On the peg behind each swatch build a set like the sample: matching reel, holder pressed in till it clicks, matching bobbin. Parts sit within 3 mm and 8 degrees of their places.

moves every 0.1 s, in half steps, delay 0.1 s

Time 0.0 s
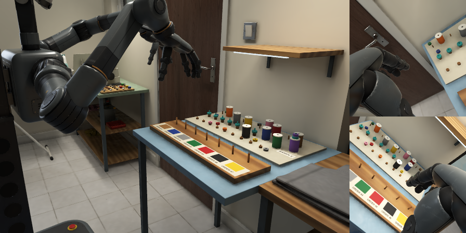C517 R503531473500600500579500562096t517487622i529606624m506607625r482607621e434544415 L481535597500600499422499438096t517513622i529394623m506393625r482393621e381499620

hold
L499502501497500500500
L496508502486496498500
L493518502467488494500
L486526503446480488500e463532542
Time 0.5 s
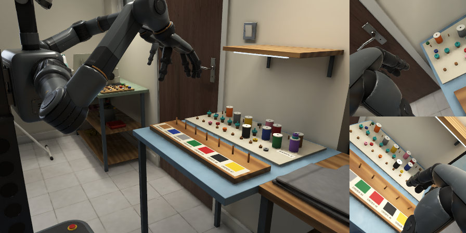C517 R503531473500600500579500562096t517487622i529606624m506607625r482607621e434544415 L480536596501600492423496436096t517513622i529394623m506393625r482393621e380500621

L480528509424470484500e442542556
L474520516408460485500e428556562
L467506529393448485500e413564561
L463492548384436487500e396564556
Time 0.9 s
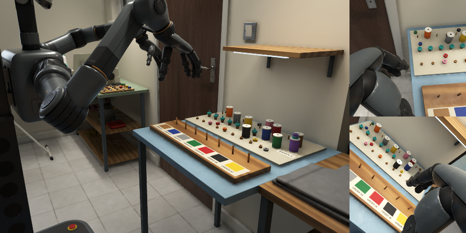C517 R503531473500600500579500562096t517487622i529606624m506607625r482607621e434544415 L477540596516584448435469430096t517513622i529394623m506393625r482393621e370509632

L460480569379428491500e384562545
L455474592381422495500e381554531
L450476609385422499500e380542517
L449482616394426502500e390524504
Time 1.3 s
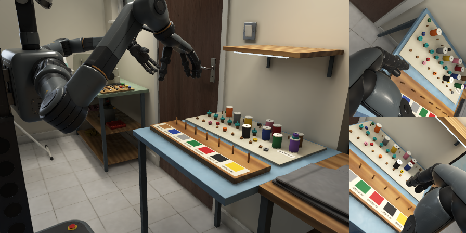C517 R503531473500600500579500562096t517487622i529606624m506607625r482607621e434544415 L469533612564512424468415459096t517513622i529394623m506393625r482393621e346522642

L447490615407434503500
L452498601424444502500
L462504579442456503500
L473506552463472501500
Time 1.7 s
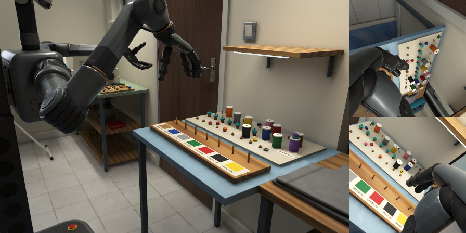C517 R503531473500600500579500562096t517487622i529606624m506607625r482607621e434544415 L460530637591477466478403508096t517513622i529394623m506393625r482393621e325525641

L487502526483486501500
hold
hold
hold
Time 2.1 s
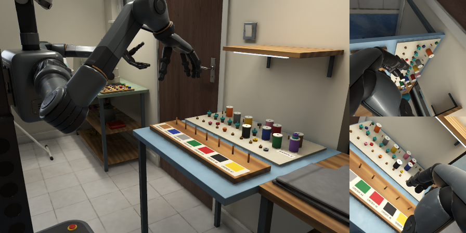C517 R503531473500600500579500562096t517487622i529606624m506607625r482607621e434544415 L457531642594474478477404518096t517513622i529394623m506393625r482393621e320525640

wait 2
L503498497496500499500
L505494494489498495500
L507488493481494491500
L508484494473492488500
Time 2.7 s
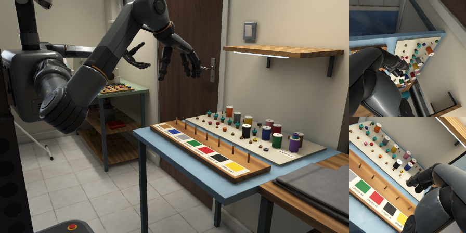C517 R503531473500600500579500562096t517487622i529606624m506607625r482607621e434544415 L458530642594473478477405520096t517513622i529394623m506393625r482393621e320526640

L508480497466490487500
L507478501457486484500
L505478510450484483500
L496484521441480483500
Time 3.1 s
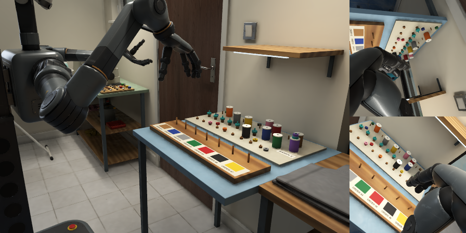C517 R503531473500600500579500562096t517487622i529606624m506607625r482607621e434544415 L459526642592461492467414538096t517513622i529394623m506393625r482393621e320531641

L490492534434476485500
L480504547429472488500
L471520560423470491500
L457538569418468494500
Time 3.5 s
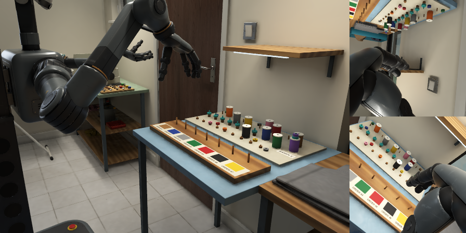C517 R503531473500600500579500562096t517487622i529606624m506607625r482607621e434544415 L457524650585457531448447567096t517513622i529394623m506393625r482393621e318543639

L446556572415466497500
L433574571414466501500e458570463
L421592563412466506500e453570456
L406612557413464511500e450562451
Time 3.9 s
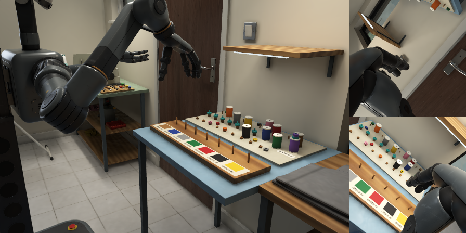C517 R503531473500600500579500562096t517487622i529606624m506607625r482607621e434544415 L448534665573482566432488572096t517513622i529394623m506393625r482393621e310557634

L390624556411460518500e447556445
L374634541412460527500e447552439
L363634511415464530500e446544435
L359624483419470531500e444536434
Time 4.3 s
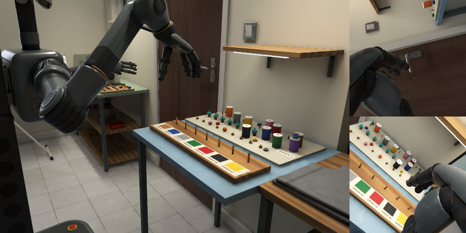C517 R503531473500600500579500562096t517487622i529606624m506607625r482607621e434544415 L422564678548546575412522543096t517513622i529394623m506393625r482393621e298568622

L361608461425476531500e447526434
L368588445432482529500e450516437
L376568436440486526500e456508439
L386552431447490524500e460502443
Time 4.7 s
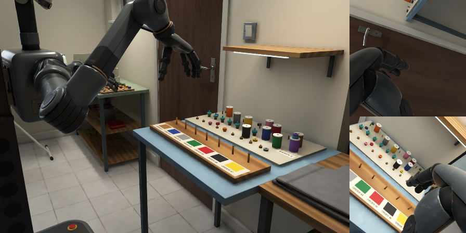C517 R503531473500600500579500562096t517487622i529606624m506607625r482607621e434544415 L391589670522587543403518514096t517513622i529394623m506393625r482393621e287574607

L400536434454492523500e466496452
L417524442462496520500e472496460
L433514451469498515500
L451508462478498512500
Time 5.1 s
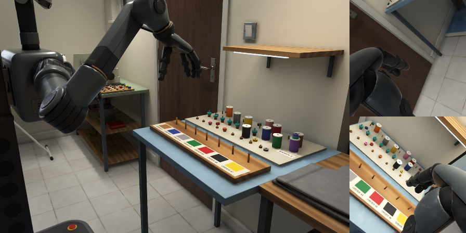C517 R503531473500600500579500562096t517487622i529606624m506607625r482607621e434544415 L370598656507599515400507504096t517513622i529394623m506393625r482393621e279574595

L469504474486500509500
L486502489493500504500
hold
L500500500
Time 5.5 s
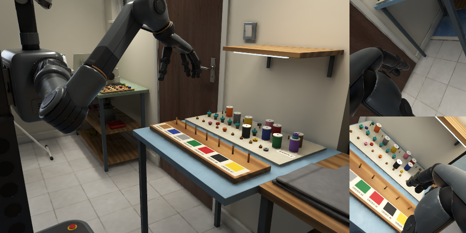C517 R503531473500600500579500562096t517487622i529606624m506607625r482607621e434544415 L360599648500600500400500503096t517513622i529394623m506393625r482393621e276573592

hold
hold
R500496500 L501496501
R500488500e500488500 L501488501e501490501
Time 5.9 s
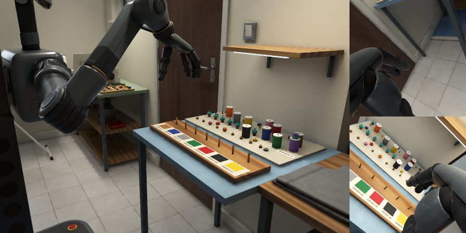C517 R503531473500600500579500562096t517487622i529606624m506607625r482607621e434544415 L360599648500600500400500502096t517513622i529394623m506393625r482393621e276573592

R500474500e500474500 L500474500e501474499
R500460500e500460500 L500460500e501462499
R499448499e503452500 L500450500e501456501
R499446499e503450500 L500448500e500454503
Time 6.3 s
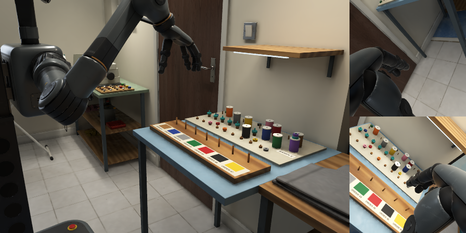C517 R503526473500600500579500562096t517487622i529606624m506607625r482607621e434538415 L360594648500600500400500503096t517513622i529394623m506393625r482393621e276568592

R500450500e503454500 L500450500e499454501
R501458501e500458500 L500456500e500456500
R500458500e500458500 L500458500e500458500
R500460500e499460499 L500460500e500460500
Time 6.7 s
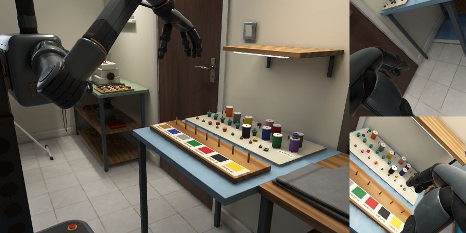C517 R503514473500600500579500562096t517487622i529606624m506607625r482607621e435528415 L360582648500600500400500503096t517513622i529394623m506393625r482393621e276558592

R499460501e500460500 L500460500e500460500
R499460501e500460500 L500460500e500460500
R500460500e500460500 L500460500e500460500
R500466500e497464500 L500466500e500462497
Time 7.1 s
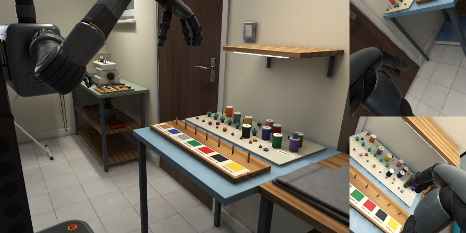C517 R503505473500600500579500562096t517487622i529606624m506607625r482607621e435519415 L360573648500600500400500503096t517513622i529394623m506393625r482393621e276550592

R500478500e494472497 L500478500e500468494
Le498484496
hold
hold
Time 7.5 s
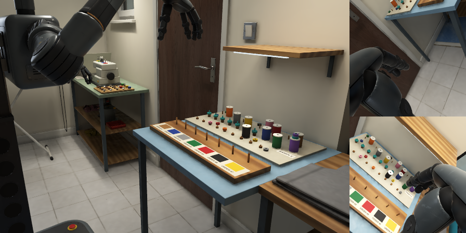C517 R503501473500600500579500562096t517487622i529606623m506607625r482607621e434513415 L360569648500600500400500502096t517513622i529394623m506393625r482393621e276543592

hold
hold
B500500499
B500500494
B500500486
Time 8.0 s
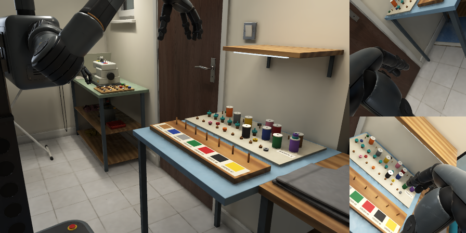C517 R503501473500600500579500562096t517487622i529606623m506607625r482607621e434514415 L360569648500600500400500503096t517513622i529394623m506393625r482393621e276543592

L500500500 B500500476
R500500497 B500500467
L501500499 B500500460
R500500497 B500500453
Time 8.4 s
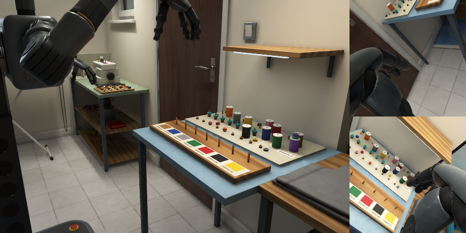C517 R500501464500600500582500557096t517487622i529606623m506607625r482607621e428514410 L369569648500600500400500509096t517513622i529394623m506393625r482393621e281543596

B500500447
R499500499 L503498500500502500500 B500500440
B500500435
B500500429
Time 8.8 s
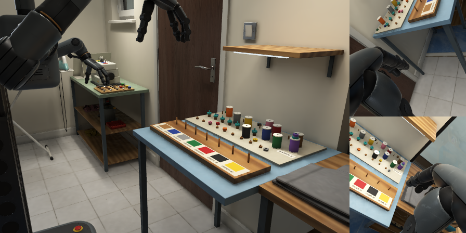C517 R491501442500600500590500543096t517487622i529606623m506607625r482607621e411514400 L390569644500600500403500524096t517513622i529394623m506393625r482393621e295543607

B500500426
R499498499 B500500421
B500500418
R499500499 B500500416
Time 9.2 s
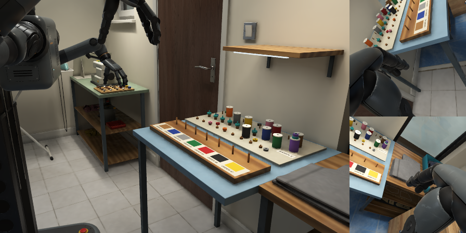C517 R472501414500600500597500523096t517487622i529606623m506607625r482607621e385514391 L417569633500600500411500545096t517513622i529394623m506393625r482393621e317543618

B500500415
B500500415
L500500500 B500500415
B500500417
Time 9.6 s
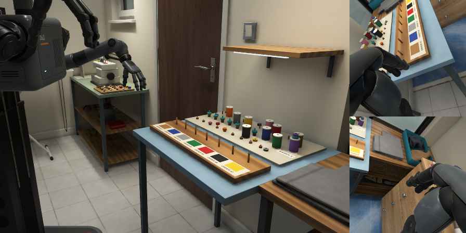C517 R443501388500600500600500498096t517487622i529606623m506607625r482607621e353514387 L445569614500600500425500566096t517513622i529394623m506393625r482393621e344543624

B500500421
B500500423
B500500427
B500500431
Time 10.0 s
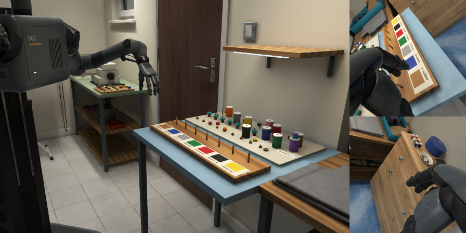C517 R415501372500600500597500477096t517487622i529606623m506607625r482607621e324514391 L464569593500600500440500580096t517513622i529394623m506393625r482393621e370543624

L499500501 B500500438
R501498501 B500500445
B500500451
R503500500 B500500458
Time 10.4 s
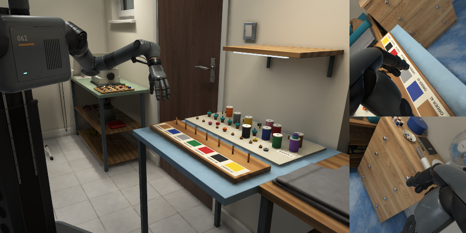C517 R383501362500600500590500457096t517487622i529606623m506607625r482607621e301514399 L479569567500600500459500591096t517513622i529394623m506393625r482393621e391543619

B500500466
B500500474
R501500501 L500500503 B500500482
R503498503 L499500504 B500500491
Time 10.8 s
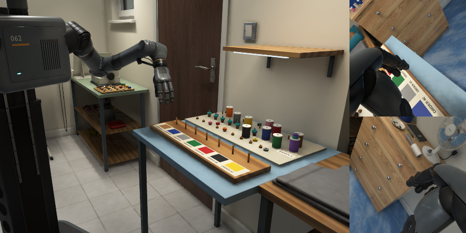C517 R367501360500600500585500447096t517487622i529606623m506607625r482607621e289514405 L484569554500600500469500595096t517513622i529394623m506393625r482393621e402543614

B502500499
B510500507
L501500499500498500500 B521500515
B532501523
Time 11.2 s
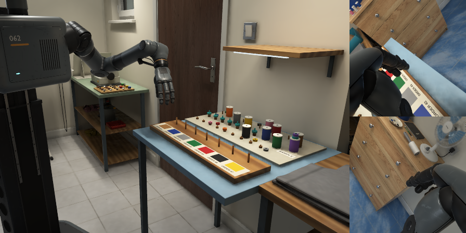C517 R366501360500600500584500446096t517487622i529606623m506607625r482607621e289514405 L485569552500600500470500595096t517513622i529394623m506393625r482393621e404543613

R512504493 L508504497 B541501529
B550502533
B557502536
B562502540
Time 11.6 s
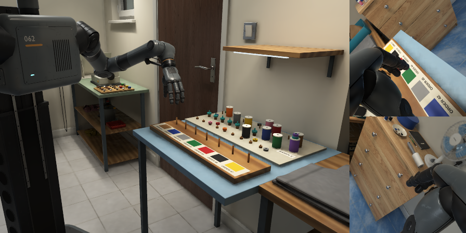C517 R393501352500600500588500453096t517487622i529606623m506607625r482607621e313514392 L496569554500600500462500592096t517513622i529394623m506393625r482393621e410543608

B565502541
B567503544
R504500501 B567503544
B566503542
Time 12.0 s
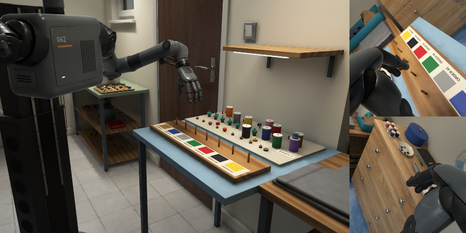C517 R432501345500600500593500463096t517487622i529606623m506607625r482607621e352514374 L512569557500600500452500588096t517513622i529394623m506393625r482393621e422543601

B563502539
R499500501 B557502536
B550502532
B541501527
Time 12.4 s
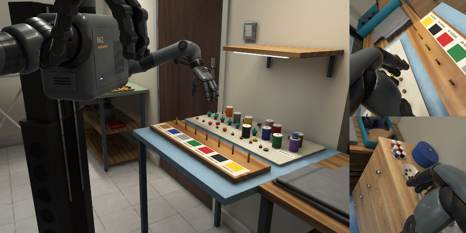C517 R482501343500600500597500476096t517487622i529606623m506607625r482607621e393513362 L532570563500600500440500580096t517513622i529394623m506393625r482393621e435543595

B531501519
B521501512
R490498499 L494498500 B510501506
R490498499 L496498499
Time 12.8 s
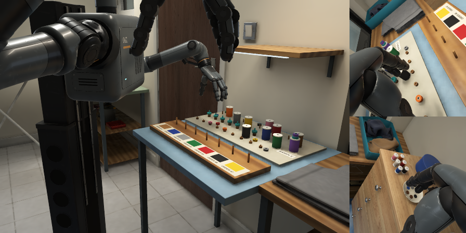C517 R505501345499600500598501483096t517487622i529606623m506607625r482607621e415513357 L541570568499600500435499576096t517513622i529394623m506393625r482393621e441543593

hold
hold
hold
hold
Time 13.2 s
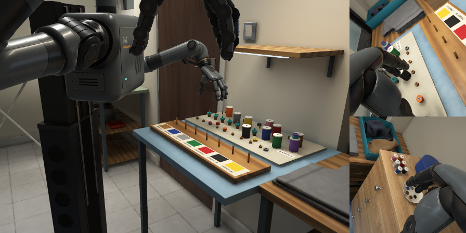C517 R504501344500600500598500482096t517487622i529606623m506607625r482607621e415514357 L540569567500600500435500576096t517513622i529394623m506393625r482393621e442543593

hold
hold
hold
hold
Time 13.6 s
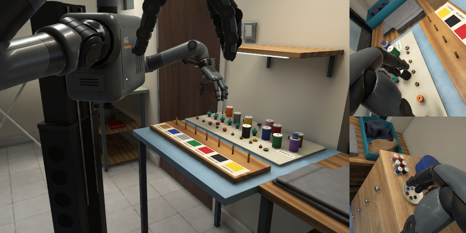C517 R505501344500600500598500483096t517487622i529606623m506607625r482607621e416514357 L541569568500600500435500576096t517513622i529394623m506393625r482393621e442543593

hold
hold
Lr501513502
Lr503539495
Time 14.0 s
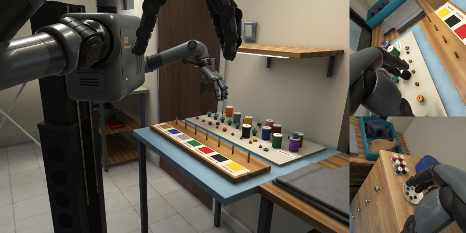C517 R505501344500600500598500483096t517487622i529606623m506607625r482607621e416514357 L541569568500600500435500576096t517513622i529394623m506393625r482393621e442543593

Lr505561469
Lr504551450
Lr502528455
Lr500507476
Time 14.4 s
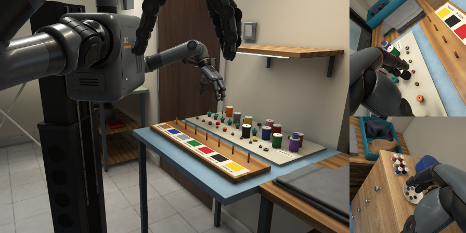C517 R505501344500600500598500483096t517487622i529606623m506607625r482607621e416514357 L540569568500600500435500576096t517513622i529394623m506393625r486446605e442543593

hold
Lt500499500i500501500m500501500r500499495
L504502498t500494502i499506501m500507500r500499496
L513506495t500488502i499511501m500512500
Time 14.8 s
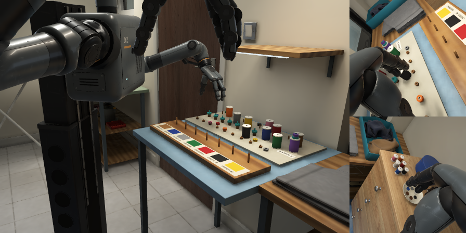C517 R505501344500600500598500483096t517487622i529606623m506607625r482607621e416514357 L541569568500600500435500576096t517513622i529394624m506393625r487460570e442543593

L531522491500496500500t500486502i499514501m500512500
L550542484500492500500t500489500i499512500m500512500
L569560479500486500500t500491499i499511500m500512500
L583572476499480499500t500491499i500504500m500506500
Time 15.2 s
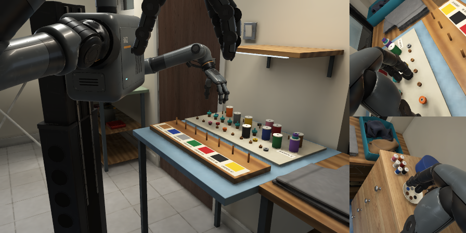C517 R505501344500600500598500483096t517487622i529606623m506607625r482607621e416514357 L547574566499600500433500574074t517499624i528409625m506407625r487460567e447544593

L590574477499478499500t500495500i500504500m500505500
L593572483500480497500t500497500m500501500
L588556494500486497500i500501500
L580540509t500498500i500501500m500501500
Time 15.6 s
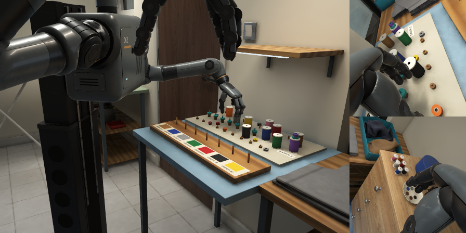C517 R505501344500600500598500483096t517487622i529606623m506607625r482607621e416514357 L563588562499600499424500565060t517491624i527415625m506414625r487460567e461549592

L569516526t500492500i500504500m500504500r500500498
L562498542t500499500i500501500m500501500r500501500
L553486549m500501500r500500501
L545482548r500500501
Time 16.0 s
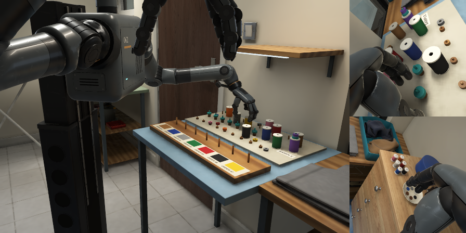C517 R505501344500600500598500483096t517487622i529606623m506607625r482607621e416514357 L579595565500600499421500562054t517487624i527418625m506417625r487460566e475550589

L535488538
L519498523
L509502511t500501500
hold
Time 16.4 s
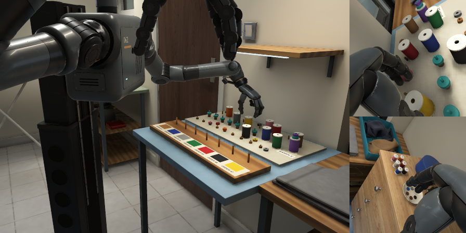C517 R505501344500600500598500483096t517487622i529606623m506607625r482607621e416514357 L588592574500600499421501562056t517489624i527417625m506416625r487460567e483548589

hold
L499510501t500499500i500501500m500501500
L500520503t500495500i500505500m500505500
L500532503
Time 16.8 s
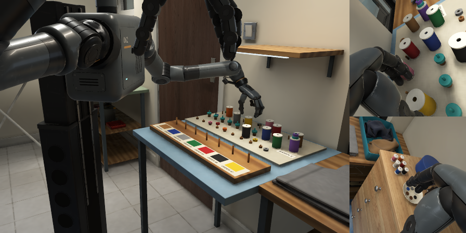C517 R505501344500600500598500483096t517487622i529606623m506607625r482607621e416514357 L589593575500600499421501562057t517490624i527417625m506417625r487460567e483548589

L501536501t500495500i500505500m500505500
L500534500t500496500i500505500m500505500
L500524500t500496500i500505500m500505500
L500512500t500496500i500505500m500505500
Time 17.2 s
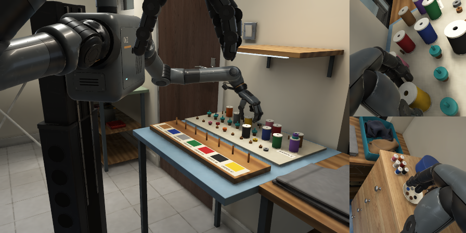C517 R505501344500600500598500483096t517487622i529606623m506607625r482607621e416514357 L589599575500600499421501562046t517485624i526422625m506422625r487460567e483550587

L500504500t500496500i500505500m500505500
Lt500496500i500505500m500505500
Lt500496500i500505500m500505500
Lt500496500i499505500m500505500
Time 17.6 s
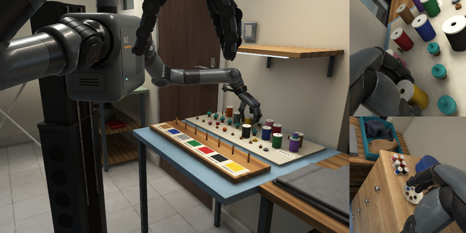C517 R505501344500600500598500483096t517487622i529606623m506607625r482607621e416514357 L589602575500600499421501562034t517480624i526429625m506429625r487460567e483550587

L500496500t500499500i500503500m500505500
L500482500t500501500i500500499m500505500
L499466499t500496499i500503499m500501499
L494460495t500489498i500505499m500502498r500500498
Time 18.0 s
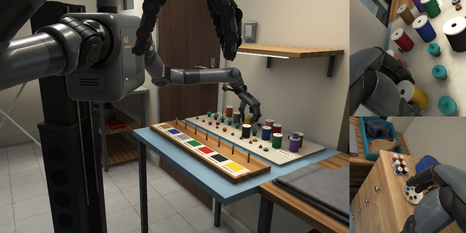C517 R505501344500600500598500483096t517487622i529606623m506607625r482607621e416514357 L589600575500600499421501562030t517480624i525432625m506434625r487460567e483550587

L485464486t501486497i500506499m500503498r500500497
L464472469t501488498
L439480448i499506499r500500497
L418486426i499507498m500505498r500500497
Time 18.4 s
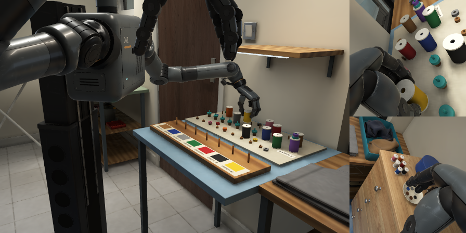C517 R505501344500600500598500483096t517487622i529606623m506607625r482607621e416514357 L585593572500600499421501562028t516477623i525432625m506433624r487460564e479549590

L411486411t502487497i499508498m500506498
L419486396t502486497i499509498r500500497e437518491
L437486386500502500500e463522484
L459488377499506501500r500500497
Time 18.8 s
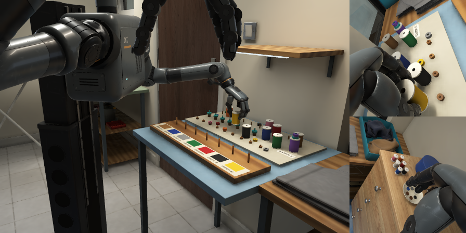C517 R505501344500600500598500483096t517487622i529606623m506607625r482607621e416514357 L567590554501600500421501561028t517477623i525432625m506434624r487460561e464551590

L477488372499516501500r500499497
L495486377500536500500
L505488381500554500500
L509490394499562501500r500499499
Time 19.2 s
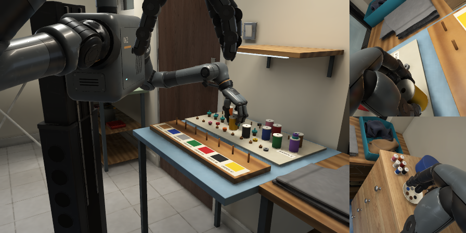C517 R505501344500600500598500483096t517487622i529606623m506607625r482607621e416514357 L562587527501600500430501572028t517477623i525432625m506434624r487459557e469555587

L510490405499564501500e595498471
L508490409500566500500e594498462
L508490409500566500500
L508490406499564501500
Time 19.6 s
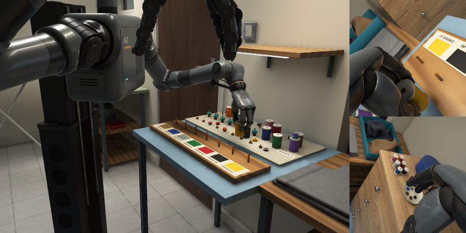C517 R505501344500600500598500483096t517487622i529606623m506607625r482607621e416514357 L563585505500600500471500596028t517477623i525432625m506434624r487458557e489554581

L508492404499562501500
L508498406497556500500
L507504416499546499500
L504514443500530500500
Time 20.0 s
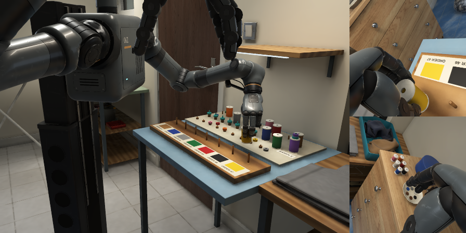C517 R505501344500600500598500483096t517487622i529606623m506607625r482607621e416514357 L565584485499600500516500599028t517477623i525432625m506434624r487458557e509552567

L502520472500516500500
L501514490499506499500
L500506500499502499500
hold
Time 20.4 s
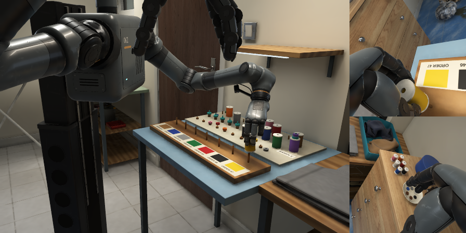C517 R505501344500600500598500483096t517487622i529606623m506607625r482607621e416514357 L565587476500600500531500595028t517477623i525432625m506434624r487458557e514551560

L500500500
hold
hold
hold
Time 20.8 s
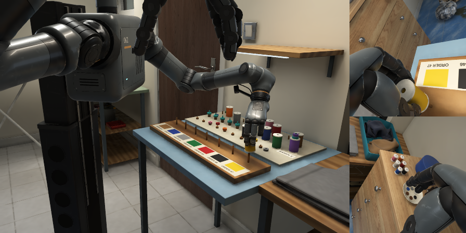C517 R505501344500600500598500483096t517487622i529606623m506607625r482607621e416514357 L566587476500600500531500595028t517477623i525432625m506434624r487458557e514551560

L500498500
hold
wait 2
L501504501500500508500
L503508500500500514500
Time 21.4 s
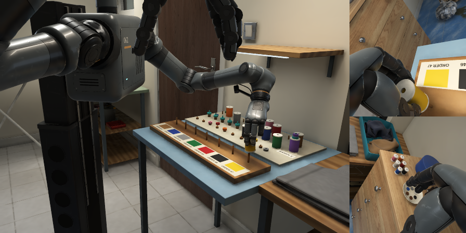C517 R505501344500600500598500483096t517487622i529606623m506607625r482607621e416514357 L566587476500600500531500595028t517477623i525432625m506434624r487458557e514551560

L503508500502500513500
L500508500502500507500
L499512499
L499516501
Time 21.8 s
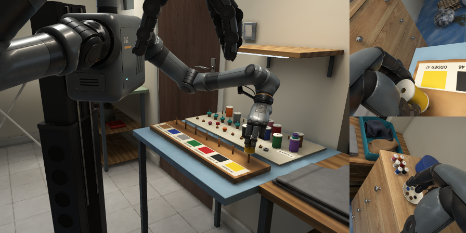C517 R505501344500600500598500483096t517487622i529606623m506607625r482607621e416514357 L566589476491600500531502595028t517477623i525432625m506434624r487458557e516551557

L499524501t503486497i499509497m500505499r500499500
L500530500
L500532500
L500530500
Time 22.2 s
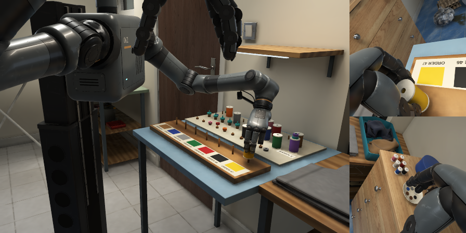C517 R505501344500600500598500483096t517487622i529606623m506607625r482607621e416514357 L566594476491600500531502595028t517477623i525433624m506434624r486457557e515552557

L500522500
L500512500
L500506500
hold
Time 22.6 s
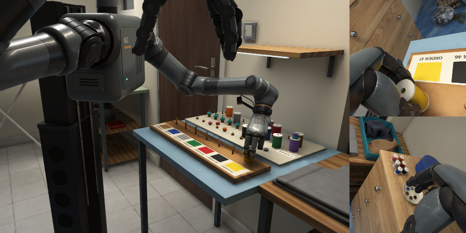C517 R505501344500600500598500483096t517487622i529606623m506607625r482607621e416514357 L566599476492600500531502595028t518477623i525433624m506434624r486457557e514553556

hold
Lt501489498i499507499m500503499
Lt500496500i500502500m500501500
L500502500t500501500i500499500m500499500
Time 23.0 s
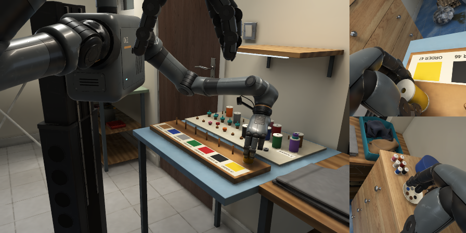C517 R505501344500600500598500483096t517487622i529606623m506607625r482607621e416514357 L566599476492600500531502595028t518477623i525432624m506434624r486457557e514553556

Lt500501500m500499500
L500500500t500502500i500498500m500498500
L500496500t500502500i500498500m500497500
L499484501t500505500i501494500m500493500r500501502
L499470501t500510500i501489500m500487500r500501505
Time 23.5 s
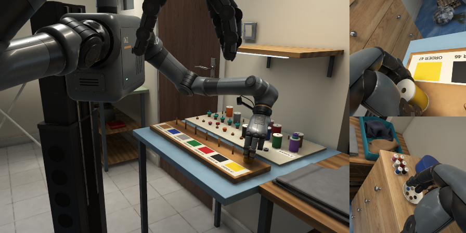C517 R505501344500600500598500483096t517487622i529606623m506607625r482607621e416514357 L566599476492600500531502595033t517480624i526430625m506432625r486457557e514553556

L500458500t500510500i501488500m500487500r500503507
L504456498499498499500t499506500r500502507
L522472494498492496500
L544490492501484490500r500500503
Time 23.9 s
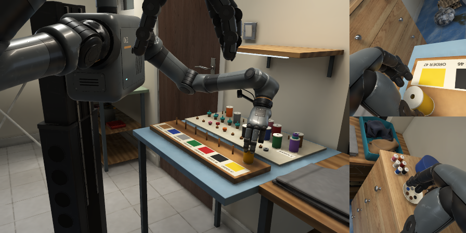C517 R505501344500600500598500483096t517487622i529606623m506607625r482607621e416514357 L566591476492600500531503595055t517490624i527418625m506418625r487460563e515552557

L562498490499474483500m500499500
L572500493499466477500
L571502515501460473500
L566502540500458470500
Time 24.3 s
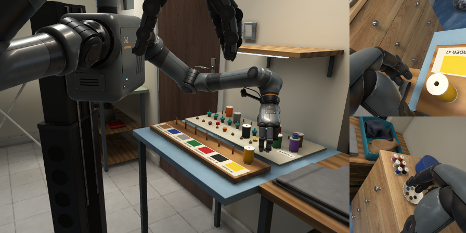C517 R505501344500600500598500483096t517487622i529606623m506607625r482607621e416514357 L578590474503600500513500599057t517490624i527417625m506417625r487460566e517551555

L562502577500458470500
L557502606499464475500
L552504620499478483500
L546504620
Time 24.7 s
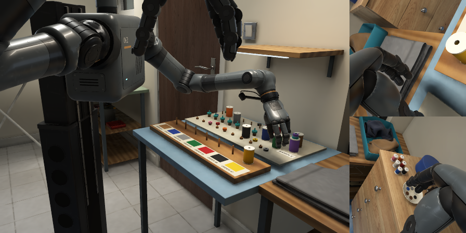C517 R505501344500600500598500483096t517487622i529606623m506607625r482607621e416514357 L593590489522597504483500599057t517490624i527417625m506416625r487460566e510553564

L540504606
L532504585500500500500
L522506556
L511506532
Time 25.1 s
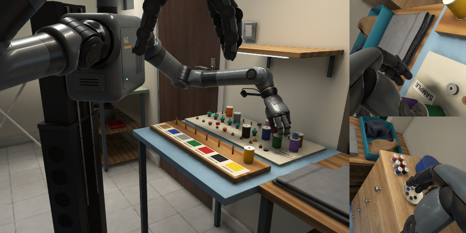C517 R505501344500600500598500483096t517487622i529606623m506607625r482607621e416514357 L601591512525597504480501598057t517490624i527417625m506416625r487460566e508549572

L505506513
hold
hold
hold
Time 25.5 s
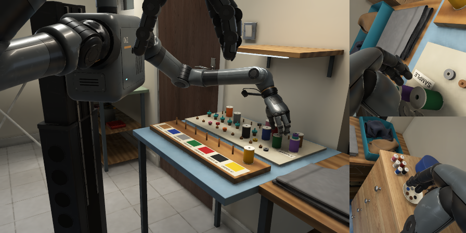C517 R505501344500600500598500483096t517487622i529606623m506607625r482607621e416514357 L603592516525597504480501598057t517490624i527417625m506416625r487460566e508548573

L500510500t500497500i500503500m500503500
L500520500t500495500i500505500m500505500
L499530501m500505500
L500536500t500496500i500505500m500505500
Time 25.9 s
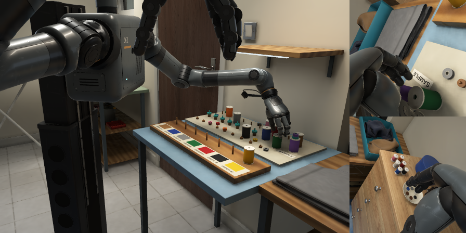C517 R505501344500600500598500483096t517487622i529606623m506607625r482607621e416514357 L603594516525597504480501598053t517488624i527419625m506419625r487460566e508549572

L501534501t500496500i500505500m500505500
L501524501t500496500i500505500m500505500
L499514501t500496500i500505500m500505500
Lt500496500i500505500m500505500
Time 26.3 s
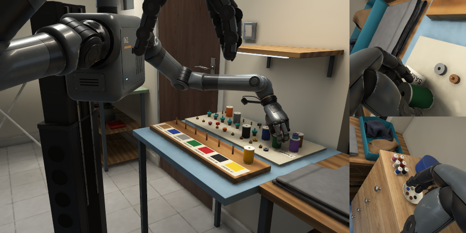C517 R505501344500600500598500483096t517487622i529606623m506607625r482607621e416514357 L603601516525597504480501598042t517483624i526425625m506425625r487460566e507550571

Lt500496500i500505500m500505500
Lt500495500i500505500m500505500
Lt500495500i500505500m500505500
L500496500t500499500i500502500m500505500
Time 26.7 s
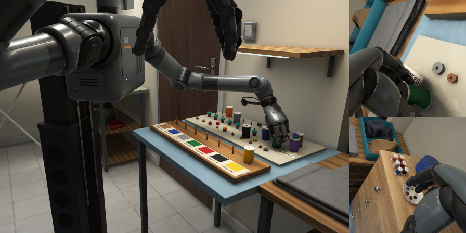C517 R505501344500600500598500483096t517487622i529606623m506607625r482607621e416514357 L603601516525597504480501598032t517479624i526431625m506431625r487460566e507551571

L500482500t501495499i500502499m500502499
L500468500t501488498i500504499m500504498r500500498
L497464500t501483496i500506498m500505497r500500497
L487468502500504500500
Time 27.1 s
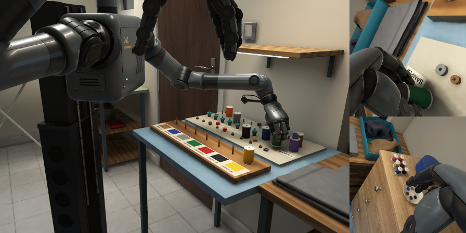C517 R505501344500600500598500483096t517487622i529606623m506607625r482607621e416514357 L603598516525597505480501598029t517478624i525432624m506432625r487460566e507550572

L463476507500510500500t501485496i499508498m500508497r500500497
L437484512500518500500r500500497
L410486517500528500500
L387486521500538500500r500500497
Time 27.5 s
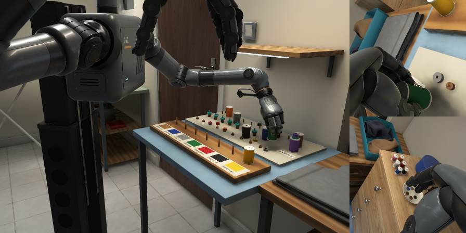C517 R505501344500600500598500483096t517487622i529606623m506607625r482607621e416514357 L598593517526597503485501599028t517476623i525432624m506432624r487460563e503549577

L378486522499546501500e431488553
L375486522500550503500
L376484521500552503500r500499498
L376484521500552503500
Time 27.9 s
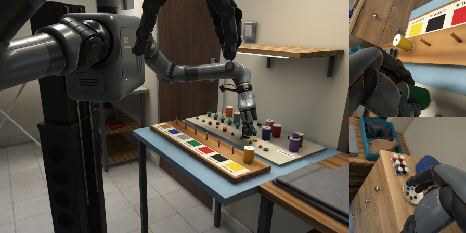C517 R505501344500600500598500483096t517487622i529606623m506607625r482607621e416514357 L571589522526596495518501598028t517477623i525432624m506432624r487460559e489546588

L380486522499548501500
L386486522499544501500r500499499
L402488517501534501500
L424494514501524501500
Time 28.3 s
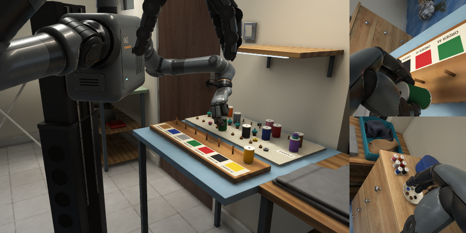C517 R505501344500600500598500483096t517487622i529606623m506607625r482607621e416514357 L545586526523596486551501586028t517477623i525432624m506432624r487459558e475539597

L452502507500514503500
L475508504500508503500
L489508503
hold
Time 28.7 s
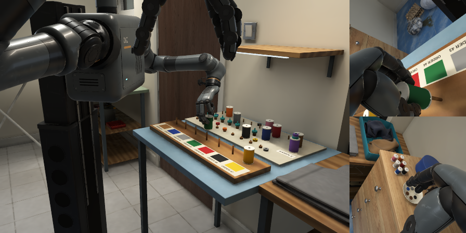C517 R505501344500600500598500483096t517487622i529606623m506607625r482607621e416514357 L534586528521596484561500579028t517477623i525432624m506432624r487458557e468536599

hold
hold
L500508500500500503500
L500516500
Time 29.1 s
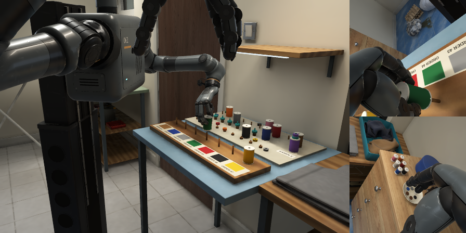C517 R505501344500600500598500483096t517487622i529606623m506607625r482607621e416514357 L533586528520597484562501579028t517477623i525432624m506432624r487458557e467536599

L500518500500500503500
L500518500
L500524500
L500530500
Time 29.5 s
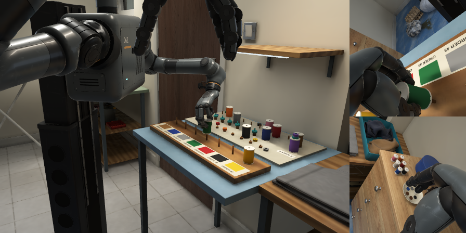C517 R505501344500600500598500483096t517487622i529606623m506607625r482607621e416514357 L533591528518597484562502579028t517477623i525433624m506432624r487458557e468537599

L500532500
L500530500
L500522500
L500514500
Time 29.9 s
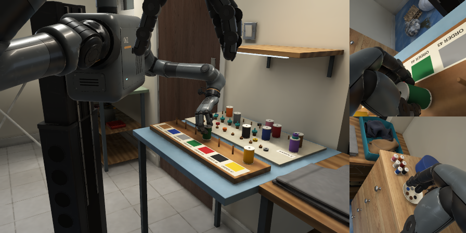C517 R505501344500600500598500483096t517487622i529606623m506607625r482607621e416514357 L533597528518597484562502579028t516477623i525433624m506432624r487458557e468540598

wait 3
L500500500t501492499i500504499m500504499
Lt500501500i500501500m500501500
Li500499500m500499500
Lt500501500i500498500m500498500
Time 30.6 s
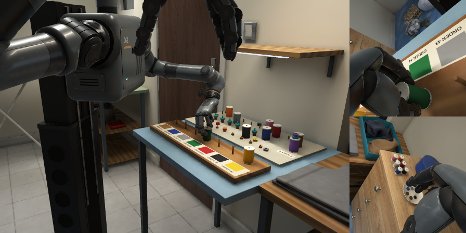C517 R505501344500600500598500483096t517487622i529606623m506607625r482607621e416514357 L533598528518597484562502579030t516478624i525432624m506432625r487458557e468540597

Lt500501500i500497500m500497500
L500498500t500502500i500497500m500497500
L500486500t500508500i501491500m500491500r500501504
L500470500t500511500i501488500m500487500r500501505
L499458501i501489500r500501505
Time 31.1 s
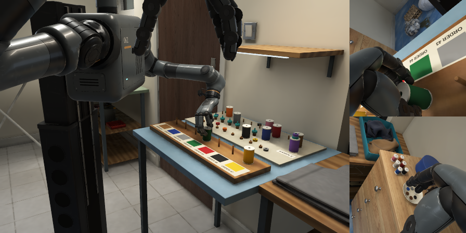C517 R505501344500600500598500483096t517487622i529606623m506607625r482607621e416514357 L533597528518597484562502579037t516481624i526427625m506427625r487458558e468540598

L503454500500496500500m500494500r500501505
L521462504500480503500r500501505
L541476509499464507500t501500500
L554490510499450510500
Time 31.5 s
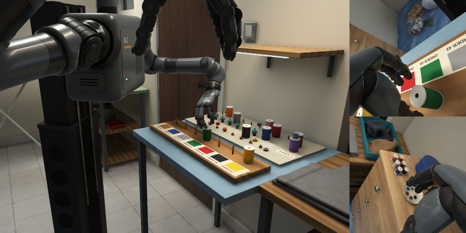C517 R505501344500600500598500483096t517487622i529606623m506607625r482607621e416514357 L535588528519597485557502582057t516490624i527417625m506417625r487460565e468537599

L560498512499442510500
L558500511499440510500
L556500511499438510500
L553502511499438510500
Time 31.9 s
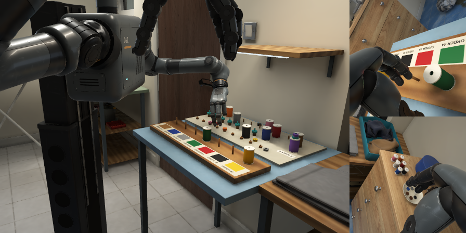C517 R505501344500600500598500483096t517487622i529606623m506607625r482607621e416514357 L545587530516598490525505597057t517490624i527417624m506416625r487460566e469539598

L551502510499438510500
L551502510500438508500
L553502511500438508500
L557502512499438510500
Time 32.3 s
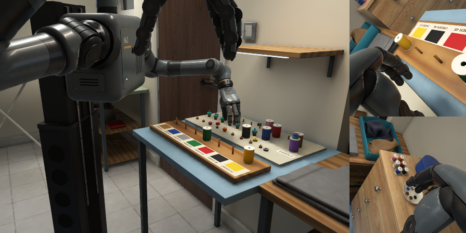C517 R505501344500600500598500483096t517487622i529606623m506607625r482607621e416514357 L558588533510599497473506596057t517490624i527417624m506416625r487460566e470541596

L560502512499438510500
L567504513500438508500
L578504516500442508500
L595504521500464506500
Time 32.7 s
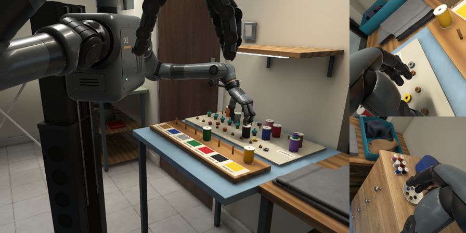C517 R505501344500600500598500483096t517487622i529606623m506607625r482607621e416514357 L571588536502600499433502574057t517490624i527417624m506416625r487460566e475545593

L613504526
L621504526501498499500
L618504526
L603504522
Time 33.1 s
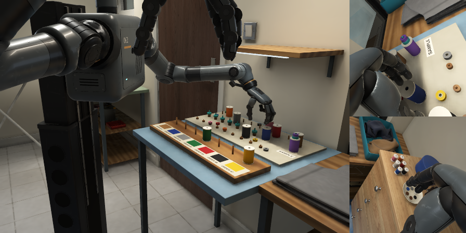C517 R505501344500600500598500483096t517487622i529606623m506607625r482607621e416514357 L594589541499600499422500562057t517490624i527417624m506416625r487460566e492547586

L581504519
L553508511
L527512506
L511510502
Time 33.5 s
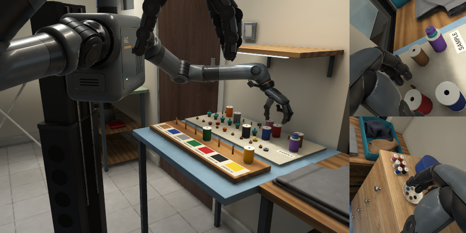C517 R505501344500600500598500483096t517487622i529606623m506607625r482607621e416514357 L611591545499600499422500562057t517490624i527417624m506416625r487460566e507544578

hold
hold
hold
L500510503t500495500i499505500m500505500
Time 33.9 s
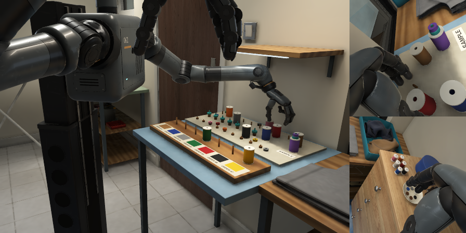C517 R505501344500600500598500483096t517487622i529606623m506607625r482607621e416514357 L613592545500600499422501562057t517490624i527417624m506416625r487460566e508544577

L500520503
L499532501t500495500i500505500m500505500
L500536500t500496500i500505500m500505500
L500534500t500496500i500505500m500505500
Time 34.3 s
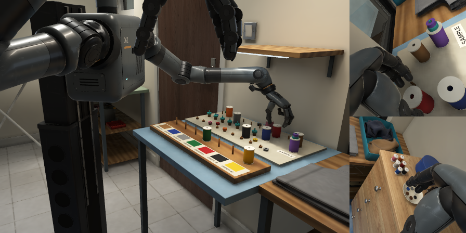C517 R505501344500600500598500483096t517487622i529606623m506607625r482607621e416514357 L613596546500600499422501562048t517486624i526421625m506421625r487460566e508545576

L500524500t500496500i500505500m500505500
L500514500t500496500i500505500m500505500
Lt500496500i500505500m500505500
Lt500496500i500505500m500505500
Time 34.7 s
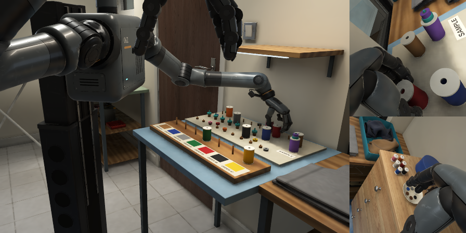C517 R505501344500600500598500483096t517487622i529606623m506607625r482607621e416514357 L613601546500600499422501562039t517482624i526426625m506426625r487460566e508547575

Lt499496500i500505500m500505500
Lt499496500i500505500m500505500
L500496500t500498500i500501500m500501500
L499482499t501492498i500502499m500503498r500500499
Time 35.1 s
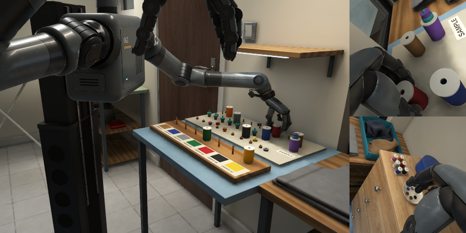C517 R505501344500600500598500483096t517487622i529606623m506607625r482607621e416514357 L613601545500600499422501562030t517479624i525432625m506432625r487460566e508547575

L494466497t502486497i500504499m500505498r500500497
L487460499t502485496i500506498m500507497
L479460505t501486497i499508498m500508497r500500497
L455468518m500509497r500500497
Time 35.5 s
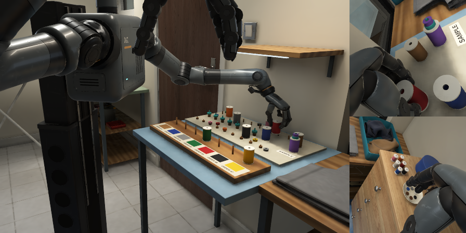C517 R505501344500600500598500483096t517487622i529606623m506607625r482607621e416514357 L612596545500600499422501562028t517477623i525432625m506432625r487460564e506546577

L429476532r500500497
L404488544r500500497
L390492550
L384496548t502486497m500508498r500499497
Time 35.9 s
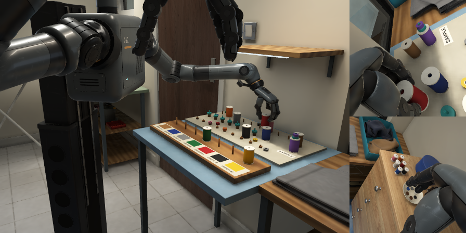C517 R505501344500600500598500483096t517487622i529606623m506607625r482607621e416514357 L598590551501600499422501562028t517477623i525433624m506432624r487460561e493545587

L388494538e392486539
L396492515
L406490486r500499499
L418488456
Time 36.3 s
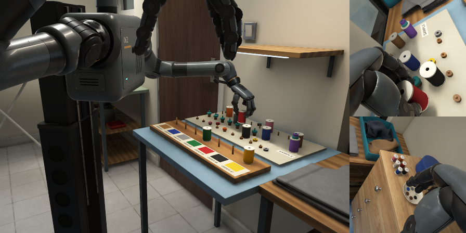C517 R505501345500600500599500483096t517487622i529606623m506607625r482607621e416514357 L577589559501600499421501562028t517477623i525433624m506432625r487459558e470542596

R499500499 L428486430500504503500
R500500500 L441482411500522503500r500499499
L452482403499544501500
R503500500 L460484405499558501500
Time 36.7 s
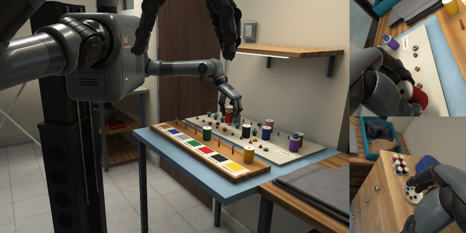C517 R505501344500600500598500483096t517487622i529606623m506607625r482607621e416514357 L559586548500600499423500564028t517477623i525433624m506433625r487458557e460541597

L466486411499562501500
L469488416500562500500
L468492418500562500500
L468500423499556501500
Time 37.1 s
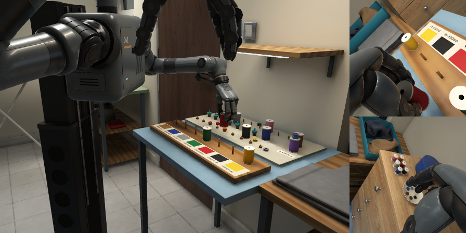C517 R505501344500600500598500483096t517487622i529606623m506607625r482607621e416514357 L550582526500600500461500592028t517477623i525433624m506433625r486457557e469538598

L474508432499546501500
L481518452497530500500
L491524478497516500500
L496518493500508500500
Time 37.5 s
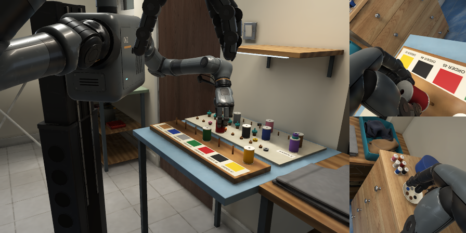C517 R505501344500600500598500483096t517487622i529606623m506607625r482607621e416514357 L544584511500600500494500600028t517477623i525433624m506433625r486457557e480540595

hold
hold
hold
hold
L500508500497500497500
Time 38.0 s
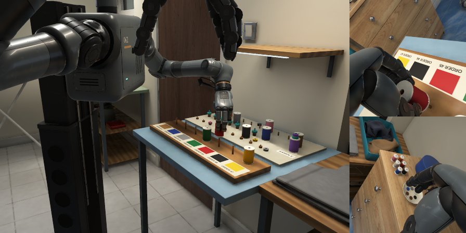C517 R505501344500600500598500483096t517487622i529606623m506607625r482607621e416514357 L544586510500600500497500600028t517477623i525433624m506433625r486457557e481541594

L501516499
L500518500
L500518500499500499500
L500524500
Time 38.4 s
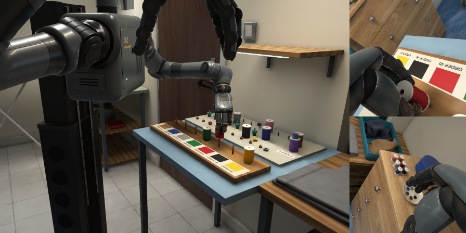C517 R505501344500600500598500483096t517487622i529606623m506607625r482607621e416514357 L544589510501600498497502600028t517477623i525433624m506433625r486457557e480542594

L500530500
L500532500
L500530500
L500522500
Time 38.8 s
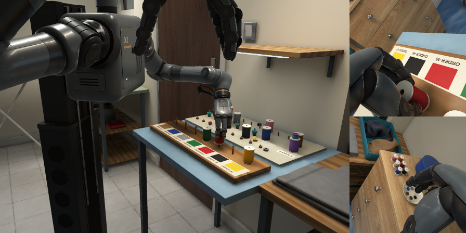C517 R505501344500600500598500483096t517487622i529606623m506607625r482607621e416514357 L544594510501600498497502600028t517477623i525433624m506433625r486457557e479544593

L500514500
hold
L500500500
hold
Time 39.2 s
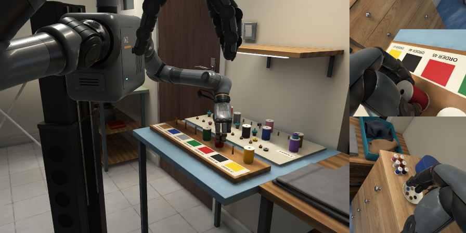C517 R505501344500600500598500483096t517487622i529606623m506607625r482607621e416514357 L544598510501600498497502600028t517477623i525433624m506433625r486457557e478545592

Lt500486497i500506499m500508497
L500500500t500489498i500505499m500506498
Lt500496499i500502499m500502499
L500502500t501500500i500499500m500499500
Lt501501500m500499500
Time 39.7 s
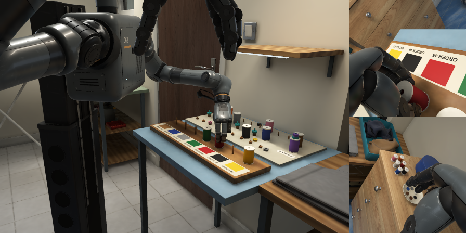C517 R505501344500600500598500483096t517487622i529606623m506607625r482607621e416514357 L544598510501600498497502600028t517477623i525433624m506432625r486457557e478545592

Lt500502500i500498500m500498500
L500500500t500502500i500497500m500498500
L500496500t500506500i501494500m500493500r500501502
L499484499t500510500i501489500m500488500r500501505
L499470499t500510500i501488500m500488500r500501505
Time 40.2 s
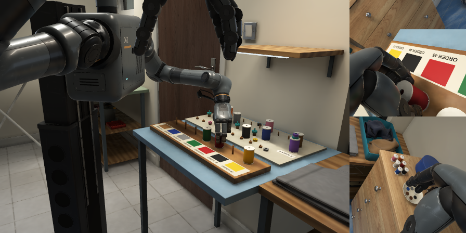C517 R505501344500600500598500483096t517487622i529606623m506607625r482607621e416514357 L544598510501600498497502600036t517481623i526428624m506429625r486458557e478545592

L500460500t499506500r500501505
L503458503500498500500r500501505
L520474505500494500500r500501505
L540496510501490501500
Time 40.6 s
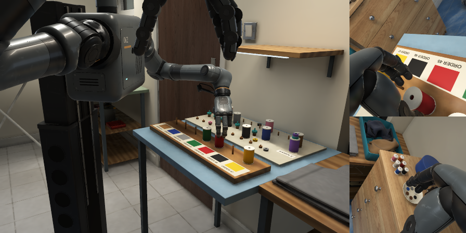C517 R505501344500600500598500483096t517487622i529606623m506607625r482607621e416514357 L544592510502600498497502600056t517490624i527417624m506417625r487459562e479543594

L571514518500482503500
L598524524499472501500
L615528526500462500500
L621526531501456499500
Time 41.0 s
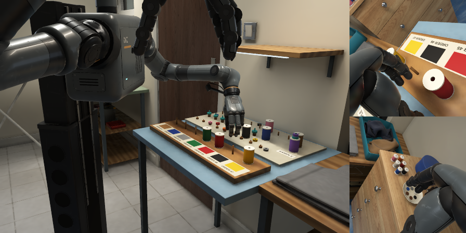C517 R505501344500600500598500483096t517487622i529606623m506607625r482607621e416514357 L555591513500600498487502599057t517490624i527417624m506417625r487460567e485545591

L622518540501454499500
L613510549500454500500
L598496556500460500500
L577482561501468499500
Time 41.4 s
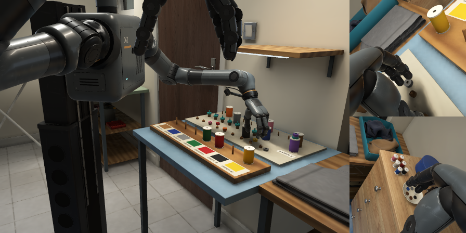C517 R505501344500600500598500483096t517487622i529606623m506607625r482607621e416514357 L581596521500600499456501590057t517490624i527417624m506417625r487460567e495548584

L557472562501474499500
L541472555501480499500
L528482540501486499500
L515500522500492500500
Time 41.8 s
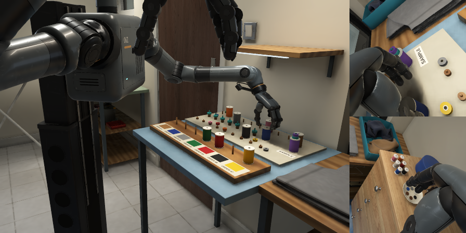C517 R505501344500600500598500483096t517487622i529606623m506607625r482607621e416514357 L596593533499600499437501578057t517490624i527417624m506417625r487460567e499545583

L507504510
hold
hold
hold
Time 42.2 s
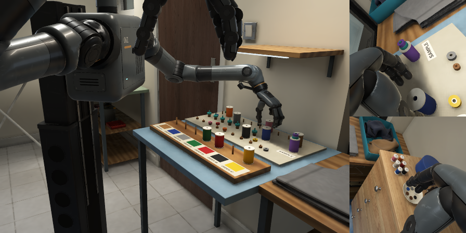C517 R505501344500600500598500483096t517487622i529606623m506607625r482607621e416514357 L599592538500600499433501575057t517490624i527417624m506417625r487460567e500545583

L499510501t500494500i499505500m500506499
L499520501
L500532500i500505500m500505500
L500536500t500496500i500505500m500505500
L500534500t500496500i500505500m500504500
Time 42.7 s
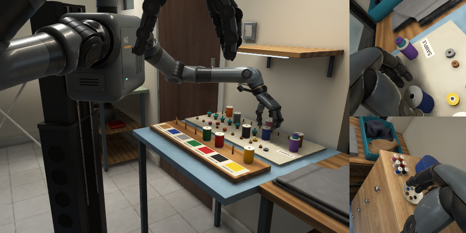C517 R505501344500600500598500483096t517487622i529606623m506607625r482607621e416514357 L599596538500600499433501575047t517485624i526421624m506422624r487460567e500546582

L500526500i500505500m500505500
L499514499t500496500i500504500m500505500
Lt500496500i500504500m500505500
L500500500t500496500i500504500m500505500
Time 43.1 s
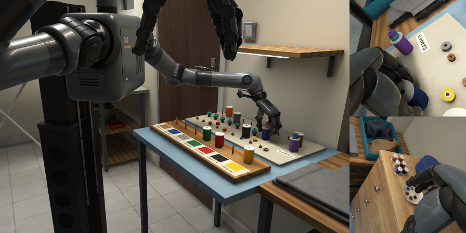C517 R505501344500600500598500483096t517487622i529606623m506607625r482607621e416514357 L599601538500600499433501575038t517482624i526426624m506427624r487460567e499547581

Lt500496500i500504500m500505500
Lt500499500i500504500m500500501
L500498500t500501500i500504500m500499500
L500482500t500496499i500501500m500502499
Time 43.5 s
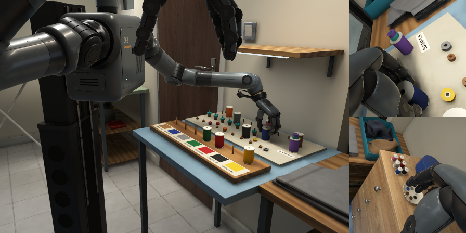C517 R505501344500600500598500483096t517487622i529606623m506607625r482607621e416514357 L599601538500600499433501575031t517479624i526431625m506432625r487460567e499547581

L500466500t501490498i500502499m500505498r500500498
L494462500t501489498r500500497
L484468496t501490498i500504499m500505499
L459474486t501490498r500500497
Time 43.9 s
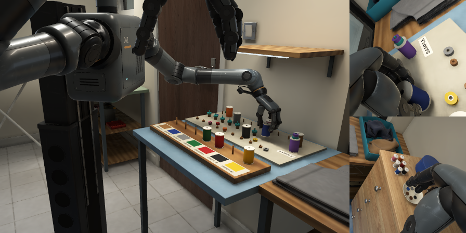C517 R505501344500600500598500483096t517487622i529606623m506607625r482607621e416514357 L599596538500600499433501575029t517477623i526431624m506432624r487460565e499546582

L430478475i500505499m500506498r500500497
L404474465t501489498i500506499e432504532
L387470460t501488498m500507498r500500497
L378468457t501486498i499507499m500507498
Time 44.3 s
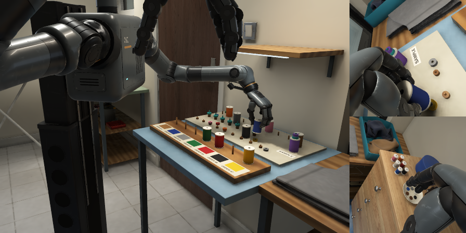C517 R505501344500600500598500483096t517487622i529606623m506607625r482607621e416514357 L585590533500600499433501574029t517477623i526431624m506432624r487460562e489546588

L378470460500502500500t501486497r500500497
L377472473499508501500r500499497
L381474493500516503500
L389480519500534503500e416458528
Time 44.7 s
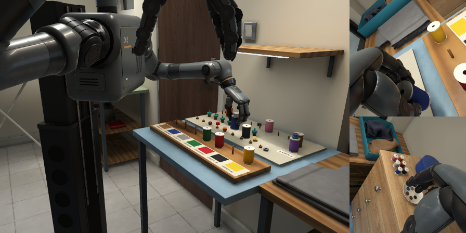C517 R505501344500600500598500483096t517487622i529606623m506607625r482607621e416514357 L562584525501600499434501575028t517476624i525431625m506432625r487460559e471543595

L398486541500552503500r500499499e422452525
L414492557500562503500e437458518
L429494567500566500500e451470509
L437496573499568501500
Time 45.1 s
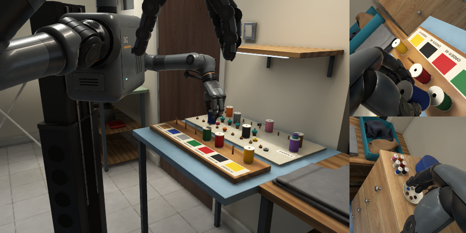C517 R505501344500600500598500483096t517487622i529606623m506607625r482607621e416514357 L539580530500600499457501590028t517476624i525431625m506432625r487458557e454534600

L442498574500566503500
L440498575500566503500
L439502577499564501500
L442512574499558501500
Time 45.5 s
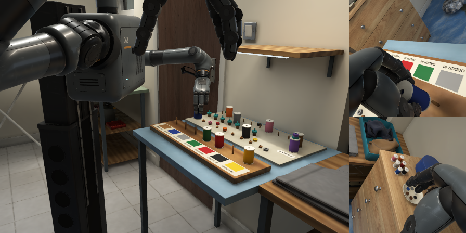C517 R505501344500600500598500483096t517487622i529606623m506607625r482607621e416514357 L523579547500600500510500599028t517476623i525431625m506432625r487458556e447530601

L450522565500548500500
L467530543501532501500
L484532523501518501500
L496520510501510501500
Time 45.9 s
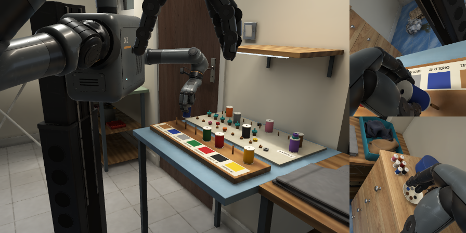C517 R505501344500600500598500483096t517487622i529606623m506607625r482607621e416514357 L513583560501600499542500591028t517476623i525431625m506432625r487458556e442528600

hold
L500500500500500500500
hold
L500502500
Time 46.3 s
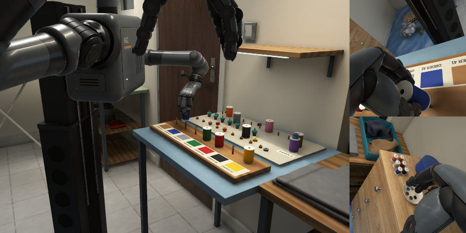C517 R505501344500600500598500483096t517487622i529606623m506607625r482607621e416514357 L512586561500600500547500588028t517476623i525431625m506432625r487458556e443528601

L500504503493500496500
L500508503488500492500
L499508501490500493500
L499508501
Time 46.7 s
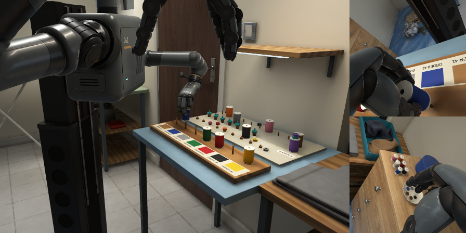C517 R505501344500600500598500483096t517487622i529606623m506607625r482607621e416514357 L512587562503600495547503588028t517476623i525431625m506432625r487458556e441529600

L500512500
L501516499
L500524500
L500530500
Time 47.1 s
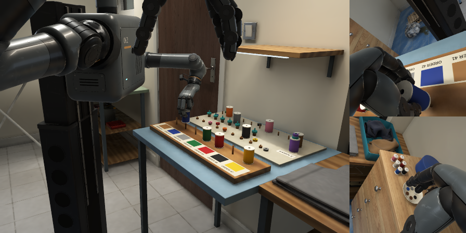C517 R505501344500600500598500483096t517487622i529606623m506607625r482607621e416514357 L512590561504600493547504588028t517476623i525431625m506432625r487458556e440530599

L500532500
L500528500
L500522500
L500514500
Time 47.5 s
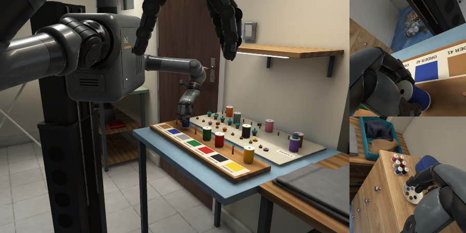C517 R505501344500600500598500483096t517487622i529606623m506607625r482607621e416514357 L512595562504600493547504588028t517476623i525431625m506432625r487458556e441532599

L500506500
hold
hold
Lt500493499i500504499m500504499
L500502500t500499500i500501500m500501500
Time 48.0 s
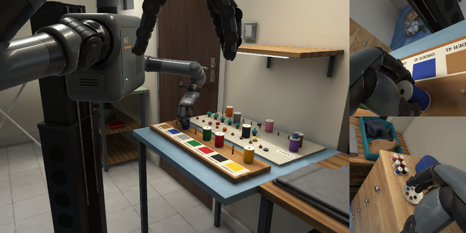C517 R505501344500600500598500483096t517487622i529606623m506607625r482607621e416514357 L512598562504600493547504588028t517476623i525431625m506432625r487458556e441532598

Lt500501500i500499500m500499500
Lt500501500i500498500m500498500
L500500500t500502500i500497500m500497500
L500496500t500502500i500497500m500497500
L500484500t500508500i501492500m500491500r500501504
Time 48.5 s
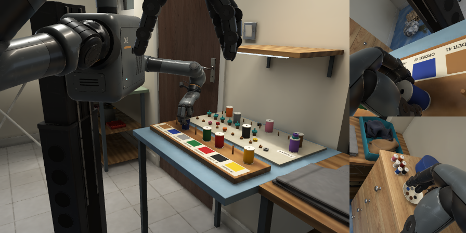C517 R505501344500600500598500483096t517487622i529606623m506607625r482607621e416514357 L512598561504600493547504588033t517479624i526429625m506430625r487458556e441532598

L500470500t500512500i501488500m500487500r500501505
L500456500499498499500t500509500r500500506
L504448501r500501506e496484504
L523454511499494501500r500501505
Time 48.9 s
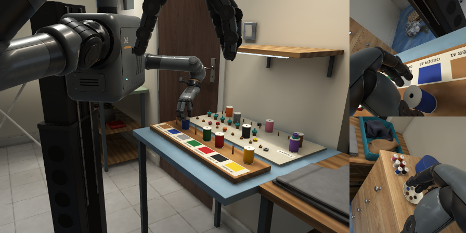C517 R505501344500600500598500483096t517487622i529606623m506607625r482607621e416514357 L512591561505600493547504588055t517489624i527417625m506417625r487459562e440531599

L547468523500486503500
L580484537503478503500r500500502
L603496548503472503500
L613506552503464503500
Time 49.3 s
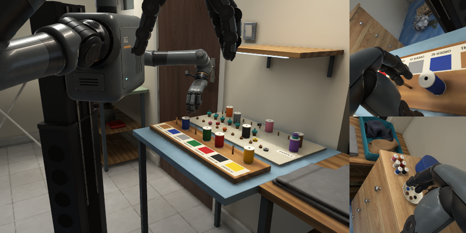C517 R505501344500600500598500483096t517487622i529606623m506607625r482607621e416514357 L525585567504600494536504593057t517490624i527416625m506416625r487460566e447530601

L618510553503460503500
L619512554503458503500
L619512554503460503500
L618512553504462501500
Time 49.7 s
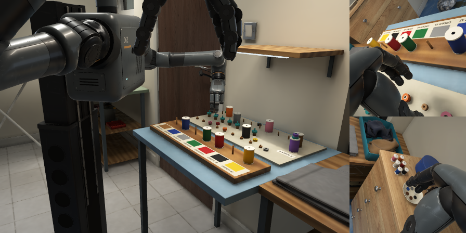C517 R505501344500600500598500483096t517487622i529606623m506607625r482607621e416514357 L550587579501600496507503600057t517490624i527416625m506416625r487460567e465532601

L613512552504464501500
L598512545504470501500
L579510536503480500500
L552514524503488500500
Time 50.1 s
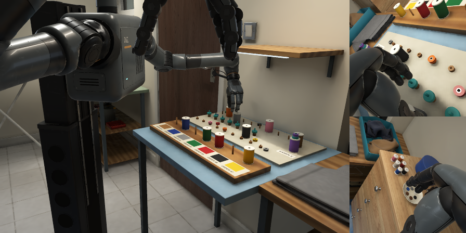C517 R505501344500600500598500483096t517487622i529606623m506607625r482607621e416514357 L572589589499600498484501599057t517490624i527416625m506416625r487460567e485534597

L527516512503494500500
L510512504
hold
hold
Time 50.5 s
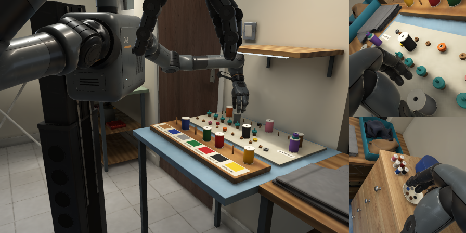C517 R505501344500600500598500483096t517487622i529606623m506607625r482607621e416514357 L578591592499600499480501598057t517490624i527416625m506416625r487460567e493535593

hold
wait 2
L501500501
hold
L501502501
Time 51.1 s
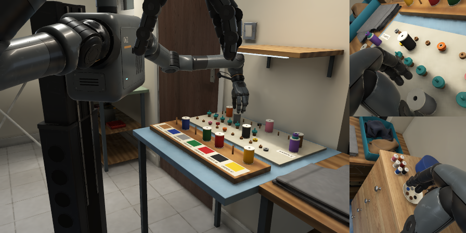C517 R505501344500600500598500483096t517487622i529606623m506607625r482607621e416514357 L578592592500600500480500598057t517490624i527416625m506416625r487460567e493535593

hold
L500500500
hold
L500504500t500495500i500504500m500505500
L500514500
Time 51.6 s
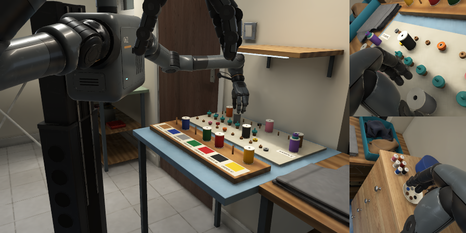C517 R505501344500600500598500483096t517487622i529606623m506607625r482607621e416514357 L578592592500600500480500598057t517490624i527416625m506416625r487460567e493535593

L500526500i500504500m500505500
L500534500t500496500i500505500m500506500
L500534500t500496500i500505500m500506500
L500530500t500496500i499506500m500506500
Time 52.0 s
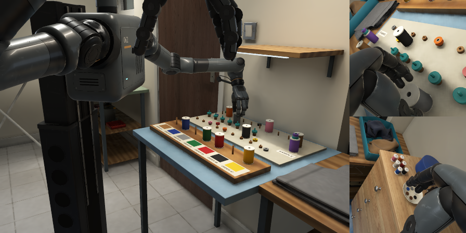C517 R505501344500600500598500483096t517487622i529606623m506607625r482607621e416514357 L578598592500600499480500598045t517484624i526422625m506423625r487460567e494537592

L500520500t500496500i499506500m500506500
L500508500t500496500i499506500m500506500
Lt500496500i499506500m500506500
Lt500495500i499507500m500506500
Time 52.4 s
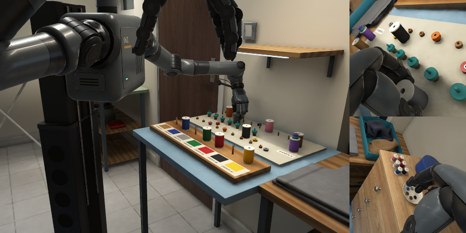C517 R505501344500600500598500483096t517487622i529606623m506607625r482607621e416514357 L578601592500600500480500598035t517480624i526429625m506430625r487460567e495538590

Lt500495500i499507500m500506500
Lt500496499i500503499m500502499
L500490500t501490498i500504498m500503498r500500498
L500474500t502484496i500506497m500505497r500500497
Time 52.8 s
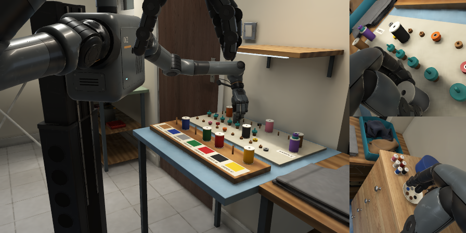C517 R505501344500600500598500483096t517487622i529606623m506607625r482607621e416514357 L578601592500600500480500598029t516480624i525433625m506434625r487460567e495538590

L496460502t501484496m500506497e488482516
L489454500i499509498m500507497r500500497e479478522
L469456501r500500497
L439466506
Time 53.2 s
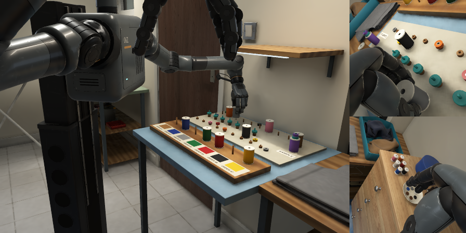C517 R505501344500600500598500483096t517487622i529606623m506607625r482607621e416514357 L576593592500600500480500598027t516477623i525432625m506434624r487460563e492535593

L411476510m500507498r500500497
L387486512
L374494508
L373498504t502485497r500499497
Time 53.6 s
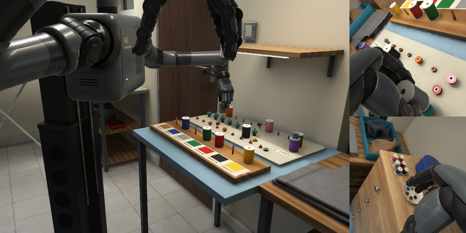C517 R505501344500600500598500483096t517487622i529606623m506607625r482607621e416514357 L560588594500600500480500598027t516478623i525433625m506434624r487459560e473531601

L382498494499502501500
L397494475499508501500
L418492453499518501500
L437488430499528501500r500499499
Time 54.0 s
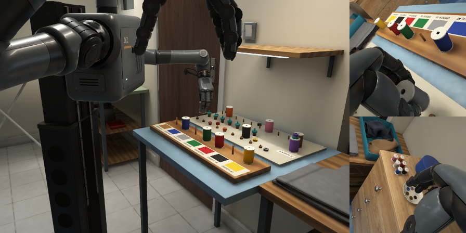C517 R505501345500600500599500483096t517487622i529606623m506607625r482607621e416514357 L532587591500600500484500599027t517478623i525433625m506434624r487459557e448528602

L459484407499540501500e486488500
L477482388499548501500e519484509
L488482379499552501500e540488513
L492484377499552501500e558490514
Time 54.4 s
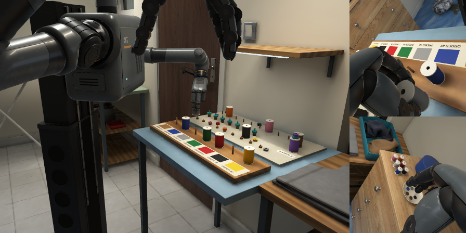C517 R505501344500600500598500483096t517487622i529606623m506607625r482607621e416514357 L525584573500600500509500600027t517478623i525433625m506434624r486458556e444526601

L494492390500544500500
L496502408499534499500
L497514436497522500500
L499524463497514500500
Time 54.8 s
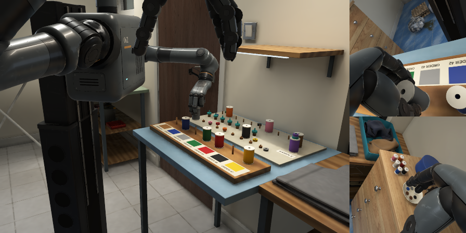C517 R505501344500600500598500483096t517487622i529606623m506607625r482607621e416514357 L523582549500600500541500591027t517478623i525433625m506434624r486458556e456524604

L501522484
hold
L499502501500500500500
hold
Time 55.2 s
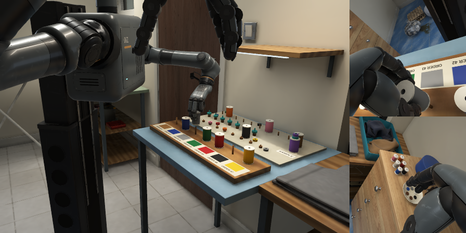C517 R505501344500600500598500483096t517487622i529606623m506607625r482607621e416514357 L523586544500600499547501588027t517478623i525433625m506434624r486458556e460526604

hold
L503508500
L501516499
L501520499
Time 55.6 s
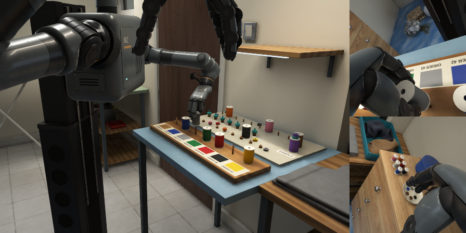C517 R505501344500600500598500483096t517487622i529606623m506607625r482607621e416514357 L523587544500600500547500588027t517478623i525433625m506434624r486458556e461526603

L501518499
L501524499
L500530500
L500532500
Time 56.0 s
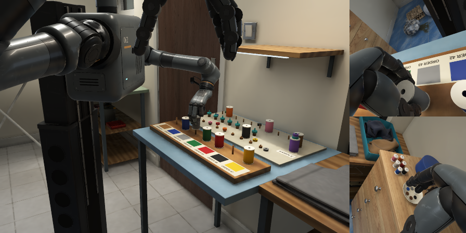C517 R505501344500600500598500483096t517487622i529606623m506607625r482607621e416514357 L523592544499600500547501588027t517478623i525433625m506434624r486458556e461527603

L500528500
L500522500500500500500
L500514500
hold
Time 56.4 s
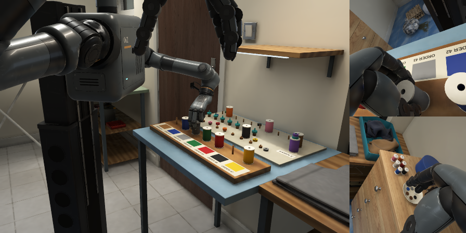C517 R505501344500600500598500483096t517487622i529606623m506607625r482607621e416514357 L523598544499600500547501588027t517478623i525433625m506434624r486458556e462530602

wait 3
L499502501t501488498i500506499m500505499
Lt500496500i500502500m500502500
Lt500501500i500499500m500499500
Lt500501500i500499500
L500500500t500502500i500498500m500498500
L500498500t500502500i500498500m500497500
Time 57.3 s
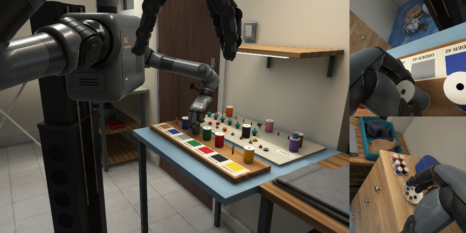C517 R505501344500600500598500483096t517487622i529606623m506607625r482607621e416514357 L523598544499600500547501588030t516479624i525432625m506433625r486458556e462530602

L500486500t500505500i501493500m500492500r500501502
L499468499t500510500i501488500m500487500r500501505
L500442497t501510500i501488500m500487500r500500506
L503422497500496500500t501506500r500501505
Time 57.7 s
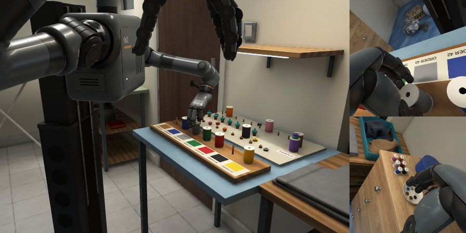C517 R505501344500600500598500483096t517487622i529606623m506607625r482607621e416514357 L523594544499600500547501588047t516486624i526422625m506423625r487459559e461529603

L511418494499478501500r500501505
L522426488499458501500r500501504e479486505
L535450480500446500500
L545474476500442500500r500500502
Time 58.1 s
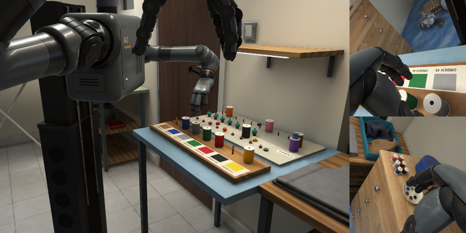C517 R505501344500600500598500483096t517487622i529606623m506607625r482607621e416514357 L525579543499600499533501595057t517490624i527417625m506417625r487460565e459525604

L552496474500440500500
L553512473500440500500
L554524471500438500500
L556532470500438497500
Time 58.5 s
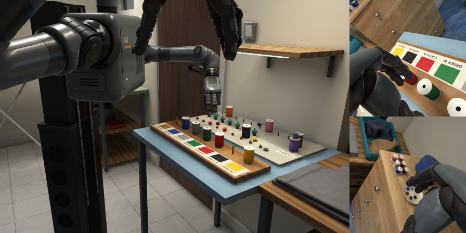C517 R505501344500600500598500483096t517487622i529606623m506607625r482607621e416514357 L537577537498600500484500599057t517490624i527417625m506417625r487460567e459525604

L563542465500444497500
L574550462500454497500
L588552465500474497500
L594552473
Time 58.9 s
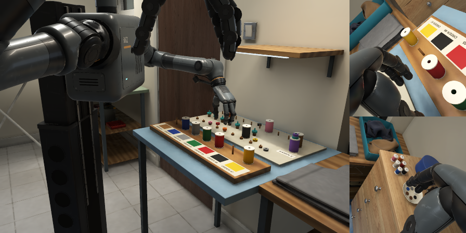C517 R505501344500600500598500483096t517487622i529606623m506607625r482607621e416514357 L549585530499600500451500587057t517490624i527417625m506417625r487460567e467529602

L585540492
L571524512
L559506536
L551492556
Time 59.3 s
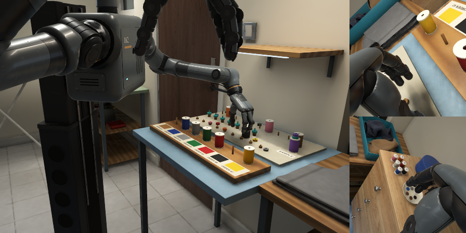C517 R505501344500600500598500483096t517487622i529606623m506607625r482607621e416514357 L569593529499600499448500585057t517490624i527417625m506417625r487460567e481537596

L544486564
L537486560
L525494543
L513502524500498500500
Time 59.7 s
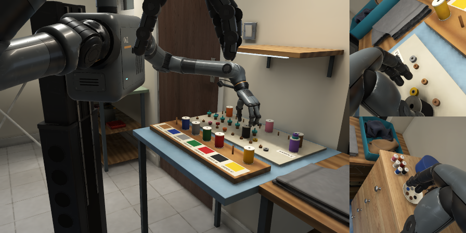C517 R505501344500600500598500483096t517487622i529606623m506607625r482607621e416514357 L578591542500600499448501585057t517490624i527417625m506417625r487460567e485535596

L505504510
hold
hold
L500500500
L500502500t500497500i500502500m500503500
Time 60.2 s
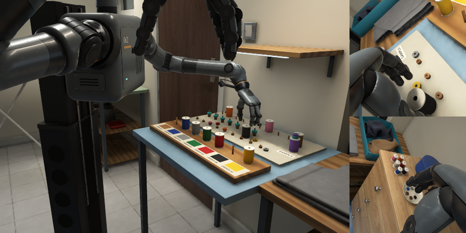C517 R505501344500600500598500483096t517487622i529606623m506607625r482607621e416514357 L579592544500600499447501585057t517490624i527417625m506417625r487460567e485535596

L500510500t500495500i500504500m500505500
L500520500m500505500
L501530501t500495500i500505500m500506500
L501534501t500496500i500505500m500506500
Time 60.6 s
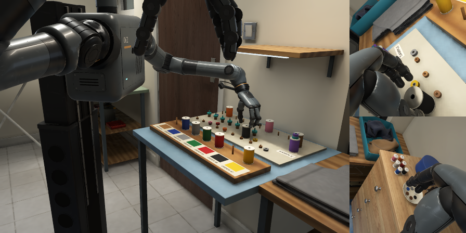C517 R505501344500600500598500483096t517487622i529606623m506607625r482607621e416514357 L579595544500600499447501585049t517486624i526421625m506422625r487460567e485536596

L500534500t500496500i499506500m500506500
L500526500t500496500i499506500m500506500
L500514500t500496500i499506500m500506500
Lt500496500i499507500m500506500
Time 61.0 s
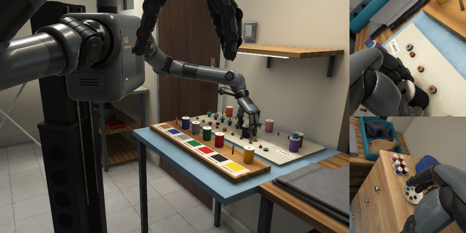C517 R505501344500600500598500483096t517487622i529606623m506607625r482607621e416514357 L579601544500600499447501585038t517482624i526427625m506428625r487460567e486539594

Lt500496500i499507500m500506500
Lt500496500i499507500m500506500
Lt500499499i500503499m500501499
L500498500t500493499i500504499m500502499r500500499
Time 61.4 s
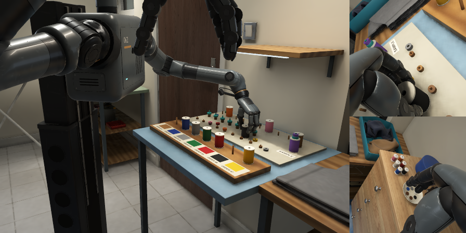C517 R505501344500600500598500483096t517487622i529606623m506607625r482607621e416514357 L579601544500600499447501585029t517480624i525434626m506435625r487460567e486539594

L500482500t501487498i500506498m500504498r500500497
L499462499t501483497i499508498m500506498
L494450492500498500500r500500497
L488448478500492500500t502484496i499510497m500508497r500500497
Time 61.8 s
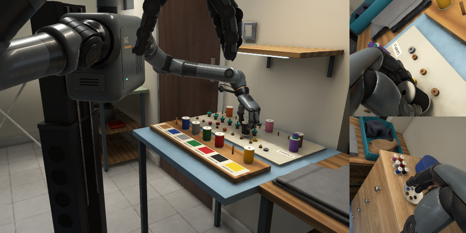C517 R505501344500600500598500483096t517487622i529606623m506607625r482607621e416514357 L579596543500600499447501585028t516478624i525434625m506435625r487459564e485537595

L474458446500484500500r500500497
L459468415500476500500t502484497r500500497
L447480393501468501500
L441486379500462500500m500507498r500500497e491552475
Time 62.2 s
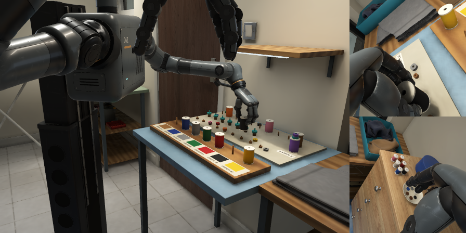C517 R505501345500600500598500483096t517487622i529606623m506607625r482607621e416514357 L574588533500600499438500579027t517479623i525434625m506435624r487459561e483535597

L442488375499460499500e497574456
L445488380499460499500
L453490398499468499500i499509498r500499498
L462494418500476500500
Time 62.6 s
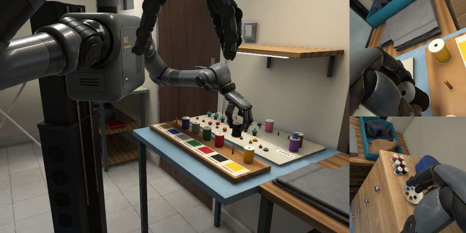C517 R505501344500600500598500483096t517487622i529606623m506607625r482607621e416514357 L559585504500600499417500555027t516479624i525434625m506436625r487459558e482549589

L474502446500486500500
L485508469r500498499
L494508489500498500500
hold
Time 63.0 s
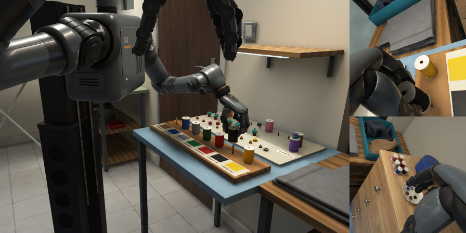C517 R505501344500600500598500483096t517487622i529606623m506607625r482607621e416514357 L555586494500600499412500548027t517479624i525434625m506435625r486458556e485557580

hold
hold
L503506500
L506510500497500500500
L506510500
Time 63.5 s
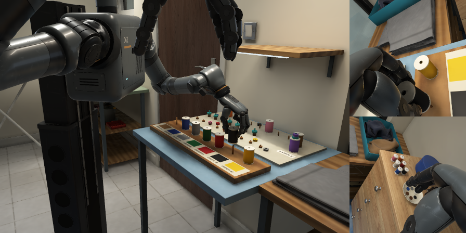C517 R505501344500600500598500483096t517487622i529606623m506607625r482607621e416514357 L555586494500600499412500547027t517479624i525434625m506435625r486457556e485557579

L503510500
L500512500
L500516500
L500524500
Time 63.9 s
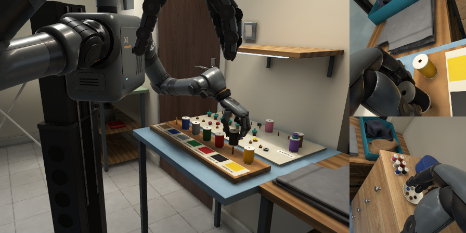C517 R505501344500600500598500483096t517487622i529606623m506607625r482607621e416514357 L556589493500600498412501547027t517479624i525434625m506435625r486457556e484558579

L499532501t503484496
L499532501
L500530500
L500522500
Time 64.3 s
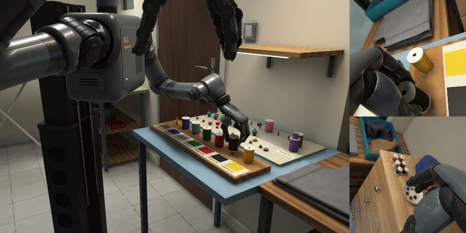C517 R505501344500600500598500483096t517487622i529606623m506607625r482607621e416514357 L556595494500600498412500547027t517478624i525434625m506436625r486457556e482559579

L500514500
hold
hold
hold
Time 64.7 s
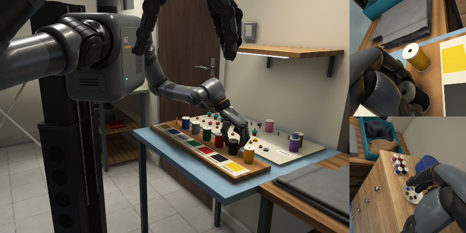C517 R505501344500600500598500483096t517487622i529606623m506607625r482607621e416514357 L556598493500600498412501547027t518479623i525434625m506436625r486457556e481560578

Lt501492499i500505499m500503499
L500502500t500501500i500501500m500501500
Li500499500m500499500
Lt500501500i500498500m500498500
Lt500501500i500497500m500497500
L500498500t500502500i500497500m500497500
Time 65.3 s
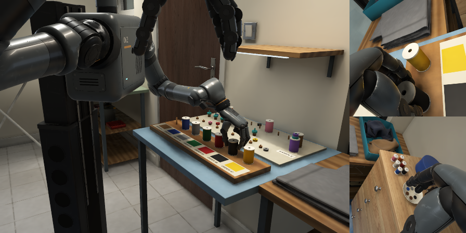C517 R505501344500600500598500483096t517487622i529606623m506607625r482607621e416514357 L556598493500600498412501547031t517481624i525432625m506434625r486457556e481560578

L500484500t500508500i501490500m500488500r500502504
L501466501t500512500i501486500m500484500r500501505
L501452501t500509500i501488499r500501505
L507448504t500504500r500501506
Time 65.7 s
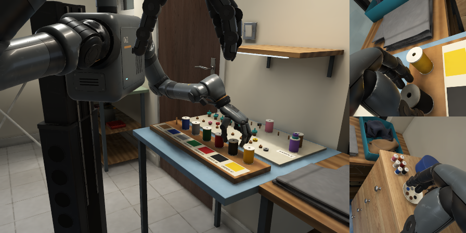C517 R505501344500600500598500483096t517487622i529606623m506607625r482607621e416514357 L556594494500600498412501547052t517489624i526420626m506421625r487458560e482559579

L529454516500496500500t500499500
L552468532500492500500r500501504
L581484548500488500500
L604496562500486500500r500500502
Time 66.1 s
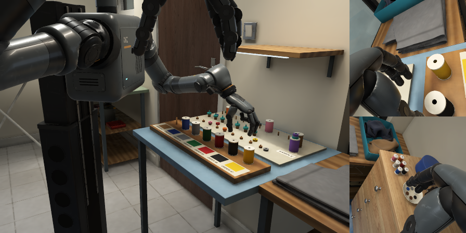C517 R505501344500600500598500483096t517487622i529606623m506607625r482607621e416514357 L564585498500600498410501544057t517490624i527416625m506417625r487459565e486557580

L615504567500482500500t499500500
L617510568501480499500
L619512563501480499500
L622512554501480499500
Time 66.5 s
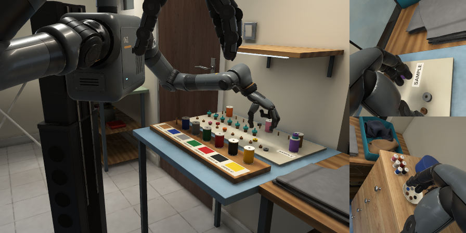C517 R505501344500600500598500483096t517487622i529606623m506607625r482607621e416514357 L588587512500600498405500532057t517490624i527416625m506417625r487459567e495553578

L627510540501480499500
L624512523501482499500
L611510508501486499500
L590510497501490499500
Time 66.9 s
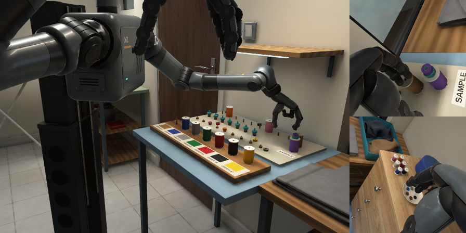C517 R505501344500600500598500483096t517487622i529606623m506607625r482607621e416514357 L615589520499600498402499518057t517490624i527416625m506417625r487459567e509550569

L559512495501494499500
L532514498
L513510498
hold
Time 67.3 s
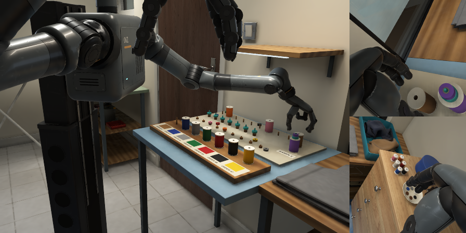C517 R505501344500600500598500483096t517487622i529606623m506607625r482607621e416514357 L626592519499600499401499515057t517490624i527416625m506417625r487459567e519547559

L499502499
hold
hold
hold
L500510500t500495500i499505500m500506499
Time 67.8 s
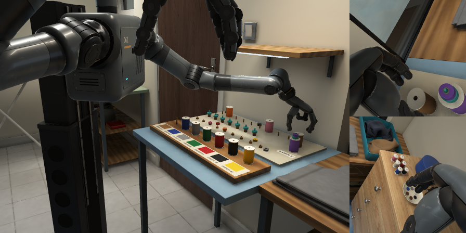C517 R505501344500600500598500483096t517487622i529606623m506607625r482607621e416514357 L626592519499600499401500515057t517490624i527416625m506417625r487459567e519547558

L500520500
L499532501i500505500
L500536503t500496500i500505500m500505500
L501532501t500496500i500505500m500504500e500502497
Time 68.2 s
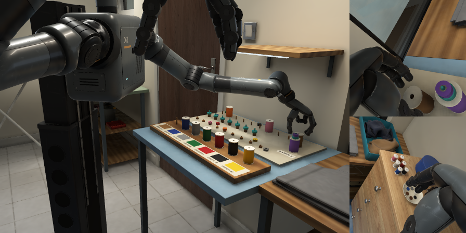C517 R505501344500600500598500483096t517487622i529606623m506607625r482607621e416514357 L626596519499600499401500515048t517486624i526421625m506422624r487459567e519548557

L500524500t500496500i500505500m500504500
L500514500t500496500i500505500m500504500
Lt500496500i500505500m500504500
Lt500496500i500505500m500504500
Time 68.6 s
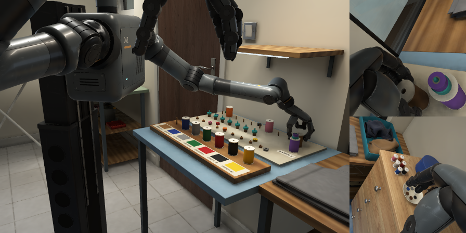C517 R505501344500600500598500483096t517487622i529606623m506607625r482607621e416514357 L626601519499600499401500515039t517482624i526426625m506426624r487459567e518548557

Lt500495500i500505500m500504500
Lt500495500i500505500m500504500
L500496500t500500499i500499500m500504500
L500482500t501497500i500502500m500501500
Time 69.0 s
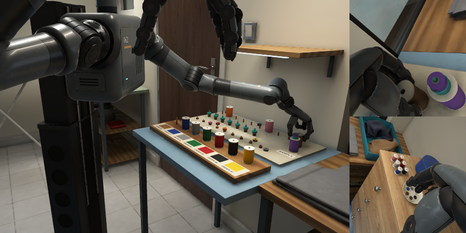C517 R505501344500600500598500483096t517487622i529606623m506607625r482607621e416514357 L626601519500600499401500515031t516479624i525431625m506431624r487459567e519548557

L499466501t501490498i500504499m500502499r500500498
L493462504t501485497i499507498m500504498r500500497
L483468509500504500500t501489498i500506499
L457482520500512500500t501489498i499507499m500505499r500500497
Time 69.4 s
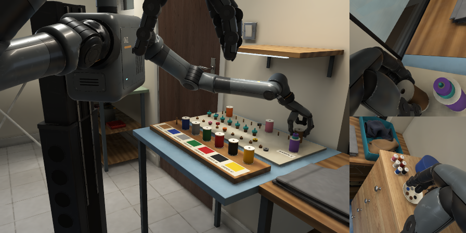C517 R505501344500600500598500483096t517487622i529606623m506607625r482607621e416514357 L625596519500600499401500515029t517477624i525431625m506432624r487459565e518548559

L429490535500520500500r500500497
L403496548500530500500t501488497m500506498
L386494555499540501500t501486497i499508498r500500497
L377494558499546501500t501485497m500507498
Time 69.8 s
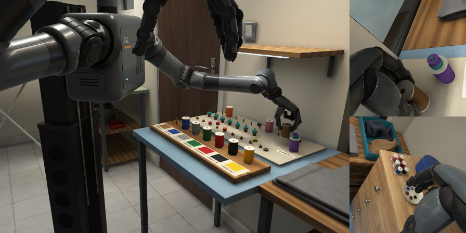C517 R505501344500600500598500483096t517487622i529606623m506607625r482607621e416514357 L612593526500600499404501529029t516477623i525432625m506432625r487459562e507549573

L376494559499550501500m500507498r500500497
L376496559500554503500t502485497r500499497
L377494558500556503500
L377492558499556501500
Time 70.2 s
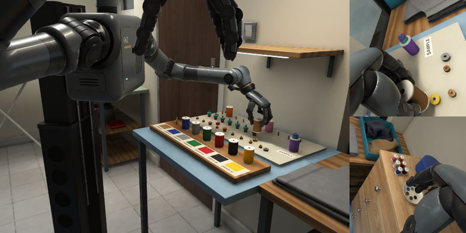C517 R505501344500600500599500483096t517487622i529606623m506607625r482607621e416514357 L585592539500600499420501561028t516477623i525432625m506432625r487459558e486541593

L377490558499558501500r500499499
L377486558500558503500
L377484558500558503500
L379480559500558503500
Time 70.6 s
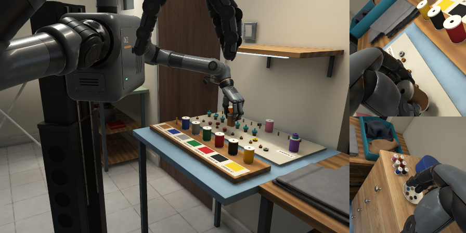C517 R505501344500600500598500483096t517487622i529606623m506607625r482607621e416514357 L562590549501600499447501585028t516477624i525432625m506432625r487458557e468525603

L379478559499558501500
L379478559500554503500
L377478561500552503500
L379480559500548503500
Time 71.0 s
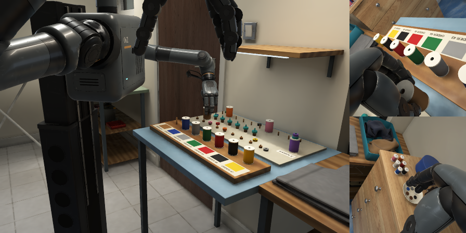C517 R505501344500600500598500483096t517487622i529606623m506607625r482607621e416514357 L537585562501600499487501599028t516477624i525432625m506432625r486457557e449521604

L383484558500542503500e417512472
L398496550500534503500e427516470
L419508539500526503500
L449520529500518503500
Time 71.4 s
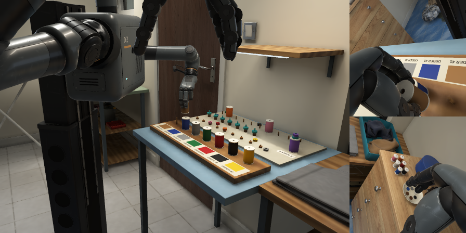C517 R505501344500600500598500483096t517487622i529606623m506607625r482607621e416514357 L509582575501600499522500598028t516477624i525432625m506432625r486457557e431522598

L475526515500510503500
L492520506
L497508503
hold
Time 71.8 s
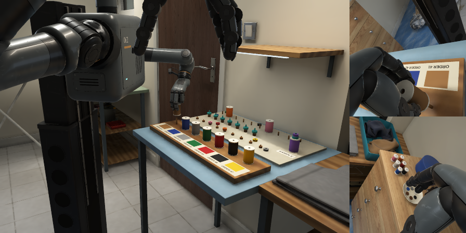C517 R505501344500600500598500483096t517487622i529606623m506607625r482607621e416514357 L502586579500600499531501595028t516477624i525432625m506432625r486457557e427522597

hold
L500508500499500501500
L501516501497500503500
L501518501497500503500
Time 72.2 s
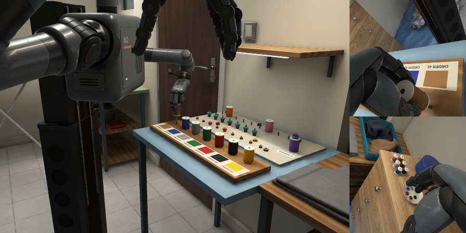C517 R505501344500600500598500483096t517487622i529606623m506607625r482607621e416514357 L501587579499600499531501595028t516477624i525432625m506432625r486457557e428522597

L500518500
L500524500
L500530500
L500530500
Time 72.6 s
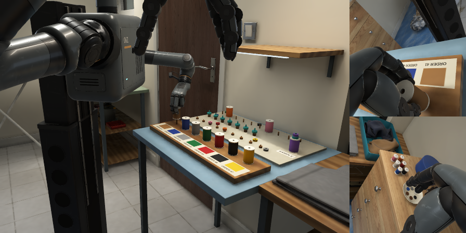C517 R505501344500600500598500483096t517487622i529606623m506607625r482607621e416514357 L501591579498600498531503595028t516477624i525432625m506432625r486457557e429524597

L500528500499500499500
L500522500
L500514500
hold
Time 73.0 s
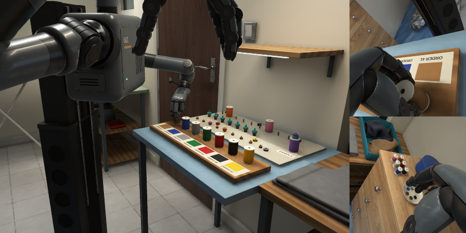C517 R505501344500600500598500483096t517487622i529606623m506607625r482607621e416514357 L502597579498600497531503595028t516477624i525432625m506432625r486457557e430526597

hold
L500500500
hold
Lt502489498i500506498m500506498
L500500500t501496499i500502499m500502499
L500502500t500501500i500499500m500499500
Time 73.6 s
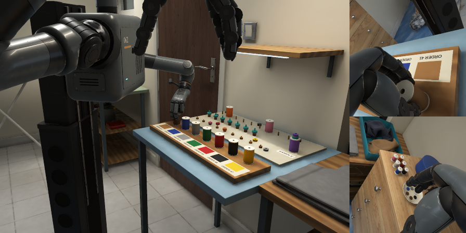C517 R505501344500600500598500483096t517487622i529606623m506607625r482607621e416514357 L502598579498600497531503595028t516477624i525432625m506432625r486457557e430526597

Lt500501500i500499500m500498500
Lt500502500i500498500m500498500
L500500500t500502500i500498500m500498500
L500496500t500505500i501493500m500494500r500501502
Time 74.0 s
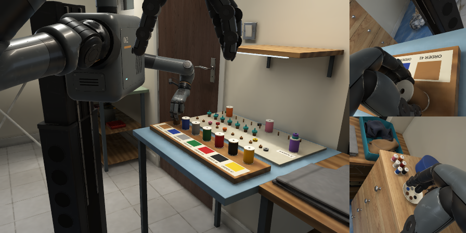C517 R505501344500600500598500483096t517487622i529606623m506607625r482607621e416514357 L501598579498600497531503595032t517479624i526431625m506430625r486457557e430526597

L500484500t500505500i501493500m500493500r500501505
L499470499t500503500r500501505
L500454500r500501506e494482503
L504446504r500501505
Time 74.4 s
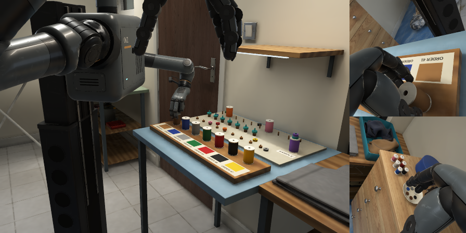C517 R505501344500600500598500483096t517487622i529606623m506607625r482607621e416514357 L501595579499600497531503595044t516483624i526423625m506423625r487459561e429525597

L520456519r500501504
L542470537
L568486561r500500501
L586500581501500499500r500500501
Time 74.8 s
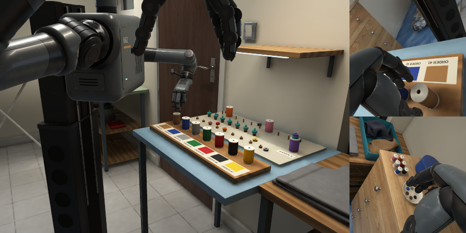C517 R505501344500600500598500483096t517487622i529606623m506607625r482607621e416514357 L506586583499600497531503595044t516484624i526423625m506423625r487460566e433523599

L595508589
L596512587503500500500e611496519
L598516589504500498500e616494510
L595520589e619508496
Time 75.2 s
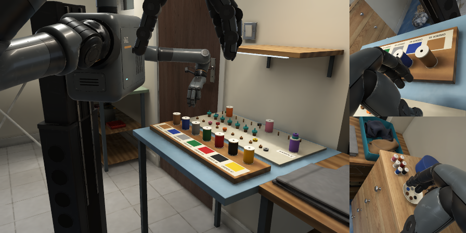C517 R505501345500600500598500483096t517487622i529606623m506607625r482607621e416514357 L525587600499600497531503595044t516484624i526423625m506423625r487460567e454523604

L582526577
L567532563504500498500
L544536538
L522536518
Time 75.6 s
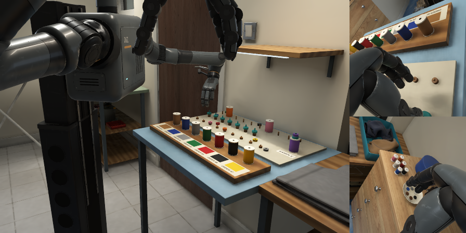C517 R505501344500600500598500483096t517487622i529606623m506607625r482607621e416514357 L543592617499600498531502595044t516484624i526423625m506423625r487460567e479527601

L506524505
hold
hold
hold
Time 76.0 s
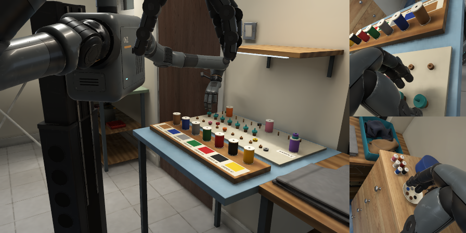C517 R505501344500600500598500483096t517487622i529606623m506607625r482607621e416514357 L546597619500600500531500595044t516484624i526423625m506423625r487460567e484529599

L500508500t500497500i500503500m500503500
L501518501t500495500i500505500m500505500
L501526501i499505500m500505500
L501528501t500495500i499506500m500505500
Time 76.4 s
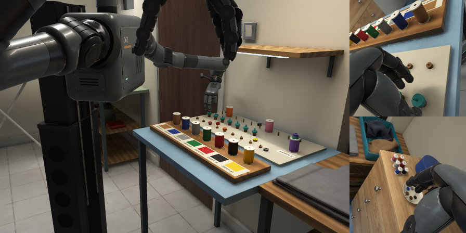C517 R505501344500600500598500483096t517487622i529606623m506607625r482607621e416514357 L546599619500600500531500595040t516482624i526425625m506425625r487460567e485530598

L501528499t500496500i499506500m500505500
L501522499t500496500i499506500m500505500
Lt500496500i499506500m500505500
L499502499t500496500i499506500m500505500
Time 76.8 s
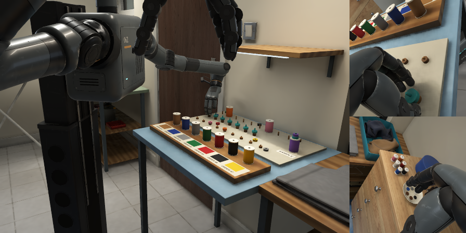C517 R505501344500600500598500483096t517487622i529606623m506607625r482607621e416514357 L546604619500600500531500595028t517477624i525432625m506431625r487460567e487533596

Lt500495500i499506500m500505500
Lt500495500i499506500m500505500
Lt500498500m500505500
L500498500t501500500i500501499m500505500
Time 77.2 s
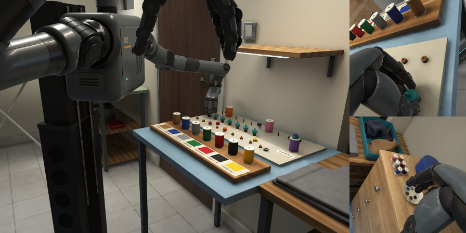C517 R505501344500600500598500483096t517487622i529606623m506607625r482607621e416514357 L546605619500600500531500595018t516473624i525438625m506437625r487460567e487533597

L500488500t501494498i500505498m500502499
L500474500t502483495i499510497m500505497r500500498
L494460497500502500500t502478493i499512496m500507496r500500497
L486452489t502480494
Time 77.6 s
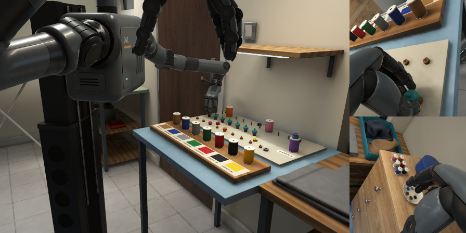C517 R505501344500600500598500483096t517487622i529606623m506607625r482607621e416514357 L546603619500600500531500595017t517473624i525439625m506440625r487460567e486532597

L462452467500504500500r500500497
L440454447500506500500t503480494i499512496m500508496r500500497
L421460429497508500500t503477493i499513496m500509496e393456526
L412464418497510500500t504474491i499514495m500510495r500500497e390462515
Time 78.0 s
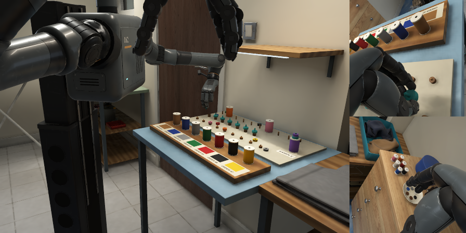C517 R505501344500600500598500483096t517487622i529606623m506607625r482607621e416514357 L539592613500600501534499594015t516471623i525440625m506440624r487460562e472526603

L407468412497512500500i499515494m500511495
L408470414499512501500t504474491r500500497
L408474417499510501500r500499497
L413480421499508501500
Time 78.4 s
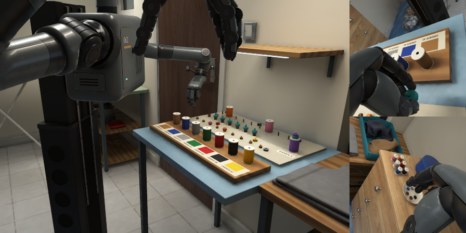C517 R505501344500600500598500483096t517487622i529606623m506607625r482607621e416514357 L520585595500600501541499591014t516471623i525440625m506440624r487460559e449520604

L424494432499506501500
L445506448497506500500r500499499e450496483
L466518469t503476492i499513495m500509496
L484524485499502501500t503481494i499511496m500507497r500498499
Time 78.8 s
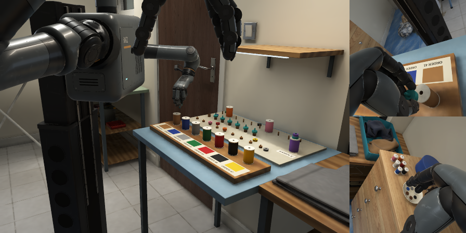C517 R505501344500600500598500483096t517487622i529606623m506607625r482607621e416514357 L504582580500600501546499589014t516471623i525440625m506440624r487459557e433519600

L494518495
hold
hold
hold
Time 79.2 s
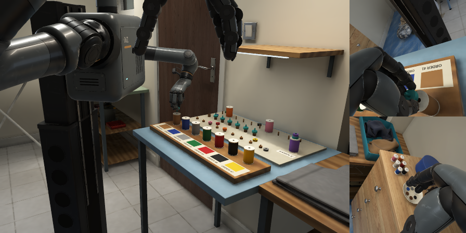C517 R505501344500600500598500483096t517487622i529606623m506607625r482607621e416514357 L502586578500600500547500588014t516471623i525440625m506440624r486457556e432519599

L500504500500500503500
L500510500502500504500
L500512500
L500510500
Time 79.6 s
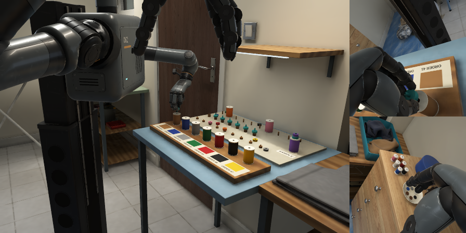C517 R505501344500600500598500483096t517487622i529606623m506607625r482607621e416514357 L501587578498600501547500588014t516471623i525440625m506440624r486457556e433519600

L500512500
L500512500
L500512500
L500514500t503479493i499513495m500508496
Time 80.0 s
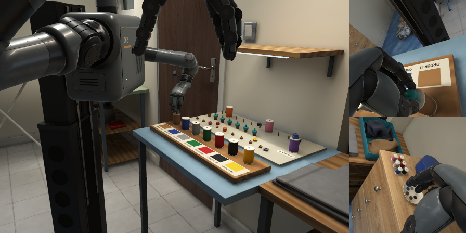C517 R505501344500600500598500483096t517487622i529606623m506607625r482607621e416514357 L501589578498600501547500588014t516471623i525440625m506440624r486457556e433520600

Lt504476492i499514495m500509496
Lt504473491i499515495m500510496
Lm500510496
hold
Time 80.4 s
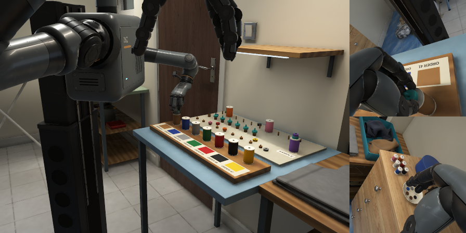C517 R505501344500600500598500483096t517487622i529606623m506607625r482607621e416514357 L501590578498600501547500588014t516471623i525440625m506440624r486457556e433520600

Lt503480494i499512496m500508497
Lt501493499i500504499m500503499
L499504501t500501500i500499500m500499500
L499502501t500501500
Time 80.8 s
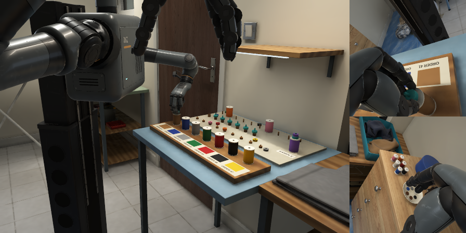C517 R505501344500600500598500483096t517487622i529606623m506607625r482607621e416514357 L501590578498600501547500588015t516472624i525439625m506440624r486457556e433520600

Lt500501500i500498500m500498500
L500500500t500502500i500498500m500498500
L500496500t500505500i501493500m500494500r500501502
L499486499t501511499i501487499m500487500r500502506
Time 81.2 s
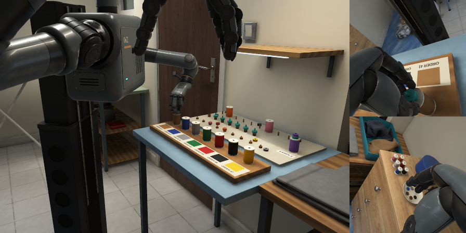C517 R505501344500600500598500483096t517487622i529606623m506607625r482607621e416514357 L501590578498600501547500588020t516474624i525437625m506437624r486457556e433520600

L497478497i501487499m500487500r500503506
L493472488499500499500r500502507
L489472476t500502500r500501505
L486480471499500499500r500500504
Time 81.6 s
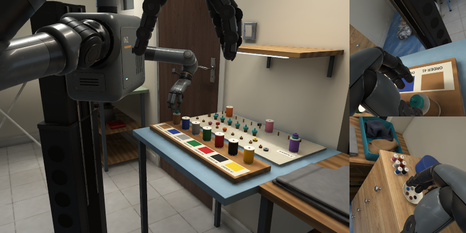C517 R505501344500600500598500483096t517487622i529606623m506607625r482607621e416514357 L501586577498600500547500588043t517483623i526424624m506424624r487460562e431520599

L485492472
L491498483
L497500494
hold
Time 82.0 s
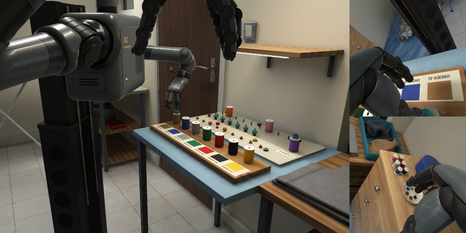C517 R505501344500600500598500483096t517487622i529606623m506607625r482607621e416514357 L498583572499600500547500588044t517484623i526423624m506423624r487460566e428519598

hold
L500506500
L500512500e503496503
L500516500
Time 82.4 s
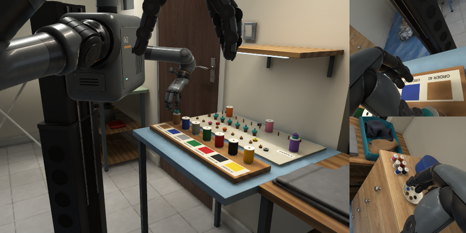C517 R505501344500600500598500483096t517487622i529606623m506607625r482607621e416514357 L498584572499600500547501588044t517484623i526423624m506423624r487460566e428519598

L501520501
L501526501
L500532503t501502501
hold
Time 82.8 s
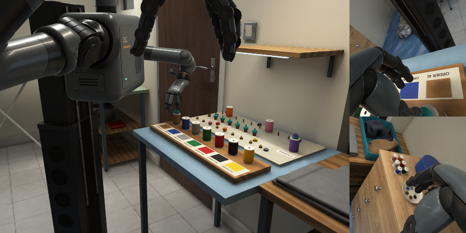C517 R505501344500600500598500483096t517487622i529606623m506607625r482607621e416514357 L498585572500600501547499588042t516482622i526423624m506423624r487460566e429519598

L500524503496500502500t500502502
hold
hold
L500504503
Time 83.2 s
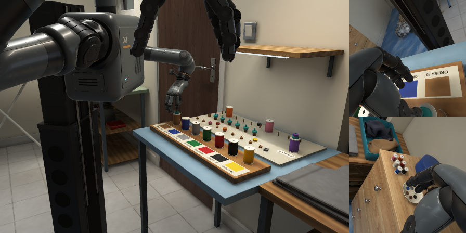C517 R504501344500600500598500483096t517487622i529606623m506607625r482607621e416514357 L498586572501600503547497588043t517483623i526423624m506423624r487460566e429519598

L502486504
L510472510494498503500t500502501
L522466515t500501500
L546476530499496501500t500499499
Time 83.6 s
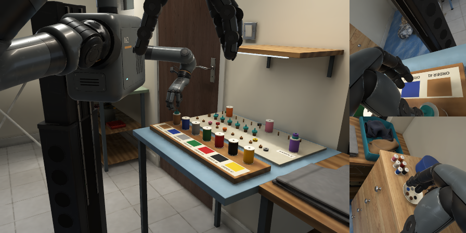C517 R505501345500600500598500483096t517487622i529606623m506607625r482607621e416514357 L500583573500600500546500589045t517485624i526423624m506423624r487460566e428519598

L574492547499494501500e570496527
L595508562500492500500
L607518570500490500500
L607522570500490500500
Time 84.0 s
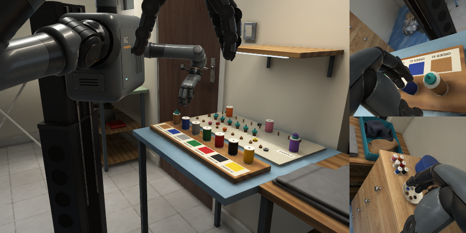C517 R505501344500600500598500483096t517487622i529606623m506607625r482607621e416514357 L516582584499600500542501591044t517484623i526423624m506423624r487460566e442519603

L607524570501490499500
L605526569501490499500
L604528567501490499500
L592536559501492499500
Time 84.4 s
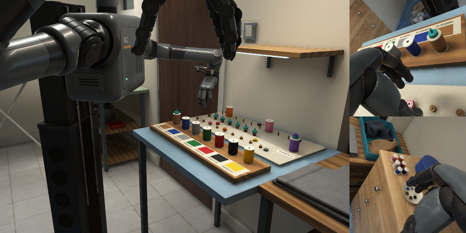C517 R505501344500600500598500483096t517487622i529606623m506607625r482607621e416514357 L536586597499600499536501593044t517484623i526423624m506423624r487460566e466521605

L575542549503494497500
L546542530
L520536511501498499500
L506524503
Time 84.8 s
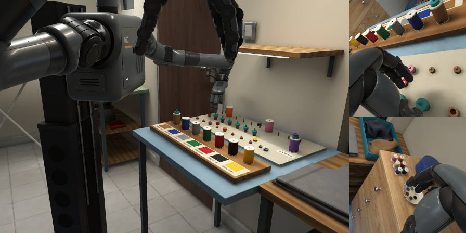C517 R505501344500600500598500483096t517487622i529606623m506607625r482607621e416514357 L553595608499600499531501595044t517484623i526423624m506423624r487460566e484528599

hold
hold
hold
L501508499t500497500i500502500m500502500
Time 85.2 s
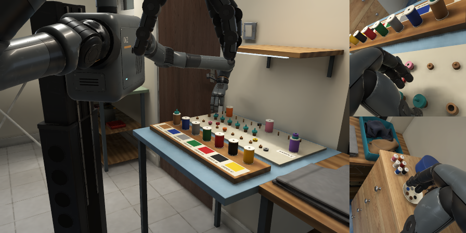C517 R505501344500600500598500483096t517487622i529606623m506607625r482607621e416514357 L553597608500600499531501595044t517484623i526423624m506423624r487460566e486530598

L501516499t500495500i500504500m500505500
L500526500i500504500
L500530500t500496500i500504500m500505500
L500528500t500496500i500504500m500504500
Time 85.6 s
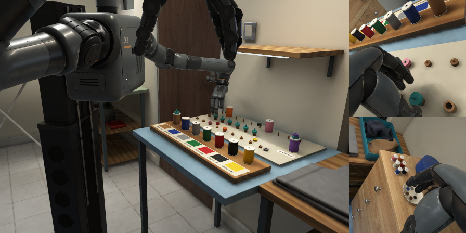C517 R505501344500600500598500483096t517487622i529606623m506607625r482607621e416514357 L553601608500600500531501595036t517479623i526426624m506427624r487460566e487531597

L500520500i500504500m500504500
L500510500t500496500i500504500m500504500
L500504500t500496500i500504500m500504500
Lt500496500i500504500m500504500
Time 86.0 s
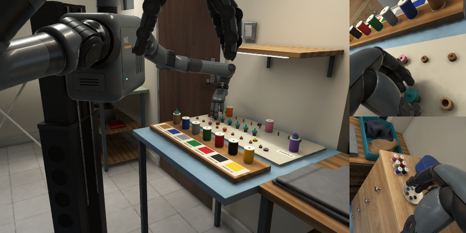C517 R505501344500600500598500483096t517487622i529606623m506607625r482607621e416514357 L553605608500600500531500595027t517475623i526431624m506432624r487460566e488533596

Lt500496500i500504500m500504500
Lt500496500i500504500m500504500
L500498500t500496500i500504500m500505500
L500486500t500501500i500504500m500505500
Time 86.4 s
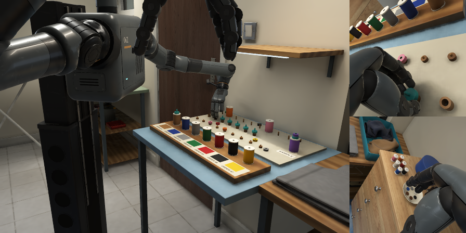C517 R505501344500600500598500483096t517487622i529606623m506607625r482607621e416514357 L553605608500600500531500595019t517472624i525435624m506436624r487460566e488533596

L499472499t500499500i500500499m500501500
L494460495500502500500t501488497i500503499m500503498r500500499
L487454485500504500500t502477493i499507498m500507496r500500497
L468454464500508500500t503473490i499511497m500511495
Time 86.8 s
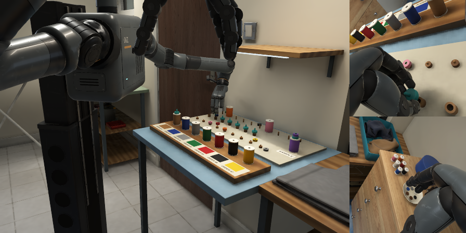C517 R505501344500600500598500483096t517487622i529606623m506607625r482607621e416514357 L553598607500600500532500595016t517470624i525437624m506438625r487460566e486531598

L446458441500512500500t502476491i499513496m500512494r500500497e427460531
L428466422500518500500i499514495m500513494r500500497
L418470409499520501500
L415474404497522500500t503477491r500500497
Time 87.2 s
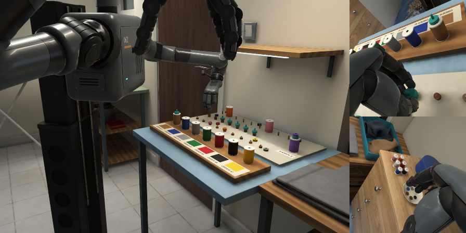C517 R505501344500600500598500483096t517487622i529606623m506607625r482607621e416514357 L540590594500600501541499591014t516468623i525437624m506438624r487460562e472523603

L416478402497522500500
L418480406499522501500i499513496r500499497
L421482412499520501500
L432488423499516501500e458494499
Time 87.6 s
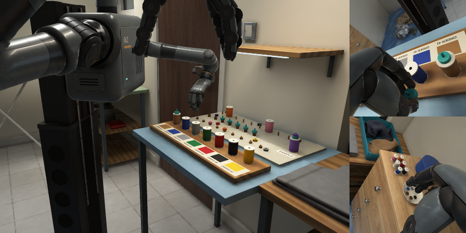C517 R505501344500600500598500483096t517487622i529606623m506607625r482607621e416514357 L523585573500600501556499583014t516468623i525437624m506438624r487459559e457518605

L447496439499510501500r500499498e472494498
L465506462499506501500
L482516481
L493514493
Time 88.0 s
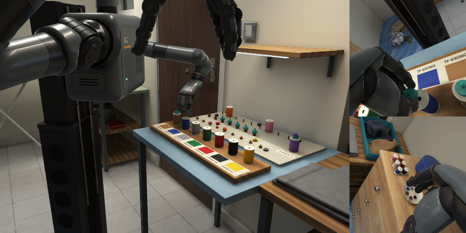C517 R505501344500600500598500483096t517487622i529606623m506607625r482607621e416514357 L512585562500600501561500579014t516468623i525437625m506438624r487458557e450517605

L500504497497500500500
hold
L500500500
hold
L502504504500500503500
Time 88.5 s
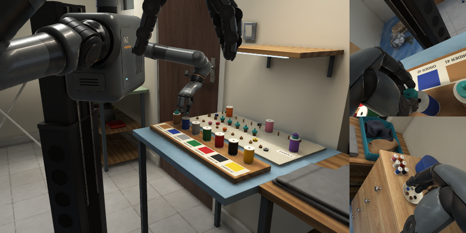C517 R505501344500600500598500483096t517487622i529606623m506607625r482607621e416514357 L512586561500600499561501579014t516468623i525437625m506438624r487458556e450518605

L503508506497500506500
L504512504
L503512500
L500512500
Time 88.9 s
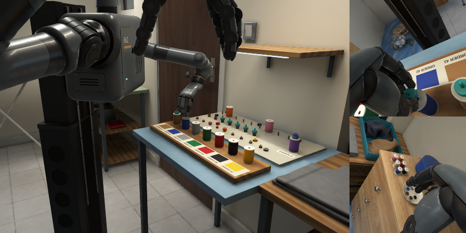C517 R505501344500600500598500483096t517487622i529606623m506607625r482607621e416514357 L512587562497600498561503579014t516468623i525437625m506438624r487458556e451518605

L500512500
L500512500
L500512500
hold
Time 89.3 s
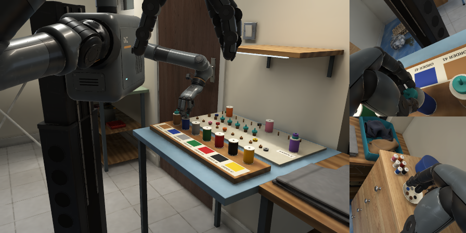C517 R505501344500600500598500483096t517487622i529606623m506607625r482607621e416514357 L513590562497600498561503579014t516468623i525437625m506438624r487458556e452519605

hold
hold
Lt502488497i499507498m500507498
L499502501t500499500i500501500m500501500
Lt500501500i500499500m500499500
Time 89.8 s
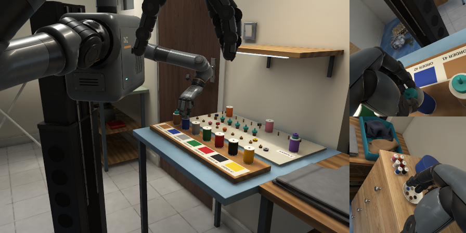C517 R505501344500600500598500483096t517487622i529606623m506607625r482607621e416514357 L513590562497600498561503579014t517468623i525437625m506438624r487458556e452519605

L500502500t500501500i500498500m500498500
L500500500t500501500i500498500m500498500
L500496500t500502500i500497500m500497500
L499488499t500509500i501491500m500491500r500501504
L496478496501500499500t500513500i501488500m500487500r500501505
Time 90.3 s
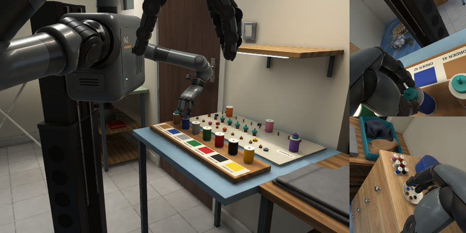C517 R505501344500600500598500483096t517487622i529606623m506607625r482607621e416514357 L512590562497600498561503579020t516471623i525434625m506435625r487458556e452519605

L490472488503500497500t500510500i501491500m500490500r500500506
L482472478r500501506
L479482472501500499500r500501505
L479492472501500499500
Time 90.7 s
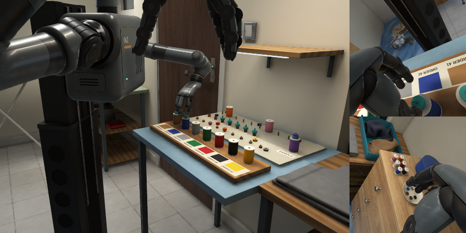C517 R505501344500600500598500483096t517487622i529606623m506607625r482607621e416514357 L510585559499600499561501579043t516482623i526423625m506423625r487459563e449518604

L487496482r500500502
hold
hold
hold
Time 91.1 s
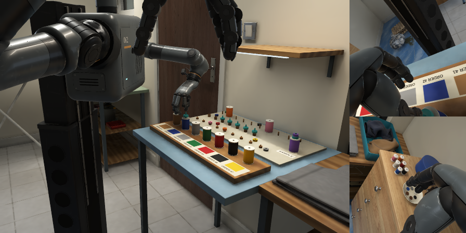C517 R505501344500600500598500483096t517487622i529606623m506607625r482607621e416514357 L508583555500600500561500579044t516483623i526423625m506423625r487460566e447518604

L500506500e503492503
L500510500
L500516500
L501520501
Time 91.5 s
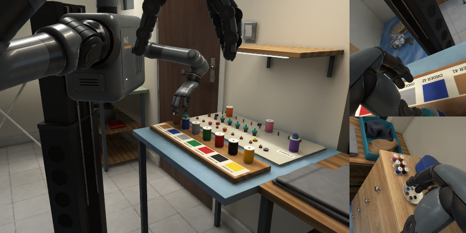C517 R505501344500600500598500483096t517487622i529606623m506607625r482607621e416514357 L508584555499600500561500579044t516483623i526423625m506423625r487460567e447517604

L500526503t501501501
L500528503t501502501
L500524503
L500524503
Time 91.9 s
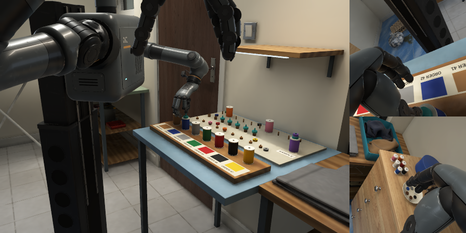C517 R504501344500600500598500483096t517487622i529606623m506607625r482607621e416514357 L508586555501600502561498579042t517482623i526423625m506423625r487460567e448517604

L500524503t500503501
hold
L500520503
L500502503
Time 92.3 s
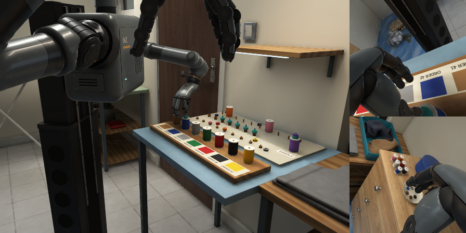C517 R504501344500600500598500483096t517487622i529606623m506607625r482607621e416514357 L508586555502600503561497579043t517482623i526423625m506423625r487460567e448517604

L500482506t500503502
L508466515
L514462526497498500500t500500501
L526480552499496501500t500498499
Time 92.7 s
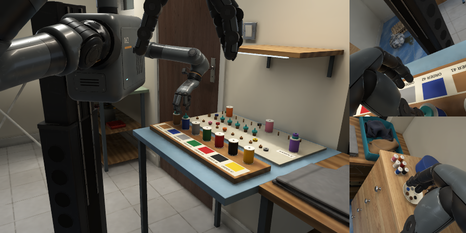C517 R505501345500600500598500483096t517487622i529606623m506607625r482607621e416514357 L509582558500600500561500579046t517486625i526423625m506423625r487460567e447517604

L539502575499494501500e519496504
L565520588500492500500e546494507
L586532589500490500500
L603536580500490500500
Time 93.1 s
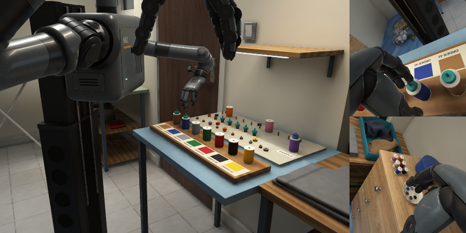C517 R505501344500600500598500483096t517487622i529606623m506607625r482607621e416514357 L517582571500600499558501582044t517483624i526423625m506423625r487460567e451517605

L613534570501490499500
L618532561501490499500
L616532557501490499500
L605530549501492499500
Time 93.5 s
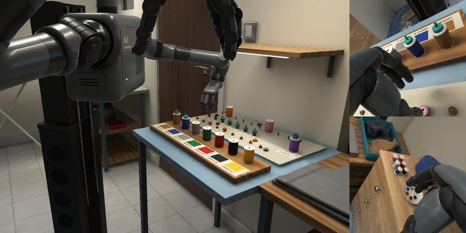C517 R505501344500600500598500483096t517487622i529606623m506607625r482607621e416514357 L540589587499600498551502586044t517483624i526423625m506423625r487460567e472521604

L586528540504494498500
L557524524
L533522512
L513514504501500499500
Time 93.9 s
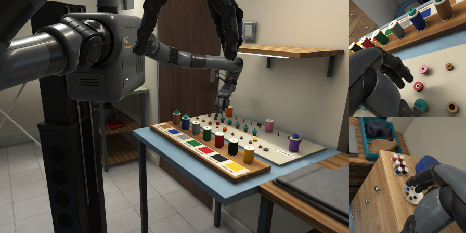C517 R505501344500600500598500483096t517487622i529606623m506607625r482607621e416514357 L559596596499600499547501588044t517483624i526423625m506423625r487460567e491529596

hold
hold
L500508500t500497500i500503500m500503500
L503516500t500495500i500505500m500505500
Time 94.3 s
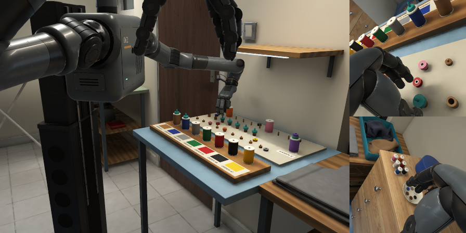C517 R505501344500600500598500483096t517487622i529606623m506607625r482607621e416514357 L560597596500600500547501588044t517483624i526423625m506423625r487460567e493531595

L503524500i500505500m500505500
L500528500t500496500i499505500m500505500
L499528499t500496500i499505500m500505500
L500522500t500496500i499505500m500505500
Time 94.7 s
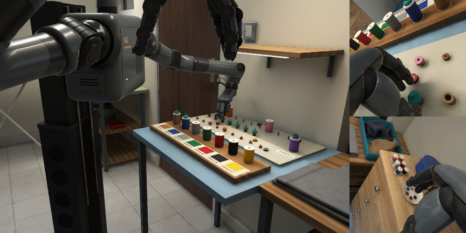C517 R505501344500600500598500483096t517487622i529606623m506607625r482607621e416514357 L561603596500600500547501588033t517478624i526429625m506429625r487460567e495533593

Lt500496500i499506500m500505500
Lt500496500i499506500m500505500
L500500500t500496500i499506500m500505500
Lt500496500i499506500m500505500
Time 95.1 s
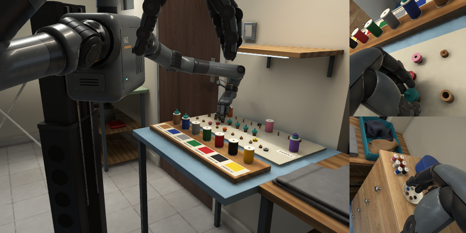C517 R505501344500600500598500483096t517487622i529606623m506607625r482607621e416514357 L561605596500600500547500588023t517474624i525435625m506434625r487460567e495534593

Lt500496500m500505500
L500498500t500501500i500501500m500505500
L500486500t500495499i500505499m500502499
L500472500t501485496i499510497m500506497r500500498
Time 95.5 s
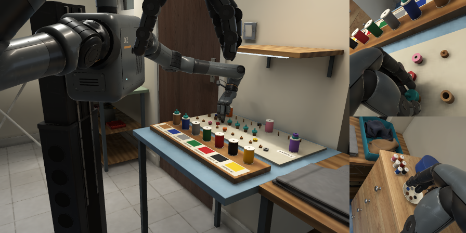C517 R505501344500600500598500483096t517487622i529606623m506607625r482607621e416514357 L561604596500600500547500588018t517474624i525438626m506440625r487460567e495534593

L491468497t502479494i499512496m500507496r500500497
L477472495
L450470483t502480494i499512496m500508497r500500497
L421466473r500500497
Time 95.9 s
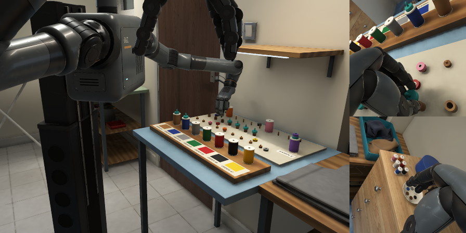C517 R505501344500600500598500483096t517487622i529606623m506607625r482607621e416514357 L559599595500600500547500588015t517471624i525440625m506440624r487459564e491531596

L400460466t502479494e398426547
L391458458t503475492i499514495m500510495r500500497e395434536
L387456454t504473490i499516494m500512494e385470518
L383456458r500500497e376492504
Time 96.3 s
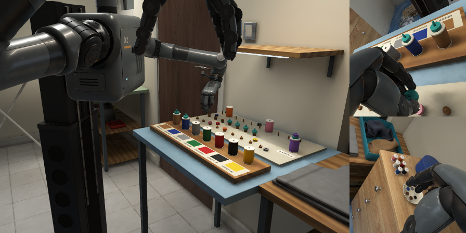C517 R505501344500600500598500483096t517487622i529606623m506607625r482607621e416514357 L536589587500600500547499588014t516471624i525440625m506440625r487459560e470519605

L383454458499504501500r500499497
L385454456499510501500
L406460451499514501500
L433472446499516501500r500499499
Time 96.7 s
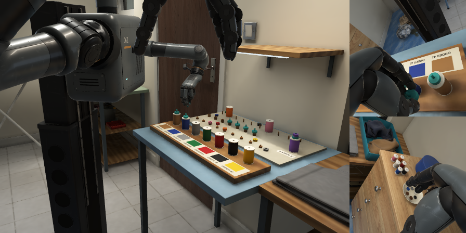C517 R505501345500600500598500483096t517487622i529606623m506607625r482607621e416514357 L512579578501600500551499586014t517470623i525440625m506440624r487459557e444517604

L468482437499516501500
L501492432500516503500e529488510
L536504421499520501500t503476491i499515494m500511495r500499500
L565514410499524501500t503480493i499513495m500509496
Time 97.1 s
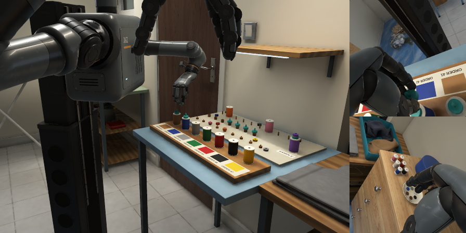C517 R505501344500600500598500483096t517487622i529606623m506607625r482607621e416514357 L506576566500600501560499580014t517470623i525440625m506440624r486458556e440516603

L571522416499522501500t503478493i499514495m500510496
L563530430500516500500t503475491i499515494m500511495
L544534453499510499500t503473490i499516494
L526534475497508497500
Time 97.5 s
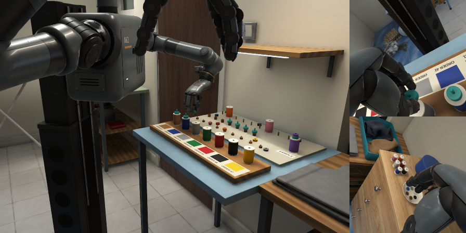C517 R505501344500600500598500483096t517487622i529606623m506607625r482607621e416514357 L519581548499600501572500569014t517471623i525440625m506440624r486457557e468511606

L511526488
hold
Lt503481494i499512496m500508496
L500502500
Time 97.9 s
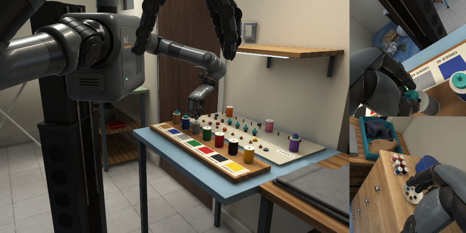C517 R505501345500600500598500483096t517487622i529606623m506607625r482607621e416514357 L523586545500600500574500567014t517471623i525440625m506440624r486457557e474515605

hold
L500504500501500501500m500508497
L500506500506500503500
L501510499507500504500
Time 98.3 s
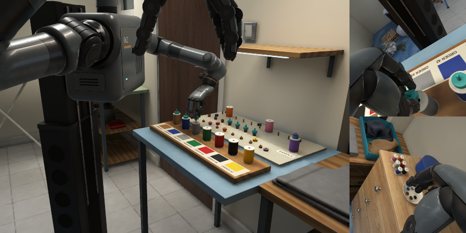C517 R505501344500600500598500483096t517487622i529606623m506607625r482607621e416514357 L523587545499600501574500567014t517471623i525439625m506440624r486457557e474515605

L501510499
L500512500
L499512501
L500512500
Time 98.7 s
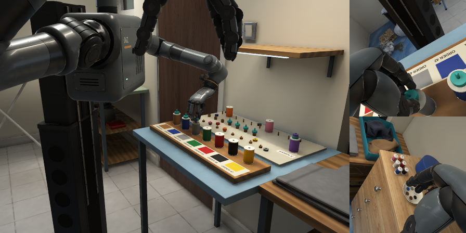C517 R505501344500600500598500483096t517487622i529606623m506607625r482607621e416514357 L523589544498600503574500567014t517471623i525439625m506440625r486457557e475517604

L500514500t502480494i499513495m500509496
L499512501t502478493i499515495m500510495
Lt503475491i499516494m500511495
Lt503473490
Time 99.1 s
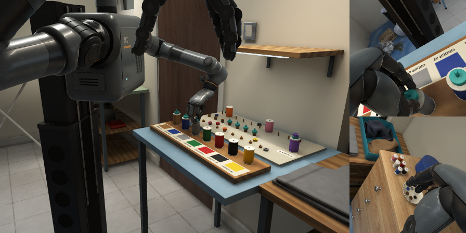C517 R505501344500600500598500483096t517487622i529606623m506607625r482607621e416514357 L523590544498600503574499567014t517471623i525440625m506441624r486457557e476518604

hold
Lt503475491
Lt501488497i499507498m500505498
L500504500t500501500i500501500m500501500
L500502500t500501500i500499500m500499500
Lt500501500i500498500m500498500
L500500503t500501500i500498500m500497500
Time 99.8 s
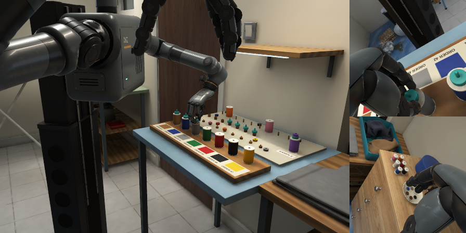C517 R505501344500600500598500483096t517487622i529606623m506607625r482607621e416514357 L523590544498600503574499567018t517473624i525438625m506440624r486457557e476518604

Lt500503500i500497500m500496500
L500490500t500509500i501488499m500489500r500502504
L499480499499500499500t500512500i501485499m500484500r500501505
L493474493497500497500t500508500i501488499m500488500r500501505
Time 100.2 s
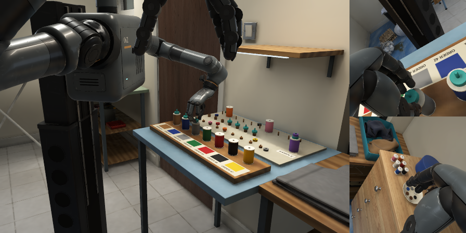C517 R505501344500600500598500483096t517487622i529606623m506607625r482607621e416514357 L523589544498600503574500567030t517478624i525431625m506432624r487458558e475517604

L484472485496500499500t500503500r500501505e493472504
L477478481496500499500i500499500r500501505e492474503
L474488478r500501504e489486503
L481494482499500499500
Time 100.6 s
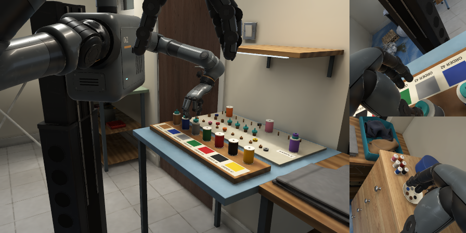C517 R505501344500600500598500483096t517487622i529606623m506607625r482607621e416514357 L519584541499600500574500567045t517484624i526422624m506423624r487459565e473512605

hold
hold
L501502501
L500506500
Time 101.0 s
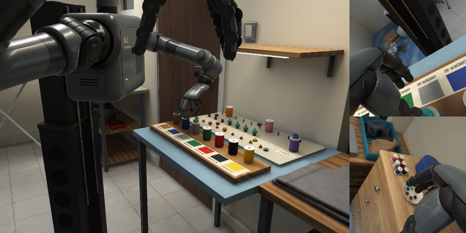C517 R505501344500600500598500483096t517487622i529606623m506607625r482607621e416514357 L517583539500600500574500567044t517484624i526423625m506423624r487460566e472512605

L500510500
L500516500
L501520501
L500526500
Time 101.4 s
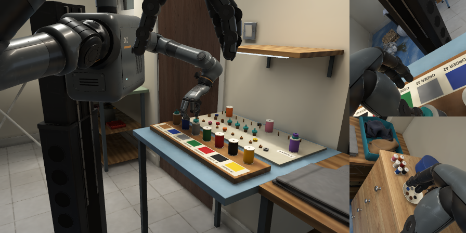C517 R505501344500600500598500483096t517487622i529606623m506607625r482607621e416514357 L518585539500600500574499567044t517483623i526423625m506423624r487460566e473513605

L501528501
L499524501
L499524501t499501501
hold
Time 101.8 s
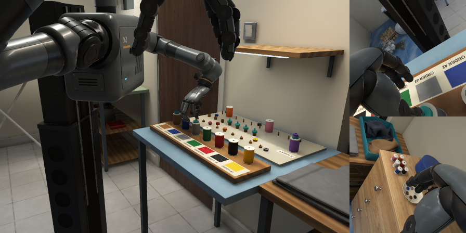C517 R504501344500600500598500483096t517487622i529606623m506607625r482607621e416514357 L518586539502600502574497567044t518483623i526423625m506423624r487460566e473513605

Lt498501501
L499520504
L499504504
L500486506
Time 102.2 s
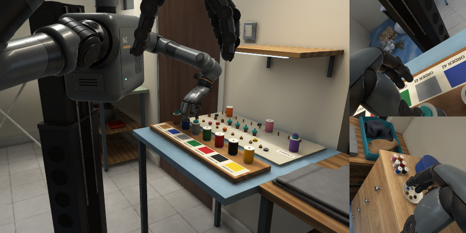C517 R504501344500600500598500483096t517487622i529606623m506607625r482607621e416514357 L518587539502600502574497567044t517483623i526423625m506423624r487460566e473513605

L505478513495498506500
L508480527497494503500
L513496556499482501500t501499500
L521512583500470500500
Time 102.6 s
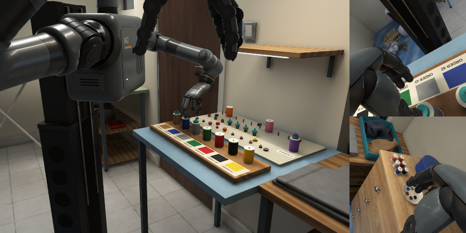C517 R505501344500600500598500483096t517487622i529606623m506607625r482607621e416514357 L519583542500600500573500568045t516484624i526423625m506423624r487460566e471511606

L529526607500456500500
L534534622500448500500e450512500
L534538625500450500500
L534536625501458501500
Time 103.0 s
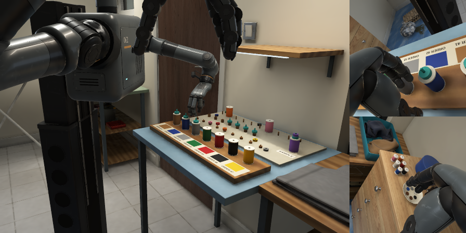C517 R505501345500600500598500483096t517487622i529606623m506607625r482607621e416514357 L525589567500600499545501589044t517484624i526423625m506423624r487460566e460512606

L536534622503476500500
L540534615501492499500
L550528590
L557522565
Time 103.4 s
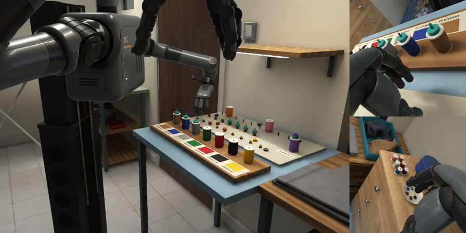C517 R505501344500600500598500483096t517487622i529606623m506607625r482607621e416514357 L533596592500600499531501595044t517484624i526423625m506423624r487460566e462517605

L567512530
L576502500503500500500
L591494467
L599490444
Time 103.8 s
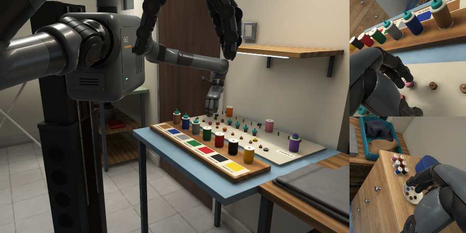C517 R505501344500600500598500483096t517487622i529606623m506607625r482607621e416514357 L548598597499600499531501595044t517484624i526423625m506423624r487460566e476525602

L590488439e574520471
L572490450
L547496467
L525504482
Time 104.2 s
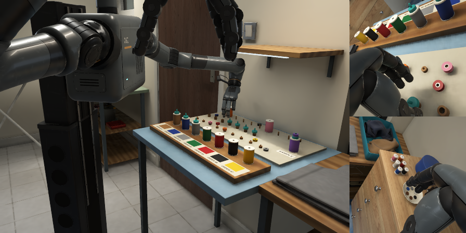C517 R505501344500600500598500483096t517487622i529606623m506607625r482607621e416514357 L564597587499600499531501595044t517484624i526423625m506423624r487460566e492530596

L510504493
hold
hold
L500500500
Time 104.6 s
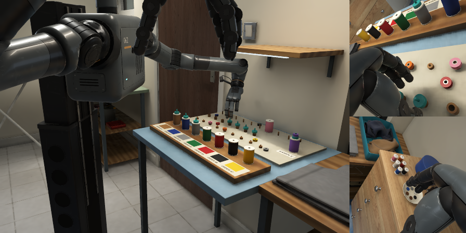C517 R505501344500600500598500483096t517487622i529606623m506607625r482607621e416514357 L568597584500600499531501595044t517484624i526423625m506423624r487460566e495532594

L500502500t500497500i500503500m500502500
L500508500t500495500i500505500m500505500
L500516500t500495500
L501524501t500495500i500505500m500505500
L501528501t500495500i500505500m500505500
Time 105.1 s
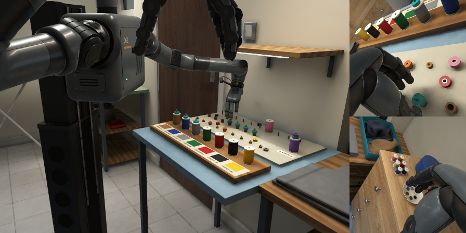C517 R505501344500600500598500483096t517487622i529606623m506607625r482607621e416514357 L568599584500600499531501595036t517480624i526427625m506427624r487460566e495532593

L500526500t500495500i500505500
L499522499t500495500i500505500m500505500
L500512500t500495500i500505500m500505500
Lt500495500i500505500
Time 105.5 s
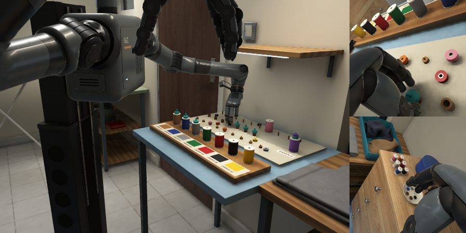C517 R505501344500600500598500483096t517487622i529606623m506607625r482607621e416514357 L568604584500600499531501595027t517475624i525432625m506431624r487460566e496535592

L500500500t500495500i500505500m500505500
Lt500497500i500505500m500505500
Lt500500499i500499500m500505500
L500498500t501493498i500503499m500501499
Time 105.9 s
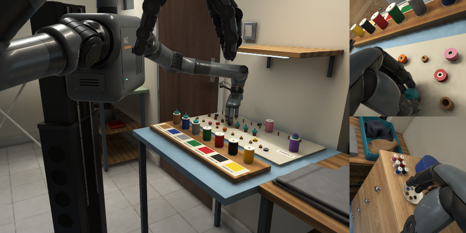C517 R505501344500600500598500483096t517487622i529606623m506607625r482607621e416514357 L568605584500600499531501595018t517471624i525436625m506437625r487460566e496535591

L500488500t502482494i499507497m500505497r500500498
L500474500t502478493i499510497m500506496r500500497
L494472497t502481494m500508497
L488478489m500508497r500500497
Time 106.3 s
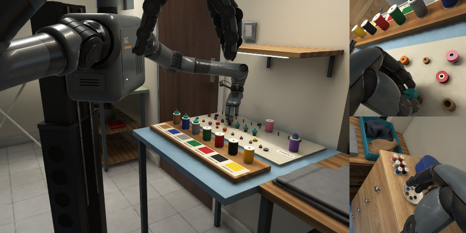C517 R505501344500600500598500483096t517487622i529606623m506607625r482607621e416514357 L568603584500600499531501595015t517469623i525437625m506438624r487460565e496534592

L472488471i499510497r500500497
L452496455
L430502434r500500497e432482532
L418500418500502500500t502481494i499511497m500509496
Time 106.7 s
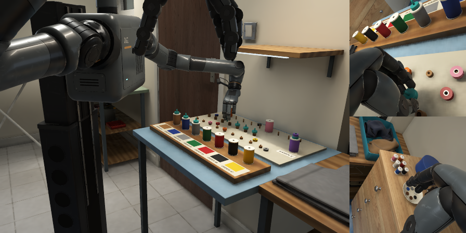C517 R505501344500600500598500483096t517487622i529606623m506607625r482607621e416514357 L562599579500600500531500595015t516469623i525437625m506438624r487460561e488532596

L415492407499508501500t503478493i499512496m500510496r500499497
L423482401499514501500t503476491i499513495m500511495
L436470396499522501500t503475491i499514495r500499498
L448460394497530500500r500499499
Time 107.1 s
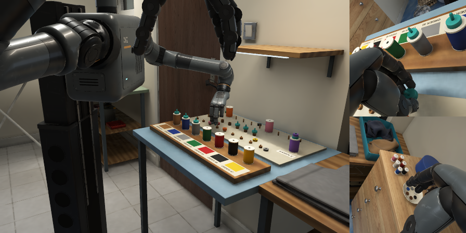C517 R505501344500600500598500483096t517487622i529606623m506607625r482607621e416514357 L545597560500600500536500593014t516468623i525437625m506438624r487459558e475527602

L463450396497532500500t504475491r500499499
L473448403500528500500
L480460416500522500500e538506489
L484476435499516501500
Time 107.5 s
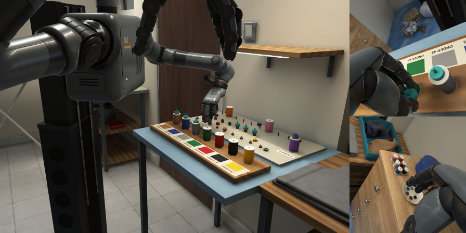C517 R505501344500600500598500483096t517487622i529606623m506607625r482607621e416514357 L536587537500600500555500583014t516468623i525437625m506438624r486458557e479527601

L492494459
L495510479499504501500
hold
hold
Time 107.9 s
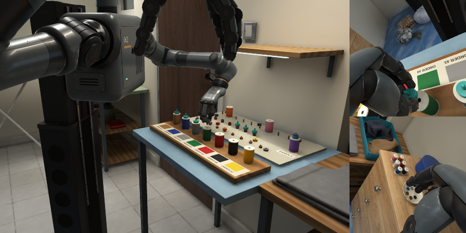C517 R505501344500600500598500483096t517487622i529606623m506607625r482607621e416514357 L534585528499600500561500579014t516468623i525437625m506438624r486458557e484529599

L500500500
hold
L500502500
L503506503499500501500
L504510504499500504500
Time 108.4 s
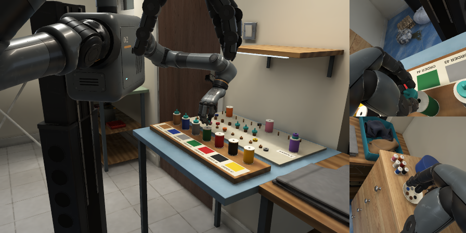C517 R505501344500600500598500483096t517487622i529606623m506607625r482607621e416514357 L533586527499600500562501579014t516468623i525437625m506438624r486458557e484530599

L503512503
L501512501
L500512500
L500512500
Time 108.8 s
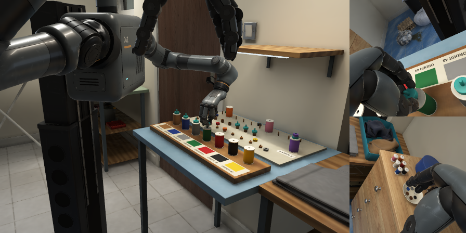C517 R505501344500600500598500483096t517487622i529606623m506607625r482607621e416514357 L534588528497600499562502579014t516468623i525437625m506438624r486458557e484531598

L499512501
L499512501
L500510500
L500508500
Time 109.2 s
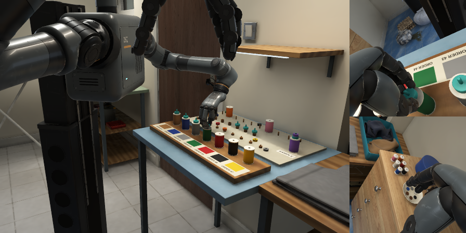C517 R505501344500600500598500483096t517487622i529606623m506607625r482607621e416514357 L534590528497600499562502579014t516468623i525437625m506438624r486458557e484532598

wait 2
L500504500t502487496i499507498m500506498
Lt500499500i500501500m500501500
L500502500t500501500i500499500m500499500
Lt500501500i500498500m500498500
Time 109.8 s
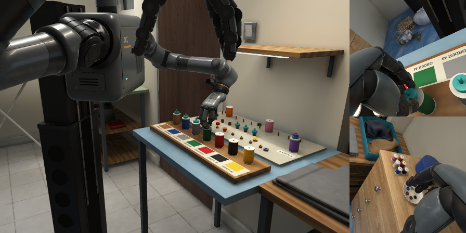C517 R505501344500600500598500483096t517487622i529606623m506607625r482607621e416514357 L534590528497600499562502579015t516469623i525437625m506438624r486458557e484532598

L499500501t500501500i500498500m500498500
L499496501t500502500i500497500m500497500
L499486499t500509500i501491500m500491500r500501504
L496478496500500497500t500513500i501488500m500486500r500501505
L490472488i501491500m500490500r500501505
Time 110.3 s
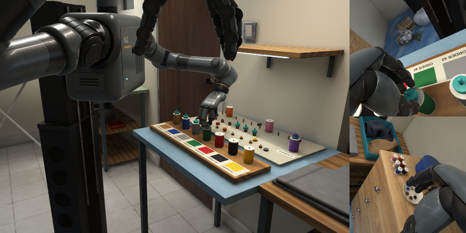C517 R505501344500600500598500483096t517487622i529606623m506607625r482607621e416514357 L534590528497600499562502579021t516472624i525434625m506434624r486458557e484531598

L484472479501500499500t501506500r500501505
L479480472r500501505
L481490471
L488498481
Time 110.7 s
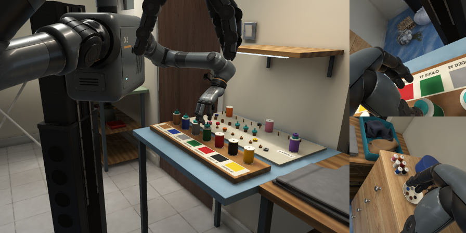C517 R505501344500600500598500483096t517487622i529606623m506607625r482607621e416514357 L531584524499600500562501579044t517484624i526423625m506423624r487460564e484530599

Lr500500501
L500500500499500499500
hold
hold
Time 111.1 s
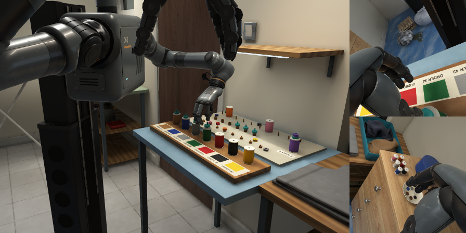C517 R505501344500600500598500483096t517487622i529606623m506607625r482607621e416514357 L529583521499600499562501579044t517484624i526423625m506423624r487460566e484530599

L499504501
L499510501
L500516500
L500520500
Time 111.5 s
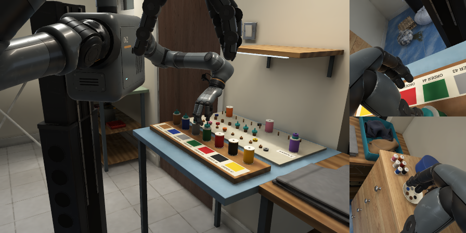C517 R505501344500600500598500483096t517487622i529606623m506607625r482607621e416514357 L529584521499600499562501579044t517484624i526423625m506423624r487460566e483530599

L499528501
L500532503
hold
L500524500
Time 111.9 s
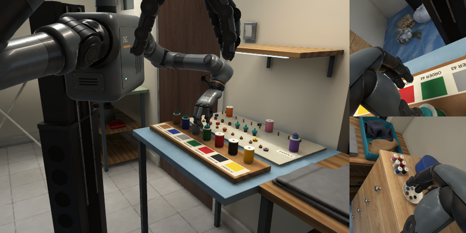C517 R505501344500600500598500483096t517487622i529606623m506607625r482607621e416514357 L529586521501600500562499579044t517484623i526423625m506423624r487460566e483531598

L501524501t500500501
Lt499500501
L500520503
L499504501
L501488501
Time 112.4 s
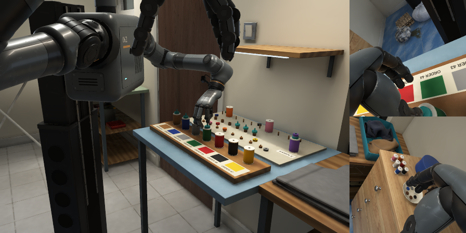C517 R504501344500600500598500483096t517487622i529606623m506607625r482607621e416514357 L529586522502600501562498579043t517483623i526423625m506423624r487460566e484531598

L511480502
L524480506
L547502514
L571530523
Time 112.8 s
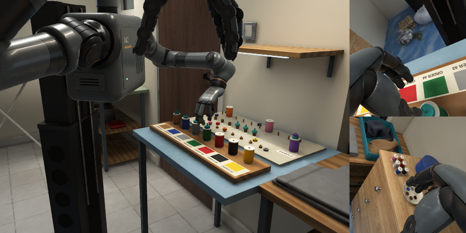C517 R505501344500600500598500483096t517487622i529606623m506607625r482607621e416514357 L532583522500600500562500579044t516484624i526423625m506423624r487460566e485530598

L593552530t501500500
L605562538
L602556552
L593544568
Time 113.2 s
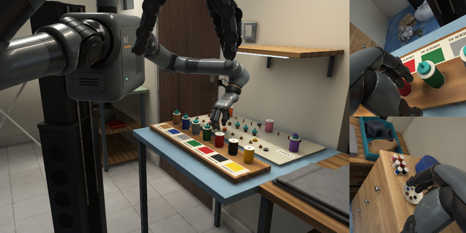C517 R505501344500600500598500483096t517487622i529606623m506607625r482607621e416514357 L547591527499600499562501579044t517484624i526423625m506423624r487460566e494537591

L578526589
L564510607
L549494617
L538484620
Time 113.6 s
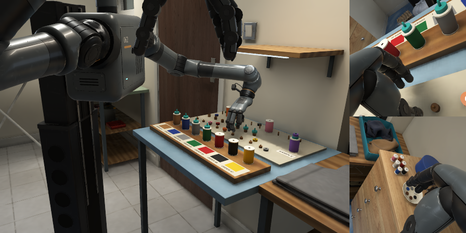C517 R505501344500600500598500483096t517487622i529606623m506607625r482607621e416514357 L567599546499600499562502579044t517483624i526423625m506423624r487460566e503537586

L529482604
L521488583
L514496555
L508504529
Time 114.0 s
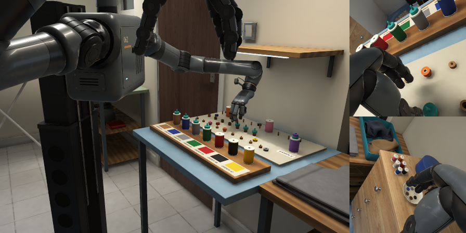C517 R505501345500600500598500483096t517487622i529606623m506607625r482607621e416514357 L573597567499600498562502579044t517484624i526423625m506423624r487460566e507533585

L503506511
hold
hold
hold
L500508500t500494500i500505500m500504501
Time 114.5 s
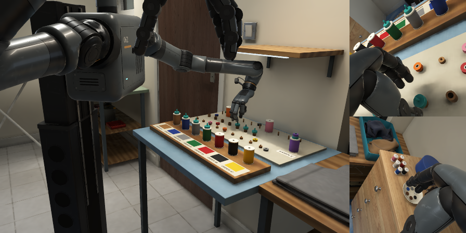C517 R505501344500600500598500483096t517487622i529606623m506607625r482607621e416514357 L575597573500600499562501579044t517484624i526423625m506423624r487460566e508533585

L501516501
L503526500i500505500m500505500
L501530499t500495500i499505500m500506500
L499528499t500495500i499505500m500506500
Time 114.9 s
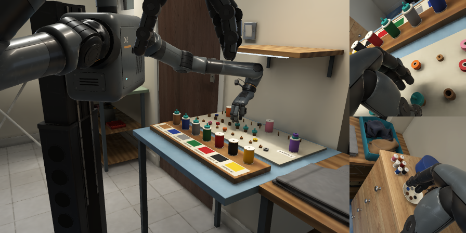C517 R505501344500600500598500483096t517487622i529606623m506607625r482607621e416514357 L575599573500600499562501579036t517479624i526427625m506426625r487460566e509534583

L499520501t500495500i499506500m500505500
L499512501t500495500i499506500m500506500
Lt500495500i499506500m500506500
Lt500495500i499506500m500506500
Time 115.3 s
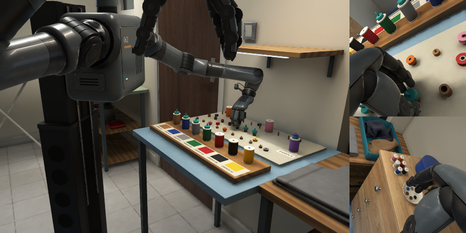C517 R505501344500600500598500483096t517487622i529606623m506607625r482607621e416514357 L575605573500600499562501579023t517473624i525435625m506434625r487460566e510535582

Lt500499500i500502500m500506500
Lt500494498i500503499m500503499
L500498500t501483495i499507498m500506497r500500498
L500486500t502474491i499512496m500510495r500500497
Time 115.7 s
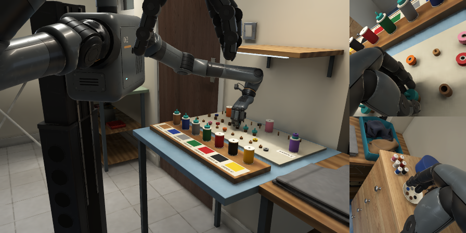C517 R505501344500600500598500483096t517487622i529606623m506607625r482607621e416514357 L575605573500600499562501579017t517472624i525438625m506438626r487460566e510535582

L500472497t502480494i499510497m500509496
L496466493r500500497e491484519
L488466486t503482494r500500497
L472478466
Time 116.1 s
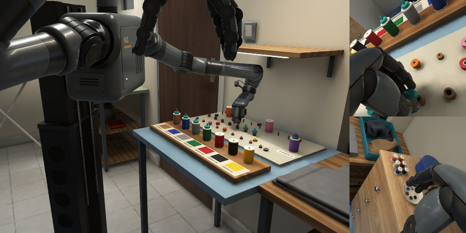C517 R505501344500600500598500483096t517487622i529606623m506607625r482607621e416514357 L575600572500600499562501579015t516469624i525438625m506438625r487460563e508533584

L456492442r500500497
L439508418t502481493i499511496m500510495
L432514403t503478493i499512496m500511495r500499497
L430508393t503476491i499513495m500512494
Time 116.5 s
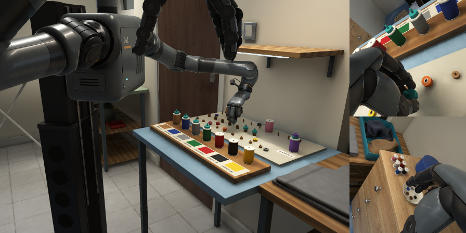C517 R505501344500600500598500483096t517487622i529606623m506607625r482607621e416514357 L568597563500600500562500579015t517469623i525438625m506438625r487460560e500534590

L436492390t503474490i499513495r500499498
L445474389r500499498e487502505
L454458388e501500499
L464448392
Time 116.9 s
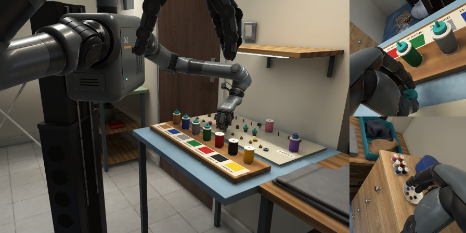C517 R505501344500600500598500483096t517487622i529606623m506607625r482607621e416514357 L554597540500600500562500579014t517469623i525438625m506439625r487459558e493535593

L473444400
L479456417
L484472435t504478492i499512496m500511495r500499500
L489494459t503481494i499511497m500510496
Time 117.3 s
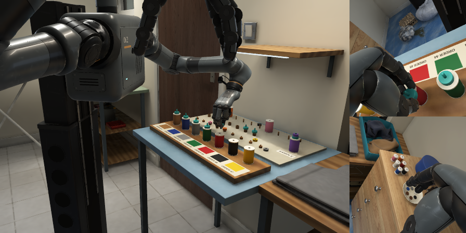C517 R505501344500600500598500483096t517487622i529606623m506607625r482607621e416514357 L546585516500600500562500579014t516469623i525438625m506438625r487458556e497537590

L494510480t503483495i499510497m500509496
L498512493
hold
hold
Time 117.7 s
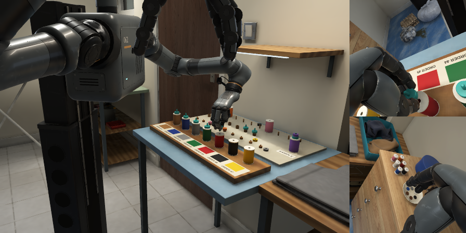C517 R505501344500600500598500483096t517487622i529606623m506607625r482607621e416514357 L544586510499600499562501579015t517470624i525438625m506438625r486457556e499539588

hold
L501504501503500503500
L503510503504500507500
L501512501
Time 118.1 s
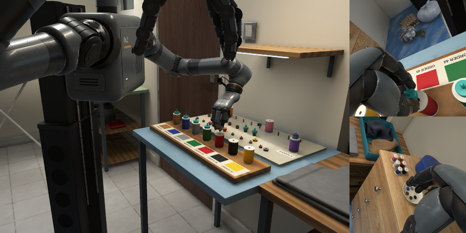C517 R505501344500600500598500483096t517487622i529606623m506607625r482607621e416514357 L544586511499600500562501579015t517470624i525438625m506438624r486457556e499539588

L500512500
L500512500
L500512500
L500512500
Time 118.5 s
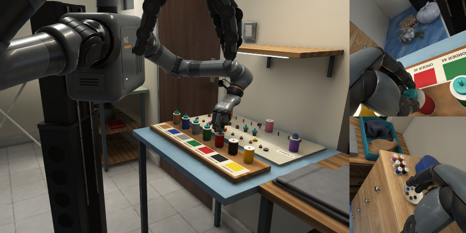C517 R505501344500600500598500483096t517487622i529606623m506607625r482607621e416514357 L544589511496600501562501579015t517470624i525438625m506439624r486457556e500540587

L500514500t502480493i499511496
Lt503478493i499512496m500509496
L499510501t503475491i499513495m500511495
Lt503474490
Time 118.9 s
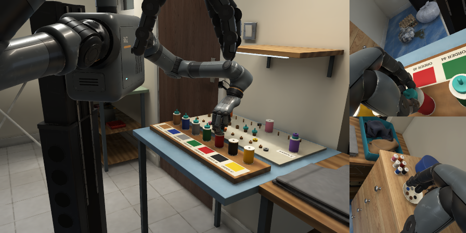C517 R505501344500600500598500483096t517487622i529606623m506607625r482607621e416514357 L544590511496600501562501579014t517470624i525439625m506439624r486457556e500540586

hold
Lt502480494i499510497m500508497
L500504500t501494498i500504499m500503499
Lt500501500i500499500m500499500
L500502500t500501500i500499500m500499500
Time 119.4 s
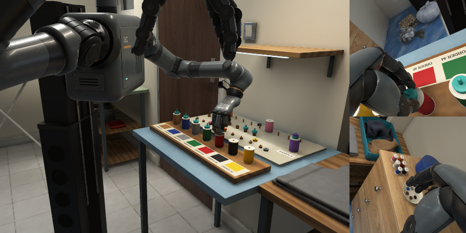C517 R505501344500600500598500483096t517487622i529606623m506607625r482607621e416514357 L544590511497600501562501579016t517470623i525438625m506438624r486457556e500540586

Lt500502500i500498500m500498500
L499500501t500502500i500498500m500498500
L499496501t500505500i501494500m500494500r500501502
L500486500t500510500i501489500m500488500r500501505
L497476497500500497500t500510500i501488500m500488500r500501505
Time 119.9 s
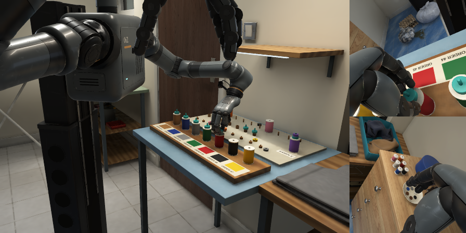C517 R505501344500600500598500483096t517487622i529606623m506607625r482607621e416514357 L544590511496600501562501579025t517475624i525433625m506434624r486458557e499540587

L490472488498500496500r500501505
L484472479r500501505
L479480472499500499500i500499500r500501504
L481490474499500499500r500501503
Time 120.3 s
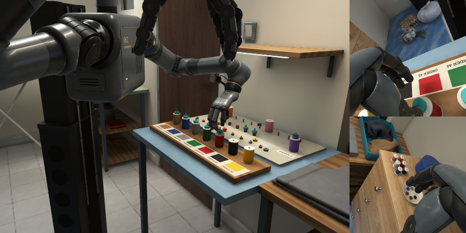C517 R505501344500600500598500483096t517487622i529606623m506607625r482607621e416514357 L542585508498600501562501579043t517483624i526423625m506423624r487459563e499539587

L488498483499500499500
Lr500500501
Lr500500501
hold
hold
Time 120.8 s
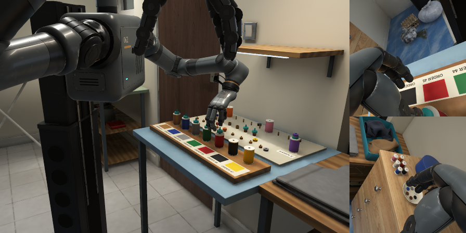C517 R505501344500600500598500483096t517487622i529606623m506607625r482607621e416514357 L540583505499600500562501579044t517484624i526423625m506423624r487460567e499539587

L499504499
L497510500
L499516501
L501520501
L503528503
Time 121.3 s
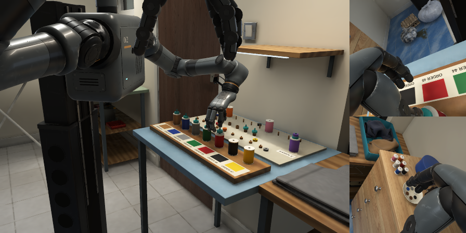C517 R505501344500600500598500483096t517487622i529606623m506607625r482607621e416514357 L540584505499600500562501579044t517483623i526423625m506423624r487460567e499540587

L503534503
L502532504t500502501
Lt500502501
hold
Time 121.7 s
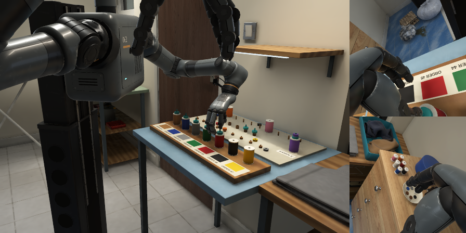C517 R504501344500600500598500483096t517487622i529606623m506607625r482607621e416514357 L540586504501600501562499579043t517482623i526423625m506423624r487460567e499540586

L500524503
L500520503t500503502
L500504503
L503486506
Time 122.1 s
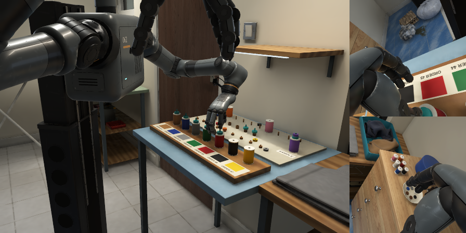C517 R504501344500600500598500483096t517487622i529606623m506607625r482607621e416514357 L540586504501600501562498579043t517483623i526423625m506423624r487460567e499540587

L513480507t500503501
L526482508t500501500
L549506513t500499499
L574532520
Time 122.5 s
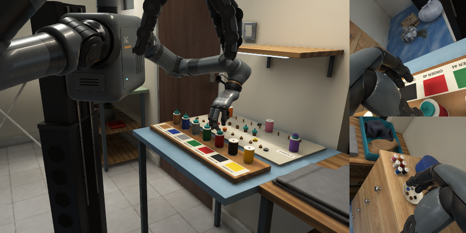C517 R505501344500600500598500483096t517487622i529606623m506607625r482607621e416514357 L544583506499600500562500579046t517485625i526423625m506423624r487460567e500539586

L593552530
L602560541t500499500
L594552561
L579538582
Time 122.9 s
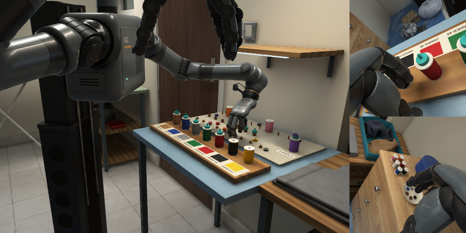C517 R505501344500600500598500483096t517487622i529606623m506607625r482607621e416514357 L561593512499600500562501579044t517484624i526423625m506423624r487460567e508541579

L564520604
L549504620
L540494630
L532490626
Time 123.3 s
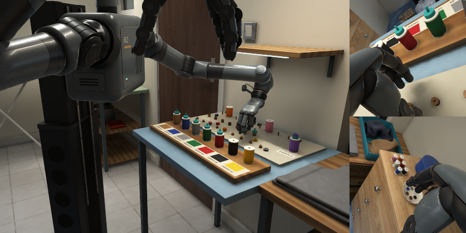C517 R505501344500600500598500483096t517487622i529606623m506607625r482607621e416514357 L575598533499600499562501579044t517483624i526423625m506423624r487460567e512539577

L526490612
L520492587
L512498558
L507504531
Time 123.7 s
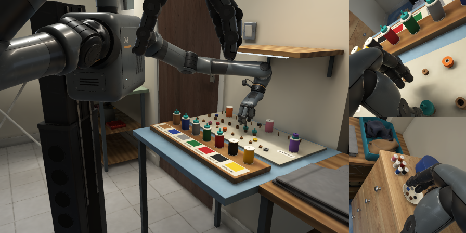C517 R505501344500600500598500483096t517487622i529606623m506607625r482607621e416514357 L581596557499600499562501579044t517483624i526423625m506423624r487460567e514534578

L502506513
hold
hold
L501508501t500497500i500503500m500502500
L501516501t500495500i500505500m500505500
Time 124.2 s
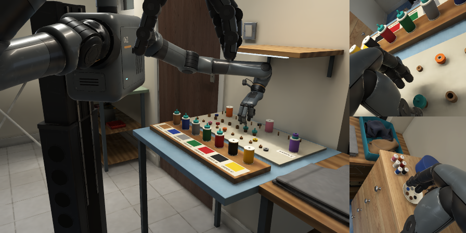C517 R505501344500600500598500483096t517487622i529606623m506607625r482607621e416514357 L582597561499600500562501579044t517483624i526423625m506423624r487460567e515533578

L503526500t500495500i500505500
L501530499t500495500i499505500m500505500
L500528497t500495500i499505500m500505500
L500520500t500495500i499505500
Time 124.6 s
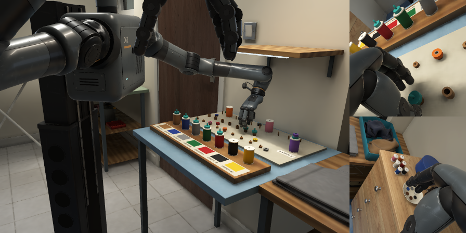C517 R505501344500600500598500483096t517487622i529606623m506607625r482607621e416514357 L582602561499600500562501579034t517478624i526428625m506428624r487460567e516535575

L500510500t500495500i499506500m500505500
Lt500495500i499506500m500505501
Lt500495500i499506500m500505501
Lt500494500i499506500m500505500
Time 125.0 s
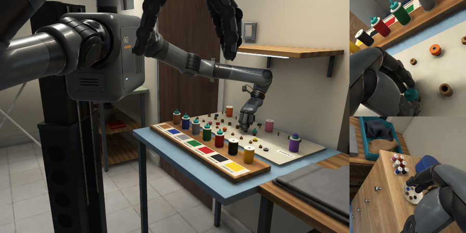C517 R505501344500600500598500483096t517487622i529606623m506607625r482607621e416514357 L583605561499600500562500579023t517473624i525434625m506433624r487460567e517535574

Lt500499499i500501499m500506499
L499498501m500506499
L499486501t501491498i500506499m500503499
L500474500t502480495i499510498m500505497r500500497e495486514
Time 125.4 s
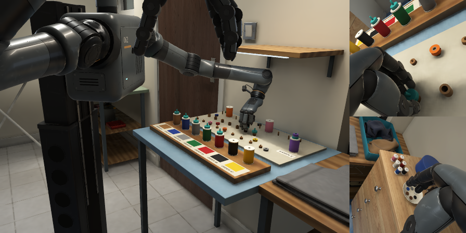C517 R505501344500600500598500483096t517487622i529606623m506607625r482607621e416514357 L583605561500600500562500579018t516472624i525437625m506438625r487460567e517535575

L498472493t502477493i499512497m500507496
L492478482m500508496r500500497
L479488458i499512496m500509496r500500497
L467496433r500500497
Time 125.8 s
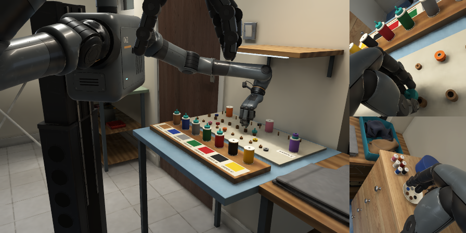C517 R505501344500600500598500483096t517487622i529606623m506607625r482607621e416514357 L582599559500600500562500579014t516469624i525438625m506438625r487460564e515534578

L456500407t503481494r500500497
L448498388
L445494383t503478492i499513495m500510495r500500497e478516509
L447488381t504475491i499515495m500511495e487514502
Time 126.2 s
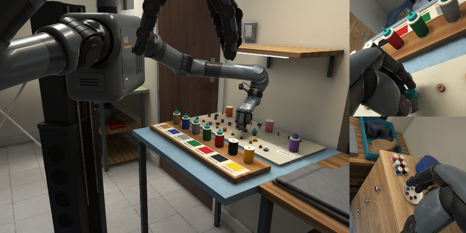C517 R505501344500600500598500483096t517487622i529606623m506607625r482607621e416514357 L573599541500600500562500579014t516469624i525438625m506438625r487460561e508537581

L448478383t504473490i499516495m500512495r500499497e496514493
L452466384e505514486
L460456388i499516494r500499499e513510480
L466450396r500499499
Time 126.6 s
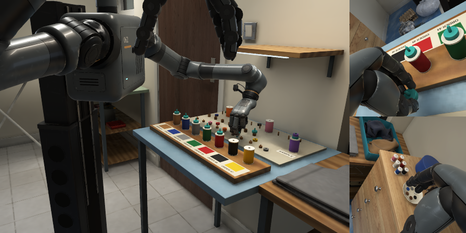C517 R505501344500600500598500483096t517487622i529606623m506607625r482607621e416514357 L563595518500600500562500579014t516469624i525438625m506439624r487459558e507540580

L473456415t504475491i499514494m500511495r500499499
L478470436i499514495r500499499
L486490459
L492506476
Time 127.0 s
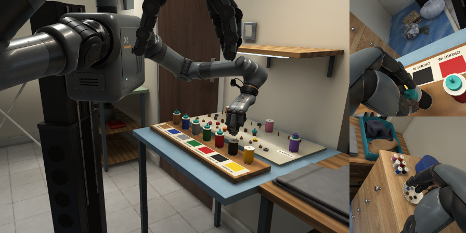C517 R505501344500600500598500483096t517487622i529606623m506607625r482607621e416514357 L555585497499600500562500579014t516469624i525439625m506439625r486458556e512542575

Lt504480493i499512496m500508496
Lt504480494
L500500500
Lm500508497
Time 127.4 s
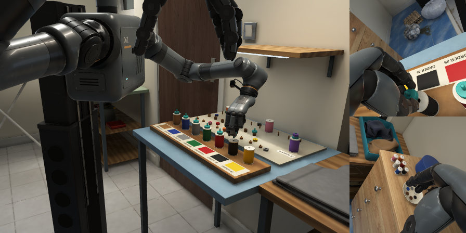C517 R505501344500600500598500483096t517487622i529606623m506607625r482607621e416514357 L554586493499600500562501579014t516469624i525438625m506439624r486457556e512543574

L500502500
L503504500503500506500
L504504501507500512500
L503504500507500510500
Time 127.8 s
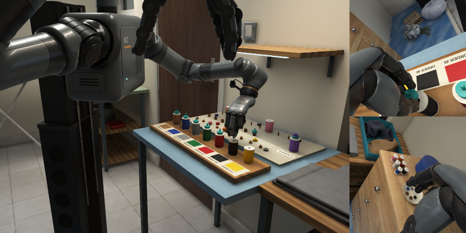C517 R505501344500600500598500483096t517487622i529606623m506607625r482607621e416514357 L554586493499600500562501579014t517470624i525438625m506439625r486457556e513543573

L501506499506500505500
L500508500
L500510500
L500512500
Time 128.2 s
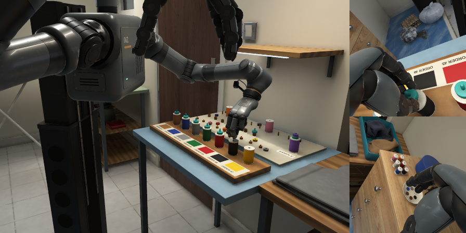C517 R505501344500600500598500483096t517487622i529606623m506607625r482607621e416514357 L555587493492600505562501579014t517470624i525438625m506439625r486457556e515543570

L500512500
L500512500
L500514500t503478493
Lt504476492i499514495m500510496
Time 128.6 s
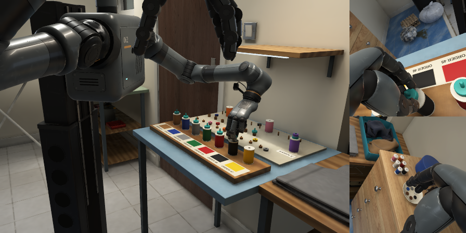C517 R505501344500600500598500483096t517487622i529606623m506607625r482607621e416514357 L555589493492600505562501579014t517470624i525438625m506439625r486457556e514543570

Lt504473490i499515494m500511495
Lt504472489i499516494
hold
Lt503479493i499512496m500508496
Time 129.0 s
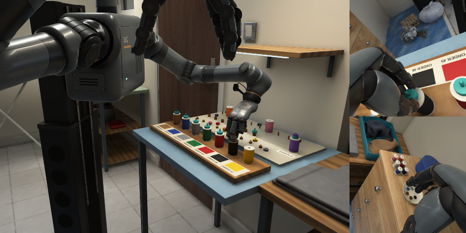C517 R505501344500600500598500483096t517487622i529606623m506607625r482607621e416514357 L555590493493600505562501579014t517469624i525439625m506439624r486457556e514543570

Lt501493498i500504499m500503499
L499504501t500501500i500499500m500499500
L499502501t500501500i500499500m500499500
Lt500501500i500498500m500498500
L500500503t500502500i500498500m500497500
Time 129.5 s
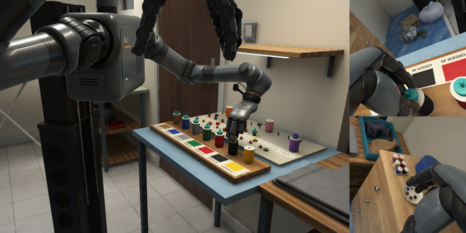C517 R505501344500600500598500483096t517487622i529606623m506607625r482607621e416514357 L555590493492600505562501579018t516472624i525437625m506438624r486457556e514544570

L500496503t500505500i501494500m500494500r500501502
L500486500497500497500t500510500i501488500m500488500r500501505
L496476496496500496500t500511500i501488500m500487500r500503506
L488472489496500493500t500507499m500491500r500502506
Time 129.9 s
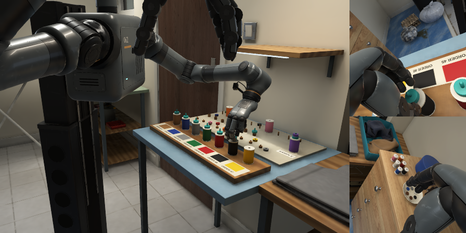C517 R505501344500600500598500483096t517487622i529606623m506607625r482607621e416514357 L555588493494600504562501579033t516479624i526428625m506429624r487459559e514543571

L482474481496500493500r500501505
L478482474496500493500r500500504
L479490475496500496500
L485496483497500497500
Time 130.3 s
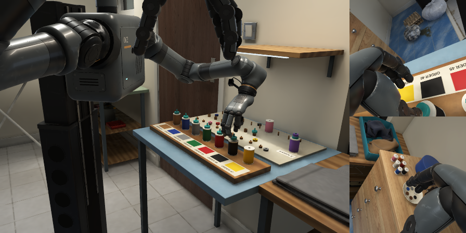C517 R505501344500600500598500483096t517487622i529606623m506607625r482607621e416514357 L551584489499600501562500579044t516483623i526423625m506423624r487460565e513543572

hold
hold
Lr500500501
hold
L501504501
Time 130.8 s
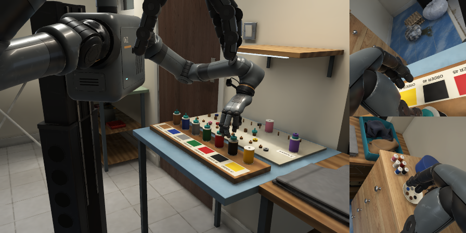C517 R505501344500600500598500483096t517487622i529606623m506607625r482607621e416514357 L550583487499600500562501579044t516483623i526423625m506423624r487460566e512544572

L501510501
L500516500
L501520501
L500526503t501500501
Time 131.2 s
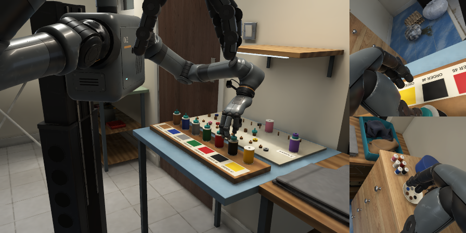C517 R505501344500600500598500483096t517487622i529606623m506607625r482607621e416514357 L550585488500600500562501579044t516483623i526423625m506423624r487460567e512544572

L500532503t501501501
L500528500
Lt500501501
hold
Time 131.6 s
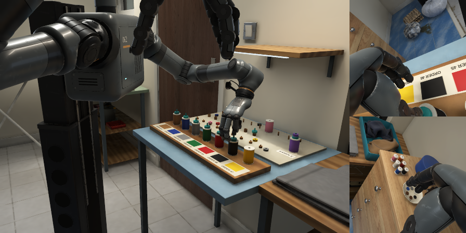C517 R504501344500600500598500483096t517487622i529606623m506607625r482607621e416514357 L550586488501600501562499579044t517483623i526423625m506423624r487460567e512544572

Lt500501502
L500520503
L500506503
L503492503
L510488504t500502500
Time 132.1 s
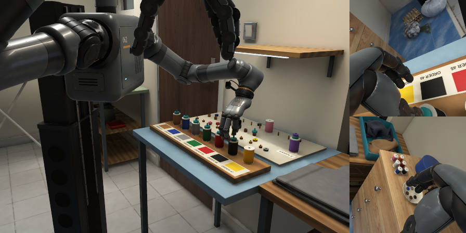C517 R504501344500600500598500483096t517487622i529606623m506607625r482607621e416514357 L550586488501600501562499579044t517483624i526423625m506423624r487460567e512544572

L519492506497498503500
L541508514499496501500t500500499
L569526520499492501500
L596542527500488500500
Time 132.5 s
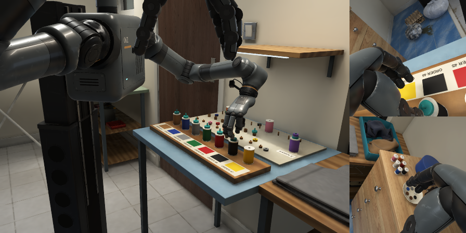C517 R505501344500600500598500483096t517487622i529606623m506607625r482607621e416514357 L555585490499600500561501580045t517485624i526423625m506423624r487460567e514544571

L610550535500486500500
L609548545500484500500
L602542555500482497500
L582530571500482497500
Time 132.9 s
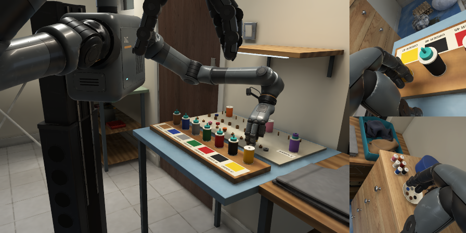C517 R505501344500600500598500483096t517487622i529606623m506607625r482607621e416514357 L577595497498600499552502585045t517484624i526423625m506423624r487460567e520542563

L561518587500484497500
L537506606501484499500
L519496620501484499500
L501488627501484499500e472482565
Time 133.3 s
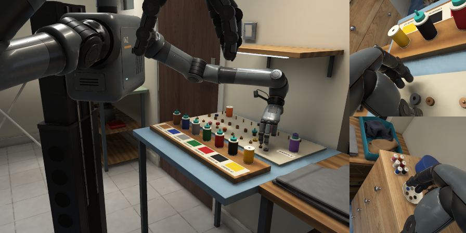C517 R505501344500600500598500483096t517487622i529606623m506607625r482607621e416514357 L591600515498600499541501591045t517484624i526423625m506423624r487460567e522540562

L493484625501486499500e468478566
L491484609500490500500
L493488587500496500500
L496498557
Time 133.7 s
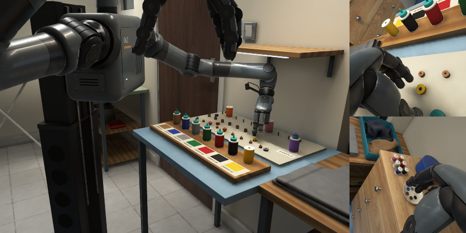C517 R505501345500600500598500483096t517487622i529606623m506607625r482607621e416514357 L590597541499600499532501595045t517484624i526423625m506423624r487460567e516536575

L498504531
hold
L500502503
hold
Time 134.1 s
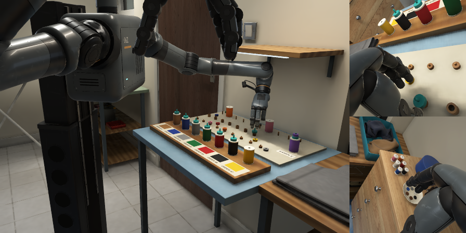C517 R505501344500600500598500483096t517487622i529606623m506607625r482607621e416514357 L590597549500600499531501595045t517484624i526423625m506423624r487460567e515535577

hold
L500508500t500497500i500504500m500503500
L500516500t500495500i499506500m500505500
L500524500t500495500i499506500
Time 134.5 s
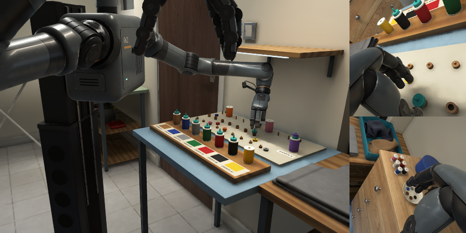C517 R505501344500600500598500483096t517487622i529606623m506607625r482607621e416514357 L590598549500600499531501595044t517484624i526423625m506423624r487460567e515535577

L501528501t500495500i499507500m500505500
L501528501t500496500i499507500m500505500
L501520499t500496500i499507500m500505500
L499510499t500496500i499507499m500505500
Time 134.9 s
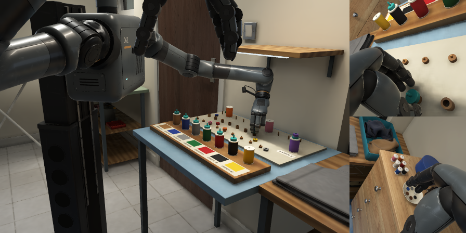C517 R505501344500600500598500483096t517487622i529606623m506607625r482607621e416514357 L590604549499600499531501595029t517477624i525433625m506430624r487460567e516537574

Lt500495500i499507499m500505500
Lt500495500i499506500m500505500
Lt500495500i500502500m500505500
Lt500501500i500499500m500505500
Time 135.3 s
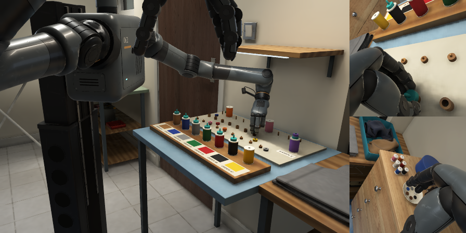C517 R505501344500600500598500483096t517487622i529606623m506607625r482607621e416514357 L590605549500600499531501595019t517473624i525439625m506436625r487460567e516537574

L501498501m500505500
L501486501t500496499i500503499m500501500
L500472500t501487497i499508498m500504498r500499498
L493468493t501481495i499510497m500505496r500500497
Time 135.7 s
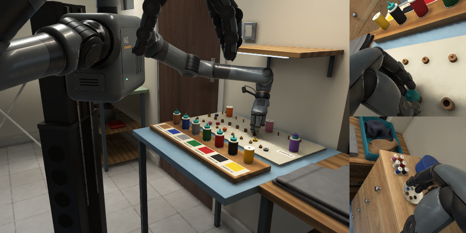C517 R505501344500600500598500483096t517487622i529606623m506607625r482607621e416514357 L590603549500600500531501595018t517473624i525439625m506439625r487460567e516537574

L484472482t502481495i499510497m500507496
L465486456t502481494i499510497r500500497
L447498431m500507497r500500497
L435504409t502484495i499510497m500508497r500500497e458514527
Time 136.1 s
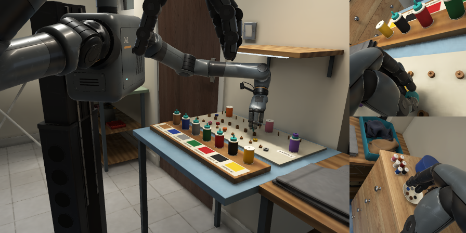C517 R505501344500600500598500483096t517487622i529606623m506607625r482607621e416514357 L584598543500600500531500595008t517466623i525442624m506441623r487460563e512537579

L433498393t502484494i499511496r500500497
L441488382t503481493i499512495m500510495r500500497
L455474376t503478492i499513495m500511495
L470462374t503479492r500499498
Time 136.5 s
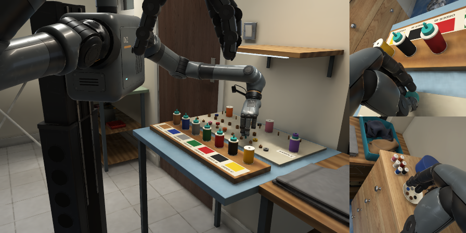C517 R505501344500600500598500483096t517487622i529606623m506607625r482607621e416514357 L571596519500600500531500595008t516466622i524443624m506441624r487460559e505540583

L480456375t504477492i499513495m500512495r500499498
L485452376
L486456383
L488468399m500512494r500499499
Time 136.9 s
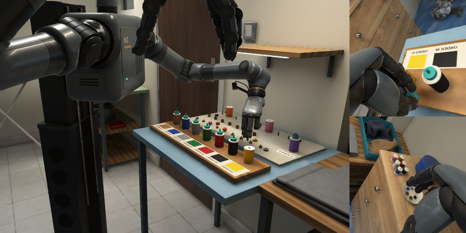C517 R505501344500600500598500483096t517487622i529606623m506607625r482607621e416514357 L567588496499600500531500595007t516466623i524443624m506441624r487459557e511543575

L489482418
L494502448
L498514473
L500514492
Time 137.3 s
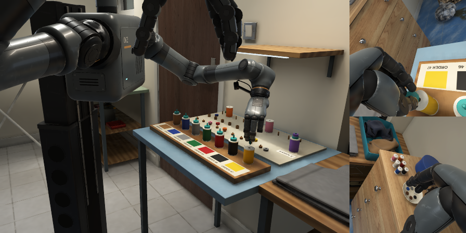C517 R505501344500600500598500483096t517487622i529606623m506607625r482607621e416514357 L565584478499600500532500595007t516466623i524442624m506441624r487458557e517544565

hold
hold
hold
L500498497509500511500
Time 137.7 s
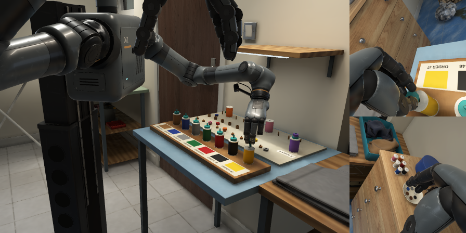C517 R505501344500600500598500483096t517487622i529606623m506607625r482607621e416514357 L565586477499600500531501595007t516466623i524442624m506442624r487458557e517545564

L501498496518500519500
L503498494516500515500
L503504497509500508500
L500506500504500504500
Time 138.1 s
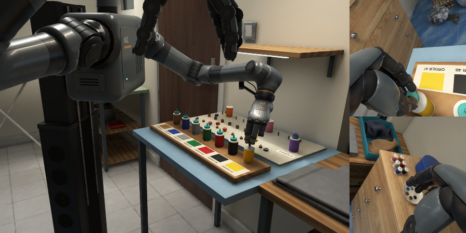C517 R505501344500600500598500483096t517487622i529606623m506607625r482607621e416514357 L565586476489599509532495595007t517466623i524442624m506442624r487458557e521543559

L499510501
L499512501
L500512500
L500514500
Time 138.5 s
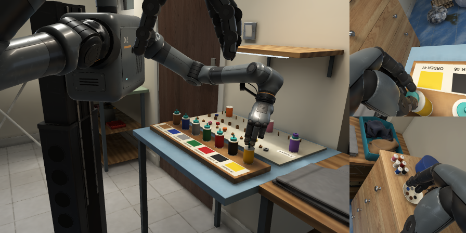C517 R505501344500600500598500483096t517487622i529606623m506607625r482607621e416514357 L565587476488599510532494595007t517466623i524443624m506442624r487458557e522543558

L500518500
hold
hold
hold
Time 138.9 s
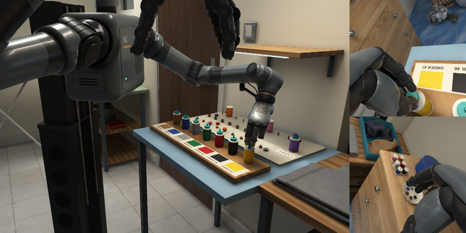C517 R504501345500600500598500483096t517487622i529606623m506607625r482607621e416514357 L565588476489599510532494595007t517466623i524443624m506443624r487458557e522543558

L499510501
L497504500
L497496500
L500490500
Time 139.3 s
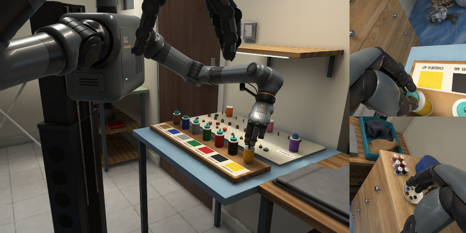C517 R505501344500600500598500483096t517487622i529606623m506607625r482607621e416514357 L565587476488599510532494595007t517466623i524443624m506442624r487458557e522543558

L500484500
L500486500
L500492500
hold
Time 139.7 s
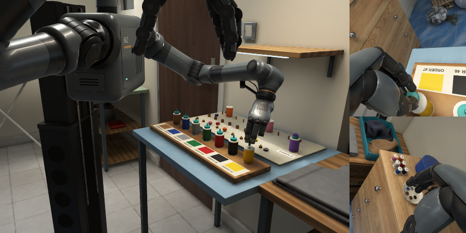C517 R505501344500600500598500483096t517487622i529606623m506607625r482607621e416514357 L565585476488599510532494595007t517466623i524443624m506442624r487458557e522542558

hold
hold
L494498503497500486500e492496523
L490498505496500475500t502478491m500511494r500499500
L490500505496500477500
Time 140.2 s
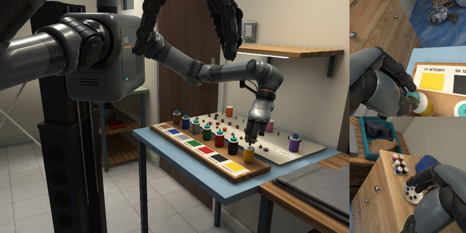C517 R505501344500600500598500483096t517487622i529606623m506607625r482607621e416514357 L565585476492599509532494595007t517466623i524443624m506442624r487458557e522542560

L496502502498500487500
L500506500
L500512500
L500514500
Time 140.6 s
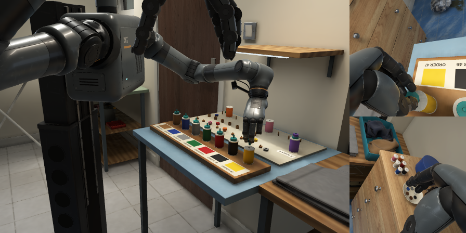C517 R505501345500600500598500483096t517487622i529606623m506607625r482607621e416514357 L564585477503600508531491595007t516466623i524443624m506442624r486457556e519542564

L500512500
L500510500
L500510500
L500508500
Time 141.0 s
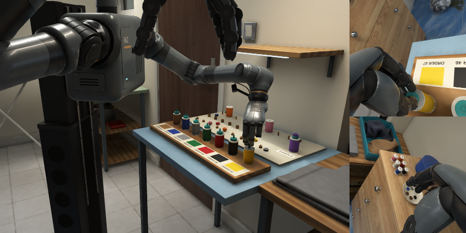C517 R505501344500600500598500483096t517487622i529606623m506607625r482607621e416514357 L564588477503600508531491595007t516466623i524443624m506442624r486457557e519543564

hold
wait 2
L500504500t502488497i499506498m500506497
L500502500t500499500i500500501m500501500
Lt500501500i500499500m500499500
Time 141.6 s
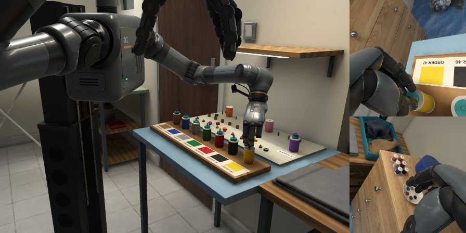C517 R505501344500600500598500483096t517487622i529606623m506607625r482607621e416514357 L564588477503600508531491595007t516466623i524443624m506442624r486457557e519543564

L500502500t500501500i500498500m500498500
L499500501t500502499i500498499m500497499
L499498501t500502500i500497500m500497500
L500492500496500502500t500509500i501490500m500490500r500501504
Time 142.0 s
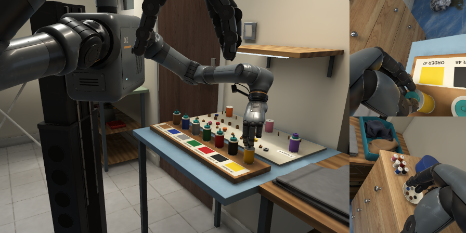C517 R505501344500600500598500483096t517487622i529606623m506607625r482607621e416514357 L564588477503600508531491595012t516469623i525441625m506440624r486457557e519543564

L500484497493500502500t500516500i501485500m500486501r500501505
L500480486492500503500t501515500i501485500m500486501r500501505
L496482475493500504500t500508500r500501505
L496488469493500504500r500501505
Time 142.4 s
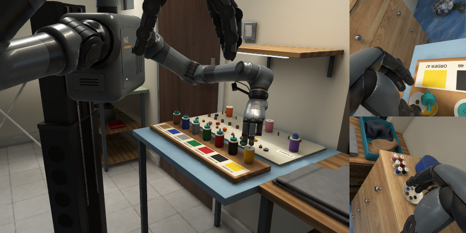C517 R505501344500600500598500483096t517487622i529606623m506607625r482607621e416514357 L564586476502600505531495595033t516479623i526430625m506429624r487458560e519543564

L496494469493500504500r500501504
L497498480
hold
hold
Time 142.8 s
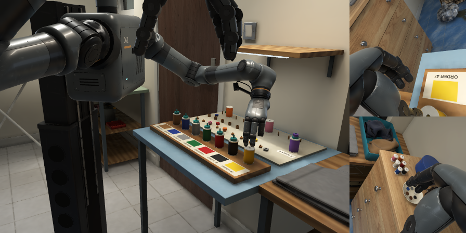C517 R505501344500600500598500483096t517487622i529606623m506607625r482607621e416514357 L563583469499600500531500595044t516484623i526423625m506423625r487459566e520544561

hold
hold
hold
hold
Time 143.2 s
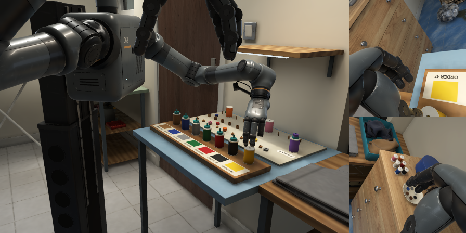C517 R505501344500600500598500483096t517487622i529606623m506607625r482607621e416514357 L563583469499600500531501595044t516484623i526423625m506423625r487459566e520544561

L500500500
hold
hold
hold
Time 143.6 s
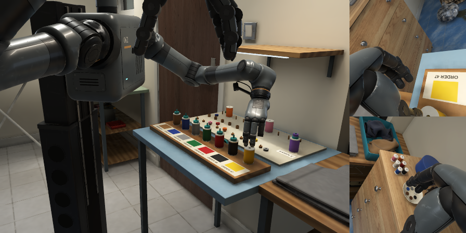C517 R505501344500600500598500483096t517487622i529606623m506607625r482607621e416514357 L563583469499600500531500595044t516484623i526423625m506423625r487459566e520544561

hold
hold
hold
hold
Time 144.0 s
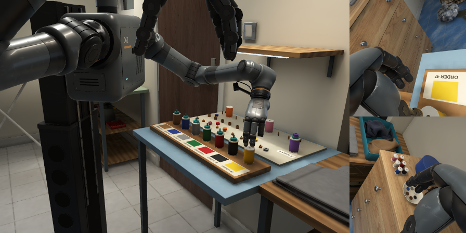C517 R505501344500600500598500483096t517487622i529606623m506607625r482607621e416514357 L563583469499600500531500595044t516484623i526423625m506423625r487459566e520544561

hold
hold
hold
hold
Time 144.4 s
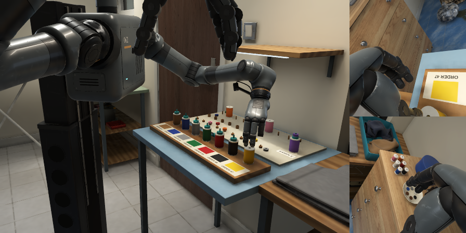C517 R505501344500600500598500483096t517487622i529606623m506607625r482607621e416514357 L563583469499600500531500595044t516484623i526423625m506423625r487459566e520544561

hold
L500498500m500499500
L499486504499498499500t500502500i500497500m500497500
L498474511499496499500
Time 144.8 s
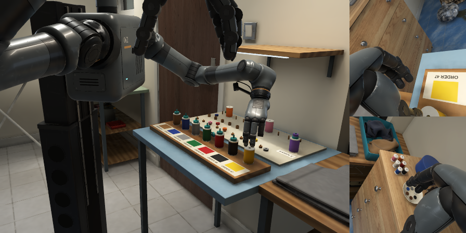C517 R505501344500600500598500483096t517487622i529606623m506607625r482607621e416514357 L563583469499600500531500595045t516484623i526423625m506423625r487459566e520544561

L493468534500490500500
L486468558501482501500
L483476574503478500500
L483484577503480500500
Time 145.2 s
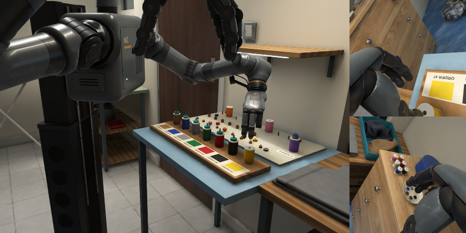C517 R505501344500600500598500483096t517487622i529606623m506607625r482607621e416514357 L562577476499600500523500597049t516486623i527420625m506420625r487459566e517543568

L486490561501486501500
L490496540501492501500
L496500519501496501500
hold
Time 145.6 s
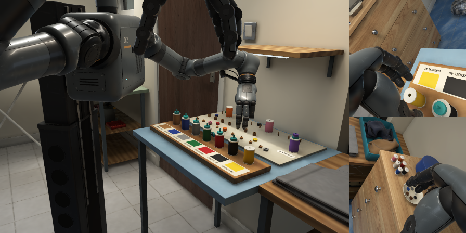C517 R505501345500600500598500483096t517487622i529606623m506607625r482607621e416514357 L558575489499600501512499599049t516486623i527420625m506420625r487459566e509540579

L500500500500500500500
hold
hold
Lt500503501i500496501m500504498
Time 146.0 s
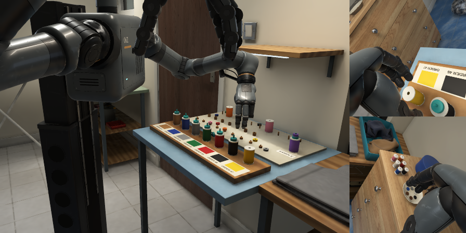C517 R505501344500600500598500483096t517487622i529606623m506607625r482607621e416514357 L558575490499600501512499599049t516486623i527420625m506420625r487459566e508540580

Lt500511502i501488502m500520488
Lt501520500i502480500m500533469
Lt501522498i502480498m500529459
Lt500517497i501486497m500516467
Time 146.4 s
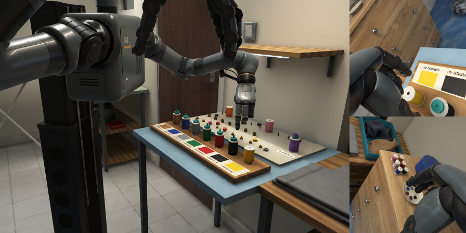C517 R505501344500600500598500483096t517487622i529606623m506607625r482607621e416514357 L558575490499600501512499599058t517500624i528405626m506447604r487459566e508540580

Lt500509498m500505483
Lm500502493
Lm500500495
Lt500498501i499508502
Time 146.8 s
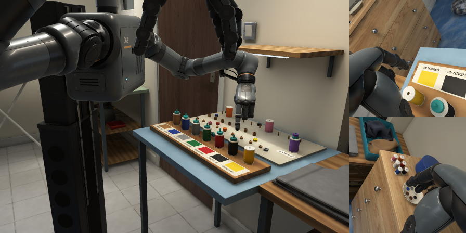C517 R505501344500600500598500483096t517487622i529606623m506607625r482607621e416514357 L558575490499600501512499599070t517513622i529394623m506457578r487459566e508540580

L497494509500498500500t500492502i499513502
L494492524500494500500t500489502i498516499m500500499
L488504554500488500500t500489501i499512496
L481524581503482500500t500489498i499510490
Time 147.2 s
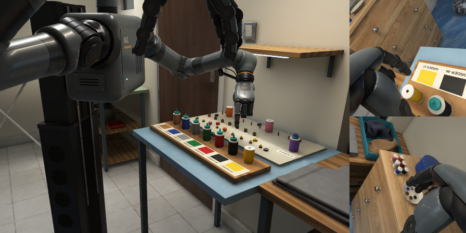C517 R505501344500600500598500483096t517487622i529606623m506607625r482607621e416514357 L558574492499600501510499600058t517506624i528407625m506456575r487459566e507539582

L476540604503476500500t500490493i499511486
L474548618503470500500t500489487i499510488
L473552623503466500500t500489485i500503493
L473554623504464498500t500493493i500499500
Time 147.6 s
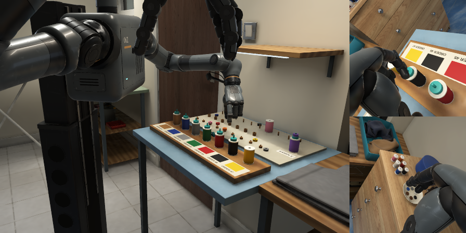C517 R505501344500600500598500483096t517487622i529606623m506607625r482607621e416514357 L553583516499600502489497599033t517489615i527424610m506456575r487459566e489534595

L471556621506464500500t500497500i500504499m500500499e398466533
L473558617504466501500t500500499i500502500m500500499
L476560604503470500500t500500499i500501499
L481560584503478500500t501494496i500504499m500500498r500500498
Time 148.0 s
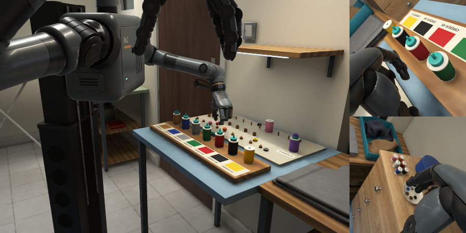C517 R505501344500600500598500483096t517487622i529606623m506607625r482607621e416514357 L547594542498600504463495593027t517485610i527425609m506456574r487459566e467527603

L488554554503486500500t500498498i500499500m500500501r500500501
L494542527503492500500t500499500i500503499m500500501r500501500
L497524509t499502500i500498501r500500501
L500508500
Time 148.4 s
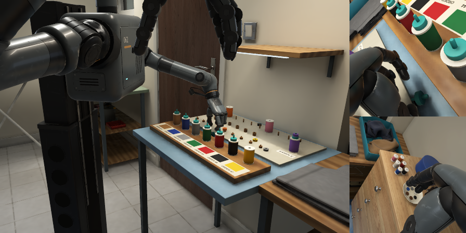C517 R505501344500600500598500483096t517487622i529606623m506607625r482607621e416514357 L545605552498600505455494589024t517482608i526427608m506456575r487460566e459528603

Lt500500499
Li500499500
L500502500t501497500i500503500
L497508500504504498500t500495500i499505500
L497516500507508496500
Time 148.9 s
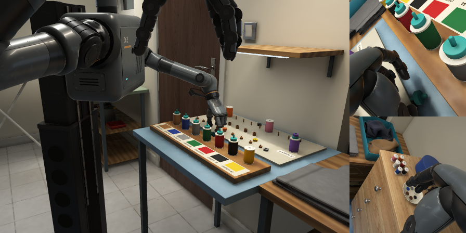C517 R505501344500600500598500483096t517487622i529606623m506607625r482607621e416514357 L545605552498600506455494589025t517483608i527425609m506456575r487460566e459528603

L499526499506506497500t500496500i500505500
L500532500504504498500i499505500
L500530500i499506500
L500524500t500498500i500506500
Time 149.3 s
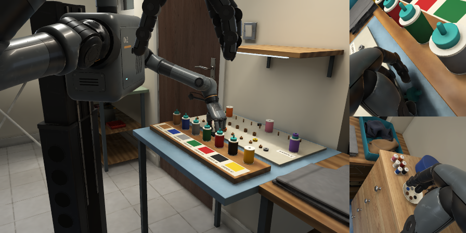C517 R505501344500600500598500483096t517487622i529606623m506607625r482607621e416514357 L545610552500600510458491591016t517477608i526432609m506456575r487460566e460530602

Lt500497500i500506500
Lt500496500i500506500
Lt500499499i500501499
L500500500t500497498i500504497m500500499
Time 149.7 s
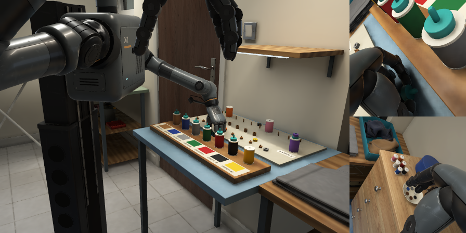C517 R505501344500600500598500483096t517487622i529606623m506607625r482607621e416514357 L545614552501599510459491591011t517475608i525438610m506456575r487460566e460532601

Lt501493497i500507495m500500497r500500497
Lt501490497i499510495
Lm500500497r500500497
Lt501490497i499511495m500500497r500500497
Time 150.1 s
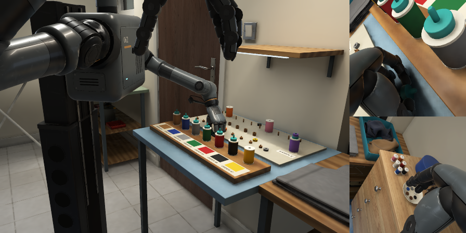C517 R505501344500600500598500483096t517487622i529606623m506607625r482607621e416514357 L545614552501599510459491591009t517473607i525439608m506456573r487459565e460532601

L500492500m500500497r500500497
L500482500m500500497
L501468499500500497500i499512494m500500497r500500497
L508460497
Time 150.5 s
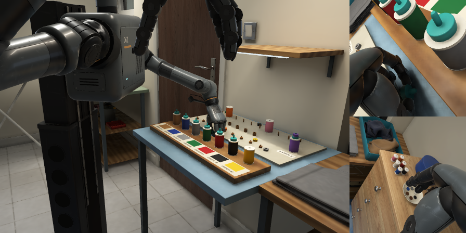C517 R505501344500600500598500483096t517487622i529606623m506607625r482607621e416514357 L545612552501599510459491591008t516472608i525439609m506456569r487459561e460531602

L531460485500502492500t503491496m500500497r500499497
L559464473501504482500
L586474458500508470500
L606484448500510465500m500499498r500499499
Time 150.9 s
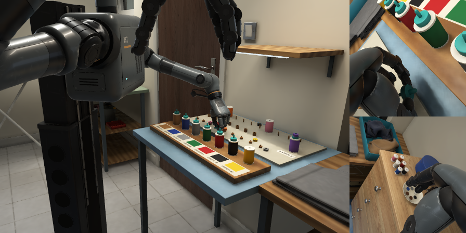C517 R505501344500600500598500483096t517487622i529606623m506607625r482607621e416514357 L549604550506599510459493591008t517472608i525439609m506456566r487459558e462530602

L616490444500510459500
L617494442500510456500
L616500444501510455500
L613504444500510456500
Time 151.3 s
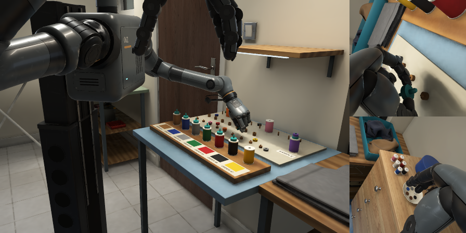C517 R505501344500600500598500483096t517487622i529606623m506607625r482607621e416514357 L573601539532594509465503594008t517472608i525439609m506455564r487458557e474542596

L597512452500508465500
L579520462501506473500
L552528477501504482500
L524530489501502490500
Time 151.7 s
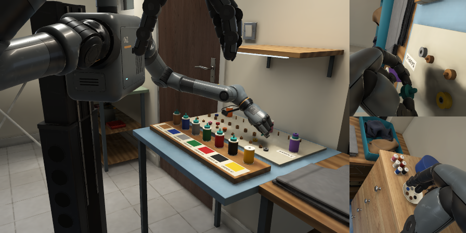C517 R505501344500600500598500483096t517487622i529606623m506607625r482607621e416514357 L598603527559581507474511596009t517472608i525439609m506455564r486458557e486551585

L507522496
hold
L499502501499500499500
L499500501
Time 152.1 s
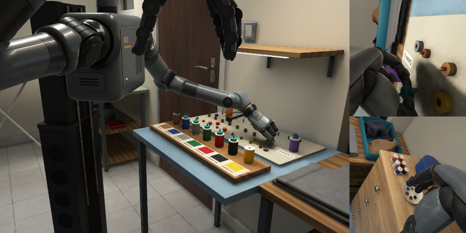C517 R505501344500600500598500483096t517487622i529606623m506607625r482607621e416514357 L601607526562578507475512596009t517472608i525439609m506455564r486458557e488554582

hold
hold
hold
L500508500
L500514500
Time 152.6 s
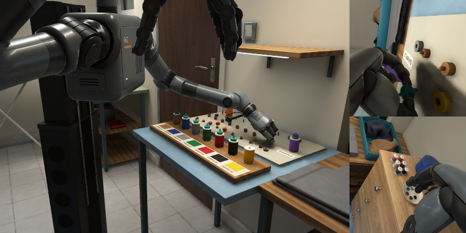C517 R505501344500600500598500483096t517487622i529606623m506607625r482607621e416514357 L601607526563578506475513596009t517472608i525439609m506455564r486458557e488553582

L500514500e500508494
L500508500e498506496
Le500502497
L499502501
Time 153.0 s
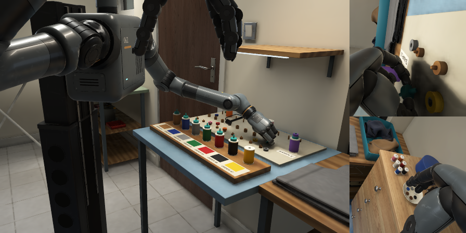C517 R505501344500600500598500483096t517487622i529606623m506607625r482607621e416514357 L601609526563578506475513596009t517472608i525439609m506455564r486458557e488555581

hold
hold
L500500500t501493497i499509495
Lt501498499i500503499
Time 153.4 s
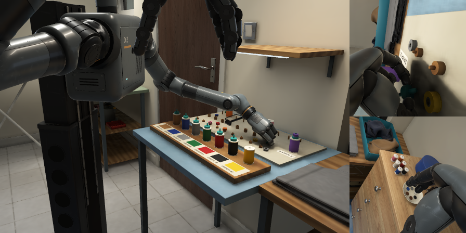C517 R505501344500600500598500483096t517487622i529606623m506607625r482607621e416514357 L601610526563578506475513596008t517472608i525439609m506455564r486458557e488554581

Lt500501500i500499500
Lt500502500i500499500
Lt500503500i500499500
Lt500503500i500498500
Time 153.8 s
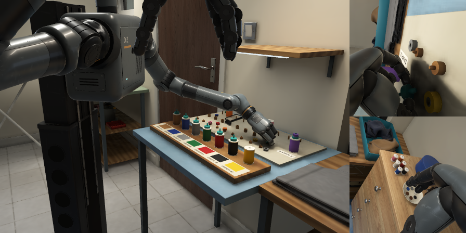C517 R505501344500600500598500483096t517487622i529606623m506607625r482607621e416514357 L601609526563578506475513596011t517473608i525437610m506455564r486458557e488554581

Lt501506500i501493499m500500502r500501502
Lt500511501i501487499m500501505r500501505
Lt500508500i501489499m500502507r500502506
Lt500503500i501494500m500501508r500501506
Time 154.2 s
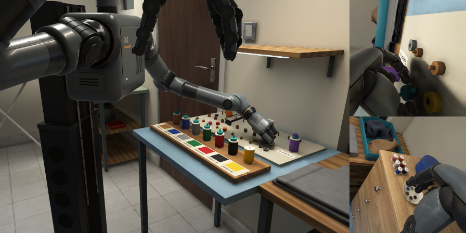C517 R505501344500600500598500483096t517487622i529606623m506607625r482607621e416514357 L601610526563578506475513596020t517480608i526430609m506455566r487459559e488554581

Lm500500506r500501505
hold
Lm500500502r500500502
Lm500500501
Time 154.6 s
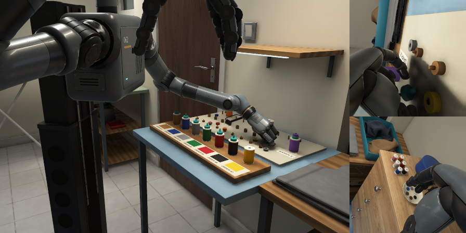C517 R505501344500600500598500483096t517487622i529606623m506607625r482607621e416514357 L601610526563578506475513596026t517483608i527424609m506456574r487460566e488554581

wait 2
L500498500
L500484500
L500470500500502503500
L500468500501504517500
L504474501500506533500
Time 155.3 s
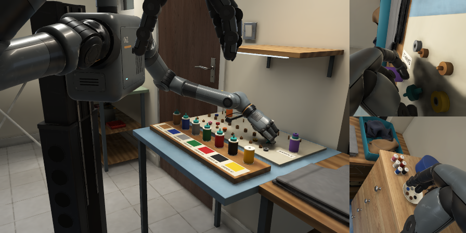C517 R505501344500600500598500483096t517487622i529606623m506607625r482607621e416514357 L601606526562578506475512596026t517483608i527424609m506456575r487460566e488553582

L507480501499508551500e569456496
L507486501499508562500
L507486498498510567500
L506490500498512567500
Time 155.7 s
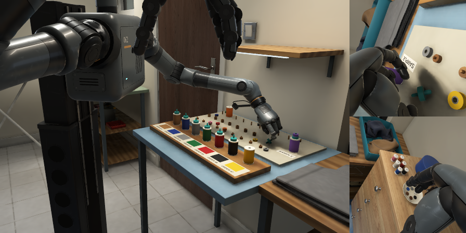C517 R505501344500600500598500483096t517487622i529606623m506607625r482607621e416514357 L601603526533594503478505597026t517483608i527424609m506456575r487460566e502545582

L504496498498510561500
L503502497499508548500
L500502497501504528500
L499500501500502511500
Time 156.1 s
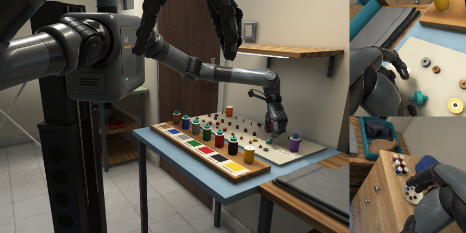C517 R505501344500600500598500483096t517487622i529606623m506607625r482607621e416514357 L601602525491600500485499599026t517483608i527424609m506456575r487460566e520538567

hold
hold
hold
hold
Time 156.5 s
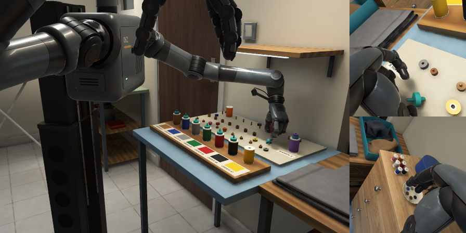C517 R505501344500600500598500483096t517487622i529606623m506607625r482607621e416514357 L600602525486599500486498599026t517483608i527424609m506456575r487460566e522538565

L500508500501498499500t500495500i499505500
L501518501501496499500
L501526501500496500500t500495500i499505500
L500532500i499505500
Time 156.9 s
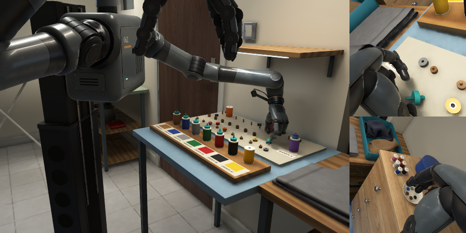C517 R505501344500600500598500483096t517487622i529606623m506607625r482607621e416514357 L600604525486599501485497599021t517480608i526428609m506456575r487460566e522538565

L499530499i499505500
L500522500t500498500i499505500
L500512500t500498500i500505500
Lt500497500i500505500
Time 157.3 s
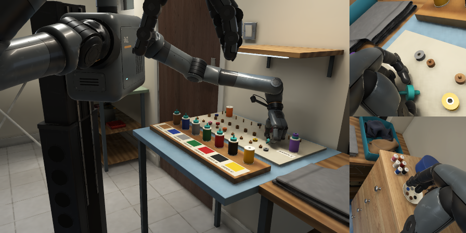C517 R505501344500600500598500483096t517487622i529606623m506607625r482607621e416514357 L600610526486599500484497599015t517477608i526434609m506456575r487460566e522540562

Lt500496500i500505500
Lt500496500i500505500
Lt500499499i500502499
Lt501496498i500505497m500500498r500500498
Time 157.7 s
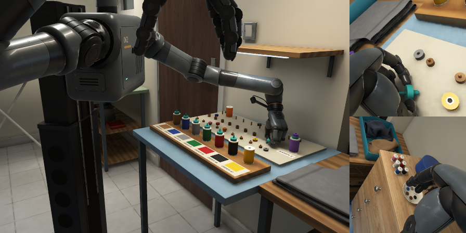C517 R505501344500600500598500483096t517487622i529606623m506607625r482607621e416514357 L600611525486599500484497599010t517474608i525438609m506456575r487460566e522540561

Lt501491496i499508495m500500497r500500497
L500498500t501490496i499509495
L500490500t501489496i499511495m500500497r500500497
L500480500499498499500m500500497r500500497
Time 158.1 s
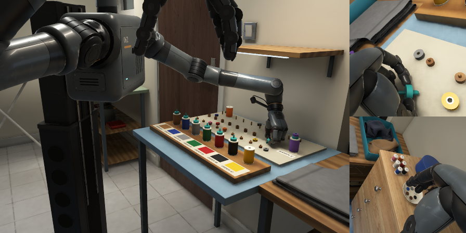C517 R505501344500600500598500483096t517487622i529606623m506607625r482607621e416514357 L600611525486599500484497599008t516472607i525439609m506456572r487460564e522540562

L497462497501496496500m500500497
L491448492504492490500t503490496m500500497r500500497
L479444475506486481500
L466446457508480474500m500500497r500499497
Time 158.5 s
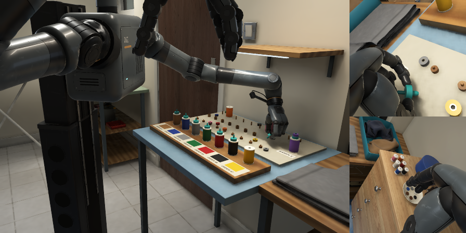C517 R505501344500600500598500483096t517487622i529606623m506607625r482607621e416514357 L600603525490599501480497598007t515472608i525439609m506456568r487460561e519539568

L454452441510476469500
L447460428510472463500m500500497e444500554
L439468418510470460500t504490496m500499498r500499499e450508536
L439474416511470459500e458536507
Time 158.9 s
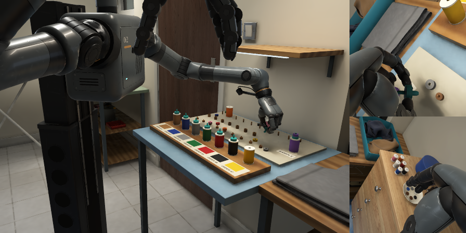C517 R505501344500600500598500483096t517487622i529606623m506607625r482607621e416514357 L592593514512599510462495593007t516472608i525439609m506456565r487459558e506540582

L442476418513470457500e462564476
L442478416513468457500
L441478411513466454500
L439484410514466456500
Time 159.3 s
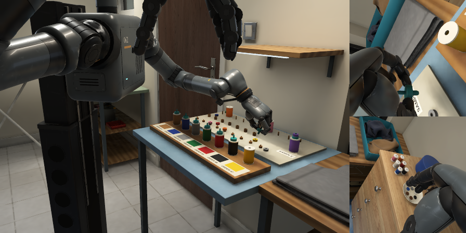C517 R505501344500600500598500483096t517487622i529606623m506607625r482607621e416514357 L582588499534592522445501583008t516472608i525439609m506455564r487458557e498551578

L442492416513470463500
L454504429510478471500
L473518456506488481500
L487524479504494490500
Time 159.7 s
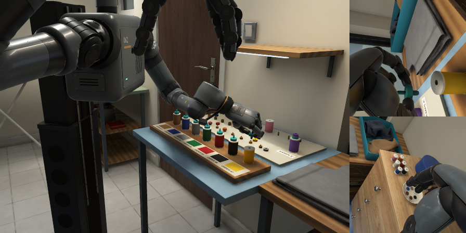C517 R505501344500600500598500483096t517487622i529606623m506607625r482607621e416514357 L569585480553575540428514568008t517472608i525439609m506455564r487458557e495565560

L496516496501496496500
hold
L500500500
hold
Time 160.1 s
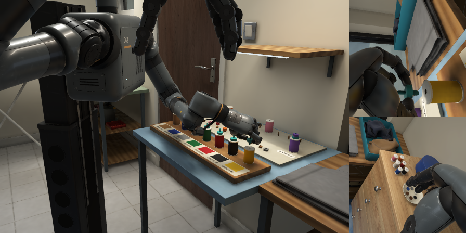C517 R505501344500600500598500483096t517487622i529606623m506607625r482607621e416514357 L567588478555572543426516566008t517472608i525439609m506455564r487458557e494567557

hold
L500508500496502499500
L500516500493502496500
L500516503
L500514503
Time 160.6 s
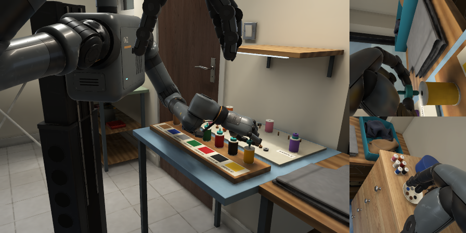C517 R505501344500600500598500483096t517487622i529606623m506607625r482607621e416514357 L567590477556572541427519566008t517472608i525439609m506455564r487458557e493567558

L500512500
L500512500e504498501
L500512500
L500514500
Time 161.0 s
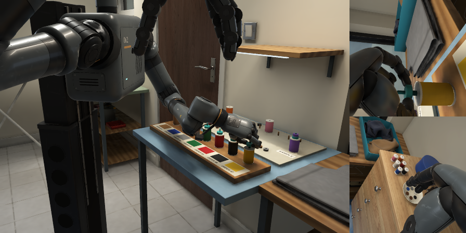C517 R505501344500600500598500483096t517487622i529606623m506607625r482607621e416514357 L567592477556572541427520566008t516472608i525439609m506455564r487458557e493567558

L500512500
hold
hold
L500504503493498502500
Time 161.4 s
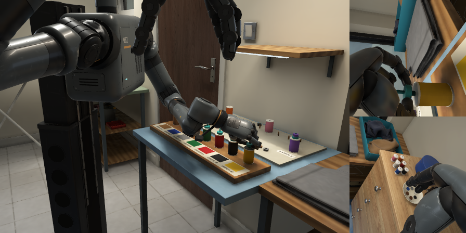C517 R505501344500600500598500483096t517487622i529606623m506607625r482607621e416514357 L567593477557572540427520566008t515471607i525439609m506455564r487458557e493567558

L500498506487498502500
L502498504490500502500
Li499512493m500500499r500499499
hold
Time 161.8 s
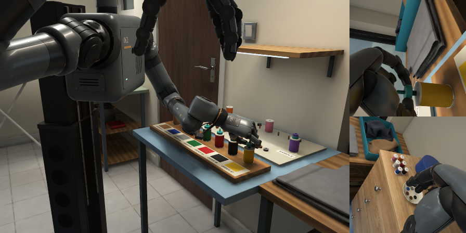C517 R505501344500600500598500483096t517487622i529606623m506607625r482607621e416514357 L567592478556575536427523564008t516471607i525439609m506455564r487458557e492567560

hold
hold
L501506501
L501508501
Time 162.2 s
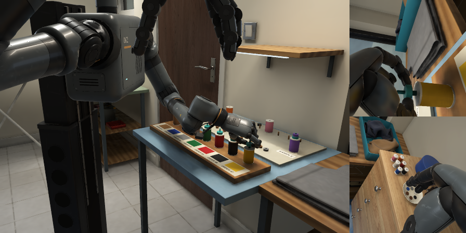C517 R505501344500600500598500483096t517487622i529606623m506607625r482607621e416514357 L567592478556575536427523564008t516472607i525439609m506455563r486457556e492567560

L500510500
L500512500t505491497
L501514501
hold
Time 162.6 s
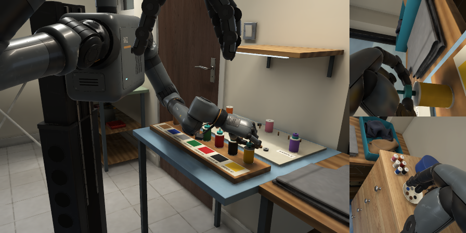C517 R505501344500600500598500483096t517487622i529606623m506607625r482607621e416514357 L567593478556575536427524564008t516471607i525439609m506455563r486457556e492567560

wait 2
L500506500t502495499i499506497
L500504500t499500500i500501500
L500502500t500501500i500499500
L501500501t500502500i500499500
Lt501503500i500498500
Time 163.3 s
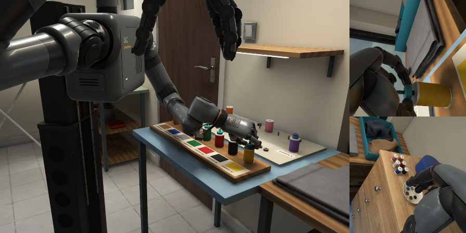C517 R505501344500600500598500483096t517487622i529606623m506607625r482607621e416514357 L567593478556575536427524564009t515472608i525438609m506455563r486457556e492567560

L501496501t501503500i500498500
L500482500t501509501i501489500m500501504r500501504
L501466499497500503500t501511501i501487500m500500506r500503506
L504454496491500513500t501507500m500499507r500502507
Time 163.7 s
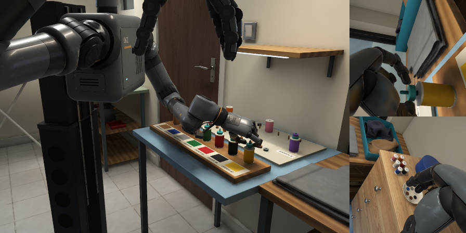C517 R505501344500600500598500483096t517487622i529606623m506607625r482607621e416514357 L567591478555575536427523564019t516479608i526431609m506456565r487458558e492567560

L508450494482502527500i501496499m500500506r500501506e520492494
L514454491474502542500m500500505r500500505e527492489
L518460490468502552500m500501504
L519464488464502556500
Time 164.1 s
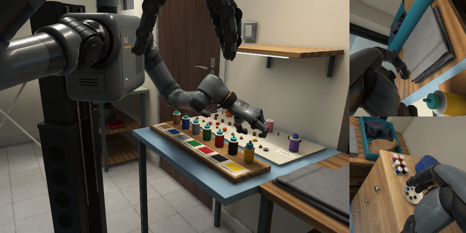C517 R505501344500600500598500483096t517487622i529606623m506607625r482607621e416514357 L569582476541588526424517562027t517484608i527424609m506456572r487460565e495566559

L518468487465504555500
L512476487473504543500m500500501
L508490488482502527500
L504498496491500513500
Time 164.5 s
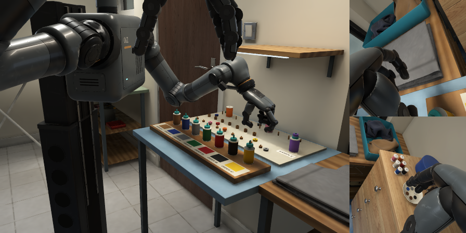C517 R505501344500600500598500483096t517487622i529606623m506607625r482607621e416514357 L571576472503600501422501562027t517484608i527424608m506456575r487460567e501565553

L501500499
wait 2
Li500500501
Lt500501503i500496506m500500504
Lt500508511i501487513m500495522
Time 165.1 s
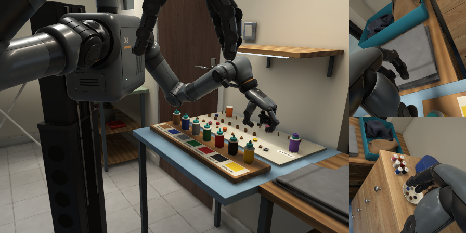C517 R505501344500600500598500483096t517487622i529606623m506607625r482607621e416514357 L571576472499600498421500562027t517484608i527424609m506456575r487460567e502565552

Lt500519514i502477514m500473542
Lt500526510i502475508m500448544
Lt500520504m500444527
Lm500463507
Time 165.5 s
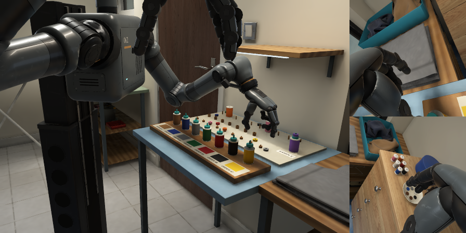C517 R505501344500600500598500483096t517487622i529606623m506607625r482607621e416514357 L571576472499600498421500562055t517496620i528405623m506444608r487460567e502565552

Lt500505500m500481500
hold
hold
hold
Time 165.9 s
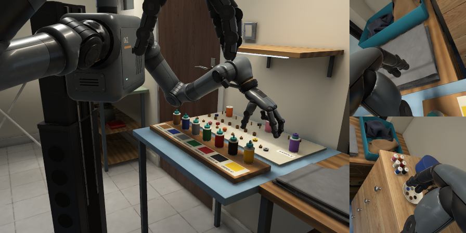C517 R505501344500600500598500483096t517487622i529606623m506607625r482607621e416514357 L571576472499600498421500562096t517512622i529394623m506395624r487460567e502565552

hold
L500502500t500491502i499507501m500503500
L500504500t500485502i499512501m500508500
L500506500t500482502i499515501m500512500
L499506501t500487500i499512500m500511500
L499506501t500489500i499512500m500511500
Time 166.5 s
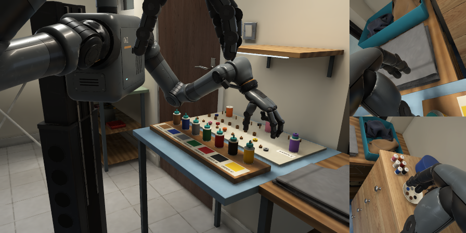C517 R505501344500600500598500483096t517487622i529606623m506607625r482607621e416514357 L572577472499600498421500562080t517500624i528406625m506400625r487460567e502565552

L500506500i499512500m500512500
L500508500t500491500i499510500m500512500
L500508500i500505500m500512500
L500506500t500496500i500503500m500505500
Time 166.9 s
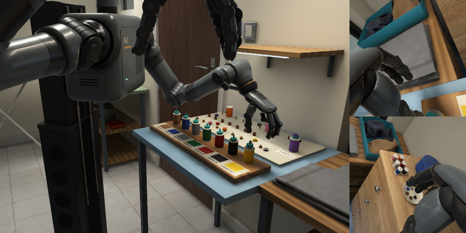C517 R505501344500600500598500483096t517487622i529606623m506607625r482607621e416514357 L571578472499600498421500562054t517488624i527420625m506415625r487460567e501565552

L500506500t500502500i500501500
L500506500t500497500i500504500m500502500
L500506500t500499500i500501500
L500506500t500495499i500502499m500503499
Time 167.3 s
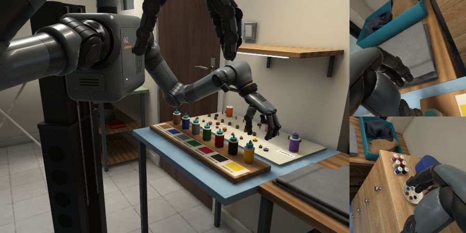C517 R505501344500600500598500483096t517487622i529606623m506607625r482607621e416514357 L571579472499600498421500562047t517486624i526423625m506420625r487460567e501565552

L499506501t500499500i500499500m500501500
L499506501
L500506500
L500506500t500501500i500499500
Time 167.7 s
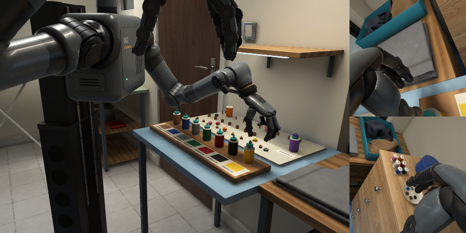C517 R505501344500600500598500483096t517487622i529606623m506607625r482607621e416514357 L571581472499600498421500562043t517483624i526424625m506423625r487460567e500566553

L500506500
hold
hold
hold
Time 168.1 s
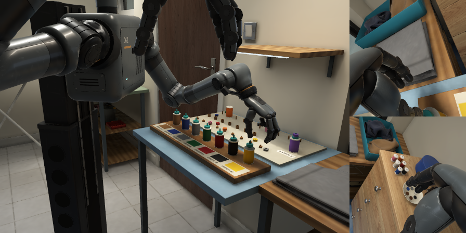C517 R505501344500600500598500483096t517487622i529606623m506607625r482607621e416514357 L571582472499600499421500562044t517483624i526423625m506423625r487460567e500566553

L501510501
L501520501
L500524503
L499522501
L497528503
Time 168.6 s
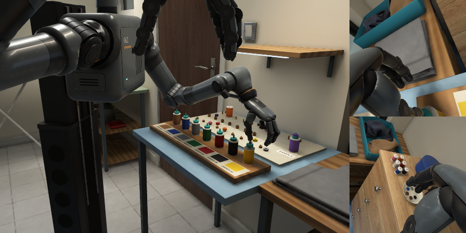C517 R505501344500600500598500483096t517487622i529606623m506607625r482607621e416514357 L572585472500600498421501562044t517483623i526423625m506423625r487460567e499566553

L497534503
L500534503
Lt500503501
Lt500503501
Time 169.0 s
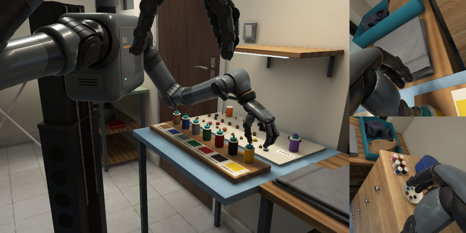C517 R504501344500600500598500483096t517487622i529606623m506607625r482607621e416514357 L571586472500600499421500562043t517482623i526423625m506423625r487460567e498566553

hold
Lt500503502
hold
L500522503t500506502i500497500m500497500
L499506504t501507501
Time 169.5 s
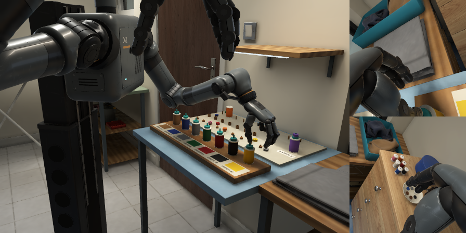C517 R504501344500600500598500483096t517487622i529606623m506607625r482607621e416514357 L571586472499600499421500562043t516482624i526423625m506423625r487460567e499566553

L502486507t501508501
L515474517499494499500t501508500
L529468530499488499500t500502499
L550478552499478499500t499498499
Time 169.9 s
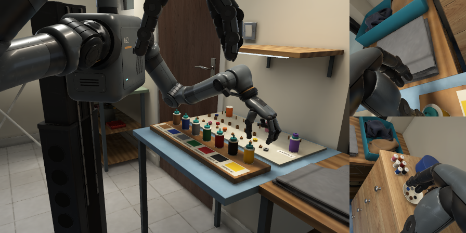C517 R505501344500600500598500483096t517487622i529606623m506607625r482607621e416514357 L573583474499600499420500560054t517490625i527420625m506420625r487460567e499566553

L566490564500472500500t499496499
L560500559500476500500
L544500541500484500500
L522500521
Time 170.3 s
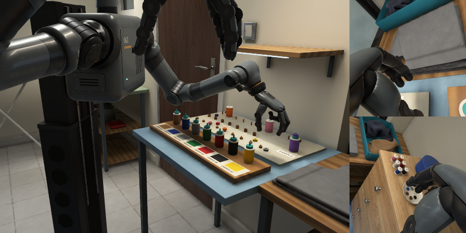C517 R505501344500600500598500483096t517487622i529606623m506607625r482607621e416514357 L585581486499600498411500545050t517487623i527420625m506420625r487460567e502564555

hold
L497500500501500499500
hold
hold
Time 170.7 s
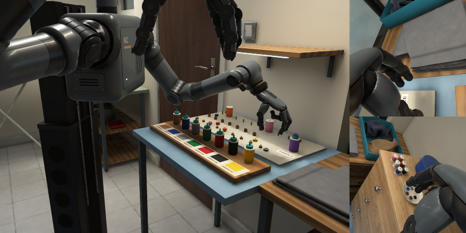C517 R505501344500600500598500483096t517487622i529606623m506607625r482607621e416514357 L587581488499600499410500543050t517487623i527420625m506420625r487460567e502563555

hold
L500500500t500503501i500496501m500505498
Lt500511501i501488501m500521488
Lt500519500i502480500m500533469
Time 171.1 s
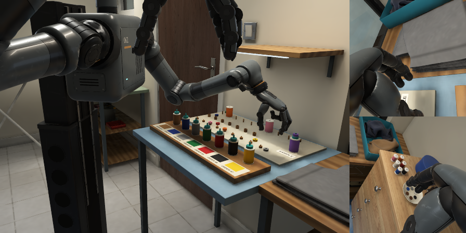C517 R505501344500600500598500483096t517487622i529606623m506607625r482607621e416514357 L587581488499600499410500543051t516488624i527418625m506423624r487460567e502563555

Lt501522498i502480498m500530461
Lt500517497i501486498m500516467
Lm500504479
Lt500503499m500501490
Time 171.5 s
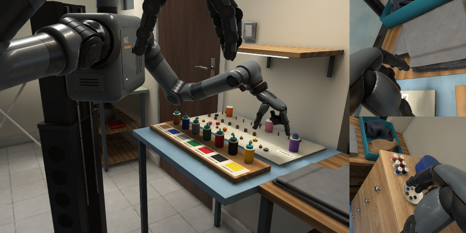C517 R505501344500600500598500483096t517487622i529606623m506607625r482607621e416514357 L587581488499600499410500543069t517511622i529395624m506456582r487460567e502563555

Lm500500495
hold
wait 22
L503498511500498500500t500493502i500502501
L509498525500496500500t500487502i499507502
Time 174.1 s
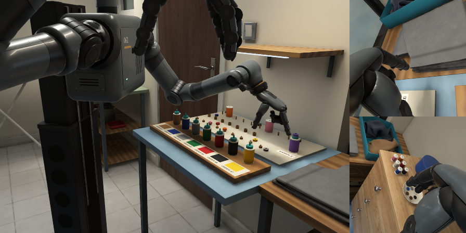C517 R505501344500600500598500483096t517487622i529606623m506607625r482607621e416514357 L587581488499600499410500543071t517513622i529394624m506456575r487460567e502563555

L520508555500490500500t500484499i499512501
L530520583500482500500t500487496i499511500
L536528605500476500500t500489490i499508499
L542532619500470500500t500488486i499508493
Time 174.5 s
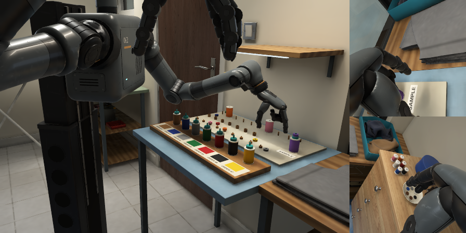C517 R505501344500600500598500483096t517487622i529606623m506607625r482607621e416514357 L591582498499600499407500537048t517496622i528407626m506456575r487460567e500563559

L548534622500466500500t500489488i499511486
L553534616500464500500t500497494i499511485
L568534600501466499500t500497498i499508490
L582532577501468499500t500497499i500501499
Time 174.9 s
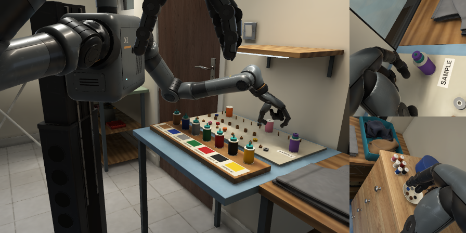C517 R505501344500600500598500483096t517487622i529606623m506607625r482607621e416514357 L601590524499600498401499513029t517484608i527421613m506456575r487460567e497562564

L598528545501468499500t501494498i500501501m500500497r500500497
L608528516501470499500t500500499i500498500m500501500r500500501
L603532498501476499500t500499499i500502498m500500499r500500499
L586538493501482499500t500498500i500503498m500500497r500500498
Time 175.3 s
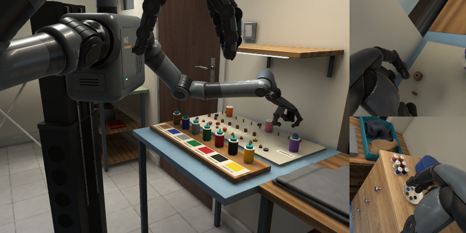C517 R505501345500600500598500483096t517487622i529606623m506607625r482607621e416514357 L618596535499600498400499493025t517481607i527423611m506456574r487460565e510557556

L556538493501488499500m500500497
L527534495501492496500t500502501i500501500m500500502r500500502
L508520497
L501506499r500500503
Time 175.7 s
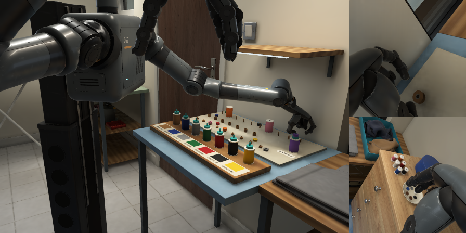C517 R505501344500600500598500483096t517487622i529606623m506607625r482607621e416514357 L634605534499600498402499480022t517479607i527425609m506457572r487460564e521550545

L500500497
hold
hold
hold
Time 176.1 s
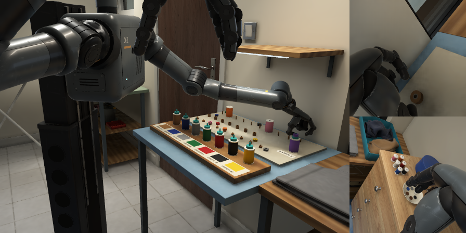C517 R505501344500600500598500483096t517487622i529606623m506607625r482607621e416514357 L634606534500600499402500479025t517482608i527425609m506456575r487460567e521550545

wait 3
L499506499t500495500i499505500
L499514499
L500524500i500505500
L501528501t500497500i499505500
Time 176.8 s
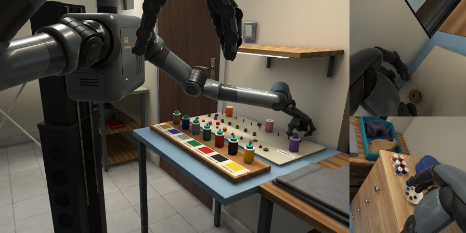C517 R505501344500600500598500483096t517487622i529606623m506607625r482607621e416514357 L633607534500600499402500479020t517479608i526429609m506456575r487460567e521551544

L500526500i500505500
L500518500t500498500i500505500
L500510500t500498500i500506500
Lt500497500i500505500
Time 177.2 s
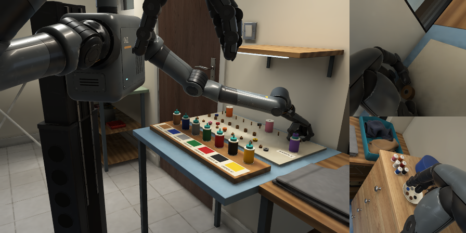C517 R505501344500600500598500483096t517487622i529606623m506607625r482607621e416514357 L634612534501600498402500480014t517476608i526434609m506456575r487460567e521550542

Lt500496500i500505500
Lt500496500i500505500
Lt500496500i500505500
Lt500500499i500501499
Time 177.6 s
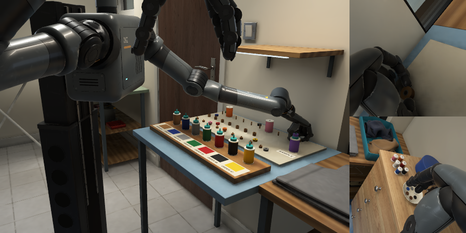C517 R505501344500600500598500483096t517487622i529606623m506607625r482607621e416514357 L634612534501600498402501480008t517473608i525440609m506456575r487460567e522550542

Lt501498499i500503498m500500498r500500498
L499504501m500500497r500500497
L499494501t501496499i500504498
L497484503t500497499m500500497r500500497
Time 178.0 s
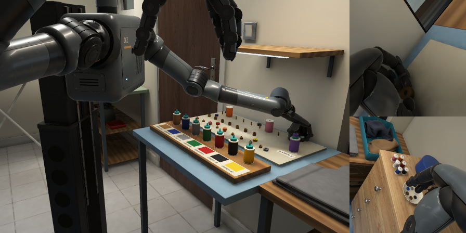C517 R505501344500600500598500483096t517487622i529606623m506607625r482607621e416514357 L634613534501600498402500480007t517472607i525441609m506456573r487460565e521550542

L494470503500504500500m500500497r500500497
L483458506500508500500
L455456516500516500500m500500497r500500497e457524564
L423458527499524501500
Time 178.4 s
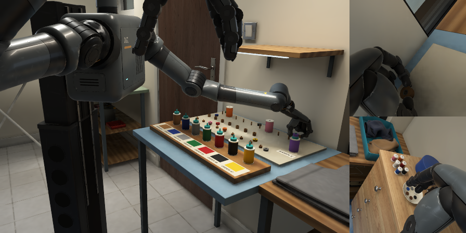C517 R505501344500600500598500483096t517487622i529606623m506607625r482607621e416514357 L633608534501600498402500481006t517471607i525440609m506456570r487460562e519552546

L392466536500534503500m500500497r500499497
L378472542499540501500
L371476544499546501500
L371478541499550501500m500499498r500499499
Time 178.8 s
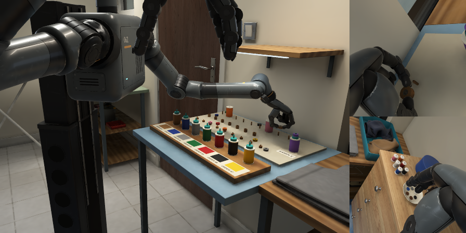C517 R505501344500600500598500483096t517487622i529606623m506607625r482607621e416514357 L615600540500600499400501501006t517471607i525440609m506456567r487459559e500559566

L371480541500554503500
L373480542500554503500
L371478544499556501500
L368478544499558501500
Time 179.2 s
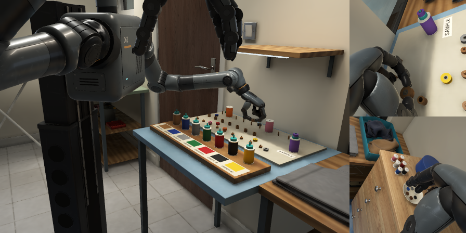C517 R505501344500600500598500483096t517487622i529606623m506607625r482607621e416514357 L584594551500600499409501541007t517471607i525440609m506455565r487458558e477555584

L373480542499558501500
L373480542500556503500e409454530
L371480544500556503500e411462516
L373480542499554504500e415466506
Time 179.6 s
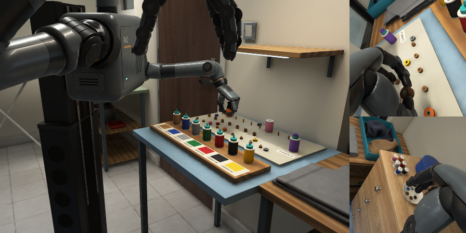C517 R505501344500600500598500483096t517487622i529606623m506607625r482607621e416514357 L560590559501600499430501571007t517471607i525440609m506455565r487458558e455544595

L373480542497552503500
L373480545499550501500
L373482545500546503500
L375486542500542503500
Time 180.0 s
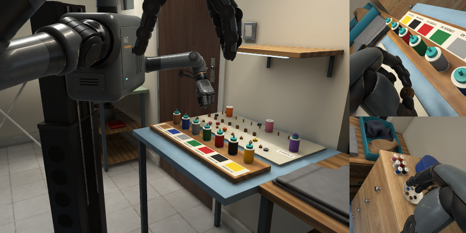C517 R505501344500600500598500483096t517487622i529606623m506607625r482607621e416514357 L529585569501600499467501594007t517471607i525440609m506455565r487458558e436537594

L392496536500534503500
L415508530500526503500
L444520522500518503500
L472528512499510501500
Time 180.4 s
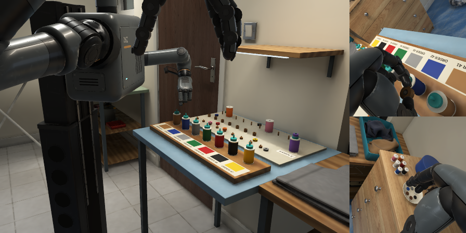C517 R505501344500600500598500483096t517487622i529606623m506607625r482607621e416514357 L506584576501600500492500600007t517471607i525440609m506455565r487458558e421532589

L490520505
L497508503
hold
L500500500
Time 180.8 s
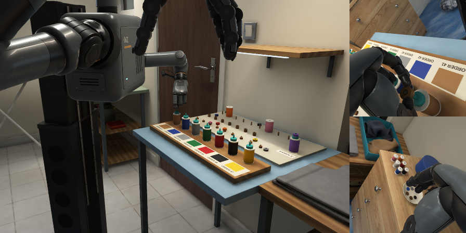C517 R505501344500600500598500483096t517487622i529606623m506607625r482607621e416514357 L503588578500600499496501600007t517471607i525440609m506455565r487458558e420532588

hold
L500504500496500502500
L499508501490500502500
L499510501
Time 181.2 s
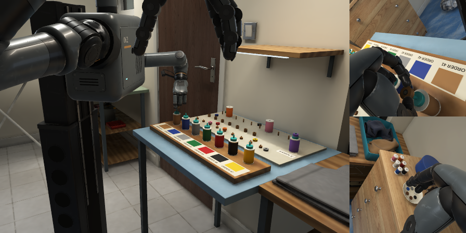C517 R505501344500600500598500483096t517487622i529606623m506607625r482607621e416514357 L502588578500600498496502600007t517471607i525440609m506455565r487458558e420532588

L499512501
L500514500
L500516500
L500514500
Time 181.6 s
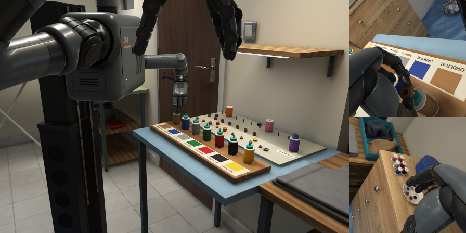C517 R505501344500600500598500483096t517487622i529606623m506607625r482607621e416514357 L502591578499600495496505600007t517471607i525440609m506455565r487458558e421533588

L500510500
hold
hold
hold
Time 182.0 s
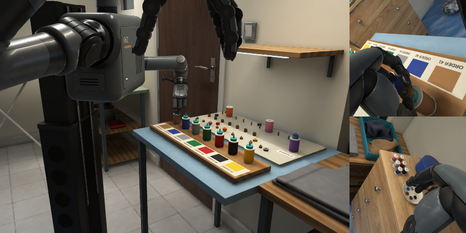C517 R505501344500600500598500483096t517487622i529606623m506607625r482607621e416514357 L502593578499600495496505600006t517471607i525440609m506455565r487458558e421534588

L500502500t501499500i500503499
Lt500500499i500501500
Lt500501500i500499500
Lt500502500i500498500
Lt500503500i500497500
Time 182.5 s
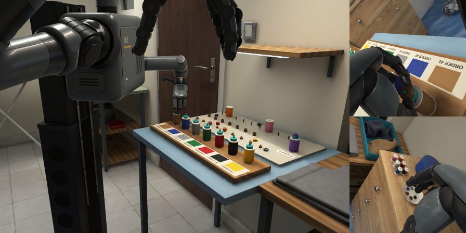C517 R505501344500600500598500483096t517487622i529606623m506607625r482607621e416514357 L502593578499600495496505600007t517471607i525440609m506455565r487458558e421534588

L500496500t500503500i500497500
L500482500t500509502i501490500m500501504r500501503
L501468501t500510501i501488500m500501507r500501505
L510464507500498497500t500507500m500501507r500502506
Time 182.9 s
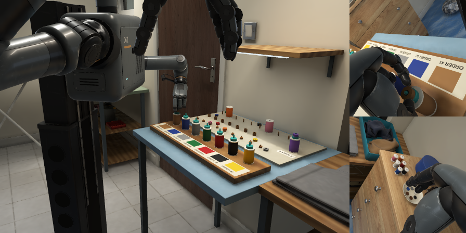C517 R505501344500600500598500483096t517487622i529606623m506607625r482607621e416514357 L502591578499600495496505600014t517476607i526435609m506456565r487458558e420534588

L523468519500496494500m500500506r500501505
L551482542500492489500r500501504
L577498564501488484500
L594514578501484479500m500500501e559522522
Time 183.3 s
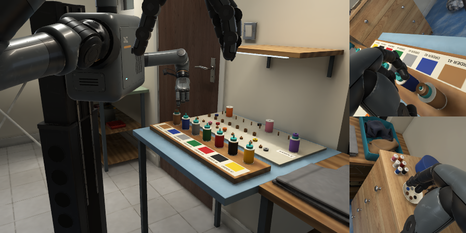C517 R505501344500600500598500483096t517487622i529606623m506607625r482607621e416514357 L508585582504600495493505600025t517483607i527425609m506456574r487460565e423534589

L600524583502480474500
L603530586503478470500
L602530584505478469500
L603532586503480470500
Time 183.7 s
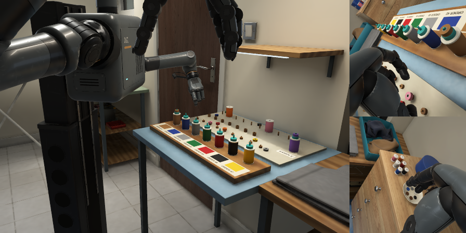C517 R505501344500600500598500483096t517487622i529606623m506607625r482607621e416514357 L530589600522598497481507598025t517483607i527425609m506456574r487460566e437540593

L602534584505480472500
L592542575503482476500
L576546563504486481500
L549544541504490487500
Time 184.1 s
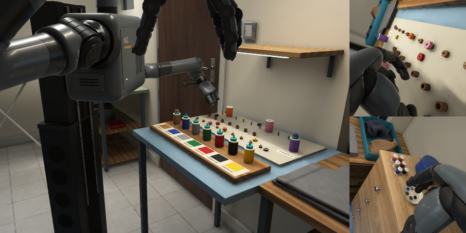C517 R505501344500600500598500483096t517487622i529606623m506607625r482607621e416514357 L549595616539592503470510595025t517483607i527425609m506456574r487460566e454546593

L525540520503494491500
L507526507
hold
L500500500
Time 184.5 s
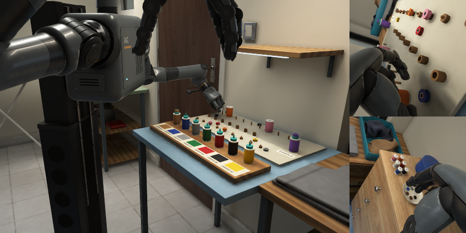C517 R505501344500600500598500483096t517487622i529606623m506607625r482607621e416514357 L558604623546589506465512593025t517483607i527425609m506456574r487460566e463549592

hold
hold
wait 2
L500500503
hold
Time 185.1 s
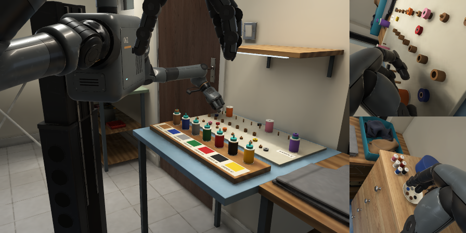C517 R505501344500600500598500483096t517487622i529606623m506607625r482607621e416514357 L558605623546589506465511593025t517483607i527425609m506456574r487460566e462549592

hold
hold
L500506500t500495500i499505499
L500516500
L500524500i499505500
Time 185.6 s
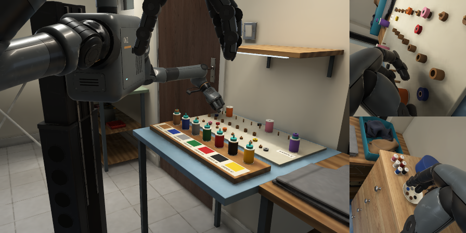C517 R505501344500600500598500483096t517487622i529606623m506607625r482607621e416514357 L559605624546588506465511593022t517481607i526427609m506456574r487460566e463549592

L500528500i499505500
L500526500t500498500i499505500
L500520500t500498500i499505500
L500510500t500497500i499505500
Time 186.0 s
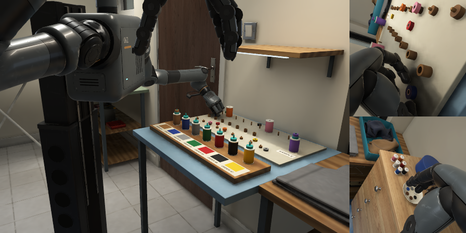C517 R505501344500600500598500483096t517487622i529606623m506607625r482607621e416514357 L559610624546589506465512593016t517477607i526433609m506456574r487460566e465550591

L499506499t500497500i499505500
Lt501496500
Lt501496500i500504500
Lt501496501i500504501
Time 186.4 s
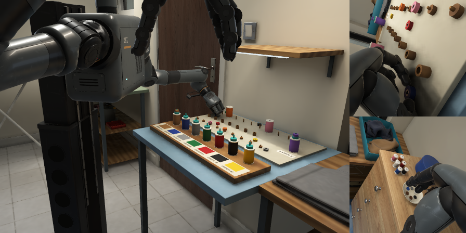C517 R505501344500600500598500483096t517487622i529606623m506607625r482607621e416514357 L559611623546588507465511593010t517474607i525438608m506456574r487460566e465551590

Lt500498501i500502501
Lt500499500i500501500
Lt501498498i500502498m500500497r500500497
L500498503
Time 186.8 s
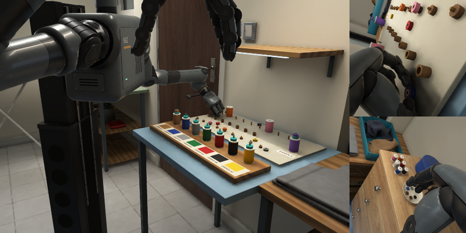C517 R505501344500600500598500483096t517487622i529606623m506607625r482607621e416514357 L559611623546588507465511593007t517472608i525440609m506456574r487460566e465551591

L499486501t501496499i500504499m500500497r500500497
L496468496500504500500t501497500m500500497r500500497
L488456486500508500500t500499500i500503500m500500497e473484511
L472448460500514500500m500500497r500499498
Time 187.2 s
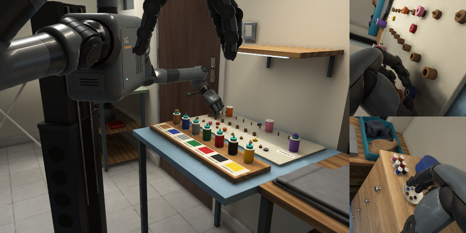C517 R505501345500600500598500483096t517487622i529606623m506607625r482607621e416514357 L558608623546589506466511593006t517471607i525440609m506456571r487460563e464550591

L451448435500524500500t500498499
L435452414500534500500
L428458402499540499500
L426462395499544499500i500503498
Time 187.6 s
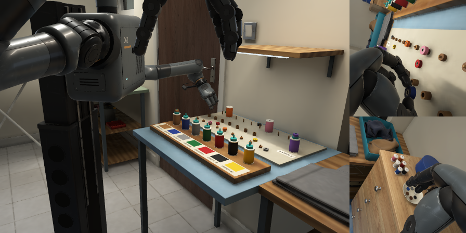C517 R505501344500600500598500483096t517487622i529606623m506607625r482607621e416514357 L547596608547588498485510598006t517471608i525440609m506456568r487459561e451548592

L426464395499548501500e442484495
L424464393499548501500t501497499i500504498m500500499r500499499e449480496
L425464396499548501500m500499498e452482493
L425466396499546501500r500499498e456482492
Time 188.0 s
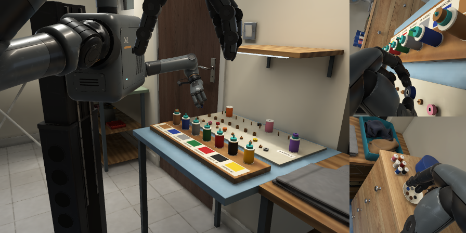C517 R505501344500600500598500483096t517487622i529606623m506607625r482607621e416514357 L533589588544588484514510598006t517471608i525440609m506456568r487459560e437545590

L427472399499540501500e459484489
L439484413497532500500m500500499e466490487
L451498429497524500500e473494488
L469514454499516501500
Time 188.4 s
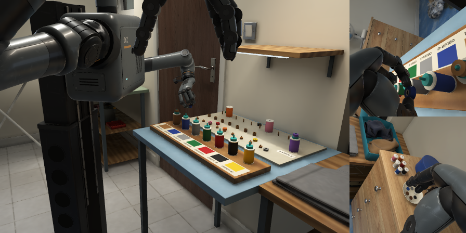C517 R505501344500600500598500483096t517487622i529606623m506607625r482607621e416514357 L517583565537588472544510589007t517471608i525441609m506455566r487458559e428541587

L485524478499508501500t501498499i500503499
L494518492i500502499m500500501r500500501
L499506499499502501500m500500502
Lr500501502
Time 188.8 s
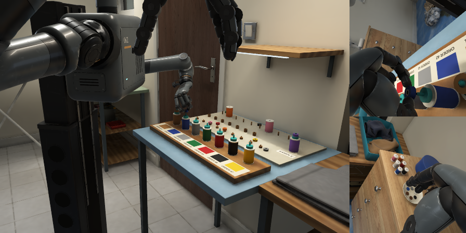C517 R505501344500600500598500483096t517487622i529606623m506607625r482607621e416514357 L514587560535588469548511587007t517471608i525440609m506456566r487458559e425541586

L500500500m500500502
hold
L500502503500500497500
L500504503501500496500
L501508501
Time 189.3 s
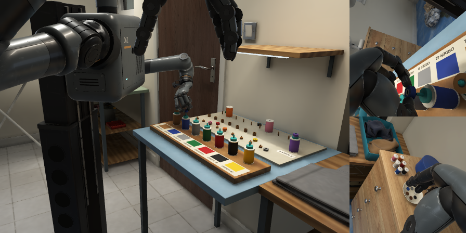C517 R505501344500600500598500483096t517487622i529606623m506607625r482607621e416514357 L513587560535588469549511586007t517471608i525440609m506456568r487459560e425542586

L500512500
L500514500
L500516500
L500514500
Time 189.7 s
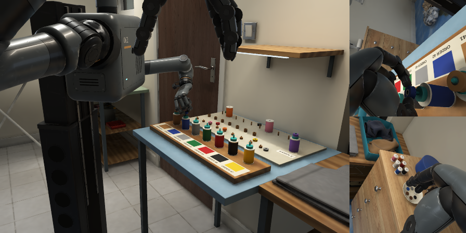C517 R505501344500600500598500483096t517487622i529606623m506607625r482607621e416514357 L514589560536588469549510587007t517471608i525440609m506456568r487459561e425542586

L500510500
hold
hold
hold
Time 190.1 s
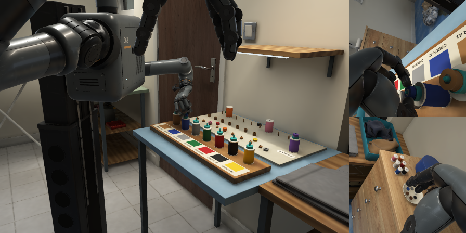C517 R505501344500600500598500483096t517487622i529606623m506607625r482607621e416514357 L514591560536588469549510587007t517471608i525440609m506456568r487459561e425543585

L500500500t500499500i500501500
L500502500t499500500i500501500
Lt500501500i500499500
Lt500502500i500498500
L500500500t500503500i500497500
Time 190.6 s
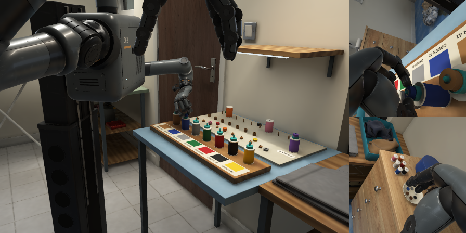C517 R505501344500600500598500483096t517487622i529606623m506607625r482607621e416514357 L514591560536588469549510587008t516472608i525440609m506456568r487459561e425543585

L500496500t500503500i500497500
L500484500t501508501i501491500m500500503r500500502
L500472500t501510501i501488500m500501504r500501504
L504464507500496500500t501507500m500501505r500501505
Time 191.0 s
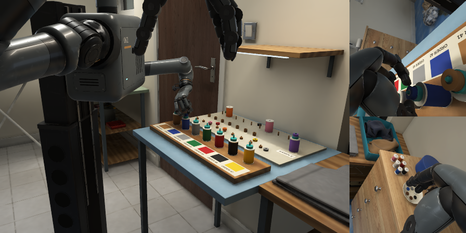C517 R505501344500600500598500483096t517487622i529606623m506607625r482607621e416514357 L514590560536588469549510587014t517476608i526435609m506456569r487459561e425542585

L513464518499490501500
L531474543500480503500t500500499m500500503r500500502
L550486566499470504500r500500501
L566500584499460507500r500500501
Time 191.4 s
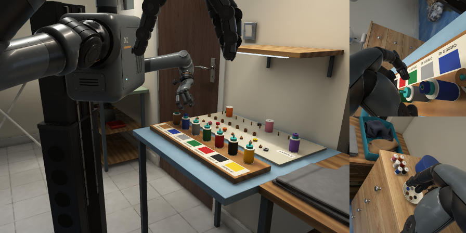C517 R505501344500600500598500483096t517487622i529606623m506607625r482607621e416514357 L516584563537588471544510589025t517483608i527425609m506457574r487460566e426542587

L574510594499452507500e543506518
L577514599500444508500
L577516599500440508500
L577516597500438508500
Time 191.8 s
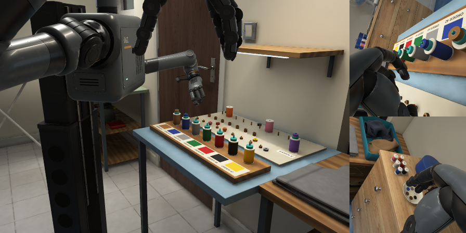C517 R505501344500600500598500483096t517487622i529606623m506607625r482607621e416514357 L532585585539591484508513599025t517483608i527425609m506457575r487460567e435543590

L575518595499438510500
L577516597499438510500
L578518598502438510500e551494515
L580518599502438510500
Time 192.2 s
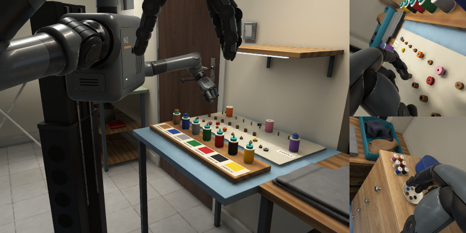C517 R505501344500600500598500483096t517487622i529606623m506607625r482607621e416514357 L546588603536593498469514594025t517483608i527425609m506457575r487460567e446545593

L578518598502440510500
L578524595502444507500
L574532591502450507500
L558542573502460507500
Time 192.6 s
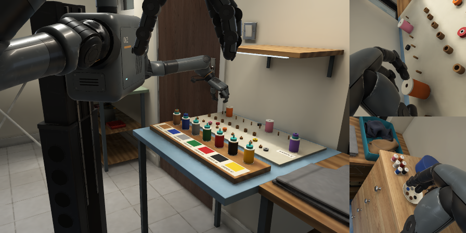C517 R505501344500600500598500483096t517487622i529606623m506607625r482607621e416514357 L563592625526596511431511571025t517483608i527425609m506456575r487460567e462543596

L541546552502472504500
L524546530503482503500
L510540512504488501500
L503526503
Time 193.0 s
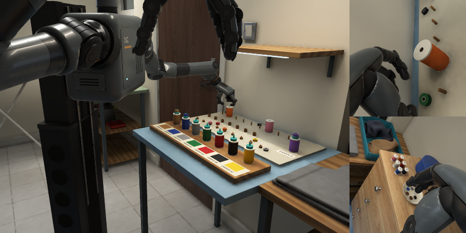C517 R505501344500600500598500483096t517487622i529606623m506607625r482607621e416514357 L574602639518597517414507550025t517483608i527425609m506456575r487460567e476543594

hold
hold
hold
L500508500t500495500i500505500
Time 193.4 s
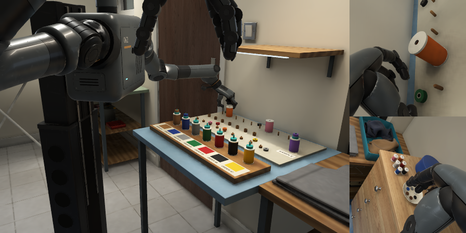C517 R505501344500600500598500483096t517487622i529606623m506607625r482607621e416514357 L574605640517597519412506548025t517483608i527425609m506456575r487460567e477544593

L500516500
L500524500t500495500i500505500
L500528500i500505500
L500526500t500498500i500505500
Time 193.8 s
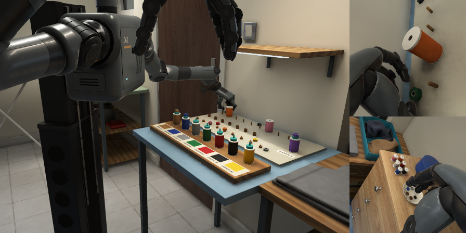C517 R505501344500600500598500483096t517487622i529606623m506607625r482607621e416514357 L574609640517597519412506548018t517478608i526430609m506456575r487460567e478545593

L499520499t500498500i500505500
L500510500t500497500i500505500
Lt500497500i500505500
Lt500496500i499505500
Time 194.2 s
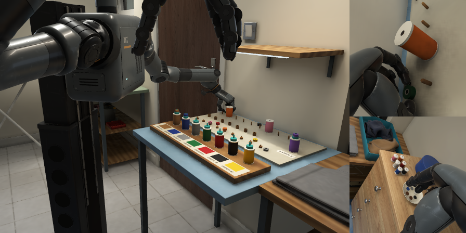C517 R505501344500600500598500483096t517487622i529606623m506607625r482607621e416514357 L574612640517597519412506548012t517475608i525436609m506456575r487460567e480546592

Lt500496500i499505500
Li499505500
Lt500501500i500501500
L497506500t501498499i500502499m500500498r500500498
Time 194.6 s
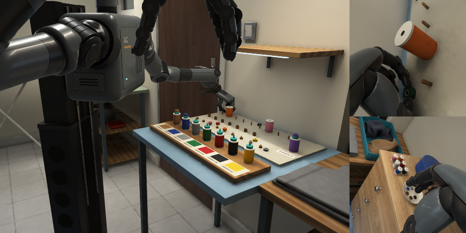C517 R505501344500600500598500483096t517487622i529606623m506607625r482607621e416514357 L575612640517597519412507548007t517472608i525441609m506456575r487460567e480546591

Lm500500497r500500497
L497498500t501496499i500503499
L499486499m500500497r500500497
L500466500500502500500t501498500m500500497r500500497
L499448499500508500500t501500500i500503499m500500497
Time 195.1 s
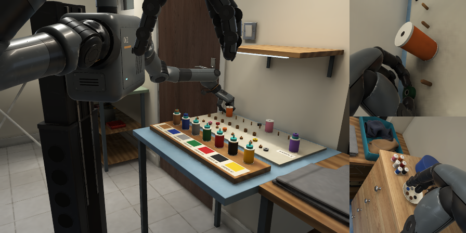C517 R505501344500600500598500483096t517487622i529606623m506607625r482607621e416514357 L574611640517597519412506548006t517471607i525440609m506456572r487460563e479546592

L494426486500516500500m500500497r500499498
L488414469500522500500t500499499
L480422448500528500500m500500499
L474440429499532501500e451486514
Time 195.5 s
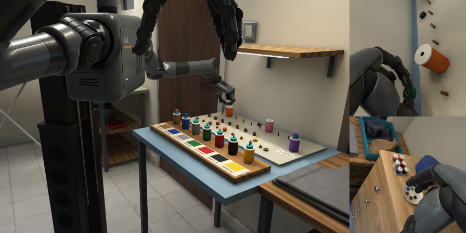C517 R505501344500600500598500483096t517487622i529606623m506607625r482607621e416514357 L573596637519597517418506557007t518472608i525440609m506456568r487459561e473542595

L466462405499538501500e446494507
L461480389497542500500e446504499
L457492380497546500500t501498499i500504498m500500499
L455498378499550501500t501497499i500505498r500499499
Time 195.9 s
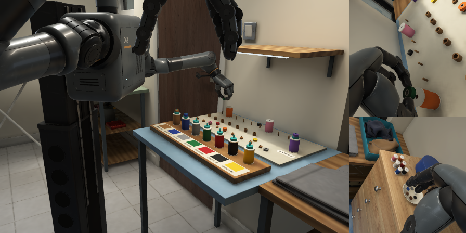C517 R505501344500600500598500483096t517487622i529606623m506607625r482607621e416514357 L568587621522597513433506574006t517471607i525440609m506456568r487459560e462541597

L455500376499554501500m500499498r500499498
L456500377499554501500
L456500377497554500500
L456500377497552500500e490498499
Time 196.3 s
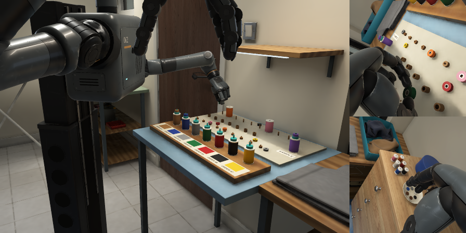C517 R505501344500600500598500483096t517487622i529606623m506607625r482607621e416514357 L557586591525597503468506595007t517471608i525441609m506456566r487458559e455543596

L456500377499552501500
L458498378499552501500
L458498378499550501500
L458500378499546501500
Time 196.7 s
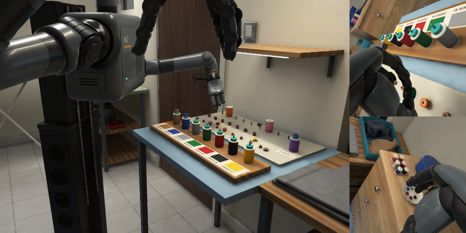C517 R505501344500600500598500483096t517487622i529606623m506607625r482607621e416514357 L548586565525597493506506600007t517471608i525441609m506455566r487458559e454543596

L458500378497542500500
L459498382497538500500
L466498402500530500500
L472500422500522500500
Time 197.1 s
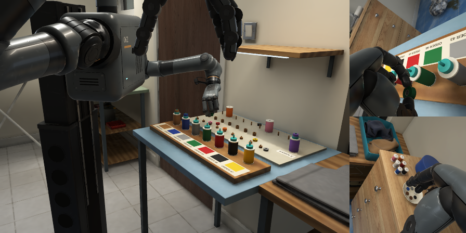C517 R505501344500600500598500483096t517487622i529606623m506607625r482607621e416514357 L539586539521597485537506593007t517471608i525441609m506455566r487458559e458544595

L483506448497512500500
L491510472497506500500t500498499i500504498
L495508490m500500501r500500501
Lm500501502r500501502
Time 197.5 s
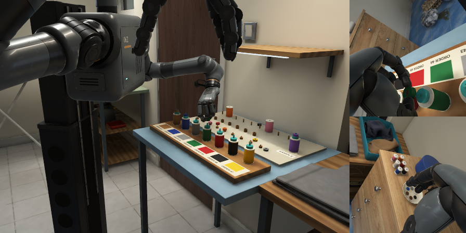C517 R505501344500600500598500483096t517487622i529606623m506607625r482607621e416514357 L535587526519597483547506588007t517471608i525441609m506455566r487458559e462545594

hold
L500500500
hold
L500504500497502500500
L500506500
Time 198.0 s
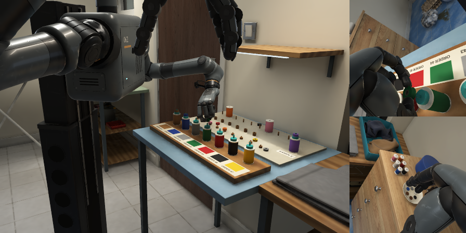C517 R505501344500600500598500483096t517487622i529606623m506607625r482607621e416514357 L534587526519597482547507588006t517471608i525441609m506456568r487459560e462545594

L500510500497500500500
L500512500
L500514500
L500516500
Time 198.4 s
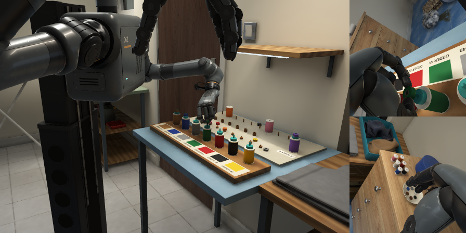C517 R505501344500600500598500483096t517487622i529606623m506607625r482607621e416514357 L534589526519596480548508588006t517471608i525441609m506456568r487459560e462546594

L500514500
L500510500
hold
hold
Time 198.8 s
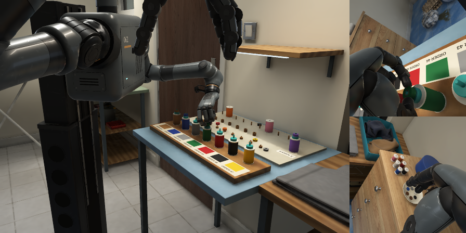C517 R505501344500600500598500483096t517487622i529606623m506607625r482607621e416514357 L534592526519596480548509588006t517471608i525441609m506456568r487459560e461547593

hold
L500502500t501499499i500502499
Lt500500499i500501500
Lt500501500i500499500
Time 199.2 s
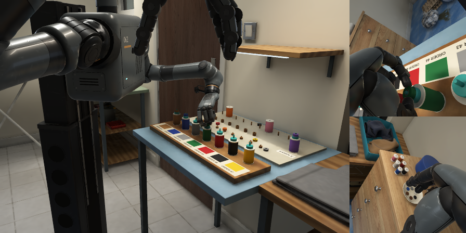C517 R505501344500600500598500483096t517487622i529606623m506607625r482607621e416514357 L534592526519596480548508588006t517471607i525440609m506456568r487459560e461547593

Lt500502500i500498500
Lt500503501i500497500
L500498500t500504501i500497500
L500486500t501509500i501490500m500500503r500500502
L501472501t500510500i501487500m500500505r500501504
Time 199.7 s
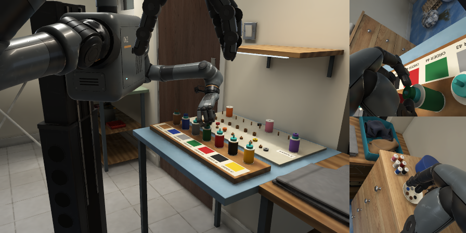C517 R505501344500600500598500483096t517487622i529606623m506607625r482607621e416514357 L534592526519596480548508588011t516474608i525437609m506456568r487459560e461547593

L504464507501494501500t501506500m500500505r500501505
L509464517502486504500m500500504
L525476540502472507500r500500502
L539490561502458510500r500500501
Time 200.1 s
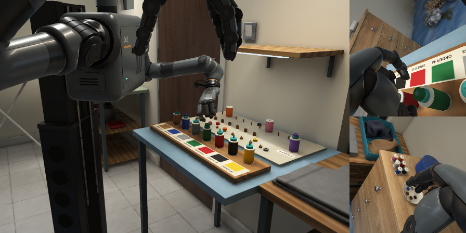C517 R505501344500600500598500483096t517487622i529606623m506607625r482607621e416514357 L535585528519597482543508590026t517483608i527425609m506457573r487460565e461545594

L546502574502448513500r500500501
L548510575502442513500m500500501
L545516572502440513500
L546516571503440514500
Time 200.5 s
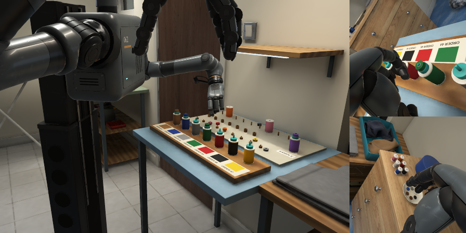C517 R505501344500600500598500483096t517487622i529606623m506607625r482607621e416514357 L543585540515598488513510599026t517483608i527425609m506457574r487460566e458545595

L545516569503440514500
L548516572503440514500
L551520578503440514500
L556522583503442511500
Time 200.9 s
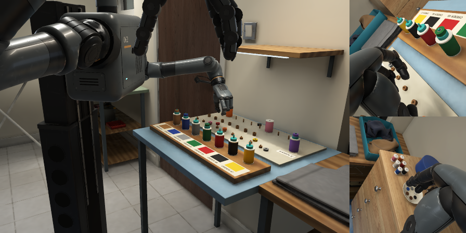C517 R505501344500600500598500483096t517487622i529606623m506607625r482607621e416514357 L554589558507600496463506593026t517483608i527425609m506457575r487460567e457545594

L568524586503456508500
L582526585503472506500
L599526573
L611526554
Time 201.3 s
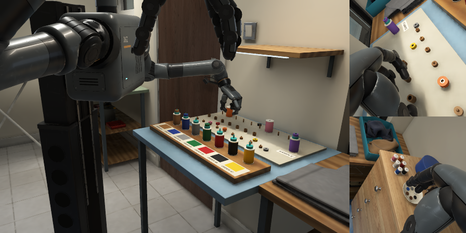C517 R505501344500600500598500483096t517487622i529606623m506607625r482607621e416514357 L566593574500600498436502576026t517483608i527425609m506457575r487460567e467545594

L618524532501500499500
L619522513
L606520501
L588520497
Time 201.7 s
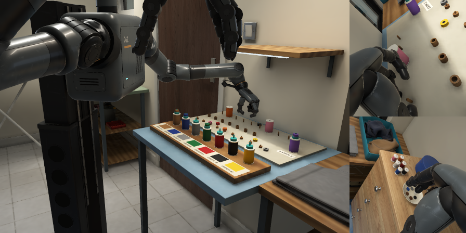C517 R505501345500600500598500483096t517487622i529606623m506607625r482607621e416514357 L589599584499600498433501574026t517483608i527425609m506457575r487460567e493544587

L556524495
L530524498
L513516498
hold
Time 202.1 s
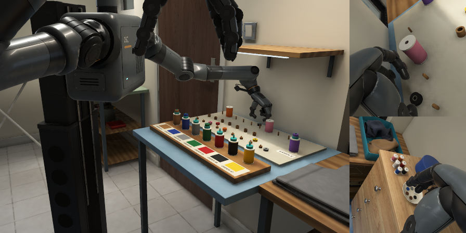C517 R505501344500600500598500483096t517487622i529606623m506607625r482607621e416514357 L605604584499600498433501574026t517483608i527425609m506457575r487460567e510541577

hold
hold
L500506500t500497500i500503500
L499516501t500495500i500505500
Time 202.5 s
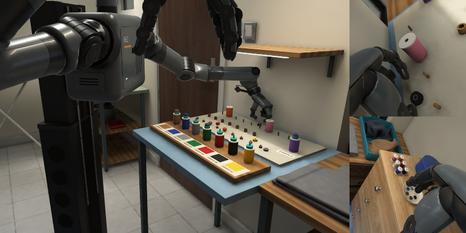C517 R505501344500600500598500483096t517487622i529606623m506607625r482607621e416514357 L606606584500600499433501574026t517483608i527425609m506457575r487460567e511541577

L500524500i500505500
L500528500i500505500
L500526500t500498500i500505500
L500518500i500505500
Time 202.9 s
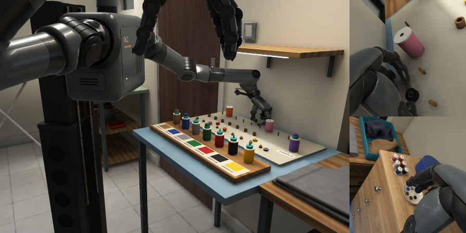C517 R505501344500600500598500483096t517487622i529606623m506607625r482607621e416514357 L606610584500600499433501574018t517478608i526430609m506457575r487460567e513541575

L500510500t500498500i500505500
Lt500497500i500505500
Lt500496500i500505500
Lt500496500i500505500
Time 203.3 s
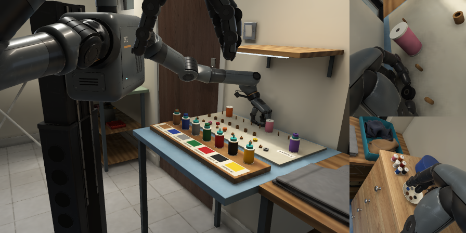C517 R505501344500600500598500483096t517487622i529606623m506607625r482607621e416514357 L606612584500600499433501574013t518476608i526436609m506457575r487460567e514540573

Lt500496500i500505500
Lt500496500i500505500
Lt500500499i500501499m500500499
Lt500498499i500503498m500500497r500500497
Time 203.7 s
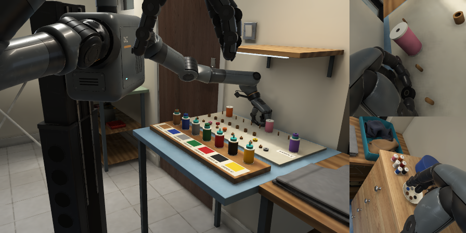C517 R505501344500600500598500483096t517487622i529606623m506607625r482607621e416514357 L606612584500600499433501574008t518473608i525440609m506457575r487460567e514540573

L499496501
L499484501t501496499i500504498m500500497r500500497
L497468500m500500497r500500497
L491456497
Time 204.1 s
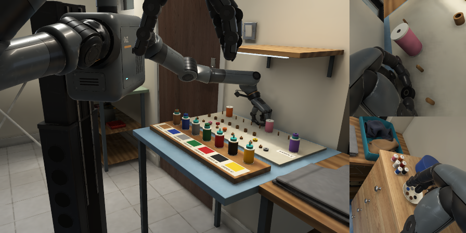C517 R505501344500600500598500483096t517487622i529606623m506607625r482607621e416514357 L606611584500600499433501574007t517472607i525440609m506457572r487460564e513541574

L477448489m500500497r500500497
L455448477
L425456466m500500497r500499498e397518560
L402464452
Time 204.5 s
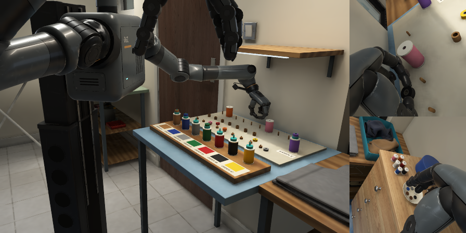C517 R505501344500600500598500483096t517487622i529606623m506607625r482607621e416514357 L601601582500600499433501574006t517471607i525440609m506456569r487460560e502544582

L393472438
L396476427m500499498r500499498
L408480411
L425480396499502501500
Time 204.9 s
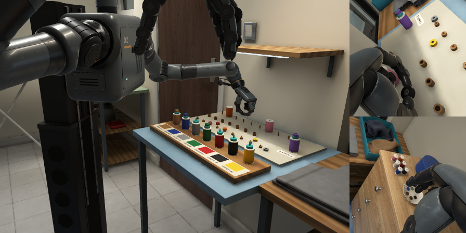C517 R505501345500600500598500483096t517487622i529606623m506607625r482607621e416514357 L580594570500600499433501574006t517471607i525440609m506456566r487459559e477546592

L445480386499510501500
L461478378499518501500
L469480375499526501500
L472480375499532501500
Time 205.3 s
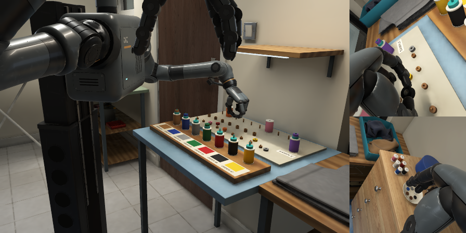C517 R505501344500600500598500483096t517487622i529606623m506607625r482607621e416514357 L567589546500600499438501579007t517471607i525440609m506455565r487458558e470547593

L475478375499534501500
L475478375500534500500
L475482378499534499500
L475486381497532500500
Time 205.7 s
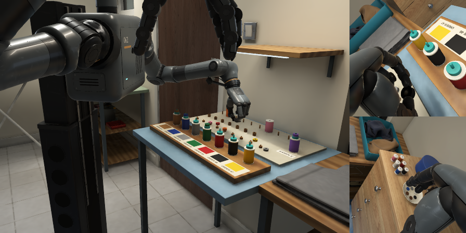C517 R505501344500600500598500483096t517487622i529606623m506607625r482607621e416514357 L561585519499600500459500591007t517471607i525440609m506455565r487458558e480549589

L478496397499524501500
L483508421500516500500e536522462
L490520449499510499500
L495526476497506500500
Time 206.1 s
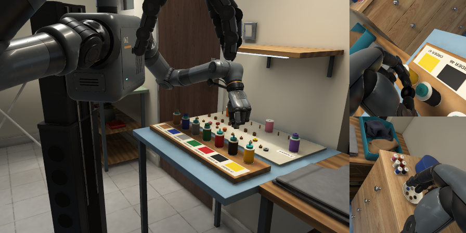C517 R505501344500600500598500483096t517487622i529606623m506607625r482607621e416514357 L556584497499600500477500597007t517471607i525440609m506455565r487458558e491553581

L498518493
hold
L499500501500500500500
hold
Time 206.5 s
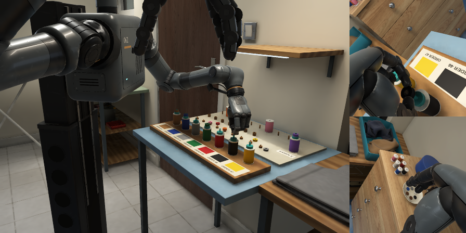C517 R505501344500600500598500483096t517487622i529606623m506607625r482607621e416514357 L556587493499600499479501598007t517471607i525440609m506455565r487458558e491555579

L500500500
hold
L500502500
L499504501
L499508501499500499500
L499512501
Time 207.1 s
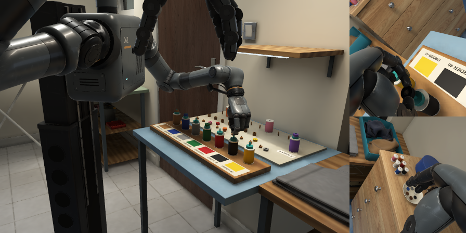C517 R505501344500600500598500483096t517487622i529606623m506607625r482607621e416514357 L556588493499600499479501598007t517471607i525440609m506455565r487458558e491555579

L500514500
L500516500
L500514500
L500512500
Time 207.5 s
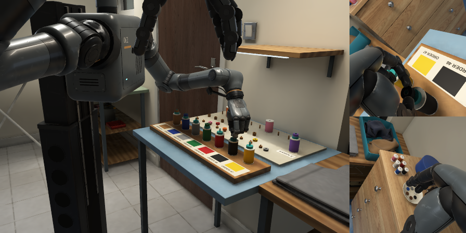C517 R505501344500600500598500483096t517487622i529606623m506607625r482607621e416514357 L556591493500600498479502598007t517471607i525440609m506455565r487458558e490555579

hold
L500502500
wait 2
L500502500t501499499i500502499
Lt500499500i500501500
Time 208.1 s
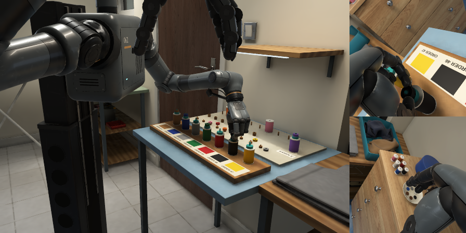C517 R505501344500600500598500483096t517487622i529606623m506607625r482607621e416514357 L556592493500600498479502598007t517471607i525440609m506455565r487458558e490556579

Lt500501500i500499500
Lt500502500i500499500
Lt500503500i500498500
L500496500t500503500i500497500
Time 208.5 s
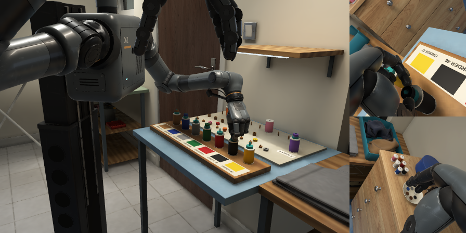C517 R505501344500600500598500483096t517487622i529606623m506607625r482607621e416514357 L556593493500600498479502598009t517472608i525439609m506455565r487458558e490556579

L500484500t500508500i501490499m500501504r500501503
L501472501t500510500i501488499m500500506r500501505
L511476505500504500500t500507500i501490500m500501507r500501505
L526486510500510500500m500500505r500501506
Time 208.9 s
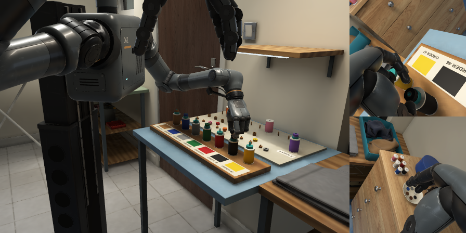C517 R505501344500600500598500483096t517487622i529606623m506607625r482607621e416514357 L556590493500600498479502598020t517480607i526430608m506456568r487459560e490555579

L554506521501526501500m500500504
L582524533503540500500
L600534539500554500500
L606538542500562500500r500500501
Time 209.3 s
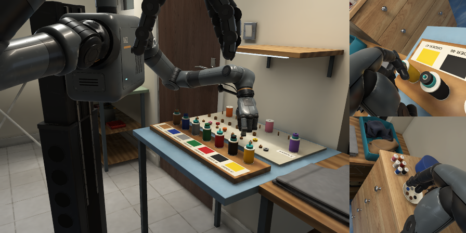C517 R505501344500600500598500483096t517487622i529606623m506607625r482607621e416514357 L566590498500600499497501600026t517483607i527425609m506456574r487460566e500551577

L600538539500558500500
L586544534500550500500
L557546524501536499500
L530542515501520499500
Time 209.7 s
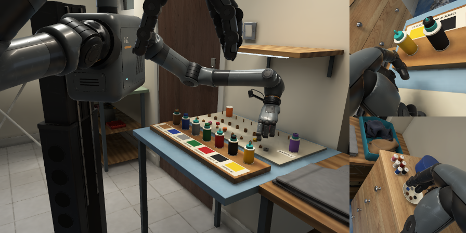C517 R505501344500600500598500483096t517487622i529606623m506607625r482607621e416514357 L585598505499600499534502594026t517483607i527425609m506456575r487460567e520544561

L510528510501508499500
L502512504
L500502503501500499500
hold
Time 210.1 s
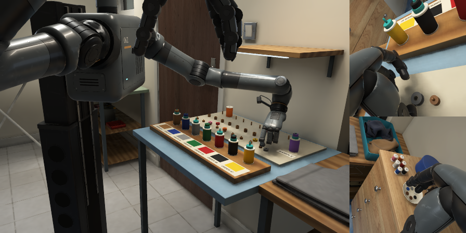C517 R505501344500600500598500483096t517487622i529606623m506607625r482607621e416514357 L591605507499600499547502588026t517483607i527425609m506456575r487460567e524542554

Lt500498500i500502500
L500506500t500495500i499505500
L501514501
L501522501t500496500i499505500
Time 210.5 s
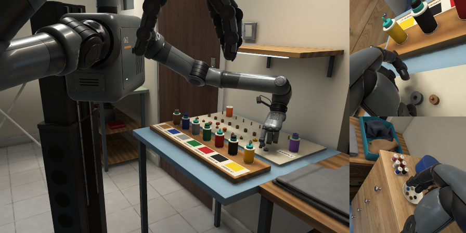C517 R505501344500600500598500483096t517487622i529606623m506607625r482607621e416514357 L591606507499600499547501588023t517481608i526427609m506456575r487460567e524542554

L501528499i499505500
L501528499t500498500i499505500
L500522500t500498500i499505500
L499512501t500497500i500505500
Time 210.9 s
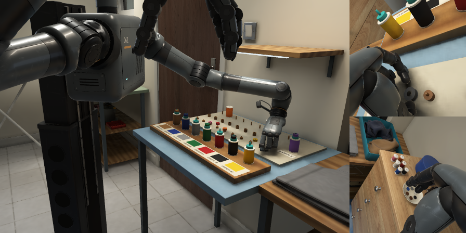C517 R505501344500600500598500483096t517487622i529606623m506607625r482607621e416514357 L591610507499600499547501588016t517477608i526433609m506456575r487460567e525543551

Lt500497500i500505500
L499504501t500496500i500505500
Lt500496500i500505500
Lt500499500i500501500
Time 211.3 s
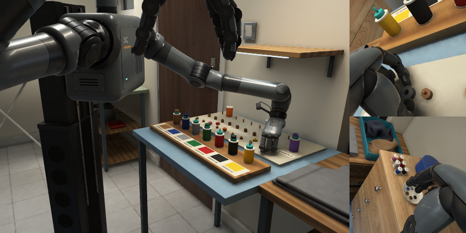C517 R505501344500600500598500483096t517487622i529606623m506607625r482607621e416514357 L591612507499600499547501588010t517474607i525439609m506456575r487460567e525543550

Li500502499m500500499r500500499
Lt501498499i500503498m500500497r500500497
hold
L499496501t500497499i499504498m500500497r500500497
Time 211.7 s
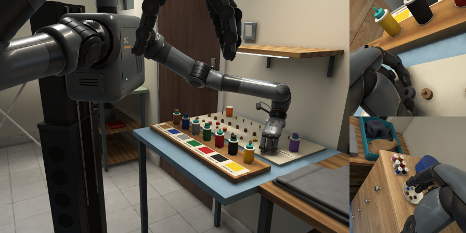C517 R505501344500600500598500483096t517487622i529606623m506607625r482607621e416514357 L591612507499600499547501588008t517473607i525440609m506456574r487460566e525543550

L499486501i500504499m500500497r500500497
L496470502
L490456505m500500497r500500497
L467454515
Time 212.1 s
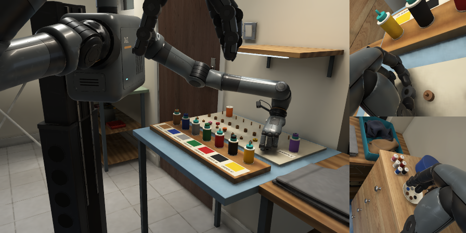C517 R505501344500600500598500483096t517487622i529606623m506607625r482607621e416514357 L591609507499600499547501588007t517471607i525440609m506456570r487460562e524543553

L434458526m500500497r500499498
L404464541
L386466552
L380466558m500500498r500499499
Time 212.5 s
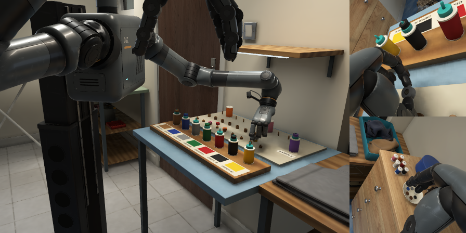C517 R505501344500600500598500483096t517487622i529606623m506607625r482607621e416514357 L582601511500600500547500588007t517471607i525440609m506456567r487459560e514546569

L382462562
L385460565
L386458566
L387458564
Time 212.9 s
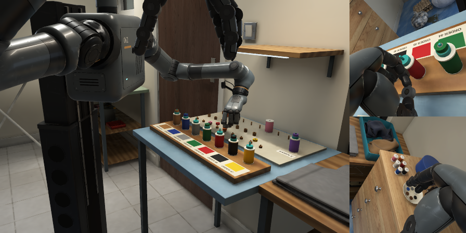C517 R505501344500600500599500483096t517487622i529606623m506607625r482607621e416514357 L554592526501600500547500588007t517471607i525440609m506456565r487458559e492542589

L390462564
L403476557
L424492546
L450510533
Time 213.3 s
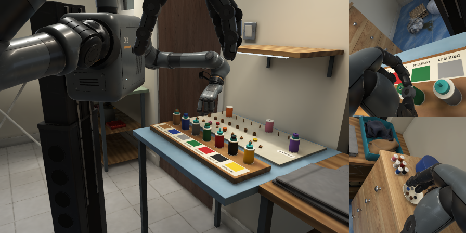C517 R505501344500600500598500483096t517487622i529606623m506607625r482607621e416514357 L531584539500600499547500588007t517471607i525440609m506456565r487458559e469531601

L475522518
L490520507
hold
hold
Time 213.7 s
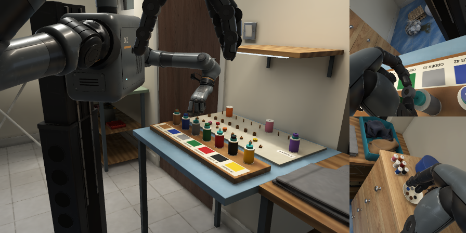C517 R505501344500600500598500483096t517487622i529606623m506607625r482607621e416514357 L524587544500600499547501588007t517471607i525440609m506456565r487458559e461529602

hold
L501502499496500502500
L501506499492500506500i500505497r500499499
L501510499493500504500
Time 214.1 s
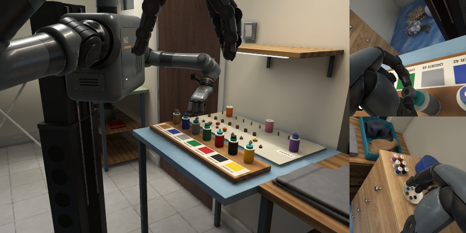C517 R505501344500600500598500483096t517487622i529606623m506607625r482607621e416514357 L523588543499600498547502588007t517471607i525440609m506456565r487458559e461530602

L501514499
L500516500
L500514500
L500512500
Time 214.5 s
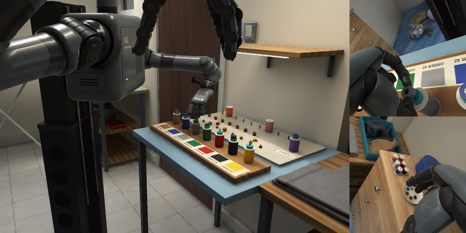C517 R505501344500600500598500483096t517487622i529606623m506607625r482607621e416514357 L524590543497600495547506588007t517471607i525440609m506456565r486457558e461531602

L500510500
hold
L500502500
hold
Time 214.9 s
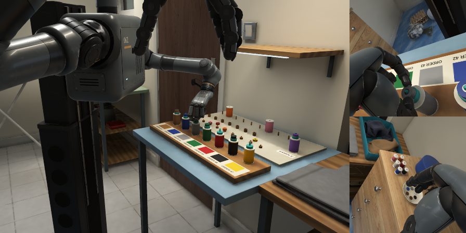C517 R505501344500600500598500483096t517487622i529606623m506607625r482607621e416514357 L524592543497600495547506588007t517471607i525440609m506456565r486457558e461532601

hold
Lt501499500i500504498
L500502500t500499500i500501499
Lt500501500i500499500
Lt500502500i500499500
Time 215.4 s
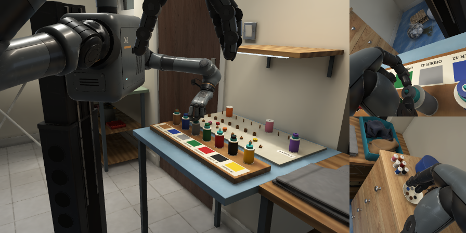C517 R505501344500600500598500483096t517487622i529606623m506607625r482607621e416514357 L524593543497600495547505588007t517471607i525439609m506456565r486457558e461532601

L500500500t500503500i500498500
L500496500t500503500i500498500
L500484500t500506500i501493500m500500502r500501501
L499474501t500510501i501488500m500501505r500501504
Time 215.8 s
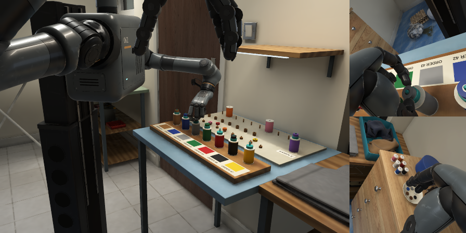C517 R505501344500600500598500483096t517487622i529606623m506607625r482607621e416514357 L524592543497600495547506588011t517474607i525437609m506456565r486457558e461532601

L503468508500496500500t500508501m500500506r500502506
L510466518500490497500m500500506r500502506
L527480539500478494500t500501500m500500505r500501505
L543498559500466492500m500500504
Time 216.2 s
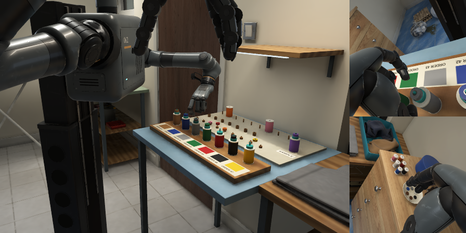C517 R505501344500600500598500483096t517487622i529606623m506607625r482607621e416514357 L525585546499600495542505591025t517483608i526426609m506456572r487460564e460530602

L553514578500452489500r500500502
L556524583500444486500e462512491
L556528583501440484500
L556530580502440483500
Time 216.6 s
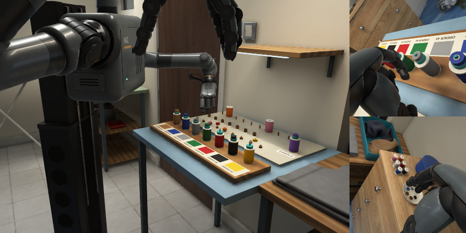C517 R505501344500600500598500483096t517487622i529606623m506607625r482607621e416514357 L537589562509600496507503600025t517483608i527425609m506456575r487460566e453532601

L556532580501440484500
L556536580501440484500
L555544573501448484500
L544548561501458487500
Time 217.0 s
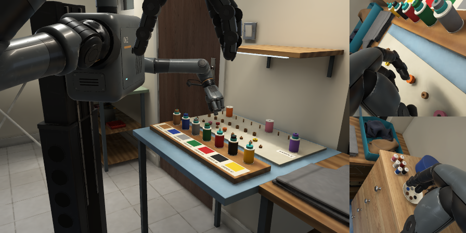C517 R505501344500600500598500483096t517487622i529606623m506607625r482607621e416514357 L549596580520598503464505593026t517483608i527425609m506456575r487460567e447537598

L530546539503472491500
L515536517503484494500
L506522505
hold
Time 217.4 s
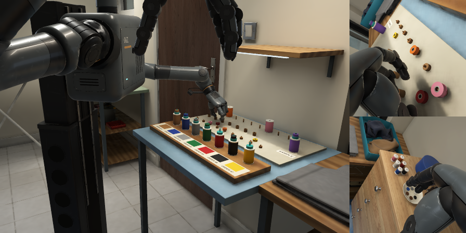C517 R505501344500600500598500483096t517487622i529606623m506607625r482607621e416514357 L555604587524597507448506585026t517483608i527425609m506456575r487460567e448543595

hold
hold
L500508500t500495500i499505500
L500516500
L500524500t500495500i499505500
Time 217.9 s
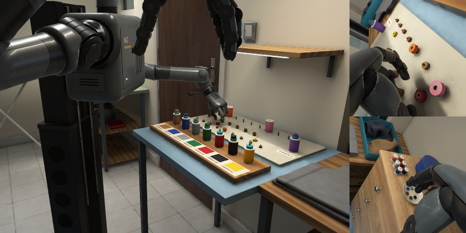C517 R505501344500600500598500483096t517487622i529606623m506607625r482607621e416514357 L555605588524597508448506585024t517482608i526426609m506456575r487460567e448543594

L501526499i499505500
L501524499t500498500i499505500
L500520500t500498500i499505500
L499512501t500497500i499505500
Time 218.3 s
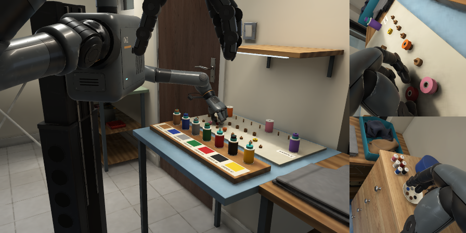C517 R505501344500600500598500483096t517487622i529606623m506607625r482607621e416514357 L555611587524597508448506585016t517477608i526433609m506456575r487460567e449545593

Lt500497500i499505500
Lt500496500i499505500
Lt500496500i499505500
Lt501498500i500502500
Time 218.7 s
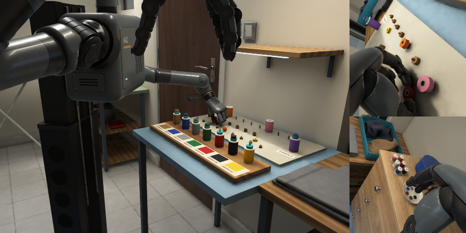C517 R505501344500600500598500483096t517487622i529606623m506607625r482607621e416514357 L555611587525597508448506585009t517474607i525439609m506456575r487460567e449546593

hold
Lt501498499i500502499m500500497r500500497
L500504500
L500496500t501497499i500504499m500500497r500500497
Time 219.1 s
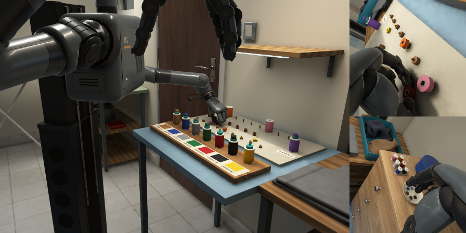C517 R505501344500600500598500483096t517487622i529606623m506607625r482607621e416514357 L555611587525597508448506585007t517472607i525440609m506456574r487460566e449546593

L499486499m500500497r500500497
L500470494500502500500m500500497r500500497e496482510
L497456483500506500500t501499500i500503499m500500497
L493448452500514500500r500499498
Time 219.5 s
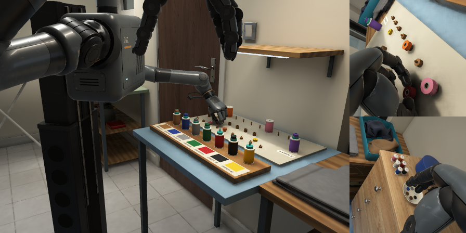C517 R505501344500600500598500483096t517487622i529606623m506607625r482607621e416514357 L555608587524597508448506585007t517471607i525440609m506456570r487460562e448544594

L489448418500524500500r500499499
L487452394500534500500t500499499r500499500
L485458379499540501500
L486460372499544501500
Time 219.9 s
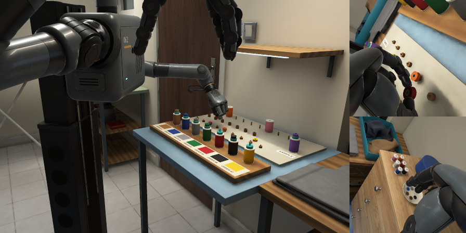C517 R505501344500600500598500483096t517487622i529606623m506607625r482607621e416514357 L553599575525597505460506591007t517472608i525440609m506456568r487459560e448540596

L486462372499546501500
L485464370499548499500
L483466372499546499500i500504498
L485466373499544501500t501498499
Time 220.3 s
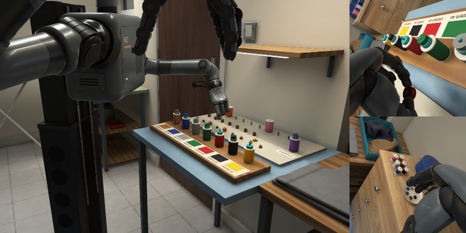C517 R505501344500600500598500483096t517487622i529606623m506607625r482607621e416514357 L550589543525597495496506600007t517471608i525440609m506456568r487459561e457539598

L486470377499540501500m500499499r500500499
L488484393499532501500i500504498m500499498r500499498
L490498414497522500500
L493512446497514500500m500500498
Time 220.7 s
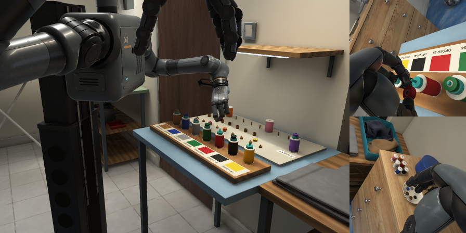C517 R505501344500600500598500483096t517487622i529606623m506607625r482607621e416514357 L546584517522597488525506597007t517471608i525440609m506456567r487458560e473541596

L496522475r500500499
L500518492500502500500
Lt501499499i500503499m500500501r500501500
L500500500m500500502r500501502
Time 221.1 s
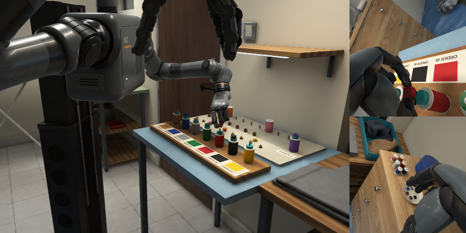C517 R505501344500600500598500483096t517487622i529606623m506607625r482607621e416514357 L545587509521597486531506595007t517471608i525440609m506456565r487458558e478544593

hold
Lt500499499m500500502r500500502
L500502500500500497500
L500506500503500494500
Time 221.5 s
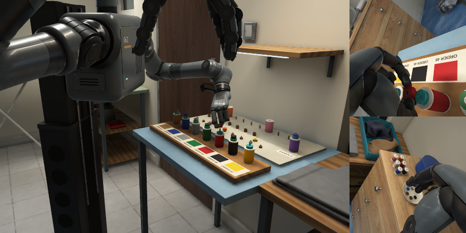C517 R505501344500600500598500483096t517487622i529606623m506607625r482607621e416514357 L545587509521597487531506595007t517471608i525440609m506456567r487459560e477544593

L500510500
L500514500
L500514500
L500514500
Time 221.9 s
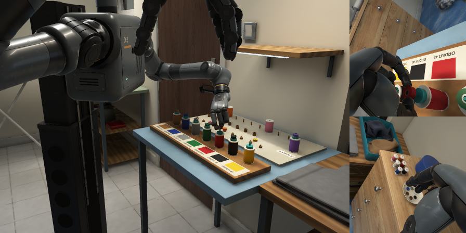C517 R505501344500600500598500483096t517487622i529606623m506607625r482607621e416514357 L546589509524596488531504595007t517471607i525440609m506456568r487459561e477545593

L500514500
L500512500
hold
hold
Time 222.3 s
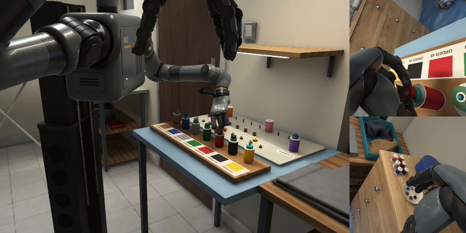C517 R505501344500600500598500483096t517487622i529606623m506607625r482607621e416514357 L546592509524596488531504595007t517471607i525440609m506456568r487459561e477545593

hold
Li500502500
L500502500t501500500i500501500
Lt500501500i500499500
Lt500502500i500498500
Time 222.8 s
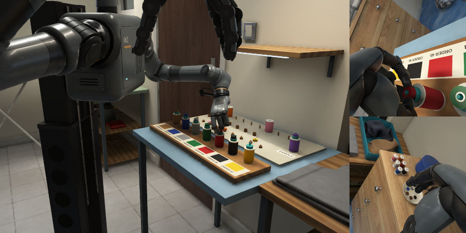C517 R505501344500600500598500483096t517487622i529606623m506607625r482607621e416514357 L546592509524596488531504595007t517471607i525440609m506456568r487459561e477545593

Lt500503500i500497500
L500496500t500504500i500497500
L500484500t500509501i501490500m500500503r500501502
L501472501t500510501i501488500m500501504r500501504
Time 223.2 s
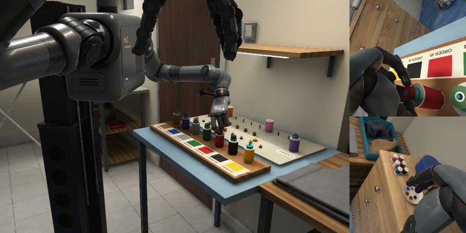C517 R505501344500600500598500483096t517487622i529606623m506607625r482607621e416514357 L546592509524596488531504595012t517475608i525437609m506456568r487459561e477545593

L507466504501498501500t501506500m500501505r500501505
L519468509502492504500m500500504
L543482524500482508500r500500502
L571502539500472511500r500500501
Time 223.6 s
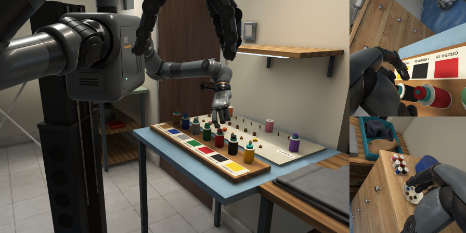C517 R505501344500600500598500483096t517487622i529606623m506607625r482607621e416514357 L547586510523597488530504595026t517483608i526426609m506457573r487460565e478544593

L592522551500460514500
L605534557502452518500
L609542559502446521500
L607546556503448520500
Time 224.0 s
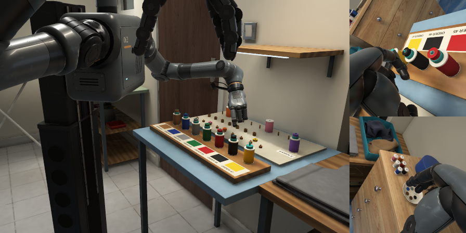C517 R505501344500600500598500483096t517487622i529606623m506607625r482607621e416514357 L565589521514599495501505600026t517483608i527425609m506456574r487460566e485545590

L592550551503456517500
L572552540502464513500
L545548525502476507500
L523540513503486503500
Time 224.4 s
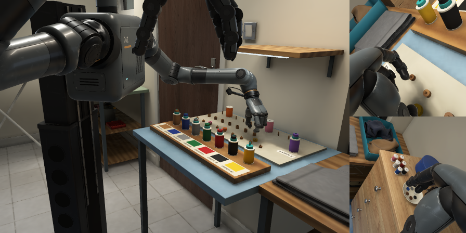C517 R505501344500600500598500483096t517487622i529606623m506607625r482607621e416514357 L585600531501600498468502595026t517483608i527425609m506456574r487460566e496547584

L509522505
hold
hold
hold
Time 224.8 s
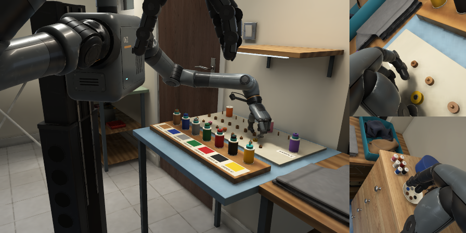C517 R505501344500600500598500483096t517487622i529606623m506607625r482607621e416514357 L588605533499600499463500593026t517483608i527425609m506456574r487460566e497548581

L499508501t500497500i500503500
L499516501t500495500i500505500
L500524500t500495500i500505500
L500528500t500496500i500505500
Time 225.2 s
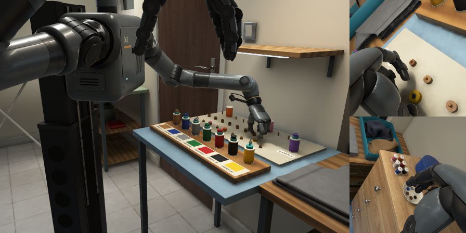C517 R505501344500600500598500483096t517487622i529606623m506607625r482607621e416514357 L587607533499600499463500593023t517481608i526428609m506456574r487460566e497549581

L500526500i500505500
L500520500t500498500i500505500
L500510500t500498500i500505500
Lt500497500i500505500
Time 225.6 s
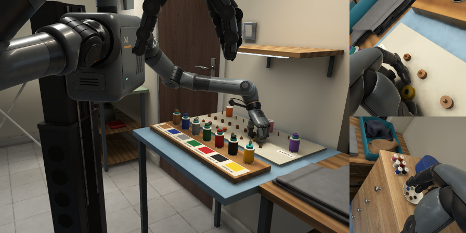C517 R505501344500600500598500483096t517487622i529606623m506607625r482607621e416514357 L588612533499600499463500593015t518477608i526434609m506456574r487460566e497550579

Lt500496500i500505500
Lt500496500i500505500
Lt500496500i500505500
Lt500501500i500501500
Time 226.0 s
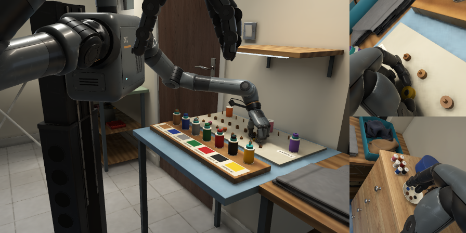C517 R505501344500600500598500483096t517487622i529606623m506607625r482607621e416514357 L588612533500600499463500593009t518473608i525439609m506456574r487460566e497550579

Lt500499499i500502499m500500499r500500499
Lt500498499i500503498m500500497r500500497
L499496501t501496499
L499484499i500504499m500500497r500500497
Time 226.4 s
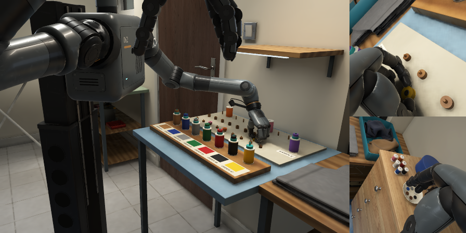C517 R505501344500600500598500483096t517487622i529606623m506607625r482607621e416514357 L588612533500600499463500593008t517473607i525441609m506456573r487460565e497551579

L498468496m500500497r500500497
L495456485t500497499m500500497
L485448458m500500497r500500497
L474442429
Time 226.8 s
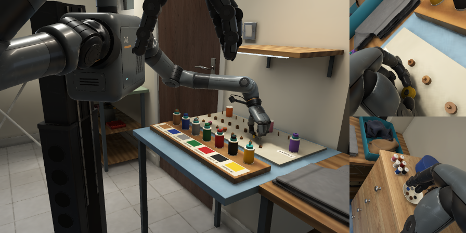C517 R505501344500600500598500483096t517487622i529606623m506607625r482607621e416514357 L587606532500600499463500593007t518471608i525440609m506456569r487460562e497549581

L463444402m500500497r500499498
L457448388
L457452383
L457454383t501498499m500500499r500499499
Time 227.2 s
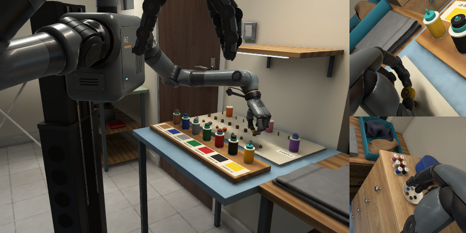C517 R505501344500600500598500483096t517487622i529606623m506607625r482607621e416514357 L581596516499600500463500593006t517471608i525440609m506456567r487459559e497550580

L457458385
L458464390497500500500
L466478405
L472492424
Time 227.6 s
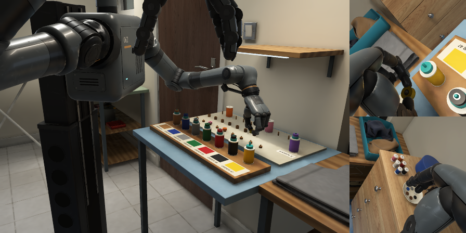C517 R505501344500600500598500483096t517487622i529606623m506607625r482607621e416514357 L572586491499600500463500593006t517471608i525440609m506456565r487458558e502553573

L483510454
L491520478
L496518493
hold
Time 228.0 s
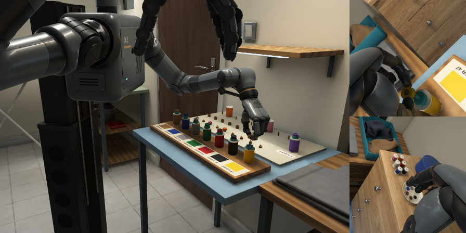C517 R505501344500600500598500483096t517487622i529606623m506607625r482607621e416514357 L567586477499600499463501593006t517471608i525440609m506456565r487458558e504556567

hold
hold
L501502501499500499500
L501506501496500499500
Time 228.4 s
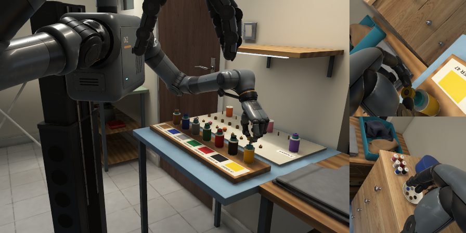C517 R505501344500600500598500483096t517487622i529606623m506607625r482607621e416514357 L566587476499600498463501593006t517471608i525440609m506456565r487458558e503556567

L499510501
L499512501
L500514500
L500516500
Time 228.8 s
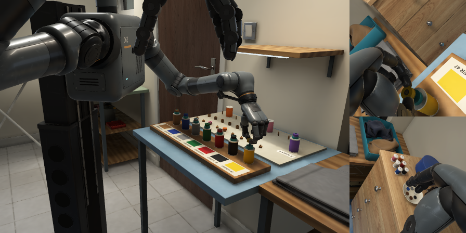C517 R505501344500600500598500483096t517487622i529606623m506607625r482607621e416514357 L566590477500600497463503593006t517471608i525440609m506456565r487458558e502557568

L500514500
L500510500
L500506500
Lt502498499i500505497
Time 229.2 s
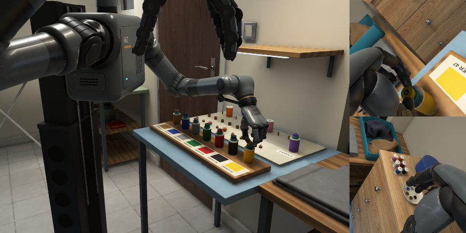C517 R505501344500600500598500483096t517487622i529606623m506607625r482607621e416514357 L566592476500600497463503593006t517471608i525440609m506456565r487458558e502557567

hold
hold
Lt500499499i500502499
L499500501t499500500i500500501
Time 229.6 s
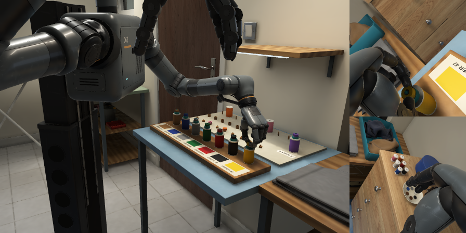C517 R505501344500600500598500483096t517487622i529606623m506607625r482607621e416514357 L566592476500600497463503593007t518471608i525441609m506456565r487458558e501557567

Lt499501500i500499500
Lt500502500i500499500
Lt500503500i500498500
L500496500t500503500i500497500
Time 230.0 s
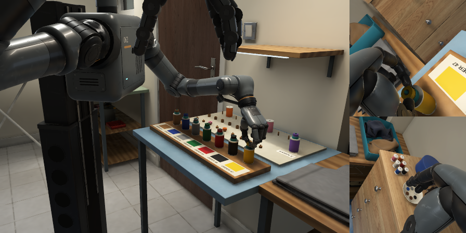C517 R505501344500600500598500483096t517487622i529606623m506607625r482607621e416514357 L566592477500600497463503593009t517473608i525439609m506456565r487458558e501557568

L500484500t500508500i501490499m500501504r500501503
L499470501t500513502i501485499m500500506r500501505
L493450507t500510501m500501507r500501506
L486432517t501504500m500500505r500501505
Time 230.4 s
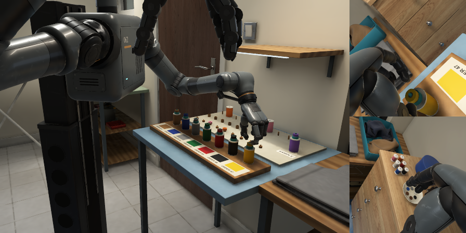C517 R505501344500600500598500483096t517487622i529606623m506607625r482607621e416514357 L566588477500600497463503593025t517483609i526427609m506456570r487459562e502557568

L477422530t500500499m500500504
L469426539r500500502
L469446536
L475468529r500500501
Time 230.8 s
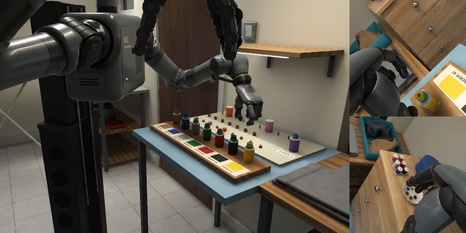C517 R505501344500600500598500483096t517487622i529606623m506607625r482607621e416514357 L561572483500600497463503593029t517485608i527423609m506456574r487460566e501553574

L488488516
hold
hold
hold
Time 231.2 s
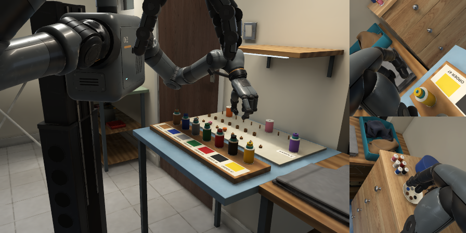C517 R505501344500600500598500483096t517487622i529606623m506607625r482607621e416514357 L559570486500600497463503593029t517485608i527423609m506456575r487460567e499551577

hold
hold
hold
hold
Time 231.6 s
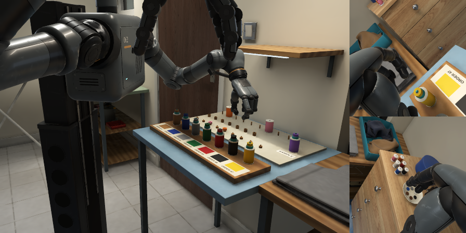C517 R505501344500600500598500483096t517487622i529606623m506607625r482607621e416514357 L559570486500600497463503593029t517485608i527423609m506456575r487460567e499551577

hold
hold
hold
hold
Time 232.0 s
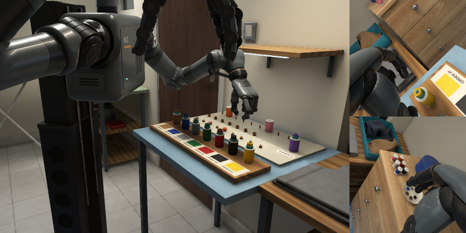C517 R505501344500600500598500483096t517487622i529606623m506607625r482607621e416514357 L559570486500600497463503593029t517485608i527423609m506456575r487460567e499551577

done
